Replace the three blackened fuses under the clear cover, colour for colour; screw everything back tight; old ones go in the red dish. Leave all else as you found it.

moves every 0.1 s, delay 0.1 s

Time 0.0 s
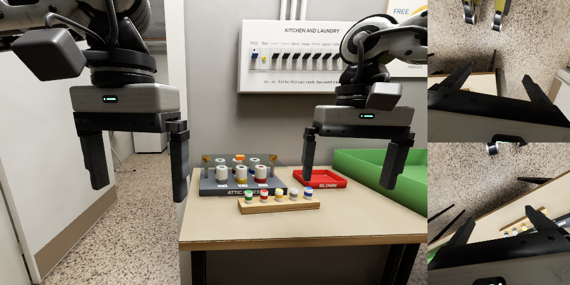C513 R557534320500600500403500525110e592492257 L475529302500600500403500525110e408492284 E514513

hold
R500499500 L500499500
R500495500e500495500 L500495500e500495500
R500489500e500489500 L500489500e500489500
R500484500e500484500 L500484500e500484500
R500481500e500481500 L500481500e500481500
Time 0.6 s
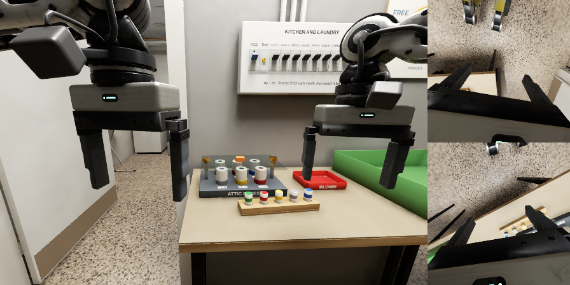C513 R557534320500600500403500525110e592492257 L475528302500600500403500525110e408492284 E514513

R500477500e499479500 L500477500e501478500
R500474500e499478500 L500474500e501478500
R500476500e499478500 L500476500e501478500
R500479500e500479500 L500479500e500479500
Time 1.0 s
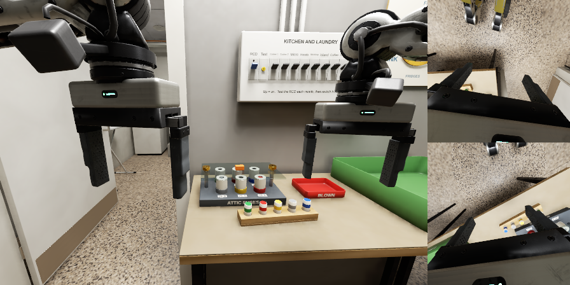C513 R557533320500600500403500525110e591492257 L475527303500600500403500525110e408492284 E514513

R500480500e500479500 L500480500e500479500
R500479500e500479500 L500479500e500479500
R500478500e500479500 L500478500e500479500
R500479500e500479500 L500480500e500479500
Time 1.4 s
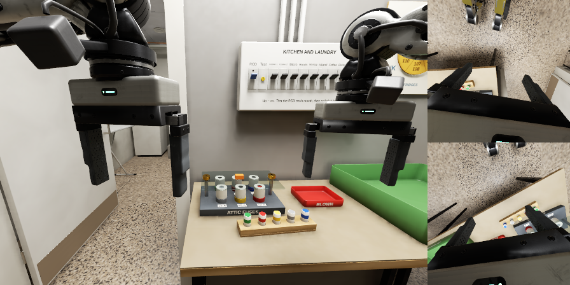C513 R557532320500600500403500525110e591492257 L475527302500600500403500525110e408492284 E514513

R500479500e500479500 L500480500e500479500
R500480500e500479500 L500480500e500479500
R500479500e500479500 L500478500e500479500
R500480500e501479500 L500480500e500479500
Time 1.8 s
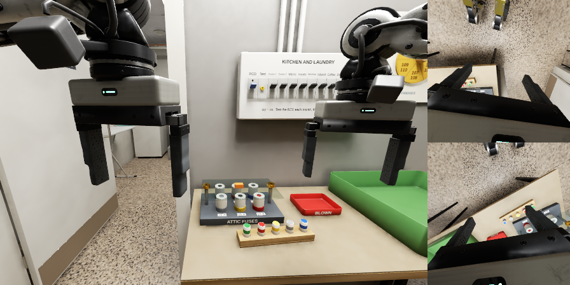C513 R557532320500600500403500525110e591492257 L475527302500600500403500525110e408492284 E514513

R500480500e501479500 L500480500e500479500
R500480500e500479500 L500480500e500479500
R500479500e500479500 L500479500e500480500
R500478500e500479500 L500478500e500479500
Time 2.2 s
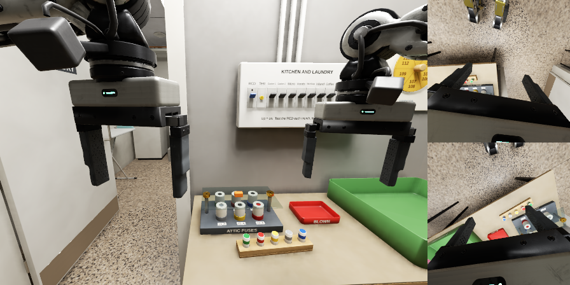C513 R557533320500600500403500525110e591492257 L475527302500600500403500525110e408492284 E514513

R500478500e500479500 L500478500e500479500
R500480500e500479500 L500479500e500479500
R500481500e500479500 L500480500e500480500
R500480500e500480500 L500480500e500480500
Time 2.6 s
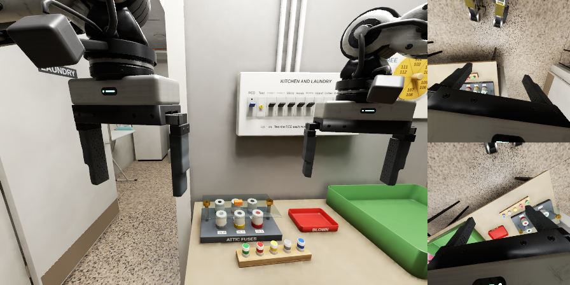C513 R557532320500600500403500525110e591492257 L475527302500600500403500525110e408492284 E514513

R500481500e501480500 L500482500e499480500
R500485500e502480500 L500486500e498480501
R500491500e502486500 L500491500e498486501
R500496500 L500496500
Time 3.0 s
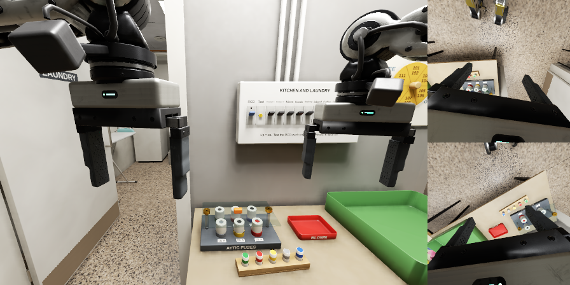C513 R557534320500600500403500525110e592492257 L475528302500600500403500525110e408492284 E514513

hold
L500499500
hold
hold
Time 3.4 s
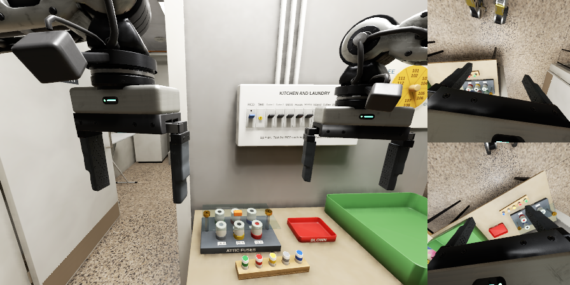C513 R557534320500600500403500525110e592492257 L475529302500600500403500525110e408492284 E514513

E499501
E488516
E467545
E442579
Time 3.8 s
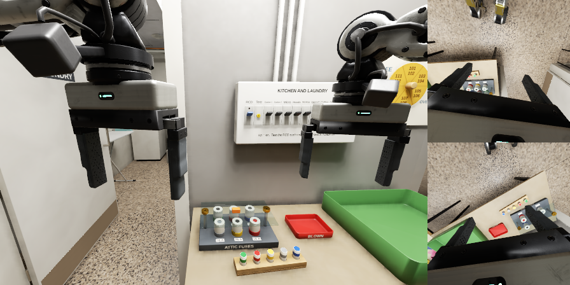C515 R555534321500600500403500523110e591492259 L474528302500600500403500523110e407492282 E513515

E424604
E419612
E429598
E452566
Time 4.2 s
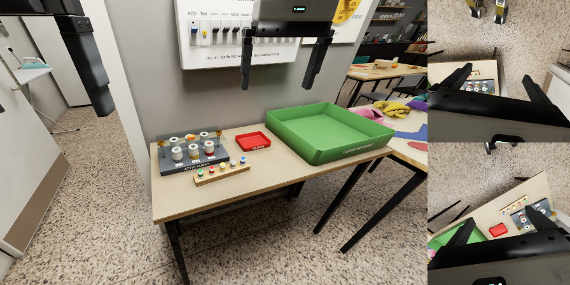C539 R525525335500600500400500493110e578483287 L453520292500600500400500493110e395483253 E496539

hold
hold
hold
hold
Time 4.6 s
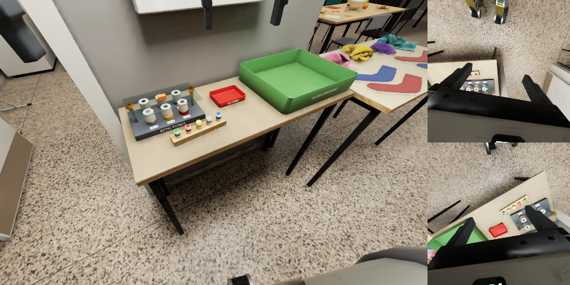C549 R512522339500600500402500480110e571480298 L446517287500600500402500480110e393480242 E489548

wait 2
R500502499500507500460 L500505504500502500460
R501505497500516500460 L500513508500504500460
R502508495500529500460 L500525515500507500460
R502511493500541500474e504492490 L500535521500510500475e497510516
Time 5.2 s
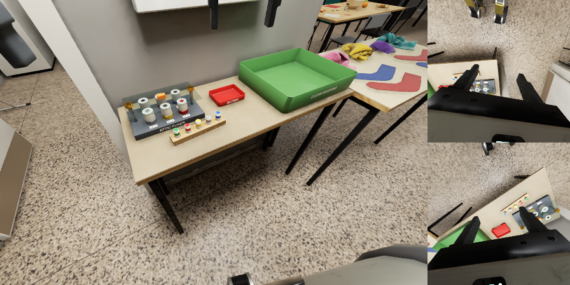C549 R512523338500600500400500491071e571480298 L446519289500600500401500483070e393481243 E489549

R502513491500549500500e503489487 L500541525500511500500e498511519
R503515490500552500500e505494491 L499544526500512500500e499513522
R503515490500553500500e508499496 L499544527500513500500e499515523
R503515491500554500500e509502499 L500544527501513500500e501516524
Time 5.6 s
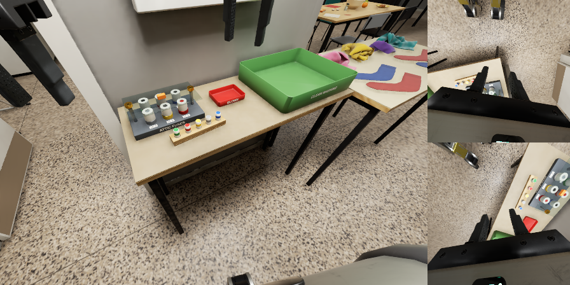C549 R513529335500600500416500554045e573477294 L446536299500600499400500498045e392486251 E489549

R503515491500554500500e510505501 L500542526501512500500e502515523
R503515490500554501500e509503499 L500539524500511500500e503515521
R503515490500554501500e508502498 L500529518500508500500
R503514490500554500500e508504500 L500518511501505500500
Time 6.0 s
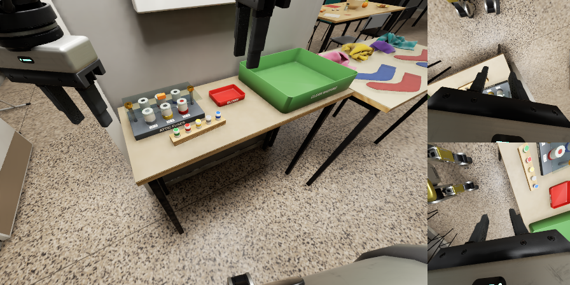C549 R515535331500600500479500598045e577478293 L446554310500600499401500517045e393493261 E489549

R503514490500554500500e508506503 L500508505
R502515490500554500500e506503500
R503515490500554500500e506502500 L500500500500500500500
R503515490500554500500e507504501
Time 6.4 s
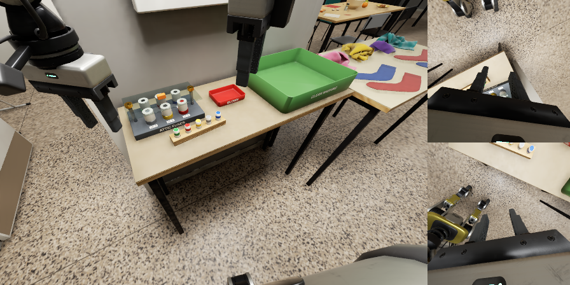C549 R516542326500600501555500584045e580480293 L446559313500600500402500521045e393495264 E489549

R503515490500554500500e506503500
R502515491500554501500e505503500
R502514490500554500500e506505501
R503514490499554500500e504503500 L500499500
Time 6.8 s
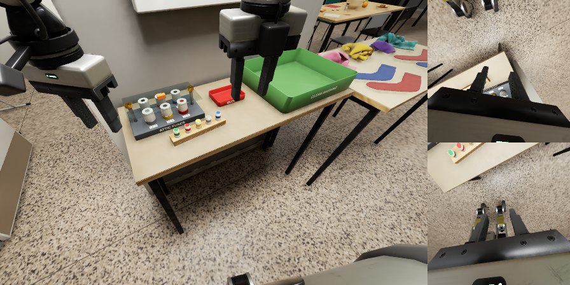C549 R517548322500600501598500521045e582481293 L446559313500600500402500521045e393495264 E489549

R503515491500554500500e504503501
R503515491500553500500e505505502
R503514490500551500500e504504501
R502513491500547500500e503502500
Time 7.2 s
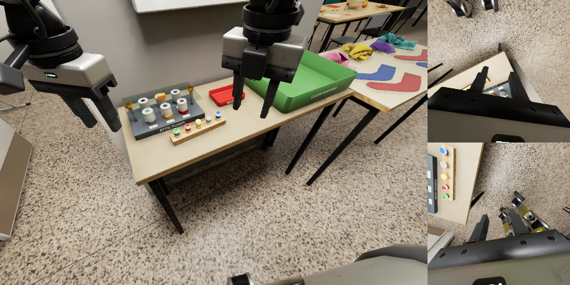C549 R518554318500600500584500446045e584483294 L446559313500600500402500521045e393495264 E489549

R501509494500536500500e503503502
R501506496500523500500e502503502
R501503498500511500500e501501500
hold
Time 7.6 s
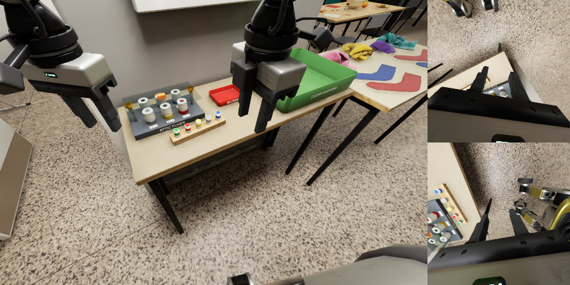C549 R519558315500600500545500411045e585484294 L446559313500600500402500521045e393495264 E489549

hold
hold
B502500497
B506500490
B513500479
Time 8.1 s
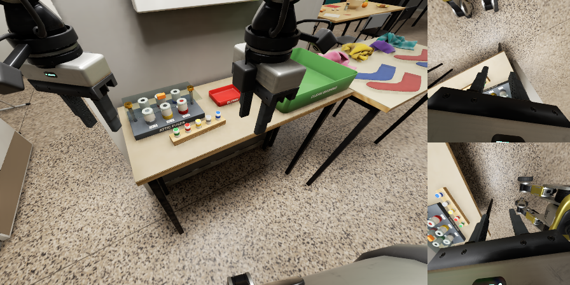C549 R519558315500600501542501409045e585484294 L446558313500600500402500521045e393495264 E489549

B521499467
R501501501 B529499456
L501501502 B535498446
B539498438
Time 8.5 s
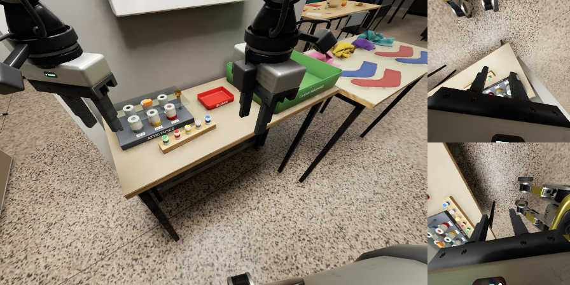C549 R519558315500600501542501409045e585484295 L446558313500600500402500521045e394495264 E489549

B543497431
R501500500 B547497426
B549497422
L501500501500501500500 B550496420
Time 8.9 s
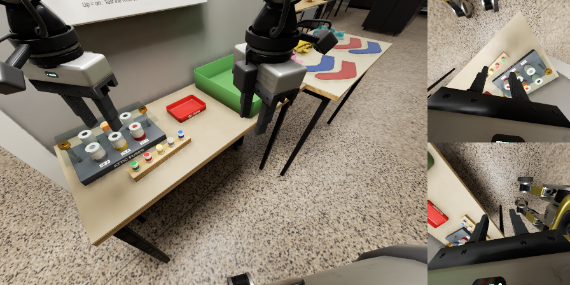C549 R519558315500600501542501409045e586484294 L446559313500600500402500521045e394495264 E489549

B550496420
R501500500 B550496422
B548497425
B544497430
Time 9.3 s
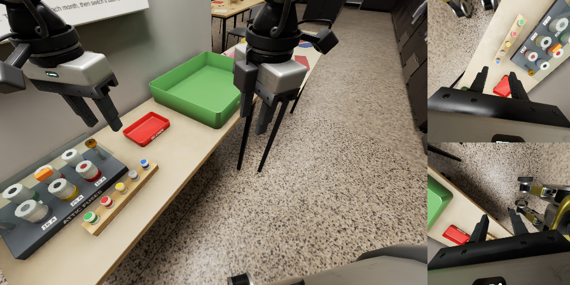C549 R519559315500600501542501409045e586484294 L446558313500600500402500522045e394495264 E489549

B539498436
B535498444
B529499453
L499500499 B523499464
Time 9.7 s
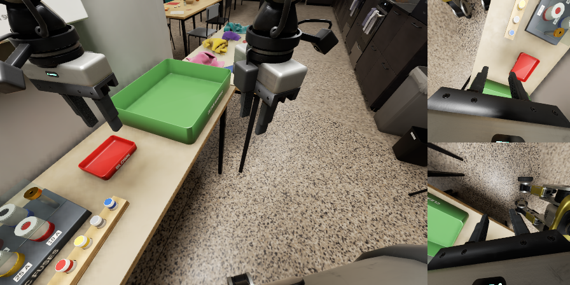C549 R519559315500600500542501409045e585484294 L446559313500600500402500522045e394495264 E489549

R499500499 B516499475
B508500487
L499500499500499500500
R499499499
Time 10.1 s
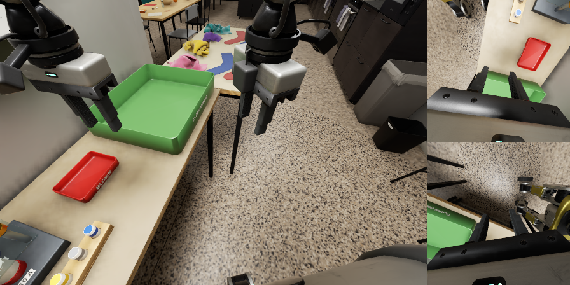C549 R519559315500600500542500409045e585484294 L446559313500600500402500522045e393495264 E489549

hold
hold
hold
hold
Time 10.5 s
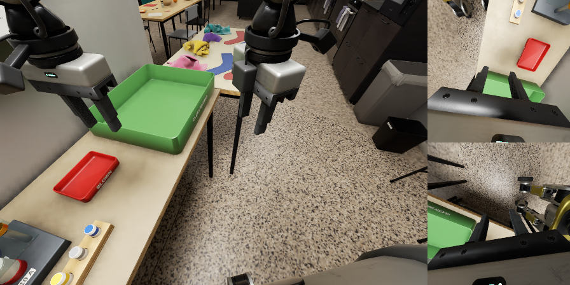C549 R519559315500600501542500409045e585484294 L446559313500600500402500521045e393495264 E489549

hold
B500500502
B500500507
B500500515
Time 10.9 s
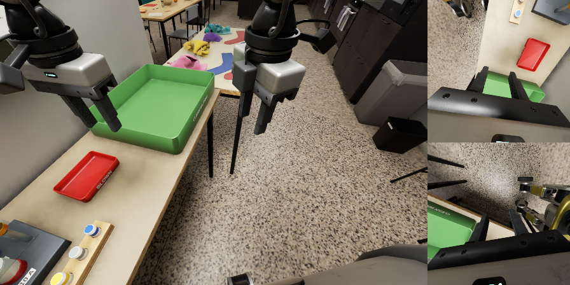C549 R519559315500600501542500409045e585484294 L446559313500600500402500521045e393495264 E489549

B501500524
R499500500 B501500533
L499500500 B502500541
B502500548
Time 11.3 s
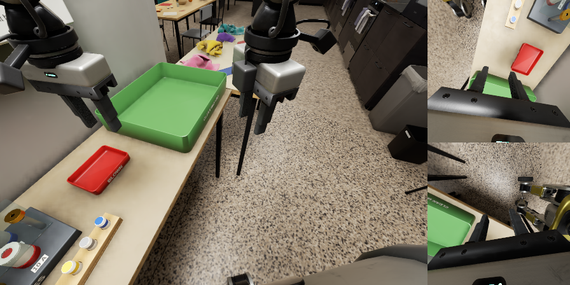C549 R519559315500600501542500409045e586484293 L446559313500600500402500521045e394495265 E489549

B502500555
B502500561
L499500499 B502500566
R499500500 B502500571
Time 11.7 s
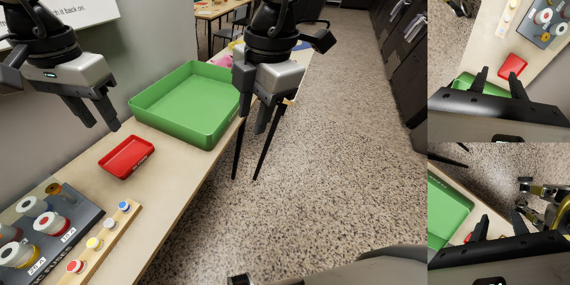C549 R519559315500600500542500409045e587484292 L445559313500600500402500521045e394495266 E489549

B503500576
B503500579
B503501582
B503501584
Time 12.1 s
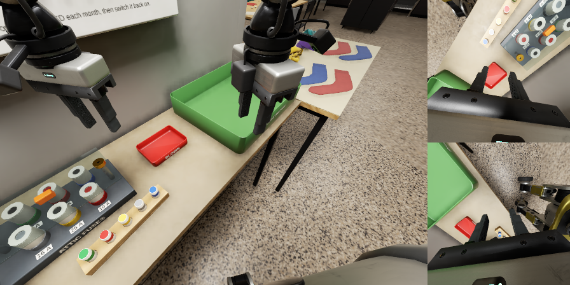C549 R518559315500600500542500409045e587483292 L445559312500600500402500521045e394495267 E489549

B503500585
B503500584
B503500584
B502500582
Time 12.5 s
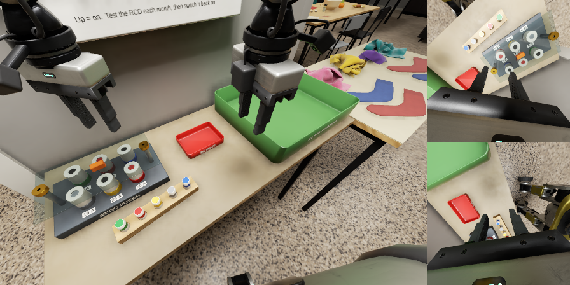C549 R518559315500600500542500409045e587483292 L445559312500600500402500521045e394495267 E489549

B502500580
B503501577
B503500573
B502500568
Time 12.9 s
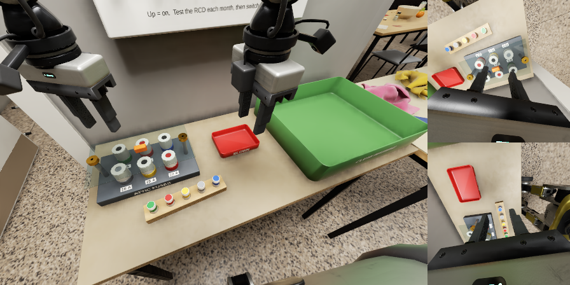C549 R518559315500600500542500409045e587484292 L445559312500600500402500521045e394495266 E489549

B502500562
B502500556
B502500549
L501500501 B501500542
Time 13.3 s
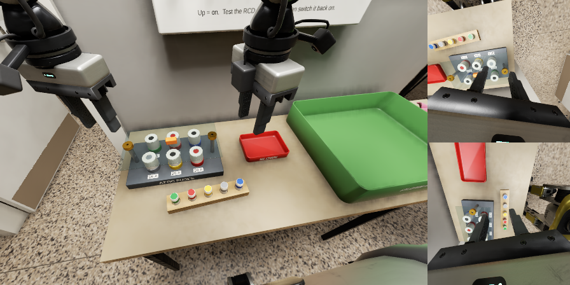C549 R518559315500600500542500409045e586483293 L445559312500600500402500521045e394495265 E489549

R501500500 B501500534
B501500526
R501500500 B501500518
B500500510
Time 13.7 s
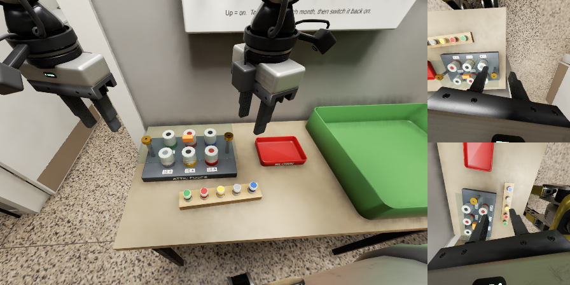C549 R519559315500600500542500409045e585484294 L446559313500600500402500521045e394495264 E489549

R501500500 L501500500
hold
hold
hold
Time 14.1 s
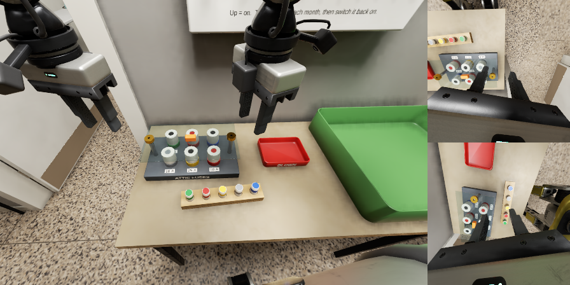C549 R519559315500600501542501409045e585484294 L446559313500600500402500521045e393495264 E489549

hold
R499505504500502500500 L501505504
R497511509500504500500 L502511509500501500500
R494520518500506500500 L504521518500502500500
R492528525500509500500 L505528525500502500500
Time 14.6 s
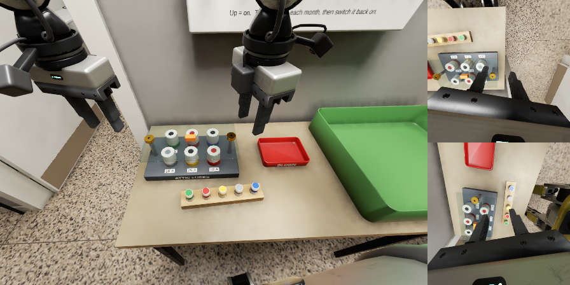C549 R518561317500600501539500408045e584484296 L446561315500600500402500522045e394496266 E489549

R491535531500512500500 L506534530500502500500
R491537533500512500500 L507537531500503500500e517517526
R491535531500512500500 L507536530500503500500e518517525
R492531528501511501500 L506532527501503500500
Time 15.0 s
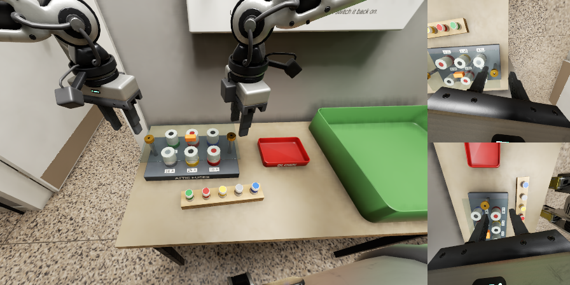C549 R515574329500600500525500403045e576490304 L449574326500600499403500525045e400502276 E489549

R493523521501508501500 L505524520
R496515513501505500500 L503515513
R498507506 L501506506
hold
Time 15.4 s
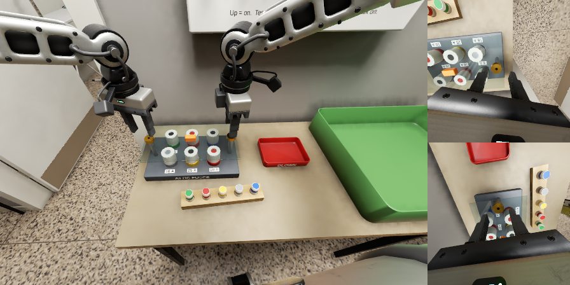C549 R512585338500600500513500401045e569496310 L451585335500600500404500528045e406509283 E489549

L500500500
hold
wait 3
R501504499 L501504499500501500500
R502509499e503508503 L502509499
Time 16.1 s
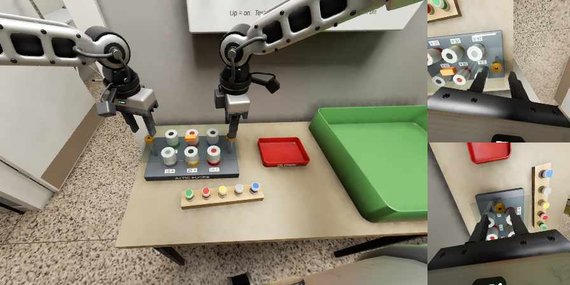C549 R512585339500600501512501401045e569496310 L451586336500600500404500528045e406509284 E489549

R503515499499500500500e506515506 L503515499
R503517499e504514506 L503517500
R502515500 L502515500
R501512500 L501512500
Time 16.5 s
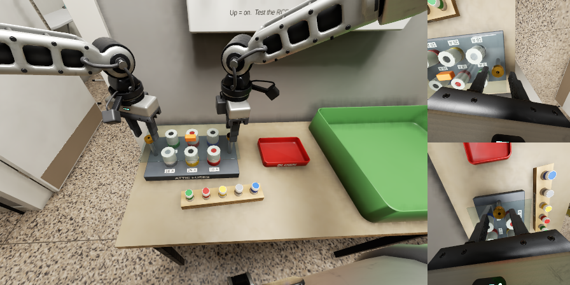C549 R513591338500600500512500401045e570500312 L452591335500600500404500528045e406511285 E489549

R500507499
L500502500
hold
R500499500500500500460 L500500500500500500460
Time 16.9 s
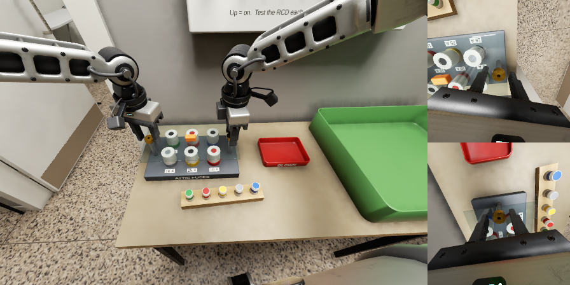C549 R513594338500600500512500401045e570502313 L452594335500600500404500528045e407513286 E489549

R500500500500500500460 L500500500500500500460
R500500501500500500460 L500500500500500500467
R500500501
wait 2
R500500501500489500500 L499500500500489500500
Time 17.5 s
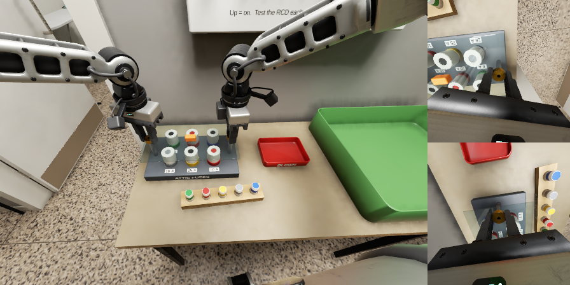C549 R513594338500600500512500401026e570502313 L452594335500600500404500528026e407513286 E489549

R500500501500476500500e509513503 L499500500500476500500
R500500501501462500500 L500500500500462500500e504493500
R500500501500452500500 L500500500500452500500
R500500501500446500500 L499500500500447500500
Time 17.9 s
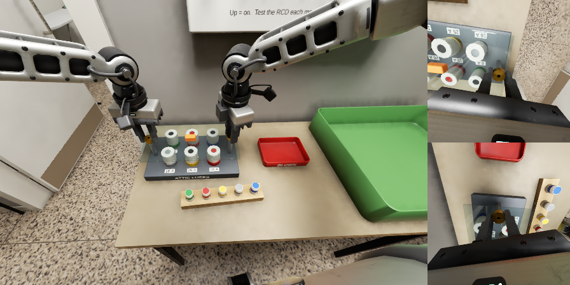C549 R513594338500600500542500409026e572505314 L452594335500600500400500497026e407512286 E489549

R500500501500445500500 L499500500500446500500e505491500
R500500501500446500500 L499500500500446500500
R500500501500446500500 L499500500500446500500e501498500
R500500501500445500500 L499500500500446500500
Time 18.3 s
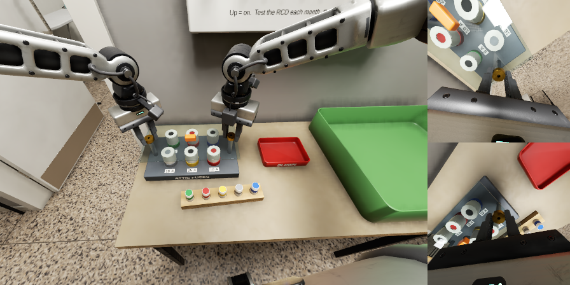C549 R513594338500600500594500466026e574509315 L452594335500600500431500428026e410508286 E489549

R500500501500445500500 L499500500500446500500e499501500
R500500501500446500500 L499500500500446500500
R500500501500446500500 L499500500500446500500e500499500
R500500501500445500500 L499500499500446500500e497503499
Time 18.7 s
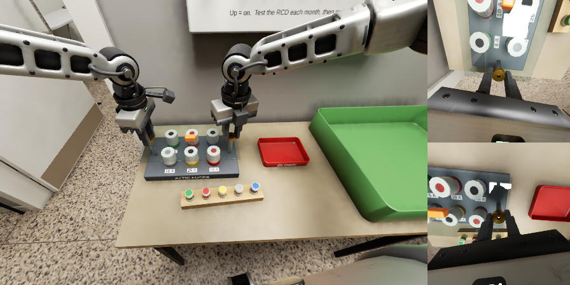C549 R513594338500600500590500543026e576513315 L452594335500600500502500400026e410508286 E489549

R500500501500445500500e502503500 L499500499500446500500
R500500501500445500500 L499500499500446500500
R500500501500445500500 L499500499500446500500e499501500
R500500501500446500500 L499500499500446500500
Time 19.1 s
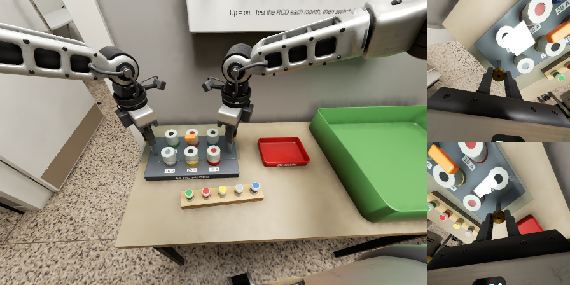C549 R513594338500600500531500595026e577514315 L452594335500600500572500431026e410508286 E489549

R500500501500446500500 L499500499500446500500e500500500
R500500501500445500500 L499500499499446500500e498502500
R500500501500445500500 L499500499499445500500
R500500501500446500500 L499500499500446500500e499501500
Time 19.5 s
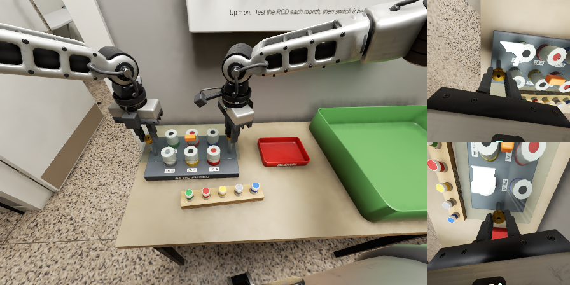C549 R513594338500600501454500589026e578517315 L452594336500600500600500502026e409508286 E489549

R500500501500446500500 L499500499500446500500
R500500501500445500500e500501500 L500500499499446500500
R500500501500445500500 L500500499499446500500e498503500
R500500501500445500500 L500500499500446500500
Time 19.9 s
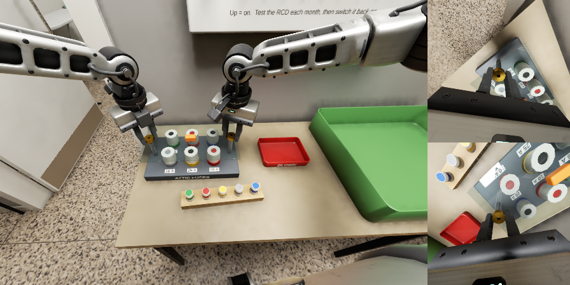C549 R513594338500600500404500530026e579518315 L452594336500600500569500573026e410507286 E489549

R500500501500446500500 L500500499500446500500
R500500501500446500500 L500500499500446500500
R500500501500447500500 L500500499500448500500
R500500501500456500500 L500500499500457500500
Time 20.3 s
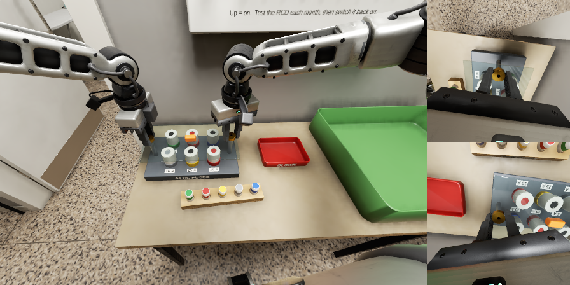C549 R513594338500600500412500453026e579520316 L452594335500600500497500600026e411507286 E489549

R500500501500468500500e499499500 L500500500500468500500
R500500501500483500500 L500500500500483500500
R500500501500494500500 L500500500500494500500
hold
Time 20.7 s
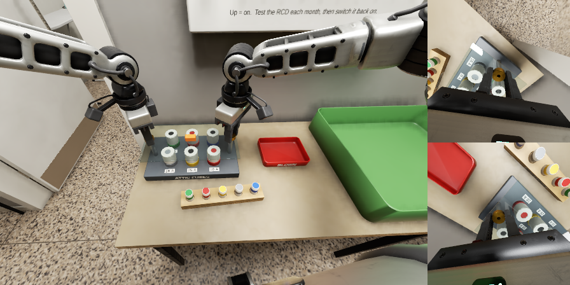C549 R513593338500600500444500417026e579520316 L452594335500600500451500587026e412505286 E489549

hold
R500500501500500500516 L500500500500500500516
hold
R500500500500501500500
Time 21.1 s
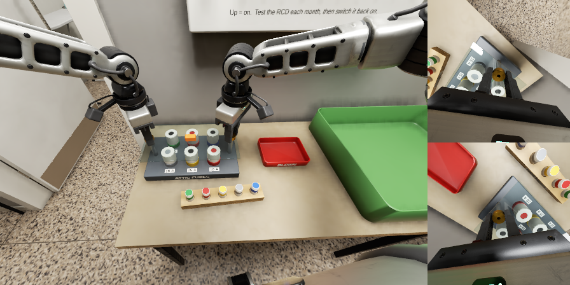C549 R513593338500600500445500416034e579520316 L452594335500600500450500587040e412504286 E489549

hold
R499500500500507500500 L500500500500507500500
R499500500500518500500 L500500500500519500500
R500500500500532500500 L500500500500534500500
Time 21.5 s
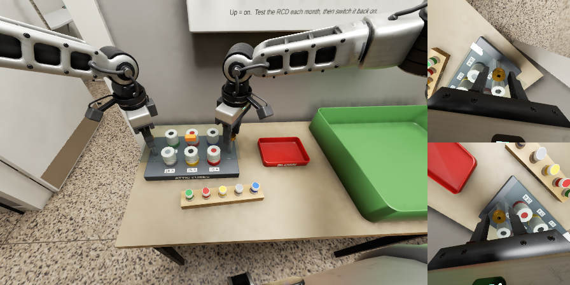C549 R513593338500600500442500419042e579520316 L452594335500600500453500588042e412505286 E489549

R500500500500545500500 L500500500500547500500
R500500500500553500500e499497500 L500500500500554500500
R500500500500556500500 L500500500500556500500
R500500500500557500500e500494499 L500500500500556500500
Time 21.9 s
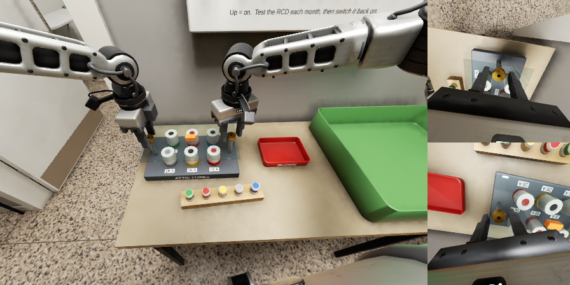C549 R513594338500600500406500466042e579519316 L452594335500600500514500599042e410508286 E489549

R500500500500557500500 L500500500500557500500
R500500500500557500500 L500500500500557500500
R500500500500557500500 L500500500500557500500
R500500500500557500500e499494499 L500500500500557500500e497505500
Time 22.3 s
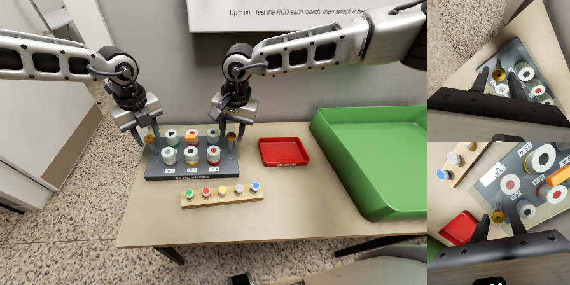C549 R513593338500600500411500546042e578518315 L452594335500600500582500557042e407512286 E489549

R500500500501557500500 L500500500500557500500
R500500500501557500500 L500500500500557500500
R500500500500557500500 L500501500500556500500
R500500500500557501500e498493499 L500500500500556500500
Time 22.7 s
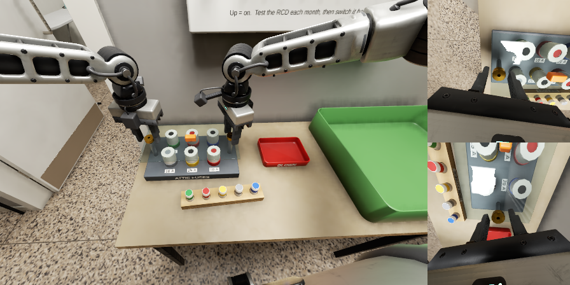C549 R513594338500600501474500597042e578516315 L452594335500600500597500477042e406515286 E489549

R500500500500557500500 L499500500500557500500
R500500499500556500500 L500500500500557500500
R500500500500556500500 L500500500500557500500e499503500
R500500500500557500500 L500500500500557500500
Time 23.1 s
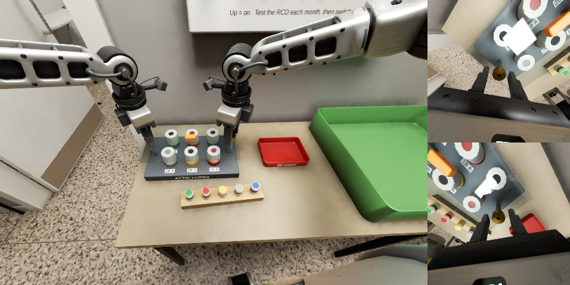C549 R513594338500600500554500584042e577514315 L452594335500600500549500413042e404518285 E489549

R500500500500557500500 L500500500500557500500
R500500500500557500500e496492499 L500501500500557500500
R500500500500557500500 L500500500500557500500
R500500500501557500500 L500500500500556500500
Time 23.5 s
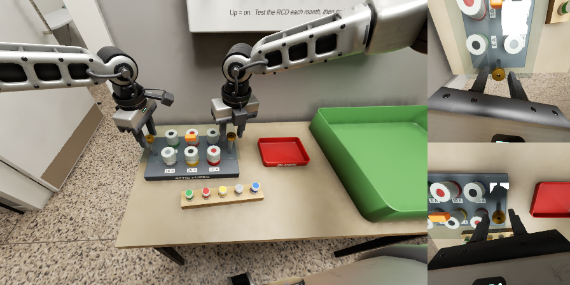C549 R513594338500600500599500517042e576511315 L452594335500600500469500405042e404520285 E489549

R500500500500557500500 L500500500500556500500e499503500
R500500500500550500500 L500500500500551500500
R500500500500540500500 L500500500500542500500
R500500500500526500500 L500500500499528500500
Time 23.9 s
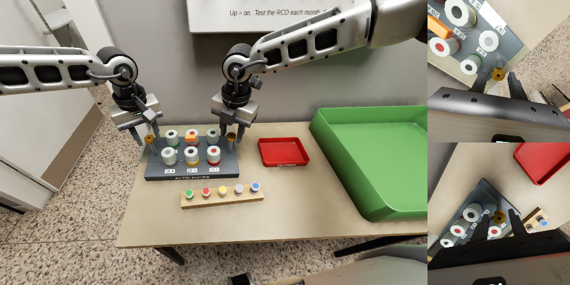C549 R513594338500600500581500441042e574509314 L452594335500600500410500456042e403522285 E489549

R500500500500512500500
R500500500 L500500500500503500500
hold
R500500500500499500460 L500500500500500500460
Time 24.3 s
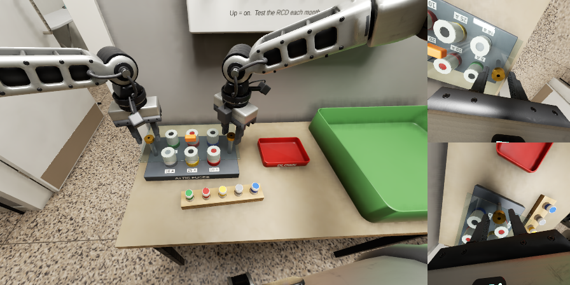C549 R513594338500600500565500424042e574508314 L452594335500600499402500480042e403522285 E489549

R500500500500499500460 L500500500500500500460
R500500500500500500470 L499500500500500501474
hold
R500500500500492500500 L499500500500492500500
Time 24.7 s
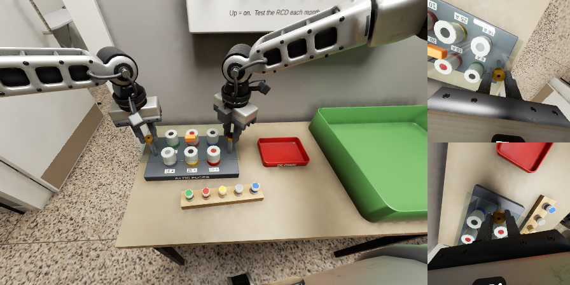C549 R513594338500600500565500424026e574508314 L452594335500600500402500480026e403522285 E489549

R500500500500479500500 L499500500500478500500
R499500500500464500500e502503500 L499500500500463501500e501495500
R499500500500452500500 L499500500500451501500
R500500500500446500500 L499500500500445501500
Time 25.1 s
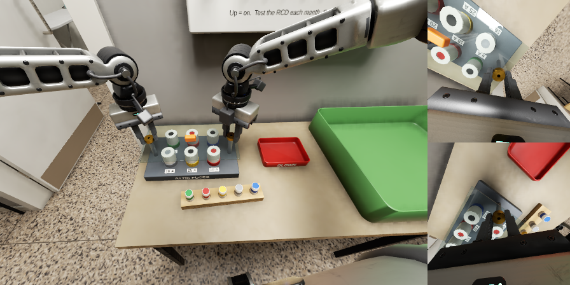C549 R513594338500600500584500446026e574509314 L452594335500600500412500453026e403522285 E489549

R500500500500444500500 L499500500500444501500
R500500500500443500500e502505501 L499500500500443501500e502493500
R500500500500443500500 L499500500500443501500
R500500500500443500500 L499500500500443501500
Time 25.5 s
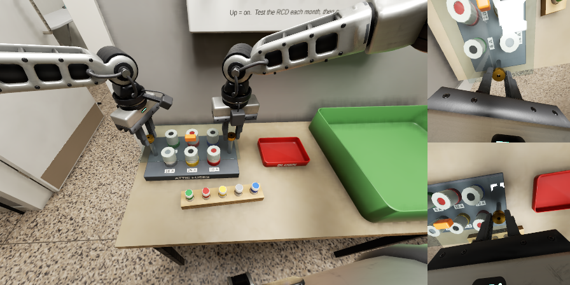C549 R513594338500600500597500523026e576512315 L452594335500600500474500403026e404520285 E489549

R500500500500443500500 L499500499500443500500e503494501
R500500500500443500500 L499500499500443500500
R500500500500443500500 L499500499499443500500
R500500501500443499500e502502500 L499500499499443500500
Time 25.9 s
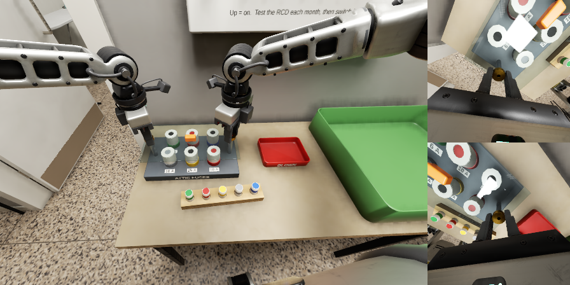C549 R513594338500600500549500587026e577514315 L452594335500600500554500416026e404517285 E489549

R501500501500443499500 L499500499499443500500
R501500501500443500500 L499500499499443500500e505491501
R501500501500443500500 L499500499499443500500
R500500501500443500500 L499500499499443500500
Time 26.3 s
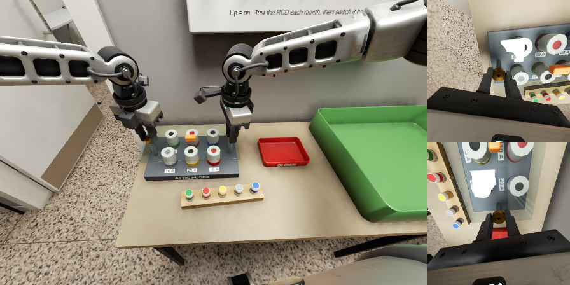C549 R513594338500600500468500595026e578516315 L452594335500600500598500483026e406515286 E489549

R500500501500444500500e501502500 L499500499499443500500
R500500501501444500500 L499500499500443500500
R500500501501443500500 L500500499500443500500
R500500501500443500500 L500500499500443500500
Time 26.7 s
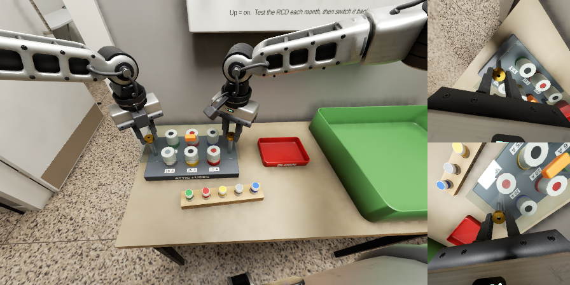C549 R513593338500600500409500541026e578518315 L452594335500600500579500561026e407512286 E489549

R500500501500443500500e500502500 L500500499500443500500e506490500
R500500502501443500500 L500500499500443500500
R500500502501443500500 L500500499500443500500
R500500501501448500500 L500500499500448500500
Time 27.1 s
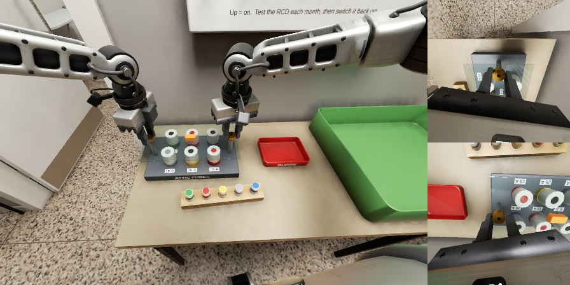C549 R513593338500600500408500460026e579519315 L452593335500600500508500600026e410508286 E489549

R500500501501456500500 L500500500500456500500
R499500501500470500500 L500500500500470500500
R499500501500486500500 L500500500500486500500
L500500500500496500500
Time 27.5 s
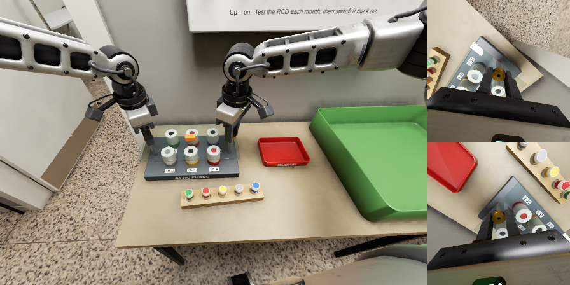C549 R513593338500600500449500414026e580521316 L452593335500600500448500585026e412505286 E489549

hold
hold
R499500501500500500516 L500500500500500500516
Re499496500
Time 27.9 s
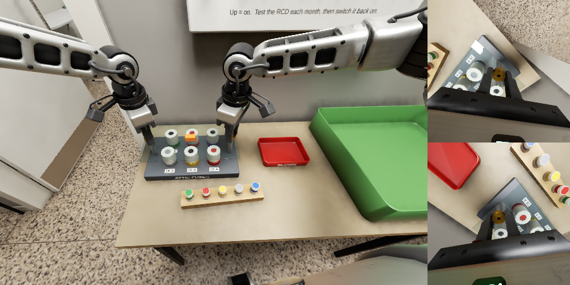C549 R513593338500600500453500412026e579521316 L452593335500600500445500583026e412505286 E489549

hold
hold
R500500500500508500500 L500500500500508500500
R500500500500522500500 L500500500500522500500
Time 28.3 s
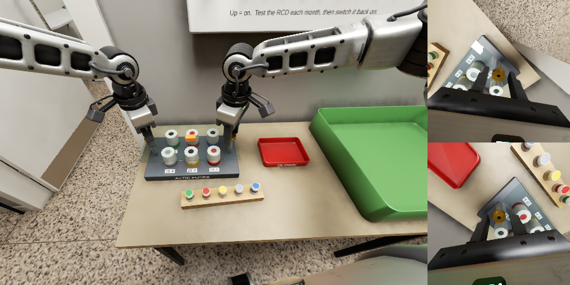C549 R513593338500600500453500412042e579520316 L452594335500600500445500583042e412505286 E489549

R500500500500536500500 L500500500500537500500
R500500499500548500500 L499500500500549500500
R500500500500554500500e499495500 L500500500500555500500e495507499
R500500500500556500500 L500500499500556500500
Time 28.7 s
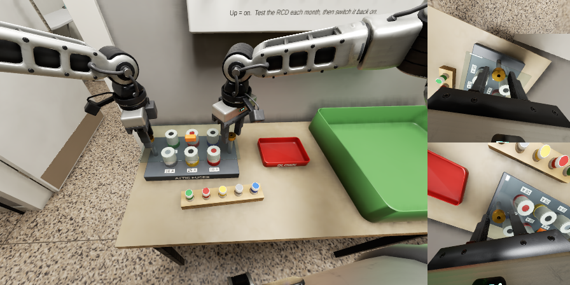C549 R513593338500600500417500444042e579520316 L452594335500600500490500600042e410508286 E489549

R500500500500557500500 L500500500500556500500
R500500500500557500500 L500500500500557500500
R500500500500557500500e497494500 L500500500500557500500
R500500500500557500500 L500500500500557500500
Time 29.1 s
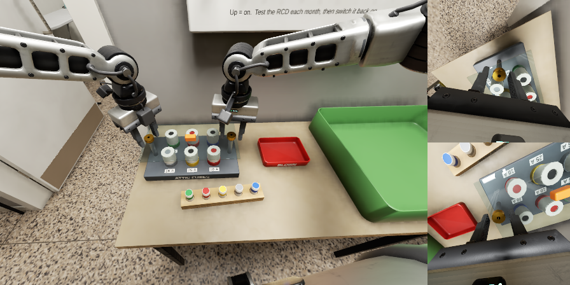C549 R513593338500600500403500523042e579519315 L452593335500600500567500575042e408511286 E489549

R500500500500557500500 L500500500500557500500
R500500500500557500500 L500500500500557500500
R500500500501557500500 L500500500500557500500e498504500
R500500500501557500500 L500500500500556500500
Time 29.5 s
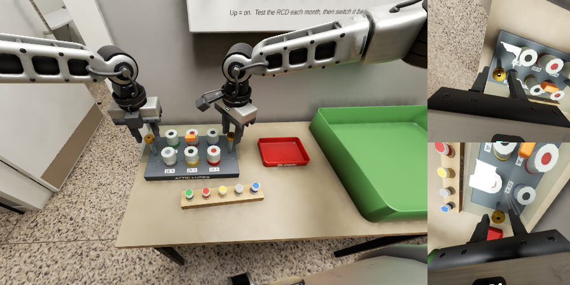C549 R513593338500600500451500587042e578517315 L452593335500600500600500501042e406515285 E489549

R500500500500557500500e498493499 L500500500500556500500
R500500500500557501500 L500501500499557500500
R500499500500556500500 L500500501500557500500
R500500500500556500500 L500500500500557500500
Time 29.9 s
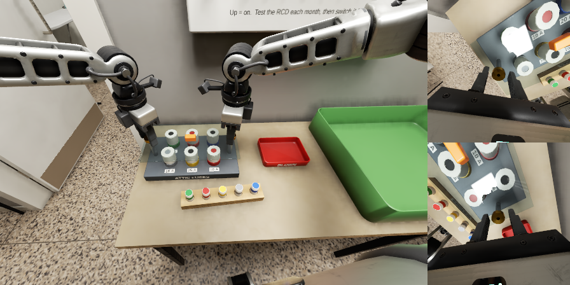C549 R513593338500600500532500595042e577514315 L452593335500600500568500427042e405517285 E489549

R500500500500557500500e497493499 L500500499500557500500e498503500
R500500500500557500500 L500500500500557500500
R500500500500557500500 L500500501500557500500
R500500500500557500500 L500500500499557500500
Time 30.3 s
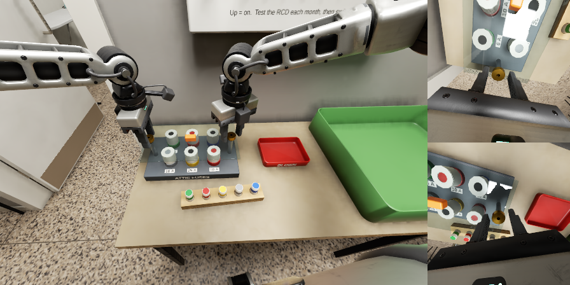C549 R513593338500600500591500541042e576512315 L452593335500600500492500400042e404519285 E489549

R500500500500557500500e496492499 L500500500500556500500
R500500500500557500500 L500500500500556500500
R500500500500552500500 L500500500500553500500
R500500500500543500500 L500500500500545500500e500500500
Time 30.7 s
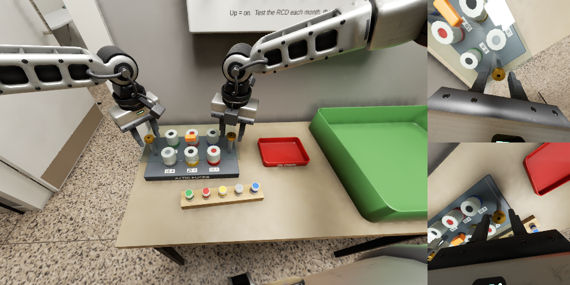C549 R513594338500600500592500460042e575510314 L452594335500600500421500438042e403522285 E489549

R500500500500530500500 L500500500500531500500
R500500500500514500500 L500500500500514500500
hold
R500500500
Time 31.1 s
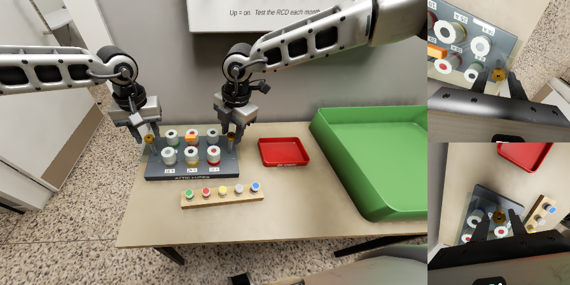C549 R513593338500600500565500424042e574508314 L452593335500600500402500480042e403522285 E489549

R500500500500500500460 L500500500500500500460
R500500500500500500460 L500500500500500500460
R499500501501500500474 L500500500500500500463
hold
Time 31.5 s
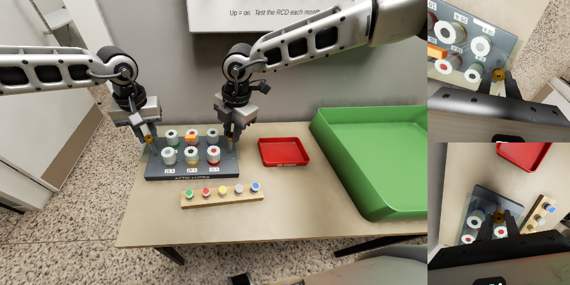C549 R513594338500600500565500424026e574508314 L452594335500600500402500480026e403522285 E489549

R499500500500492500500 L499500500500492500500
R499500500500478500500 L499500500500478500500
R500500500500464500500e502502500 L499500500500463500500
R500500500500452500500 L499500500500452500500
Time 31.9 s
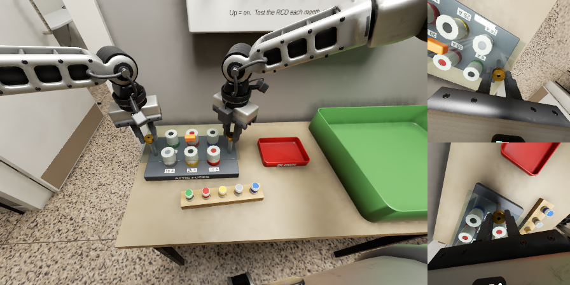C549 R513593338500600500575500434026e574509314 L452594335500600500406500467026e403522285 E489549

R500500500500446500500 L499500500500445500500
R500500500500443500500 L499500500500443500500e502493500
R500500500500443500500 L499500500500443500500
R500500500500443500500 L499500500500443500500
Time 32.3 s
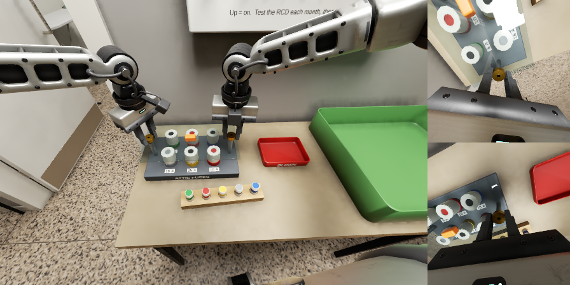C549 R513593338500600500600500503026e576511315 L452593335500600500454500411026e404520285 E489549

R500500500500443500500e501505501 L499500500500442500500
R500500500500443500500 L499500499500442500500
R500500500500443500500 L499500499500442500500
R500500500500443500500 L499500499500443500500e503494501
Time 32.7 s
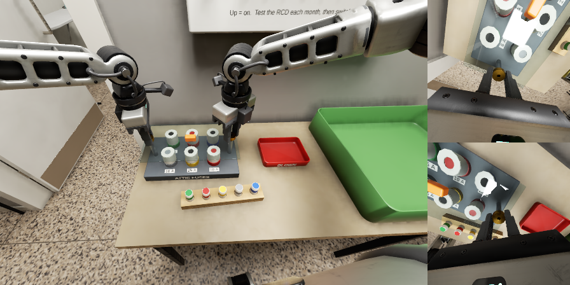C549 R513593338500600500565500576026e577514315 L452593335500600500534500406026e404518285 E489549

R500500501500443499500 L499500499499443501500
R501500501500444499500 L499500499499443501500
R501500501500444500500e501502500 L499500499499442500500e504492500
R501500501500443500500 L499500499500442500500
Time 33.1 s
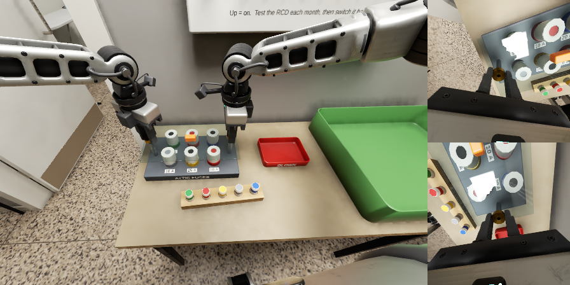C549 R513593338500600500489500599026e578516315 L452593335500600500592500461026e405516285 E489549

R500500501500443500500 L499500499500443500500
R500500501500443500500 L499500499499443500500
R500500501500443500500e502502500 L499500499499442500500
R500500501500443500500 L499500499499442500500
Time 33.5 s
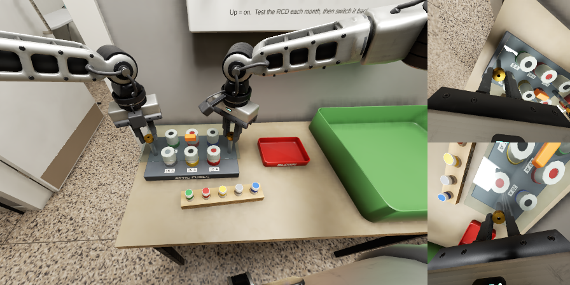C549 R513593338500600500419500559026e578518315 L452593335500600500591500542026e406513285 E489549

R500500501500443500500 L499500499500443500500
R500500501500443500500 L500500499500443500500e507490501
R500500502500443500500 L500500499499442500500
R500500502500443500500e500501500 L500500499499442500500
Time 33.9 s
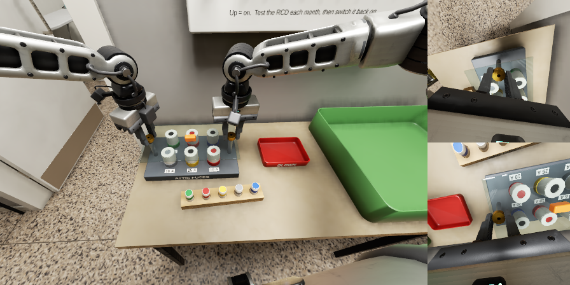C549 R513593338500600500402500480026e579520315 L452593335500600500530500595026e408509286 E489549

R500500501501448500500 L500500499500448500500
R499500501501457500500 L499500499500456500500
R499500501500470500500 L499500499499469500500
R499500501500486500500
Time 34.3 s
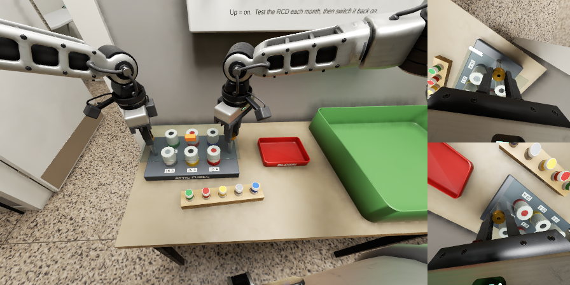C549 R513593338500600500441500419026e579520315 L452593335500600500457500590026e411506285 E489549

L500500500500496500500
hold
hold
R499500501501500500516 L499500500499501500516
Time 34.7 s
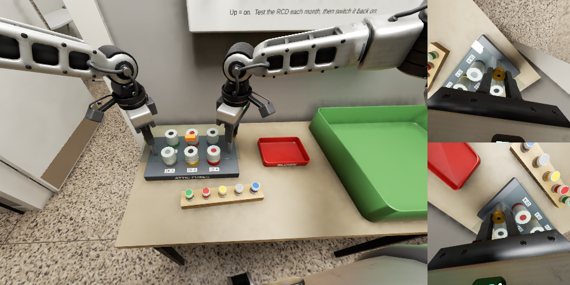C549 R513593338500600500452500412026e579521316 L452593335500600500445500583026e411505286 E489549

hold
L500500500500500500500
hold
R500500500500503500500 L500500500500503500500
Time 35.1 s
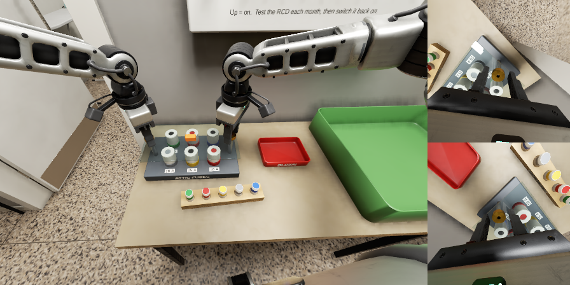C549 R513593338500600501452501412042e579520315 L452593335500600500445500584042e412505286 E489549

R500500500500514500500 L500500500500515500500
R500500500500528500500 L500500500500529500500
R500500500500542500500e499496500 L500500500500543500500
R500500500500552500500 L500500500500552500500
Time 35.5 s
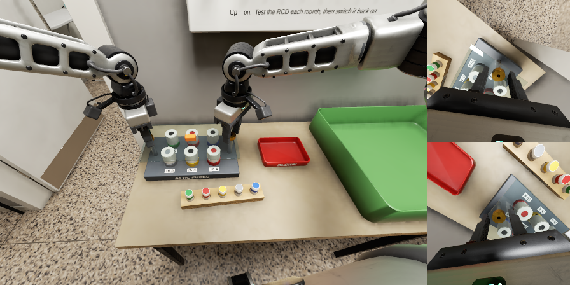C549 R513593338500600501435501424042e579520316 L452593335500600500464500593042e411506286 E489549

R500500500500556501500 L500500500500556500500
R500500500500557501500e500495499 L500500500500557500500
R500499500500557500500 L500500500500557500500
R500499500500557500500 L500500500500557500500e497506500
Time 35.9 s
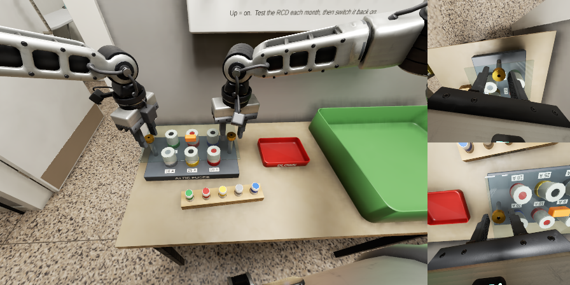C549 R513593338500600501400500492042e579519315 L452593335500600499541501591042e408510286 E489549

R500500500500557500500 L500501500500556500500
R500500500500557501500 L500500500500556500500
R500500500500557501500e500495499 L500500500500557500500
R500500500500557500500 L500500500500557499500
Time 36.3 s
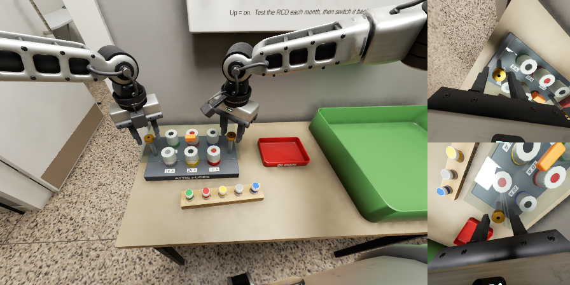C549 R513593338500600500427500568042e578518315 L452593335499600500595501532042e406513286 E489549

R500500500500556500500 L500500500500557499500
R500500500500556500500 L500500500500557500500e498505500
R500500500500557500500 L501500500500557500500
R500500500500557500500e498493499 L500500500500557500500
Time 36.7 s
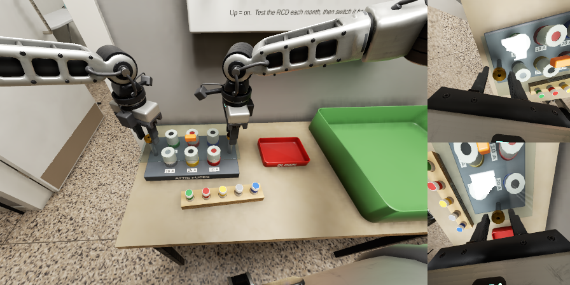C549 R513593338500600500500500600042e578516315 L452593335500600500587500451042e405516285 E489549

R500500500500557500500 L499500500500556500500
R500500499500557500500 L500500500500557500500
R500500500500557500500e497493499 L500500500500557500500e499503500
R500500500500557500500 L500500500500557500500
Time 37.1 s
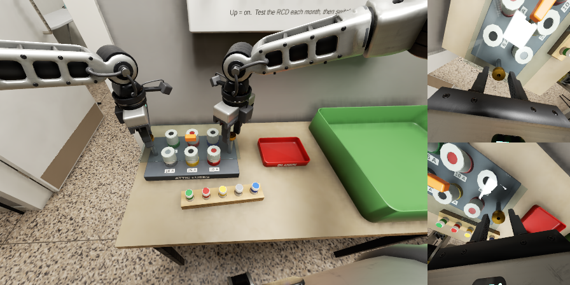C549 R513593338500600500574500567042e577513315 L452593335500600500523500403042e404519285 E489549

R500500500500557500500 L500500500500557500500
R500500500500557500500 L500501500500557500500
R500500500500556500500 L500500500500556500500
R500500500500555500500e495491499 L500500500500555500500e500501500
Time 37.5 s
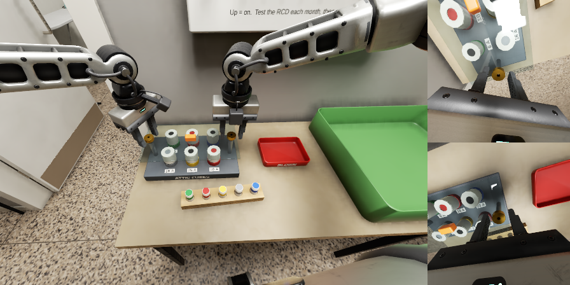C549 R513593338500600500599500490042e576511315 L452593335500600500443500418042e403521285 E489549

R500500500500548500500 L500500500499549500500
R499500500501538500500 L500500500500539500500
R500500500500522500500 L500500500500522500500
L500500500500508500500
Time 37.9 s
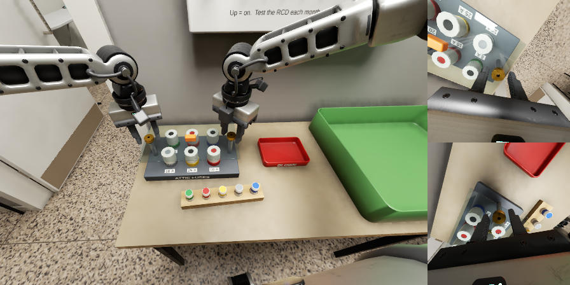C549 R513593338500600500570500429042e574508314 L452593335500600500403500474042e403522285 E489549

hold
R500500500500500500460 L500500500500500500460
R500500500500500500460 L500500500500499500460
R500500501501499500474 L500500500500499500460
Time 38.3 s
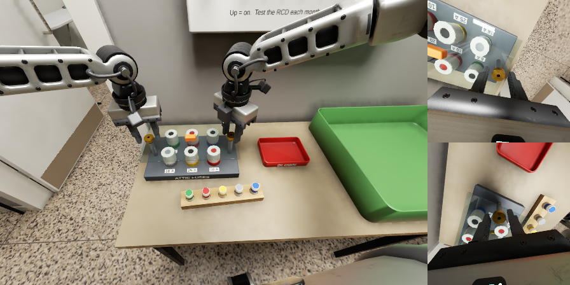C549 R513593338500600500565500424026e574508314 L452593335500600500402500481040e403522285 E489549

hold
R500500501500498500500 L499500500500498500500
R500500501500486500500 L499500500500486500500
R500500501500471500500 L499500500500471500500
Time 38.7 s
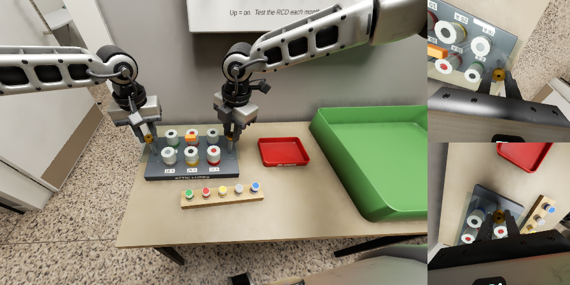C549 R513593338500600500566500425026e574508314 L452593335500600500402500479026e403522285 E489549

R500500501500457500500 L499500500500456500500
R500500501500448500500 L499500500500447500500e501495500
R500500501500444500500 L499500500500443500500
R500500500500443500500 L499500500500443500500
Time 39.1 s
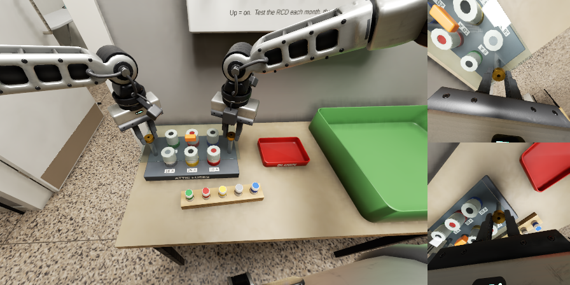C549 R513593338500600500596500472026e575510315 L452593335500600500429500430026e403521285 E489549

R500500500500443500500e503504500 L499500500500443500500
R500500501500443500500 L499500500500442500500e502493500
R500500501500443500500 L499500500500442500500
R500500501500443500500 L499500499500442500500
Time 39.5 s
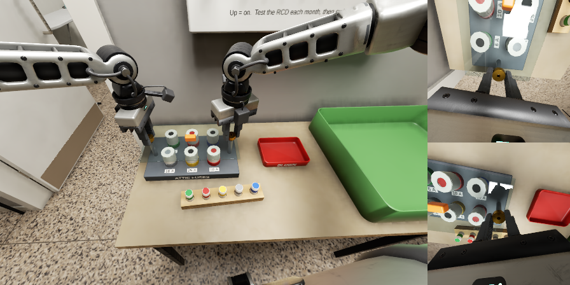C549 R513593338500600500586500552026e576512315 L452593335500600500503500400026e404519285 E489549

R500500501500443500500 L499500499500443500500
R500500501500443500500e502504500 L499500500499443500500e504493501
R500500501500443500500 L499500500499443501500
R500500501500443500500 L499500500499443501500
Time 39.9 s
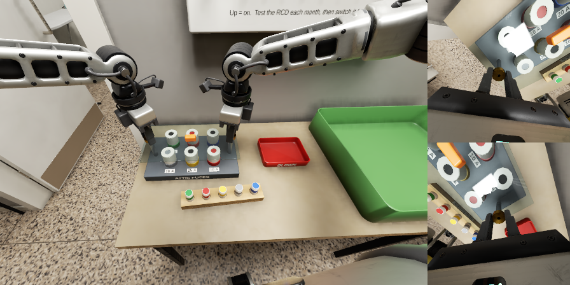C549 R513593338500600500519500598026e577515315 L452593335500600500576500435026e405517285 E489549

R500500501500443500500 L499500500500442500500
R500500501500443500500e502502500 L499500500500443500500
R500500501500443500500 L499500500500443500500
R500500501500443500500 L499500500500443500500
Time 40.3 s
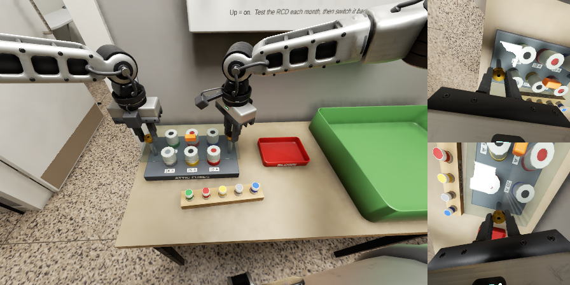C549 R513593338500600500441500580026e578517315 L452593335500600500599500513026e406514285 E489549

R500500501500443500500 L499500500500443500500e505490500
R500500501500443500500 L499500500500443500500
R500500501500443500500e501502500 L499500500499443500500
R500500501500444500500 L499500500499443500500
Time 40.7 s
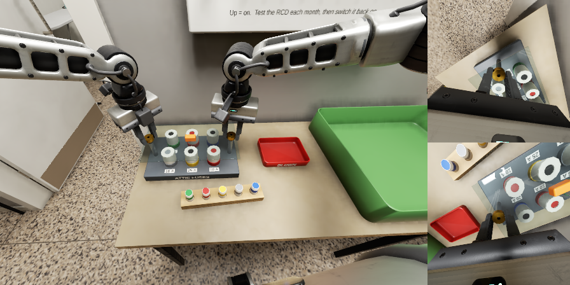C549 R513593338500600500401500510026e579519315 L452593335500600500558500582026e408511286 E489549

R500500501500443500500 L499500500500443500500
R500500501500444500500 L499500500500444501500
R500500501500452500500e500500500 L499500499500452501500
R500500501500463500500 L499500499500462500500
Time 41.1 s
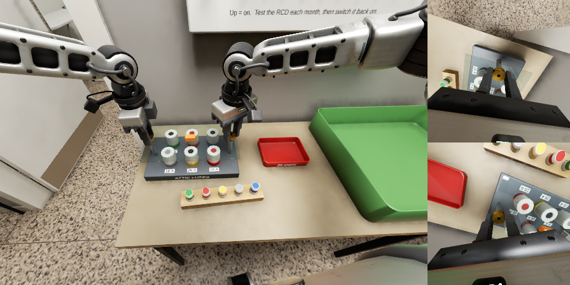C549 R513593338500600500425500434026e579521316 L452593335500600500479500598026e410508286 E489549

R500500501501479500500 L499500499499478500500
R500500501501492500500
hold
L499500499500500501500
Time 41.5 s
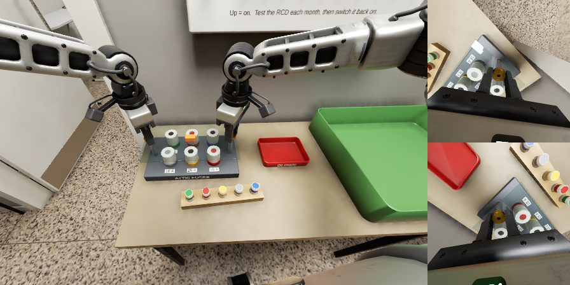C549 R513593338500600500452500412026e579520315 L452593335500600500446500584026e411506286 E489549

hold
hold
R500500501500501500516 L499500499499500500516
hold
hold
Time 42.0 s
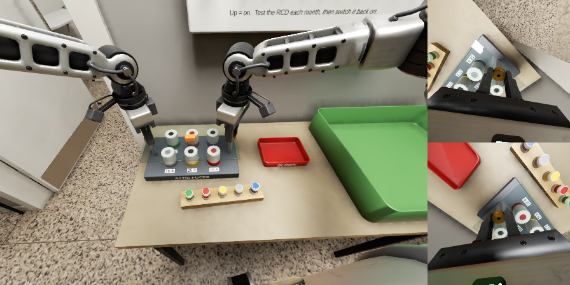C549 R513593338500600500453500412034e579520315 L452593335500600500445500584031e411506286 E489549

hold
R500501500500502500500 L501500500500503500500
R500500500500514500500 L500500501500516500500
R500500500500528500500 L500500500500530500500
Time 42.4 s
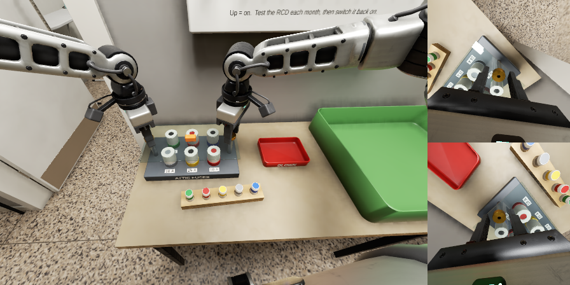C549 R513593338500600500451500413042e579521315 L452593335500600499446501584042e411506286 E489549

R500500500500542500500 L500500500500543500500e497504500
R500500500500552500500 L500500500500552500500
R500500500500556500500 L500500500500556500500
R499500500500557500500e497494500 L500500500500557500500
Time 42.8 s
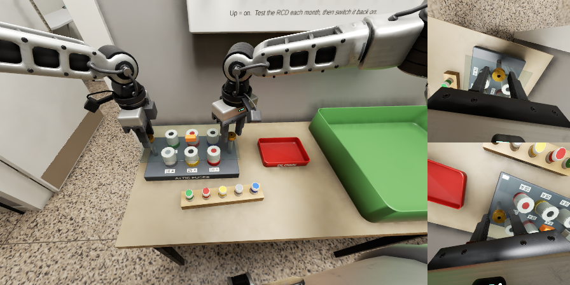C549 R513593338500600500412500452042e579520315 L452593335500600499501501600042e409508286 E489549

R499500500500557500500 L500500500500557500500
R500499500500557500500 L500500500500557500500
R501500499500557500500 L500501500500556499500
R500500500500557500500e500495499 L500501500500556499500
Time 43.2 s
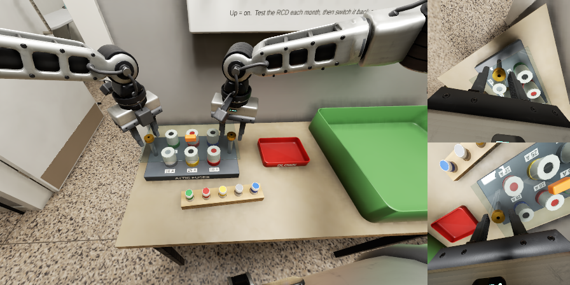C549 R513593338500600500406500533042e579518315 L452593335499600500575501566042e407512286 E489549

R500500500500556500500 L500500500500557500500
R499500500500556500500 L500500500500557500500e499503500
R500500500500557500500 L500500500500557500500
R500500500501557500500e499494499 L500500500500557500500
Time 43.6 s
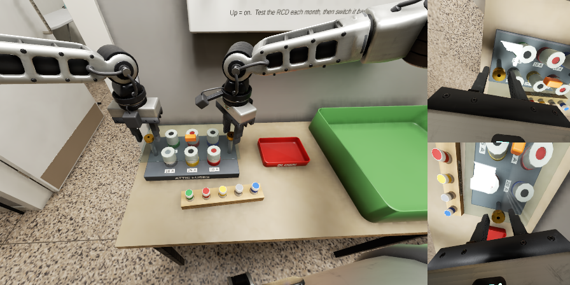C549 R513593338500600500460500592042e578517315 L452593335500600499599500490042e406515285 E489549

R500500500501557500500 L500500500500557500500
R500500500500557500500 L500500500500557499500
R500500500500557501500e499494499 L500500500500557500500
R500500500500557500500 L500500500500557500500
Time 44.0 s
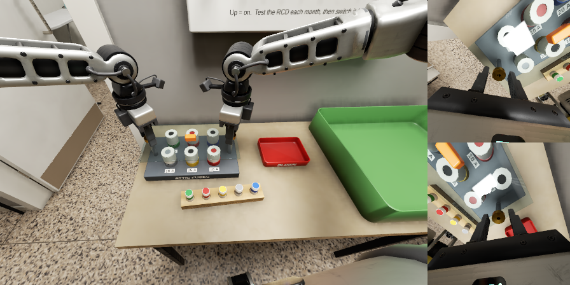C549 R513593338500600500541500591042e577515315 L452593335500600500560500420042e404518285 E489549

R500500500500557500500 L500500500500557500500
R500500500500557500500 L500500500500556500500
R500500500500556500500e496492499 L500500500500556500500e499502500
R500500500500556500500 L500500500500557500500
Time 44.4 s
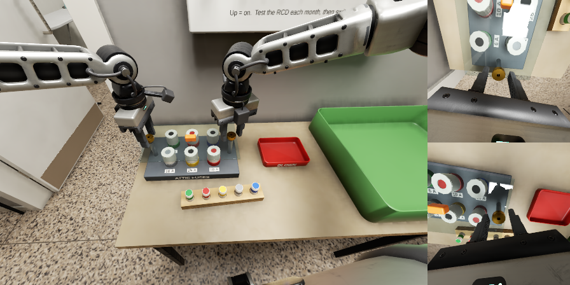C549 R513593338500600500595500531042e577513315 L452593335500600500481500402042e403520285 E489549

R500500500500557500500 L500500500500557500500
R500500500500556500500 L500500500499555500500
R500500500500548500500 L500500500499549500500
R500500500500537500500e495493499 L500500500500539500500
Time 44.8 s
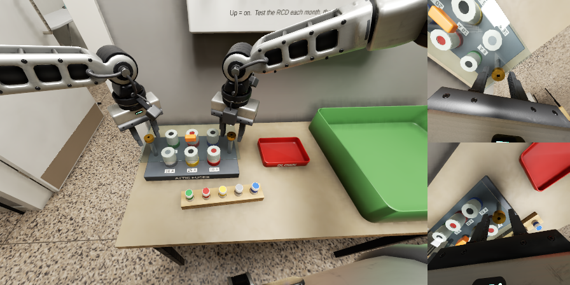C549 R513593338500600500588500452042e575510314 L452593335500600500415500447042e403522285 E489549

R500500500500521500500 L500500500500523500500
R500500500500508500500
R500500500
R500500500500500500460 L500500500500499500460
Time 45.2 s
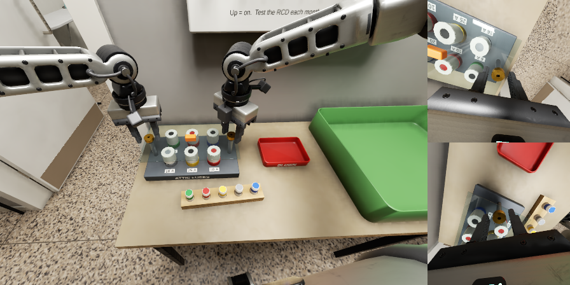C549 R513593338500600500565500424042e574508314 L452593335500600499402500482042e403523285 E489549

R500500500500500500460 L500500500500500500460
R500500500500500500460 L500500500500500500460
hold
R500500501500497500500 L499500500500497500500
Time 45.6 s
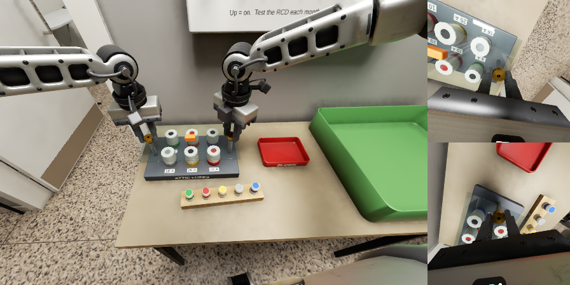C549 R513593338500600500565500424026e574508314 L452593335500600499402500482026e403523285 E489549

R500500501500485500500 L499500500500485500500e501495500
R500500500500471500500 L499500500500471500500
R500499500500458500500 L499500500500457500500
R500499500500449500500 L499499500500448500500
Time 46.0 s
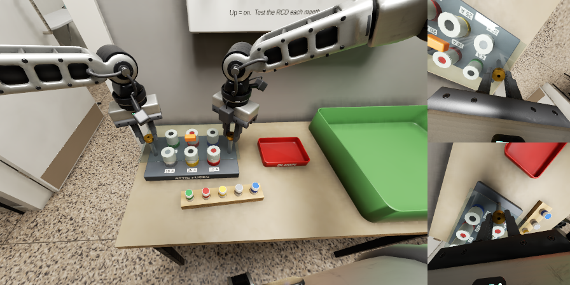C549 R513593338500600500580500440026e574509314 L452593335500600500408500462026e403522285 E489549

R500499500500444500500 L499499500500443501500
R500499500500443500500e504504500 L499499500500442501500
R500499500500443500500 L499499500500443500500e502492500
R500499500500443500500 L499499500500443500500
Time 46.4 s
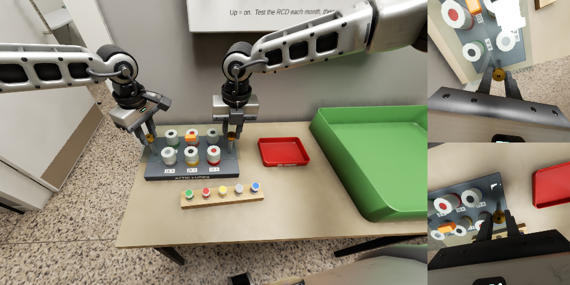C549 R513593338500600500599500513026e576512315 L452593335500600500462500407026e403521285 E489549

R500499500500443500500 L499499499500443501500
R500499500500443500500 L499499499500443501500
R500499500500443500500e502503500 L499499500500443500500
R500498500500443500500 L499499500500443500500
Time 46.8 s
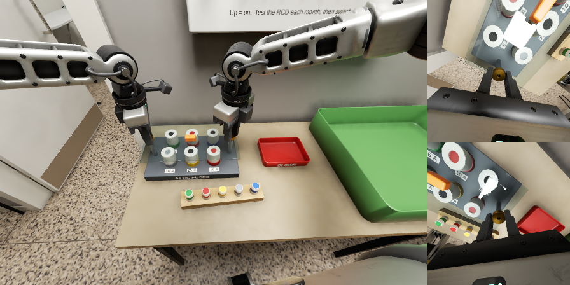C549 R513593338500600500557500582026e577514315 L452593335500600500543500410026e404518285 E489549

R500498501500443500500 L499498500500443501500e503492500
R501498501500443500500 L499498500500443501500
R501498501500443500500 L499498500500443500500
R500498501500444500500e502502500 L499498500500443500500e504490500
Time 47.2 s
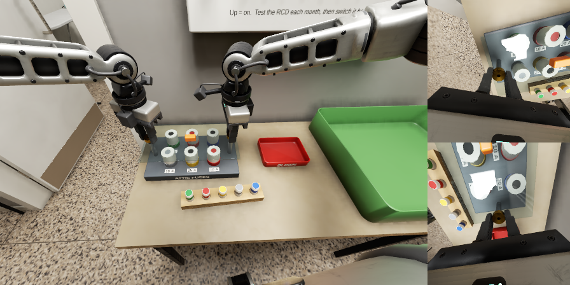C549 R513593338500600500478500597026e578516315 L452593335500600500596500471026e405516285 E489549

R500498501500444500500 L499498500500443500500
R500498501500443500500 L499498500500443500500
R500498501500443500500 L499498500500443500500
R500497501501443500500e500501500 L499498500500443500500
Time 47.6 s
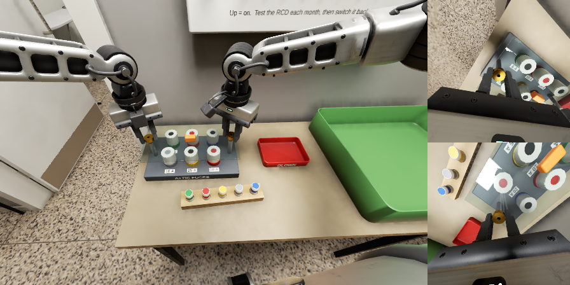C549 R513593338500600500413500550026e579518315 L452593335500600500586500551026e406513285 E489549

R500497501501443500500 L499497500500443500500
R500497501500443500500 L499497500500443500500e507488500
R500497501500443500500 L499497500500443500500
R500497501501445500500 L499497500500444500500
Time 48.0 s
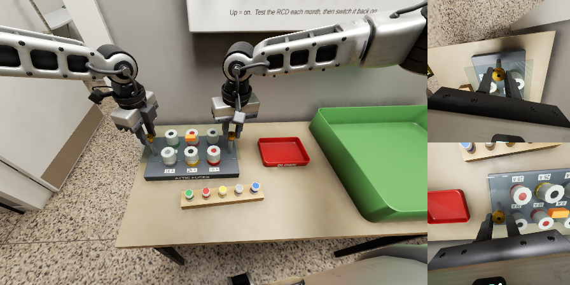C549 R513593338500600500405500469026e579520315 L452593335500600500521500598026e408509285 E489549

R500499501501452500500e500500500 L499497500500451500500
R500500500500462500500 L500499499499461500500
R500500500500478500500 L500500500499478500500
L500500500500492501500
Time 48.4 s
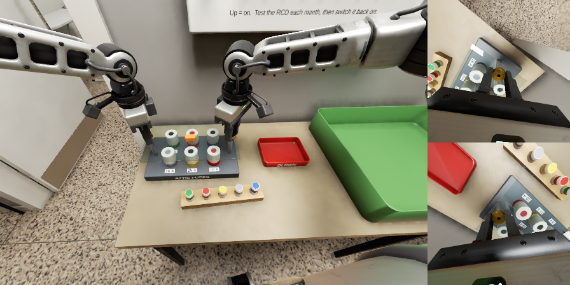C549 R513592338500600500447500415026e580520315 L452592335500600500452500588026e411506285 E489549

hold
hold
hold
hold
hold
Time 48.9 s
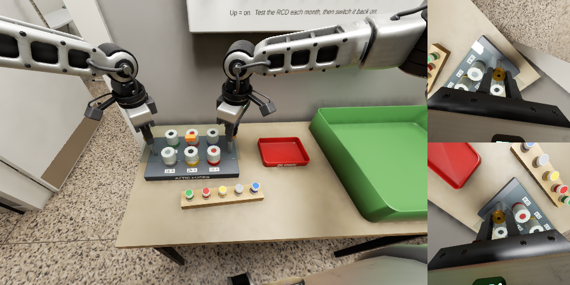C549 R513592338500600501453500412026e580520315 L452592335499600500446500584026e411505285 E489549

R500493500 L500494500
R501486499 L500488499500501500500
R506487495500501500500 L500486493500504500500
R514494489500502500500 L501489484500508500500
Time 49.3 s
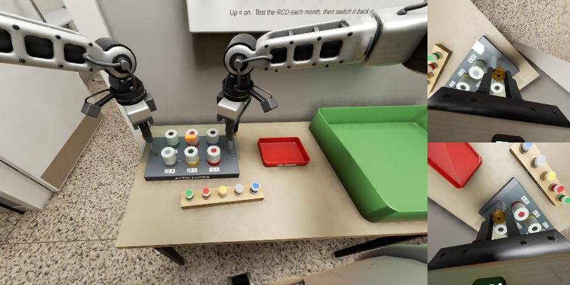C549 R513589338500600501452500412026e580519315 L452589335499600500447500585026e411504285 E489549

R526505481500503500500 L501497472500515500500
R535514475499505500500 L502505461500521500500
R538522472499505500500 L502510454499524500500
R538527472500505499500e534510479 L502510454499524500500
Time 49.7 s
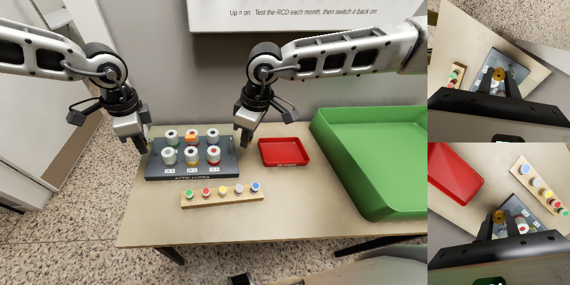C549 R525592329499600500447500415026e591520310 L453589322500600500469500595026e406501280 E489549

R537531473500506499500e531513478 L501512460499522499500
R535532474500506500500e531513476 L501516467500520500500
R534532475499506500500 L501526472500521500500e493513502
R532531477499505500500 L502535473499524500500e488530506
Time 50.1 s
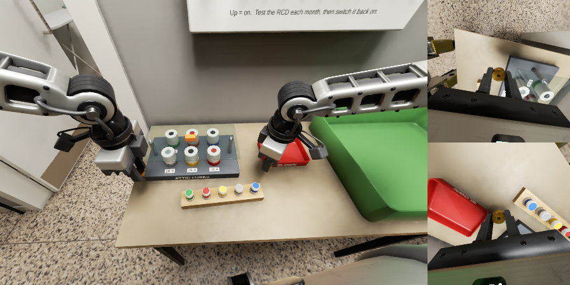C549 R541605318500600501441500419026e605526300 L453595306500600500501500600026e401501276 E489549

R523529484500503500500 L501540472499525500500e484545505
R513524490500502500500 L501538474500523500500e483548502
R505517496 L500533482500516500500e487543500
R502510499 L500526491500509500500e493533500
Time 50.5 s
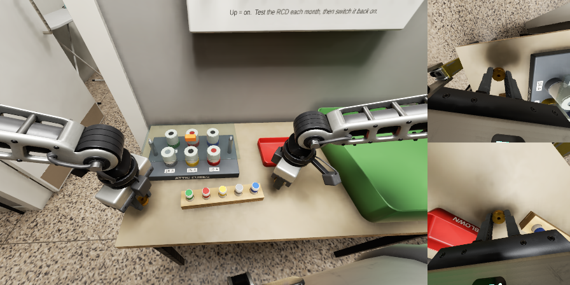C549 R549616312500600500437500422026e612531293 L454611294500600499535501594026e395517278 E489549

R500505500 L500518496e497522500
L500510499e497513499
hold
L500501501
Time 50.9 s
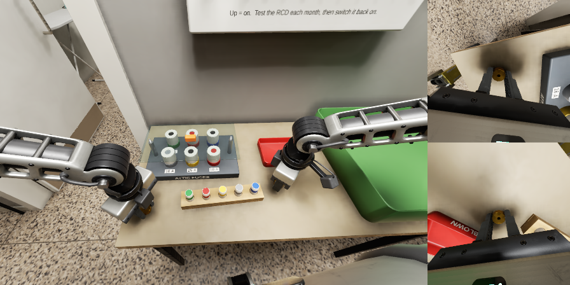C549 R549618312500600500437500423026e612532294 L454618293500600499539501592026e393528278 E489549

hold
hold
R500501500500500500516 L500500500500500500516
hold
hold
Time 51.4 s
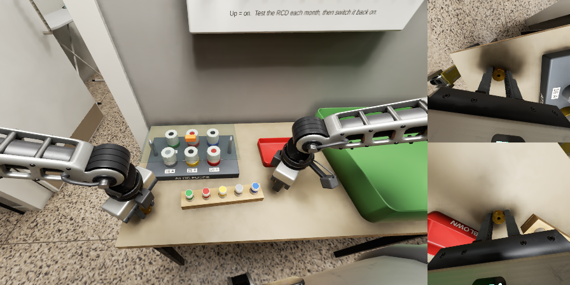C549 R549618312500600500437500423034e611532294 L454618293500600499539501592040e393528278 E489549

hold
R500498500 L500499500
R500493501 L500493500500501500500
R498485501501503500500 L499485500500503500511
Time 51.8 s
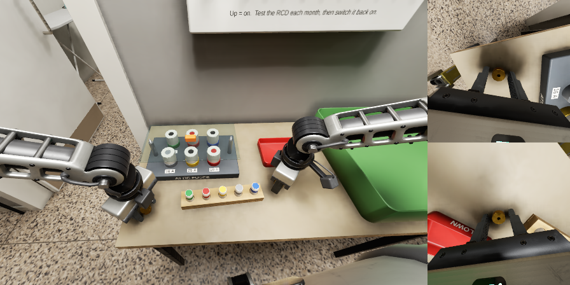C549 R549618312500600500437500422042e611532294 L454618293500600499539501592042e393528278 E489549

R489476504500514500500 L494476501500513500500
R478469508500527500500 L487469502500524500500
R470465512500538500500 L481463502500535499500
R465464513500544500500 L478460503500542500500e482476471
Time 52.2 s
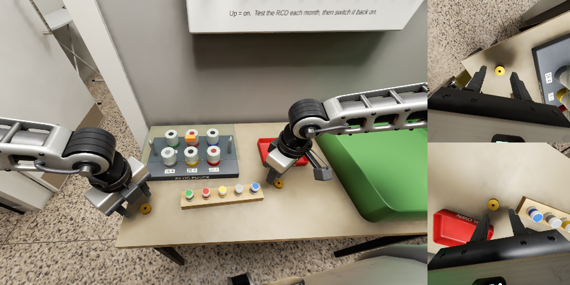C549 R543607314500600501418500442042e610529295 L450607293500600500561500579053e390522273 E489549

R462466514500547500500e469483526 L478461502500544500500e485479471
R459470515500549500494e464482527 L479464502500542500500e487485472
R455477517500549500500e459486527 L484473502500532500500
R452485518500548501500e456490525 L490483502500520500500
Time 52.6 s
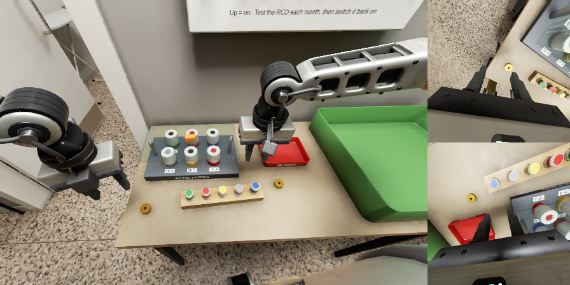C549 R526593320500600501400500508036e597522306 L441591295500600500595500531053e383513261 E489549

R452490518500548501500 L495492501499510500500
R451492519500548500500
R450493519500547500500 L500500500
R450494519501547501500
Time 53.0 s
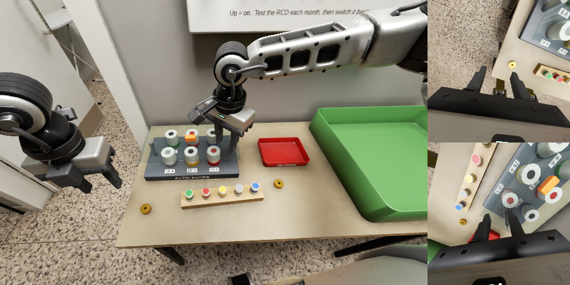C549 R505589328501600500429501570036e578519316 L439588295500600499598500518053e381512257 E489549

R453494518501545501500
R457495516501541501500e455496504
R467497512500531500500
R479498508500520500500
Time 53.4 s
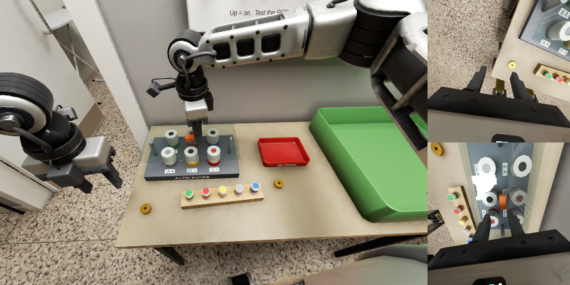C549 R486587335500600500483500599036e557518320 L439588295500600499598500518053e381512257 E489549

R491499504501510501500
hold
hold
hold
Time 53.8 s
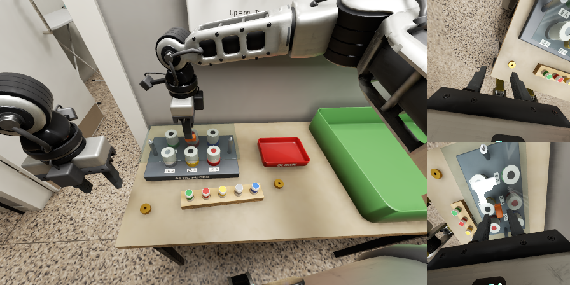C549 R482586337500600500496500600036e551518320 L439588295500600499598500518053e381512258 E489549

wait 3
R500504501
R500509501
R500513500
R500515500
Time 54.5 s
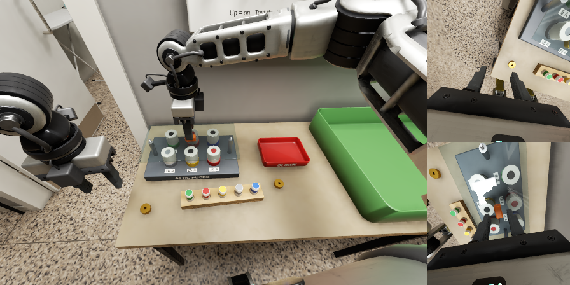C549 R483588337500600501496499600036e551519320 L439588295500600499598500518053e381512257 E489549

R500514500
R500511500
hold
hold
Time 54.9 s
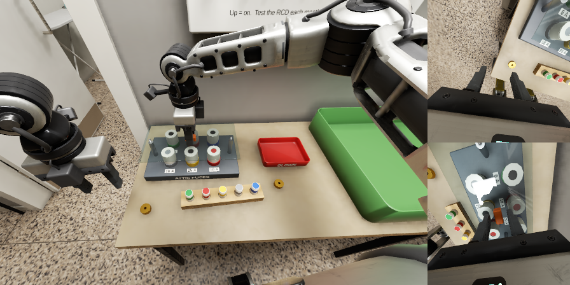C549 R483594337500600501496499600036e551522320 L439588295500600499598500518053e381512257 E489549

R500500500
R500500500500500500464
hold
hold
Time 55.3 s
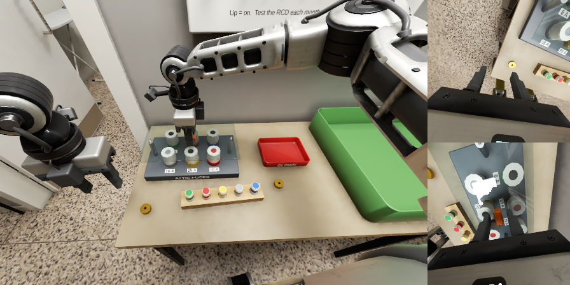C549 R483594337500600501496499600021e551522320 L439588295500600499598500518053e381512257 E489549

hold
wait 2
R500493500
R502485500 L500500501501501500500
R508481500500502500500 L502500503501506500500
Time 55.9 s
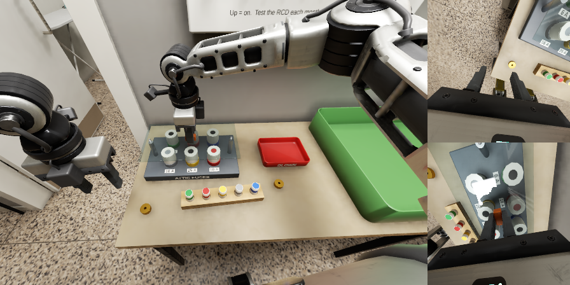C549 R483592337500600501496499600015e551522320 L439588295500600499598500518053e381512257 E489549

R517484500500506500500 L503500506500513500500
R532490500500511500500 L506500512500524501500
R545496499499514500500 L509501517500535500500
R553499499499516500500 L511501520500542500500
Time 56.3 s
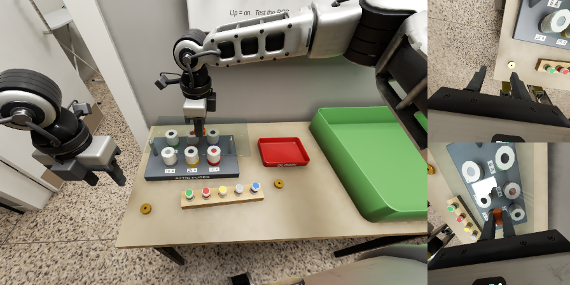C549 R493587337500600501507499600015e559518319 L441588298500600500600500492053e383512260 E489549

R555499499500517500500e549495488 L511501522500545500500e513499519
R554500499500517499500e548495484 L511501522500546500500
R554500499500517499500e547498481 L511501522500546500500
R554500499499517500500e546501478 L511501522500546500500
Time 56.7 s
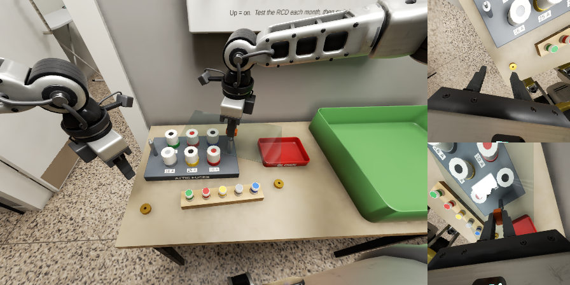C549 R515587336500600501531500595015e580516314 L446588308500600499574500433053e388512268 E489549

R554499499499517500500 L511500522500546500500
R555499499500517499500 L511501522500547500500
R555499499500518499500 L511501522500547499500
R555500499500518500500 L511501522500546499500
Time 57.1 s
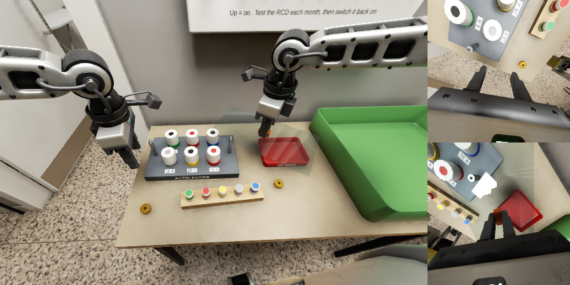C549 R539587336500600500554500584015e599517304 L450589317499600499515499401053e394514276 E489549

R554499499500517500500 L511501522501546500500e515504514
R554499499500517500500 L511501522501546500500e516503514
R554499499500517499500 L510501522500546500500
R554500499500517499500 L510501522500546500500
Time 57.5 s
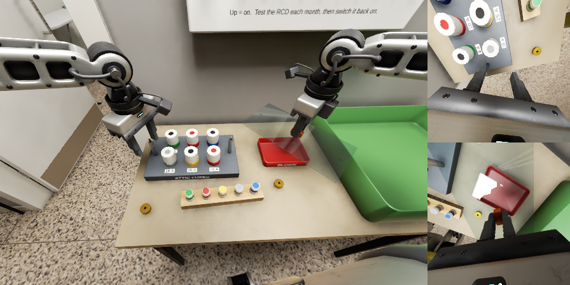C549 R562587335499600500574500567015e614522289 L455589327500600500451500413053e400517282 E489549

R554500499500517500500 L511501522501546500500
R555499499500517500500 L511501522501547500500
R555499499500517499500 L511501522500547500500
R554499499500517500500 L511502522500546500500
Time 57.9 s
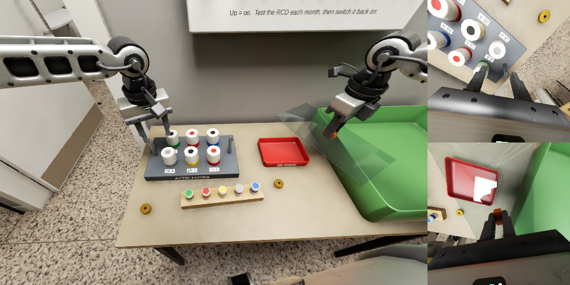C549 R585587335500600500589500546015e623528275 L460589336500600500407500463053e407520287 E489549

R554500499500517500500 L510505520500546500500
R555500499500517500500 L509508518500544500500e518506509
R553501500500517499500 L508510516500540500500
R548509500500516499500 L505508512501530500500
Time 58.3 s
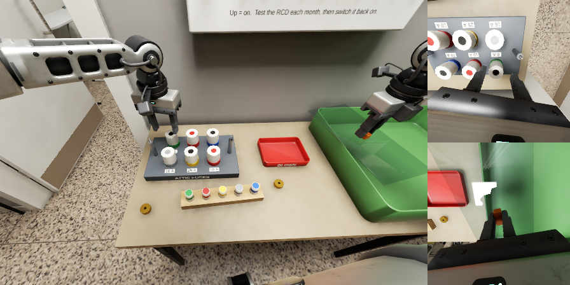C549 R609587335499600501597501522015e626532265 L464592344500600499404500527053e415524292 E489549

R541519499500513499500 L503507506501520500500
R528529499500509500500 L501503503500510500500
R516535499500505500500 L500501501
R506539500
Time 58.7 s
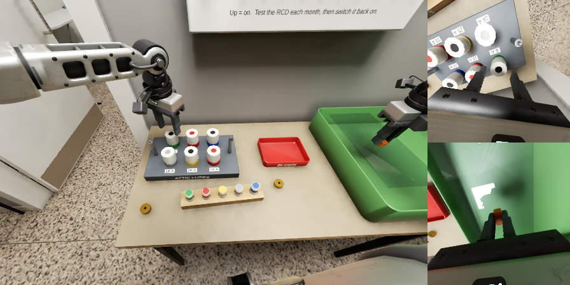C549 R624597334500600500600500505015e627533262 L465594347500600500414500551053e418526294 E489549

R501539500
R499534501
R499527501
R500518500
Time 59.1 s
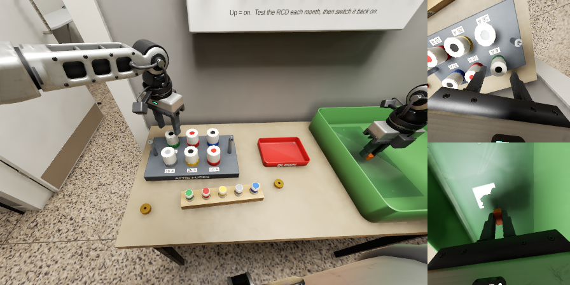C549 R625612334500600500600500505015e626533266 L465594347500600500414500550053e418526294 E489549

R500511499
hold
hold
hold
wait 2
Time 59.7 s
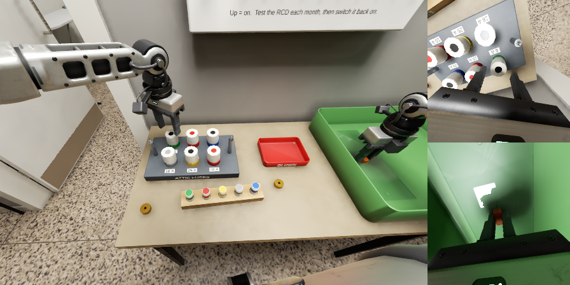C549 R625616334500600500600500505015e625533268 L465594347500600500414500550053e418526294 E489549

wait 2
R500502500500500500521
R500501500
R500495500 L500505500
R498486500500498500500 L500510500
R491475501500490500500 L500515499
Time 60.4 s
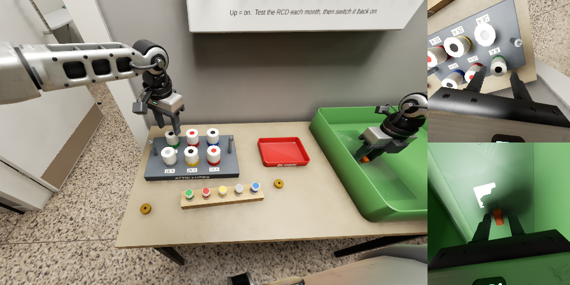C549 R625616334500600500600500505036e625533268 L465595347500600500414500550053e418527294 E489549

R484468501500480500500 L500517500
R475463502500470500500 L500516500
R468463502500464500500 L500512500
R461468503499460500500 L500507500
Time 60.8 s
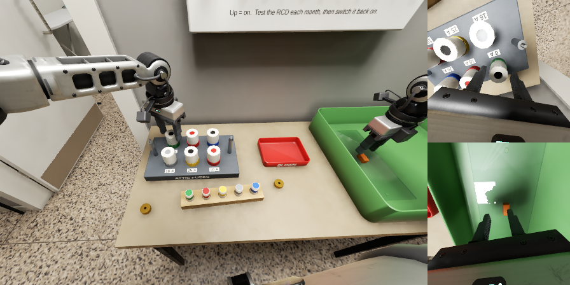C549 R618603335500600501595500531036e626533264 L465601347500600500414500550053e419530294 E489549

R456477504499458500500 L500502500
R451487504500459500500
R449494504500460500500
R448496504500461500500e490492525
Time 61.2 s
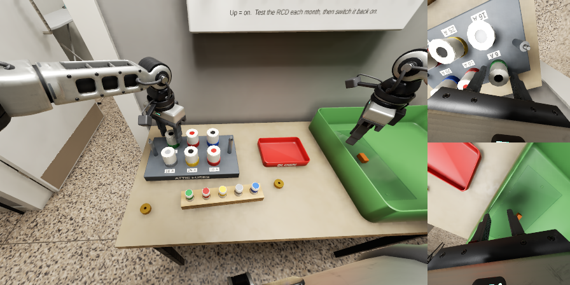C549 R600593336500600501561499579036e625531269 L465603347500600500414500550053e419531294 E489549

R448497504499461501500e488490527
R448498504499461501500e486490529
R448498504500462500500e483491531
R448497504500462500500
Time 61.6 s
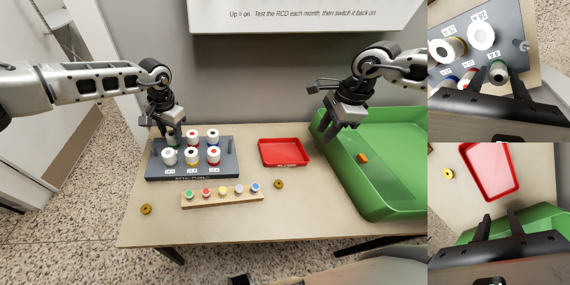C549 R578592338500600500507500600036e620528280 L465604347500600500414500550053e419531294 E489549

R448497504500461500500
R448497504500461501500
R448497504500461501500
R451497505500463500500e468492531
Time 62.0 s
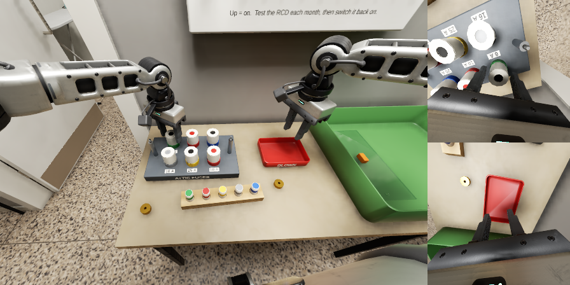C549 R556590340500600500452500588036e611524294 L465603347500600500414500550053e419531294 E489549

R455498504500467500500
R467498503500475500500
R479498501500484501500 L500500500500500500460
R491499500500493501500 L501500500500500500460
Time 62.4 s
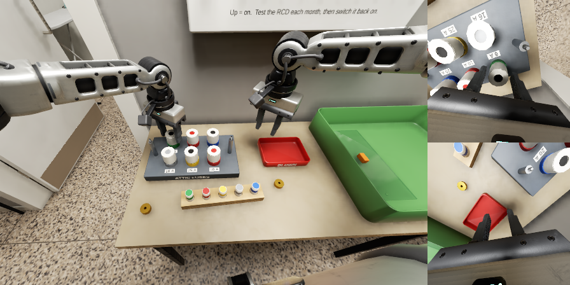C549 R537589341501600500417500555036e599522305 L465603347500600500414500550053e419531294 E489549

R497500500 L500500500500500500460
R500500501500500500500 L500500500500500500490
R500500501 L500500500500500500490
R500500500 L500500500500500500490
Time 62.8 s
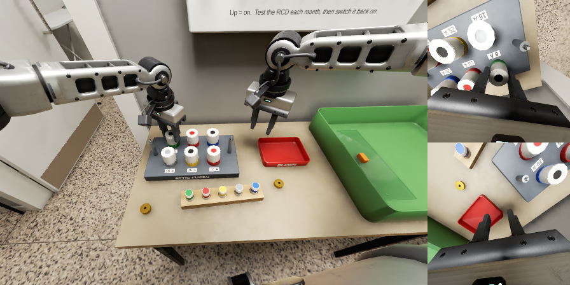C549 R535589342500600500413500550036e597522306 L465603347500600500414500550039e419531294 E489549

hold
hold
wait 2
L500500500500489500500
L500500500500475500500
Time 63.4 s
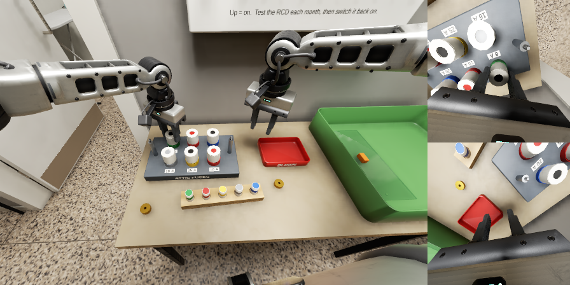C549 R535589342500600500413500550036e597522306 L465603347500600500413500549039e419531294 E489549

L500500500500460500500
L500500501500449500500
L500500501501444500500
L499500501501443500500
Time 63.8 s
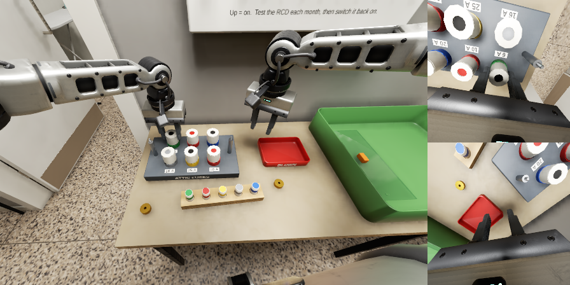C549 R535589342500600500413500550036e597522307 L465603347500600499401500490039e419531294 E489549

L499500501500443500500e501495500
L499500500500444500500
L499500500500444500500
L499500500500443500500
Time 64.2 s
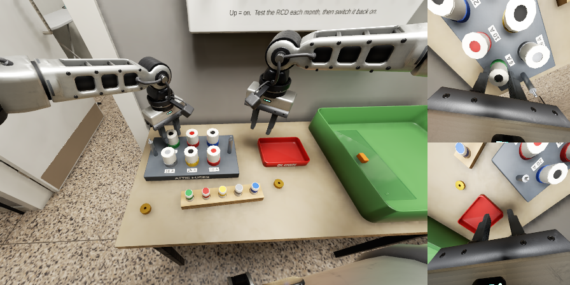C549 R535589342500600500413500550036e597522306 L465603347500600500439500420039e419529294 E489549

L499500500500443500500
L499500500500443500500
L499500500500443500500
L499500500500443500500e501494500
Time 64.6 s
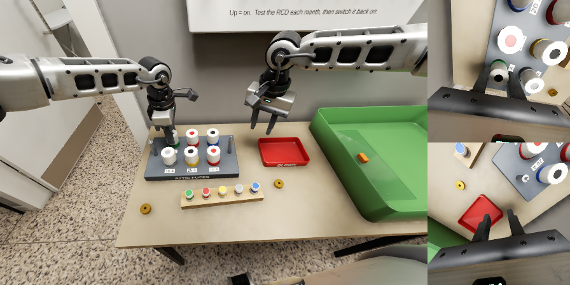C549 R535589342500600500413500550036e597522306 L465603347500600500518500402039e420529294 E489549

L499500499500444500500
L499500499500444500500
L499500499500443500500
L499500499500443500500
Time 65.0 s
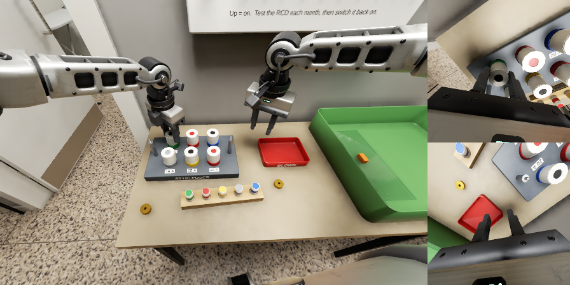C549 R535589342500600500413500550036e597522306 L465603347500600500584500446039e420527294 E489549

L499500499500444500500e502493500
L499500499500444500500
L499500498500443500500
L500500498500443500500
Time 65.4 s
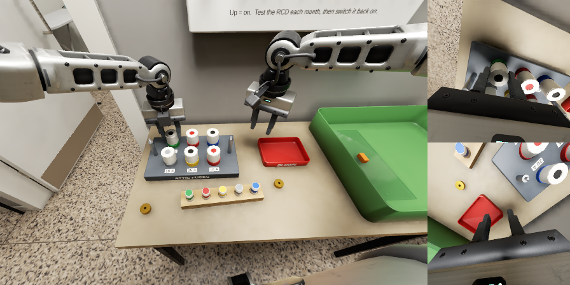C549 R535589342500600500413500550036e597522306 L465603347500600500597500526039e421524294 E489549

L500500499500444500500
L500500499500444500500
L500500499500443500500
L500500499500443500500e505490500
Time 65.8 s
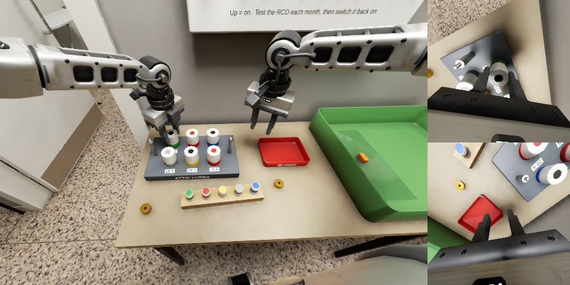C549 R535589342500600500413500550036e597522306 L465603347500600500547500588039e422522295 E489549

L500500499500444500500
L501500499500446500500
L501500500500455500500
L501500500500467500500
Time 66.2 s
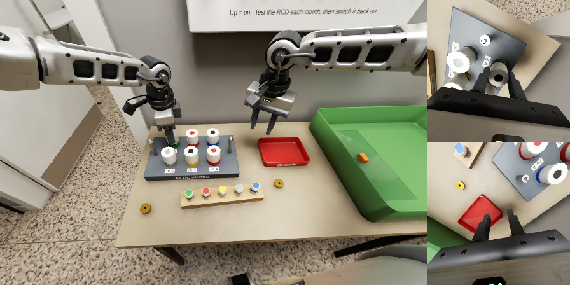C549 R535589342500600500413500550036e597522306 L465602347500600500470500595039e424519295 E489549

L500500500500482500500
hold
L500500500500499500500
hold
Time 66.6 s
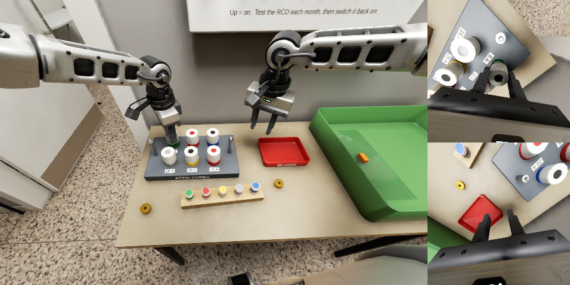C549 R535589342500600500413500550036e597522306 L465602347500600500449500586039e425518295 E489549

hold
L500500500500500500514
hold
hold
hold
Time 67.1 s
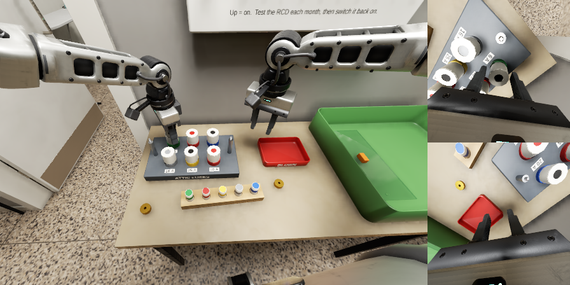C549 R535589342500600500413500550036e597522306 L465602347500600500449500586053e425518295 E489549

L500500500500506500500
L500500500500517500500
L500500500500531500500
L500500500500545500500
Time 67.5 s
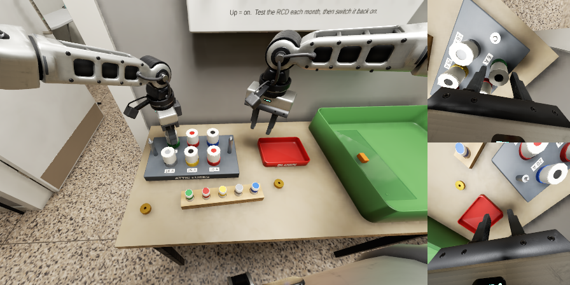C549 R535589342500600500413500550036e597522306 L465602347500600500464500593053e424518295 E489549

L500500500500554500500
L500500500500556500500
L500500500500556500500
L500500500500557500500
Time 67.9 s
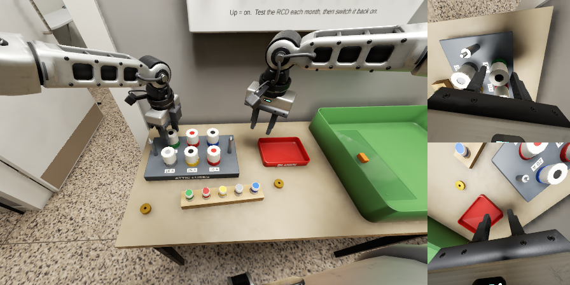C549 R535589342500600500413500550036e597522306 L465602347500600500539500592053e423521295 E489549

L500501500500557500500
L500500500500557500500
L500500500500556500500
L500500500500556500500
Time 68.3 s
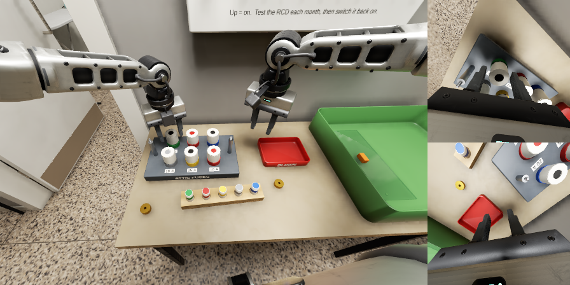C549 R535589342500600500413500550036e597522306 L465602347500600500594500533053e421524294 E489549

L500500500500557500500e500503501
L500500500500557500500
L500500500500556500500
L500500500500556500500
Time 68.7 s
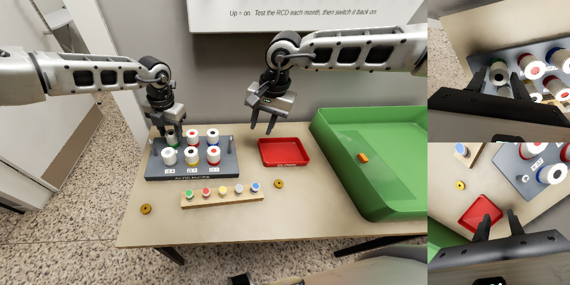C549 R535589342500600500413500550036e597522306 L465603347500600500588500453053e420526294 E489549

L500500500500557500500
L500500500500557500500
L500500500500556500500
L500500500500556500500
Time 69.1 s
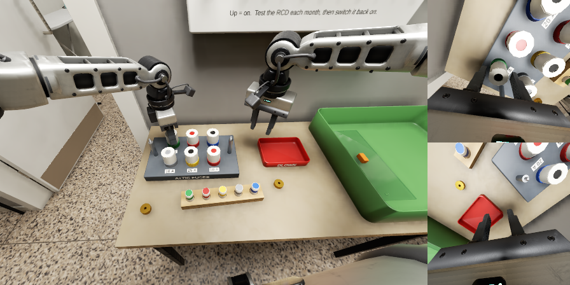C549 R535589342500600500413500550036e597522306 L465603347500600500526500403053e420528294 E489549

L500500500500557500500
L500500500500557500500e500500500
L500500500500550500500
L500500500500539500500
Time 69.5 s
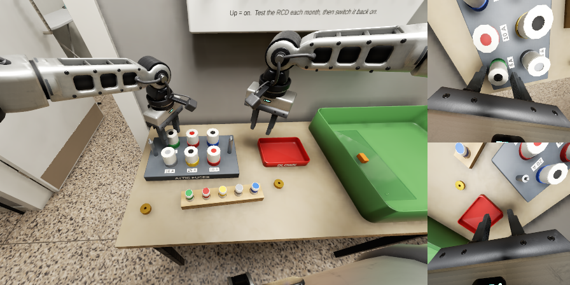C549 R535589342500600500413500550036e597522306 L465603347500600500447500415053e419529294 E489549

L500500500500525500500
L500500500500512500500
hold
hold
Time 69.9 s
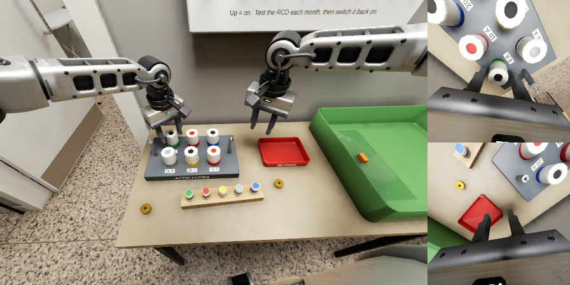C549 R535589342500600500413500550036e597522306 L465602347500600500423500436053e419529294 E489549

L500500500500499500460
L500500500500500500460
L500500500500500500461
hold
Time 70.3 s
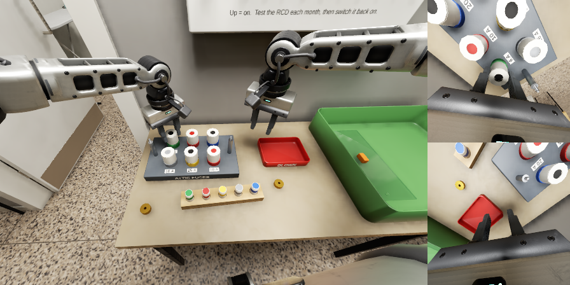C549 R535589342500600500413500550036e597522306 L465602347500600500424500436039e419529294 E489549

L499500500500493500500
L499500500500481500500
L499500500500466500500
L500500500500453500500
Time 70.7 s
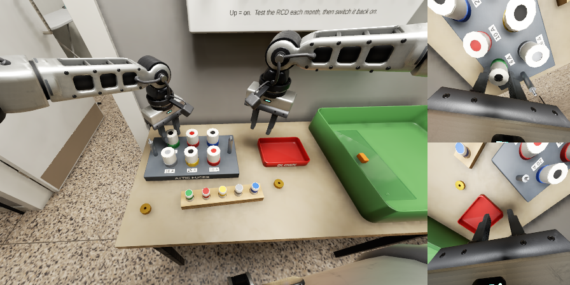C549 R535589342500600500413500550036e597522306 L465602347500600500437500422039e419529294 E489549

L500500500500446500500
L499500500500444500500
L499500500500443500500e501495500
L499500500500443500500
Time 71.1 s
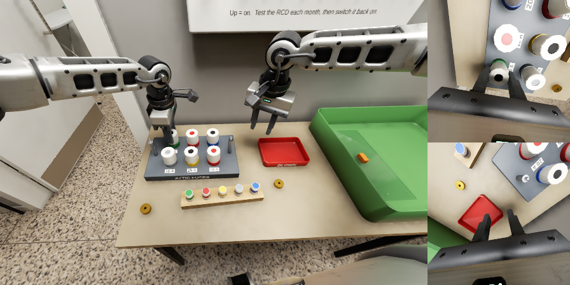C549 R535589342500600500413500550036e597522306 L465602347500600500509500400039e419529294 E489549

L500500500500443500500
L500500500500443500500
L500500500500443500500e502494500
L500500499500443500500
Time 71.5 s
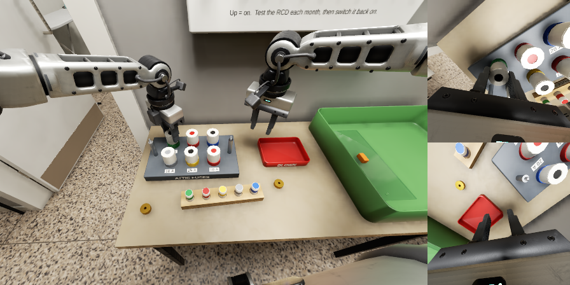C549 R535589342500600500413500550036e597522306 L465602347500600500580500440039e420527294 E489549

L500500499500443500500
L500500499500443500500
L500500500500443500500
L500500500500443500500e503493500
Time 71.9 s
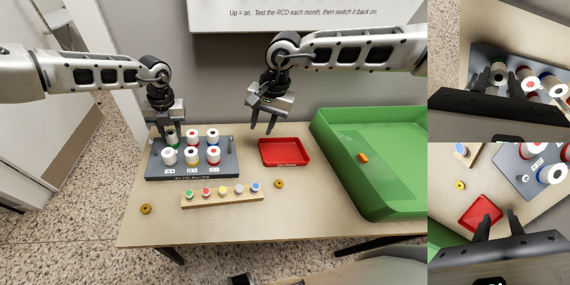C549 R535589342500600500413500550036e597522306 L465602347500600500598500519039e421525294 E489549

L500500500500443500500
L500500500500443500500
L500500500500444500500
L500500500500444500500
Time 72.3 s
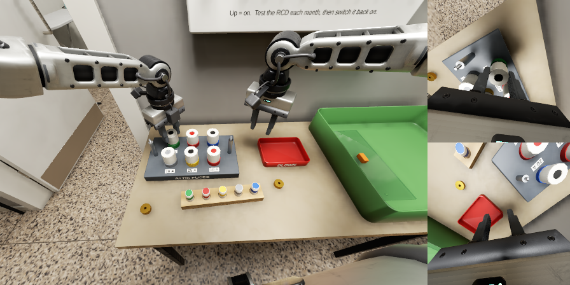C549 R535589342500600500413500550036e597522306 L465602347500600500552500585039e422522295 E489549

L500500500500443500500
L500500500500443500500
L500500500500449500500
L500500500500458500500e505492500
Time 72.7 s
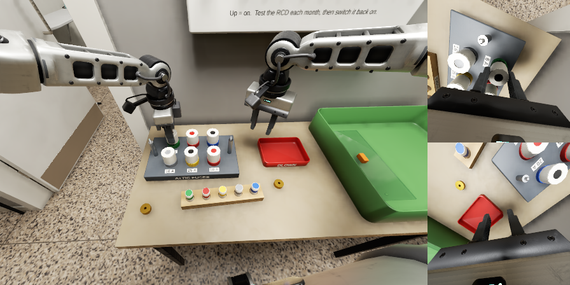C549 R535589342500600500413500550036e597522306 L465602347500600500474500596039e423520295 E489549

L500500500500472500500
hold
L500500500500497500500
hold
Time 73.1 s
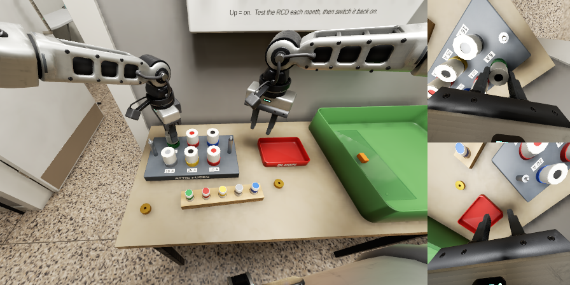C549 R535589342500600500413500550036e597522306 L465602347500600500444500583039e425518295 E489549

hold
L500500500500500500515
hold
hold
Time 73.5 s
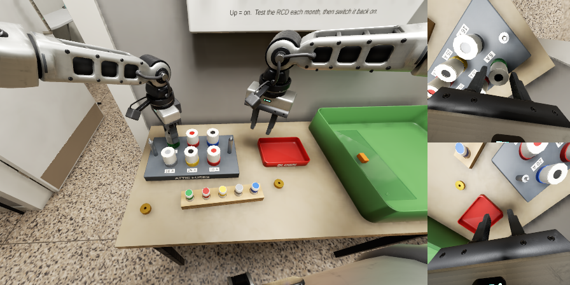C549 R535589342500600500413500550036e597522306 L465602347500600500443500582054e425518295 E489549

hold
L500500500500502500500
L500500500500513500500
L500500500500526500500
L499500500500540500500
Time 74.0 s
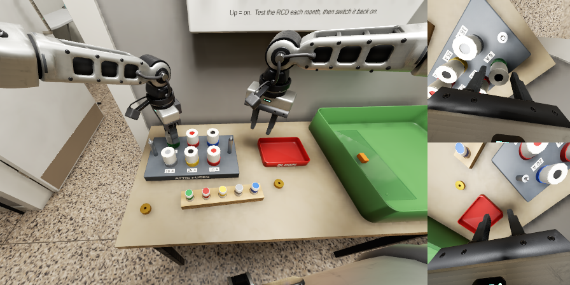C549 R535589342500600500413500550036e597522306 L465602347500600500450500586054e424518295 E489549

L499500500500550500500
L500501500500556500500
L501501500500557500500
L500500500501557500500
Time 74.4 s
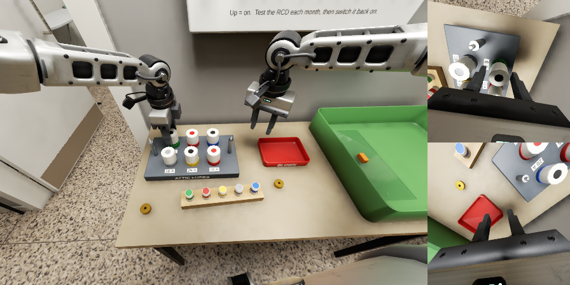C549 R535589342500600500413500550036e597522306 L465602347500600499515501599054e423521295 E489549

L500500500501557500500
L500500500500557500500
L500500500500557500500
L500500500500556500500
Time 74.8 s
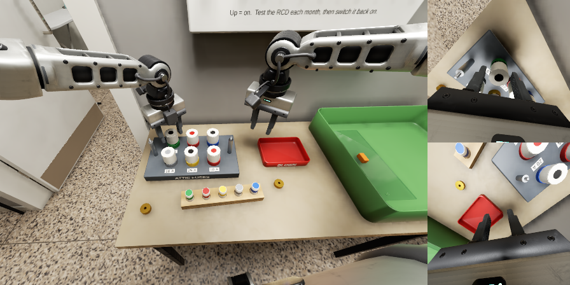C549 R535589342500600500413500550036e597522306 L465602347500600500583500555054e421524295 E489549

L500500500500556500500
L500500500500557500500e499503500
L500500500500557500500
L500500500500557500500
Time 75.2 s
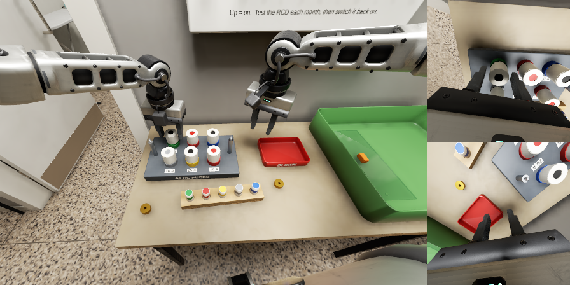C549 R535589342500600500413500550036e597522306 L465602347500600500597500476054e420526294 E489549

L500500500500557500500
L500500500500557500500
L500500500500557500500
L500500500500557500500
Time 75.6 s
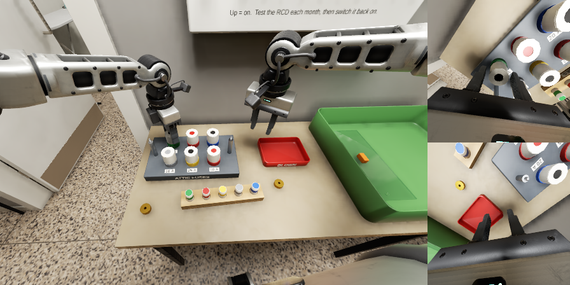C549 R535589342500600500413500550036e597522306 L465602347500600500548500412054e420527294 E489549

L500500500500557500500e500500500
L500500500500556500500
L500500500500555500500
L500501500500546500500
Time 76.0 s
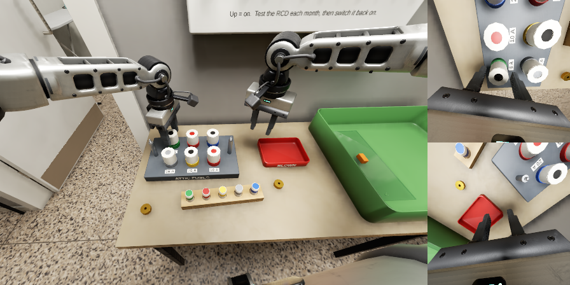C549 R535589342500600500413500550036e597522307 L465602347500600500467500405054e419529294 E489549

L500500500500535500500
L500500500500519500500
L500500500500507500500
hold
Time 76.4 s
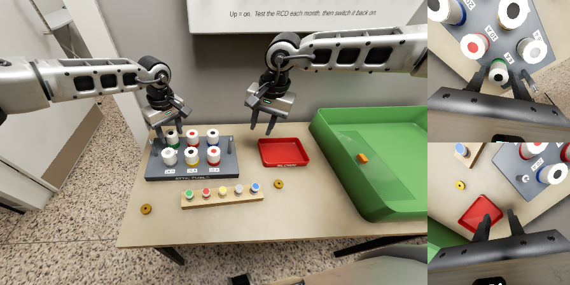C549 R535589342500600500413500550036e597522307 L465603347500600500425500434054e419530294 E489549

L500500500500500500460
L500500500500499500460
L500500500500500500460
L500500499500500500490
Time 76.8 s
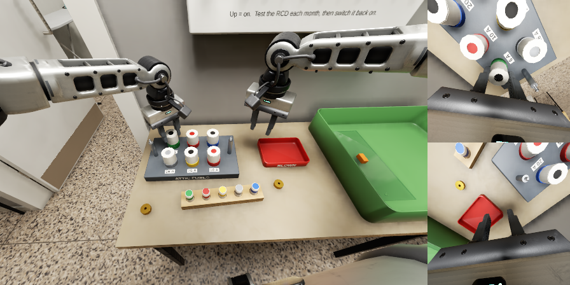C549 R535589342500600500413500550036e597522306 L465603347500600500424500435037e419530294 E489549

L500500499500498500490
L500500499500487500490
L500500499500474500500
L500500499500459500500
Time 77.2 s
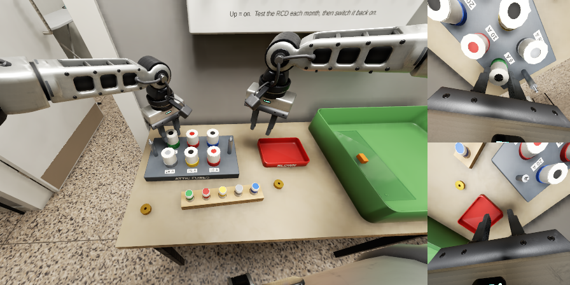C549 R535589342500600500413500550036e597522306 L465603347500600500429500430037e419530294 E489549

L500500499500449500500
L500500499500444500500e501496500
L500500500500443500500
L500500500500442500500
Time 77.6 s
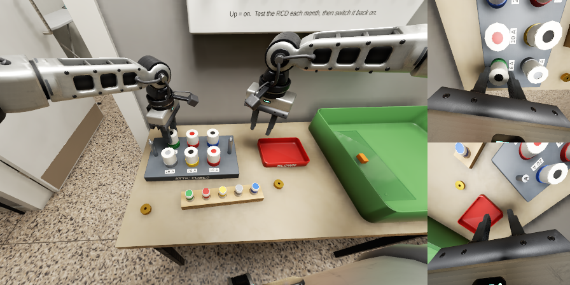C549 R535589342500600500413500550036e597522306 L465602347500600500489500401037e419529294 E489549

L500500500500442500500
L500500500500443500500e502493500
L500500500500443500500
L500500500500443500500
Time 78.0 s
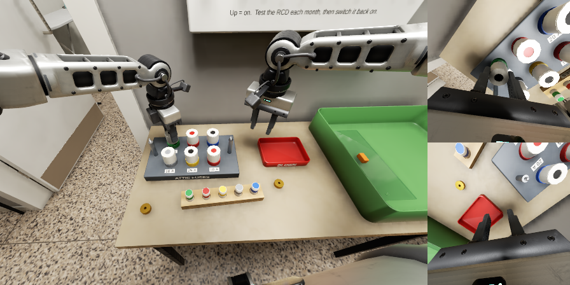C549 R535589342500600500413500550036e597522306 L465602347500600500567500425037e420527294 E489549

L500500500500443500500
L500500500500443500500
L500500500500443500500
L500500500500444500500
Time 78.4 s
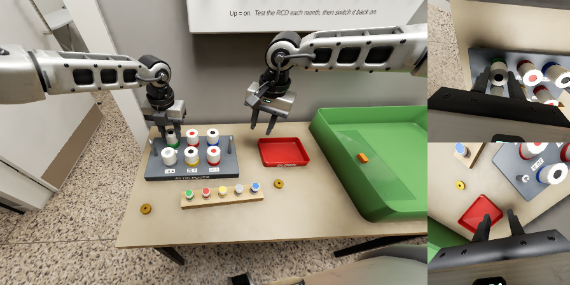C549 R535589342500600500413500550036e597522306 L465602347500600500600500499037e421525295 E489549

L500500500500443500500e502492499
L500500500500443500500
L499500500500443500500
L499500500500443500500
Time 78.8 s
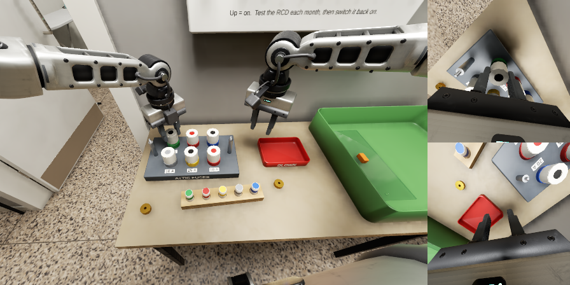C549 R535589342500600500413500550036e597522306 L465602347500600500568500573037e422522295 E489549

L499500500500443500500
L499500500500443500500
L499500500500445500500
L499500500500454500500
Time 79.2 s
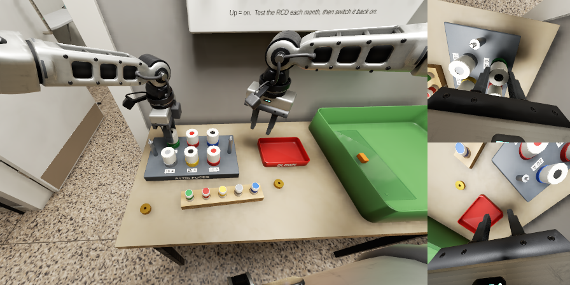C549 R535589342500600500413500550036e597522306 L465602347500600500492500600037e423520295 E489549

L499500500500465500500
L499500500500480501500
hold
hold
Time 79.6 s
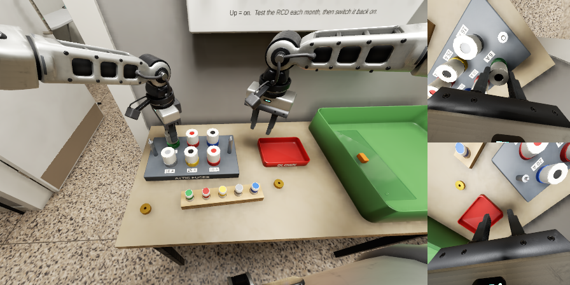C549 R535589342500600500413500550036e597522306 L465602347500600500444500583037e424519295 E489549

hold
L499500499500500500516
hold
hold
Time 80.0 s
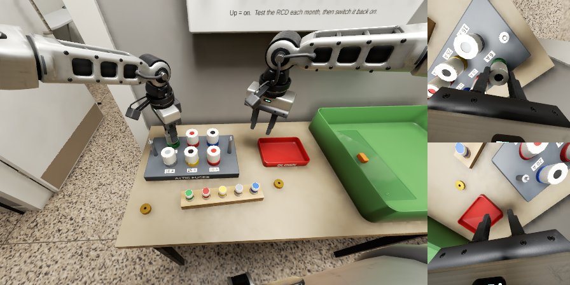C549 R535589342500600500413500550036e597522306 L465602347500600500443500582052e424519295 E489549

hold
L501500501500507501500
L501500501500520500500
L500500500500534500500
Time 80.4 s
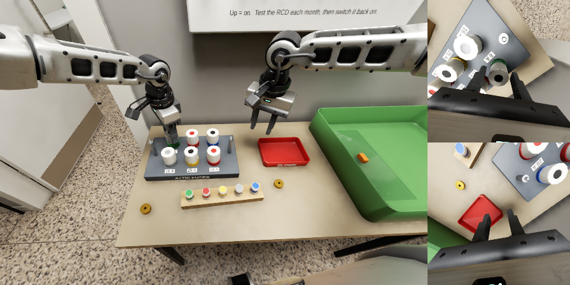C549 R535589342500600500413500550036e597522306 L465602347500600500446500584053e424519295 E489549

L499500500500546500500
L500500499500554500500e498503500
L500500500500557500500
L500500500500557500500
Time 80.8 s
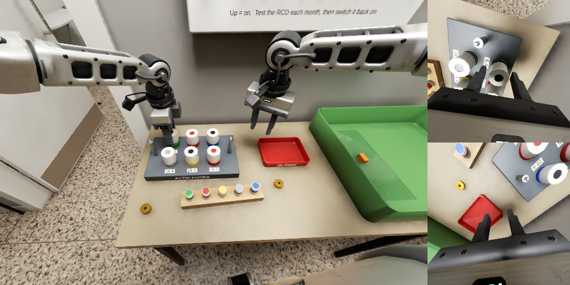C549 R535589342500600500413500550036e597522306 L465602347500600500505500600053e423520295 E489549

L500500500500557500500
L500500500500557500500
L500500500500557500500
L500500500500556500500
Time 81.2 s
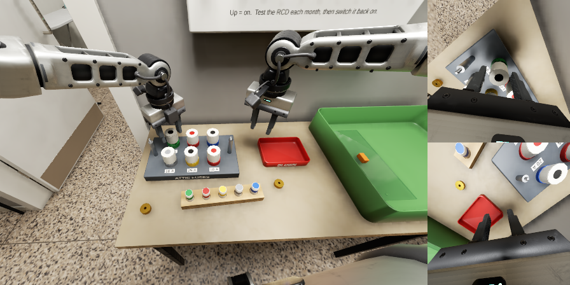C549 R535589342500600500413500550036e597522306 L465601347500600500578500563053e421523294 E489549

L500501500500556500500
L500500500500557500500
L500500500500557500500
L500500500500557500500
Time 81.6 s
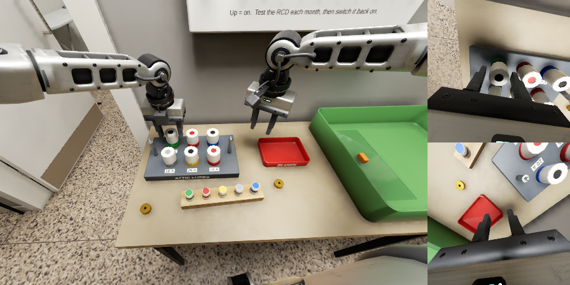C549 R535589342500600500413500550036e597522306 L465601347500600500599500486053e420525294 E489549

L500500500500557500500e500500500
L500500500500557500500
L501500500500557500500
L500500500500557500500
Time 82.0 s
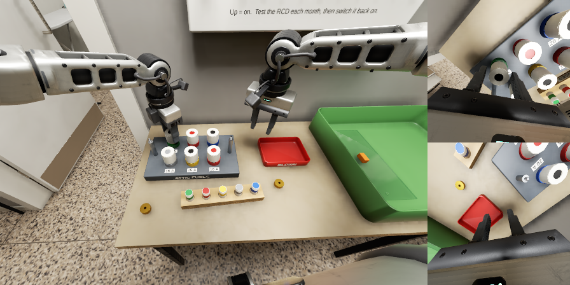C549 R535588342500600500413500550036e597522306 L465601347500600500556500417053e420526294 E489549

L500500500500556500500
L499500500500556500500
L500500500500557500500
L500500500499552500500
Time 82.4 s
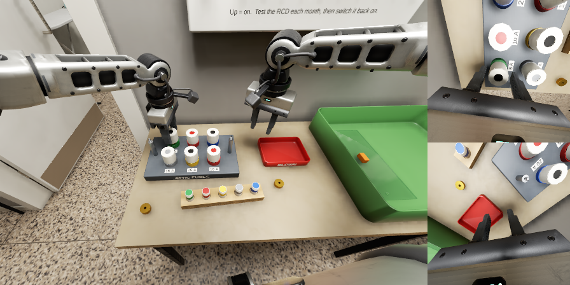C549 R535588342500600500413500550036e597522306 L465601347500600500477500403053e419528294 E489549

L500500500499542500500
L500500500500528500500
hold
L500500500500503500500
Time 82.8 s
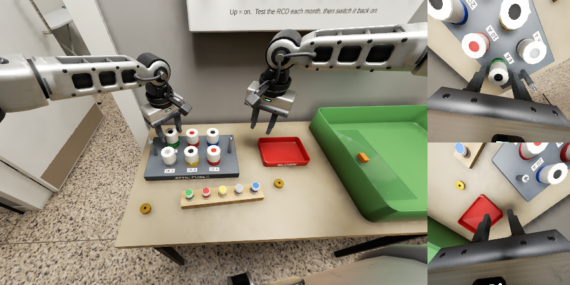C549 R535588342500600500413500550036e597522306 L465601347500600500425500434053e419529294 E489549

hold
L501500500500500500460
L501500500500500500460
L500500500500500500460
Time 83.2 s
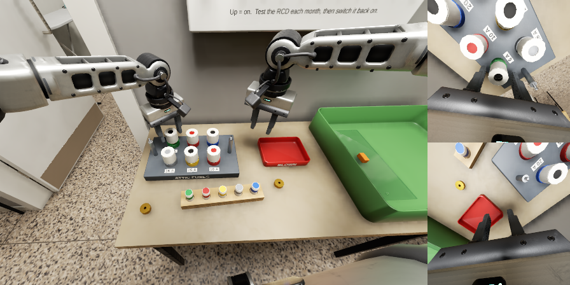C549 R535588342500600500413500550036e597522306 L465601347500600500423500436041e419529294 E489549

hold
L500500500500493500500
L500500500500481500500
L500500500500466500500e501495500
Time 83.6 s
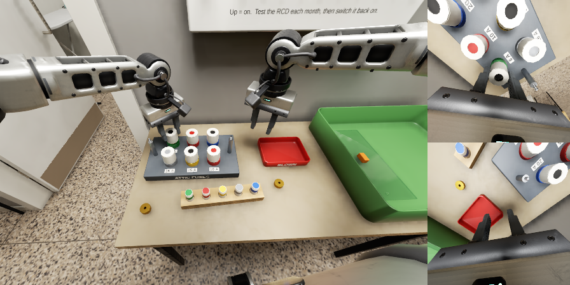C549 R535588342500600500413500550036e597522306 L465601347500600500426500433038e419529294 E489549

L500500500500453500500
L500500500500446500500
L500499500500444500500
L500499500500443500500
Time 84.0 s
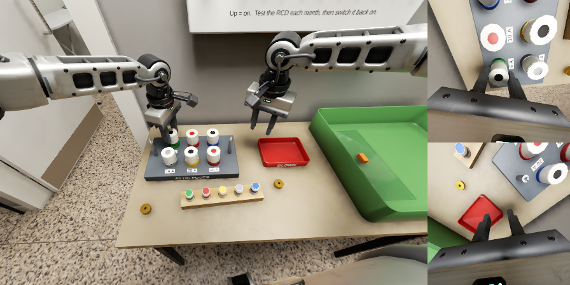C549 R535589342500600500413500550036e597522306 L465602347500600500479500402038e419528294 E489549

L500499500500443500500
L500499500500443500500
L500499500500443500500e502493500
L500499500500443500500
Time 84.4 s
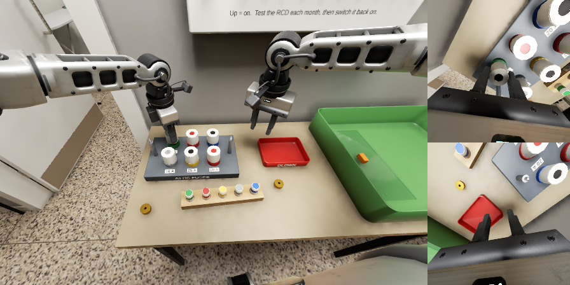C549 R535589342500600500413500550036e597522306 L465601347500600500558500418038e420527294 E489549

L500499500500443500500
L500499500500443500500
L500498500500443500500
L500498500500443500500
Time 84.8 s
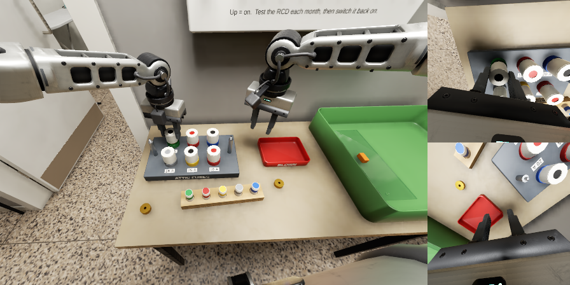C549 R535588342500600500413500550036e597522306 L465601347500600500599500487038e420525294 E489549

L500498500500443500500
L500498500500444500500e502491499
L500498500500444500500
L500498500500443500500
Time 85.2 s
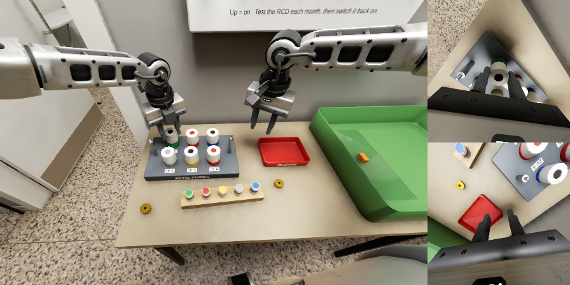C549 R535589342500600500413500550036e597522306 L465601347500600500577500564038e421523294 E489549

L500498500500443500500
L500497500500443500500
L500497500500443500500
L500498499500449500500
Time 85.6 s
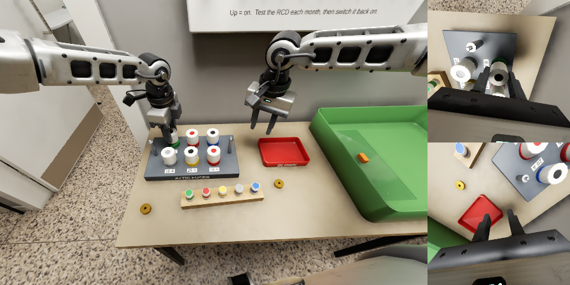C549 R535589342500600500413500550036e597522306 L465601347500600500504500600038e423520294 E489549

L500501499500459500500
L500501500500473500500
L500500500500487500500
hold
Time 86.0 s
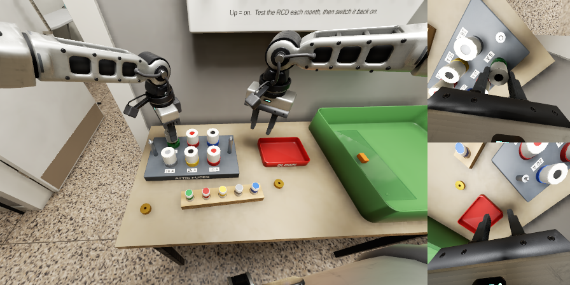C549 R535589342500600500413500550036e597522306 L465600347500600500447500585038e424518294 E489549

hold
hold
L500494500
R499500500 L499487500
R494500500 L497480500
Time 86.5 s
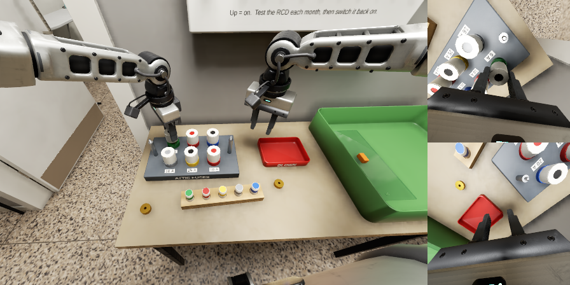C549 R535589342500600500413500550036e597522306 L465599347500600500444500583038e424517294 E489549

R485500501 L493477500499501500500
R472501502 L480481500500502500500
R460501503 L467488500500503500500
R452501504 L456493500500504500500e475494488
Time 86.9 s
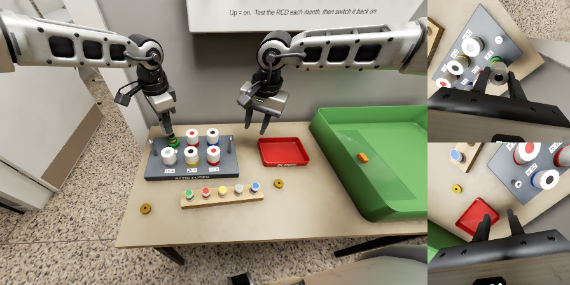C549 R528589342500600500413500550036e592522310 L461591347500600500445500584038e420513292 E489549

R449501504 L452493500499505500500
R448502504e453499516 L451493500500505500500
R448503504e451501513 L451493499500505500500
R449505504e452502509 L453494499500505500500
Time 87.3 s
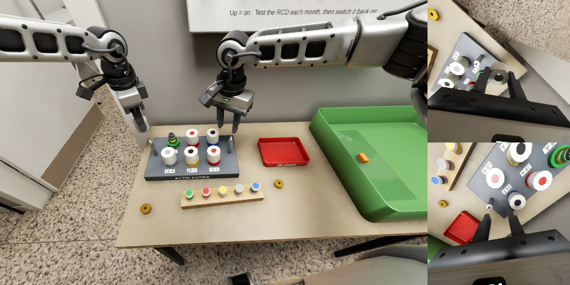C549 R507590344500600500413500550036e573522318 L442588347500600500451500587038e409511286 E489549

R449506504 L457494500500504501500
R449506504 L469495500500503501500
R449506504 L481497501
R452506504 L491499500500501500500
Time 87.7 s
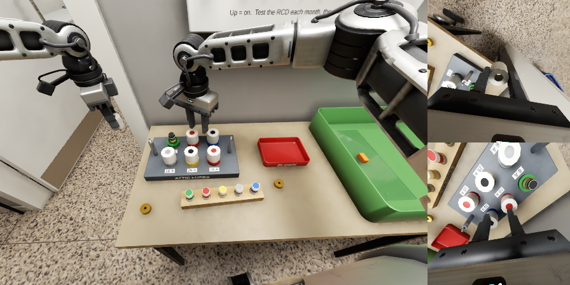C549 R486592345500600500413500550036e552524320 L424585347500600500456500590038e401512281 E489549

R456505503 L497500500
R467504502
R480502502
R491501502
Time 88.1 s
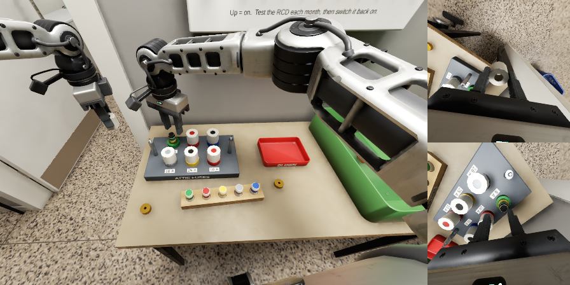C549 R467594346500600500413500550036e532528318 L422585347500600500457500590038e400512280 E489549

hold
hold
hold
hold
hold
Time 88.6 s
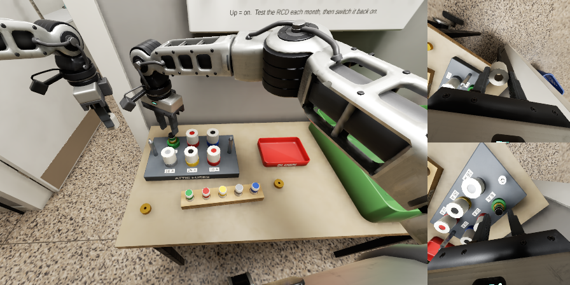C549 R465594347500600500413500550036e530529317 L422585347500600500457500590038e400512280 E489549

R501505501
R501511501
R501516501
R500517500
R500515500
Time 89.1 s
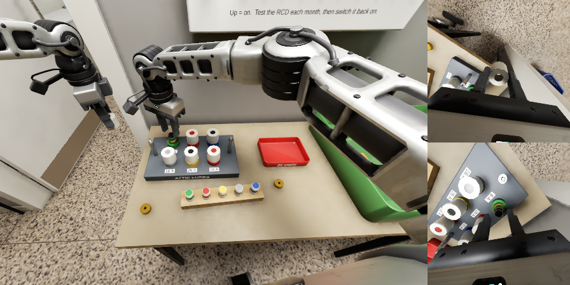C549 R465598347500600500413500550036e530531317 L422585347500600500457500590038e400512280 E489549

R500512500
R500507500
hold
hold
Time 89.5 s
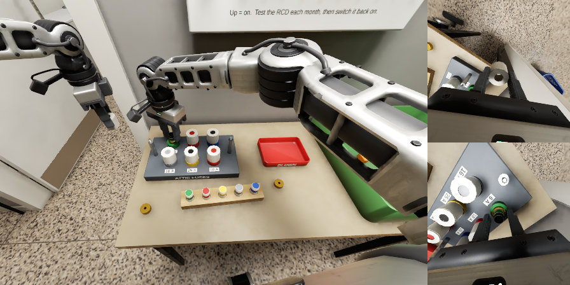C549 R465603347500600500413500550036e529534316 L422585347500600500457500590038e400512280 E489549

R500500500500500500464
hold
hold
hold
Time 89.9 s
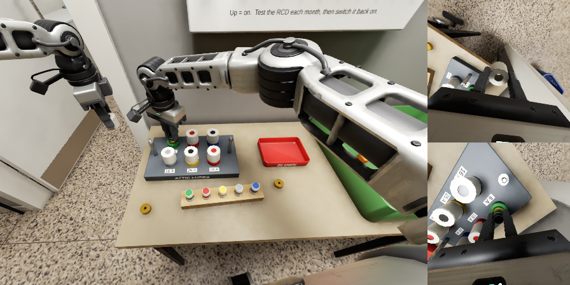C549 R465603347500600500413500550019e529534316 L422585347500600500457500590038e400512280 E489549

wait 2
R500493500
R500485500
R500475500
R502470500
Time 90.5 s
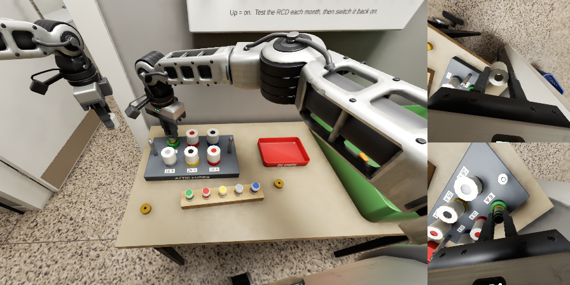C549 R465599347500600500413500550019e529532317 L422585347500600500457500590038e400512280 E489549

R507466500
R516468499
R529478498
R541490497
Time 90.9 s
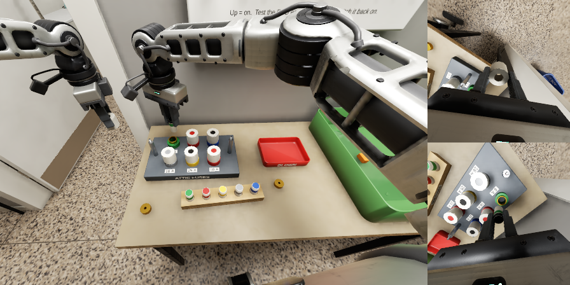C549 R470586347500600501413500550019e534524318 L422585347500600500457500590038e400512280 E489549

R549498497
R552500497
R554500497e551493498
R554500497
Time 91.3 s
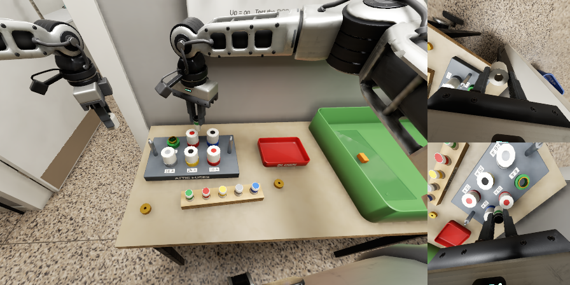C549 R491584346500600501413499550019e555521320 L422585347500600500457500590038e400512280 E489549

R554502497
R553504497
R553507497
R553509496
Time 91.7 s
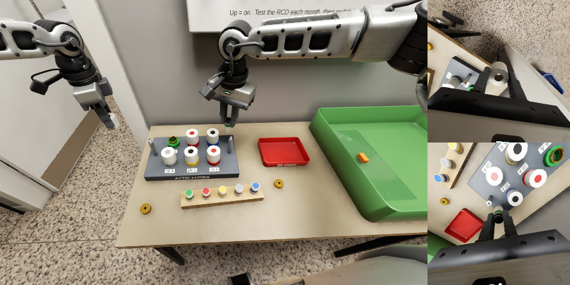C549 R513586344500600500413499550019e577520316 L422585347500600500457500590038e400512280 E489549

R553512496
R552513497e539506478
R552513497e536505476
R552512497e534506474
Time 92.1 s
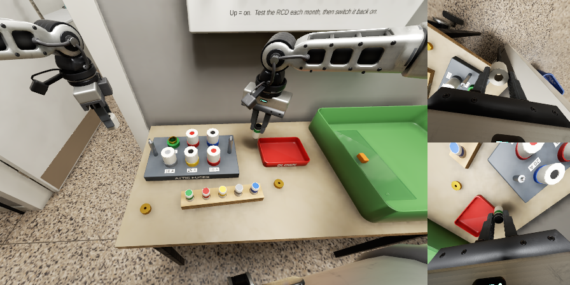C549 R536591343500600500413500550019e595523308 L422585347500600500457500590038e400512280 E489549

R552512497e533509472
R551512497e530508471
R549513497e525508473
R544514498e521507474
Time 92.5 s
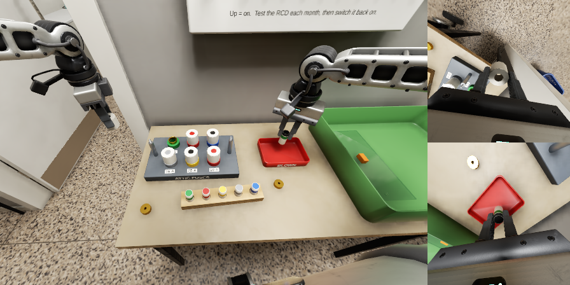C549 R558596342500600500413500550019e609526296 L422585347500600500457500590038e400512280 E489549

R532514499e513505483
R519512499
R508506500
hold
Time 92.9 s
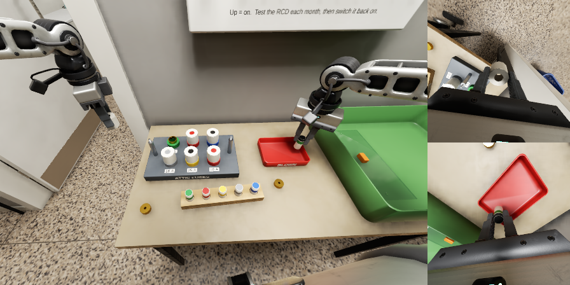C549 R570601341500600500413500550019e615528288 L422585347500600500457500590038e400512280 E489549

hold
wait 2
R500505500
R500511499
R500516499
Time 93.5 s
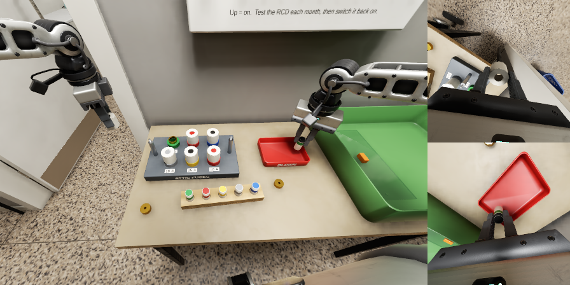C549 R570603341500600500413500550019e616529288 L422585347500600500457500590038e400512280 E489549

R499517500
R499515499
R500510500
hold
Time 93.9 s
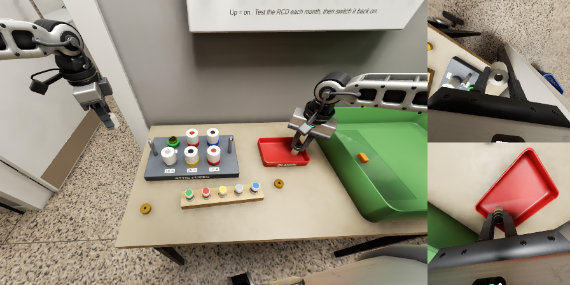C549 R570609341500600500413500550019e615530289 L422585347500600500457500590038e400512280 E489549

R500501500
hold
hold
R500501500500500500517
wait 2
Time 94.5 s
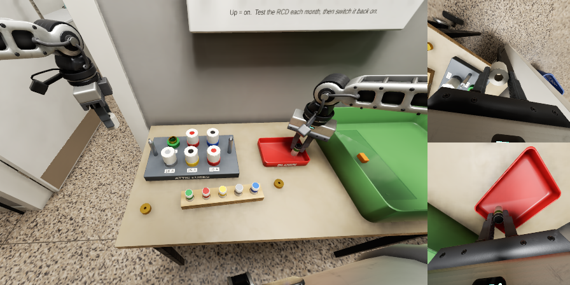C549 R570610341500600500413500550031e615531289 L422585347500600500457500590038e400512280 E489549

hold
R500496500
R500489500
R497484499
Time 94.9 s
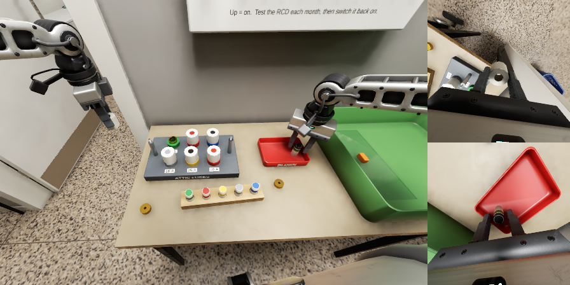C549 R570609341500600500413500550036e615531289 L422585347500600500457500590038e400512280 E489549

R493483496
R482487491
R469493485
R458498480e489496515
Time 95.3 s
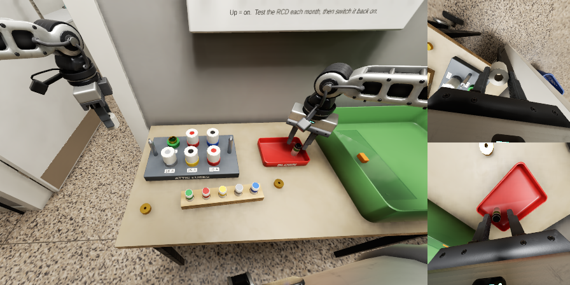C549 R564603338500600500413500550036e615529289 L422585347500600500457500590038e400512280 E489549

R454500478e484495520
R452499477e480496523
R451499476e476498525
R451499476e472498526
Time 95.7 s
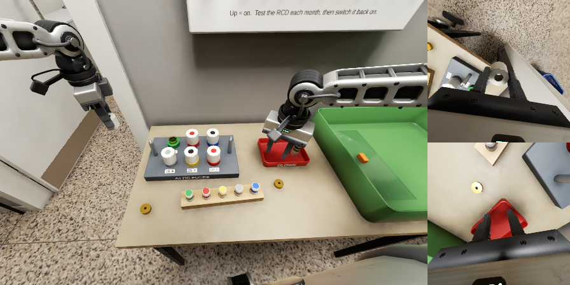C549 R545603329501600500413500550036e608528297 L422585347500600500457500590038e400512280 E489549

R452500477e470498526
R452499477
R452499476
R452499476
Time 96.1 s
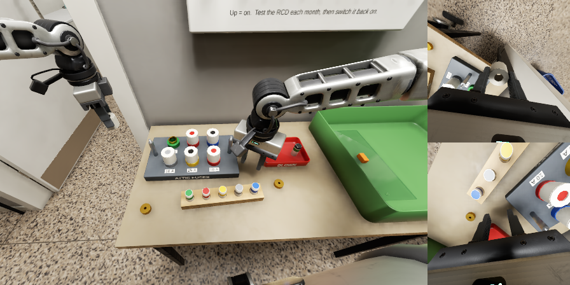C549 R524602319501600500413500550036e595527308 L422585347500600500457500590038e400512280 E489549

R452499477
R451499477e450501518
R451499477e449500515 Le501499501
R453499478e450501511
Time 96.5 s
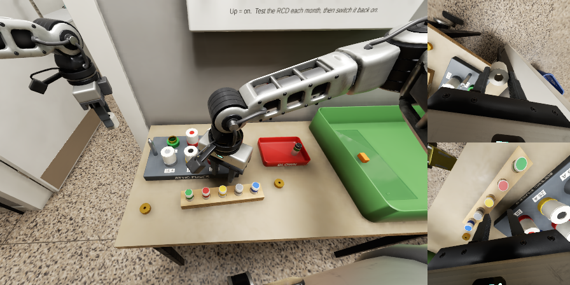C549 R504601308501600500413500550036e575527318 L422584347500600500457500590038e400511280 E489549

R455499478 Le500498501
R463501481
R474500487
R486498494
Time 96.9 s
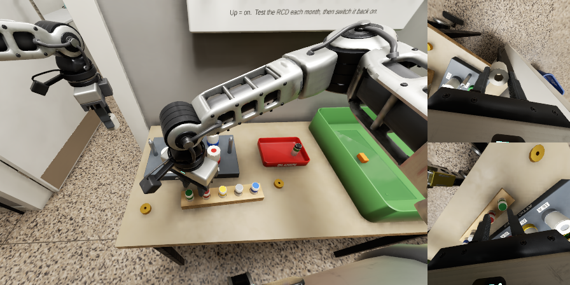C549 R486602300501600500413500550036e555530321 L422585347500600500457500590038e400512280 E489549

R495500497
hold
hold
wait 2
R499504501
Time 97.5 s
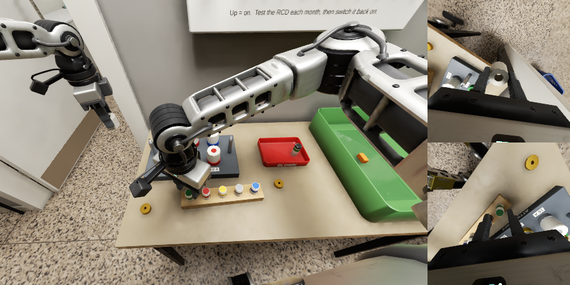C549 R484602299500600500413500550036e551530321 L422585347500600500457500590038e400512280 E489549

R499509502
R499513501
R500515501
R500514500e498503500
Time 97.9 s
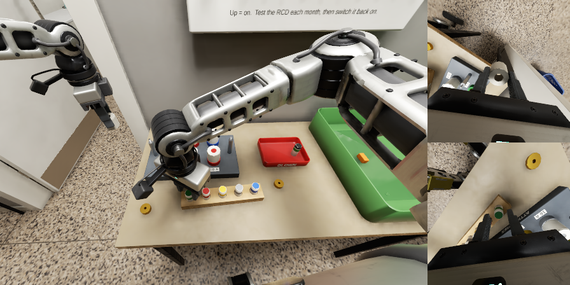C549 R483606299500600500413500550036e550532321 L422585347500600500457500590038e400512280 E489549

R500511500e499503500
R500506501e499502500
R500502500
hold
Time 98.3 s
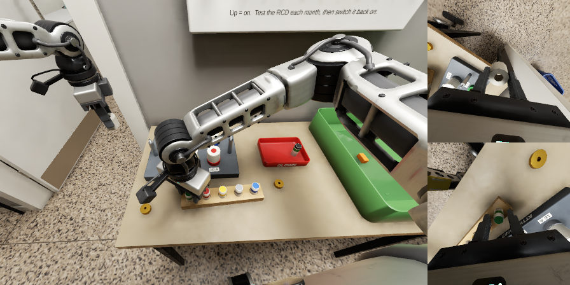C549 R484609300500600500413500550036e549534321 L422585347500600500457500590038e400512280 E489549

R500499500500500500464
R500500500
hold
hold
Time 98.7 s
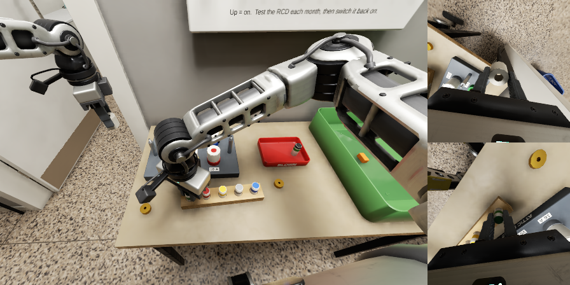C549 R484609299500600500413500550019e549533321 L422585347500600500457500590038e400512280 E489549

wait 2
R500493500
R500486501
R498478506
R495474512
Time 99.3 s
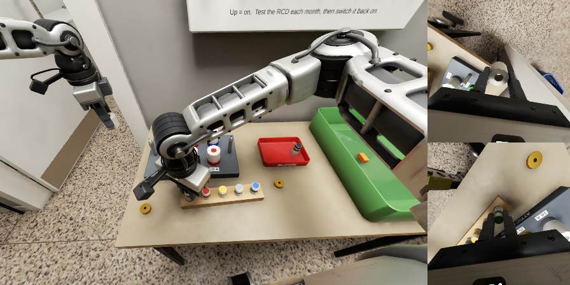C549 R483605300500600500413500550019e550532321 L422585347500600500457500590038e400512280 E489549

R490473525
R486476536
R483477543
R482478545
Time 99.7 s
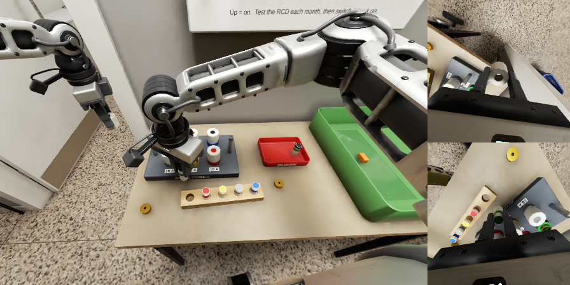C549 R479594312500600500413500550019e549527321 L422585347500600500457500590038e400512280 E489549

R482482546
R481487547
R481494548
R482499547
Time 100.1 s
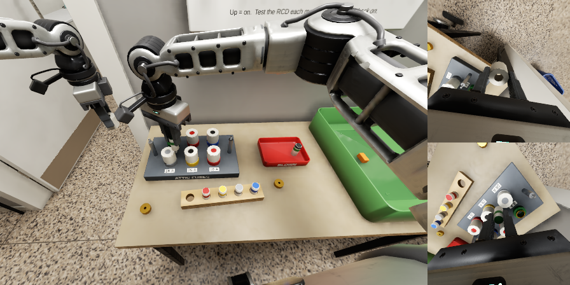C549 R471587331500600499413501550019e543525320 L422585347500600500457500590038e400512280 E489549

R486506538
R489511527
R494515516
R497515507
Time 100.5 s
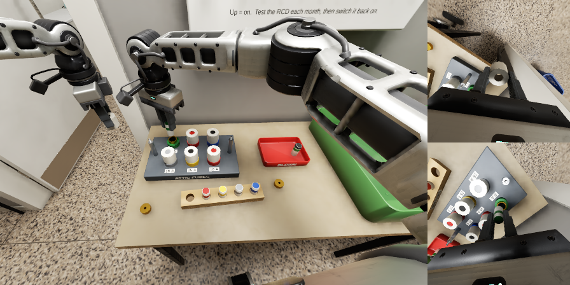C549 R465590346500600500413501550019e532528317 L422585347500600500457500590038e400512280 E489549

R499510502
hold
R500500500
hold
hold
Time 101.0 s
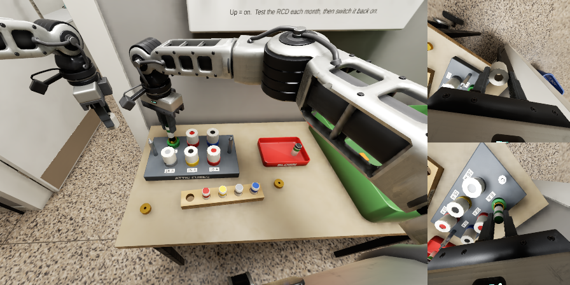C549 R465594347500600500413500550019e530531317 L422585347500600500457500590038e400512280 E489549

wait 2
R500504500
R500508501
R500511501
R500511500
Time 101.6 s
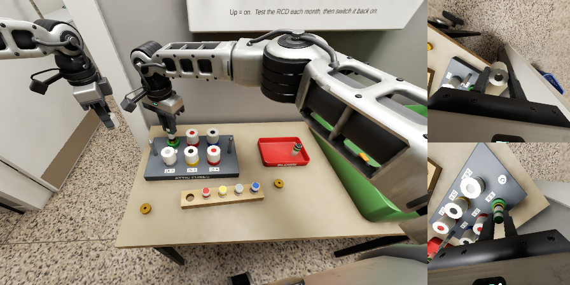C549 R465596347500600500413500550019e530532317 L422585347500600500457500590038e400512280 E489549

R500513499
R500515500
R500513500
R500510500
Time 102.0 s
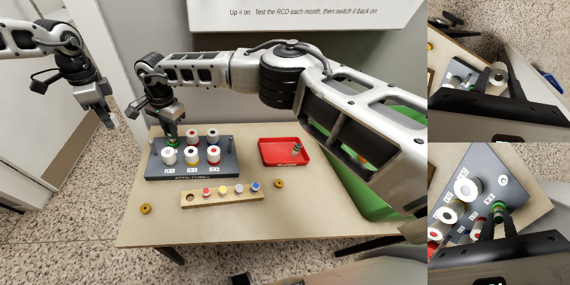C549 R465602347500600500413500550019e529535317 L422585347500600500457500590038e400512280 E489549

hold
hold
hold
R500501500500500501517
hold
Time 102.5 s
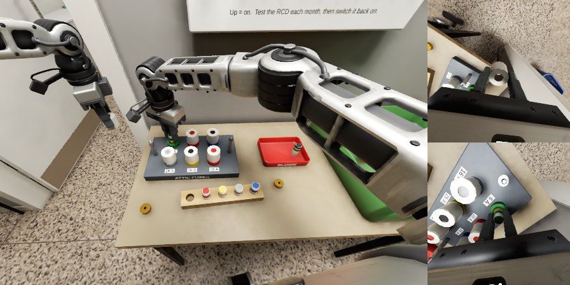C549 R465603347500600500413500550019e529536316 L422585347500600500457500590038e400512280 E489549

R500501500500500500500
hold
R500495500
R500488500
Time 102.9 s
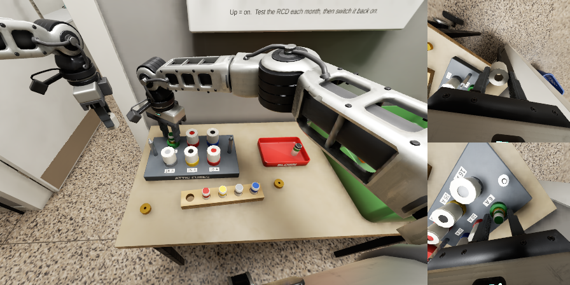C549 R465603347500600500413500550036e529536316 L422585347500600500457500590038e400512280 E489549

R504481499 L503500500
R512476496 L508501500
R525477492 L519502500500499500500
R539484487 L531504500
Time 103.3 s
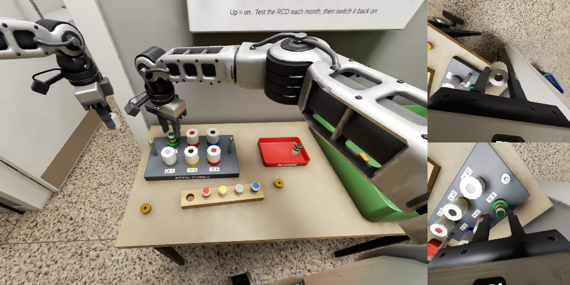C549 R467596346500600500413500550036e533532318 L424585347500600500457500590038e401512281 E489549

R549490484 L541505500500499500500
R552492482e558487502 L546506500500499500500
R552492482 L547507500500498500500
R553492481 L547507500
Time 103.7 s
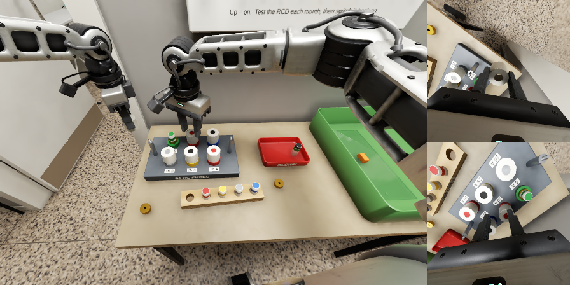C549 R486590340499600501413499550036e555526321 L439587347500600500455500590038e407511285 E489549

R553494481 L546507500500499500500
R553496482 L543506500500498500500
R553499482 L535505500
R553501482 L523504500
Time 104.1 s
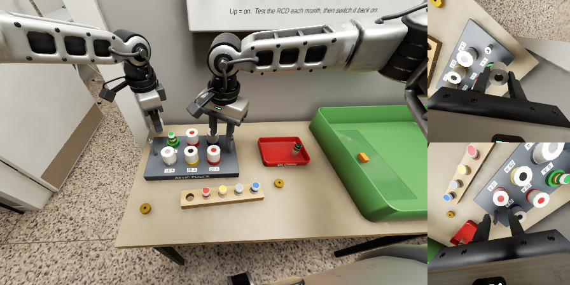C549 R508587332499600501413499550036e578523316 L458590347499600500453500588038e418512291 E489549

R552502482 L512502500
R550502482
R542502485e537501472 L501500500
R529502490e525499479
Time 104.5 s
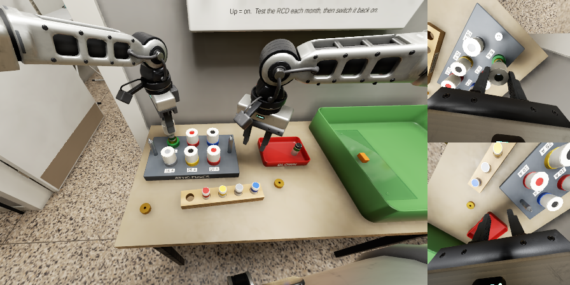C549 R530588325499600501413499550036e599525305 L465591347500600500453500588038e423513293 E489549

R516501495
hold
R501500500
R500500500
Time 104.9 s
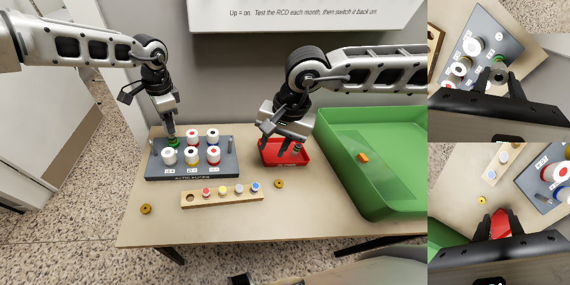C549 R538589322500600500413499550036e606525299 L465592347500600500453500588038e423514293 E489549

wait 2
L500506501
L500513501
L500519500
L500520500
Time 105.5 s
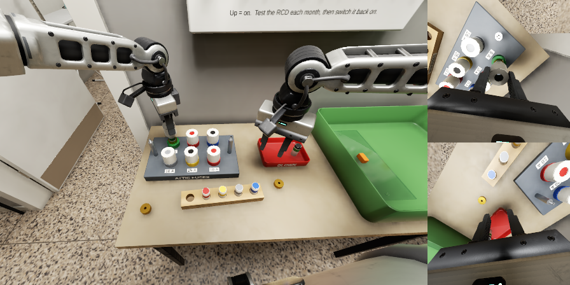C549 R538589322500600500413500550036e606525299 L465594347500600500453500588038e423515294 E489549

L500517500
L500512500
hold
hold
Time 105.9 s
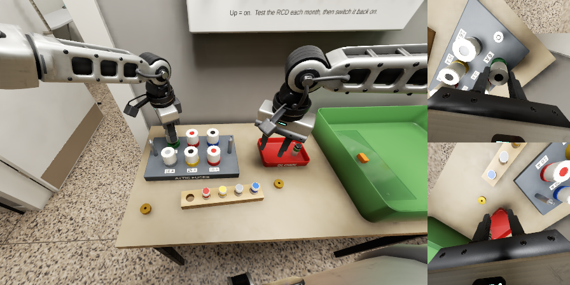C549 R538589322500600500413500550036e606525299 L465601347500600500453500588038e424519295 E489549

L500502500
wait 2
L500502501500513500500
L500502501500528500500
L500502501500542500500
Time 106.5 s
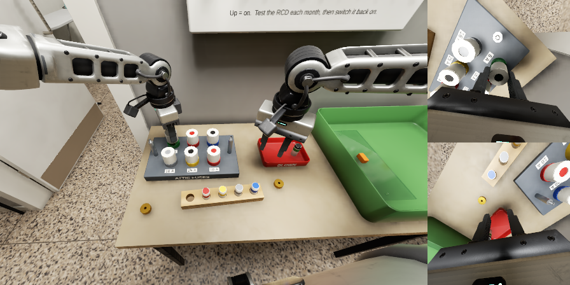C549 R538589322500600500413500550036e606525299 L465601347500600500459500591038e424519295 E489549

L500502501500551500500
L500502501500556500500
L500502501500557500500
L500502501500558500500e499503500
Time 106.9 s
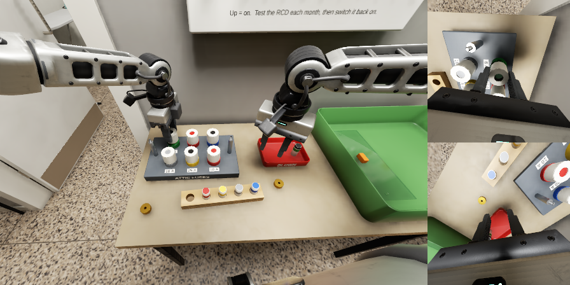C549 R538589322500600500413500550036e606525299 L465601347500600500526500597038e422522295 E489549

L500502501500558500500
L500502501500558500500
L500502501500557500500
L500502501500557500500
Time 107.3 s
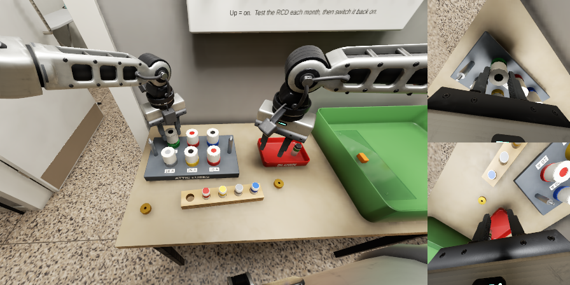C549 R538589322500600500413500550036e606525299 L465601347500600500589500546038e421523295 E489549

L500502501500558500500
L500502501500558500500
L500502501500558500500
L500502501500557500500
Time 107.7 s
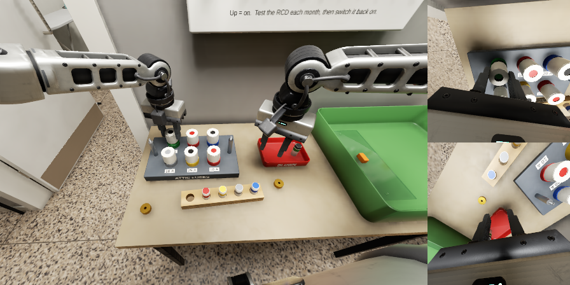C549 R538589322500600500413500550036e606525299 L465601347500600500594500465038e420526295 E489549

L500502501500557500500
L500502501500558500500
L500502501500558500500
L500502501500557500500e500502500
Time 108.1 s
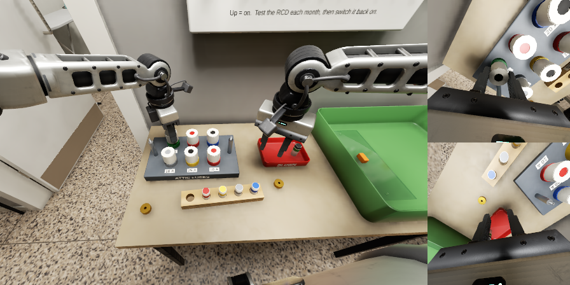C549 R538589322500600500413500550036e606525299 L465601347500600500538500407038e420528294 E489549

L500502501500557500500
L500502501500558500500
L500502501500558500500
L500502501500558500500
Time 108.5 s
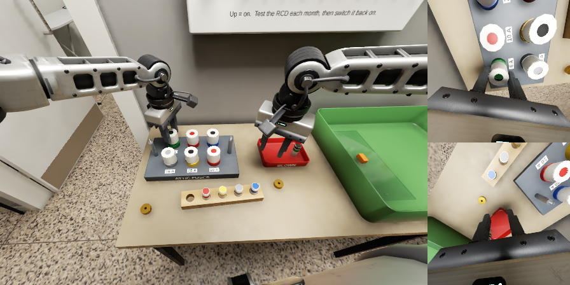C549 R538589322500600500413500550036e606525299 L465602347500600500457500410038e419529294 E489549

L500502501501557500500
L500502501501557500500
L500502501500556500500
L500502501500548500500
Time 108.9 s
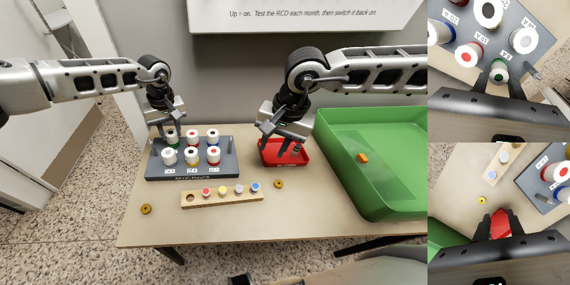C549 R538589322500600500413500550036e606525299 L465602347500600500405500470038e419531294 E489549

L500502501500537500500
L500502500500521500500
hold
hold
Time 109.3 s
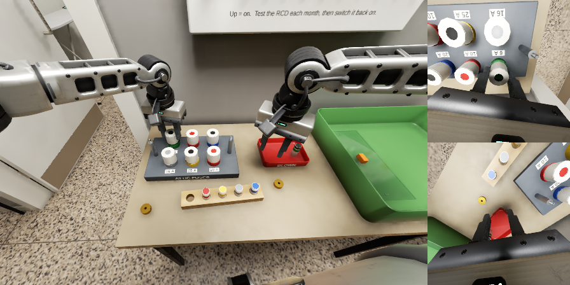C549 R538589322500600500413500550036e606525299 L465602347500600500403500523038e419532294 E489549

L500502501500501500515
hold
L500501500500500500500
hold
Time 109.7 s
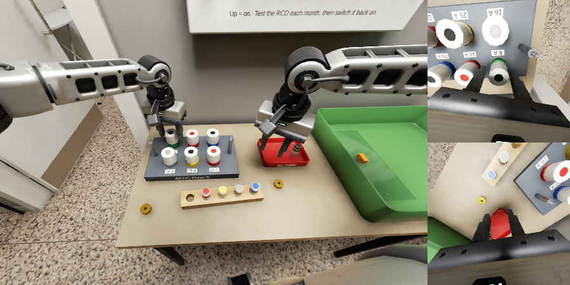C549 R538589322500600500413500550036e606525299 L465602347500600500403500525053e419532294 E489549

L500500500500498500500
L500500500500489500500e500496501
L500500500500476500500
L500499500500461500500
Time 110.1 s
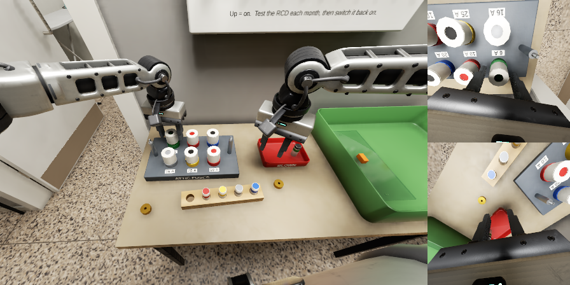C549 R538590322500600500413500550036e606525299 L465603347500600500402500518053e419532294 E489549

L500500500500450500500
L500500500500445500500
L500500500500444500500
L500499500500444500500
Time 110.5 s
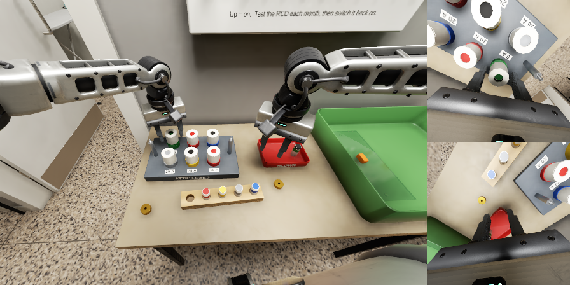C549 R538590322500600500413500550036e606525299 L465603347500600500412500453053e419531294 E489549

L500499500500444500500e500494499
L500500500500444500500
L500500500500444500500
L500499500500444500500
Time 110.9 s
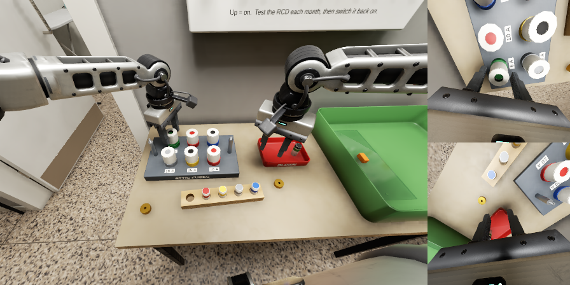C549 R538589322500600500413500550036e606525299 L465602347500600500474500404053e419528294 E489549

L500500500500443500500
L500500500500443500500
L500500500500444500500
L500500500500444500500e503493501
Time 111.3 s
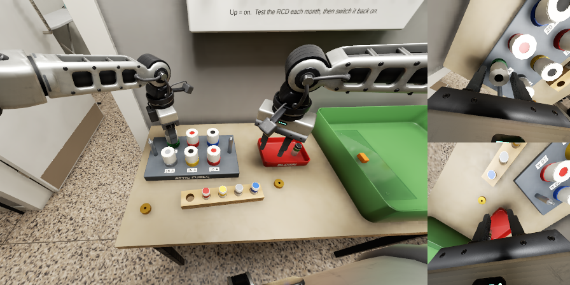C549 R538589322500600500413500550036e606525299 L465601347500600500553500415053e420527294 E489549

L500500500500444500500
L500499501500444500500
L500500500500444500500
L500500500500443500500
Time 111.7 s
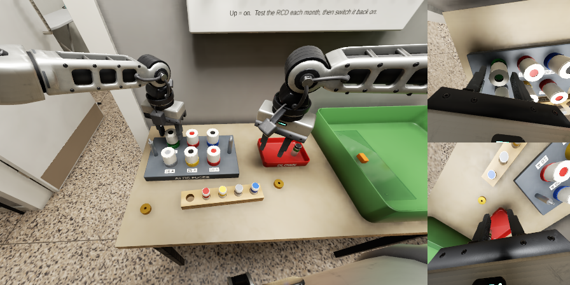C549 R538589322500600500413500550036e606525299 L465602347500600500598500481053e420525294 E489549

L500500499500443500500
L501499500500444500500
L501499500500446500500
L500500500500455500500
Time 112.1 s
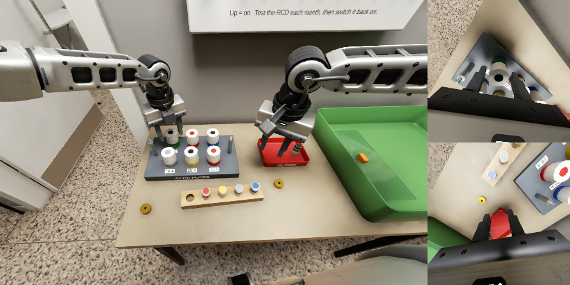C549 R538589322500600500413500550036e606525299 L465602347500600500581500559053e421524294 E489549

L499500500500467500500e502495500
L500500500500482500500
hold
hold
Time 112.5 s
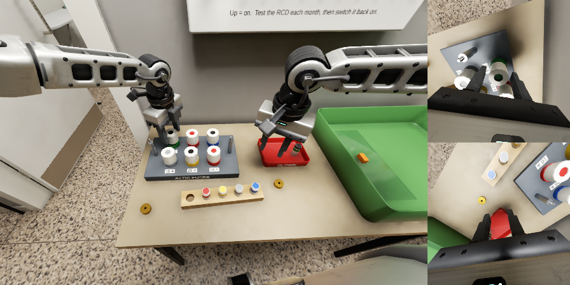C549 R538589322500600500413500550036e606525299 L465602347500600500542500591053e422522295 E489549

L500500500500501500460
L500500500500500500460
L500500500500500500462
hold
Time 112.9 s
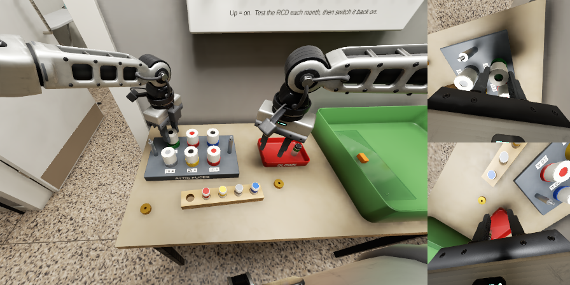C549 R538589322500600500413500550036e606525299 L465602347500600500542500591038e422522295 E489549

L500500500500502500500
L500500500500512500500
L500500500500525500500
L500500500500539500500
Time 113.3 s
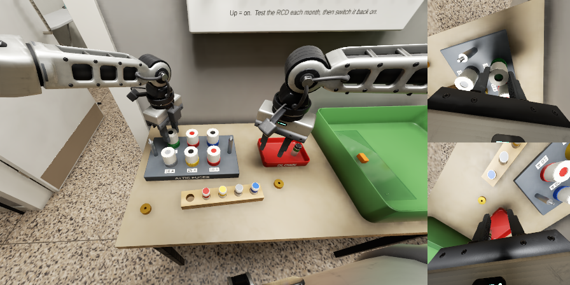C549 R538589322500600500413500550036e606525299 L465602347500600500548500588038e422522295 E489549

L500500500500550500500
L500500500500555500500
L500500500500557500500
L500500500500557500500
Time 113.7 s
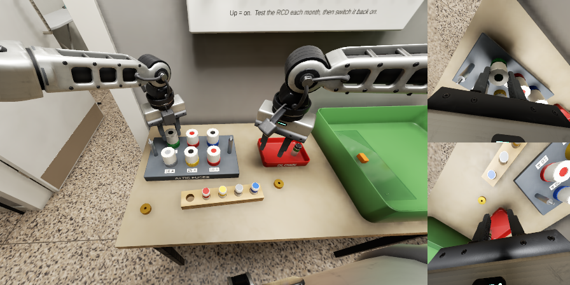C549 R538589322500600500413500550036e606525299 L465602347500600500592500539038e421524294 E489549

L500500500500557500500
L500500500500557500500
L500500500500557500500e501501501
L500500500500557500500
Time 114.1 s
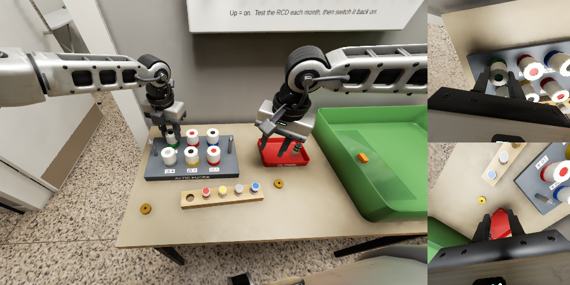C549 R538589322500600500413500550036e606525299 L465602347500600500591500458038e420527294 E489549

L500500500500557500500
L500500500500557500500
L500500500500557500500
L500500501500557500500
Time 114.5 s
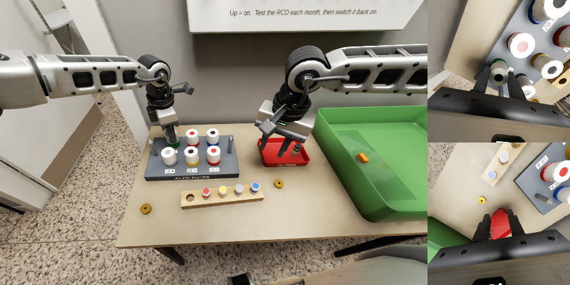C549 R538589322500600500413500550036e606525299 L465602347500600500530500405038e420528294 E489549

L500500501500557500500
L500500501501557500500
L500500501501557500500
L500500501500557500500
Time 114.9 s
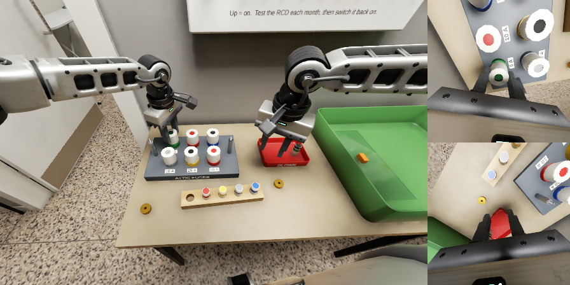C549 R538589322500600500413500550036e606525299 L465602347500600500450500413038e419530294 E489549

L500500501500556500500
L500500501501557500500e500499500
L500500501501555500500
L500500501500546500500
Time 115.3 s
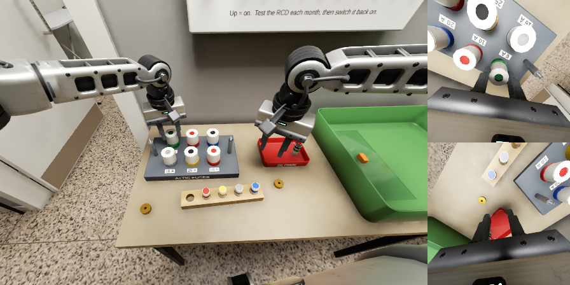C549 R538589322500600500413500550036e606525299 L465602347500600500402500478038e419531294 E489549

L500500501500534500500
L500500501500519500500
hold
hold
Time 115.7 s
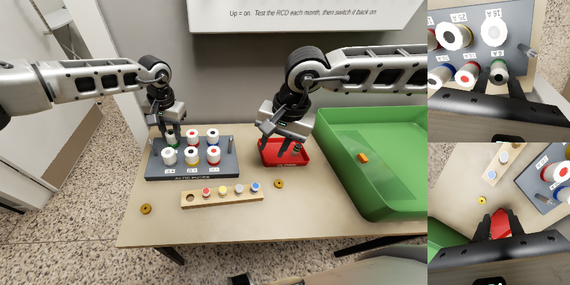C549 R538589322500600500413500550036e606525299 L465602347500600500404500529038e419531294 E489549

hold
L500500501500499500516
hold
hold
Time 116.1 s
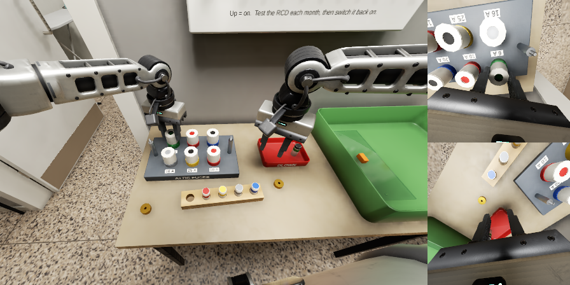C549 R538589322500600500413500550036e606525299 L465602347500600500404500530052e419531294 E489549

hold
L500500499500494500500
L500500500500483500500
L500500500500468500500
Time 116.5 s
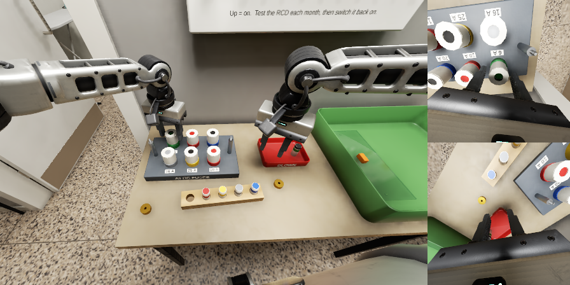C549 R538589322500600500413500550036e606525299 L465602347500600500403500526054e419531294 E489549

L500500500500454500500
L500500500501446500500
L500500500501444500500
Re500501500 L500500500500443500500e501495500
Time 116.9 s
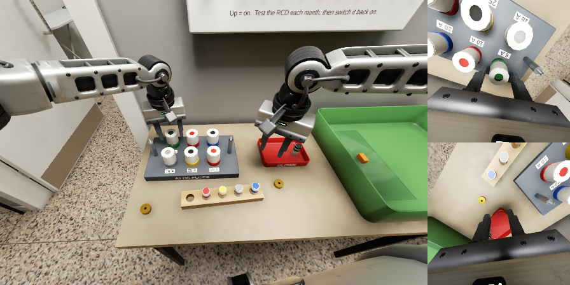C549 R538589322500600500413500550036e606525299 L465602347500600500406500467054e419531294 E489549

L500500500500443499500
L500500500500443500500
L500500500500443500500
L501500500500443500500
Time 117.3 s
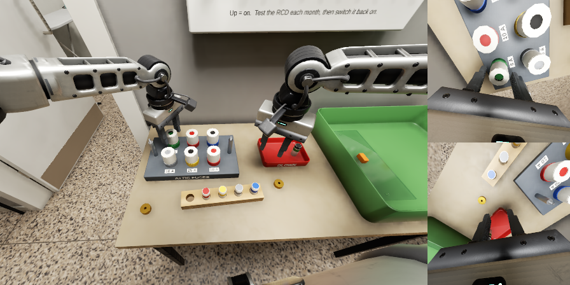C549 R538589322500600500413500550036e606525299 L465602347500600500461500408054e419529294 E489549

L500500500500443500500
L500500500500443500500e502493500
L500500500500443500500
L500500500500444500500
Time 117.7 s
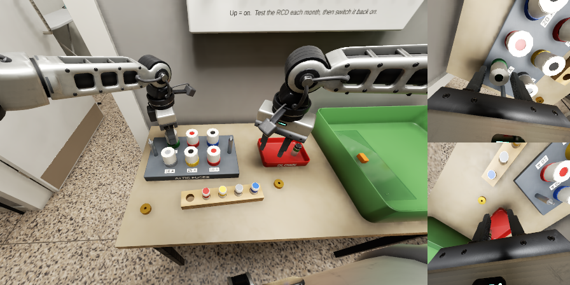C549 R538589322500600500413500550036e606525299 L465602347500600500542500409054e420528294 E489549

L500500500500444500500
L500500500500443500500
L500500500500443500500
L500500500500443500500
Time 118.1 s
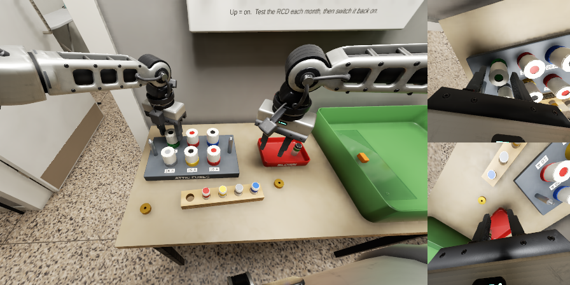C549 R538589322500600500413500550036e606525299 L465602347500600500595500469054e421526294 E489549

L500500500500443500500
L500500500500443500500
L500500500500444500500
L500500500500450500500
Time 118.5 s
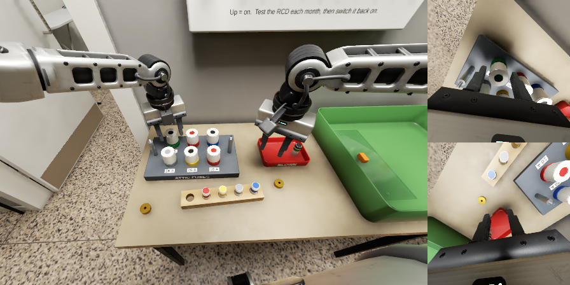C549 R538589322500600500413500550036e606525299 L465602347500600500587500550054e421524295 E489549

L500500500500460500500e503492500
L500500500500474500500
L500499500500488500500
hold
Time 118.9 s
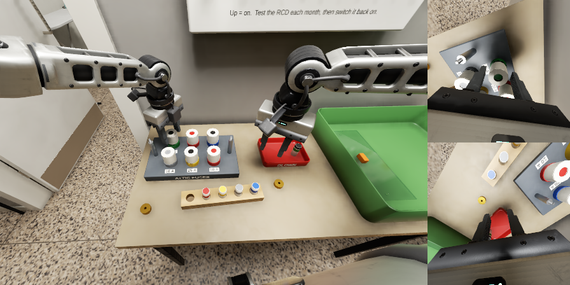C549 R538589322500600500413500550036e606525299 L465602347500600500544500590054e422522295 E489549

L500500500
L500500500500501500460
L500500500500500500460
L500500500500500500460
hold
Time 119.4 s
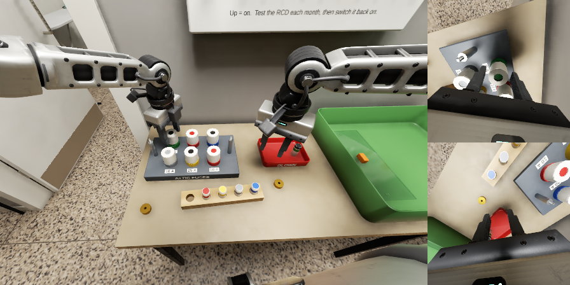C549 R538589322500600500413500550036e606525299 L465602347500600500542500591054e422522295 E489549

L500500500500500500460
L500500500500500500490
L500500500500507500490
L500500500500518500490
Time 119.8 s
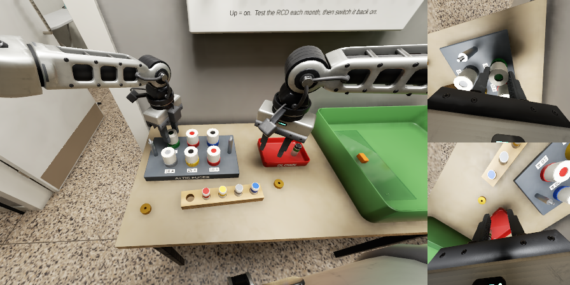C549 R538589322500600500413500550036e606525299 L465602347500600500543500590038e422522295 E489549

L500500500500532500500
L500500500500545500500
L500500500500553500500
L500500500500556500500
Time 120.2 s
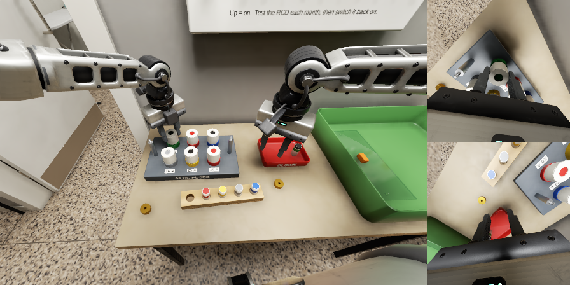C549 R538589322500600500413500550036e606525299 L465602347500600500582500557038e421524295 E489549

L500500500500557500500
L500500500500557500500
L500500500500557500500
L500500500500557500500
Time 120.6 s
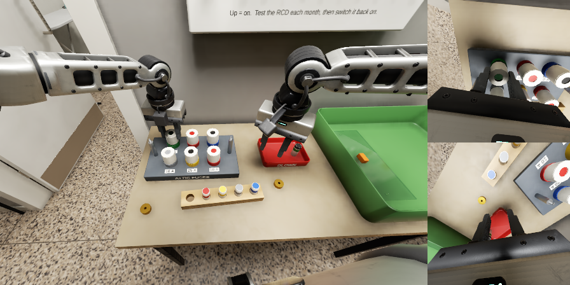C549 R538589322500600500413500550036e606525299 L465602347500600500598500478038e421526294 E489549

L500500500500557500500
L500500500500557500500
L500500500500557500500
L500500500500557500500e499500499
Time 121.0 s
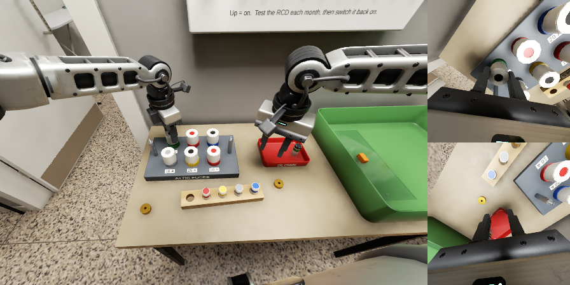C549 R538589322500600500413500550036e606525299 L465602347500600500549500413038e420528294 E489549

L500500500500557500500
L500500501500557500500
L500500501500557500500
L500500501500557500500
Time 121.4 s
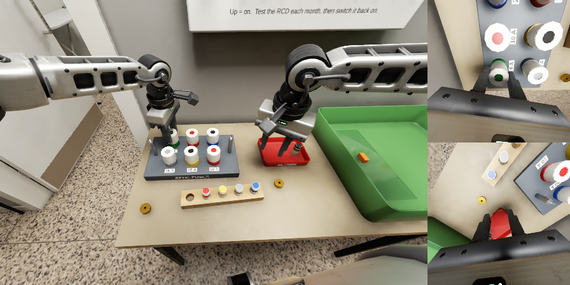C549 R538589322500600500413500550036e606525299 L465602347500600500469500405038e420529294 E489549

L500500501500557500500
L500500501500557500500
L500500501500557500500
L500500501500557500500
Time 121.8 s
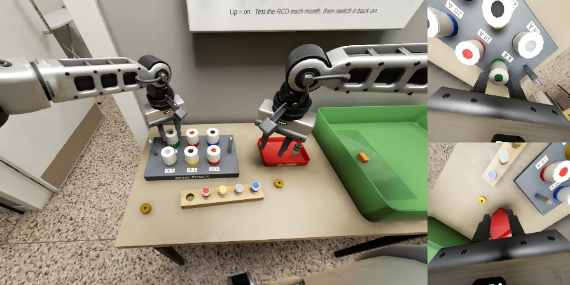C549 R538589322500600500413500550036e606525299 L465602347500600500409500459038e419530294 E489549

L500500501500551500500e500498499
L500500501500540500500
L500500501500526500500
hold
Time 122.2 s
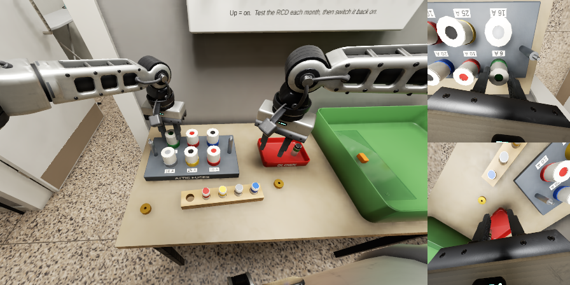C549 R538589322500600500413500550036e606525299 L465602347500600500403500524038e419531294 E489549

L500500501500503500500
hold
hold
L500500501500499500515
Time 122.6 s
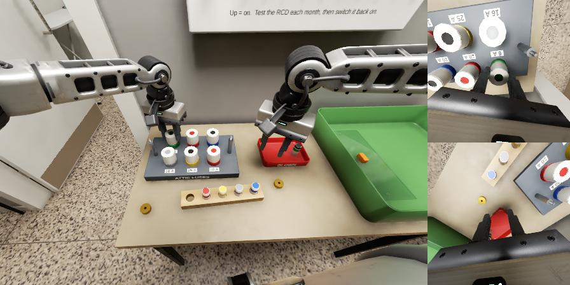C549 R538589322500600500413500550036e606525299 L465602347500600500405500530038e419531294 E489549

hold
hold
hold
L500500500500498500500
L500500500500488500500
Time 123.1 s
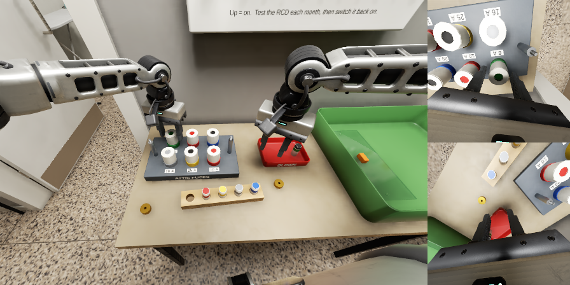C549 R538589322500600500413500550036e606525299 L465602347500600500404500529053e419531294 E489549

L500500500500476500500
L500500500500461500500
L500500500500450500500
L500500500500445500500
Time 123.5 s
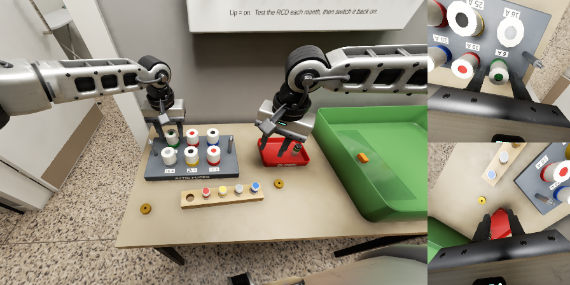C549 R538589322500600500413500550036e606525299 L465602347500600500401500486053e419531294 E489549

L500500500500443500500
L500500500500443500500
L500500500500443500500
L500500500500443500500e501495500
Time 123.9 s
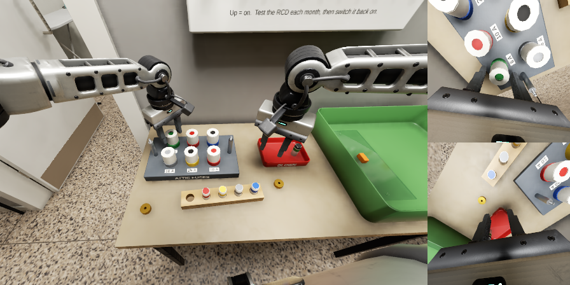C549 R538589322500600500413500550036e606525299 L465602347500600500443500418053e419530294 E489549

L500500499500443500500
L500500500500443500500
L500501500500443500500
L500500500500443500500
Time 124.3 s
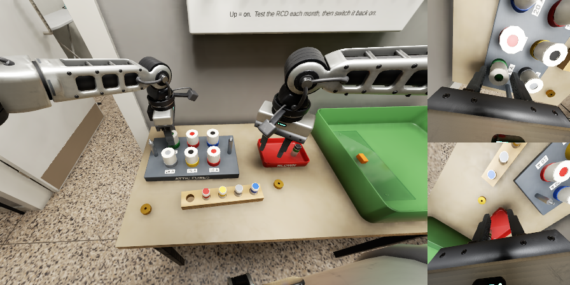C549 R538590322500600500413500550036e606526299 L465603347500600500522500402053e420529294 E489549

L500500500500443500500e502493500
L500500500500444500500
L500500500500444500500
L500500500500443500500
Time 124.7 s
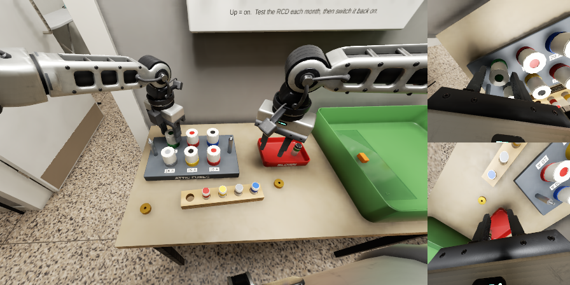C549 R538589322500600500413500550036e606525299 L465602347500600500587500450053e420527295 E489549

L500500500500443500500
L500499500500443500500
L500500500500443500500
L500500500500443500500
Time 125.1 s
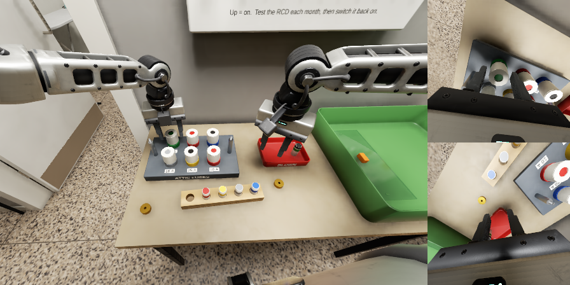C549 R538589322500600500413500550036e606525299 L465602347500600500595500531053e421525295 E489549

L501500500500445500500
L500500500500455500500
L500500500500467500500
L500500500500482500500
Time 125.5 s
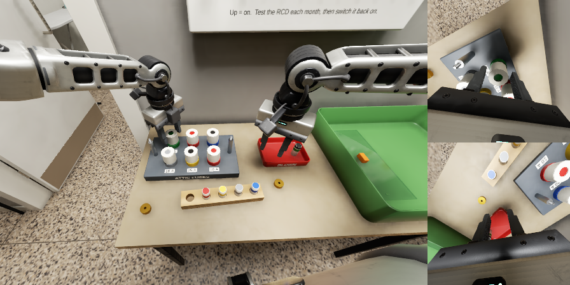C549 R538589322500600500413500550036e606525299 L465602347500600500552500586053e421524295 E489549

hold
L500500500500499500500
L500500500500500500460
L500500500500500500460
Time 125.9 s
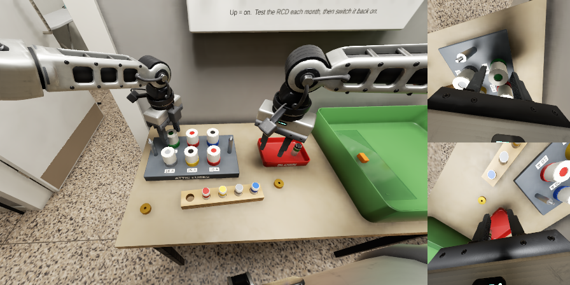C549 R538589322500600500413500550036e606525299 L465602347500600500542500591053e422523295 E489549

L500500500500500500460
L500500500500500500490
L500500500500502500490
L500500500500512500490
L500500500500525500500
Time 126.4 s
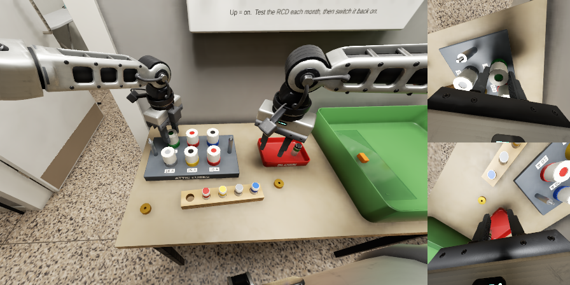C549 R538589322500600500413500550036e606525299 L465602347500600500543500590039e422523295 E489549

L500500500500539500500
L500500500500550500500e500503501
L500500500500556500500
L500500500500557500500
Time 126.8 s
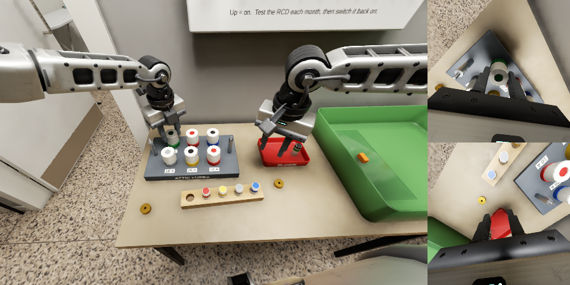C549 R538589322500600500413500550036e606525299 L465603347500600500582500557039e421525295 E489549

L500500500500557500500
L500500500500557500500
L500500500500557500500
L500500500500557500500
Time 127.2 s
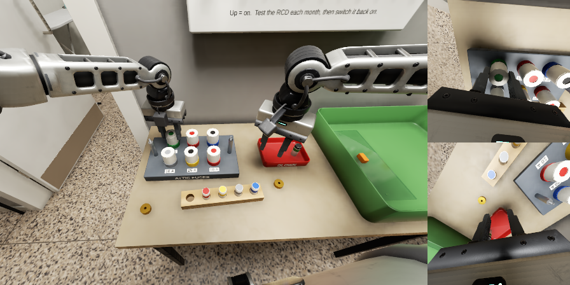C549 R538589322500600500413500550036e606525299 L465603347500600500597500477039e420527294 E489549

L500500500500557500500
L500500500500556500500e499500499
L500500500500557500500
L500500500500557500500
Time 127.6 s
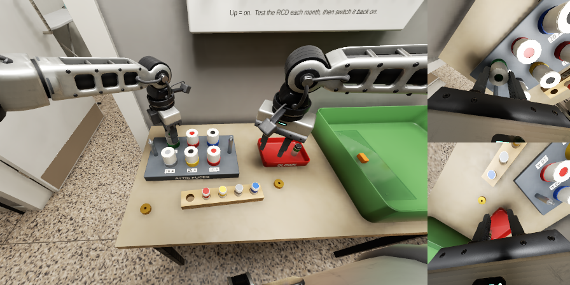C549 R538589322500600500413500550036e606525299 L465603347500600500549500413039e420528294 E489549

L500500501500557500500
L500500501500557500500
L500500501500557500500
L500500501500557500500
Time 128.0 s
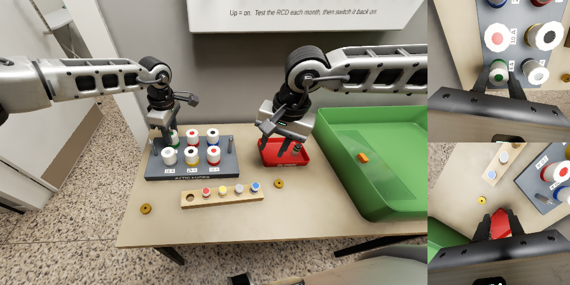C549 R538589322500600500413500550036e606525299 L465603347500600500469500405039e420530294 E489549

L500500501500557500500
L500500501500557500500
L500500501500557500500
L500500501500555500500e500500501
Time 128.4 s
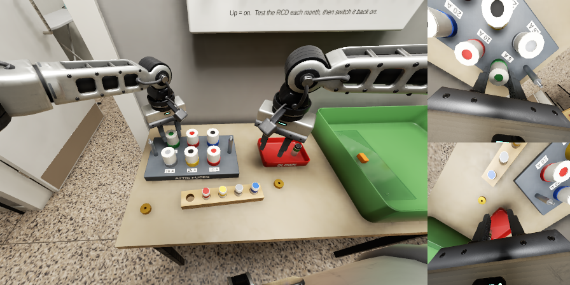C549 R538589322500600500413500550036e606525299 L465603347500600500409500459039e419531294 E489549

L500500501500546500500
L500500501500534500500
L500500499500520500500
hold
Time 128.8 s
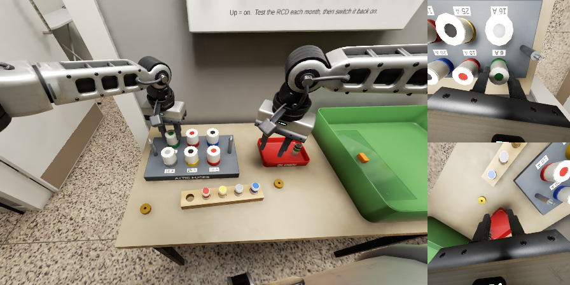C549 R538589322500600500413500550036e606525299 L465603347500600500403500523038e419532294 E489549

hold
L500500499500502500516
hold
hold
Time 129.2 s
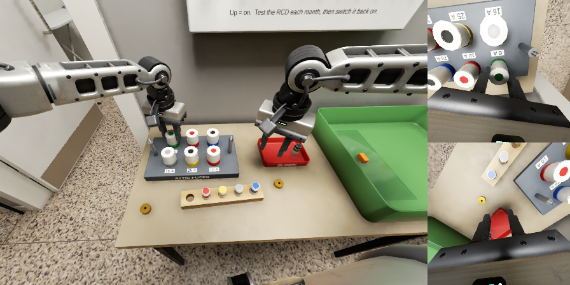C549 R538589322500600500413500550036e606525299 L465603347500600500404500528046e419532294 E489549

hold
L500499501
L500493500
L501487499
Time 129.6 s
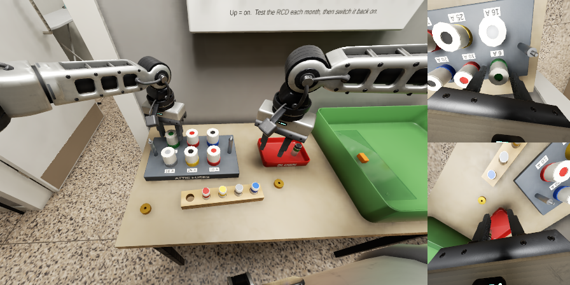C549 R538589322500600500413500550036e606525299 L465603347500600500404500529053e419532294 E489549

L503483497500503500500
L507483493500507500500
L517488483500517500500
L526494473500526500500
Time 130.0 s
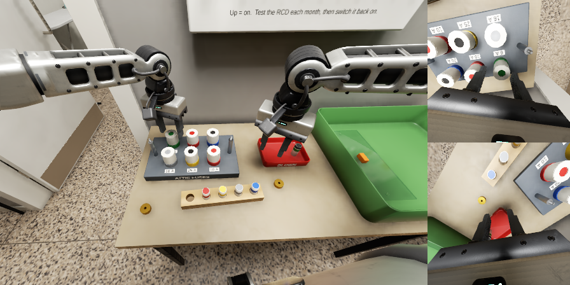C549 R538589322500600500413500550036e606525299 L468596345500600500407500537053e418528294 E489549

L531497467500530500500
L531497468499530500500
L524498475499523500500
L516498484500515500500
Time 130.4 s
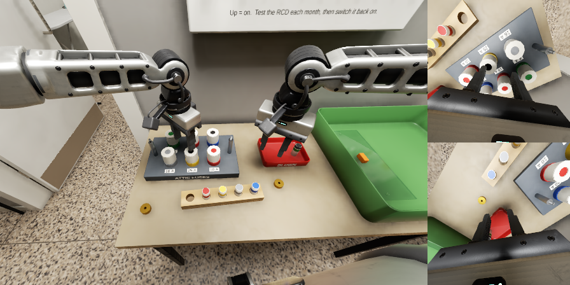C549 R538589322500600500413500550036e606525299 L480594332500600500430500572053e419526294 E489549

L507499492500507500500
hold
hold
hold
L500500500500500500500
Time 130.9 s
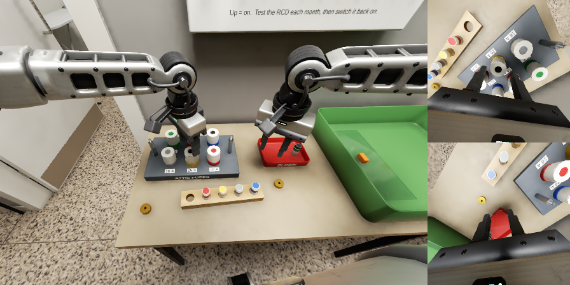C549 R538589322500600500413500550036e606525299 L483594329500600500438500578053e420526294 E489549

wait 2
L500505500e503498501
L501511500e502503501
L501515500e502506501
L500517500
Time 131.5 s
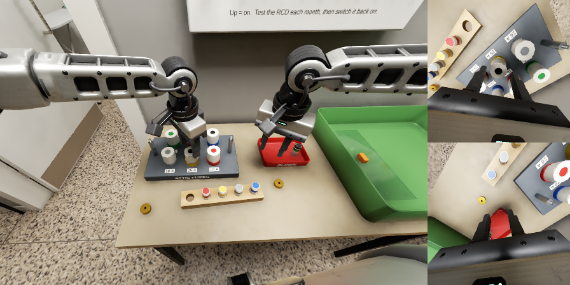C549 R538589322500600500413500550036e606526299 L483597329500600500437500578053e421527295 E489549

L500516500
L500512500
L500507499
hold
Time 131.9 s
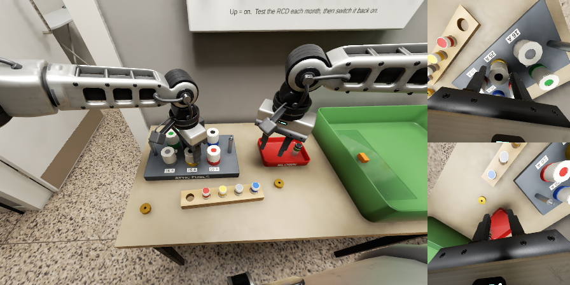C549 R538589322500600500413500550036e606525299 L483603329500600500438500578053e422529295 E489549

hold
L500500500500500500460
L500500500500500500460
L500500500500500500463
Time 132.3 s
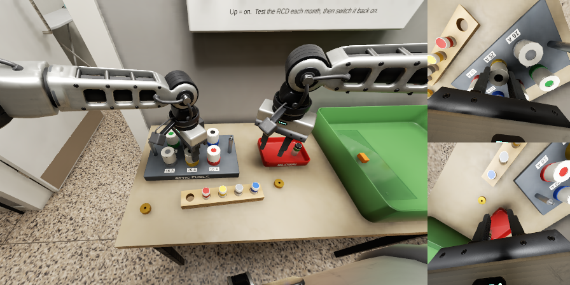C549 R538589322500600500413500550036e606525299 L483603329500600500438500578037e422529295 E489549

hold
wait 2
L500500500500489500500
L500500500500475500500
L500500500500460500500
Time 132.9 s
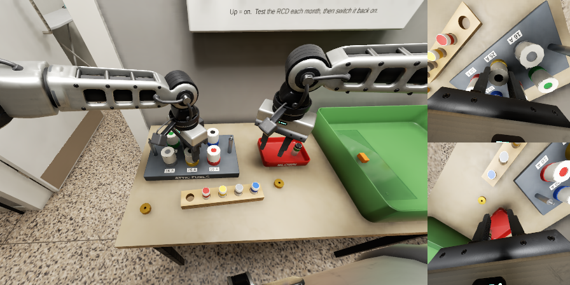C549 R538589322500600500413500550036e606525299 L483603329500600500430500571037e422529295 E489549

L500500500500449500500
L500500500500444500500
L500500500500443500500
L500500500500443500500
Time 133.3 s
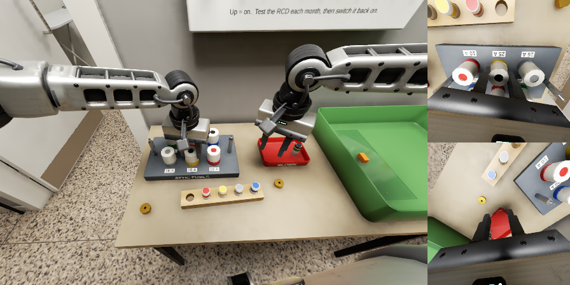C549 R538589322500600500413500550036e606525299 L483603328500600500400500506037e422529295 E489549

L500500500500443500500
L500500500500443500500e501494500
L499500500500443500500
L499500500500443500500
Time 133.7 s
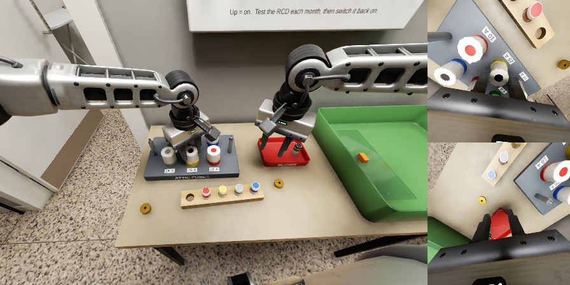C549 R538589322500600500413500550036e606525299 L483603329500600500428500430037e422529295 E489549

L499500500500443500500
L499500500500443500500
L499500500500443500500
L499500500500444500500
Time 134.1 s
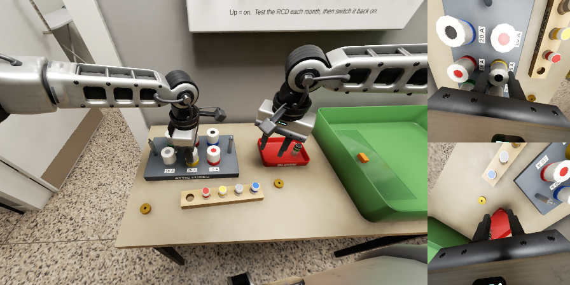C549 R538589322500600500413500550036e606525299 L483603329500600500503500400037e422528295 E489549

L499500500500444500500
L499500500500443500500
L499500500500443500500
L499500500500443500500e501494500
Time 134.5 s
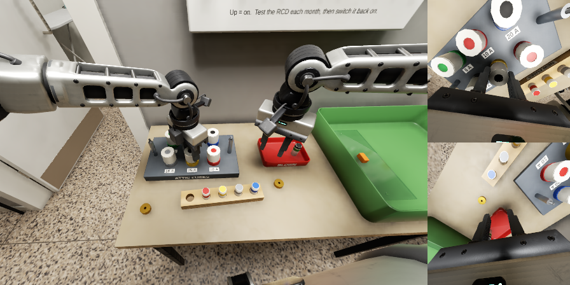C549 R538589322500600500413500550036e606525299 L483603329500600500575500434037e422527295 E489549

L499500499500443500500
L500500499500443500500
L500500499500443500500
L500500499500443500500
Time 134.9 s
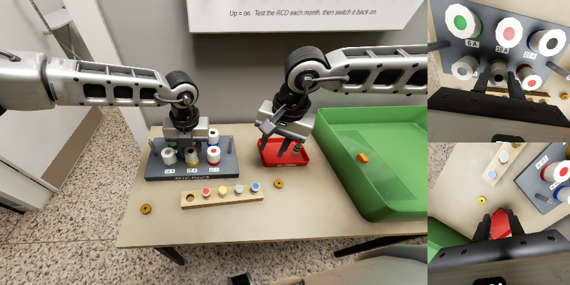C549 R538589322500600500413500550036e606526299 L483603329500600500599500511037e423526295 E489549

L500500499500443500500
L500500499500444500500e503492500
L500500500500444500500
L500500500500443500500
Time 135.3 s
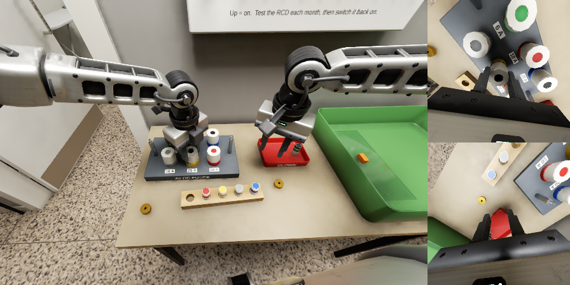C549 R538589322500600500413500550036e606525299 L483603329500600500559500581037e424524295 E489549

L500500500500445500500
L500500500500455500500
L500500500500467500500
L500500500500482500500
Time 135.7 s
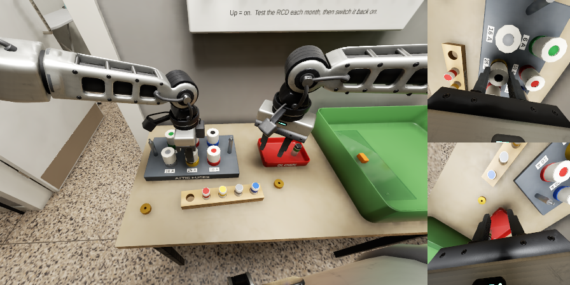C549 R538589322500600500413500550036e606525299 L483603329500600500492500600037e424521295 E489549

L500500500500493500500
hold
hold
L500500500500500500516
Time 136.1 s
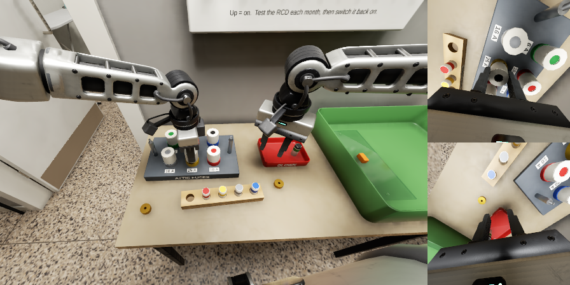C549 R538589322500600500413500550036e606525299 L483603329500600500481500598037e425521295 E489549

hold
hold
hold
L500500500500503500500
L500500500500513500500
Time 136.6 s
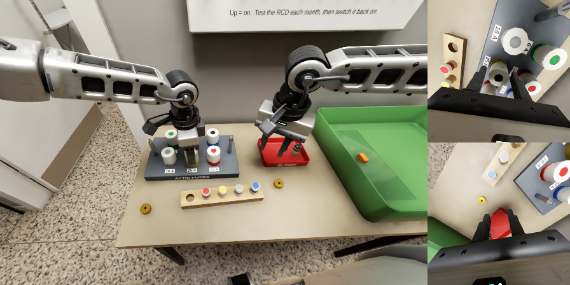C549 R538589322500600500413500550036e606525299 L483603329500600500481500598053e425521295 E489549

L500500500500525500500
L500500500500539500500
L500500500500550500500
L500500500500556500500
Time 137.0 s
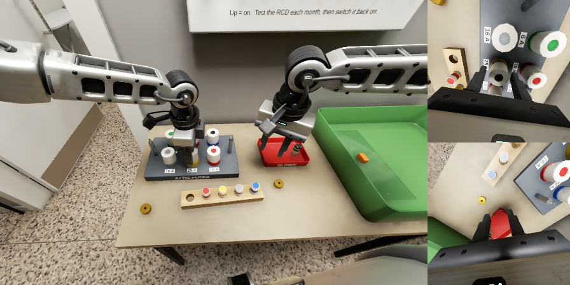C549 R538589322500600500413500550036e606525299 L483603328500600500515500599053e424522295 E489549

L500500500500557500500
L500500500500557500500
L500500501500557500500
L500500500500557500500
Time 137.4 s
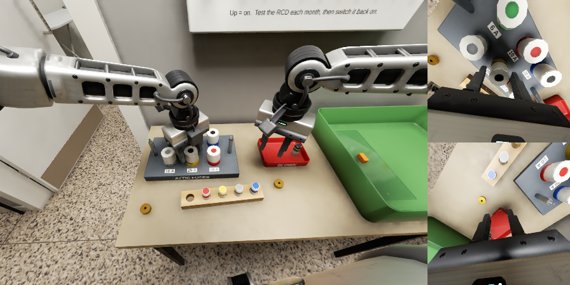C549 R538589322500600500413500550036e606525299 L483603328500600500583500556053e423525295 E489549

L500500500500556500500
L500500500500556500500e500500500
L500500500500557500500
L500500500500557500500
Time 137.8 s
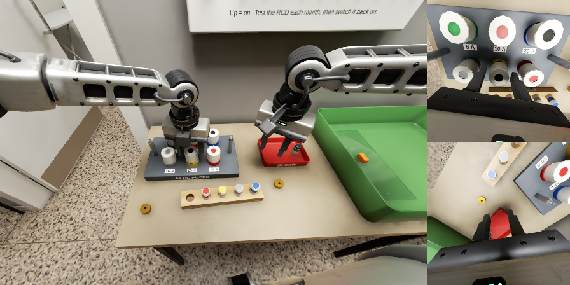C549 R538589322500600500413500550036e606525299 L483603329500600500597500477053e423526295 E489549

L500500500500557500500
L500500500500557499500
L500500500500557499500
L500500500500557500500
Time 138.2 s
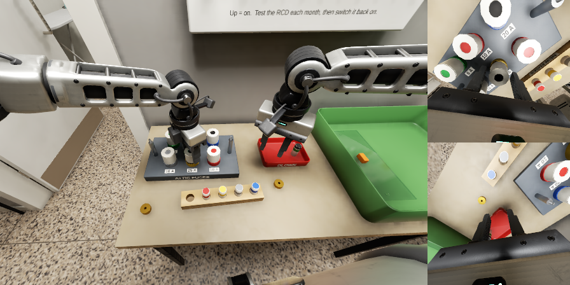C549 R538589322500600500413500550036e606525299 L483603329500600500549500413053e422527295 E489549

L500500500500557500500
L500500500500557500500
L500500500500556500500
L500500500500556500500e500500500
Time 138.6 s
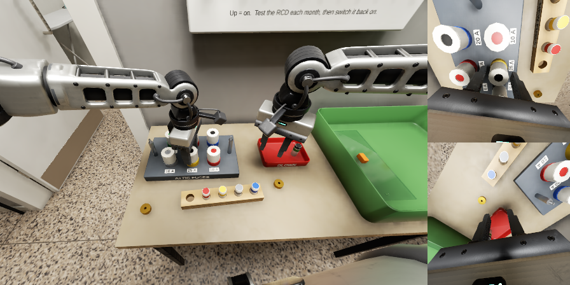C549 R538589322500600500413500550036e606525299 L483603329500600500468500405053e422529295 E489549

L500500500500555500500
L500500500500546500500
L500501500500534500500
L500500500500519500500
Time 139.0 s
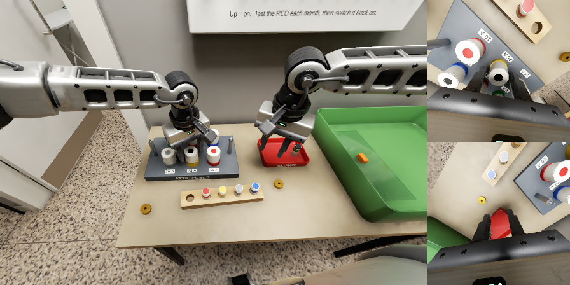C549 R538590322500600500413500550036e606526299 L483603329500600500411500453053e422530295 E489549

hold
hold
L500500500500500500460
L500500500500500500460
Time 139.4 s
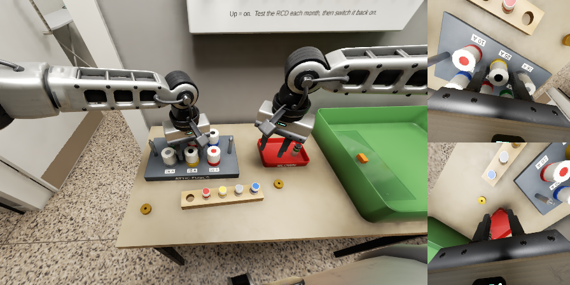C549 R538590322500600500413500550036e606526299 L483603329500600500405500469053e422530295 E489549

L500500500500500500460
L500500500500500500490
L500500500500498500490
L500500500500487500490
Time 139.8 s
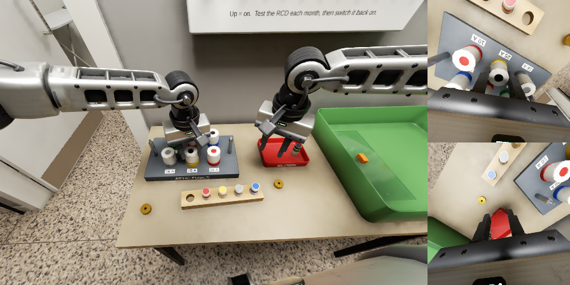C549 R538590322500600500413500550036e606526299 L483603329500600500405500469038e422530295 E489549

L500500500500474500500
L500500500500460500500
L500500500500449500500e501495500
L500500500500444500500
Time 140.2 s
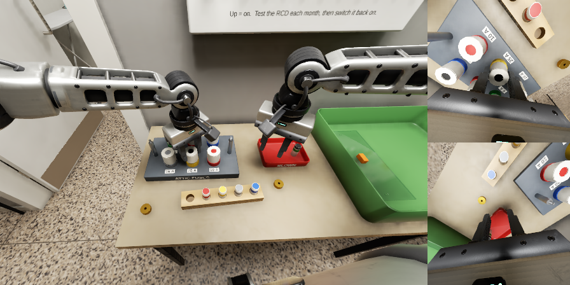C549 R538590322500600500413500550036e606526299 L483603329500600500427500431038e422530295 E489549

L500500500500443500500
L499500500500443500500
L499500500500443500500
L499500500500443500500
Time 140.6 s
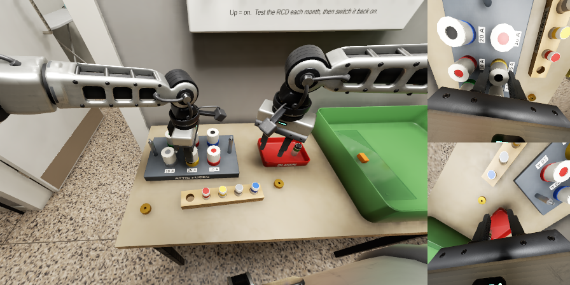C549 R538589322500600500413500550036e606525299 L483602329500600500502500400038e422528295 E489549

L500500500500443500500
L500500500500443500500e501496500
L500500500500443500500
L500500500500443500500
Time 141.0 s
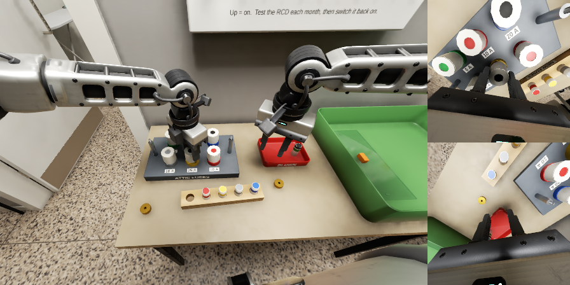C549 R538589322500600500413500550036e606525299 L483602329500600500575500434038e422527295 E489549

L500500500500443500500
L500500500500444500500
L500500500500444500500e502493500
L500500500500443500500
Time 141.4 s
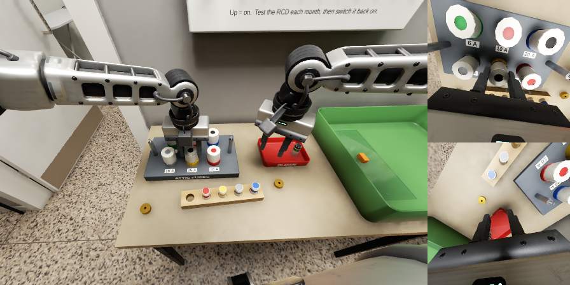C549 R538589322500600500413500550036e606525299 L483602329500600500599500510038e423526295 E489549

L500500500500443500500
L500500500500443500500
L500500500500443500500
L500500500500443500500
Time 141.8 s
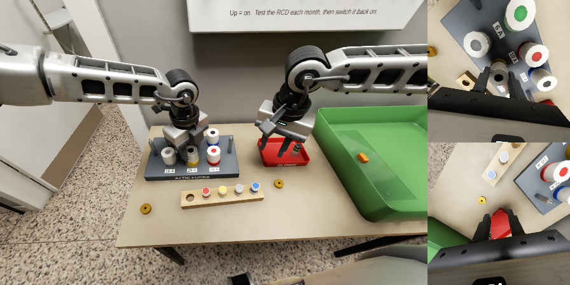C549 R538589322500600500413500550036e606525299 L483602329500600500559500580038e424523295 E489549

L500500500500445500500
L500500500500453500500
L500500500500465500500
L500500500500481500500
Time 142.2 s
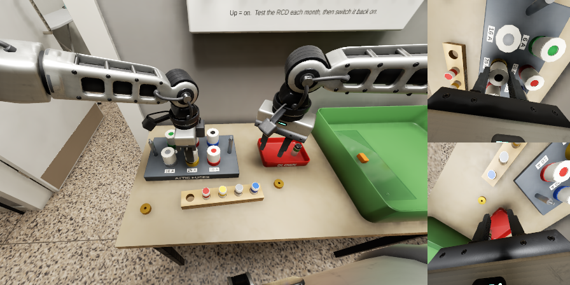C549 R538589322500600500413500550036e606525299 L483602329500600500491500600038e424522295 E489549

L500500500500493500500
hold
hold
L500500500500500500515
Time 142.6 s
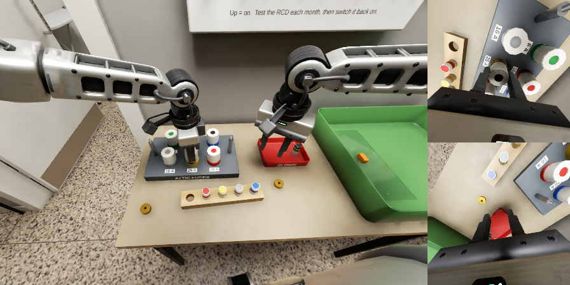C549 R538589322500600500413500550036e606525299 L483602329500600500479500598038e424522295 E489549

hold
hold
hold
L500500500500502500500
L500500500500513500500
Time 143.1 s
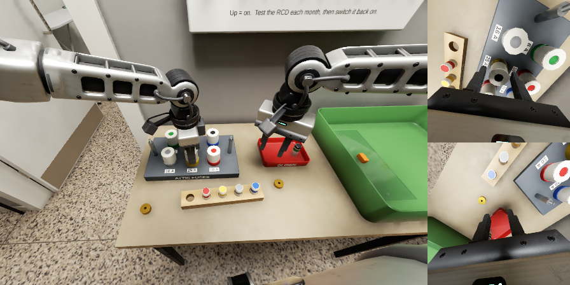C549 R538589322500600500413500550036e606525299 L483602329500600500480500598053e424522295 E489549

L500500500500526500500
L500500500500540500500e500500500
L500500500500551500500
L500500500500556500500
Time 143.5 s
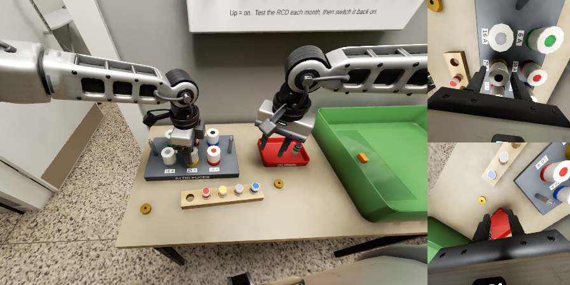C549 R538589322500600500413500550036e606526299 L483602329500600500524500597053e424522295 E489549

L500500500500557500500
L500500500500557500500
L500500500500557500500
L500500500500556500500
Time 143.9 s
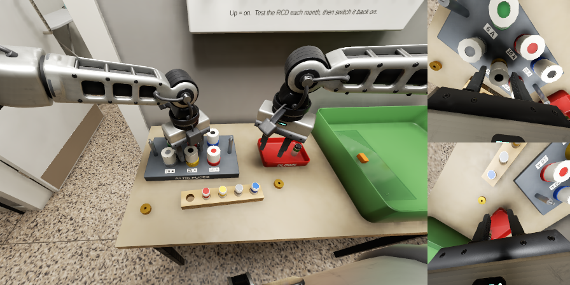C549 R538589322500600500413500550036e606525299 L483602329500600500588500548053e423524295 E489549

L500500500500556500500
L500500500500557500500
L500500500500557500500
L500500500500557500500
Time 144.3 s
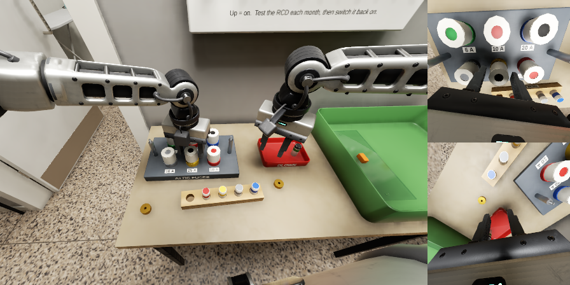C549 R538589322500600500413500550036e606525299 L483602329500600500595500468053e423526295 E489549

L500500500500557500500e500500500
L500500500500557500500
L500500500500557500500
L500501500500557500500
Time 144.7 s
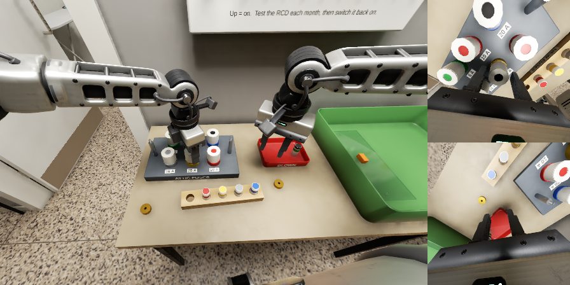C549 R538589322500600500413500550036e606526299 L483602329500600500540500408053e422527295 E489549

L500500500500557500500
L500500500500556500500
L500500500500556500500
L500500500500557500500
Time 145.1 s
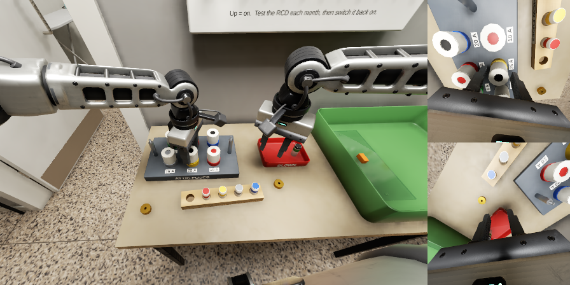C549 R538589322500600500413500550036e606526299 L483602329500600500460500408053e422528295 E489549

L500500500500555500500
L500500500500546500500
L500500500500535500500
L500500500500520500500
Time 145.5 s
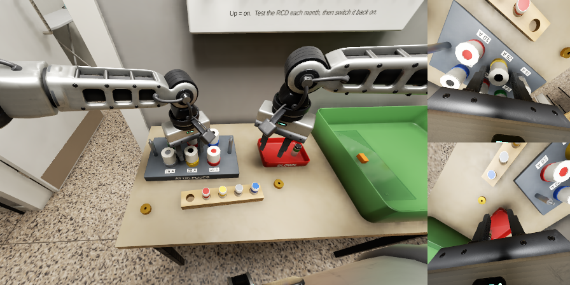C549 R538589322500600500413500550036e606526299 L483602329500600500409500458053e421530295 E489549

hold
hold
L500500500500500500460
L500500500500500500460
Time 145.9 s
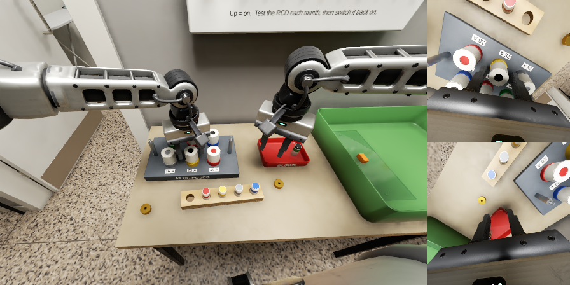C549 R538589322500600500413500550036e606526299 L483602329500600500405500469048e421530295 E489549

L500500500500500500461
hold
L500500500500498500500
L500500500500487500500e501495500
L500500500500474500500
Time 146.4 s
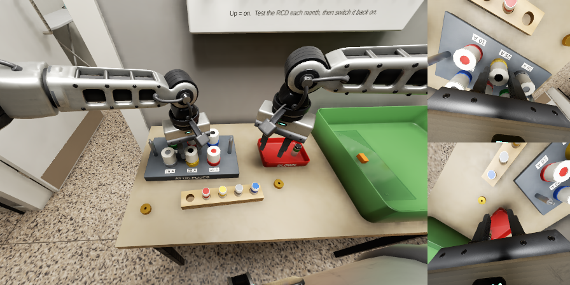C549 R538589322500600500413500550036e606525299 L483602329500600500406500466039e421530295 E489549

L500500500500460500500
L500500500500449500500
L500500500500444500500
L500500500500443500500
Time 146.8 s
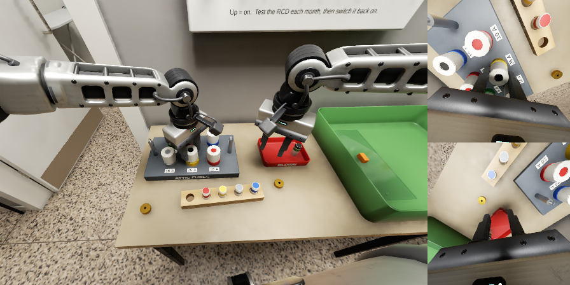C549 R538589322500600500413500550036e606525299 L483602329500600500443500418039e422528295 E489549

L500500500500443500500
L500500500500443500500
L500500500500443500500
L500500500500443500500e501495500
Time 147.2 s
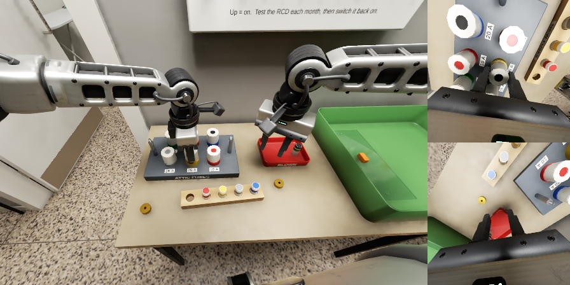C549 R538589322500600500413500550036e606525299 L483601329500600500522500403039e422527295 E489549

L500500500500443500500
L500500500500443500500
L500500500500443499500
L500500500500444500500
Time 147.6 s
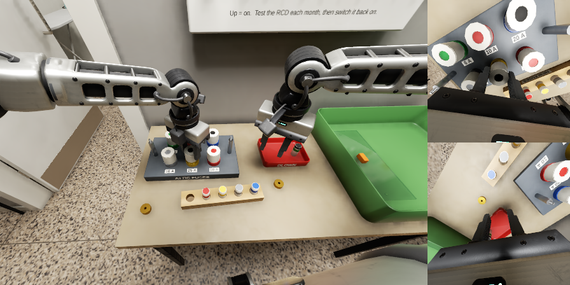C549 R538589322500600500413500550036e606525299 L483602329500600500587500451039e423526295 E489549

L500500500500443500500
L500500500500443499500e501495500
L500500500500443500500
L500500500500443500500
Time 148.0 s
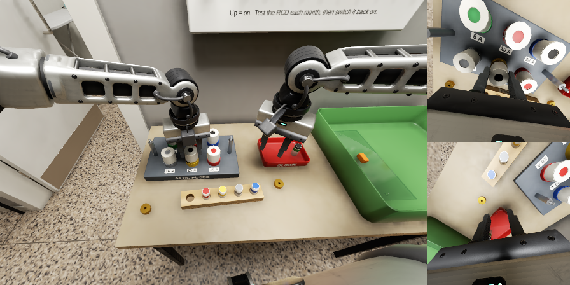C549 R538589322500600500413500550036e606525299 L483602329500600500595500531039e423525295 E489549

L500500500500443500500
L500500500500443500500
L500500500500443500500
L500500500500445500500e503493500
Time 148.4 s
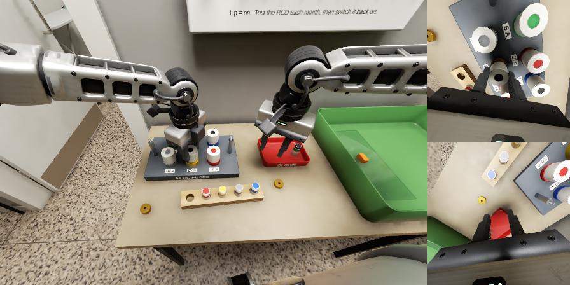C549 R538589322500600500413500550036e606525299 L483602329500600500541500591039e423523295 E489549

L500500500500454500500
L500500500500465500500
L500500500500480500500
hold
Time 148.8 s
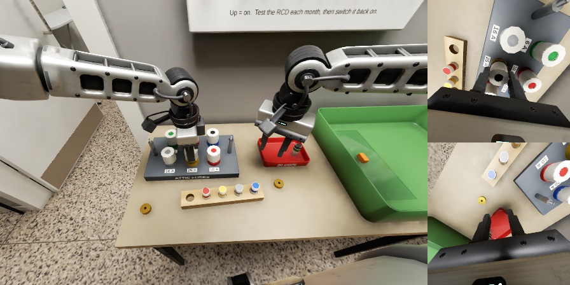C549 R538589322500600500413500550036e606525299 L483601329500600500482500598039e424521295 E489549

hold
hold
L500500500500500500515
hold
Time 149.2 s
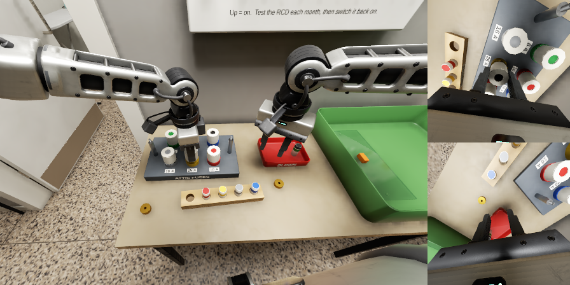C549 R538589322500600500413500550036e606525299 L483601329500600500480500598041e424521295 E489549

hold
hold
L500500500500507500500
L500500500500519500500
L500500500500533500500
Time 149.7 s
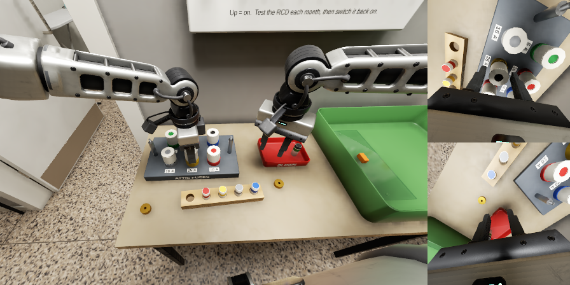C549 R538589322500600500413500550036e606525299 L483601329500600500483500599054e424521295 E489549

L500500500500546500500
L500500500501554500500
L500500500501556500500
L500500500500557500500
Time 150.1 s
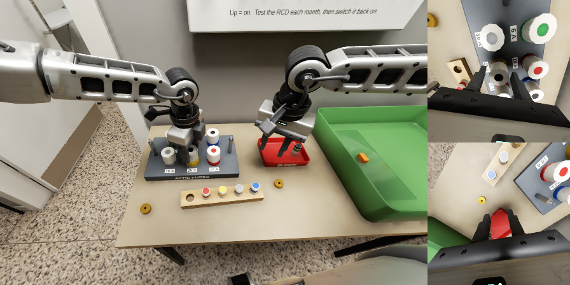C549 R538589322500600500413500550036e606525299 L483601329500600500543500590054e424523295 E489549

L500500500500557500500
L500500500500557500500
L500500500500557500500
L500500500500557500500e500500500
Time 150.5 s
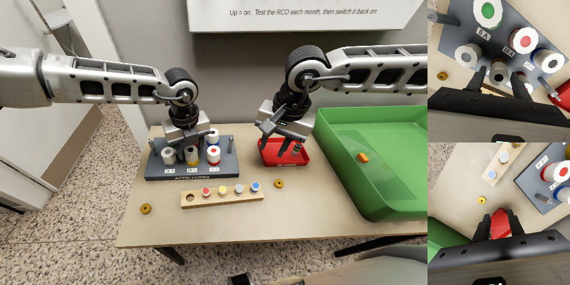C549 R538589322500600500413500550036e606525299 L483601328500600500596500529054e423525295 E489549

L500500500500556500500
L500500500500557500500
L500501500500557500500
L500500501500557500500
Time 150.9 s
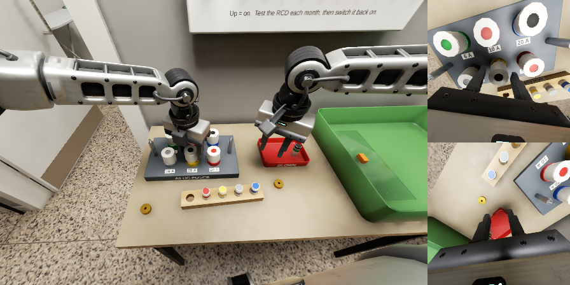C549 R538589322500600500413500550036e606526299 L483602328500600500586500449054e422526295 E489549

L500500500500557500500
L500500500500557500500
L500500500500556500500
L500500500500556500500
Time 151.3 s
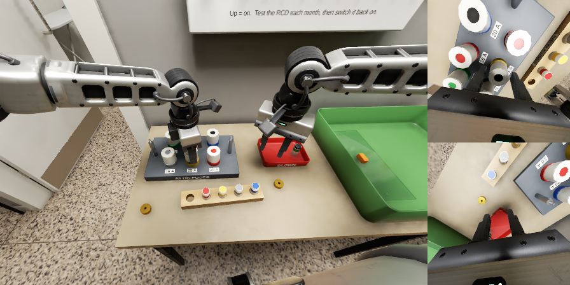C549 R538589322500600500413500550036e606526299 L483602329500600500520500402054e422528295 E489549

L500500500500557500500
L500500500500557500500
L500500500500557500500
L500500500500551500500e500500500
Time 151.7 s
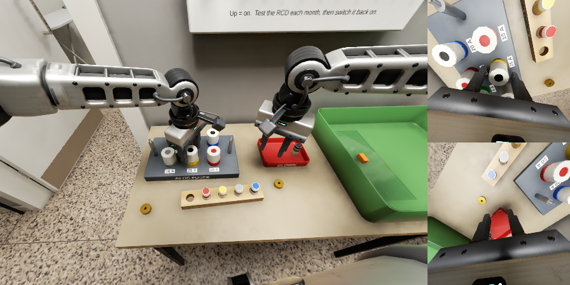C549 R538589322500600500413500550036e606526299 L483602329500600500442500419054e422529295 E489549

L500500500500541500500
L500500500500527500500
L500500500500512500500
hold
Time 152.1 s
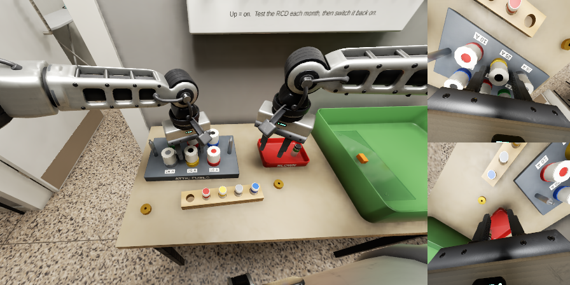C549 R538590322500600500413500550036e606526299 L483602329500600500406500466054e422530295 E489549

L500500500500500500500
L500500500500500500460
L500500500500500500460
L500500500500500500460
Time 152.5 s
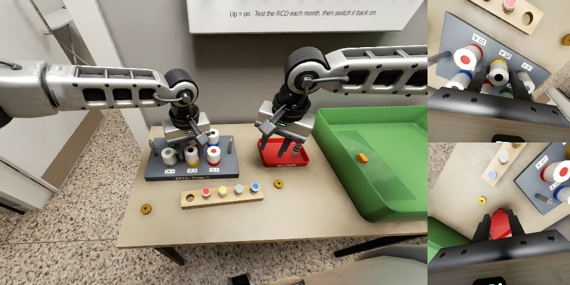C549 R538590322500600500413500550036e606526299 L483602329500600500405500469038e421530295 E489549

L500500500500500500490
L500500500500493500490
L500500500500481500490
L500500500500467500500
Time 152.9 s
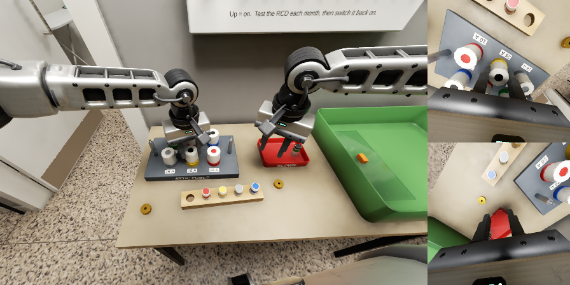C549 R538590322500600500413500550036e606526299 L483602329500600500408500462037e421530295 E489549

L500500500500454500500
L500500500500446500500e501495500
L500500500500443500500
L500499500500443500500
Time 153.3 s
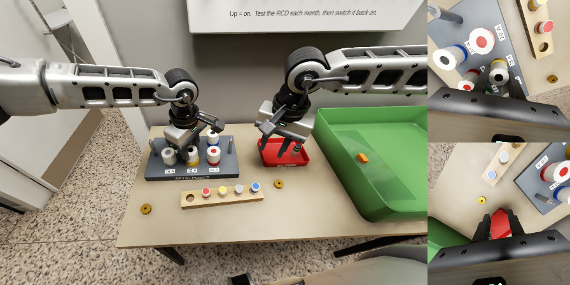C549 R538589322500600500413500550036e606525299 L483602329500600500452500412037e422528295 E489549

L500499500500443500500
L500499500500443500500
L500499500500443500500
L500499500500443500500e502493500
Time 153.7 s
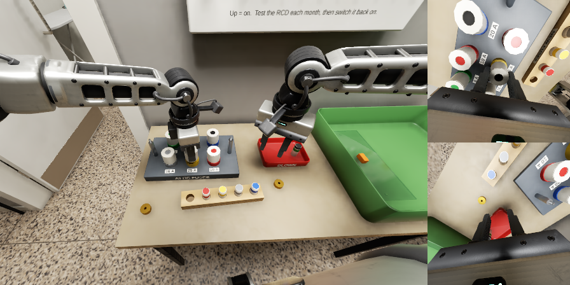C549 R538589322500600500413500550036e606525299 L483601329500600500533500406037e422527295 E489549

L500499500500443500500
L500499500500443500500
L500498500500443500500
L500498500500444500500
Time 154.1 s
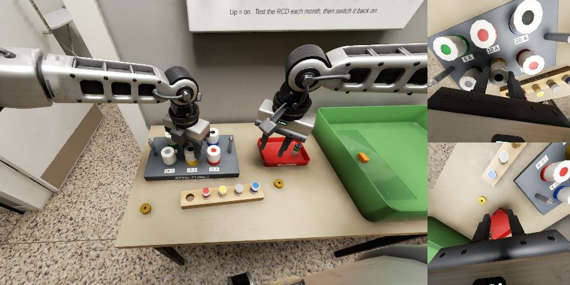C549 R538589322500600500413500550036e606525299 L483601329500600500592500460037e423525295 E489549

L500498500500443500500
L500498500500443500500
L500498500500443500500
L500498500500443500500
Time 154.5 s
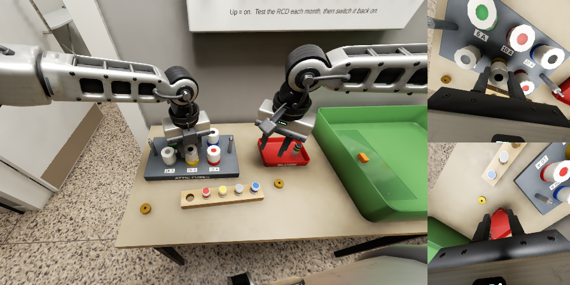C549 R538589322500600500413500550036e606525299 L483601328500600500591500541037e423524295 E489549

L500498500500443500500
L500497500500443500500
L500497500500443500500e503491500
L500499500500449500500
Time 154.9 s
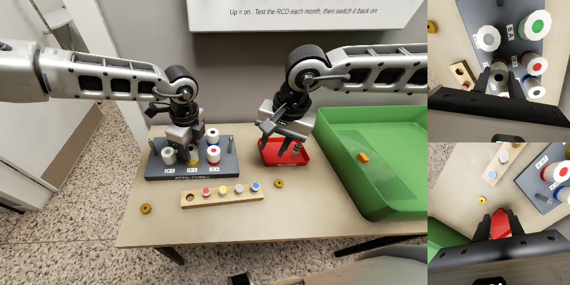C549 R538589322500600500413500550036e606525299 L483600329500600500531500595037e423522295 E489549

L500501500500459500500
L500501499500473500500
L499500499500488500500
hold
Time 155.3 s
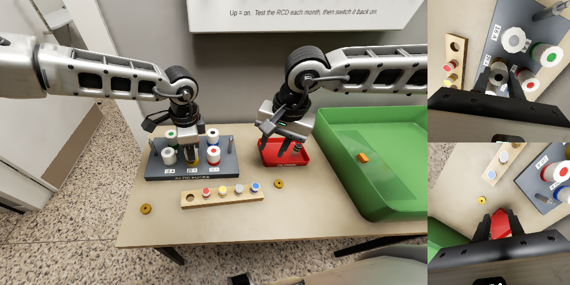C549 R538589322500600500413500550036e606525299 L483600329500600500480500598037e424520295 E489549

hold
hold
L500494500
R499500500 L500487500
R494500501 L498480501
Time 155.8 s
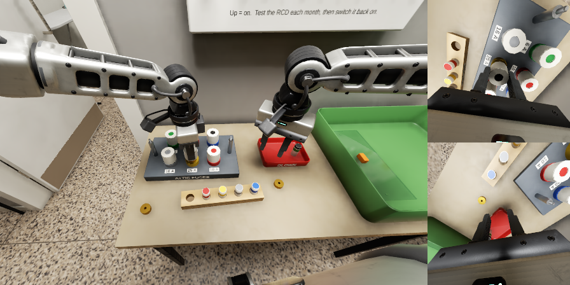C549 R538589322500600500413500550036e606525299 L483599328500600500479500598037e424520295 E489549

R487501502 L495478503
R474503503 L485482509500502500500
R463504504 L473489515500503500500
R455504506 L464492519500504500500
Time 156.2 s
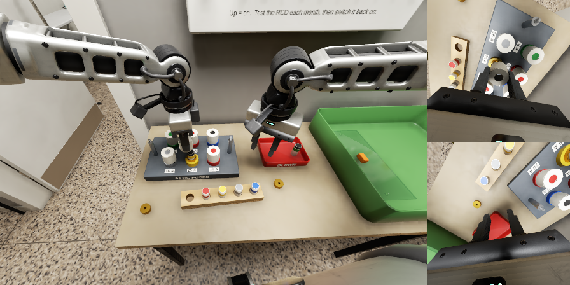C549 R530590323500600500413500550036e601525303 L478591331500600500481500598037e421516293 E489549

R452504506e457498526 L460493521500505500500
R451505506e454498523 L458493522500505500500
R451505506 L458493523500505501500
R451504506 L460492522500505501500
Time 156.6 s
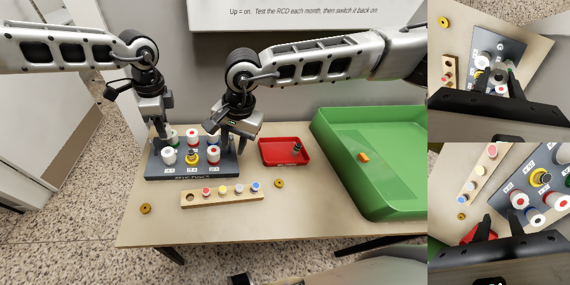C549 R510591325500600500413500550036e583524314 L461587340500600500488500599037e413516290 E489549

R451504506 L465493519500504500500
R454504506 L474496513500503500500
R459505505 L484498508
R470503504 L493499504
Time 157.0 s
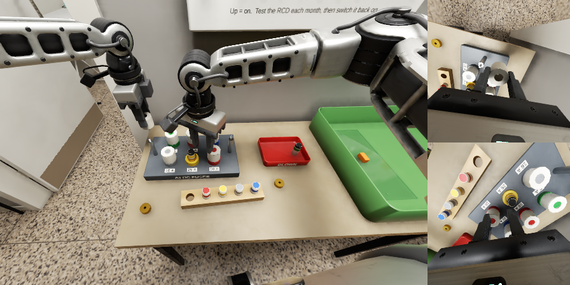C549 R490593328500600500413500550036e563526320 L448585347500600500494500600037e409517288 E489549

R481501502
R491500501 L500500500
hold
hold
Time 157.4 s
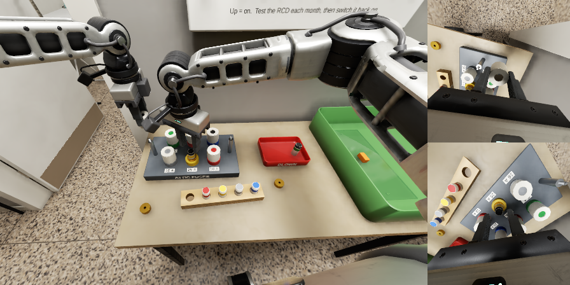C549 R483594328500600500413500550036e554527321 L447584348500600500494500600037e409517288 E489549

hold
hold
R500506500
R500512501
R500516501
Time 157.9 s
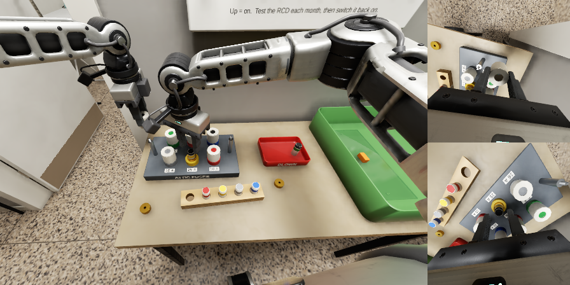C549 R483595328500600500413500550036e554528321 L447584348500600500494500600037e409517288 E489549

R500516501
R501515500
R500512500
R500507501
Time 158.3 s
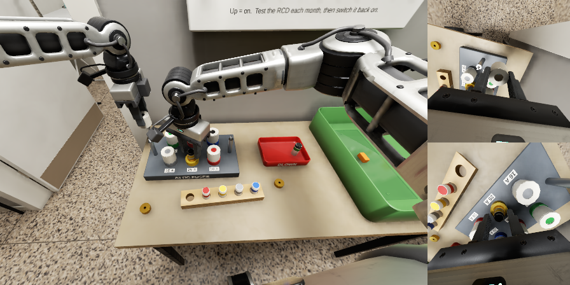C549 R483602329500600500413500550036e553531321 L447584348500600500494500600037e409517288 E489549

hold
hold
R500500499500500500464
hold
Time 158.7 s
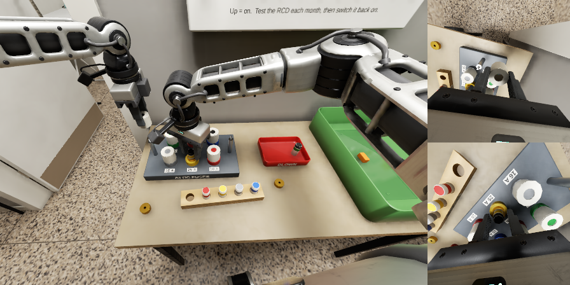C549 R483603329500600500413500550031e553532321 L447584348500600500494500600037e409517288 E489549

R500500500
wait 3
R500493500
R500485500
R500476500
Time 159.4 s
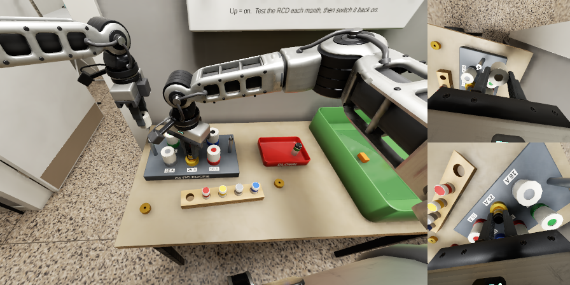C549 R483602329500600500413500550019e553532321 L447584348500600500494500600037e409517288 E489549

R501470501
R507466501
R516465502
R529473504e527484497
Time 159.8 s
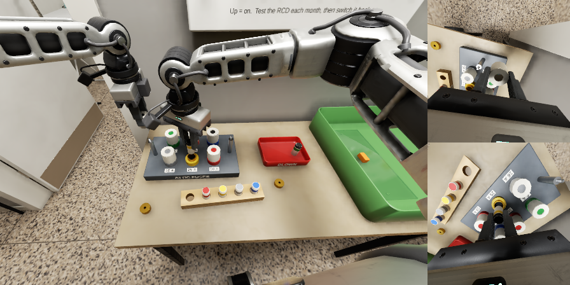C549 R484590329500600500413500550019e555526321 L447584348500600500494500600037e409517288 E489549

R540481506e537488495
R547487507e543493492
R550489508e546495488
R551493508e545497485
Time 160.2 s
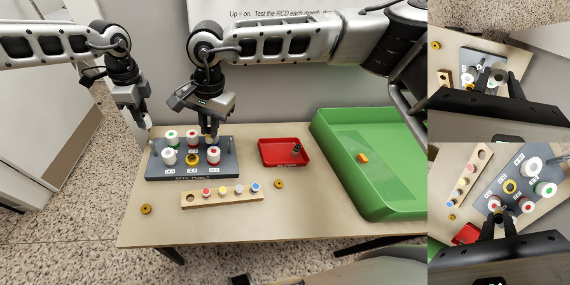C549 R499582331500600500413499550019e570522318 L447586348500600500494500600037e409518288 E489549

R551498508
R550508507
R548517507
R547523507
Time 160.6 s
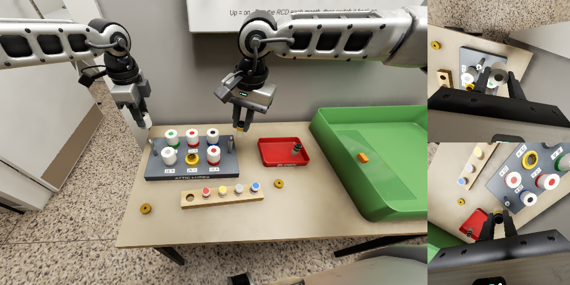C549 R521581335499600500413499550019e589522311 L447585348500600500494500600037e409518288 E489549

R547524507
R547523507
R546523507
R543523507
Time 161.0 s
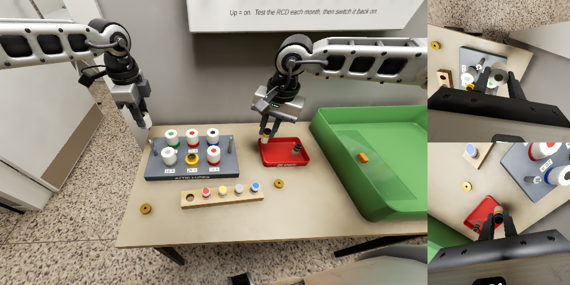C549 R541591338500600500413500550019e603527302 L447585348500600500494500600037e409518288 E489549

R539523506
R528518505e511504487
R517513503e506501494
R507507501
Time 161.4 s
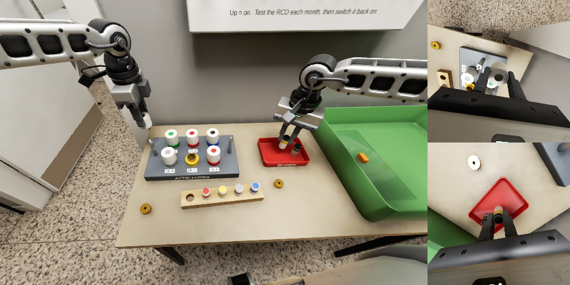C549 R557600340500600500413500550019e611531294 L447585348500600500494500600037e409518288 E489549

hold
hold
hold
hold
R500505500
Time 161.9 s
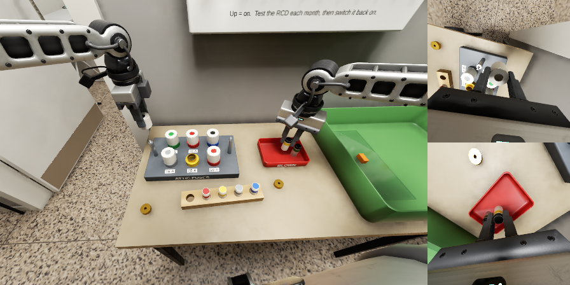C549 R559602340500600500413500550019e612531293 L447586348500600500494500600037e409518288 E489549

R500510500
R500516500
R500517500
R500515500
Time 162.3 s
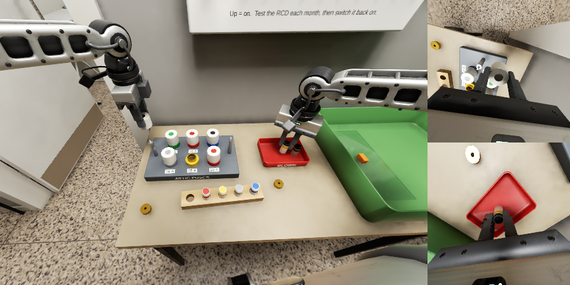C549 R559607340500600500413500550019e611533294 L447586348500600500494500600037e409518288 E489549

R500509500
R500504500
R500501500
hold
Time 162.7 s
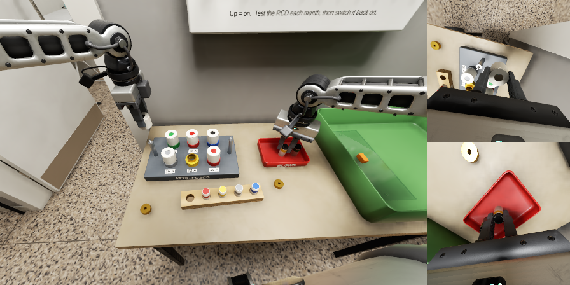C549 R559610340500600500413500550019e611534294 L447586348500600500494500600037e409518288 E489549

hold
R499500500500500500517
hold
R500500500
hold
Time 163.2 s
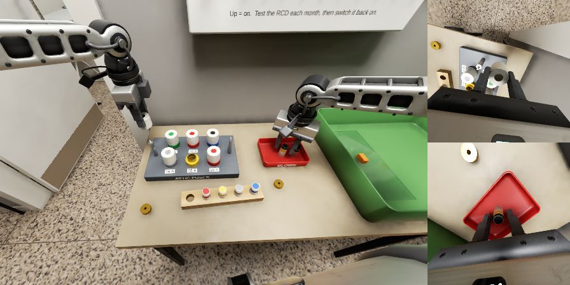C549 R559610340500600500413500550036e611534295 L447586348500600500494500600037e409518288 E489549

R500496500
R500488500
R497483498
R492484494
R482488487
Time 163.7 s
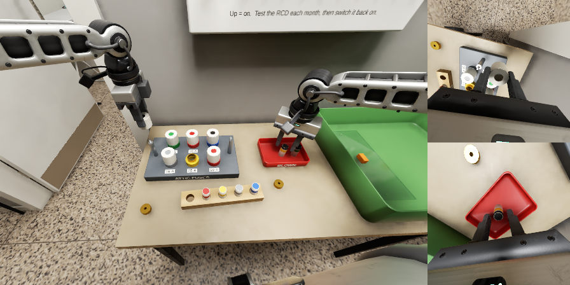C549 R558606340500600500413500550036e611533294 L447586348500600500494500600037e409518288 E489549

R469493478
R460498471e487497515
R456499468e482497519
R454499467e478499522
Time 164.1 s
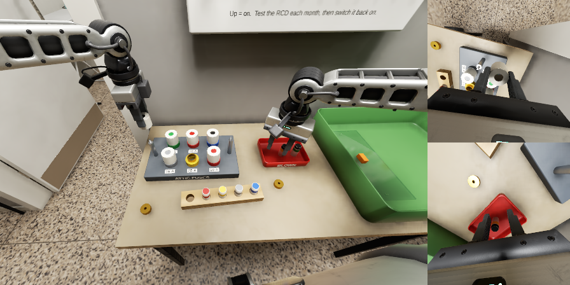C549 R547603332500600500413500550036e608532297 L447586348500600500494500600037e409518288 E489549

R454499467e474500523
R455499467
R455498467
R455498467
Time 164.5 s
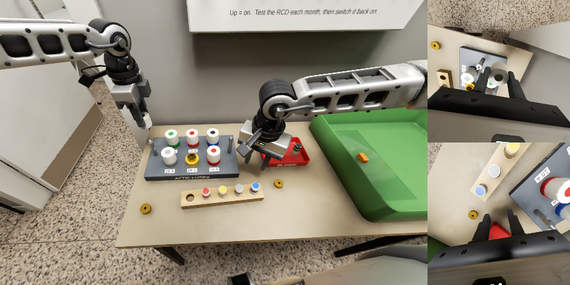C549 R527602318500600501413500550036e597531307 L447585348500600500494500600037e409517288 E489549

R457499469
R464499474
R475499482
R486500490
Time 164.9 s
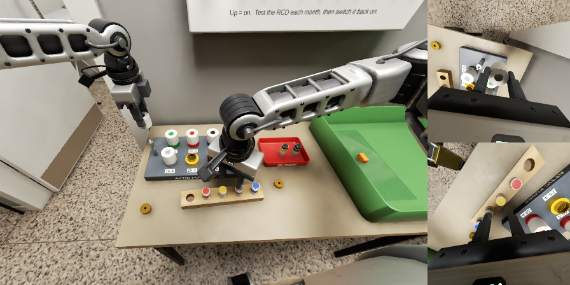C549 R510601305500600500413500550036e580533316 L447585348500600500494500600037e409518288 E489549

R494500496
hold
hold
hold
hold
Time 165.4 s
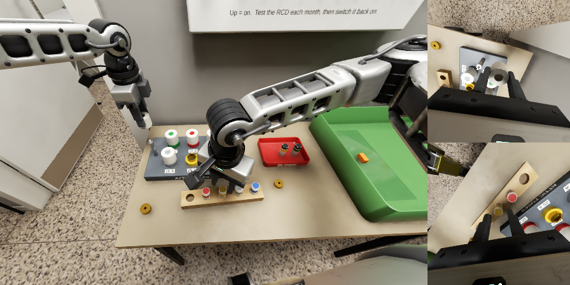C549 R506601302500600500413500550036e575534318 L447585348500600500494500600037e409518288 E489549

R500505500
R500510500
R500513500
R500515500
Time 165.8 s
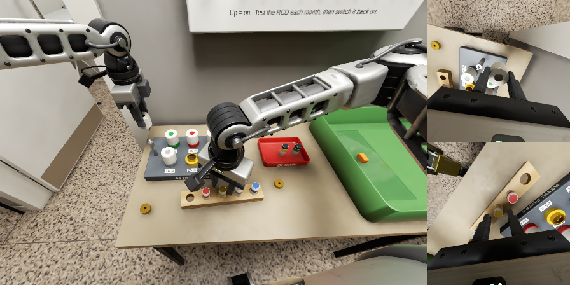C549 R506604302500600500413500550036e575535318 L447585348500600500494500600037e409518288 E489549

R501514500
R501511500
R500506500
hold
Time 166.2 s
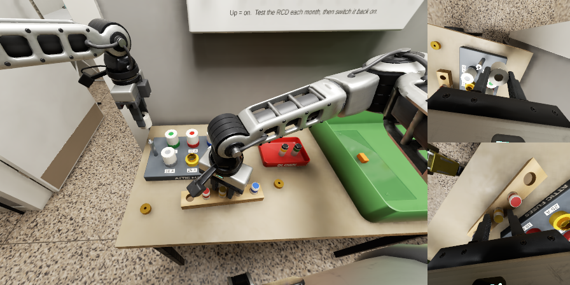C549 R506609302500600500413500550036e575538317 L447585348500600500494500600037e409518288 E489549

hold
R500500500500500500464
hold
hold
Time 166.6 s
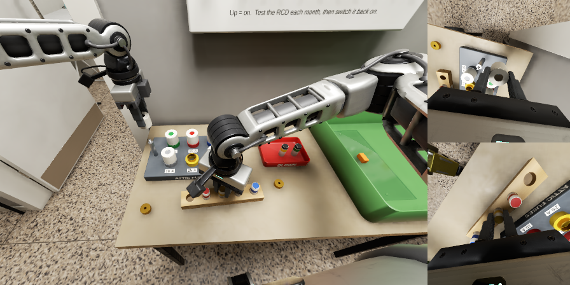C549 R506609302500600500413500550019e575538318 L447585348500600500494500600037e409518288 E489549

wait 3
R500494500
R500486500e500488501
R497479503
R493475508
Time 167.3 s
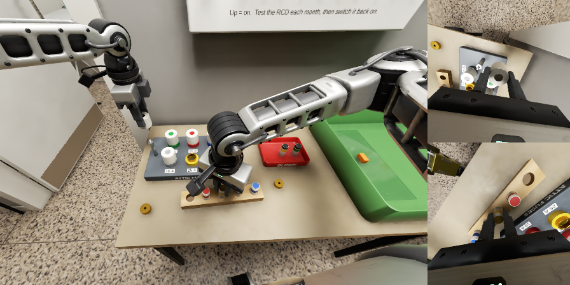C549 R506607302500600500413500550019e575536318 L447585348500600500494500600037e409517288 E489549

R484474518
R476475527
R472476532
R471476534
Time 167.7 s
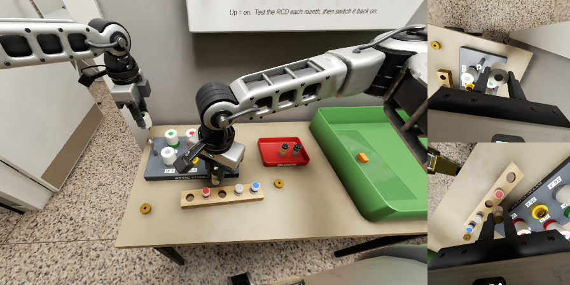C549 R500596309500600500413500550019e570530319 L447585348500600500494500600037e409517288 E489549

R471480533
R472486532
R478499526
R484511519
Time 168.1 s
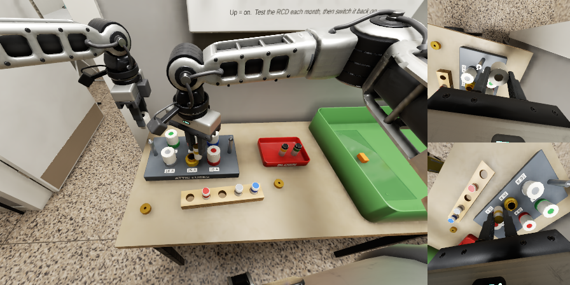C549 R488588323500600500413500550019e559527320 L447585348500600500494500600037e409517288 E489549

R491517510
R496515505
R499509501
hold
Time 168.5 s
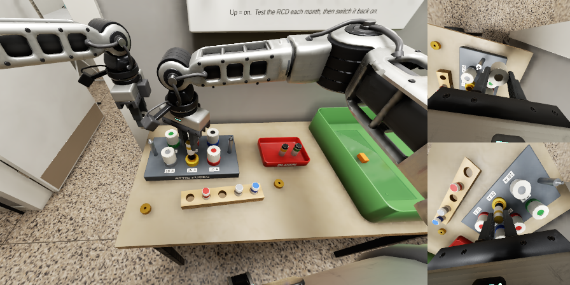C549 R483593328500600500413500550019e554530321 L447585348500600500494500600037e409517288 E489549

hold
hold
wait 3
R500504501
R500508501
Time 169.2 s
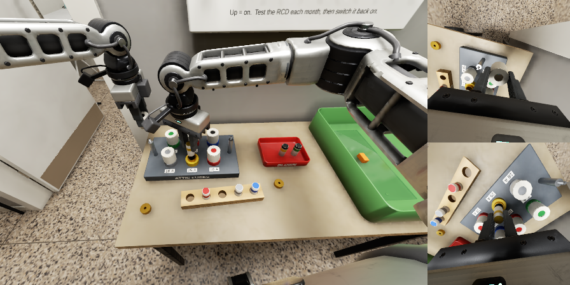C549 R483594329500600500413500550019e554530321 L447585348500600500494500600037e409517288 E489549

R500511501
R500511500
R500513500
R500515500
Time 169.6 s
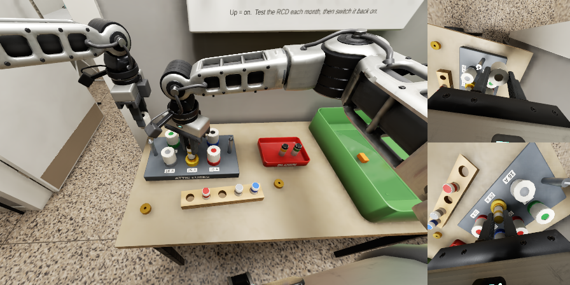C549 R483598329500600500413500550019e554532321 L447585348500600500494500600037e409517288 E489549

R500513500
R500510500
hold
hold
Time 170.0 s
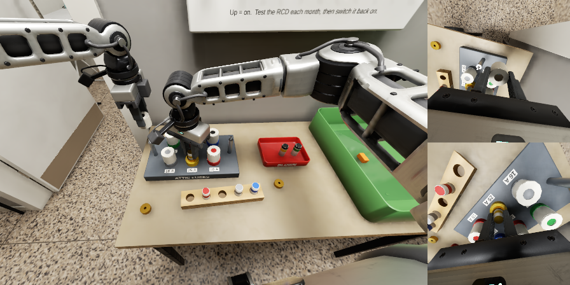C549 R483603329500600500413500550019e553535321 L447585348500600500494500600037e409517288 E489549

hold
R500501500500500500517
R500500500
R500494500
R501486500
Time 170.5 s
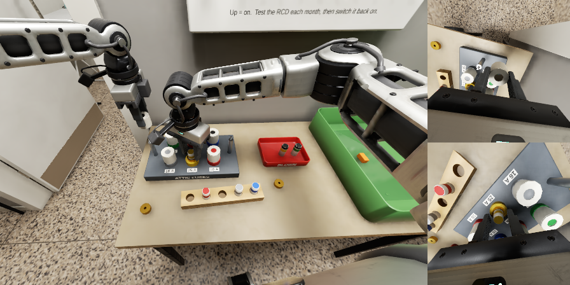C549 R483603329500600500413500550036e553535321 L447585348500600500494500600037e409517288 E489549

R506481498
R514481495 L501500500
R528486491 L507501497
R541491487 L515502492
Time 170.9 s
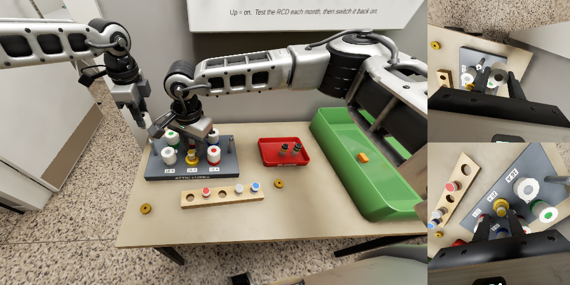C549 R486597328500600500413500550036e557532321 L447585348500600500494500600037e409517288 E489549

R549494484e547493492 L528504485500499500500
R551494483e550492487 L539506479
R551494482e550493483 L545509476500498500500e515496506
R550495482 L547509475500498500500e519497508
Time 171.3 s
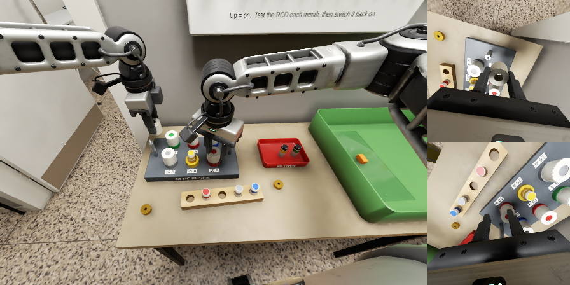C549 R505594322500600501413499550036e576529317 L458587342500600500493500600037e411517289 E489549

R550493484 L547506475500498500500
R551495483 L543508476500498500500
R549494484 L532505482
R544495485 L521503489500499499500
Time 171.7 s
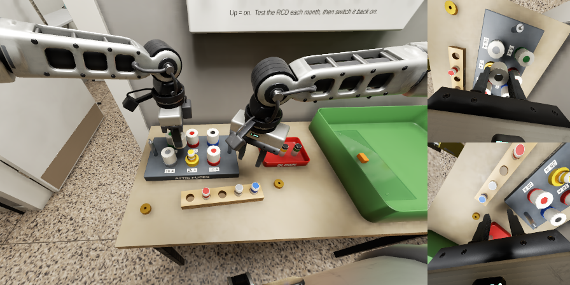C549 R526591314500600501413499550036e598528306 L477591331499600500490500599037e420515293 E489549

R532496489 L510501495
R521497493
R510499497
R503500499
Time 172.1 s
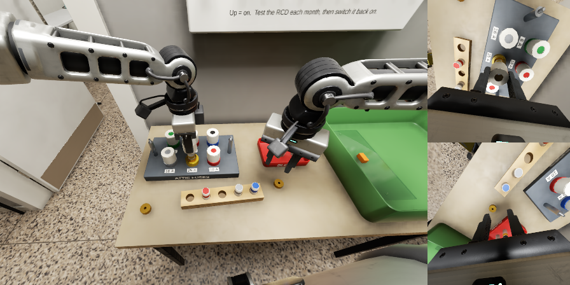C549 R541589310500600500413499550036e611528294 L483591328500600500489500599037e423516294 E489549

hold
hold
L500500500
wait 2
L500507500
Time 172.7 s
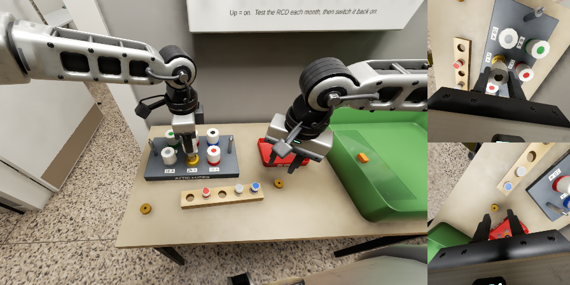C549 R541589309500600500413500550036e612528293 L483591329500600500489500599037e423516294 E489549

L501514500
L501519500
L501520500
L500517500
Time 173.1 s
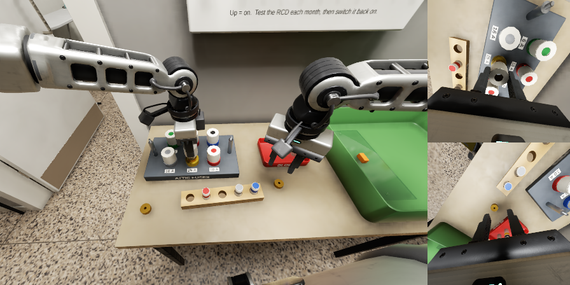C549 R541589309500600500413500550036e612528293 L483597329500600500489500599037e424518294 E489549

L500512500
hold
hold
hold
L500503500500513500500
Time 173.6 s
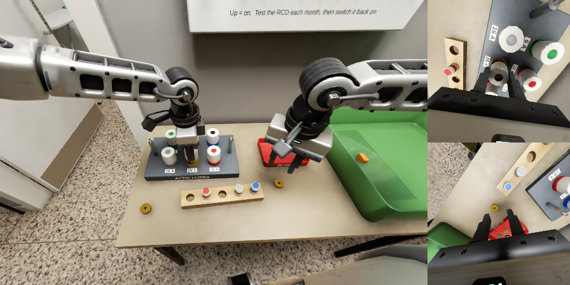C549 R541589309500600500413500550036e612528294 L483601329500600500489500599037e424521295 E489549

L500503500500528500500
L500503500500542500500
L500503500500552500500
L500503500500557500500
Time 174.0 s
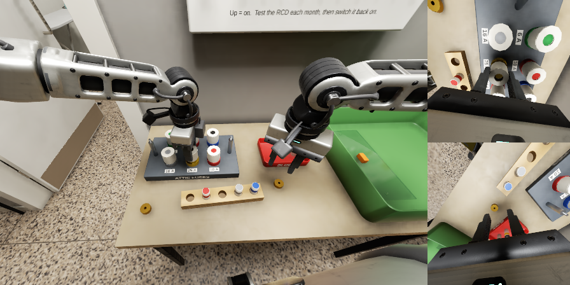C549 R541589309500600500413500550036e612528294 L483601329500600500524500597037e424522295 E489549

L500503500500557500500
L500503500500557500500
L500503500500558500500
L500503500500558500500e500501500
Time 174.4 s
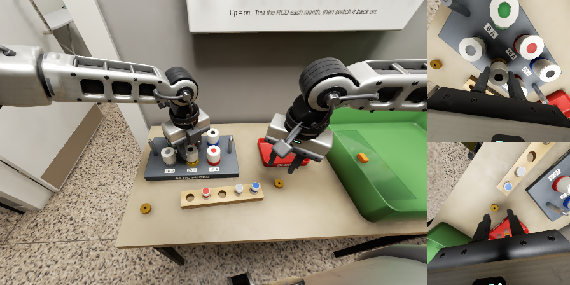C549 R541589309500600500413500550036e612528294 L483601329500600500587500549037e423524295 E489549

L500503500500558500500
L500503500500558500500
L500503500500557500500
L501503500500557500500
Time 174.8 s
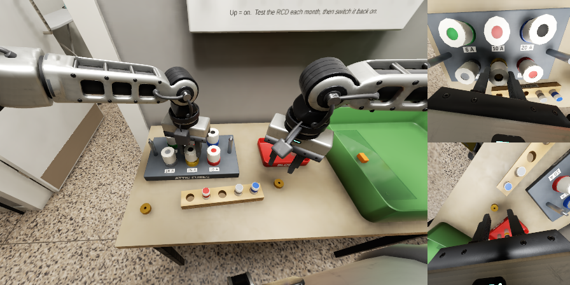C549 R541589309500600500413500550036e612528294 L483601329500600500595500468037e423525295 E489549

L501503500500558500500
L501503500500558500500
L500503500500558500500
L500503500500558500500
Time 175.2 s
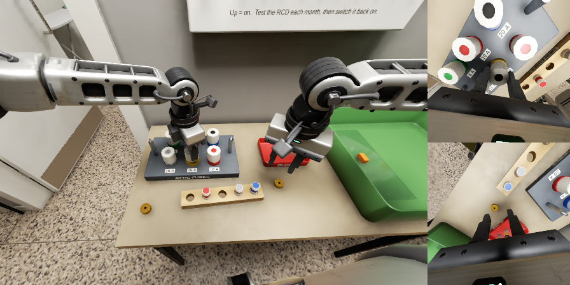C549 R541589309500600500413500550036e612528294 L483601329500600500541500409037e422527295 E489549

L501503500500557500500
L501503500500557500500
L501503500500558500500e500501500
L501503500500558500500
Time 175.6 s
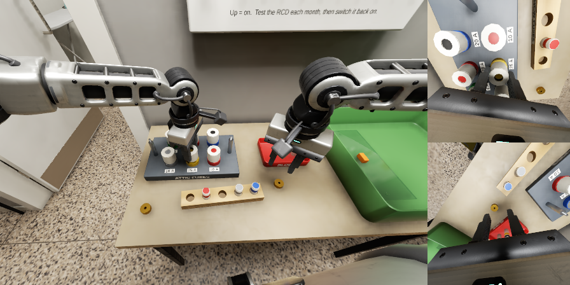C549 R541589309500600500413500550036e612528294 L483601329500600500460500408037e422528295 E489549

L501503500500558500500
L501503500500557500500
L500503500500557500500
L500503500500558500500
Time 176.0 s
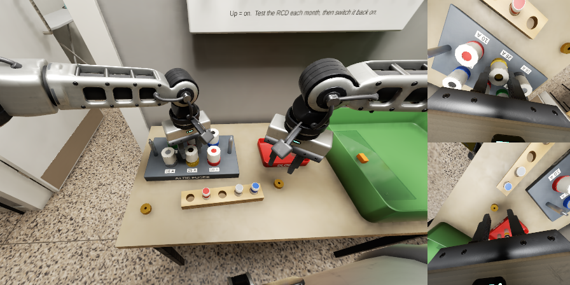C549 R541589309500600500413500550036e612528294 L483602329500600500405500467037e422529295 E489549

L500503500500556500500
L500503500500548500500
L500503500500537500500
L500503500500521500500
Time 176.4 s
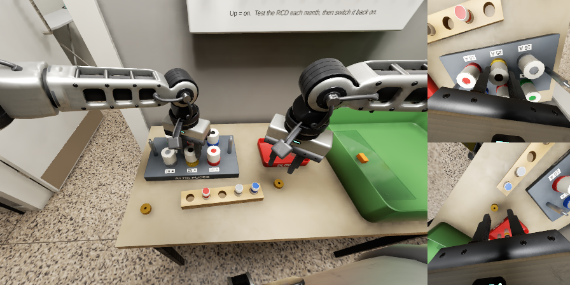C549 R541589309500600500413500550036e612528294 L483602329500600500410500543037e421530295 E489549

L500503500500508500500
hold
hold
L500503500500500500516
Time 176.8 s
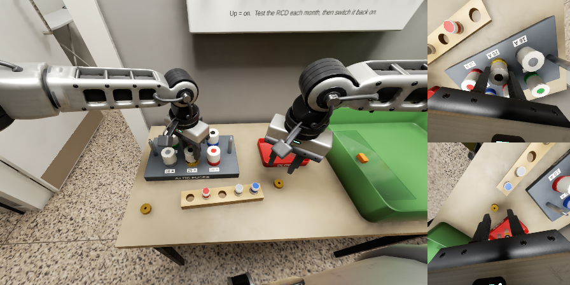C549 R541589309500600500413500550036e612528294 L483602329500600500419500559037e421530295 E489549

hold
hold
hold
L500499500500499500500
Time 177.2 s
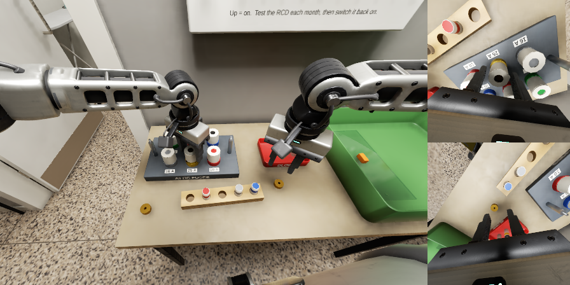C549 R541589309500600500413500550036e612528293 L483603329500600500419500559053e421531295 E489549

L500499500500489500500
L500499500500476500500e501495500
L500500500500461500500
L500500500500450500500
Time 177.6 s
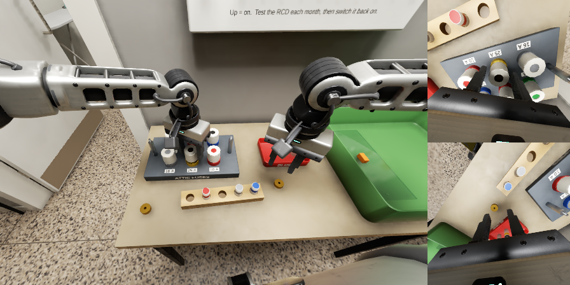C549 R541589309500600500413500550036e612528293 L483602329500600500408500538053e422529295 E489549

L500499500500445500500
L500500500500443500500
L500500500500443500500
L500500500500443500500
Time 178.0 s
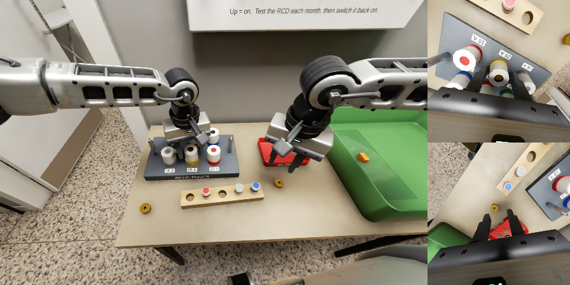C549 R541588309500600500413500550036e612528293 L483602329500600500408500460053e422528295 E489549

L500500500500443500500
L500500500500443500500
L500500500500444500500e501494500
L500500500500444500500
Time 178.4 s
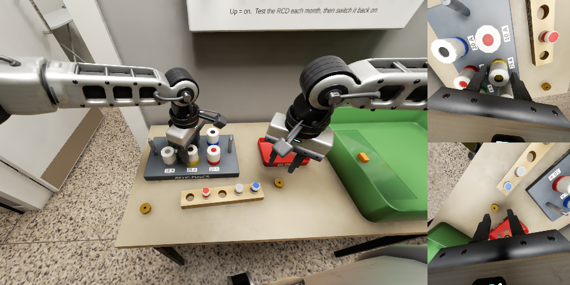C549 R541588309500600500413500550036e612528293 L483601329500600500468500405053e422528295 E489549

L500499500500443500500
L500500500500443500500
L500500500500443500500
L500500500500443500500
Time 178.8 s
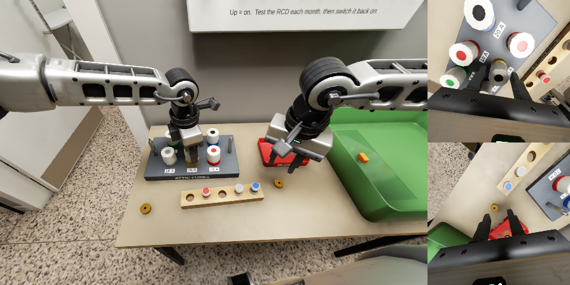C549 R541589309500600500413500550036e612528293 L483602329500600500548500412053e422527295 E489549

L500499500500443500500
L500500500500444500500
L500500500500444500500
L500500500500443500500
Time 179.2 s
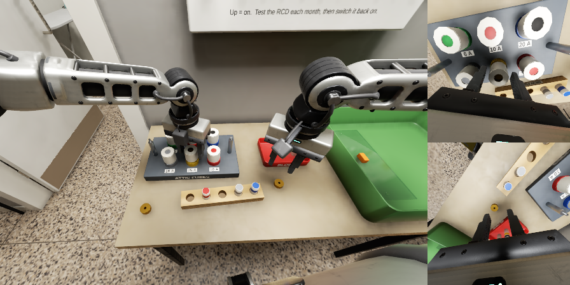C549 R541589309500600500413500550036e612528293 L483602329500600500597500476053e422526295 E489549

L500500500500443500500e502493500
L500500500500445500500
L500499500500455501500
L500500500500467501500
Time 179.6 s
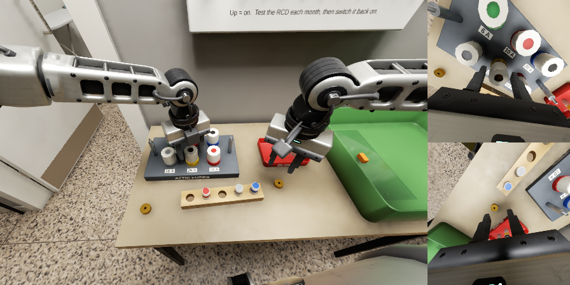C549 R541589309500600500413500550036e612528293 L483602329500600500585500553053e423524295 E489549

L500500500500482500500
hold
hold
L501500500500501500460
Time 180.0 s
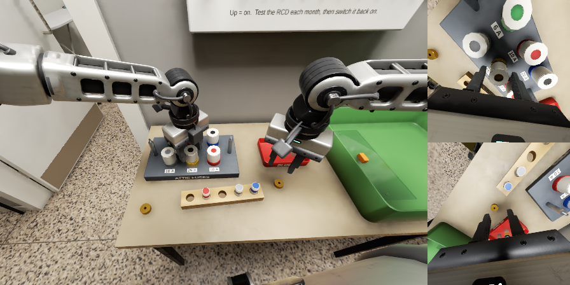C549 R541589309500600500413500550036e612528293 L483602329500600500571500571053e423523295 E489549

L500500500500500500460
L500500500500500500461
hold
L500500500500502500500
L500500500500512500500
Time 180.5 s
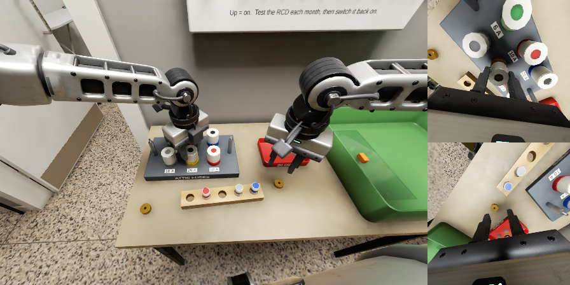C549 R541589309500600500413500550036e612528293 L483602329500600500571500571038e423523295 E489549

L500500500500525500500
L500500500500539500500
L500500500500550500500
L500500500500555500500
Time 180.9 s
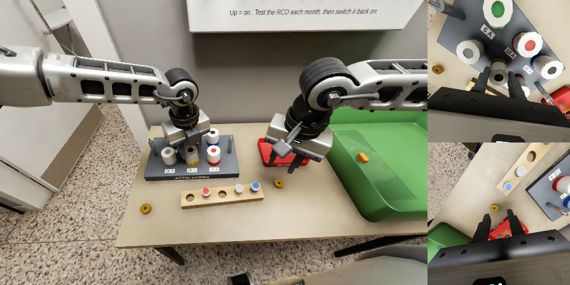C549 R541589309500600500413500550036e612528293 L483602329500600500590500543038e423524295 E489549

L500500500500557500500
L500500500500557500500
L500500500500557500500
L500500500500557500500
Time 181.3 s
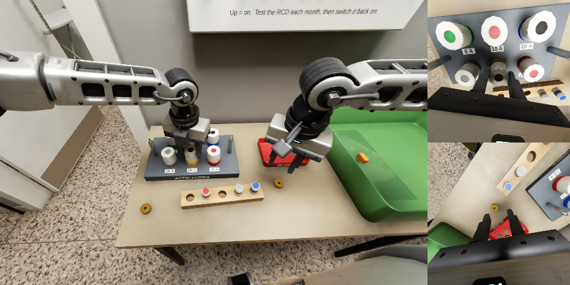C549 R541589309500600500413500550036e612528293 L483602329500600500593500463038e422526295 E489549

L500500500500557500500e500500500
L501500500500557500500
L501500500500557500500
L501500500500557500500
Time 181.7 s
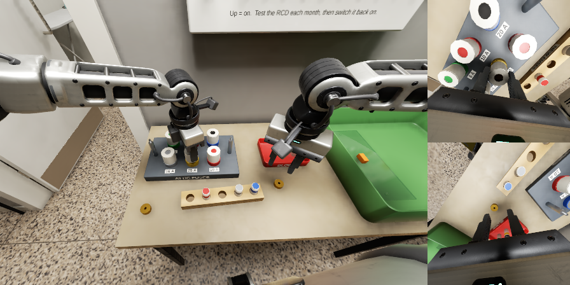C549 R541589309500600500413500550036e612528293 L483602329500600500536500407038e422527295 E489549

L500500500500557500500
L500500500500557500500
L501500500500557500500
L501500500500557500500
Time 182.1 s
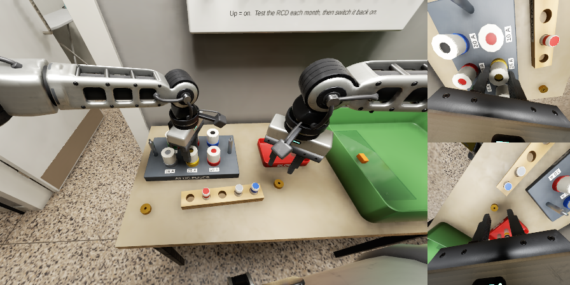C549 R541589309500600500413500550036e612528293 L483602329500600500455500411038e422529295 E489549

L501500500500557500500
L500500500500557500500e500500500
L500500500500557500500
L500500500500557500500
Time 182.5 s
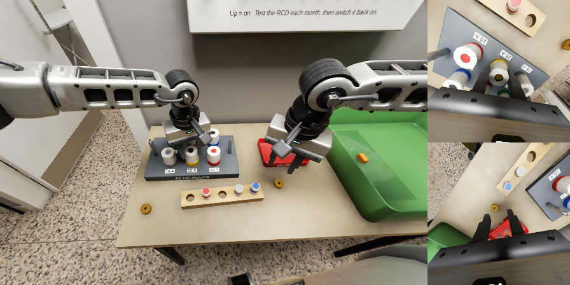C549 R541589309500600500413500550036e612528293 L483602329500600500404500473038e422530295 E489549

L500500500500555500500
L501500500500545500500
L500500500500533500500
L500500500500519500500
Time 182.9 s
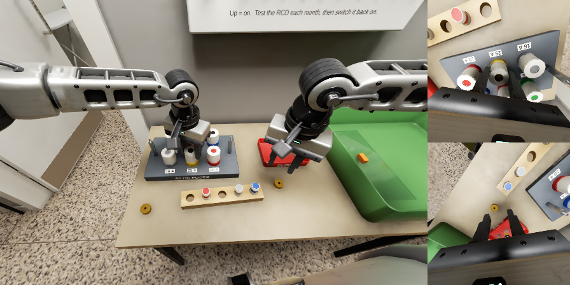C549 R541589309500600500413500550036e612528293 L483602329500600500412500547038e422530295 E489549

hold
hold
hold
L500500500500500500515
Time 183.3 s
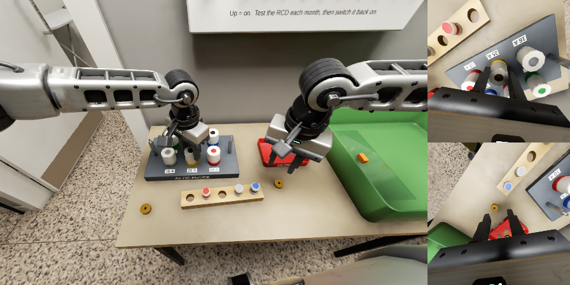C549 R541589309500600500413500550036e612528293 L483602329500600500421500561038e421531295 E489549

hold
hold
hold
L500500500500493500500
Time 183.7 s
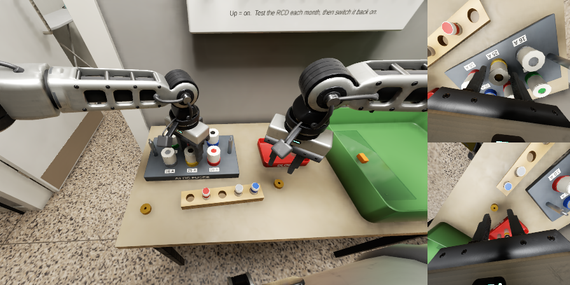C549 R541589309500600500413500550036e612528293 L483602329500600500421500561053e421531295 E489549

L500500500500482500500
L500500500500468500500
L500500500500455500500e501495500
L500500500500447500500
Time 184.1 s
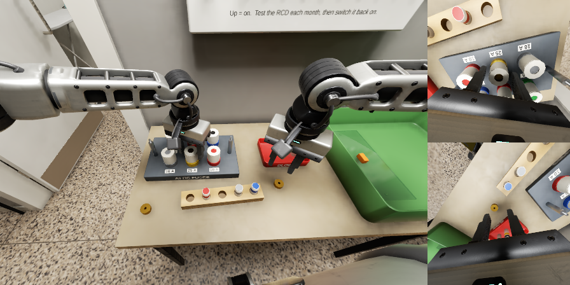C549 R541589309500600500413500550036e612528293 L483602329500600500405500531053e421530295 E489549

L500500500500444500500
L500500500500443500500
L500500500500443500500
L500500500500443500500
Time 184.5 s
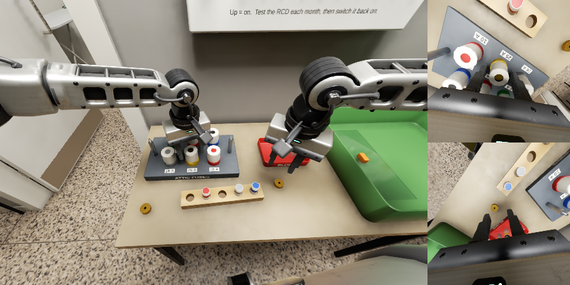C549 R541589309500600500413500550036e612528293 L483602329500600500412500452053e422529295 E489549

L500500500500443500500
L500500500500443500500
L500500500500443500500e501494500
L500500500500443500500
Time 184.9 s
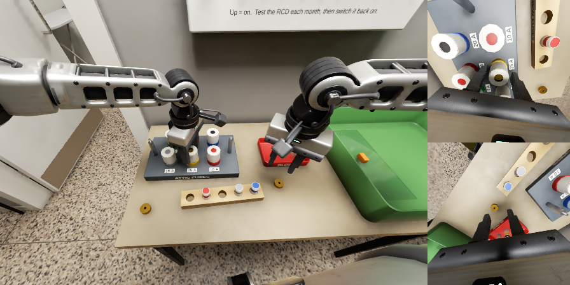C549 R541589309500600500413500550036e612528293 L483602329500600500476500403053e422529295 E489549

L500500500501443500500
L500500500500443500500
L500500500500443500500
L500500500500443500500
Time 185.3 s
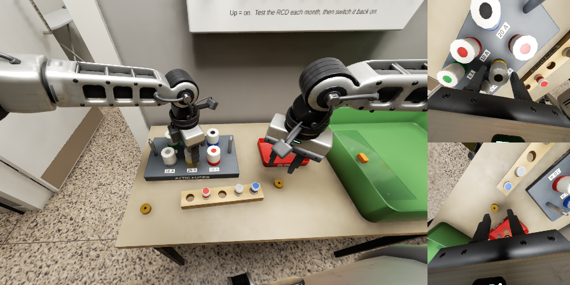C549 R541589309500600500413500550036e612528293 L483602329500600500556500417053e422527295 E489549

L500500500500444500500
L500500500500443500500
L500500500500443500500
L500500500500443500500
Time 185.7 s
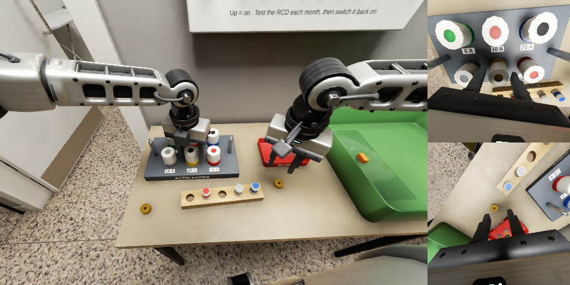C549 R541589309500600500413500550036e612528293 L483602329500600500599500486053e423526295 E489549

L500500500500443500500e502493500
L500500500500449500500
L500500500500461500500
L501500500500475500500
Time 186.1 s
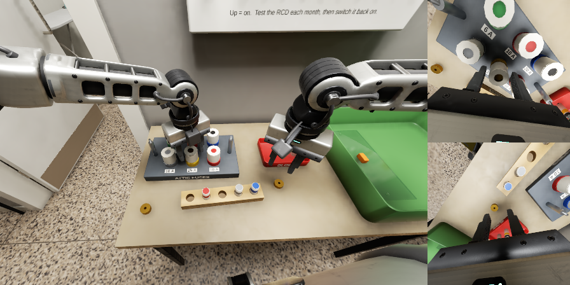C549 R541589309500600500413500550036e612528293 L483602329500600500581500558053e423524295 E489549

L500500500500488500500
L500500500
hold
L500500500500501500460
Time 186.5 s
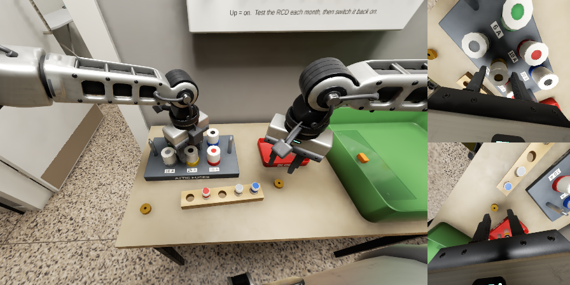C549 R541589309500600500413500550036e612528293 L483602329500600500571500571053e423524295 E489549

L500500500500501500460
L500500500500500500460
L500500500500500500490
L500500500500506500490
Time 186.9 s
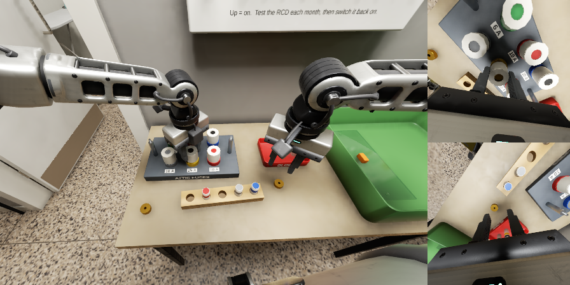C549 R541589309500600500413500550036e612528293 L483602329500600500571500570039e423524295 E489549

L500500500500518500490
L500500500500532500500
L500500500500545500500
L500500500500554500500
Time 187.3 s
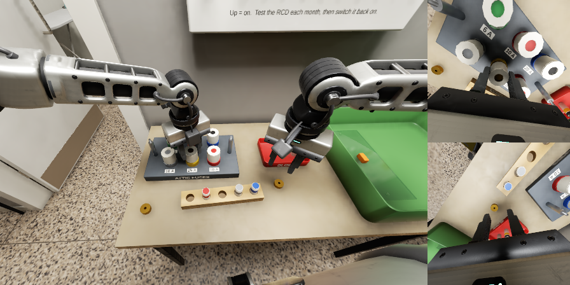C549 R541589309500600500413500550036e612528293 L483602329500600500590500543039e423525295 E489549

L500500500500557500500
L500500500500557500500
L500500500500557500500
L500500500500557500500
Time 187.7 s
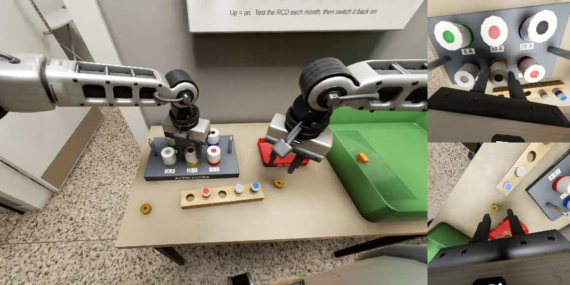C549 R541589309500600500413500550036e612528293 L483602329500600500593500463039e423527295 E489549

L500500500500557500500
L501500500500556500500e501498500
L501500500500556500500
L501500500500557500500
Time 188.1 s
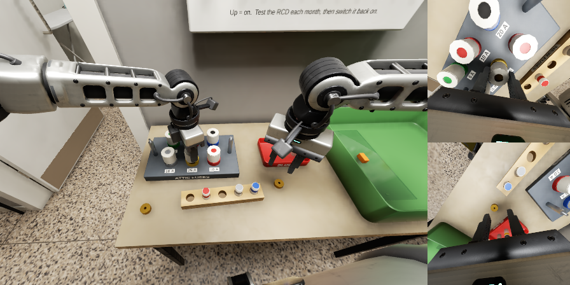C549 R541589309500600500413500550036e612528293 L483602329500600500536500407039e422527295 E489549

L501500500500557500500
L501500500500557500500
L501500500500557500500
L501500500500557500500
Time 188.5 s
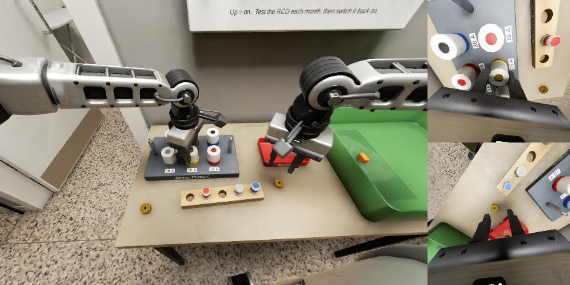C549 R541589309500600500413500550036e612528293 L483602329500600500456500410039e422528295 E489549

L501500500500557500500
L501500500500557500500
L501500500500557500500
L501500500500557500500e500500500
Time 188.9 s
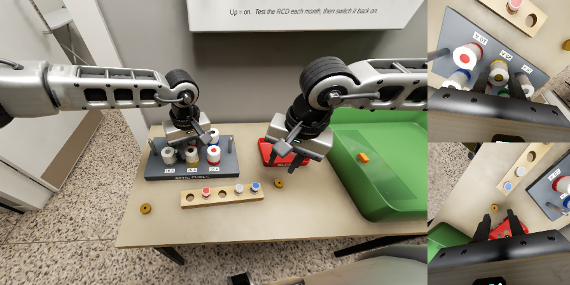C549 R541589309500600500413500550036e612528293 L483602329500600500404500472039e422529295 E489549

L500500500500557500500
L500500500500551500500
L500500500500540500500
L500500500500526500500
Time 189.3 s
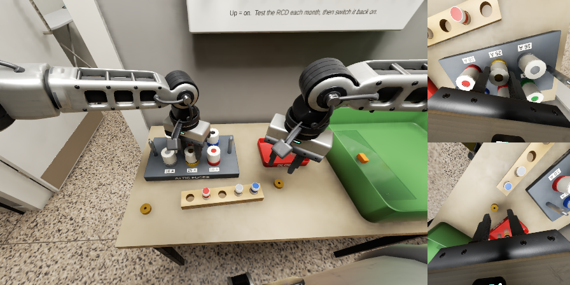C549 R541589309500600500413500550036e612528293 L483603329500600500412500547039e422530295 E489549

L500500500500512500500
hold
hold
L500500500500500500514
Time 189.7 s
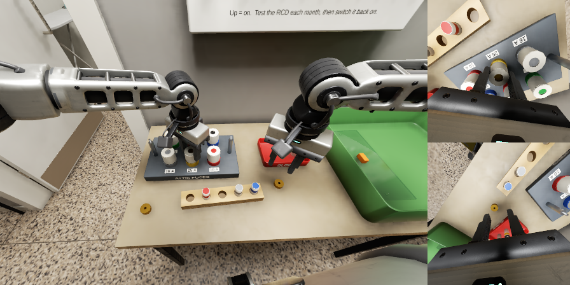C549 R541589309500600500413500550036e612528293 L483603329500600500421500561039e422531295 E489549

hold
hold
hold
L500500500500498500500
L500500500500488500500
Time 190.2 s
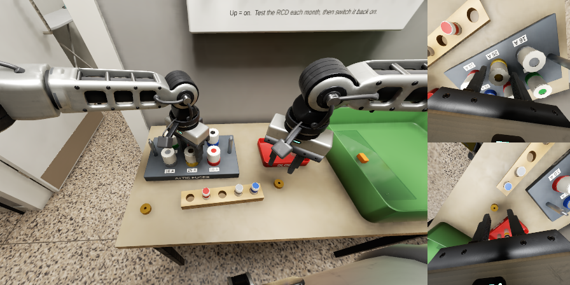C549 R541589309500600500413500550036e612528293 L483603329500600500420500561053e422531295 E489549

L500500500500476500500
L500500500500461500500
L500500500500450500500e501495500
L500500500500444500500
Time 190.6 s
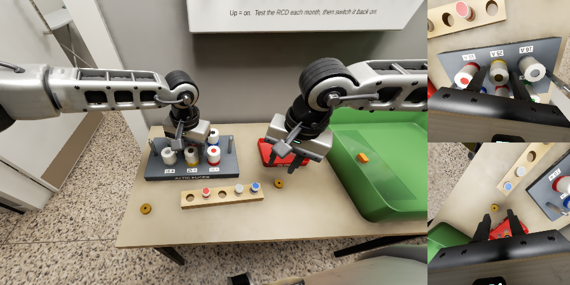C549 R541589309500600500413500550036e612528293 L483603329500600500402500522053e422531295 E489549

L500499500500443500500
L500500500500443499500
L500500500500443499500
L500500500500443500500
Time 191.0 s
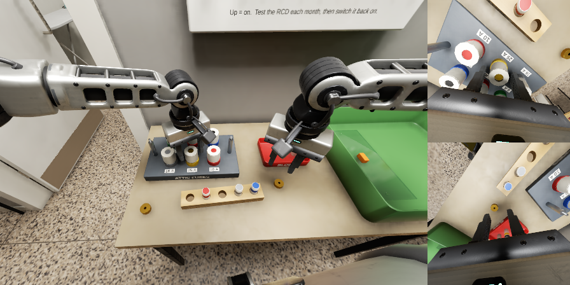C549 R541589309500600500413500550036e612528293 L483603329500600500418500443053e422529295 E489549

L501500500500443500500
L500500500500443500500
L500500500500443500500e501495500
L500500500500443500500
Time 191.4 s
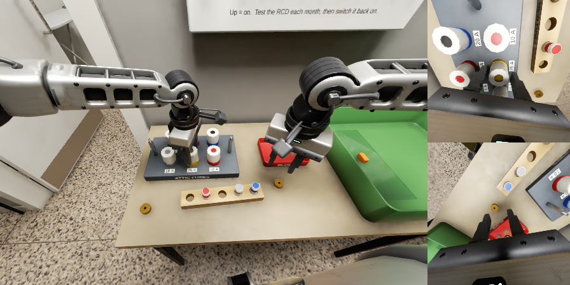C549 R541589309500600500413500550036e612528293 L483603329500600500487500401053e422529295 E489549

L500500500500444500500
L500500500500444500500
L500500500500443500500
L500500500500443500500
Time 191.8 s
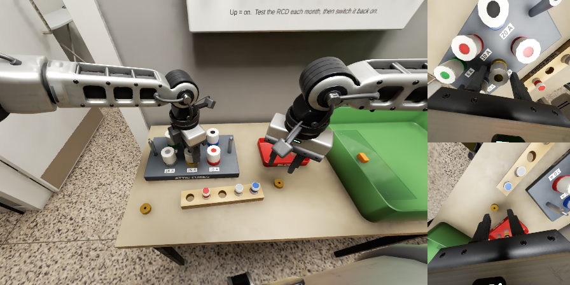C549 R541589309500600500413500550036e612528293 L483602329500600500564500423053e422527295 E489549

L500500500500443500500
L500500500500443500500
L500500500500443500500e501495500
L500500500500443500500
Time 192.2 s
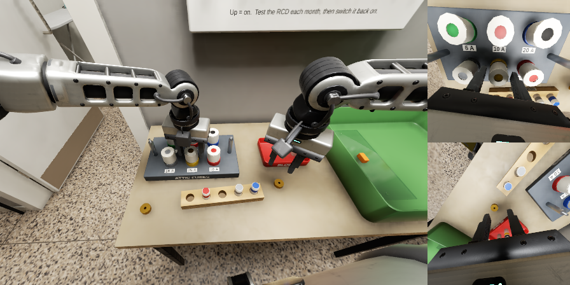C549 R541589309500600500413500550036e612528293 L483603329500600500600500496053e423527295 E489549

L500500500500445500500
L500500500500455500500
L500500500500467500500
L500500500500482500500
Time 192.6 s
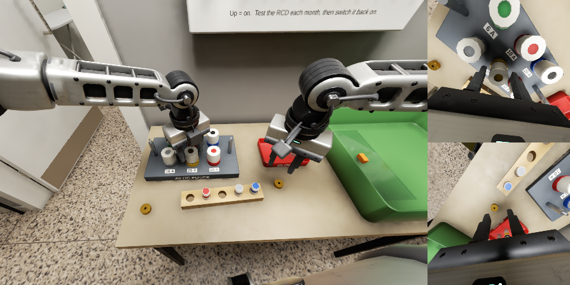C549 R541589309500600500413500550036e612528293 L483603329500600500578500562053e423526295 E489549

hold
L500500500500499500500
L500500500500500500460
L500500500500500500460
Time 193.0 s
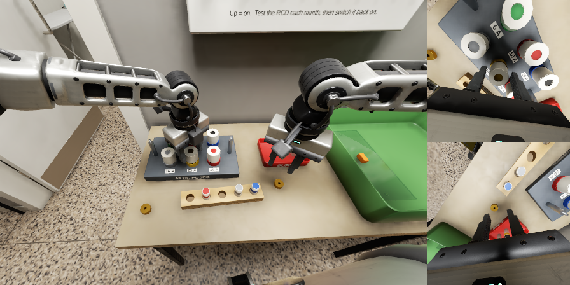C549 R541589309500600500413500550036e612528293 L483603329500600500571500571053e423525295 E489549

L500500500500500500460
hold
L500500500500502500500
L500500500500512500500
L500500500500525500500
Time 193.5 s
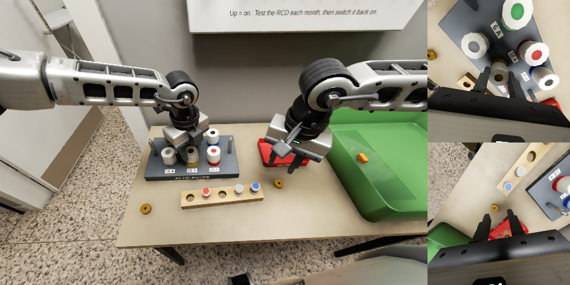C549 R541589309500600500413500550036e612528293 L483603329500600500572500570038e423525295 E489549

L501500500500539500500
L500500500500550500500
L500500500500556500500e500500500
L500500500500557500500
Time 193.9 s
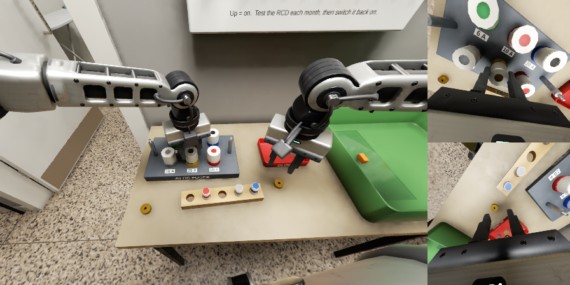C549 R541589309500600500413500550036e612528293 L483603329500600500597500525038e423527295 E489549

L500500500500557500500
L500500500500557500500
L500500500500557500500
L500500500500557500500
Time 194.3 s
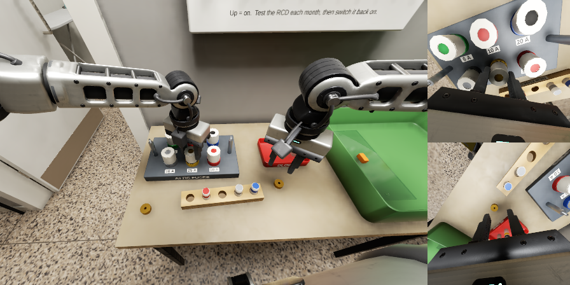C549 R541589309500600500413500550036e612528293 L483603329500600500583500445038e422527295 E489549

L500500500500557500500
L500500500500557500500
L500500500500557500500
L500500500500557500500
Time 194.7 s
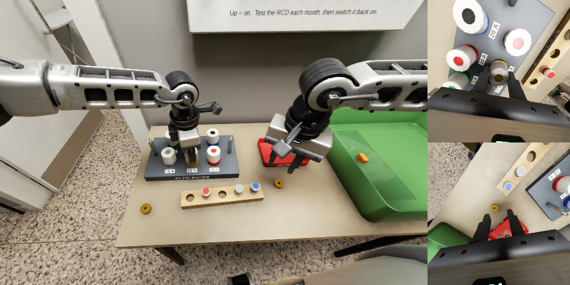C549 R541589309500600500413500550036e612528293 L483603329500600500515500401038e422529295 E489549

L500500500500556500500e500500500
L500500500500556500500
L500500500500557500500
L500500500500557500500
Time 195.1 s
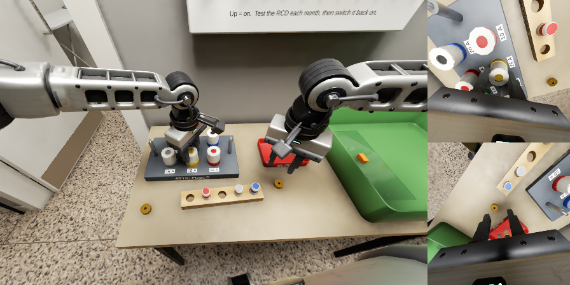C549 R541590309500600500413500550036e612529293 L483604329500600500438500421038e422530295 E489549

L500500500500557500500
L500500500500557500500
L500500500500557500500
L500500500500555500500
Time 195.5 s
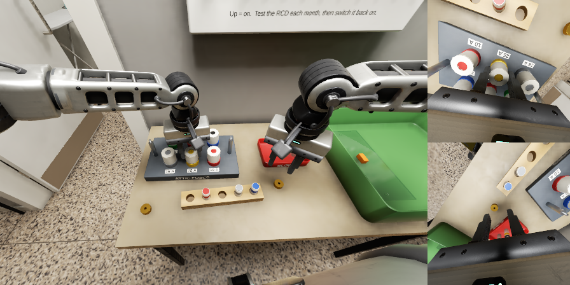C549 R541590309500600500413500550036e612529293 L483604329500600500400500493038e422531295 E489549

L500500500500546500500
L500500500500535500500
L500500500500521500500
L500500500500509500500
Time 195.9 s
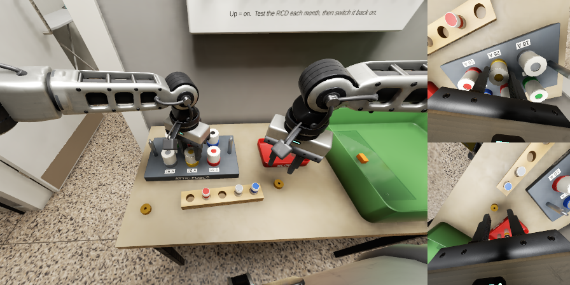C549 R541590309500600500413500550036e611529293 L483604329500600500416500554040e421531295 E489549

hold
hold
L500500500500502500514
hold
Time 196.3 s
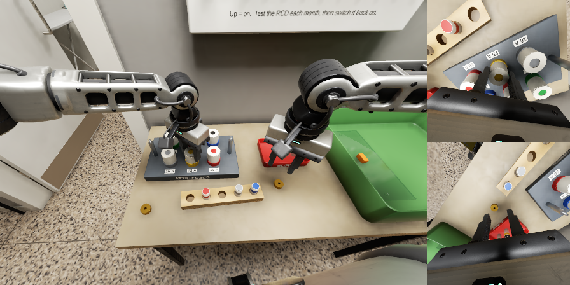C549 R541590309500600500413500550036e611529293 L483604329500600500419500559039e421532295 E489549

hold
hold
L500497500
L500490500e501490500
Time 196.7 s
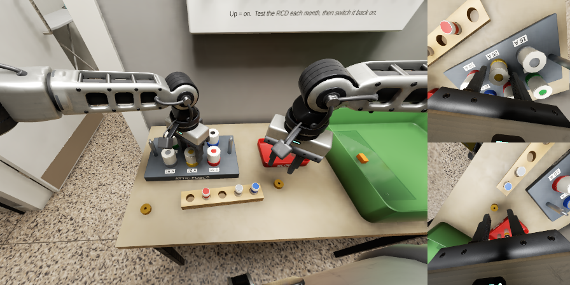C549 R541590309500600500413500550036e612529293 L483604329500600500420500561053e421532295 E489549

L502484501e501488500
L505482504
L511485513
L519492525
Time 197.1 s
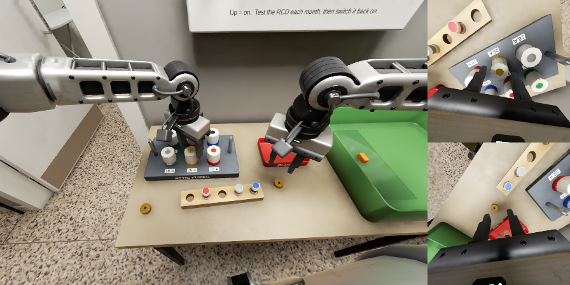C549 R541589309500600500413500550036e612528293 L484598329500600500421500561053e422527295 E489549

L527496533500499500500
L530497536
L526497532500499500500
L518498522
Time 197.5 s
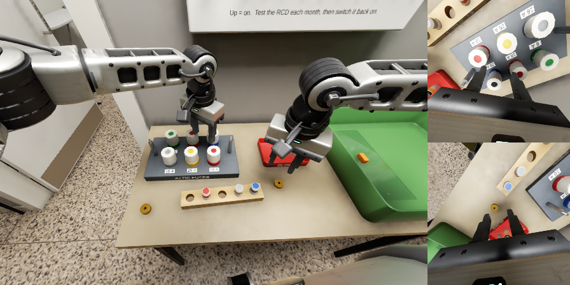C549 R541589309500600500413500550036e611528293 L494595342500600500420500560053e438529298 E489549

L510500512
L504500505
hold
hold
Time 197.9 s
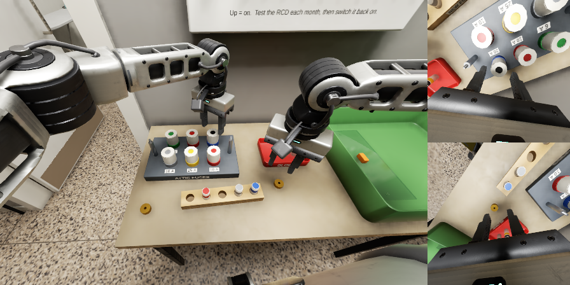C549 R541589309500600500413500550036e611528293 L499594348500600499420500560053e448530299 E489549

hold
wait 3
L500505500
L499511501
L499515501
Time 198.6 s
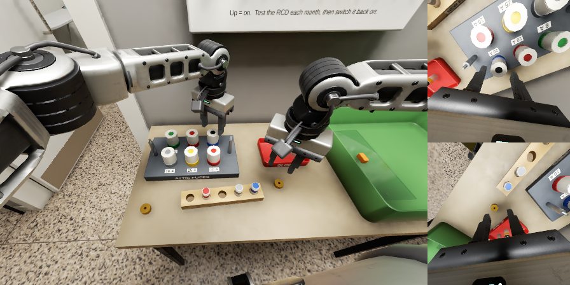C549 R541589309500600500413500550036e612528293 L499596348500600500420500560053e448531299 E489549

L500516500
L500515499
L500512500
L500507500
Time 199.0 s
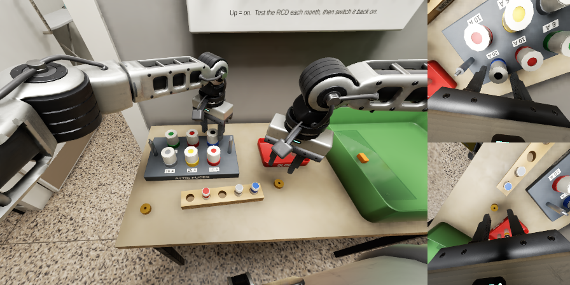C549 R541589309500600500413500550036e612528293 L499602348500600500420500560053e448534299 E489549

hold
hold
L500500500501500500460
L500500500500500500460
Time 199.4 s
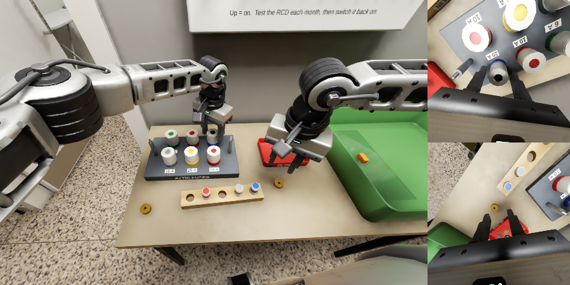C549 R541589309500600500413500550036e612528293 L499603348500600500420500560053e448535299 E489549

L500500500500500500460
hold
hold
hold
L500500501500488500500
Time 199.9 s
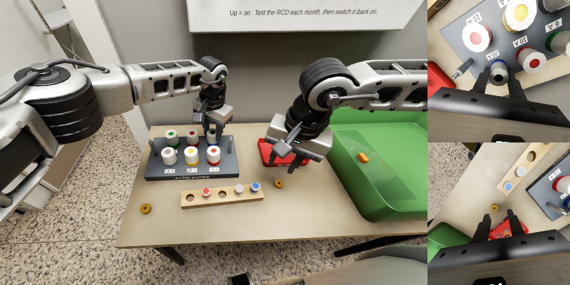C549 R541589309500600500413500550036e612528293 L499603348500600500420500560039e448535299 E489549

L500500501500475500500
L500500501500460500500
L500500501500448500500
L499500501500443500500
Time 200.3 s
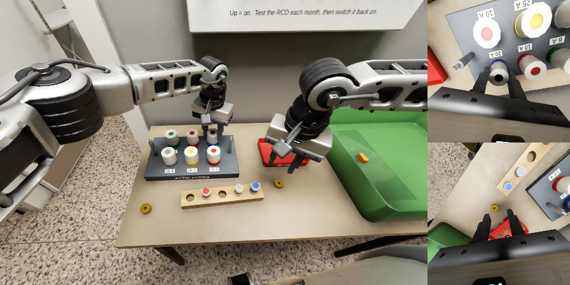C549 R541589309500600500413500550036e612528294 L499603348500600500405500531039e449535299 E489549

L499500501500443500500
L499500501500443500500
L499500501500442500500
L499500501500442500500
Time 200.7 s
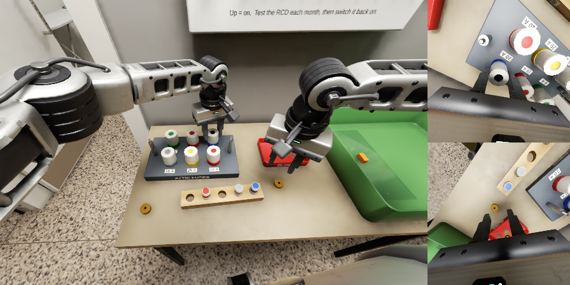C549 R541589309500600500413500550036e611528293 L499603348500600500413500451039e449535299 E489549

L499500501500443500500
L499500501500443500500
L499500500500443500500e500494500
L499500500500442500500
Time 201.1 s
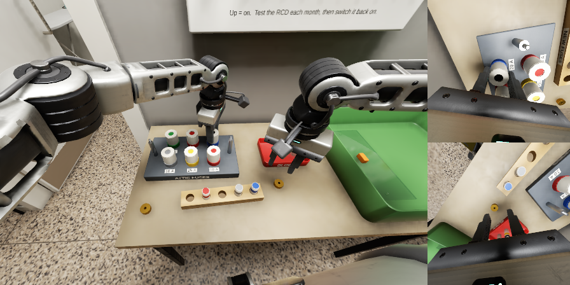C549 R541589309500600500413500550036e611528293 L499603348500600500477500403039e449534299 E489549

L499500500500442500500
L499500500500443500500
L499500500500443500500
L499500500500443500500
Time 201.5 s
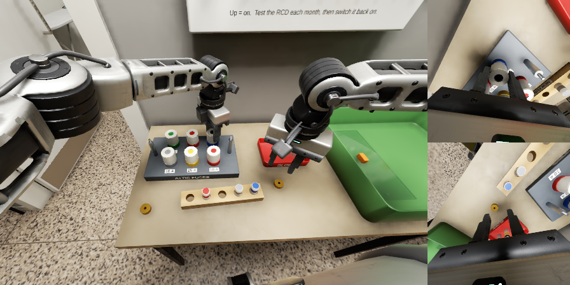C549 R541589309500600500413500550036e611528293 L499603348500600500557500418039e449532299 E489549

L499500500500443500500
L499500500500443500500
L499500500500443500500
L499500500500443500500
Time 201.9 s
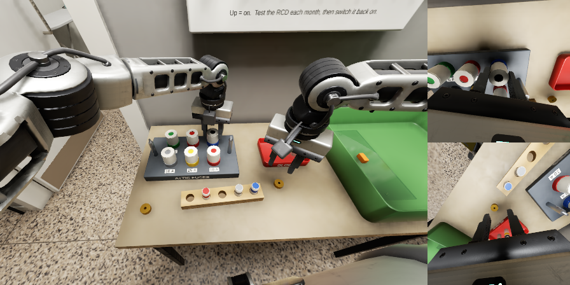C549 R541589309500600500413500550036e611528293 L499603348500600500599500486039e449532299 E489549

L499500500500443500500
L500500500500443500500
L500500500500443500500
L500500500500443500500
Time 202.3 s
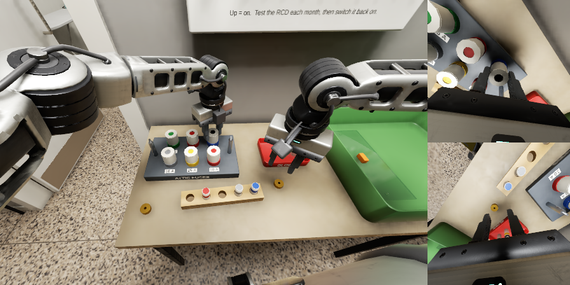C549 R541589309500600500413500550036e611528293 L499603348500600500577500564039e450530299 E489549

L500500500500444500500
L500500500500443500500
L500500500500445500500e504493500
L500500500500455500500
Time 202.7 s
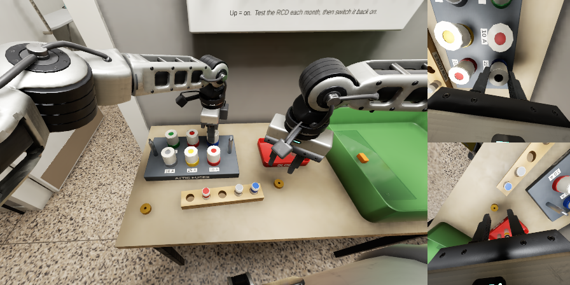C549 R541589309500600500413500550036e612528293 L499603348500600500505500600039e450529299 E489549

L500500500500467500500
L500500500500482500500
hold
L500500500500499500500
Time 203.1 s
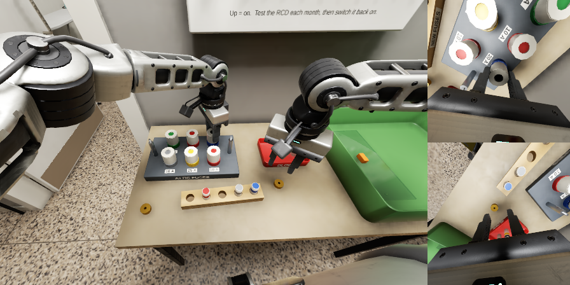C549 R541589309500600500413500550036e612528293 L499603348500600500456500590039e451527298 E489549

hold
hold
L500500501500500500514
hold
L500500500
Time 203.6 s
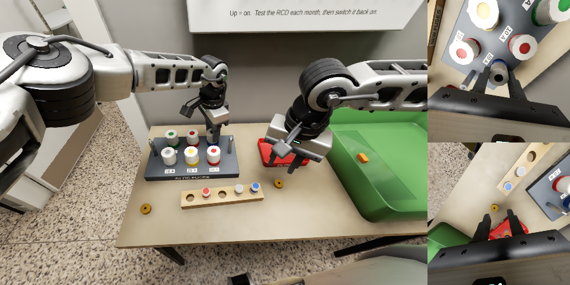C549 R541589309500600500413500550036e612528293 L499603348500600500455500589047e451527298 E489549

hold
L500500500500506500500
L500500500500517500500
L500500500500532500500
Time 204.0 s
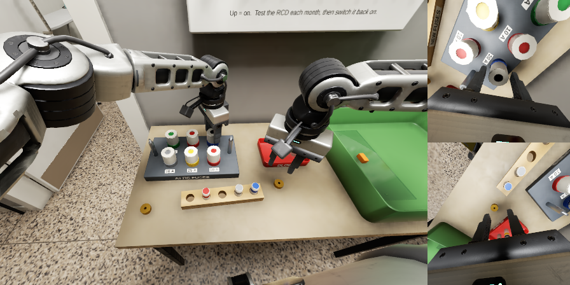C549 R541589309500600500413500550036e612528293 L499603348500600500458500591053e451527298 E489549

L500500500500546500500
L500500500500553500500
L500500500500556500500
L500500500500557500500
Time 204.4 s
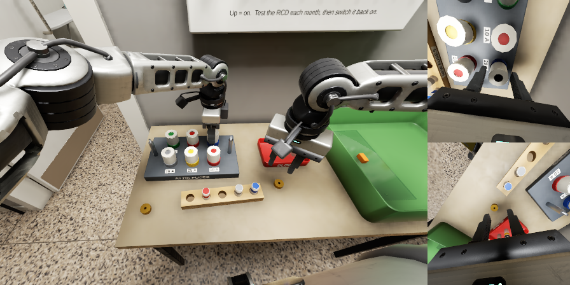C549 R541589309500600500413500550036e612528293 L499603348500600500517500599053e450529299 E489549

L500500500500557500500
L500500500500557500500
L500500500500557500500
L500500500500557500500
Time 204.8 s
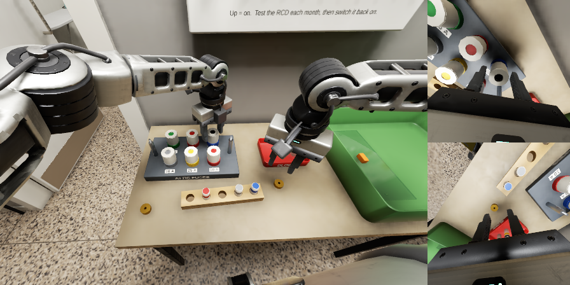C549 R541589309500600500413500550036e612528293 L499603348500600500584500554053e450530299 E489549

L499500500500556500500
L499500500500556500500
L500500500500557500500
L501501500500557500500
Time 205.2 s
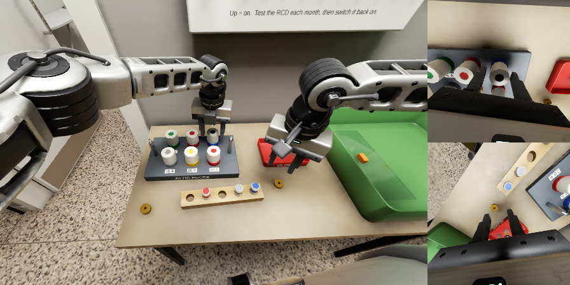C549 R541589309500600500413500550036e612528293 L499603348500600500597500475053e449532299 E489549

L500501500500557500500
L500500500500557500500
L500500500500557500500
L500500500500557500500
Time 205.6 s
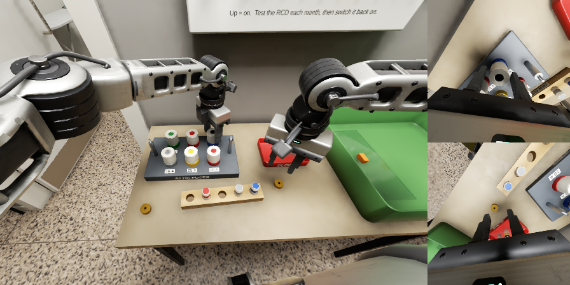C549 R541589309500600500413500550036e612528293 L499603348500600500546500411053e449533299 E489549

L500500500500557500500
L500500500500557500500
L500500500500557500500
L500500500500550500500
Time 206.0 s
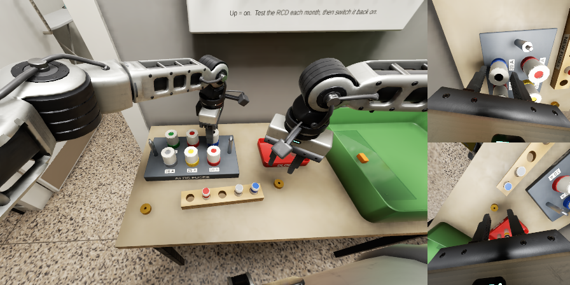C549 R541589309500600500413500550036e612528293 L499603348500600500466500406053e449534299 E489549

L500500500500539500500
L500500500500525500500
L500500500500511500500
L500500500500503500500
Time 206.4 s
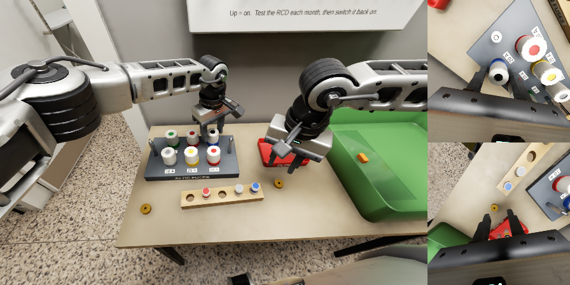C549 R541589309500600500413500550036e612528293 L499603348500600500419500441053e448534299 E489549

hold
L500500500500500500460
L500500500500500500460
L500500500499500500462
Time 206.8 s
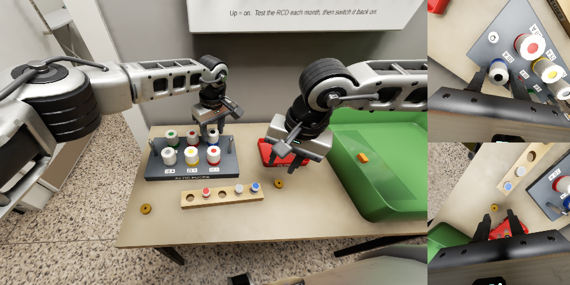C549 R541589309500600500413500550036e612528293 L499603348500600501418500443039e448534299 E489549

hold
L500500500500493500500
L500500500500481500500
L500500500500467500500
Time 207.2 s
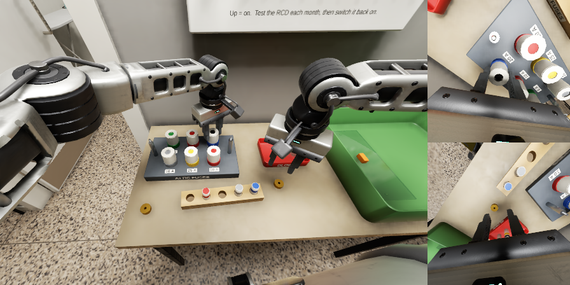C549 R541589309500600500413500550036e612528293 L499603348500600500420500440038e448535299 E489549

L500500500500454500500
L500500500500446500500
L500500500500443500500e501495500
L500500500500443500500
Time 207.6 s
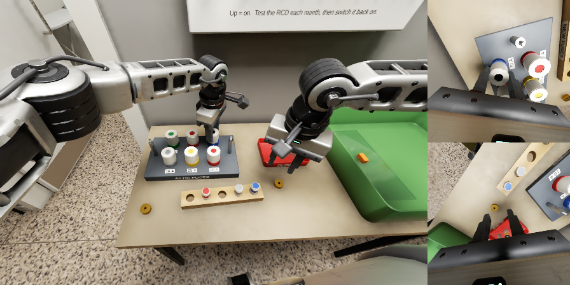C549 R541589309500600500413500550036e612528293 L499603348500600500469500405038e448534299 E489549

L500500500500443500500
L500500500500443500500
L500500500500443500500
L500500500500443500500
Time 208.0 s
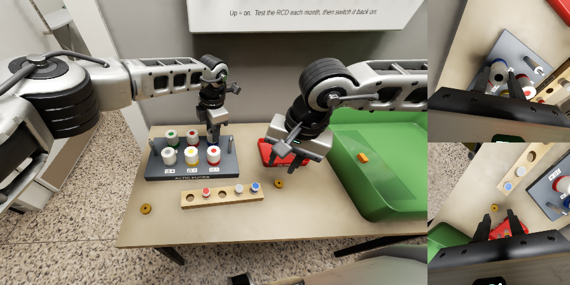C549 R541589309500600500413500550036e612528293 L499602348500600500549500413038e449532299 E489549

L500500500500443500500
L500500501500443499500
L500500501500443499500
L500500501500443500500
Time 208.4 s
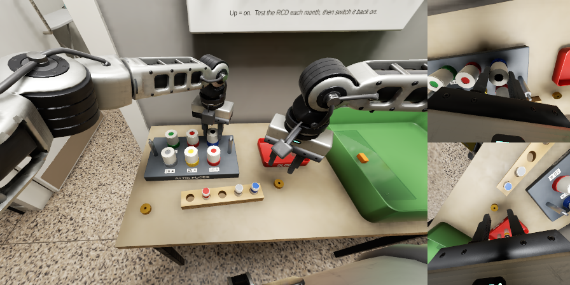C549 R541589309500600500413500550036e612528293 L499602348500600500598500478038e449532299 E489549

L500500501500443500500
Re500501500 L499500501500443499500e500494500
L499500501500443500500
L499500501500443500500
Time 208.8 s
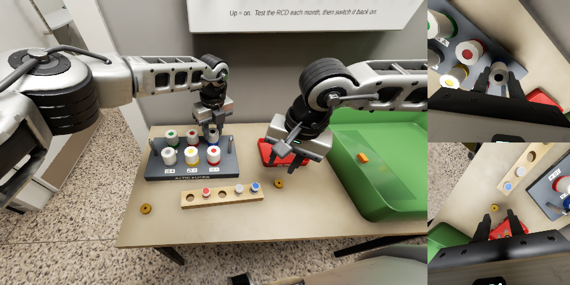C549 R541589309500600500413500550036e612529294 L499602348500600500582500557038e450530299 E489549

L499500501501443500500
L499500500500443500500
L499500500500443500500
L499500500500449500500
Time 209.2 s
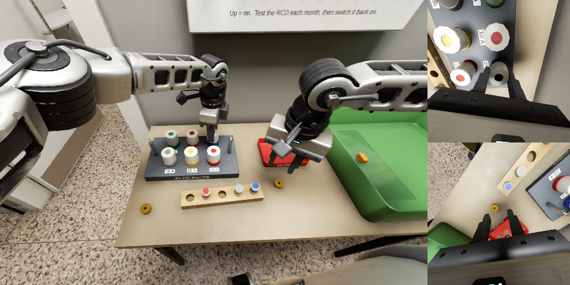C549 R541589309500600500413500550036e611529293 L499602348500600500513500599038e450529299 E489549

L499500500500459500500
L499500500500473501500
L499500500500488501500
hold
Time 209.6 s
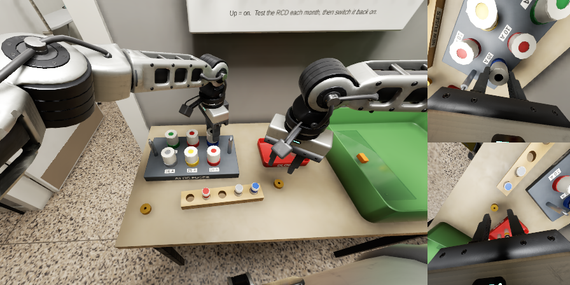C549 R541589309500600500413500550036e612529293 L499602348500600500455500589038e451527298 E489549

hold
L499500500500500500515
hold
hold
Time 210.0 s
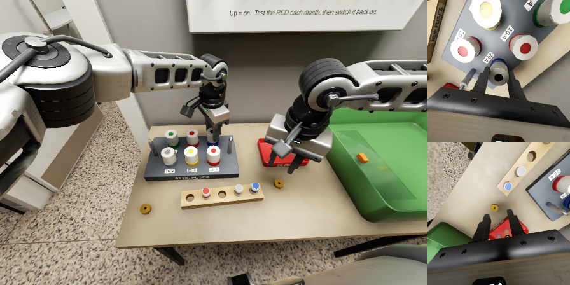C549 R541589309500600500413500550036e611529293 L499602348500600500452500588049e451527298 E489549

hold
L501500500500503501500
L500500500500513500500
L500500500500525500500
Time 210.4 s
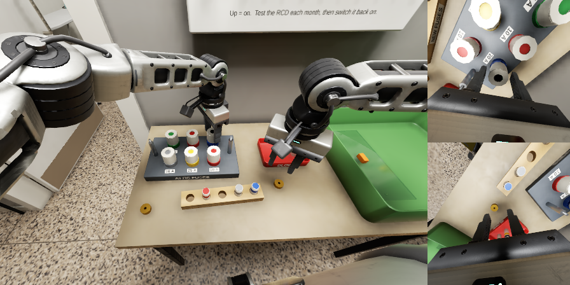C549 R541589309500600500413500550036e612529293 L499602348500600500454500589053e451527298 E489549

L500500500500540500500
L501500500500551500500
L500500500500555500500
L499500500500556500500
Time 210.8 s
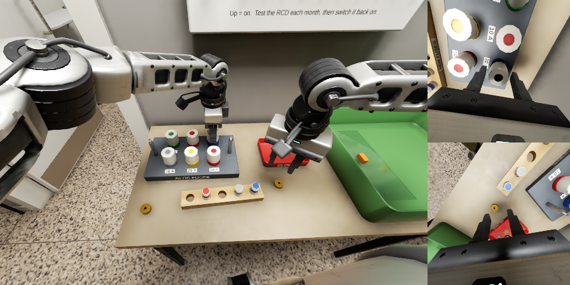C549 R541589309500600500413500550036e612529293 L499602348500600500505500600053e450529299 E489549

L500500500500557500500
L500500500500557500500
L500500500500557500500
L500500500500557500500
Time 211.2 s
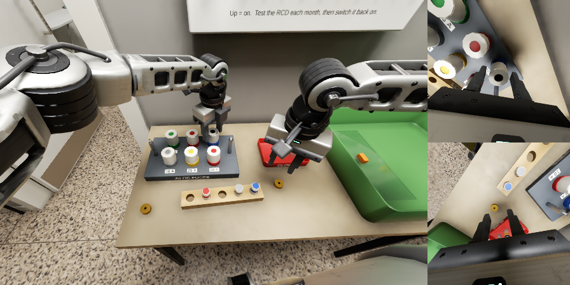C549 R541589309500600500413500550036e612529293 L499602348500600500577500564053e450530299 E489549

L500501500500557500500
L500500500500557500500
L500500500500557500500
L500500500500557500500
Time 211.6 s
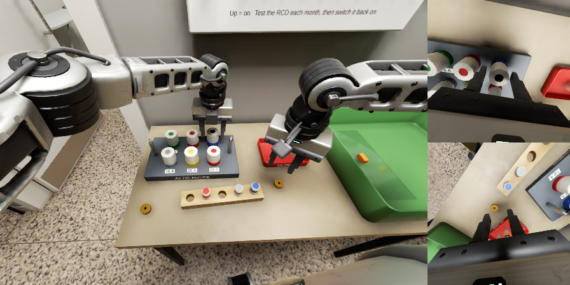C549 R541589309500600500413500550036e612529293 L499602348500600500599500486053e449532299 E489549

L500500500500556500500
L500500500500556500500
L500500500500557500500
L500500500500557500500
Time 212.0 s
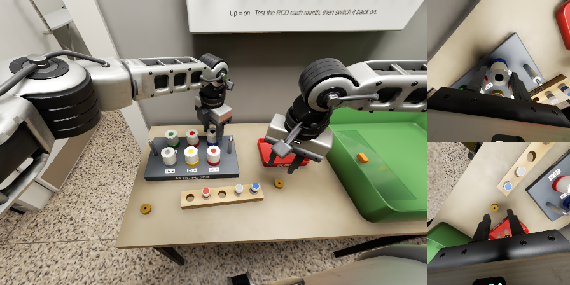C549 R541589309500600500413500550036e612529293 L499602348500600500557500418053e449533299 E489549

L500500500500557500500
L500500500500557500500
L500500500500557500500
L500500500500555500500
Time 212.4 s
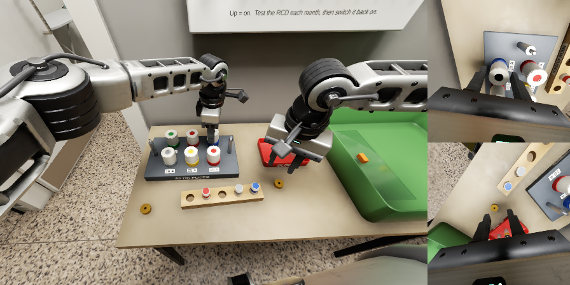C549 R541589309500600500413500550036e612529293 L499602348500600500477500403053e448534299 E489549

L500500500500546500500
L500500500500534500500
L500500500499519500500
hold
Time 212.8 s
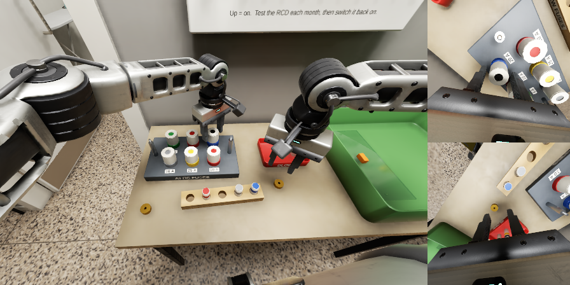C549 R541589309500600500413500550036e612529293 L499602348500600501422500438053e448534299 E489549

L500500500500501500500
L500500500500500500460
L500500500500500500460
L500500500500500500462
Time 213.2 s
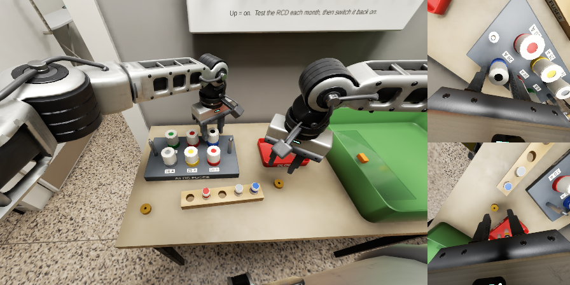C549 R541589309500600500413500550036e612529293 L499602348500600500418500443038e448534299 E489549

hold
L500500500500498500500
L500500500500487500500
L500500500500474500500
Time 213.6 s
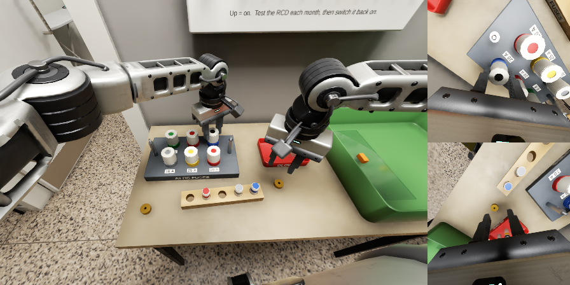C549 R541589309500600500413500550036e612529293 L499602348500600500420500441038e448534299 E489549

L500500500500460500500
L500500500500450500500
L500500500500444500500e502495501
L500500500500443500500
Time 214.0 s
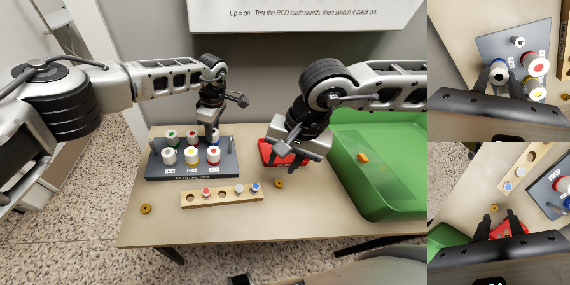C549 R541589309500600500413500550036e612529293 L499602348500600500469500405038e448534299 E489549

L500500500500443500500
L500500500500443500500
L500500500500443500500
L500500501500443500500
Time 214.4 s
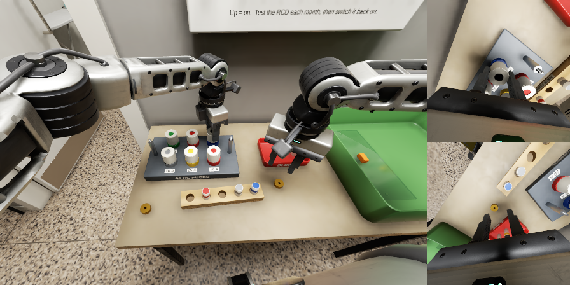C549 R541589309500600500413500550036e612529293 L499602348500600500549500413038e449532299 E489549

L500500501500443500500
L500500501500443500500
L500500501500443500500
L500500501500443500500
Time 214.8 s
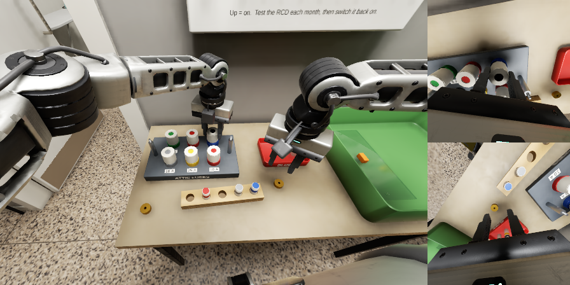C549 R541589309500600500413500550036e612529293 L499602348500600500597500478038e449531299 E489549

L500500501500443500500
L499500501500443500500
L499500501500443500500
L499500501500443500500
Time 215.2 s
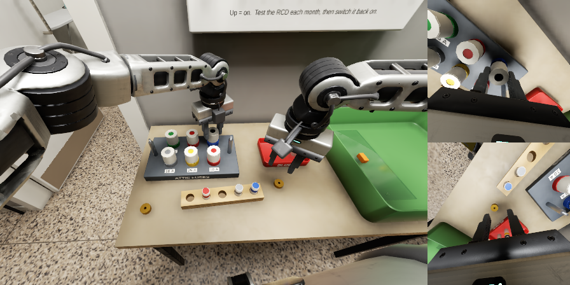C549 R541589309500600500413500550036e612529293 L499601348500600500582500557038e449530299 E489549

L499500501500443500500e502493499
L499500501500443500500
L499500501500443500500
L499500500500445500500
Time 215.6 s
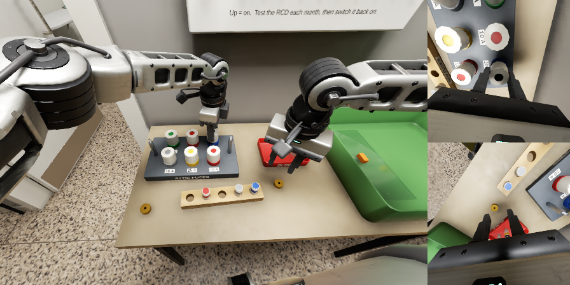C549 R541589309500600500413500550036e611529293 L499601348500600500514500599038e450528299 E489549

L499500500500454500500
L499500500500465500500
L499500500500480500500
hold
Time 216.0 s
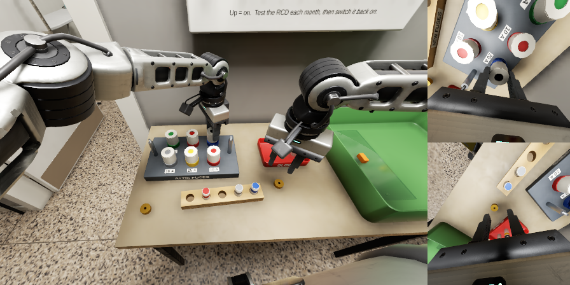C549 R541589309500600500413500550036e611529293 L499601348500600500455500589038e451527298 E489549

hold
hold
L499500500500501500515
hold
hold
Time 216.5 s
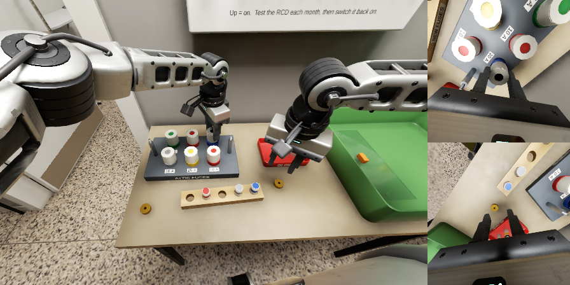C549 R541589309500600500413500550036e611529293 L499601348500600500452500588046e451527298 E489549

hold
L500500500500507500500
L500500500500518500500
L500500500500533500500
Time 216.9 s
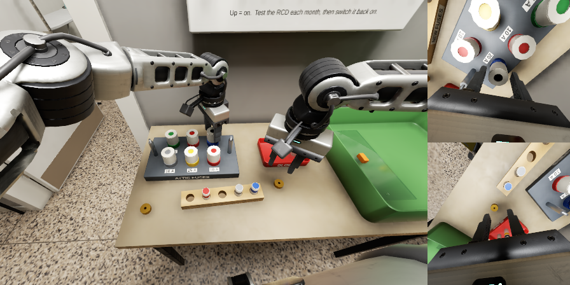C549 R541589309500600500413500550036e612529293 L499601348500600500456500590053e451527298 E489549

L500500500500546500500
L500500500500554500500
L500501500500556500500
L500501500500557500500
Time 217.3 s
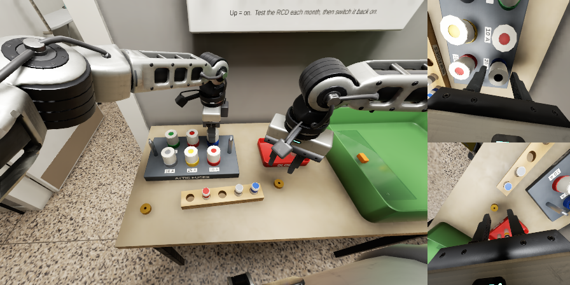C549 R541589309500600500413500550036e612529293 L499601348500600500515500599053e450528299 E489549

L500500500500557500500
L500500500500557500500
L500500500500557500500
L500500500500557500500
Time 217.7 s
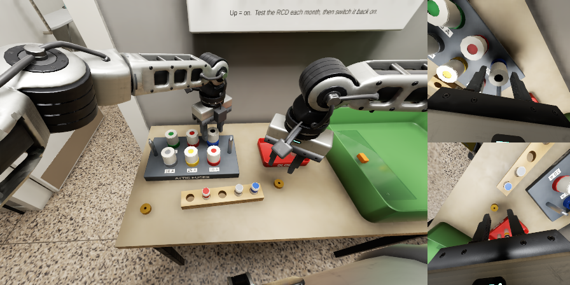C549 R541589309500600500413500550036e612529293 L499601348500600500583500555053e450530299 E489549

L500500500500556500500
L500500500500556500500
L500500500500557500500
L500500500500557500500
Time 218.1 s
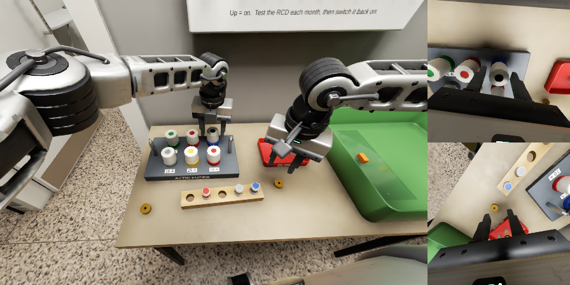C549 R541589309500600500413500550036e612529293 L499601348500600500597500476053e449531299 E489549

L500500500500557500500
L500500500500557500500
L500500500500557500500
L500500500500557500500
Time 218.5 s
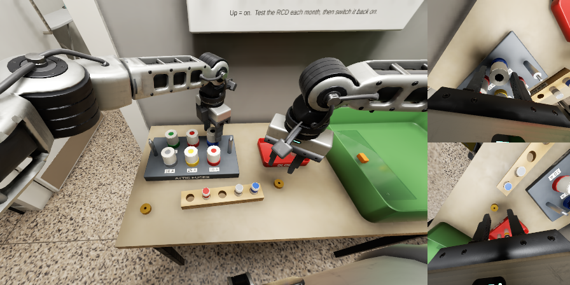C549 R541589309500600500413500550036e612529293 L499601348500600500548500412053e449532299 E489549

L500500500500557500500
L500500500500557500500
L500500500500557500500
L500500500500551500500
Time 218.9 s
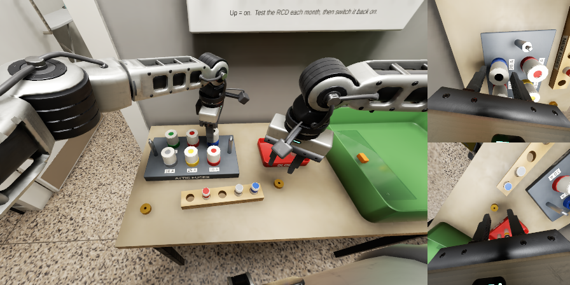C549 R541589309500600500413500550036e612529293 L499601348500600500467500406053e448533299 E489549

L500500500500540500500
L500500500500526500500
L500500500499512500500
hold
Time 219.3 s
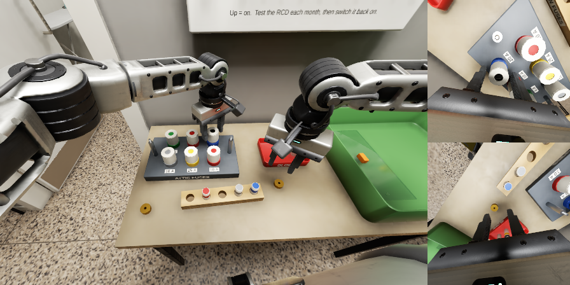C549 R541589309500600500413500550036e612529293 L499601348500600500420500440053e448534299 E489549

L500500500500500500500
L500500500501500500460
L500500500500500500460
L500500500500500500461
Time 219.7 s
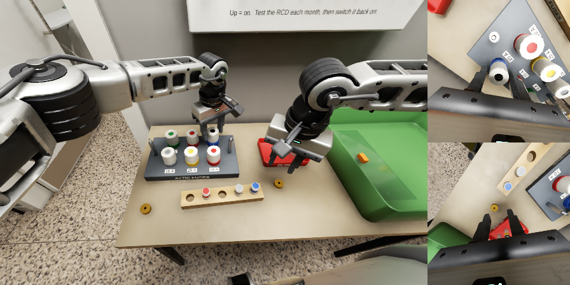C549 R541589309500600500413500550036e612529293 L499601348500600500418500443039e448534299 E489549

hold
L500500500500493500500
L500500500500481500500
L500500500500467500500
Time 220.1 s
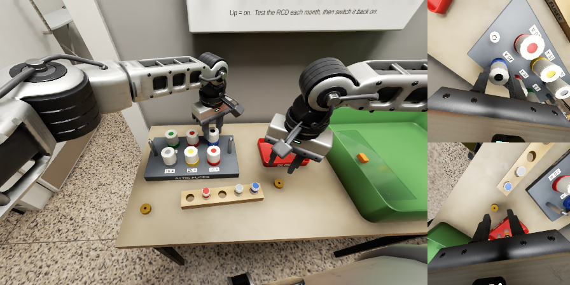C549 R541589309500600500413500550036e612529293 L499601348500600500420500440039e448534299 E489549

L500500500500454500500
L500500500500446500500
L500500500500443500500e501494500
L500499500500443500500
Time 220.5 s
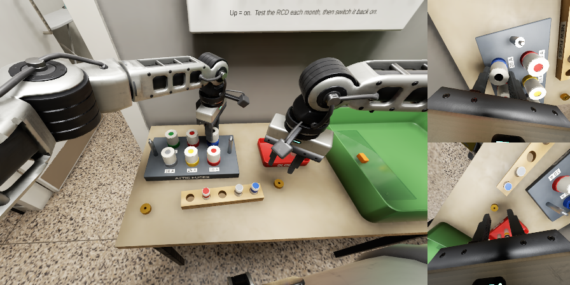C549 R541589309500600500413500550036e612529293 L499601348500600500469500405039e448534299 E489549

L500499500500443500500
L500499500500443500500
L500499500500443500500
L500499500500443500500
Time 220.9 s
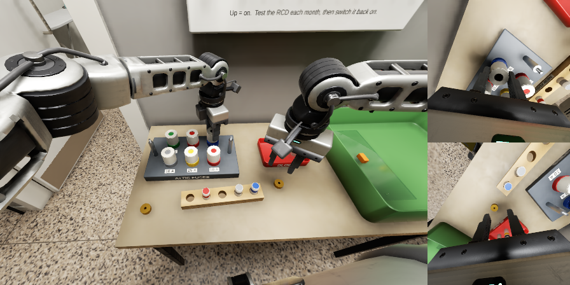C549 R541589309500600500413500550036e612529293 L499601348500600500550500413039e449532299 E489549

L500499501500443500500
L500499501500443500500
L500498501500443500500
L500498501500443500500
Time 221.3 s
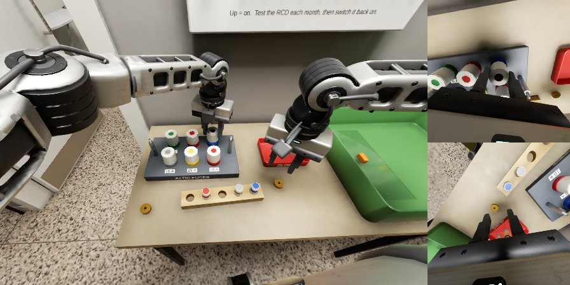C549 R541589309500600500413500550036e612529293 L499601348500600500598500478039e449531299 E489549

L499498501500443500500
L499498501500443500500
L499498501500443500500
L499498501500443500500
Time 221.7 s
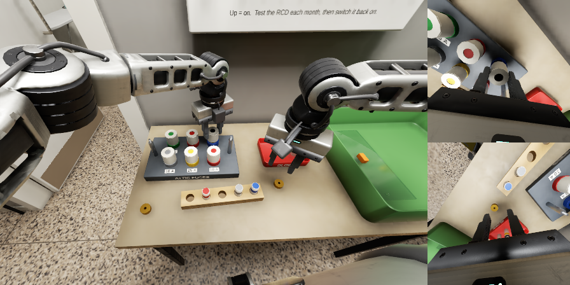C549 R541589309500600500413500550036e611529293 L499601348500600500582500557039e449530299 E489549

L499498501500443500500
L499497501500443500500e501493499
Re500497500 L499497500500443500500
L499499500500449500500
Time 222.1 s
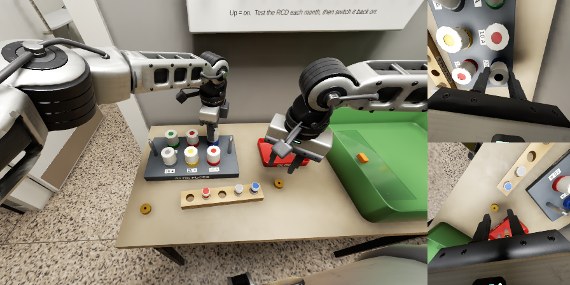C549 R541589309500600500413500550036e612529293 L499600348500600500513500599039e450528299 E489549

L500500500500459500500
L500500500500473500500
L500500500500488500500
hold
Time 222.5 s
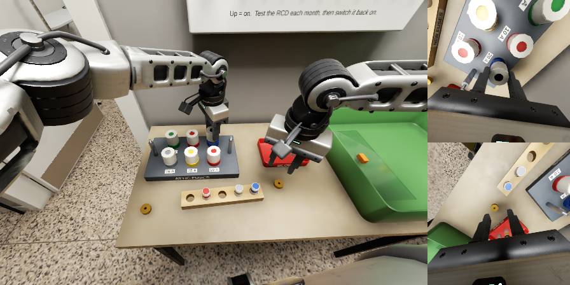C549 R541590309500600500413500550036e611528293 L499600349500600500454500589039e451526298 E489549

L500500500
hold
hold
L501494500
R499500501 L500487500
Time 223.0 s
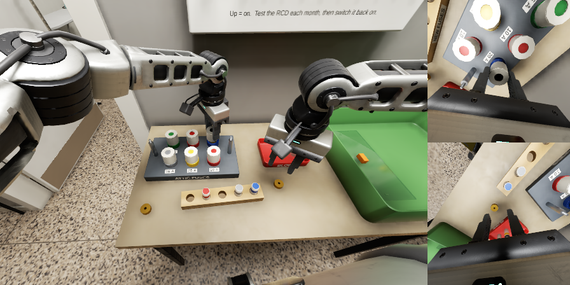C549 R541589309500600500413500550036e611528293 L499600348500600500452500588039e451526298 E489549

R495500504 L497480499
R489500510 L491477499
R480500519 L478481499500502500500
R471501527 L465489498500504500500
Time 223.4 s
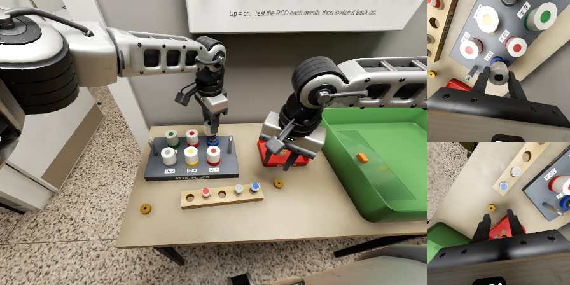C549 R538589312500600500413500550036e609528296 L496592348500600500453500588039e448522298 E489549

R465501531 L455493498500505500500
R463501533 L451493497500504500500
R462500535 L450493497500504500500
R462500535e458496523 L450493497499505500500
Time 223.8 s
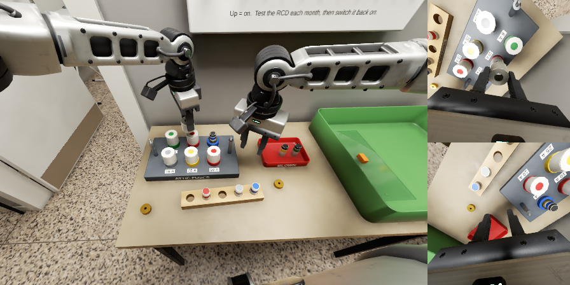C549 R524590326500600500413500550036e596528308 L478589347500600501459500591039e432516296 E489549

R462501535 L452494497499505501500
R463502535 L457494497500504501500
R465506532 L468495498500503500500
R469511529 L480497499500502500500
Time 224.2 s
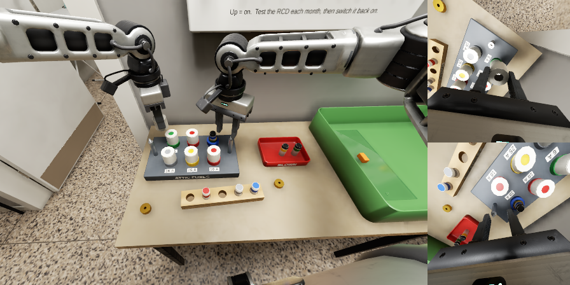C549 R508590340500600500413500550036e578527317 L458585346500600500465500594039e417514291 E489549

R478512521 L491498499
R487509513
R495505506
R499502502
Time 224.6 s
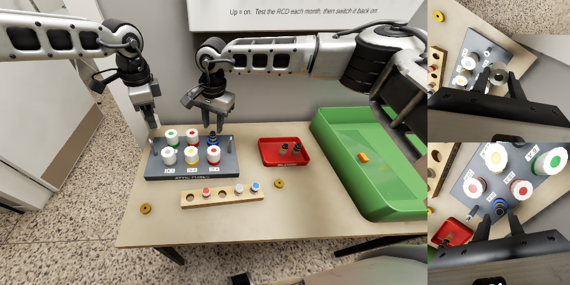C549 R499594348500600500413500550036e565530320 L455585346500600500466500594039e413513289 E489549

hold
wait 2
R500505500
R500510500
R500515500499500500500
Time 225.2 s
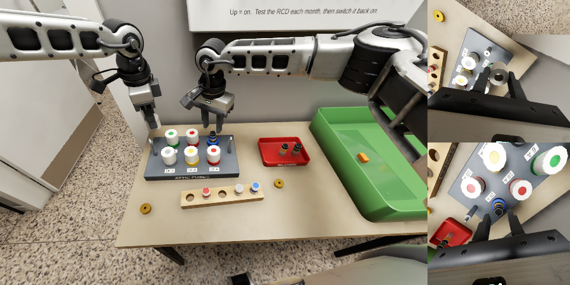C549 R499595348500600500413500550036e565530320 L455585346500600500466500594039e413513289 E489549

R500516500
R500516500
R500512500
R500507500
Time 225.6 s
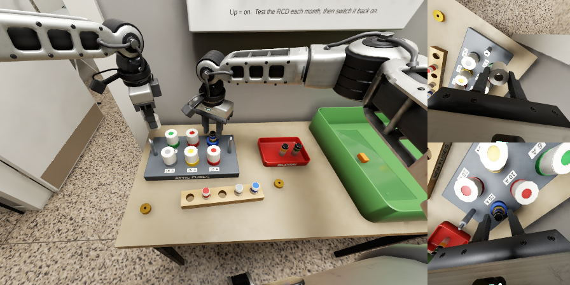C549 R499601348500600499413500550036e564534320 L455585346500600500466500594039e413513289 E489549

hold
hold
R500500500500500500464
hold
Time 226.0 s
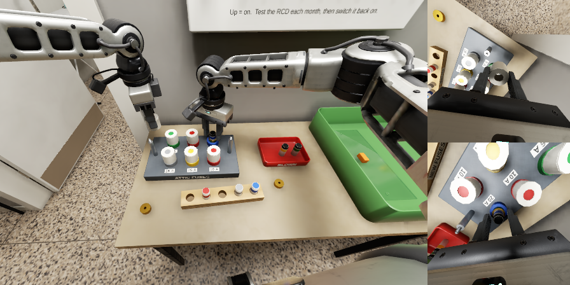C549 R499603348500600499413500550036e564535320 L455585346500600500466500594039e413513289 E489549

hold
hold
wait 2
R500492500
R500483500
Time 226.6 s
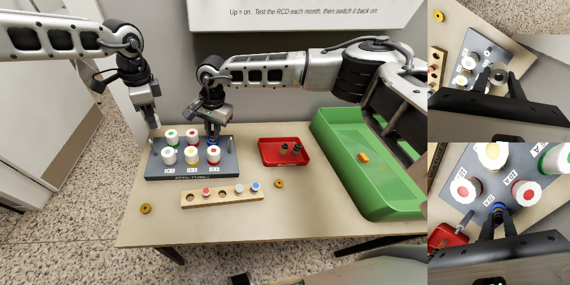C549 R499603348500600499413500550019e564535320 L455585346500600500466500594039e413513289 E489549

R501474500 L500500500
R503469500
R508465499
R516468497
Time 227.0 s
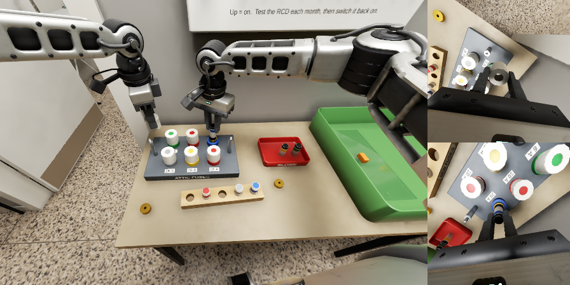C549 R499593348500600500413500550019e565530320 L455585346500600500466500594039e413513289 E489549

R530482495
R542497493
R550509492
R552515491e546503481
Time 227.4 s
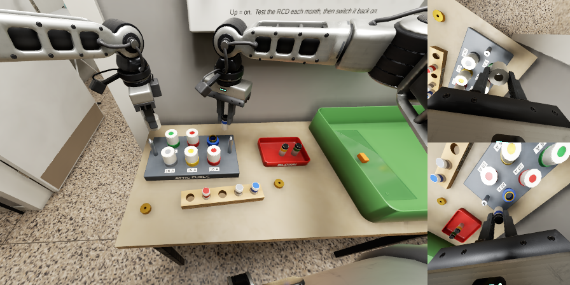C549 R511585346500600500413500550019e577526317 L455585346500600500466500594039e413513289 E489549

R552519490
R551521491
R549523491
R544522492
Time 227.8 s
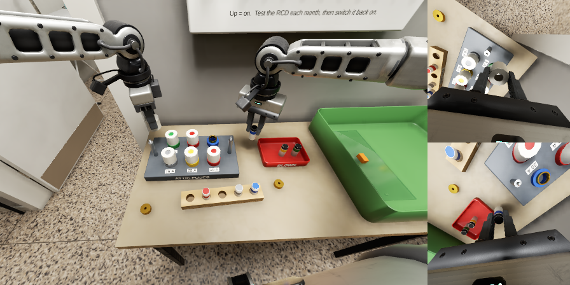C549 R533593343500600500413500550019e596529308 L455585346500600500466500594039e413514289 E489549

R532518494
R519513497
R508508499
hold
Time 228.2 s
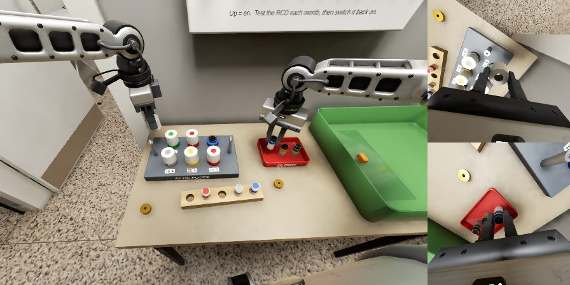C549 R547601340500600499413500550019e605532300 L455585346500600500466500594039e413514289 E489549

hold
R500499500
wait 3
R500505500
R500511500
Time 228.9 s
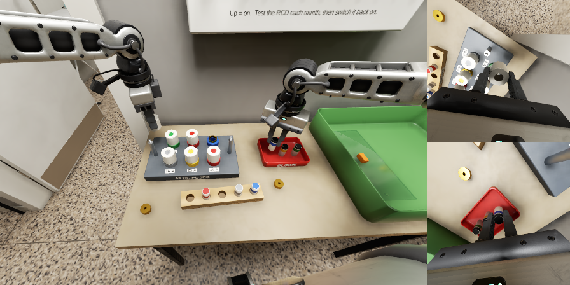C549 R548602340500600499413500550019e606533300 L455585346500600500466500594039e413514289 E489549

R500516500
R499518500
R500515500
R500510500
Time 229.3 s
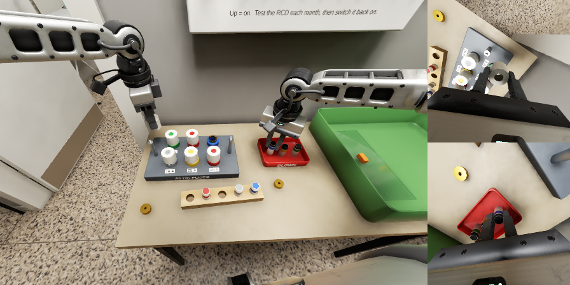C549 R548608340500600499413500550019e605535300 L455585346500600500466500594039e413514289 E489549

hold
R500501500
hold
hold
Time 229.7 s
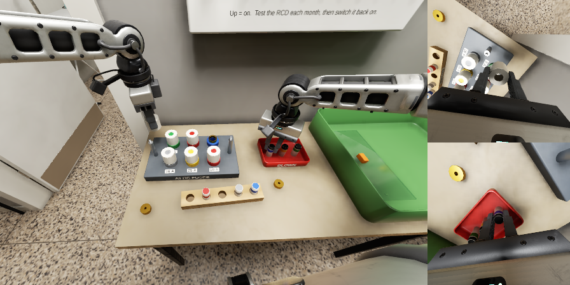C549 R548610340500600499413500550019e605536301 L455585346500600500466500594039e413514289 E489549

R500500500500500500517
hold
hold
hold
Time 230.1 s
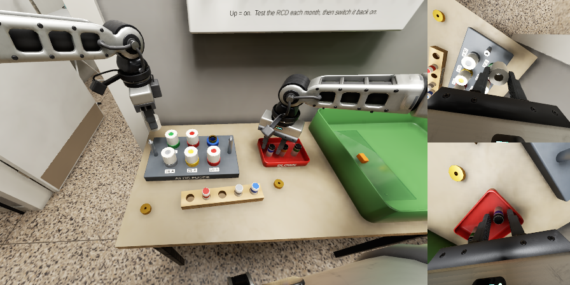C549 R548610340500600500413500550036e605536300 L455585346500600500466500594039e413514289 E489549

R500496500
R500489500
R499484497
R496484492
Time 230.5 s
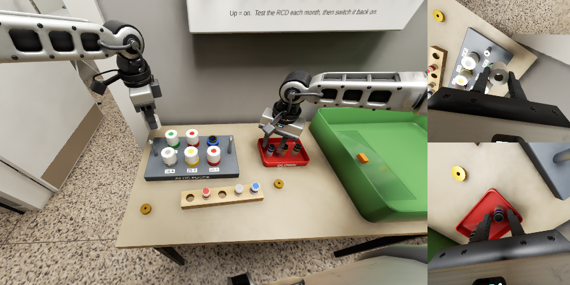C549 R548607340500600500413500550036e605535300 L455585346500600500466500594039e413514289 E489549

R489488481
R481493467e501494500
R476496457
R474497453
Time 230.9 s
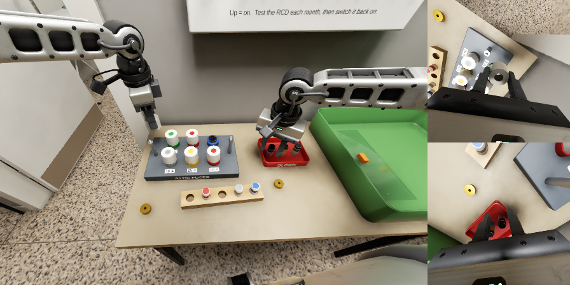C549 R542603330500600500413500550036e606533300 L455585346500600500466500594039e413513289 E489549

R474498453
R475498454
R479498461
R486499473
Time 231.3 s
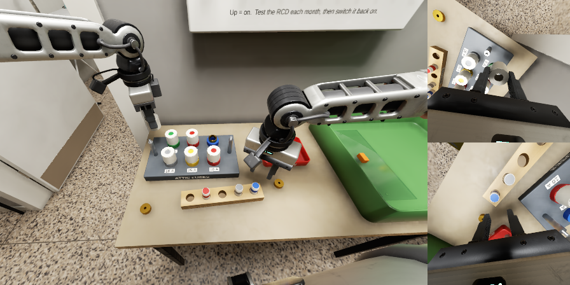C549 R531601310500600500413500550036e603533303 L455585346500600500466500594039e413513289 E489549

R492500485
hold
hold
hold
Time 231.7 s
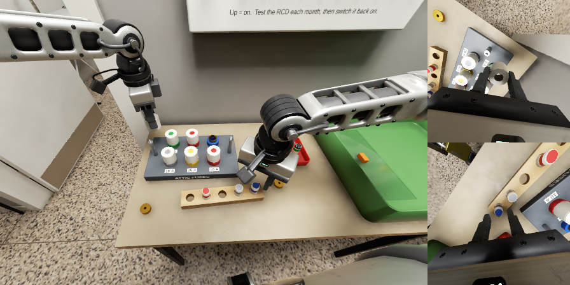C549 R528601304500600500413500550036e599534305 L455585346500600500466500594039e413513289 E489549

hold
R500500500
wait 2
R500505500
R500509500
R500513500
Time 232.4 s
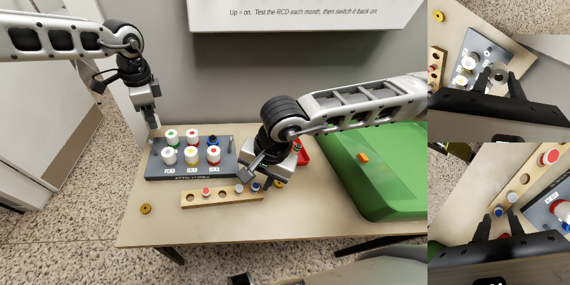C549 R528603304500600499413500550036e599534305 L455585346500600500466500594039e413513289 E489549

R500515500
R500514500
R500511500
R500506500
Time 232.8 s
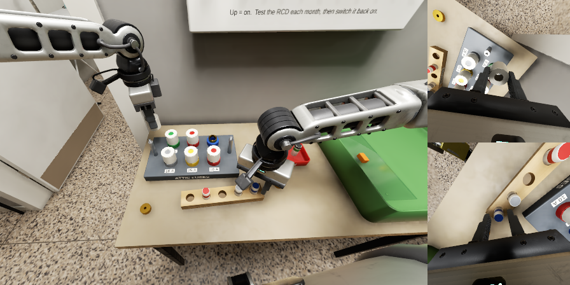C549 R528608305500600499413500550036e599537305 L455585346500600500466500594039e413513289 E489549

hold
R500500500
R500500500501500500464
hold
hold
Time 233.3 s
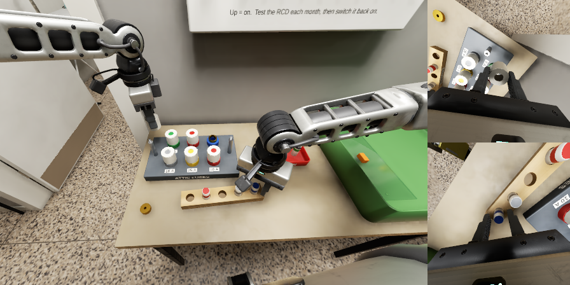C549 R528609304500600500413500550034e599538305 L455585346500600500466500594039e413513289 E489549

hold
hold
hold
R500493500
R499485501
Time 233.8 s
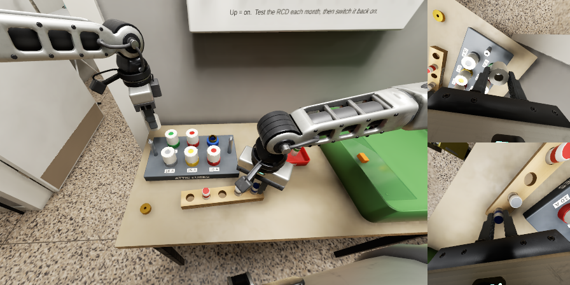C549 R528609304500600500413500550019e599538306 L455585346500600500466500594039e413513289 E489549

R496478505e497486503
R492476512
R484477524
R477479534
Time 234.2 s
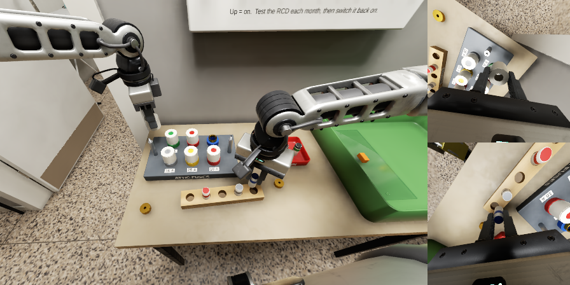C549 R526600308500600500413500550019e598533307 L455585346500600500466500594039e413513289 E489549

R473480540
R472480542
R471483543
R471486543
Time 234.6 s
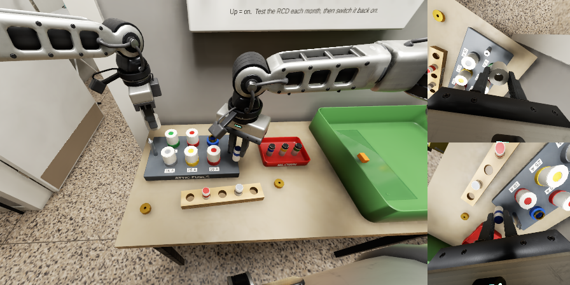C549 R515591325500600500413500550019e587529313 L455585346500600500466500594039e413513289 E489549

R471490543e466493512
R472494542
R477502535
R483510525
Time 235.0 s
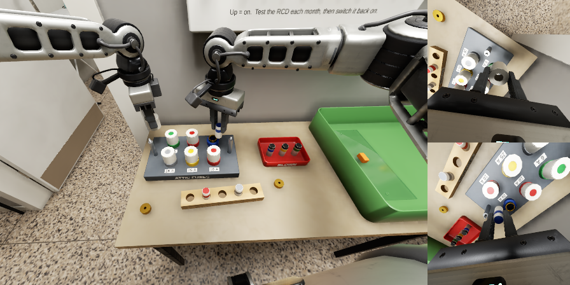C549 R502588343500600500413500550019e572527318 L455585346500600500466500594039e413513289 E489549

R491515515
R496515507
R500510502
hold
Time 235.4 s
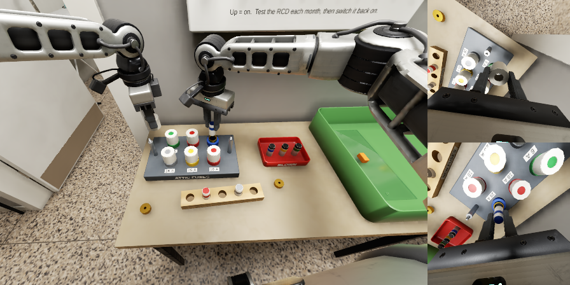C549 R499593348500600500413500550019e565530320 L455585346500600500466500594039e413513289 E489549

hold
hold
R500500500
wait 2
R500504500
R500508500
R500510500
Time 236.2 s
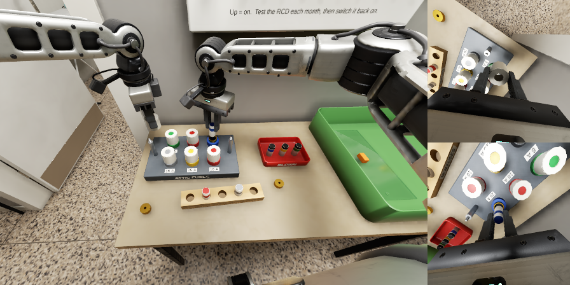C549 R499594348500600500413500550019e565531320 L455585346500600500466500594039e413513289 E489549

R500511500
R500513500
R500515500
R500513500
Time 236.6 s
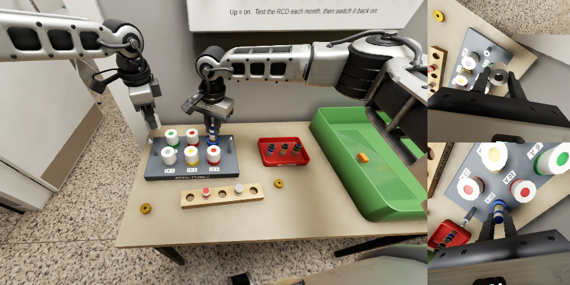C549 R499599348500600500413500550019e564533320 L455585346500600500466500594039e413513289 E489549

R500510500
R500505500
hold
hold
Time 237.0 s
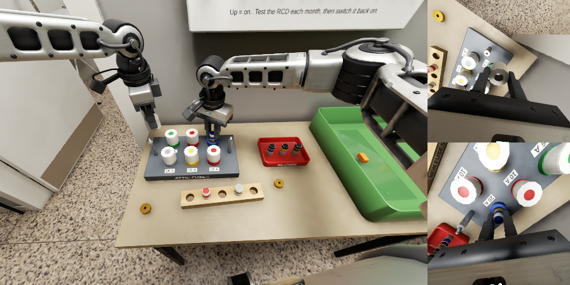C549 R499603348500600500413500550019e564535320 L455585346500600500466500594039e413513289 E489549

R500501500499500500517
hold
hold
hold
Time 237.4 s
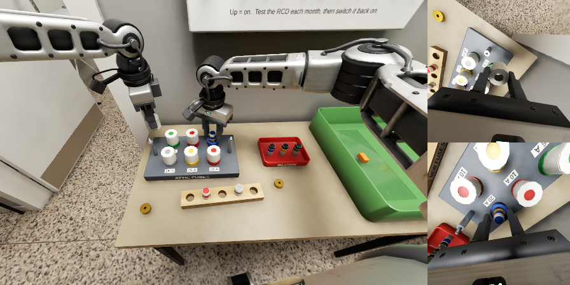C549 R499603348500600499413501550036e564535320 L455585346500600500466500594039e413513289 E489549

R500496500
R500489500
R504480500501503500500
R512472499500509500500
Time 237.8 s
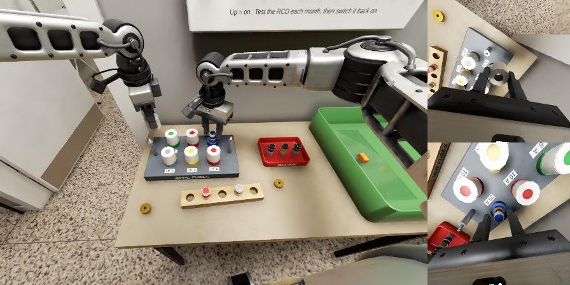C549 R499600348500600500413500550036e564535320 L455585346500600500466500594039e413513289 E489549

R525471497500517500500 L503500500
R539476496500525500500 L509501500
R548485495500529500500 L520503501
R552494494500530500500 L531504502
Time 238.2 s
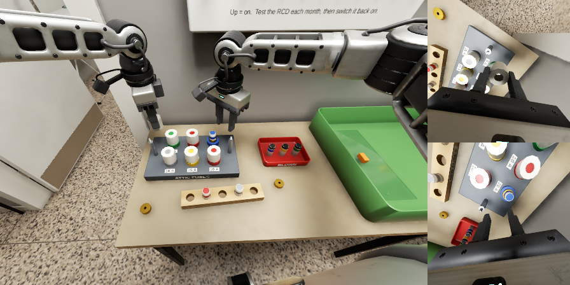C549 R512590347500600500431500572036e575529318 L457585346500600500466500594039e414513290 E489549

R553500494500530500500 L541506503500499500500
R554503494499530500500e543497476 L546507503
R554503494499529500500e540499474 L548507503500499500500
R553502494500529500500e537501472 L549506503
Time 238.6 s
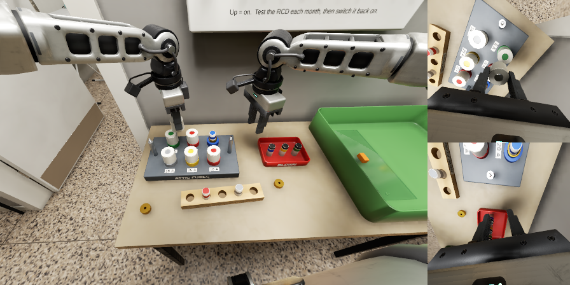C549 R534590344499600500469500595036e594528309 L475588347500600500465500594039e425516294 E489549

R554503494500529499500 L547507503500499500500
R554503494499529499500 L544507503500498500500
R553503494499529500500 L536505502
R553502494500529500500 L525503501
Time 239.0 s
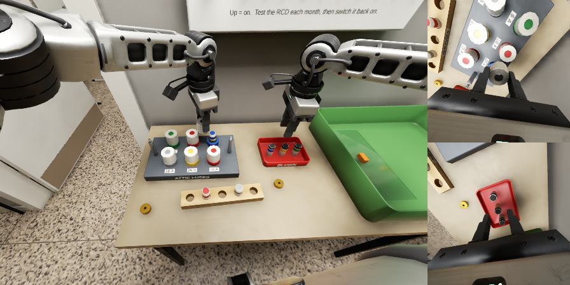C549 R557591342500600500511500599036e609529296 L494591348499600499463500593039e443520298 E489549

R553502494500529499500 L513501501501500499500
R553503494500529499500
R553503494500529500500
R554503494500529500500 L500500500
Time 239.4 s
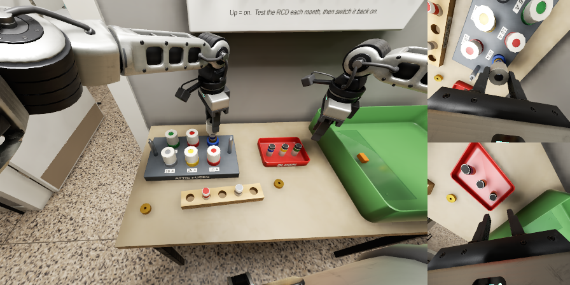C549 R580592339500600500552500585036e620531282 L499591348500600500463500593039e449522298 E489549

R553503494500529500500
R553503495500529499500
R552507495500530499500
R550515495500531500500
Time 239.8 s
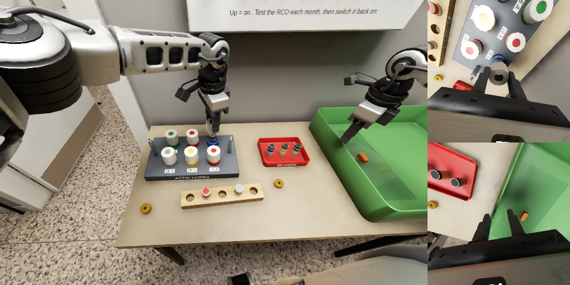C549 R602593337500600500583500555036e625532270 L499591348500600500463500593039e449522298 E489549

R545524494500530500500
R539530495500528499500
R530528497500523499500
R520521498500515500500
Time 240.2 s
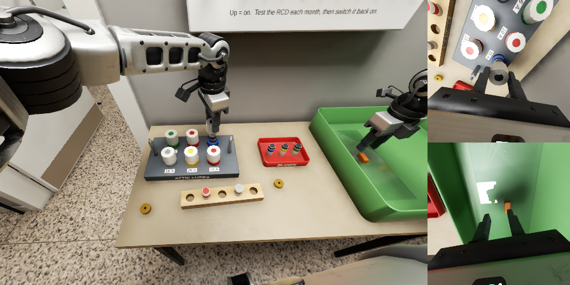C549 R621604335500600500599500516036e626532265 L499591348500600500463500593039e449522298 E489549

R511512499500508500500
hold
hold
hold
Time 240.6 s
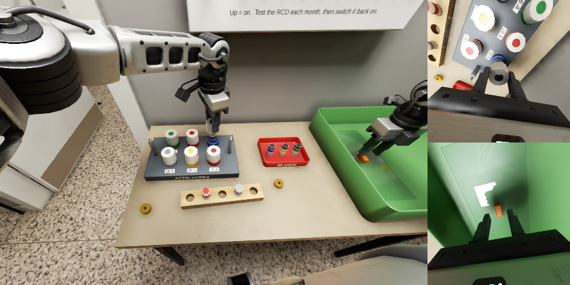C549 R625608334500600500600500505036e626533265 L499591348500600500463500593039e449522298 E489549

hold
hold
L500506500
L500513500
L501519501
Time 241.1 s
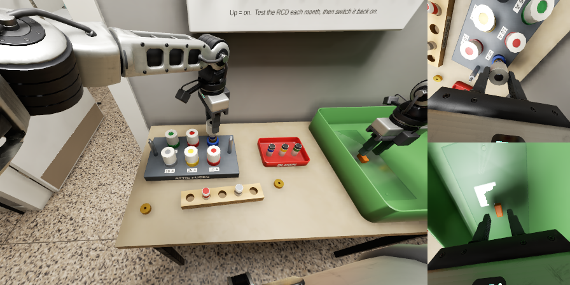C549 R625608334500600500600500505036e626533265 L499593348500600500463500593039e449522298 E489549

L501520501
L500517500
L500512500
L500506500
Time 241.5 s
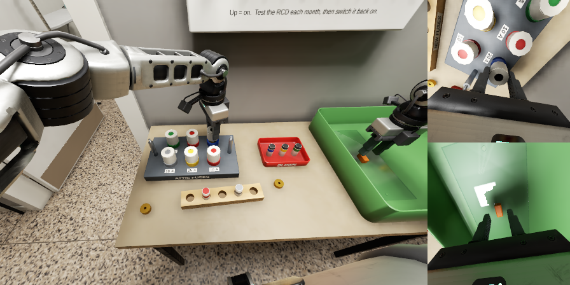C549 R625608334500600500600500505036e626533265 L499601348500600500463500593039e450527298 E489549

hold
hold
L500503500500513500500
L500503501500527500500
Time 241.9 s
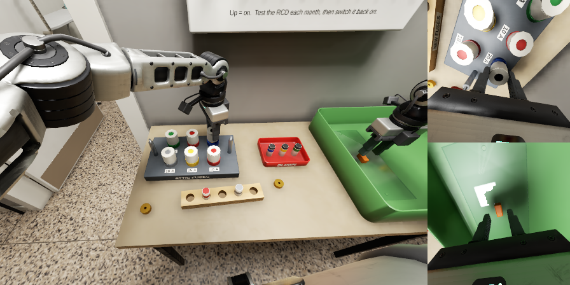C549 R625608334500600500600500505036e626533265 L499601349500600500464500593039e451527299 E489549

L500503501500541500500
L500503501500551500500
L500503501500557500500
L500503501500558500500
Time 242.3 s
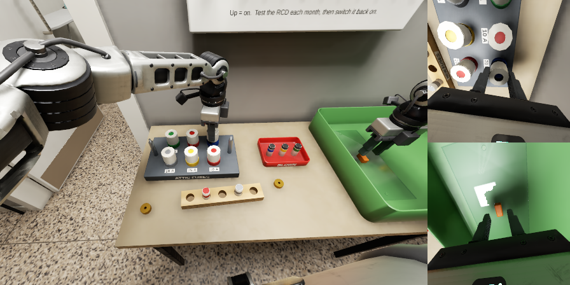C549 R625608334500600500600500505036e626533265 L499601349500600500526500597039e450529299 E489549

L500503501501558500500
L500503501501557500500
L500503501500557500500
L500503501500558500500
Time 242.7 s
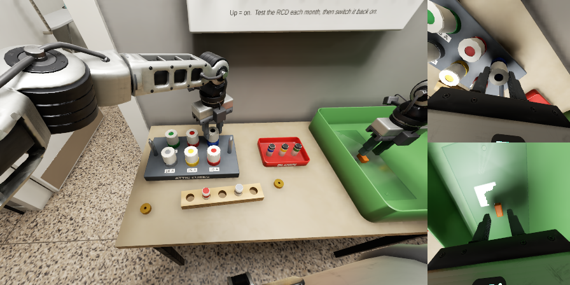C549 R625608334500600500600500505036e626533265 L499601348500600500589500546039e450530299 E489549

L500503501501558500500
L500503501501557500500
L501503501500557500500
L501503501500558500500
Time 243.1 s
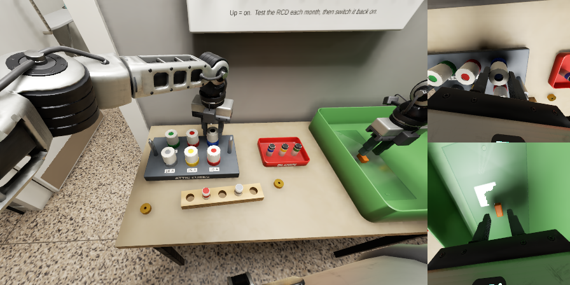C549 R625608334500600500600500505036e626533265 L499601348500600500594500466039e449531299 E489549

L501503501500558500500
L501503501500558500500
L501503501500558500500
L501503501500558500500
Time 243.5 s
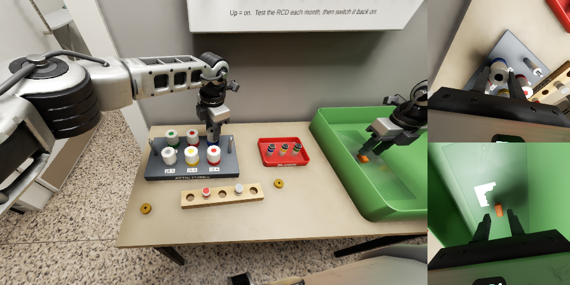C549 R625608334500600500600500505036e626533265 L499601349500600500538500407039e449533299 E489549

L501503501500558500500
L501503501500558500500
L501503501500557500500
L501503501500557500500
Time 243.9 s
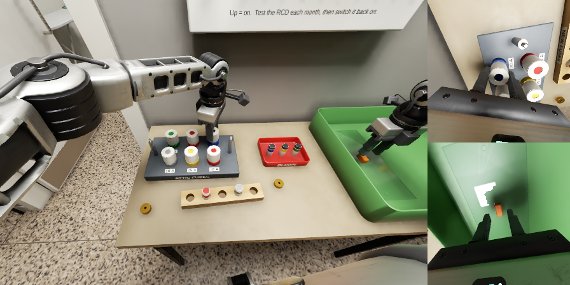C549 R625608334500600500600500505036e626533265 L499601349500600500457500410039e449534299 E489549

L501503500500558500500
L501503500500558500500
L501503500500558500500
L501503500500556500500
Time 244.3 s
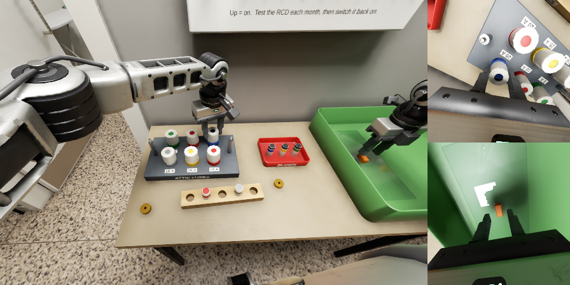C549 R625608334500600500600500505036e626533265 L499601349500600500404500471039e448534299 E489549

L501503500500547500500
L501503500500536500500
L500503500500521500500
hold
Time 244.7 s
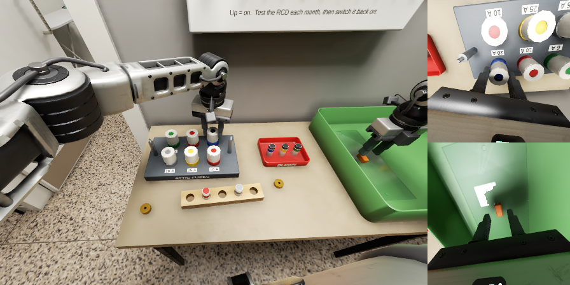C549 R625608334500600500600500505036e626533265 L499601349500600500405500531039e448535299 E489549

L500503500500502500500
hold
hold
L500503500500500500514
hold
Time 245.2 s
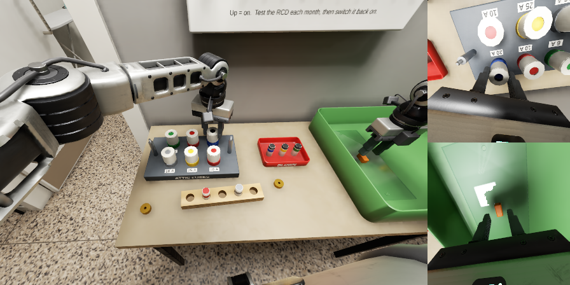C549 R625608334500600500600500505036e626533265 L499601349500600500406500534039e448535299 E489549

hold
hold
L500499500500494500500
L500499500500483500500
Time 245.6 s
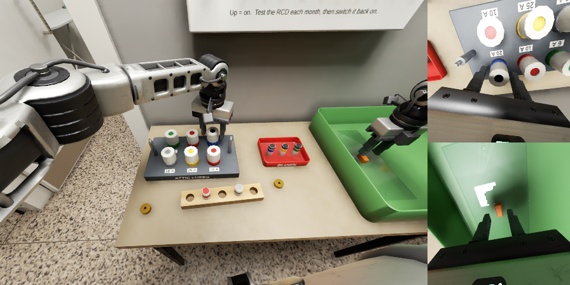C549 R625608334500600500600500505036e626533265 L499602348500600500406500533053e448535299 E489549

L500499500500469500500e502495501
L500500500500455500500
L501500500500447500500
L501500500500444500500
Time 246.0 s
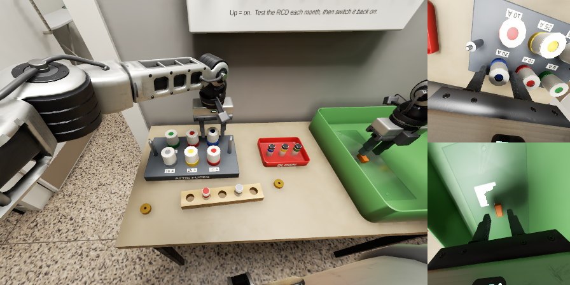C549 R625608334500600500600500505036e626533265 L499602349500600500402500482053e449534299 E489549

L500499500500443500500
L500500500500443500500
L500500500500443500500
L500500500500443500500
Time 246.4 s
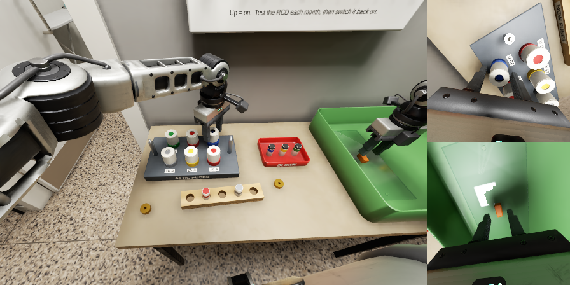C549 R625608334500600500600500505036e626533265 L499602348500600500447500415053e449534299 E489549

L500500500500444500500
L500500500500444500500
L500499500500443500500
L500499500501443500500
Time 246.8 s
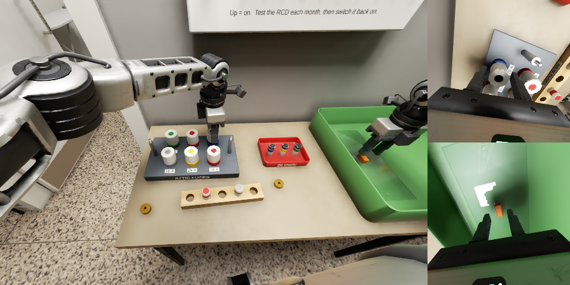C549 R625608334500600500600500505036e626533265 L499602348500600500526500403053e449533299 E489549

L500500500501443500500
L500500500500443500500
L500500500500444500500
L500500500500444500500
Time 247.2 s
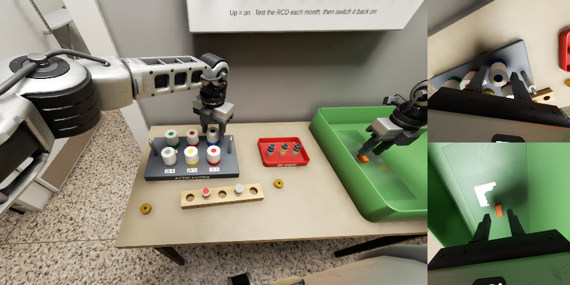C549 R625608334500600500600500505036e626533265 L499602349500600500589500454053e449532299 E489549

L500500500500443500500e501495500
L500500500500443500500
L500499500500444500500
L500500500500444500500
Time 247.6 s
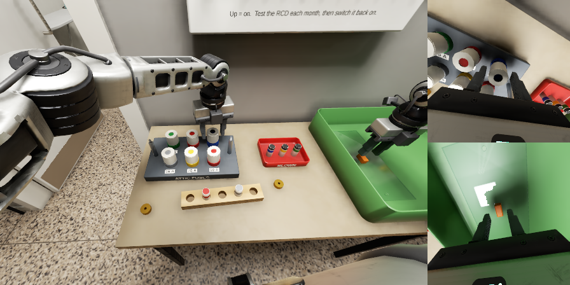C549 R625608334500600500600500505036e626533265 L499602348500600500594500534053e450531299 E489549

L500500500500449500500
L500500500500460500500
L500499500500475500500
L500500500500489500500
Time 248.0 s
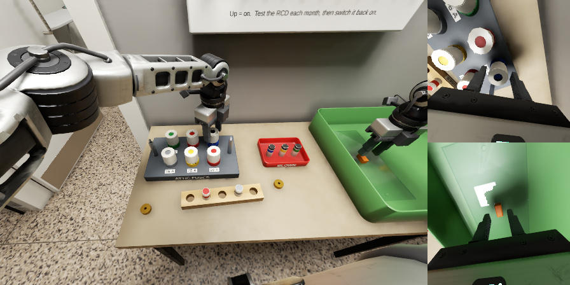C549 R625608334500600500600500505036e626533265 L499602349500600500553500585053e450530299 E489549

hold
hold
L500500500500500500460
L500500500500500500460
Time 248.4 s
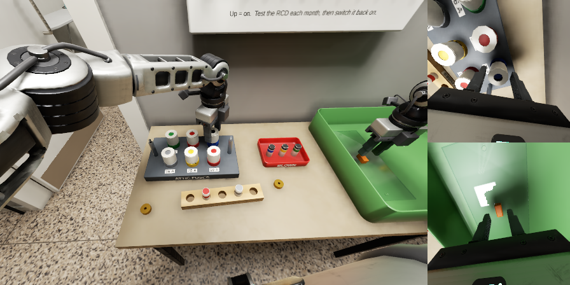C549 R625608334500600500600500505036e626533265 L499602349500600500549500587053e450530299 E489549

L500500500500500500460
L500500501500500500490
L500500501500507500490
L500500501500518500490
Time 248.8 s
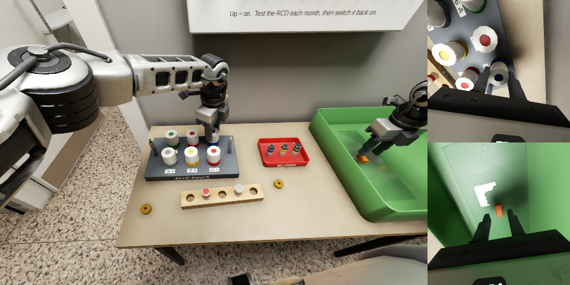C549 R625608334500600500600500505036e626533265 L499602348500600500549501587038e450530299 E489549

L500500501500532500500
L500500501500546500500
L500500501500555499500
L500500501500557499500
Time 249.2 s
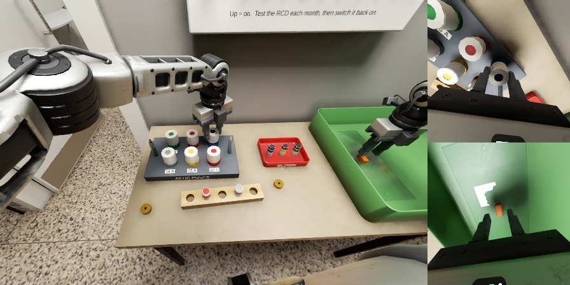C549 R625608334500600500600500505036e626533265 L499602348500600500586501551038e450531299 E489549

L501500501500557500500
L501500501500558500500
L501500501500558499500
L501500501500558499500
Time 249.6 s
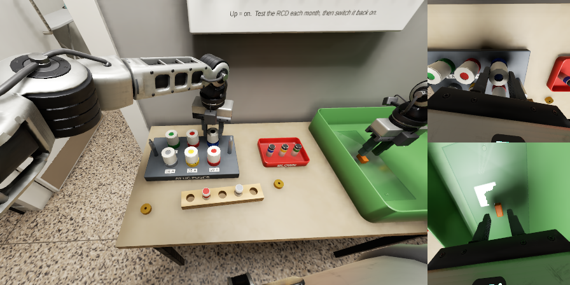C549 R625608334500600500600500505036e626533265 L499602348499600500596500471038e450532299 E489549

L501500501500558500500
L501500501500557500500
L501500501500557500500
L501500501500558500500
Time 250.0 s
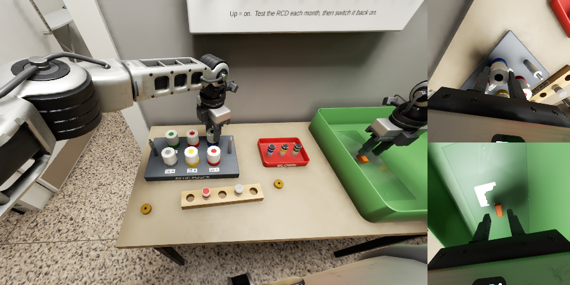C549 R625608334500600500600500505036e626533265 L499602348500600500543500410038e449533299 E489549

L501500501500558500500
L501500501500558500500
L501500501500558500500
L501500501500558500500
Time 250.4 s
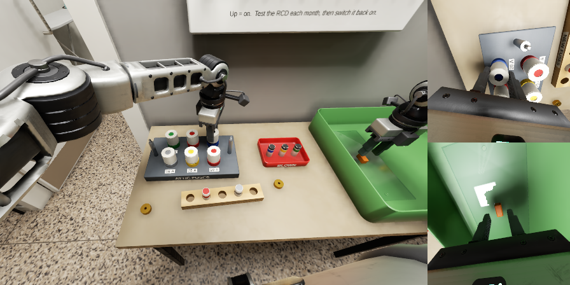C549 R625608334500600500600500505036e626533265 L499602348500600500462500407038e449534299 E489549

L501500500500558500500
L501500500500557500500
L501500500500557500500
L501500500500557500500
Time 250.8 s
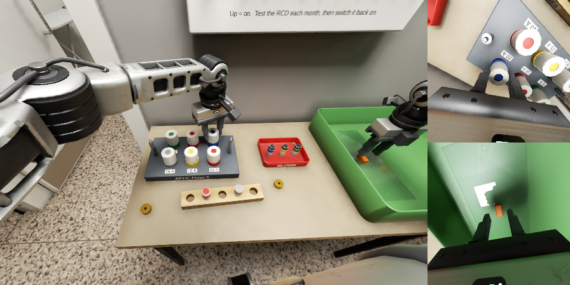C549 R625608334500600500600500505036e626533265 L499602348500600500406500465038e448535299 E489549

L501500500500551501500
L501500500500541501500
L500500500500527500500
hold
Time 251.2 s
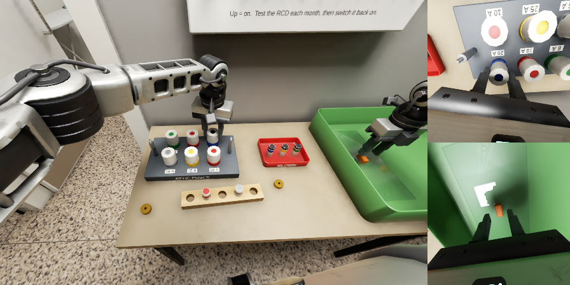C549 R625608334500600500600500505036e626533265 L499603348500600500405500531038e448536299 E489549

L500500500500503501500
hold
hold
L500500500500500500515
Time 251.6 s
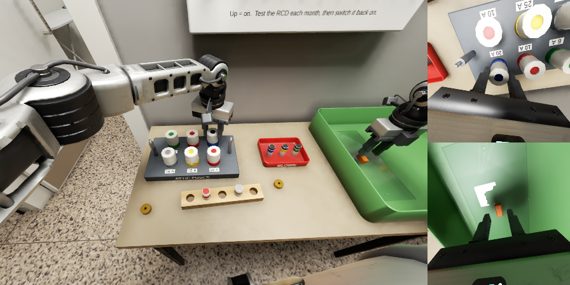C549 R625608334500600500600500505036e626533265 L499603348500600500407500537038e448536299 E489549

hold
hold
hold
L500500501500498501500
L500500501500488501500
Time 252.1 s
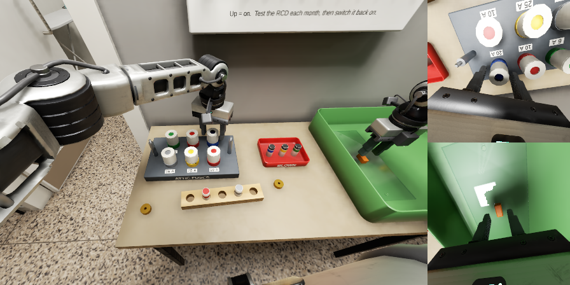C549 R625608334500600500600500505036e626533265 L499603348500600500407501537053e448536299 E489549

L500500500500475500500
L500500500500460500500
L500500500500449500500
L500500500500445500500
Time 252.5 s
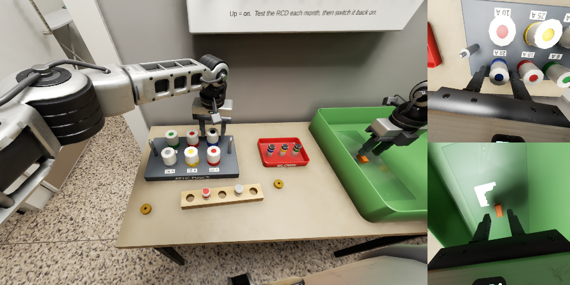C549 R625608334500600500600500505036e626533265 L499603349500600500400500503053e449536299 E489549

L500500500500444500500e500496500
L500500500500443500500
L500499500500443500500
L500499500500443500500
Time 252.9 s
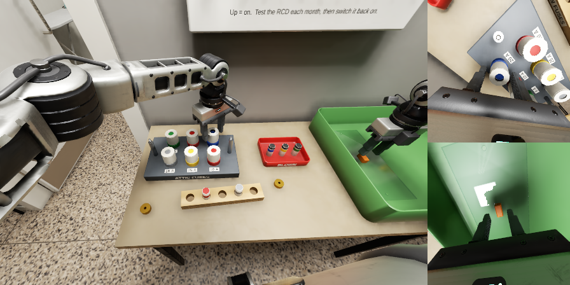C549 R625608334500600500600500505036e626533265 L499602349500600500429500430053e449534299 E489549

L500500500500443500500
L500500500500443500500
L500500500500443500500
L500500500500443500500
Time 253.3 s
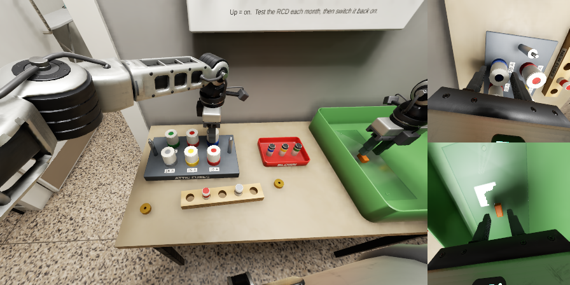C549 R625608334500600500600500505036e626533265 L499602349500600500504500400053e449533299 E489549

L500500500500443500500
L500500500500444500500
L500500500500444500500
L500500500500443500500
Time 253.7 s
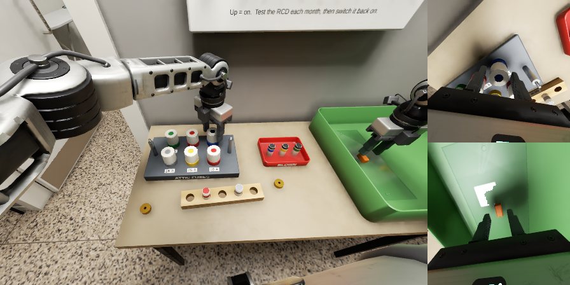C549 R625608334500600500600500505036e626533265 L499602349500600500576500436053e449533299 E489549

Re500499500 L500500500500443500500e502494500
L500500500500443501500
L500500500500443500500
L500500500500443500500
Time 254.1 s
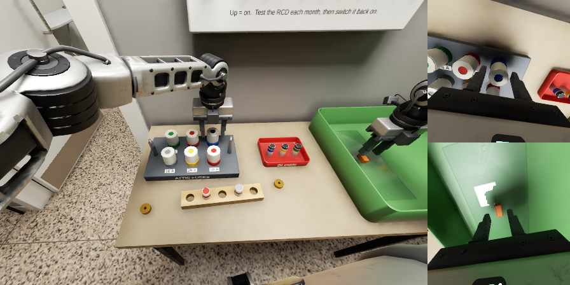C549 R625608334500600500600500505036e626533265 L499602349500600500599500513053e450531299 E489549

L500500500500445500500
L500500499500454500500
L500500500500466500500
L500500500500482500500
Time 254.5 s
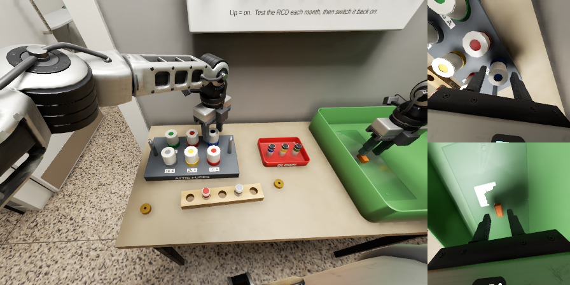C549 R625608334500600500600500505036e626533265 L499602348500600500562500578053e450530299 E489549

L500500500500494500500
hold
L500500500500500500460
L500500500500500500460
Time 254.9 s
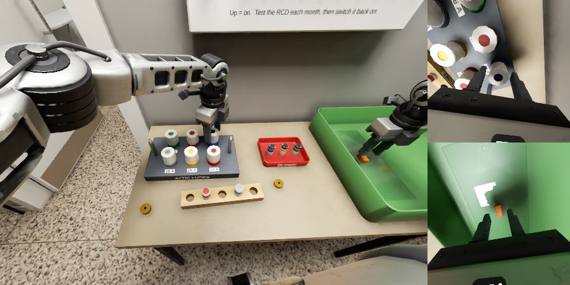C549 R625608334500600500600500505036e626533265 L499602349500600500548500587053e450530299 E489549

L500500500500500500460
L501500501500500500490
L501500501500502500490
L501500501500512500490
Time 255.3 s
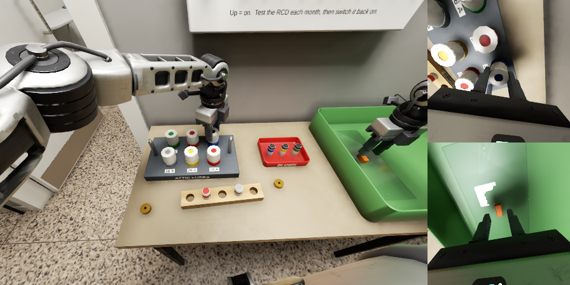C549 R625608334500600500600500505036e626533265 L499602348500600500548500587037e450530299 E489549

L500500501500525500500
L500500501500540500500
L500500501500551500500
L501500501500556500500
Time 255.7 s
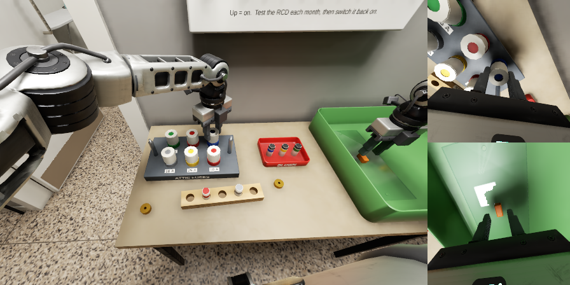C549 R625608334500600500600500505036e626533265 L499602348500600500580500559037e450530299 E489549

L501500501500557500500
L501500501500558500500
L501500501500558500500
L500500501500558500500
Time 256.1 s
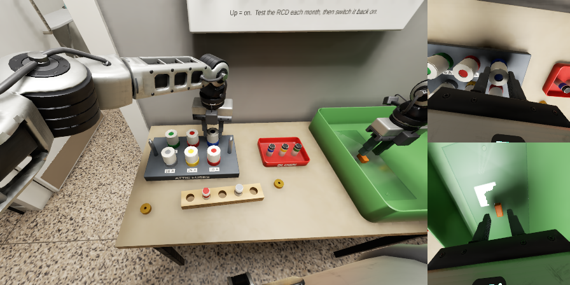C549 R625608334500600500600500505036e626533265 L499602348500600500598500481037e450532299 E489549

L501500501500558500500
L501500501500558500500
L501500501500558500500
L501500501500558500500
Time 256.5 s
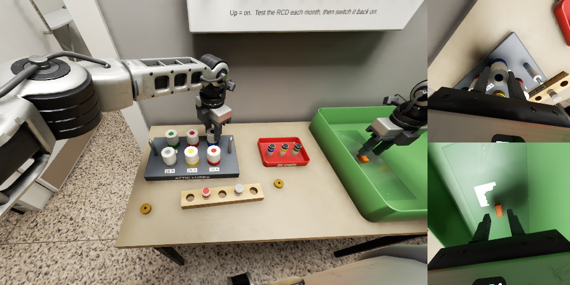C549 R625608334500600500600500505036e626533265 L499602348500600500552500415037e449533299 E489549

L501500501500558500500
L501500501500557500500
L501500501500557500500
L501500501500558500500
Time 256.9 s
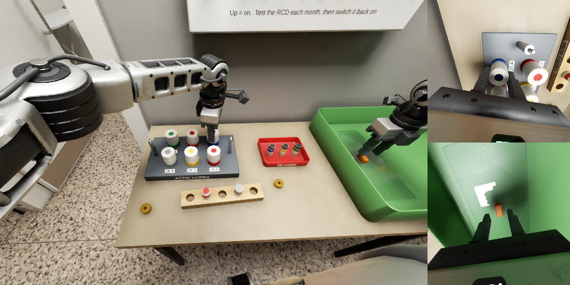C549 R625608334500600500600500505036e626533265 L499602348500600500473500404037e449534299 E489549

L501500501500558500500
L501500501500558500500
L501500501500558500500
L501500501500558500500
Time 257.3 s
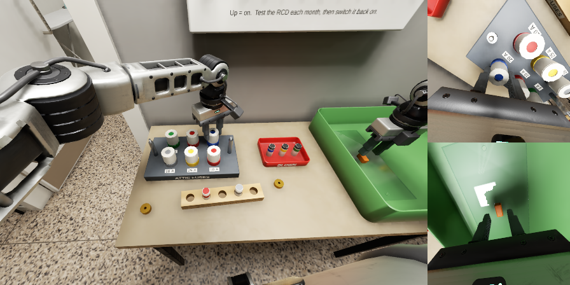C549 R625608334500600500600500505036e626533265 L499602348500600500411500455037e449535299 E489549

L501500501500556500500
L501500501500547500500
L501500501500534500500
L501500501500519500500
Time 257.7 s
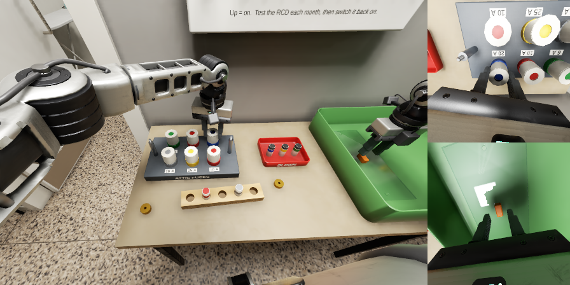C549 R625608334500600500600500505036e626533265 L499603348500600500403500526037e449535299 E489549

hold
L501500501500502500500
hold
hold
L501500501500500500516
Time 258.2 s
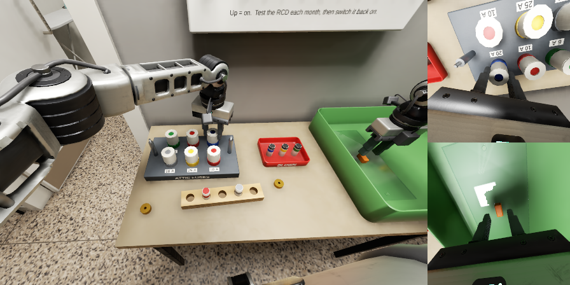C549 R625608334500600500600500505036e626533265 L499603348500600500407500536037e449536299 E489549

hold
hold
hold
L499500499500494500500
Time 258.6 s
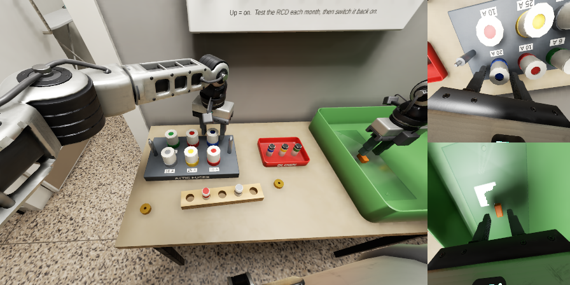C549 R625608334500600500600500505036e626533265 L499603349500600500407500536053e449536299 E489549

L499500500500483500500
L500500500500468500500
L501500500500454500500
L500500500500446500500
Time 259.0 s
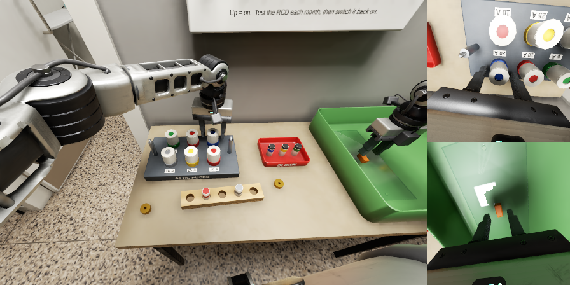C549 R625608334500600500600500505036e626533265 L499603348500600500400500503053e449535299 E489549

L500500500500444500500e501494500
L500500500500444500500
L500500500500443500500
L500500500500443500500
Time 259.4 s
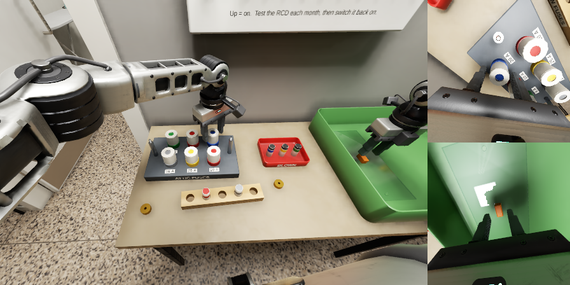C549 R625608334500600500600500505036e626533265 L499603349500600500429500430053e449534299 E489549

L500500500500443500500
L500500500500443500500
L500500500500443500500
L500500500500443500500
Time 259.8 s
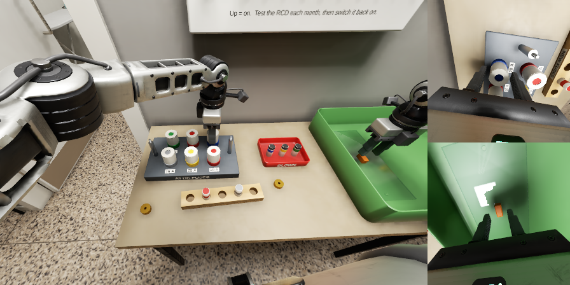C549 R625608334500600500600500505036e626533265 L499603349500600500504500400053e449534299 E489549

L500500500500443500500
L500500500500443500500
L500500500500444500500
L500500500500444500500
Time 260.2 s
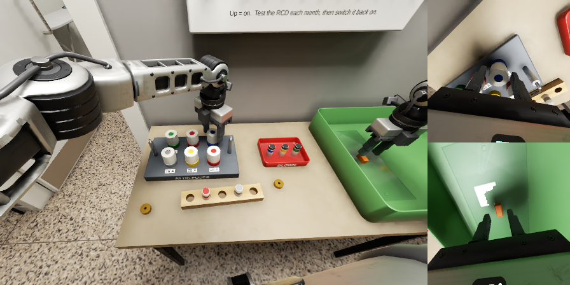C549 R625608334500600500600500505036e626533265 L499603349500600500577500436053e449533299 E489549

L500500500500443500500
L500500500500443500500
L500500500500443500500
L500500500500443500500
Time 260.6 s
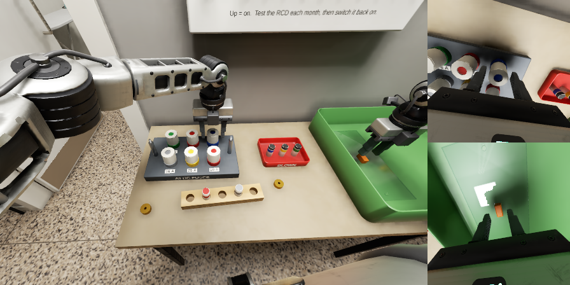C549 R625608334500600500600500505036e626533265 L499603349500600500599500513053e449532299 E489549

L500500500500443500500
L500500500500449500500
L500500500500460500500
L500500500500474500500
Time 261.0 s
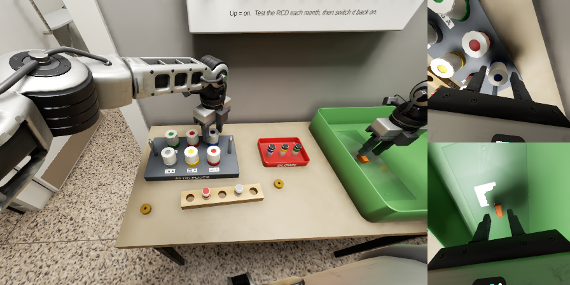C549 R625608334500600500600500505036e626533265 L499603349500600500562500579053e450531299 E489549

L500500500500488500500
hold
hold
L500500500500501500460
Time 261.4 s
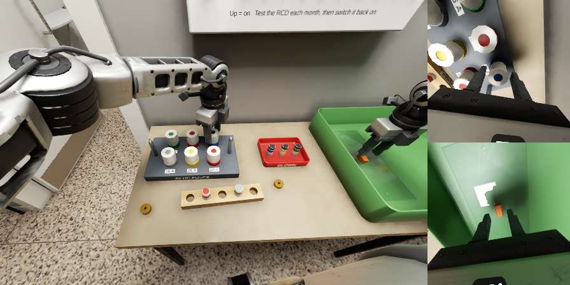C549 R625608334500600500600500505036e626533265 L499603349500600500548500588053e450531299 E489549

L500500500500500500460
L500500501500500500460
hold
L500500501500507500500
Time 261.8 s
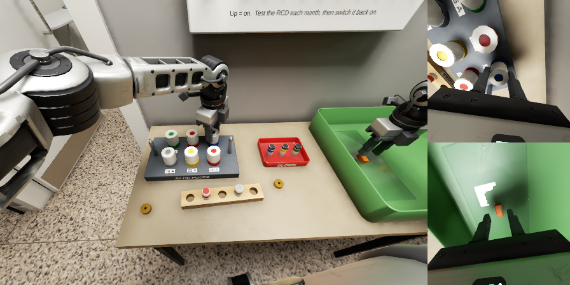C549 R625608334500600500600500505036e626533265 L499603348500600500548500588038e450531299 E489549

L500500501500518500500
L500500501500532500500
L500500501500546500500
L500500501500554500500
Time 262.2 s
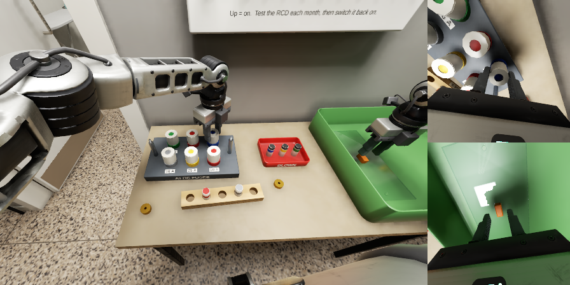C549 R625608334500600500600500505036e626533265 L499603348500600500574500567038e450531299 E489549

L500500501500557500500
L500500501500558500500
L500500501500558500500
L501500501500557500500
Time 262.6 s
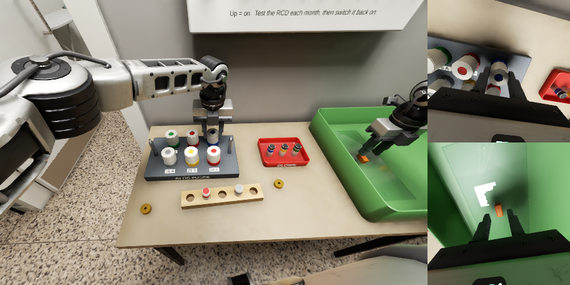C549 R625608334500600500600500505036e626533265 L499603348500600500600500491038e449533299 E489549

L501500501500557500500
L501500501500558500500
L501500501500558500500
L501500501500557500500
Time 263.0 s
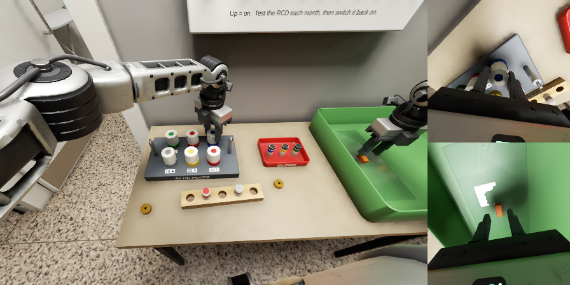C549 R625608334500600500600500505036e626533265 L499603348500600500561500421038e449534299 E489549

L501500501500557500500
L501500501500558500500
L501500501500558500500
L501500501500557500500
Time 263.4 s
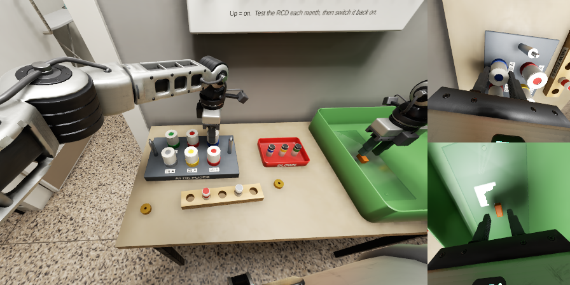C549 R625608334500600500600500505036e626533265 L499603348500600500482500402038e449535299 E489549

L501500501500557500500
L501500501500558500500
L501500500500558500500
L501500500500557500500
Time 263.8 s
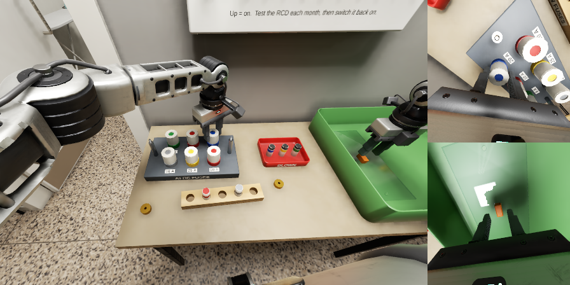C549 R625608334500600500600500505036e626533265 L499603348500600500415500447038e449535299 E489549

L501500500500557500500
L501500500500551500500
L501500500500541500500
L501500500500527500500
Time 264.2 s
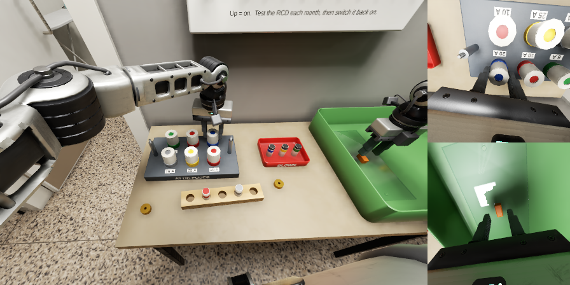C549 R625608334500600500600500505036e626533265 L499603349500600500402500519038e449536299 E489549

L500500500500513500500
hold
hold
L500500500500503500515
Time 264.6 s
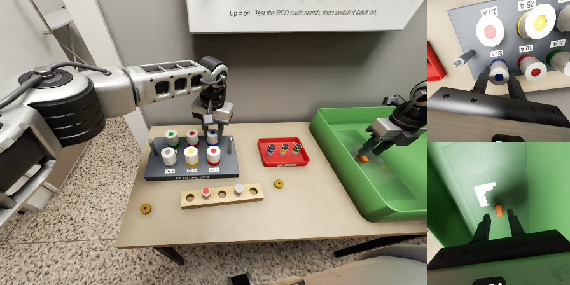C549 R625608334500600500600500505036e626533265 L499603349500600500406500534038e449536299 E489549

R500501500500501500500 L500499500
R500505500 L500495500
R500509500 L500490500
R501513500 L500484500
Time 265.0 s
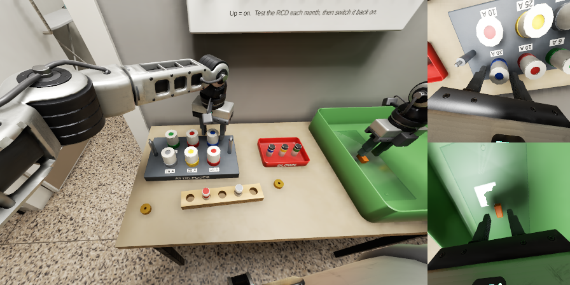C549 R625610334500600500600500504036e626533265 L499602349500600500407500536053e449536299 E489549

R501515500 L500479500
R500514500 L500481500
R500511500 L499486500
R500506501 L499493500
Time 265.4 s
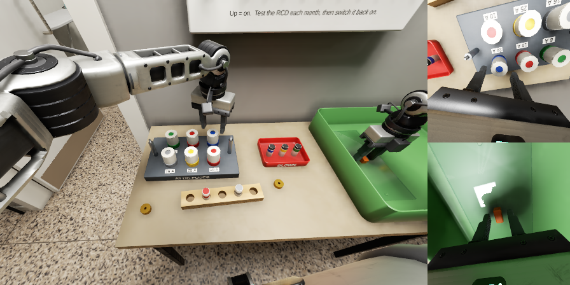C549 R625615334500600500600500504036e625533267 L499595349500600500407500537053e448532299 E489549

hold
hold
R500500500500500500464
hold
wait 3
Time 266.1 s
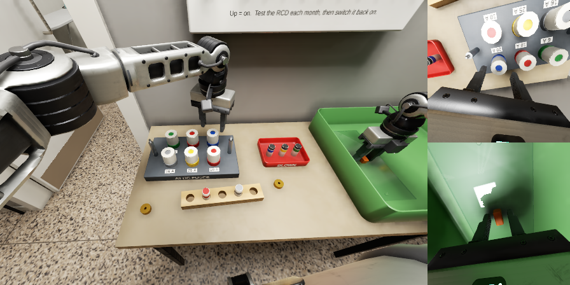C549 R625616334500600500600500504036e625534268 L499593349500600500407500537053e448531299 E489549

hold
hold
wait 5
R500493500 L496500497500492500489
R500485500e501500498 L491499495500483500500e487493500
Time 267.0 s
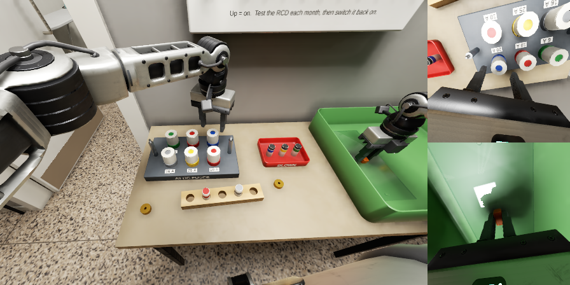C549 R625616334500600500600500504015e625534268 L499593349500600500407500537053e448531299 E489549

R500474500 L482498491500469500500
R500467500 L476497486500457500500
R498464500 L472497484500449500500
R496466500500499500500 L470497483500445500500
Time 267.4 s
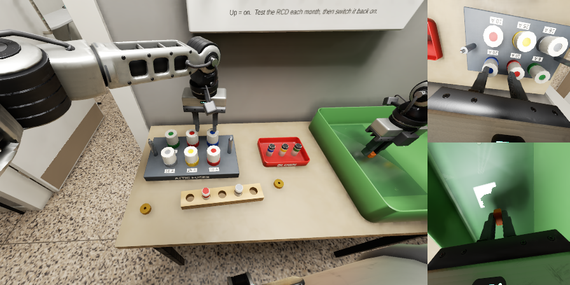C549 R625607334500600500600500504015e626532265 L493593345500600500400500495042e438527298 E489549

R492468500500497500500 L470498483500444500500
R485470500500495500500 L470497483500444500500
R473473501500492500500 L470497483499444499500
R463478501500489500500 L470497483499444499500e469489487
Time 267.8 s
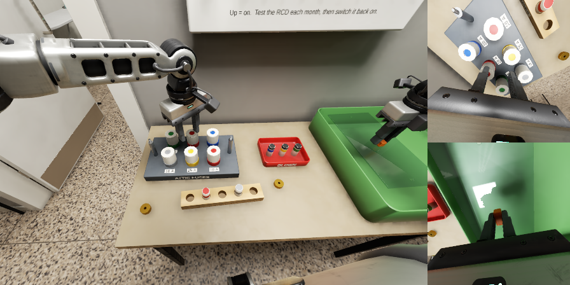C549 R621593334500600500600500508015e627531263 L480591338500600501434500425042e423524295 E489549

R453487501500485500500 L470497483500444500500
R448495501500483500500 L470497483500444500500
R446499501500483500500 L470498483499444500500
R445500501500483500500e493497522 L470499483499444500500e485497490
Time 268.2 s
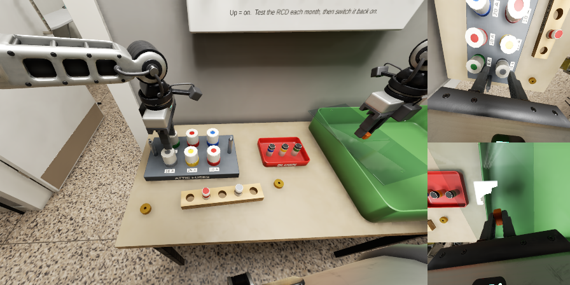C549 R603587335500600500596500528015e626531266 L467590330500600501510501400042e410519289 E489549

R446500500500483501500e491495525 L470499483500444500500e475491481
R446499501500483501500 L469499483500444500500e475490479
R446500500500483500500 L469499482500444500500
R446500501500483500500 L470499483500444500500
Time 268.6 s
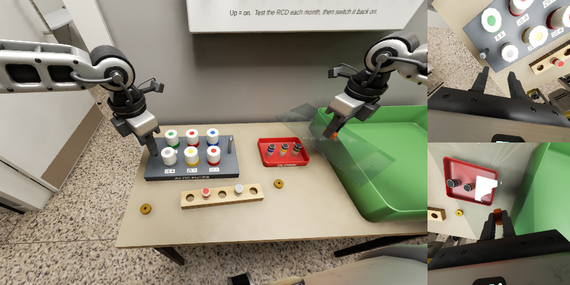C549 R580587335500600500586500551015e622530277 L454590323500600500579500439042e399516281 E489549

R446500501500483500500 L470499483500444500500
R445500501500483501500 L470499483499444500500
R446499501500483501500 L470500483499445500500e480496474
R446499501500483500500 L470500483500445500500
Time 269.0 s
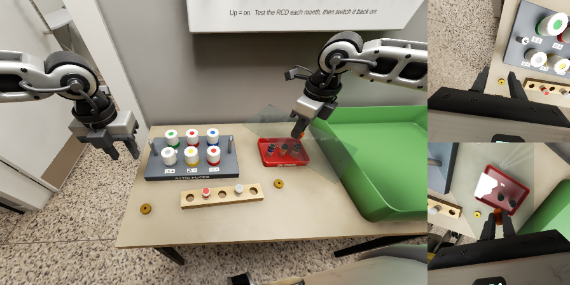C549 R557588336500600500570500571015e613529291 L442589316500600500599500516042e389515270 E489549

R446500501500483500500e465495534 L472499483500446500500
R446500501500483500500e462494532 L474499485500450500500
R446499501500483501500 L480499489499463501500
R446499501500483501500 L487500492499476501500
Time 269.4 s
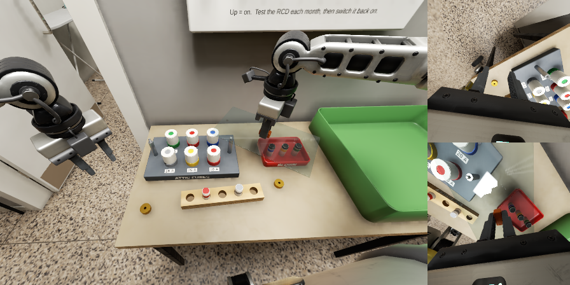C549 R534587336500600500550500587015e599527306 L430589309500600501559499581042e381514259 E489549

R446500501500483500500 L494500496500488500500
R446500501500483500500
R446499501500483500500
R447499501501483501500
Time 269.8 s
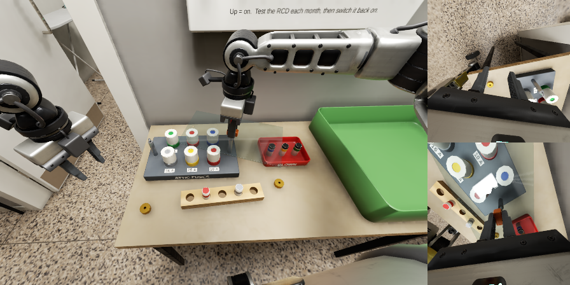C549 R510587336501600499526500596015e579527316 L426588307500600500539500592042e379515255 E489549

R448500500501483501500
R452500500500485501500
R464499501500489500500
R478499501500493500500
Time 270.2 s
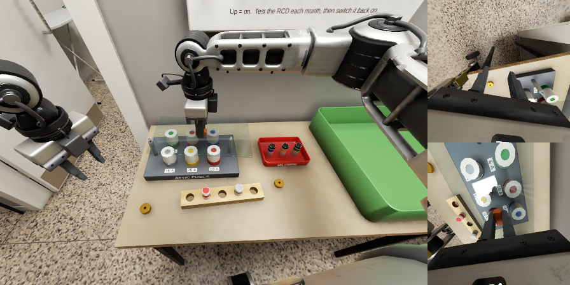C549 R488588336500600500502500600015e559528321 L426588307500600500540500592042e379515255 E489549

R490499501
hold
hold
hold
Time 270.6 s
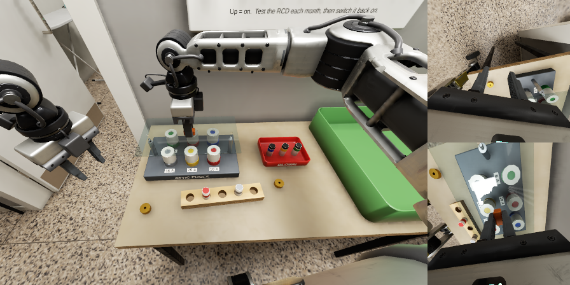C549 R482587337500600500496500600015e552529321 L426588307500600500540500592042e379515255 E489549

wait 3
R500503499
R500507499501499500500
R501510500
R501510500500500500500
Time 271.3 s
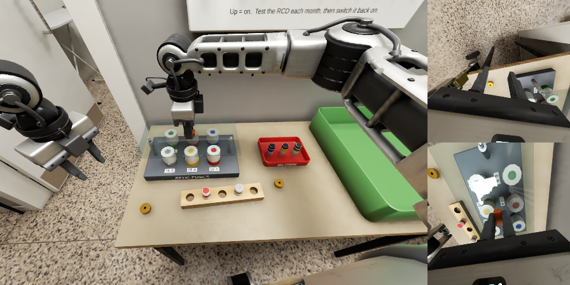C549 R482589337500600500495500600015e553529321 L426588307500600500540500592042e379515255 E489549

R500509500
R499508500
hold
hold
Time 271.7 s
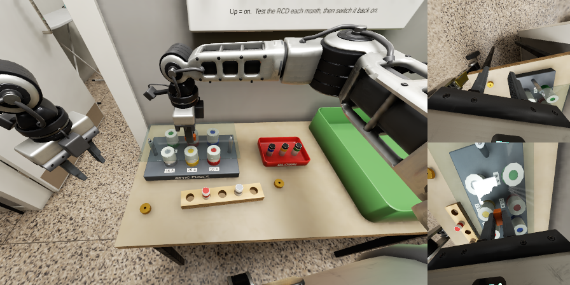C549 R482593337500600500496500600015e552531321 L426588307500600500540500592042e379515255 E489549

R501500500
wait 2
R500500500
R500501500500500500521 L501501500
L505504498
R500499500 L510508495
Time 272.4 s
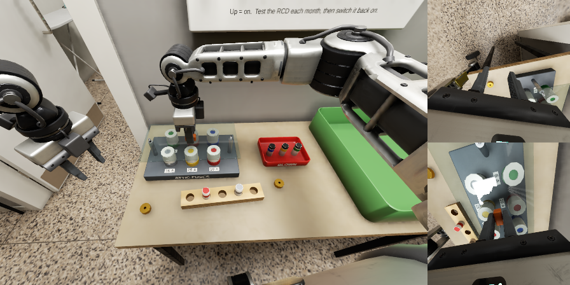C549 R483593337500600500496500600033e553532321 L426589307500600500540500592042e379515255 E489549

R500493500 L520516490
R501486499500498500506 L529523485
R510485496500490500500 L536527482e512503524
R521487492500480500500 L538528481
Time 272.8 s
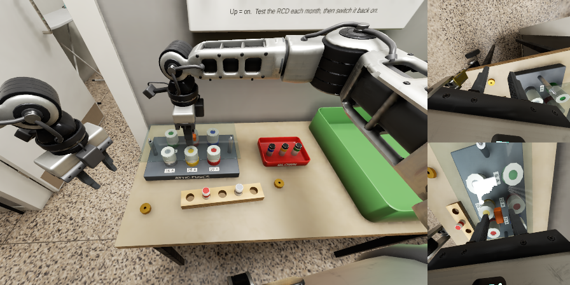C549 R483591337500600500495500600042e553530321 L434595303500600500540500592042e381516260 E489549

R535493488500467500500 L537528482
R545499484499457500500 L533526483
R550503481499453500500 L525518488
R551506480500451500500e551501486 L516511492
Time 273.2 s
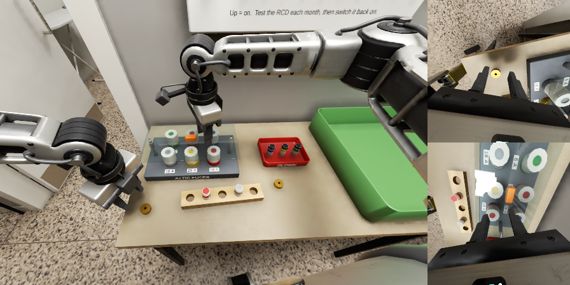C549 R496588332500600500452500588042e567529320 L449607295500600500540500592042e389521272 E489549

R551508480500451500500e550501482 L507505497
R551508481499451500500e548501478 L502502499
R550511481499451499500
R549516482500450499500
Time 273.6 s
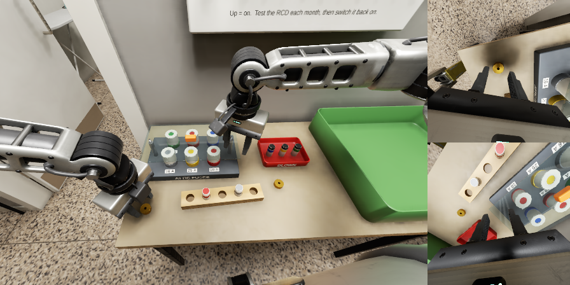C549 R518591323499600500406499535042e589529312 L454610293500600500540500592042e392523276 E489549

R546523483500450500500
R542529484500451500500
R539531485500453499500
R535530487500456499500
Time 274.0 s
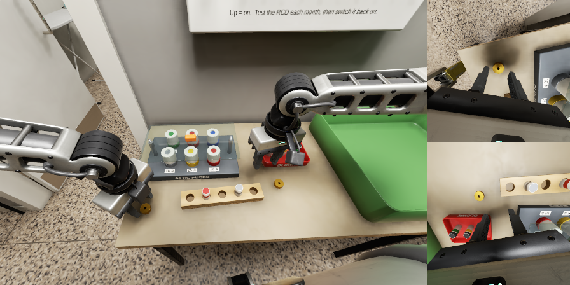C549 R537600316499600500406499465042e607533299 L454610293500600500540500592042e392523276 E489549

R526522490500467500500
R517514494500479500500
R508507497500489499500
hold
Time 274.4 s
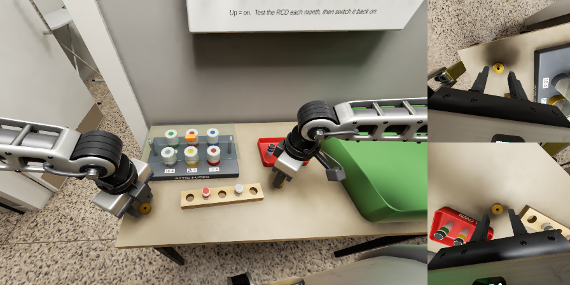C549 R549610312499600500434500425042e615536289 L454610293500600500540500592042e392523276 E489549

hold
hold
hold
R500504501 L500504500
R499509501 L499509500
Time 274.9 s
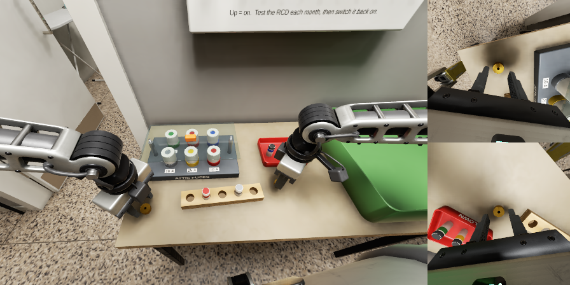C549 R549610311500600500437500422042e615536289 L454610293500600500540500592042e392523276 E489549

R499513500e496501505 L499513500
R500515500 L499516500
R500514500 L500514499
R500511500 L500511499
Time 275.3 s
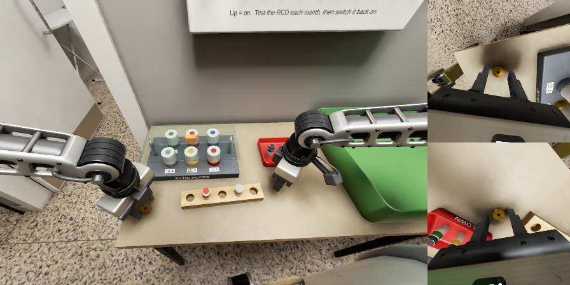C549 R549615312500600500437500422042e614537290 L453615293500600500540500592042e392526277 E489549

R500505500
R500502500 L500502500
hold
R500500500500500500460 L500500500500500500460
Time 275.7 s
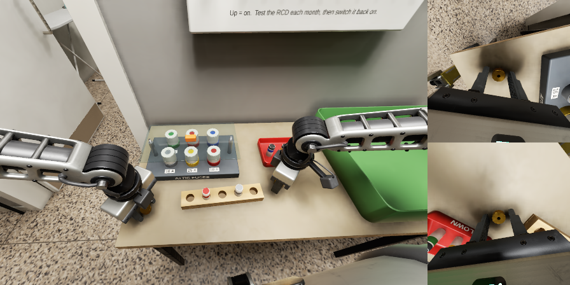C549 R549618312500600500437500422042e613538291 L453618293500600500540500592042e393528277 E489549

R500500500500500500460 L500500500500500500460
R500500500500500500474 L500500500500500500473
hold
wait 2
R499494501 L500493502500499500500
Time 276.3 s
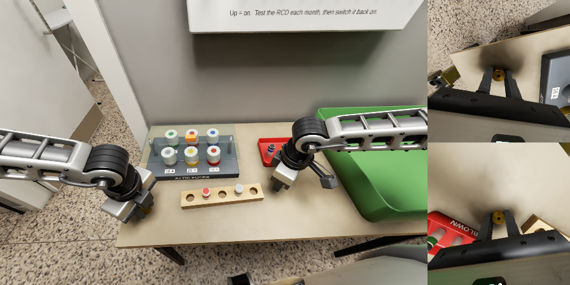C549 R549618312500600500437500422026e613538291 L453618293500600500540500592026e393528277 E489549

R496487503 L500484505500497500500
R487479509500499500500 L499472513500490500500
R479474516 L499463521499483500500
R473470520499498500500 L499458526500479500500
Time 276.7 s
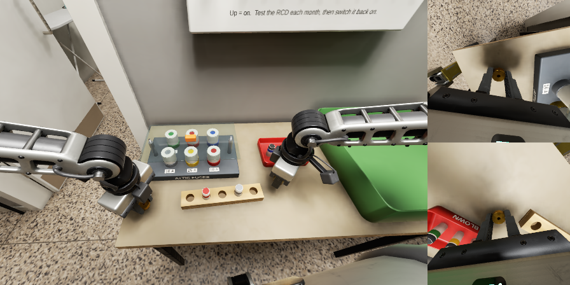C549 R547613313500600500437500422026e612537292 L453612296500600500534500594026e392525276 E489549

R471468522500497500500 L499457527500479500500
R470467522500497500500 L499464527500481500500
R469468522500498500500 L500474528500483500500
R467471524500498500500e470486523 L500485536500482500500
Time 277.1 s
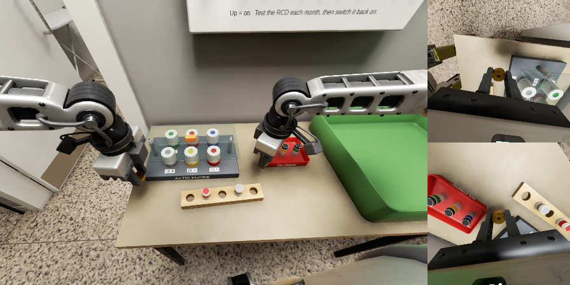C549 R535600322500600500440500420026e603533302 L453595307500600500504500600026e392517275 E489549

R466476525500498500500e467485522 L498491545500480500500
R466484526500497501500e466491520 L498494549500479500500e520500517
R468491524 L498495547500481500500
R475496518 L499497536501485500500
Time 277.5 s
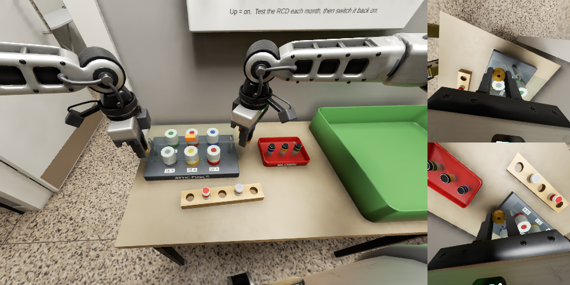C549 R521589333500600499443500418026e589527312 L452589324500600499476501597026e399515280 E489549

R484500511501499500500 L499501522501490500500
R493501505 L500501510
L500500504
hold
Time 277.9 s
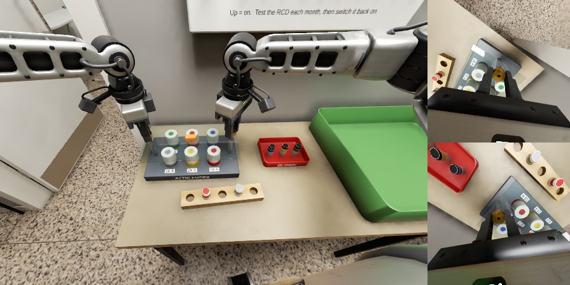C549 R513589338500600500444500417026e581527315 L452589335500600500461500592026e404517285 E489549

hold
R500500500 L500500499
hold
hold
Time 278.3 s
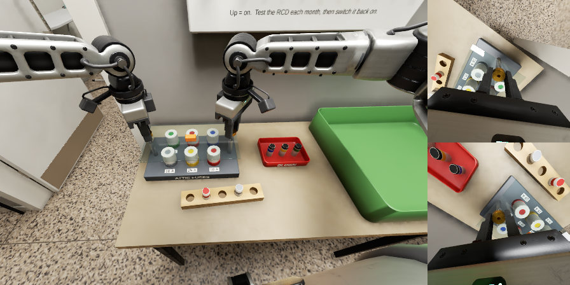C549 R513589338500600500444500417026e581527315 L452589335500600500461500592026e404517285 E489549

hold
R500502499 L500502500
R500505499 L499505499
R501507499 L499507499
R500507500 L500507499
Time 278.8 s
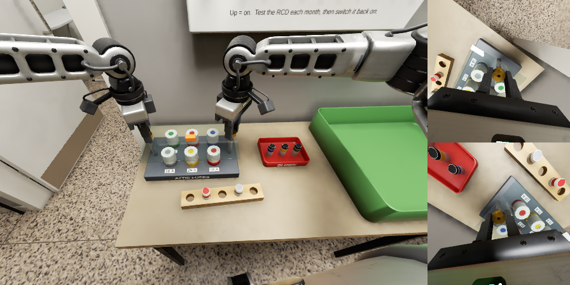C549 R513591338500600500444500417026e581528315 L452591335500600500461500592026e404517285 E489549

R500506500 L500507500
R500505500 L500506500
R500503500
R500501500
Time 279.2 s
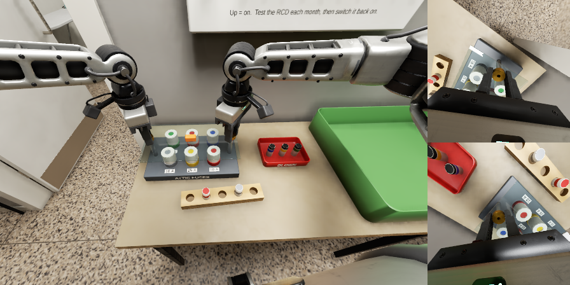C549 R513593338500600500444500417026e581529315 L452593335500600500461500592026e404519285 E489549

hold
hold
R500501500500513500500 L500501500500513500500
R500501500500527500500 L500501500500528500500
R500501500500542500500 L500501500500542500500
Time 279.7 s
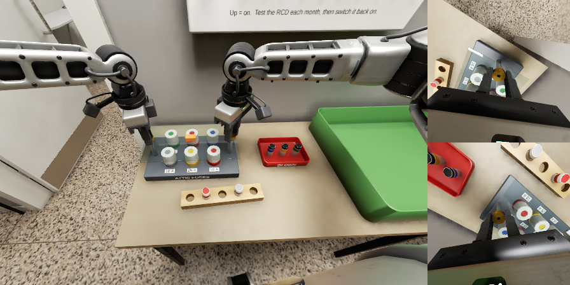C549 R513593338500600500434500425026e581529316 L452593335500600500473500596026e404519285 E489549

R500501500500552500500 L500501499500551500500
R500501500500556500500e500499500 L500501499500556500500
R500501500500556500500 L500501499500557500500
R501501500500557500500 L500501499500557500500
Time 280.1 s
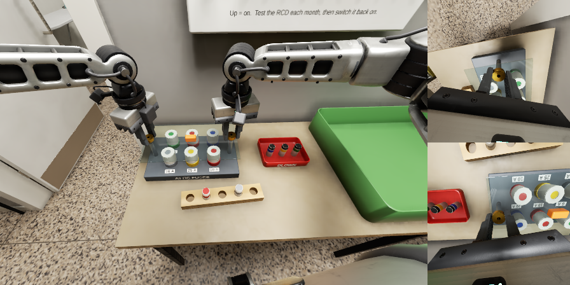C549 R513594338500600500401500488026e581530316 L452593335500600500545500589026e403521285 E489549

R501501500500557500500 L500501499500557500500
R501501500500557500500e499497500 L500501499500557500500
R501501500500557500500 L499501499500557500500e499501499
R501501500500557500500 L499501499500557500500
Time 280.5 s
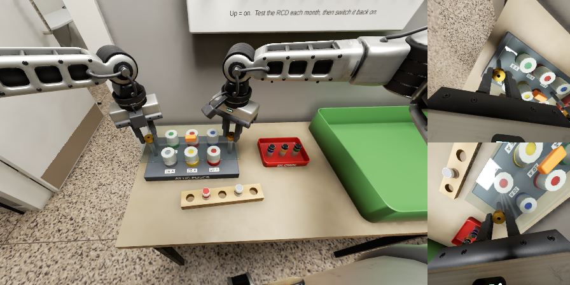C549 R513593338500600500424500565026e581529316 L452593335500600500596500527026e403523285 E489549

R501501500500557500500 L499501499500557500500
R501501500500557500500 L499501499500557500500
R501501500500557500500 L499501499500557500500
R501501500500557500500 L499501499500557500500
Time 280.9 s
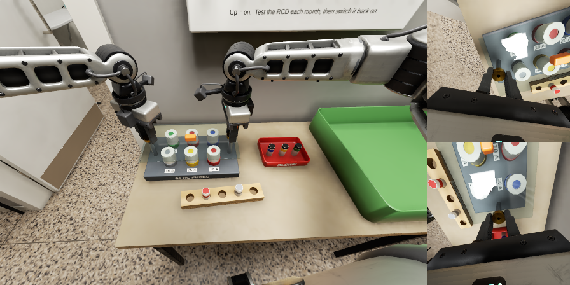C549 R513593338500600500497500600026e581529316 L452593335500600500585500447026e402523285 E489549

R501501500500557500500e500499500 L499501499500557500500
R501501500500557500500 L499501499500557500500
R501501500500557500500 L499501499500557500500
R501501500500557500500 L498501499500556500500
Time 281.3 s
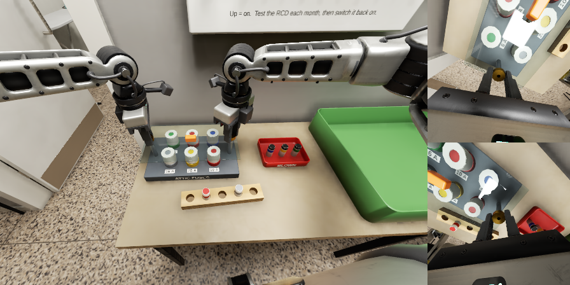C549 R513594338500600500572500570026e581529316 L452594335500600500518500402026e402525285 E489549

R501501500500557500500e500498500 L498501499500556500500e499500499
R501501500500557500500 L498501499500557500500
R501501500500557500500 L499501500500557501500
R501501500500557500500 L499501500500557500500
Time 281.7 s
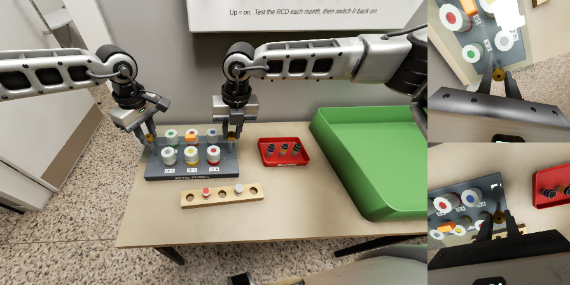C549 R513593338500600500600500494026e581528316 L452593335500600500440500420026e402526285 E489549

R501501500500557500500 L499501500500557500500
R500501500500557500500e500498500 L499501500500557500500
R500501500500556500500 L499501500500555500500
R500501500500547500500 L499501500500547500500
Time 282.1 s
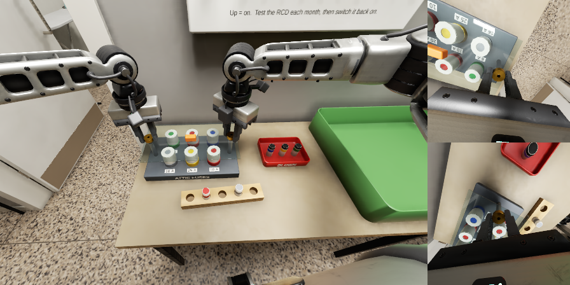C549 R513593338500600500563500422026e581529316 L452593335500600500400500490026e402527285 E489549

R500501500500536500500 L499501500500536500500
R500501500500520500500 L499501500500521500500
R500501500500507500500
hold
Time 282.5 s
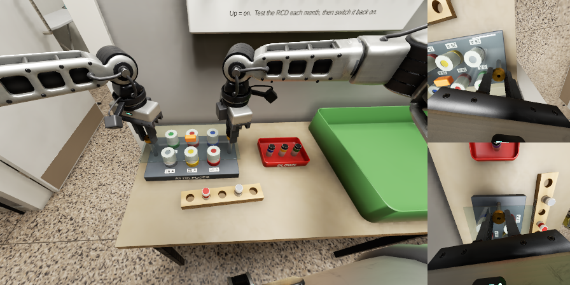C549 R513593338500600500524500403026e581529316 L452593335500600500406500534026e402528285 E489549

hold
R500501500500500500516 L499501500500499500516
hold
hold
hold
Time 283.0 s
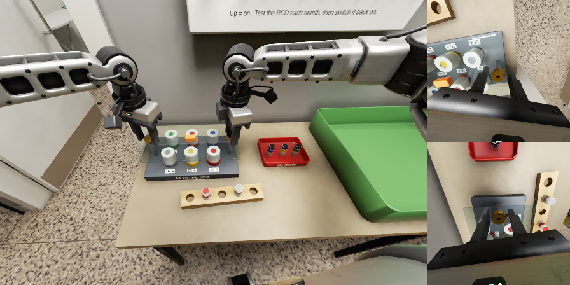C549 R513594338500600500523500403042e581529316 L452594335500600499406500534042e402528285 E489549

R500500500500492500500 L501499500500493500500
R500500500500478500500 L501500500500480500500
R500500500500463500500 L500500500501465500500e500496500
R500499500500452500500 L500500500501452500500
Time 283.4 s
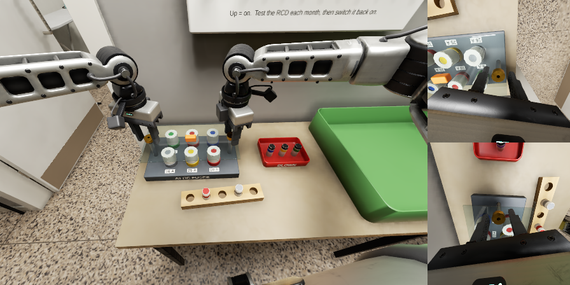C549 R513594338500600500537500407042e581529316 L452594335500600499402500521042e402528285 E489549

R500500500500446500500 L500499500500446500500
R500500500500444500500 L500501500500444500500
R500500500500443500500 L500500500500443500500e501496500
R500500500500443500500e499496500 L500500500500443500500
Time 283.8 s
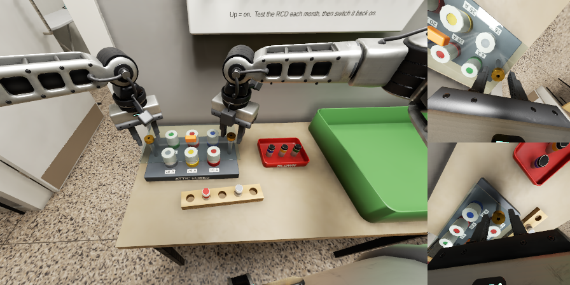C549 R513594338500600500590500457042e581530316 L452594335500600500414500449042e402528285 E489549

R500500500500443500500 L500499500500443500500
R500499500500443500500 L500500500500443500500
R500500499499443500500 L500500500500443500500
R500500500500443500500 L501500500500443500500
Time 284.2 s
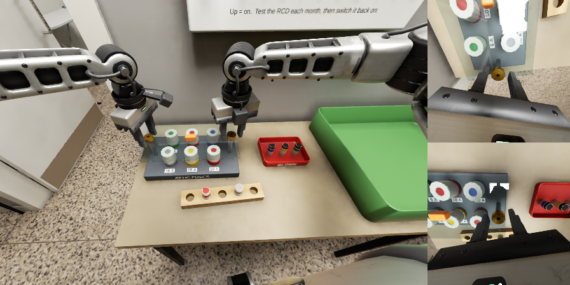C549 R513593338500600500592500538042e581528316 L452593335499600500480500402042e402525285 E489549

R500500500500443500500 L500500500501443500500e500496500
R500500500500443500500 L500500500501443500500
R500500500500443500500 L500500500500443500500
R500500500500443500500 L500500500500443500500
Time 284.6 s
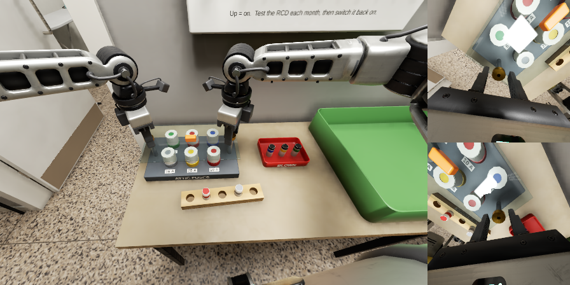C549 R513594338500600500534500594042e581529316 L452594335500600500559500419042e402525285 E489549

R500500500500444500500 L500500500500444500500e500495499
R500500500499444500500 L500500500500444500500
R500500500499443500500 L500500500500443500500
R500500500500443500500e500498500 L500500500500443500500
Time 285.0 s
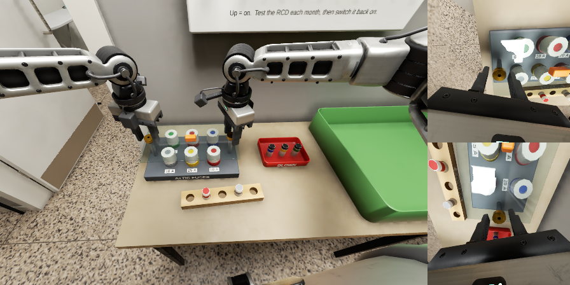C549 R513593338500600500454500589042e581530316 L452593335500600500599500488042e402523285 E489549

R500500500500443500500 L500500500500443500500
R500499500500443500500 L500499500500443500500
R500500500500443500500 L500500500500443500500
R500500500500443500500 L500500500500443500500e502493500
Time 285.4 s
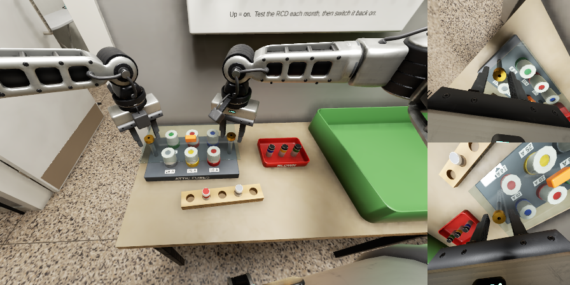C549 R513594338500600500403500526042e581530316 L452594335500600500575500566042e403523285 E489549

R500500500500448500500 L500500500500448500500
R500500500500456500500e499496500 L500499500500457500500
R500500500500470500500 L500500500500471500500
R500500500499486500500 L500500500500487500500
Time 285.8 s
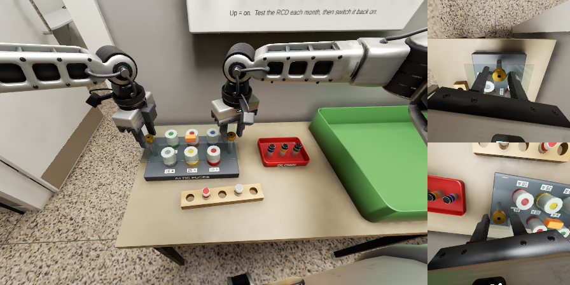C549 R513593338500600500412500453042e581529316 L452593335500600500511500599042e403520285 E489549

hold
R500500500500500500500
R500500500500500500460 L500500500500500500460
R500500500500500500460 L500500500500500500460
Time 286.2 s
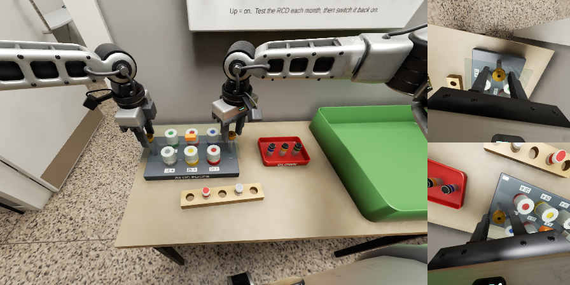C549 R513592338500600500418500442042e581528316 L452592335500600500500500600042e403519285 E489549

R500500500500501500463 L500500500500500500473
hold
R500500500500508500500 L500500499500508500500
R500500500500521500500 L500500499500522500500
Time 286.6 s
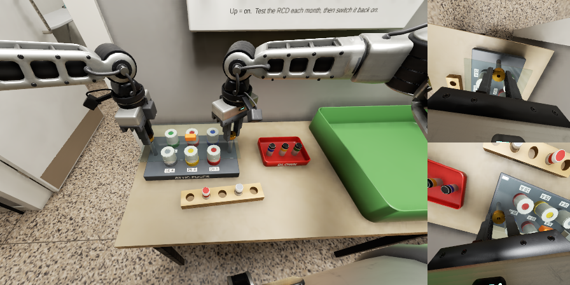C549 R513592338500600500418500443026e581528316 L452592335500600500499500600026e403519285 E489549

R500500500500536500500 L500500499500536500500
R500500500500548500500 L500500499500548500500
R500500500500555500500 L500500499500555500500e500501501
R501500500500557500500 L500500499500557500500
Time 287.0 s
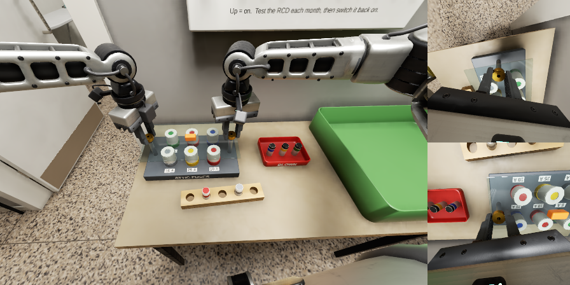C549 R513592338500600500401500486026e581528315 L452592335500600500545500589026e403521285 E489549

R501500500500557499500 L500500499500558500500
R501500500500557499500 L500500499500558500500
R501500500500557500500 L500500499500557500500
R501500500500557500500 L499500498500557500500
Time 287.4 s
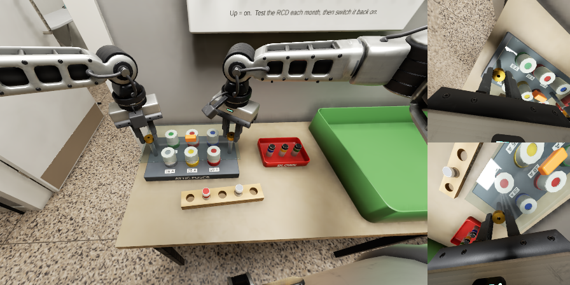C549 R513593338500600500423500564026e581529315 L452593335500600500596500527026e403523285 E489549

R501500500500557499500 L499500498500558500500
R501500500500557499500e500498500 L499500498500558501500
R501500500500557500500 L499500498500558501500
R501500500500557500500 L499500499500558500500
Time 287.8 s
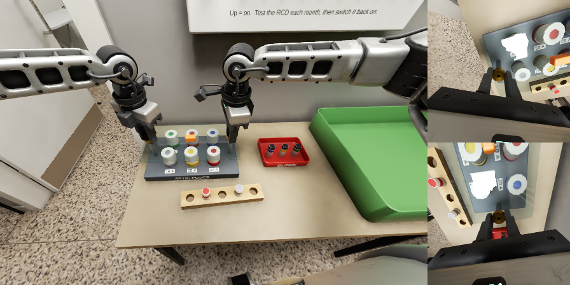C549 R513594338500600500495500600026e581530315 L452593335500600500585500448026e402524285 E489549

R501500500500557499500 L498500499500557500500e499499499
R501500500500557499500e500498500 L498500499500557501500
R501500500500557500500 L498500499500558501500
R501500499500557500500 L498500499500558500500
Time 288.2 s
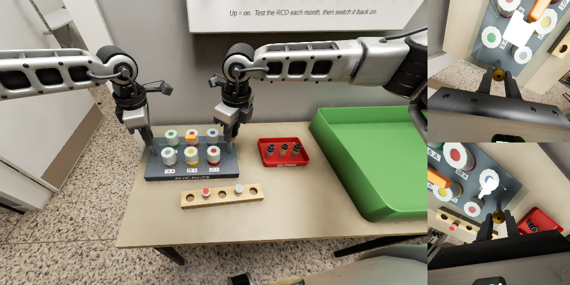C549 R513594338500600500570500571026e581529316 L452594335500600500519500402026e402525285 E489549

R501500499500557500500 L498500499500557501500
R501500499499557500500e499496500 L498500500500557501500
R501500499499557500500 L498500500500558500500
R501500499500557500500 L498500500500558500500
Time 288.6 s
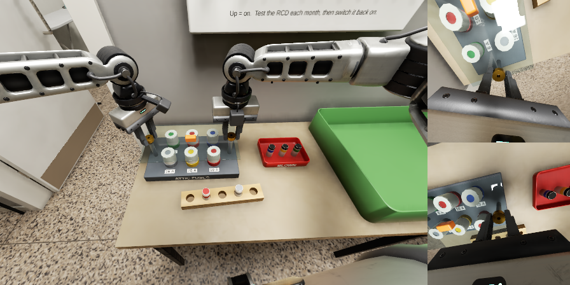C549 R513593338500600500600500496026e581529316 L452593335500600500440500420026e402526285 E489549

R500500499500557500500 L498500500500557500500
R500500499499557500500 L499500500501557500500e500498500
R500500499500552500500 L499500500501553500500
R500500500500544500500 L499500500500544500500
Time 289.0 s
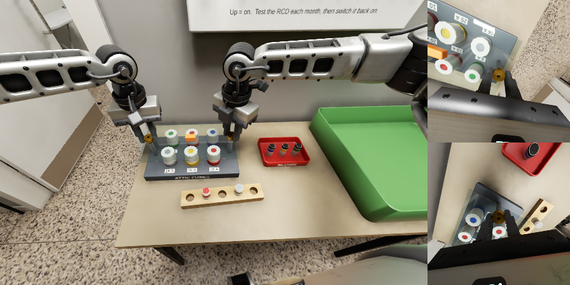C549 R513593338500600500564500423026e581528316 L452593335500600500400500491026e402526285 E489549

R500500500500530500500 L499500500500530500500
R500500500500514500500 L499500500500514500500
hold
hold
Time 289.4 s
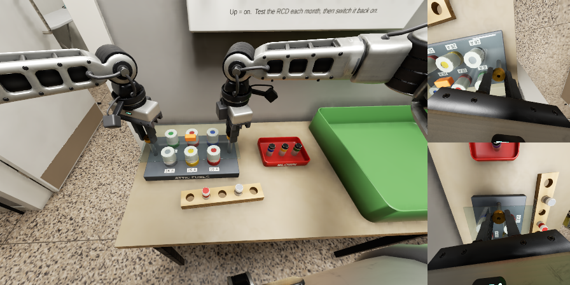C549 R513593338500600500524500403026e581528316 L452593335500600500407500536026e402527285 E489549

R500500500500500500516 L500500500500500500516
hold
hold
L500500500
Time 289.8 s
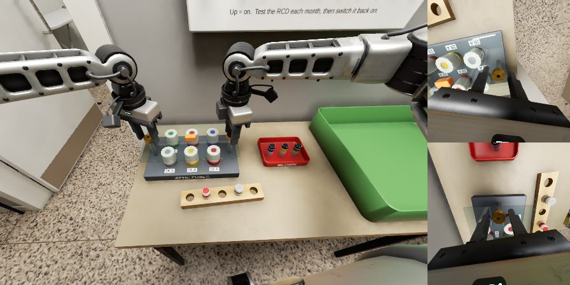C549 R513593338500600500524500403042e581528316 L452593335500600500407500536042e402527285 E489549

R500500500500497500500 L500500500500497500500
R500500500500485500500 L500500500500485500500
R500500500500471500500 L500500500500471500500
R500500500500458500500 L500500500500458500500
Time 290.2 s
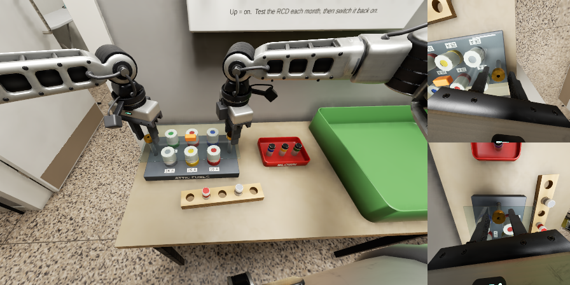C549 R513593338500600500532500405042e581528316 L452593335500600500404500527042e402527285 E489549

R500500500500449500500e500499500 L500500500500449500500
R500500500500444500500 L500500500500444500500
R500500500500443500500 L500500500500443500500
R500500500500443500500 L500500500500443500500
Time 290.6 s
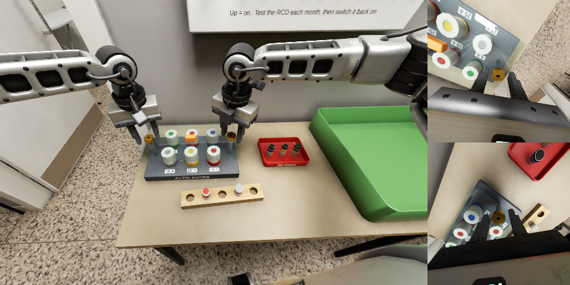C549 R513593338500600500586500448042e581529316 L452593335500600500409500459042e402527285 E489549

R500500500500443500500e500499500 L500500501500443500500
R500500500500443500500 L500500500500443500500
R500500500500443500500 L500500500500443500500
R500500500500443500500 L500501500500443500500e501495500
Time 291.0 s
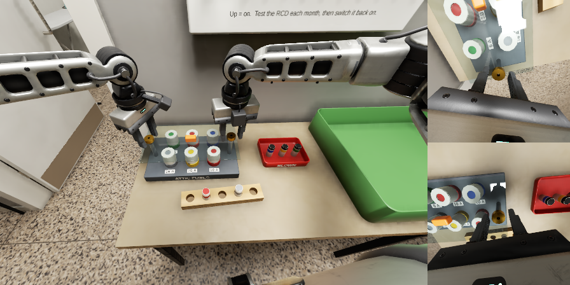C549 R513594338500600500596500529042e581529316 L452594335500600500469500405042e402527285 E489549

R500500500500443500500 L500500500500443500500
R500500500500443500500e500499500 L501499500500444500500
R500500500500443500500 L500500500500444500500
R500500500500444500500 L500500500500443501500
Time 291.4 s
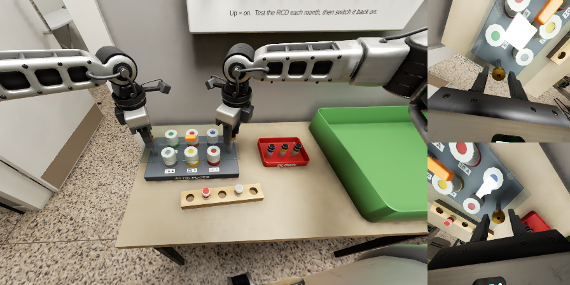C549 R513594338500600500543500590042e581530316 L452594335500600500549500413042e402525285 E489549

R500500500499444500500 L500500500500443500500
R500500500499443500500 L500500500500443500500
R500500500500443500500e499497500 L500500500500443500500
R500500500500443500500 L500500500500443500500e501496500
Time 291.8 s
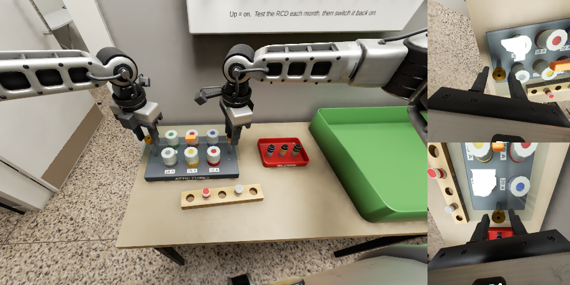C549 R513594338500600500463500593042e581530316 L452594335500600500597500477042e402524285 E489549

R500500500500443500500 L500500500500443500500
R500500500500443500500 L500499500500443500500
R500501500500443500500 L500500500500444500500
R500500500500443500500 L500500500500444500500e503493501
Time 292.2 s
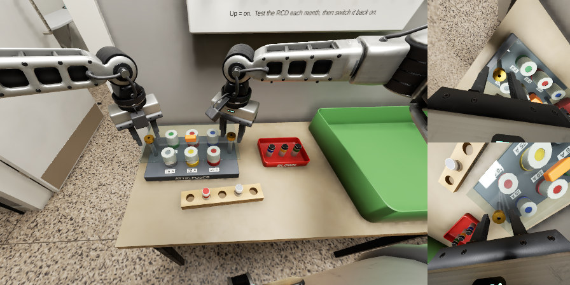C549 R513594338500600500406500535042e581529316 L452594335500600500582500557042e402523285 E489549

R500500500500445500500 L500500500500445500500
R500499500500452500500 L500500500500452500500
R500500500500462500500 L500500500500462500500
R500500500500478500500 L500500500500478500500
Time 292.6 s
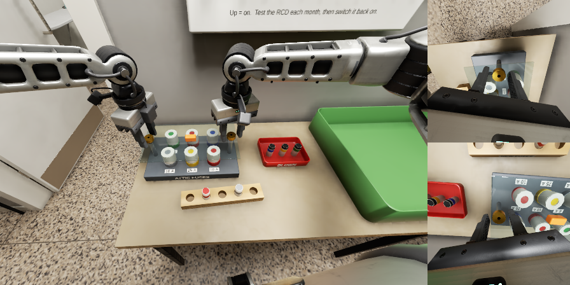C549 R513593338500600500409500459042e581529316 L452593335500600500519500598042e403520285 E489549

L500500500500492500500
hold
R500500500500500500460 L500500500500500500460
R500500500500500500460 L500500500500500500460
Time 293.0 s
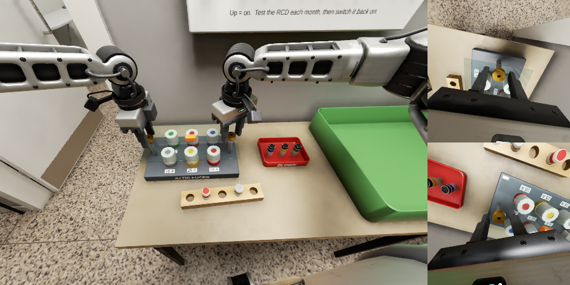C549 R513593338500600500418500442042e581530316 L452593335500600500500500600042e403520285 E489549

R500500500500500500463 L500500500500500500460
hold
R501500500500503500500 L500500500499503500500
R501500500500515500500 L500500500499515500500
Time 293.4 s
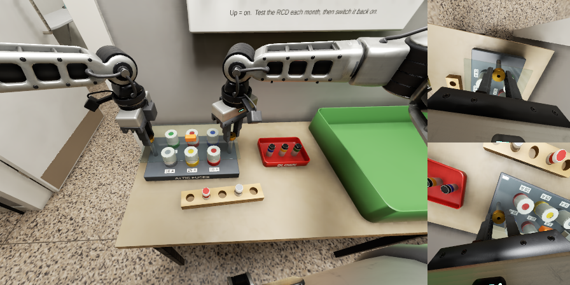C549 R513593338500600500418500442026e581530316 L452593335500600500499500600026e403520285 E489549

R500500500500529500500 L500500500500529500500
R500500500500542500500 L500500499500542500500
R500500500500552500500e500497500 L500500499500551500500
R501500500500556500500 L500500499500556500500
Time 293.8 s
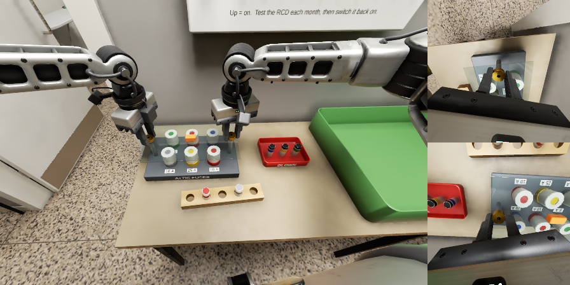C549 R513593338500600500403500477026e581530316 L452593335500600500537500593026e403521285 E489549

R501500500500557500500 L500500499500557500500
R501500500500557500500 L500500499500557500500
R501500500500557500500 L500500499500557500500
R501500500500557500500e499498500 L500500499500557500500
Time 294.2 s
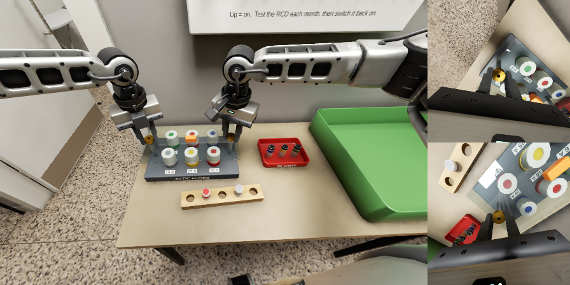C549 R513594338500600500417500555026e581530315 L452594335500600500593500537026e403523285 E489549

R501500500500557500500 L499500498500557500500
R501500500500557500500 L499500498500557500500
R501500500500557500500 L499500498500557500500
R501500500500557499500e499497500 L499500499499557501500
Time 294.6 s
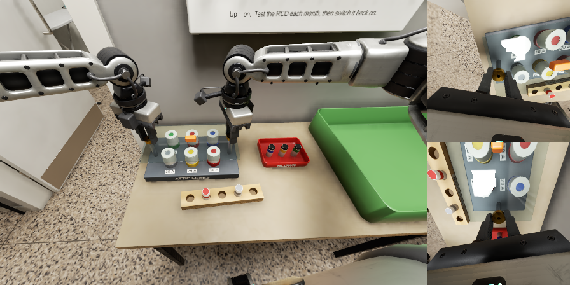C549 R513594338499600500485500599026e581530315 L452594335500600500590500456026e402525285 E489549

R501500500500557499500 L499500499499557501500e501498500
R501500500500557500500 L498500499500557501500
R501500500500557500500 L498500499500557500500
R501500500500557500500 L498500499500556500500
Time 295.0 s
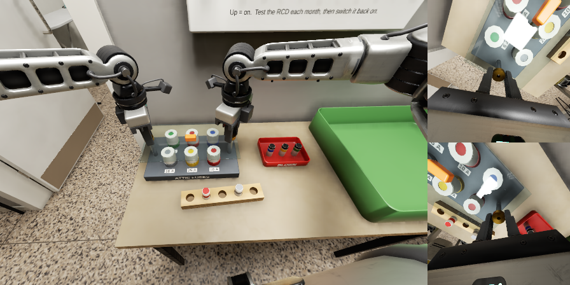C549 R513593338500600500563500578026e581528315 L452593335500600500528500404026e402525285 E489549

R501500500500557499500 L498500499500556501500
R501500500499557500500 L498500500500557501500
R501500500500557500500 L498500500500557501500
R501500500500557500500e499496500 L498500500500557500500
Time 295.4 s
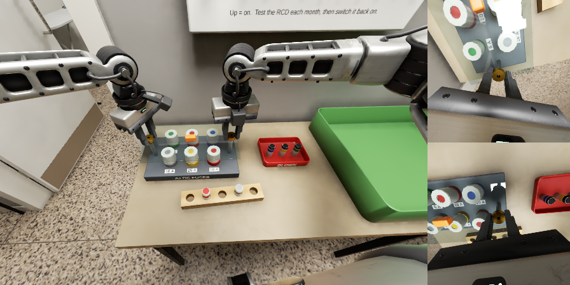C549 R513594338500600500600500506026e581529316 L452594335500600500448500414026e402526285 E489549

R501500500500557500500 L498500500500557500500e500499500
R501500500500557500500 L498500500500557500500
R501500500500555500500 L499500500501555500500
R500500500500548500500 L499500501501548500500
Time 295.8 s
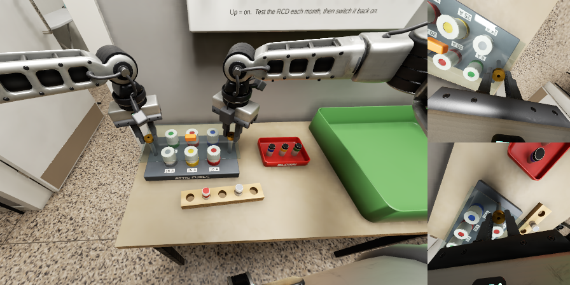C549 R513593338500600500572501431026e581528316 L452593335500600499402500481026e402527285 E489549

R500500500500538500500 L499500501500538500500
R500500500500522500500 L499500501500522500500
R500500500500508500500
hold
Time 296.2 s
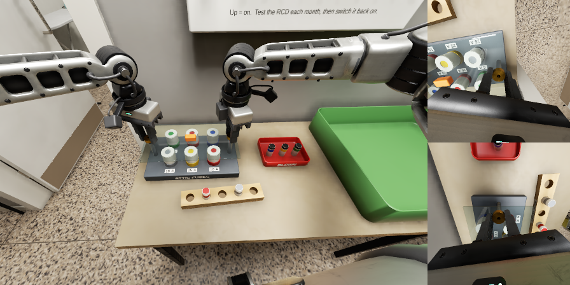C549 R513593338500600500525500403026e581528316 L452593335500600500406500535026e402528285 E489549

hold
R501500500500500500516 L499500500500500500516
hold
R500500500
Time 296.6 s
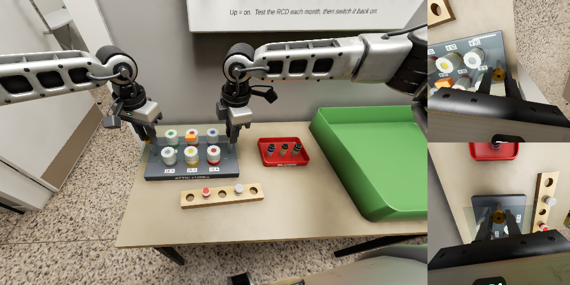C549 R513593338500600500524500403042e581528316 L452593335500600500407500536026e401528285 E489549

L500500500500499500500
R499500500500492500500 L501500500500491500500
R500500500500478500500 L501500500500478500500
R500500500500464500500 L500500500500464500500
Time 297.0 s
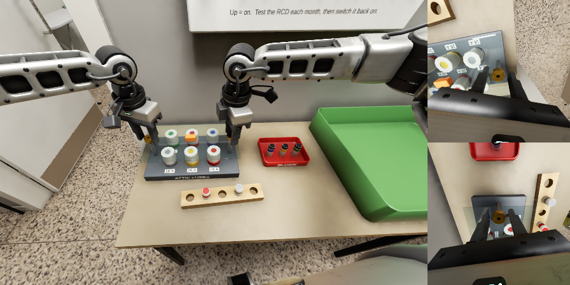C549 R513593338500600500528500404042e581528316 L452593335500600500405500532042e401528285 E489549

R500500500500452500500 L500500500500453500500e500497500
R500500500500446500500 L500500500500446500500
R500500500500444500500 L500500500500443500500
R500500500500443500500 L500501500500443500500
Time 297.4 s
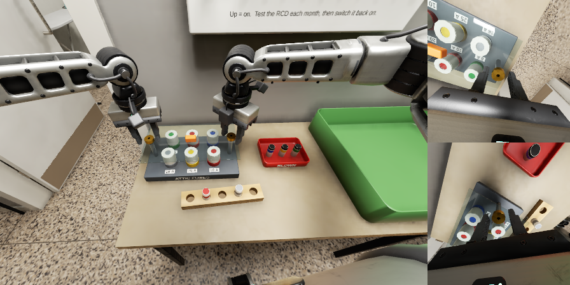C549 R513594338500600500580500440042e581529316 L452594335500600500405500469042e402528285 E489549

R500500500500443500500 L500500500500443500500e501495500
R500500500500443500500 L500500500500443500500
R500500500500443500500 L500499500500443500500
R500500500500443500500e500498500 L500499500500443500500
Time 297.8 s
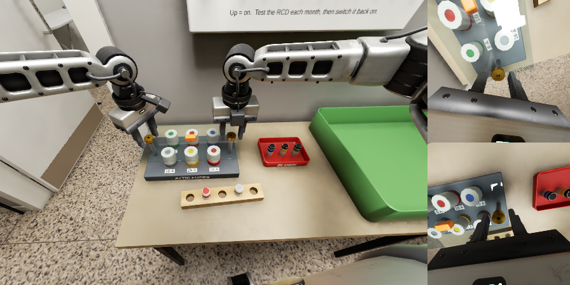C549 R513594338500600500598500519042e581529316 L452594335500600500459500409042e402525285 E489549

R500500500500443500500 L500500500500443500500
R500500500500443500500 L501500500500444500500
R500500500500443500500 L500501500500444500500
R500500500500443500500 L500500500500443500500
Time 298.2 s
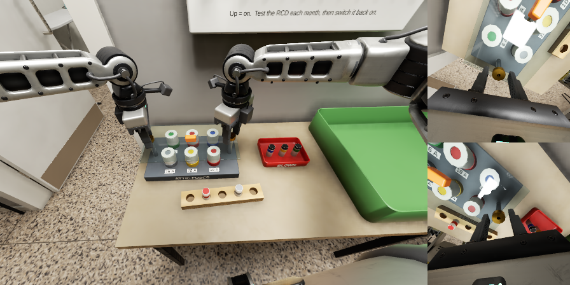C549 R513594338500600500552500585042e581530316 L452594335500600500540500408042e402525285 E489549

R500500500500444500500e500499500 L500500500500443500500
R500500500500444500500 L500500500500443500500
R500500500500443500500 L500500500500443500500
R500500500500443500500 L500500500500443500500e502493500
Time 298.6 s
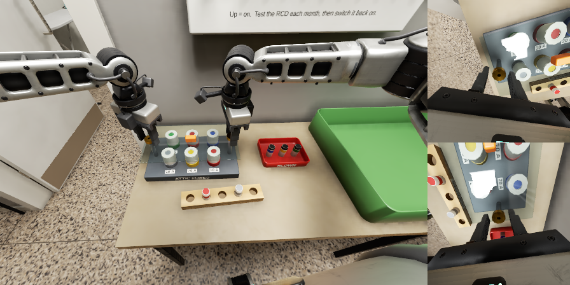C549 R513594338500600500473500596042e581530316 L452594335500600500594500467042e402525285 E489549

R500500500500443500500e500499500 L500500500500443500500
R500500500500443500500 L500499500500443501500
R500500500500443500500 L500499500500443500500
R500501500499443500500 L500501500500444500500
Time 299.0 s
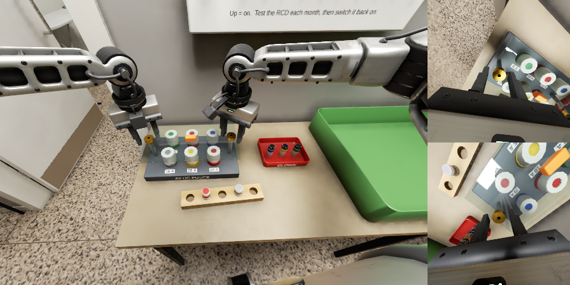C549 R513594338500600500411500545042e581530316 L452594335500600500588500548042e403522285 E489549

R500500500500443500500 L500500500500444500500
R500500500500448500500 L500500500500448500500
R500500500500456500500 L500500500500456500500
R500500500500470500500e499496500 L500500500500470500500
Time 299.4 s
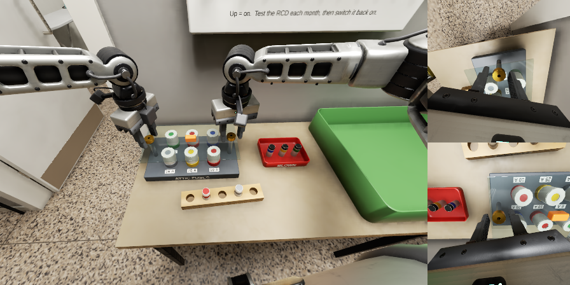C549 R513594338500600500406500466042e581531316 L452594335500600500527500596042e403521285 E489549

R500500500500486500500 L500500501500486500500
L500500500500496500500
hold
R500500500500500500460 L500500500500500500460
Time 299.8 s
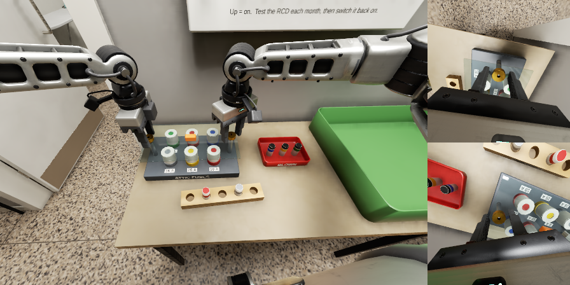C549 R513593338500600500419500442042e581529316 L452593335500600500499500600042e403520285 E489549

R500500500500500500460 L500500500500500500460
R500500500500500500470 L500500500500500500460
L500500500500501500490
R500500500500508500500 L500500500500508500490
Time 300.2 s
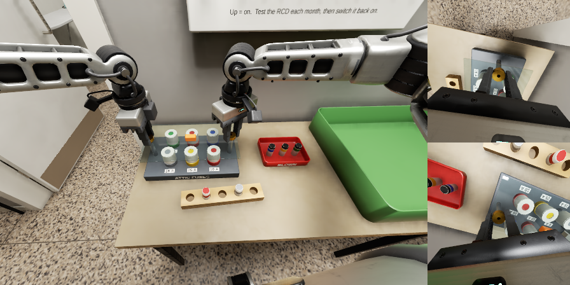C549 R513593338500600500419500442026e581529316 L452593335500600500499500600026e403520285 E489549

R500500500500522500500 L500500500500521500490
R500500500500536500500 L500500500500536500500
R500500500500548500500 L500500499500548500500
R501500500500554500500 L500500499500555500500e499502500
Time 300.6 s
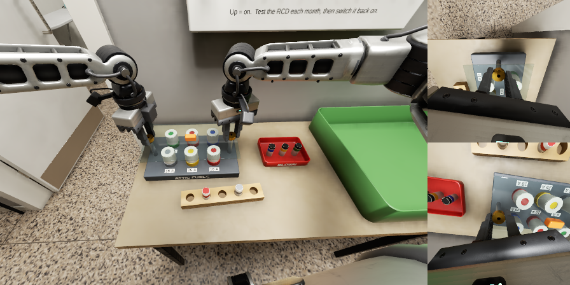C549 R513593338500600500405500468026e581529316 L452593335500600500528500596026e403521285 E489549

R501500500500557499500 L500500499500557500500
R501500500500557499500 L500500499500557500500
R501500500500557500500 L500500499500557500500
R501500500500557500500 L499500499500557500500
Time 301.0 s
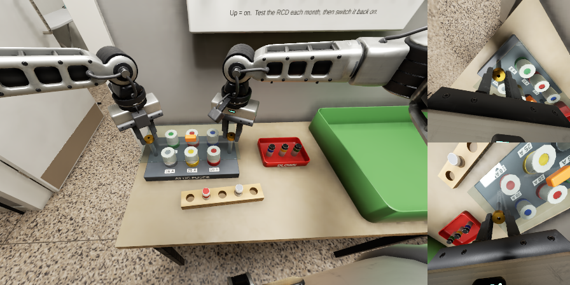C549 R513594338500600500411500546026e581530316 L452594335500600500589500546026e403523285 E489549

R501500500500557500500e499496500 L499500499500557501500
R501500500500557500500 L499500499500557501500e500500500
R501500500500557499500 L499500499500557500500
R501500500500557499500 L499500499500557501500
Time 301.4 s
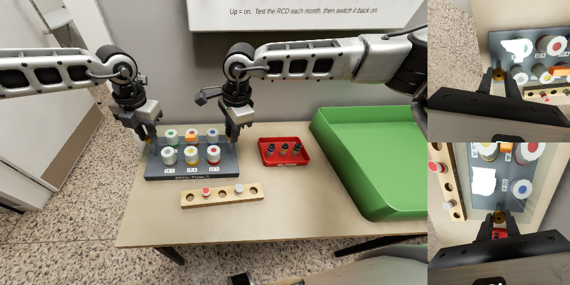C549 R513593338500600500474500597026e581528316 L452593335500600500594500465026e402524285 E489549

R501500500500557500500 L499500499500556501500
R501500500500557500500 L499500499499556501500
R501500500500557500500 L499500499499557501500
R501500500500557499500 L499500499500557501500
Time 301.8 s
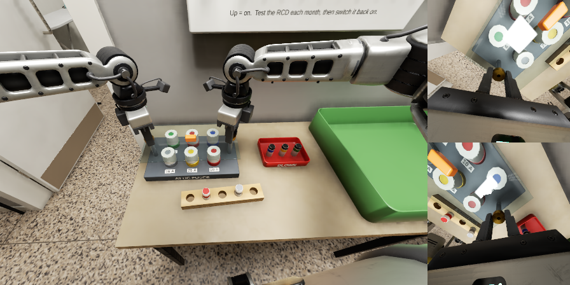C549 R513594338499600500554500584026e581529315 L452594335500600500538500408026e402526285 E489549

R501500500500557500500 L499500499500557500500e500499500
R501500500500557500500 L499500500500557500500
R501500500500557500500 L499500500500557500500
R501500500499557500500e500498500 L499500500500557500500
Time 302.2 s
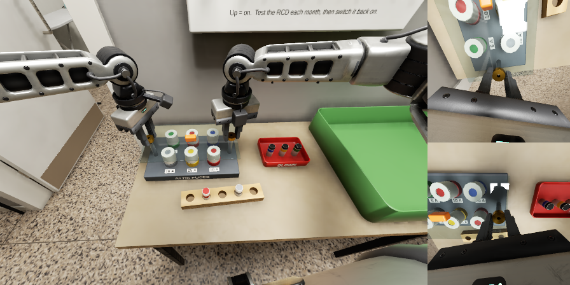C549 R513594338500600500599500517026e581529316 L452594335500600500457500410026e402526285 E489549

R501500500499557500500 L499500500500557500500
R501500500500557500500 L499500500500557500500
R501500500500557500500 L499500500500557500500
R501500500500553500500 L499500500500552500500
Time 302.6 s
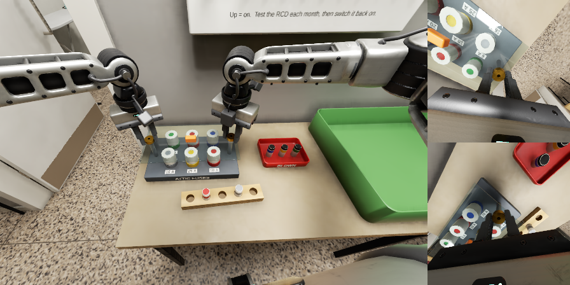C549 R513595338500600500579500439026e581530316 L452595335500600500404500470026e402528285 E489549

R501500500500544500500e499497500 L499500500500544500500
R501500500500530500500 L499500500500530500500
R501500500500514500500 L499500500500514500500
R501500500500504500500
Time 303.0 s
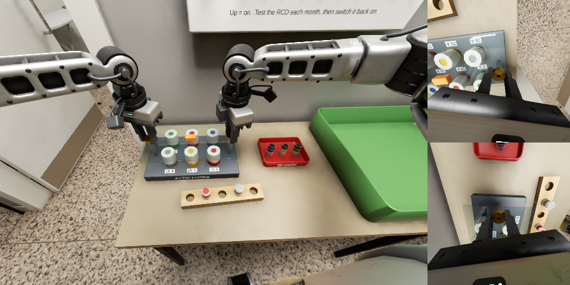C549 R513594338500600500528500404026e581528316 L452594335500600499405500533026e402528285 E489549

hold
hold
R501500500500500500516 L499500500500499500516
hold
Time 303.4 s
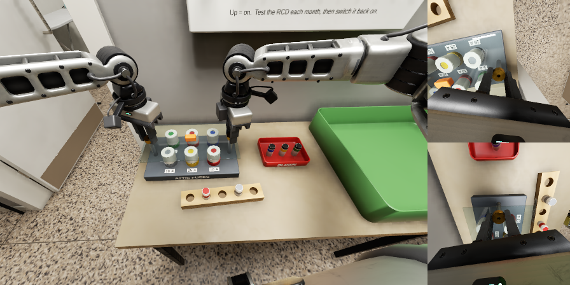C549 R513594338500600500524500403026e581528316 L452594335500600500407500536026e402528285 E489549

hold
hold
R499500500500492500500 L501500500500492500500
R499500500500478500500 L501500500501479500500e500497500
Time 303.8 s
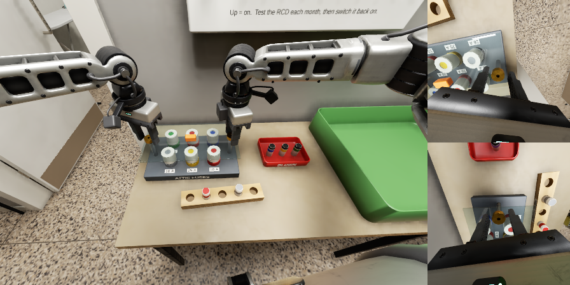C549 R513594338500600500524500403042e581528315 L452594335500600499406500535042e402528285 E489549

R500500500500463500500 L500500500501464500500
R500500500500452500500 L500500500500452500500
R500500500500446500500 L500501500499446500500
R500500500500444500500 L500500500500444500500e502495501
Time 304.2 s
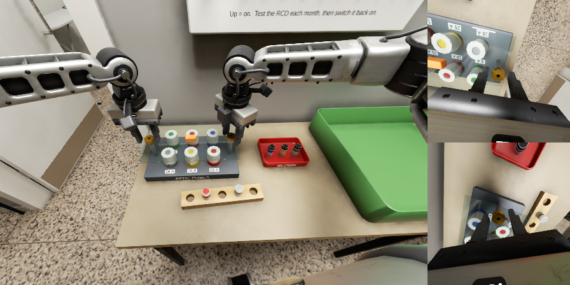C549 R513594338500600500566500425042e581529316 L452594335500600500401500488042e401528285 E489549

R500500500500443500500 L500500500500443500500
R500499500500443500500e500499500 L500499500500443500500
R500499500500443500500 L500499500500443500500
R500500500500443500500 L500500500500443500500
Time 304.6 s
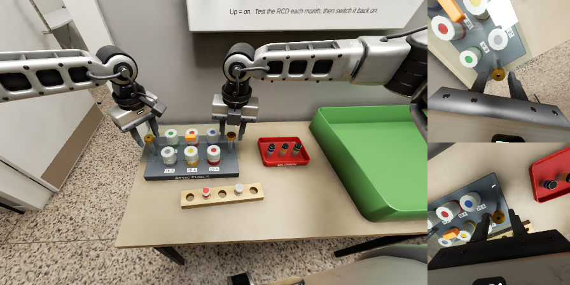C549 R513594338500600500600500498042e581529316 L452594335500600500441500419042e402526285 E489549

R500501500500443500500 L501501500500443500500
R500500500500443500500 L500500500500443500500
R500500500500443500500e500499500 L500500500500444500500
R500500500500443500500 L500500500500444500500
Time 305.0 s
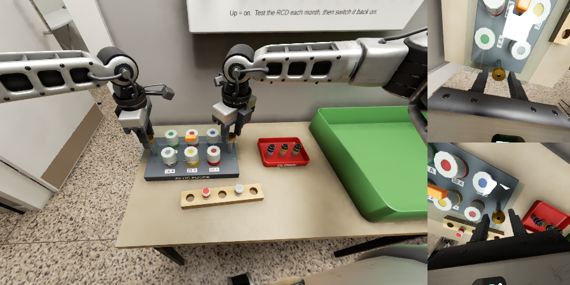C549 R513594338500600500569500573042e581530316 L452594335500600500520500402042e402526285 E489549

R500500500500443500500 L500500500500443500500
R500500499500444500500 L500500500500443500500
R500500500500444500500e501498500 L500500500500443500500e501496500
R500500500500443500500 L500500499500443500500
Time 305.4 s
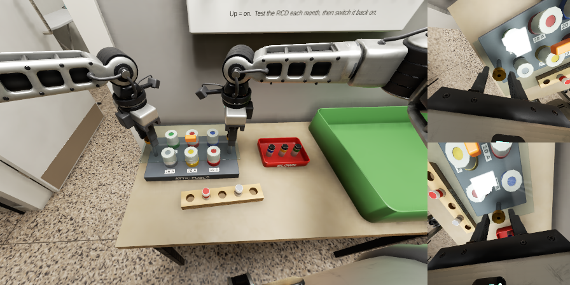C549 R513594338500600500493500600042e581530316 L452594335500600500586500448042e402525285 E489549

R500500500499443500500 L500500500500443501500
R500500500499443500500 L500500500500443501500
R500500500500443500500 L500500500500443500500e501494500
R500500500500443500500 L500500500500443500500
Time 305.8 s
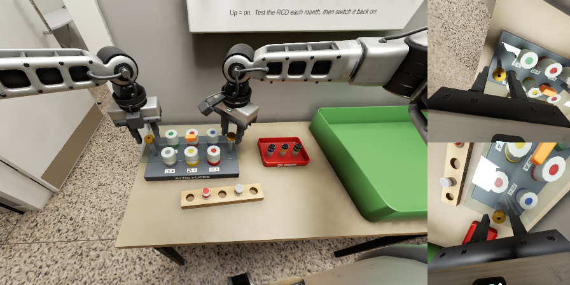C549 R513594338500600500422500562042e581530316 L452594335500600500596500529042e403524285 E489549

R500500500500443500500 L500500500500443500500
R500500500500443500500 L500500500500444500500
R500500500500448500500e500498500 L500500500500448500500
R500500500500457500500 L500500500500456500500
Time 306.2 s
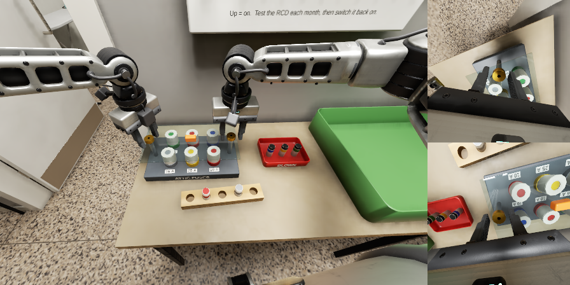C549 R513594338500600500401500484042e581530316 L452594335500600500544500590042e403522285 E489549

R500500500500470500500 L500500500500470500500
R500501500500486500500 L500500500500486500500
hold
R500500500500500500500
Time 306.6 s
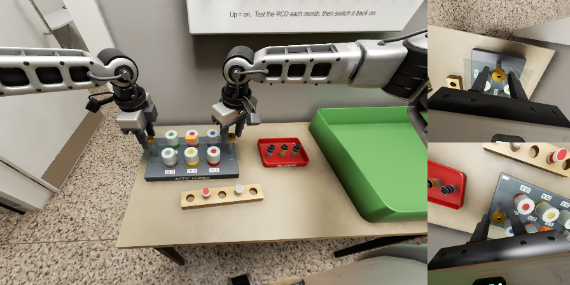C549 R513595338500600500418500442042e581530316 L452595335500600500500500600042e403521285 E489549

R500499500500500500460 L500500500500501500460
R500499500500500500460 L500500500500500500460
R500500500500500500467 L500500500500500500473
hold
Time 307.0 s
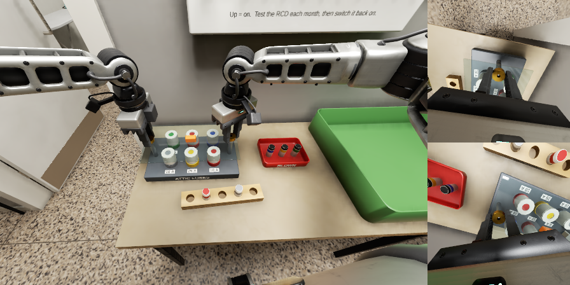C549 R513595338500600500418500442026e581530316 L452595335500600500499500600026e403521285 E489549

R500500500500508500500 L500500500500508500500
R500500500500522500500 L500500500500521500500
R500500500500536500500 L500500500500536500500
R500500500500548500500 L500500500500548500500
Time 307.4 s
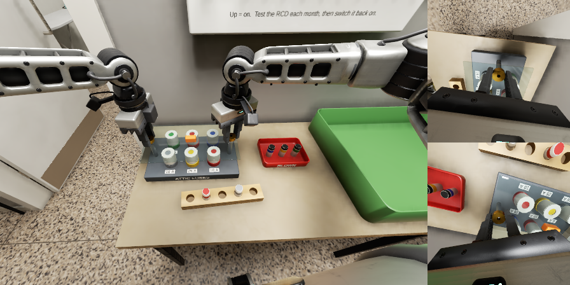C549 R513595338500600500411500454026e581531316 L452595335500600500513500599026e403522285 E489549

R500500500500554500500e500497500 L500500499500554500500e500503500
R501500500500557500500 L500500499500557500500
R501500500500557500500 L500500499500557500500
R501500500500557500500 L500500499500557500500
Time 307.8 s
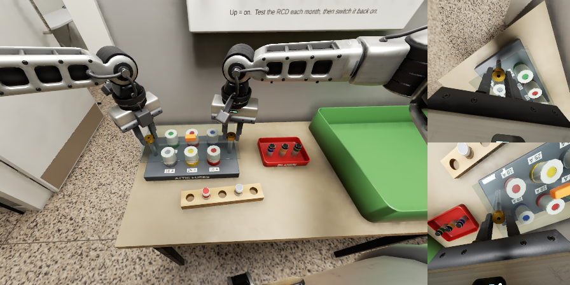C549 R513594338500600500404500527026e581529316 L452593335500600500577500563026e403522285 E489549

R501500500500557500500 L500500499500557500500
R501500500500557500500 L499500499500557500500e499502500
R501500500500557500500 L499500499500557500500
R501500500500557500500 L499500499500557500500
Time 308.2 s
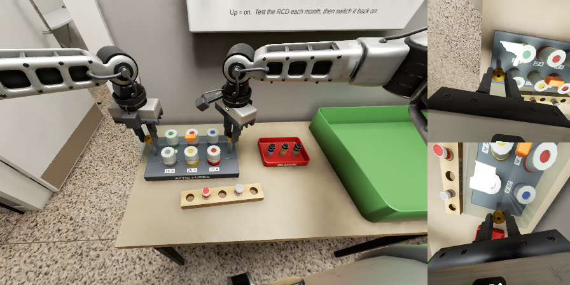C549 R513594338500600500455500589026e581530315 L452594335500600500599500486026e402524285 E489549

R501500500500557500500e499497500 L499500499500557500500
R501500500500557499500 L499500499500557500500e500501500
R501500500500557499500 L499500499500557500500
R501500500500557500500 L499500499500557501500
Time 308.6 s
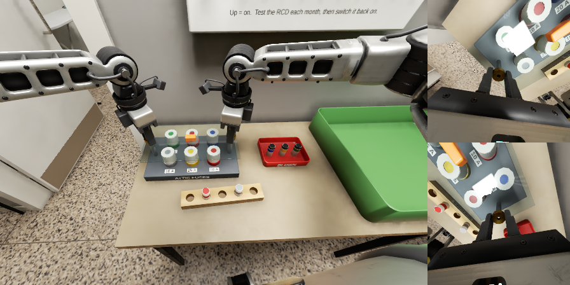C549 R513594338500600500536500593026e581529316 L452594335500600500556500417026e402525285 E489549

R501500500500557500500 L499500499500557501500
R501500500500557500500 L499500500500557501500
R501500500500557500500 L499500500500556500500
R501500500500557500500 L499500500500556500500e500499500
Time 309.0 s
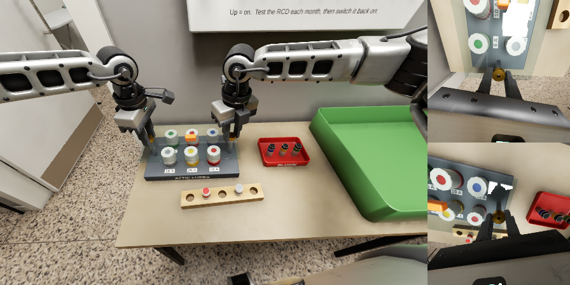C549 R513594338500600500593500537026e581529316 L452594335500600500477500403026e402526285 E489549

R501500500500557500500 L499500500500557500500
R501500500500557500500e500498500 L499500500500557500500
R501500500499557500500 L499500500500557500500
R501500500499557500500 L499500500500557500500
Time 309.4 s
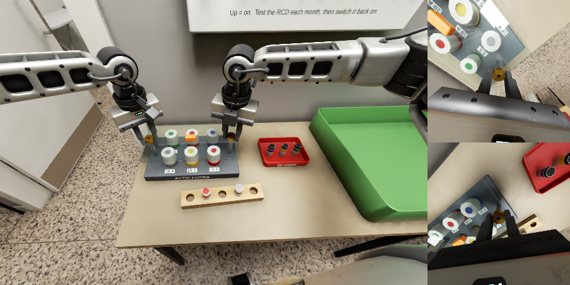C549 R513594338500600500590500456026e581529316 L452594335500600500413500451026e402527285 E489549

R501500500500553500500 L499500500500552500500
R501500500500545500500e499496500 L499500500500544500500
R500500500500531500500 L499500500500531500500
R500500500500515499500 L499500500500516500500
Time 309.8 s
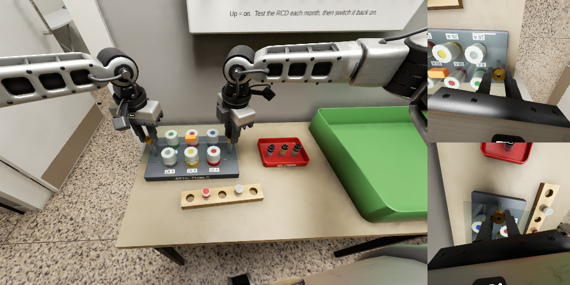C549 R513594338499600500537500407026e581529316 L452594335500600500403500522026e402528285 E489549

hold
R500500500500502500500
hold
hold
R500500500500502500534 L499500500500501501534
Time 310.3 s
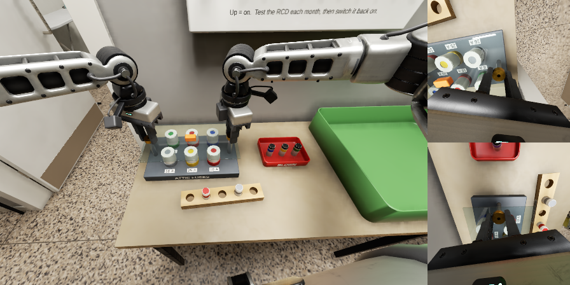C549 R513594338500600500526500403026e581528316 L452594335500600500406500534026e402528285 E489549

hold
L500500500501501500500
hold
R500496500 L500497500
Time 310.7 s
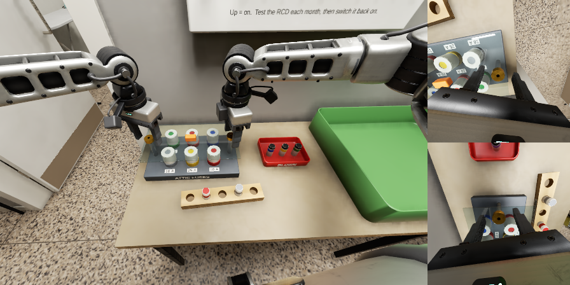C549 R513594338500600500524500403060e581528316 L452594335500600500406500535060e402528285 E489549

R500490500 L500490500
R503483496 L497483496
R510478491 L491478490
R520476484 L482475483
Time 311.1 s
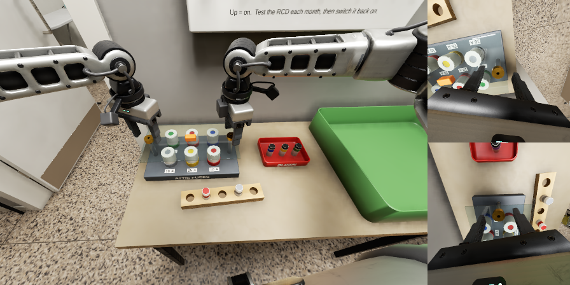C549 R514590337500600500524500403060e582526315 L451590335500600500407500536060e401526284 E489549

R528476476 L474475475e474486475
R533476473 L470476470e472486470
R533477473 L470478470
R527482477 L475482476499500500500
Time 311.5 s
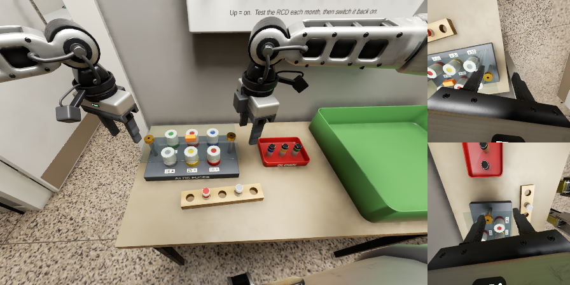C549 R524580329500600501524501403060e594522309 L442580325500600501406500535060e390521274 E489549

R519488484 L483488484
R511493492 L490493491
hold
hold
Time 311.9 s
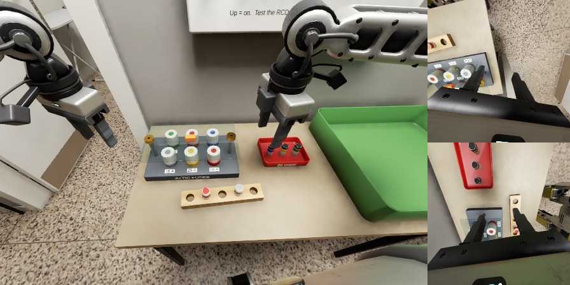C549 R533574322500600501524501403060e603521302 L434574317500600500407500536060e384519265 E489549

R500500500
hold
hold
hold
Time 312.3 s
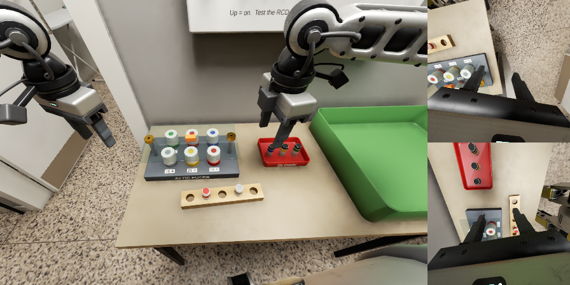C549 R533574321500600500524500403060e603521302 L433574317500600500407500536060e384519265 E489549

hold
hold
hold
hold
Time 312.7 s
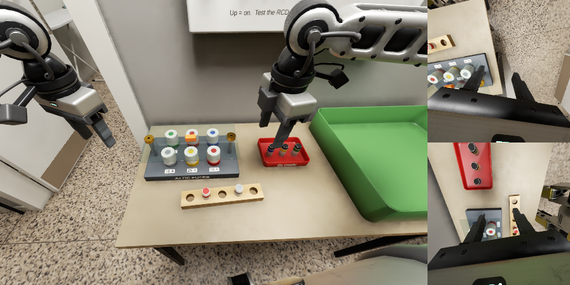C549 R533574321500600500524500403060e603521302 L433574317500600500406500535060e384519265 E489549

hold
hold
hold
hold
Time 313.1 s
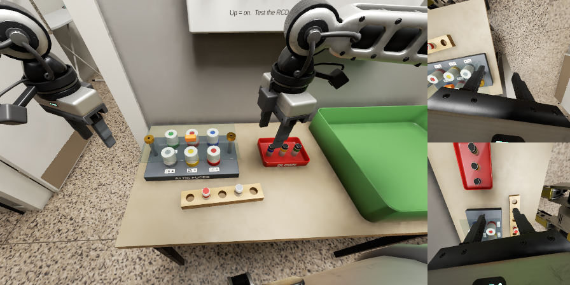C549 R533574321500600500524500403060e603521302 L433574317500600500406500535060e384519265 E489549

done
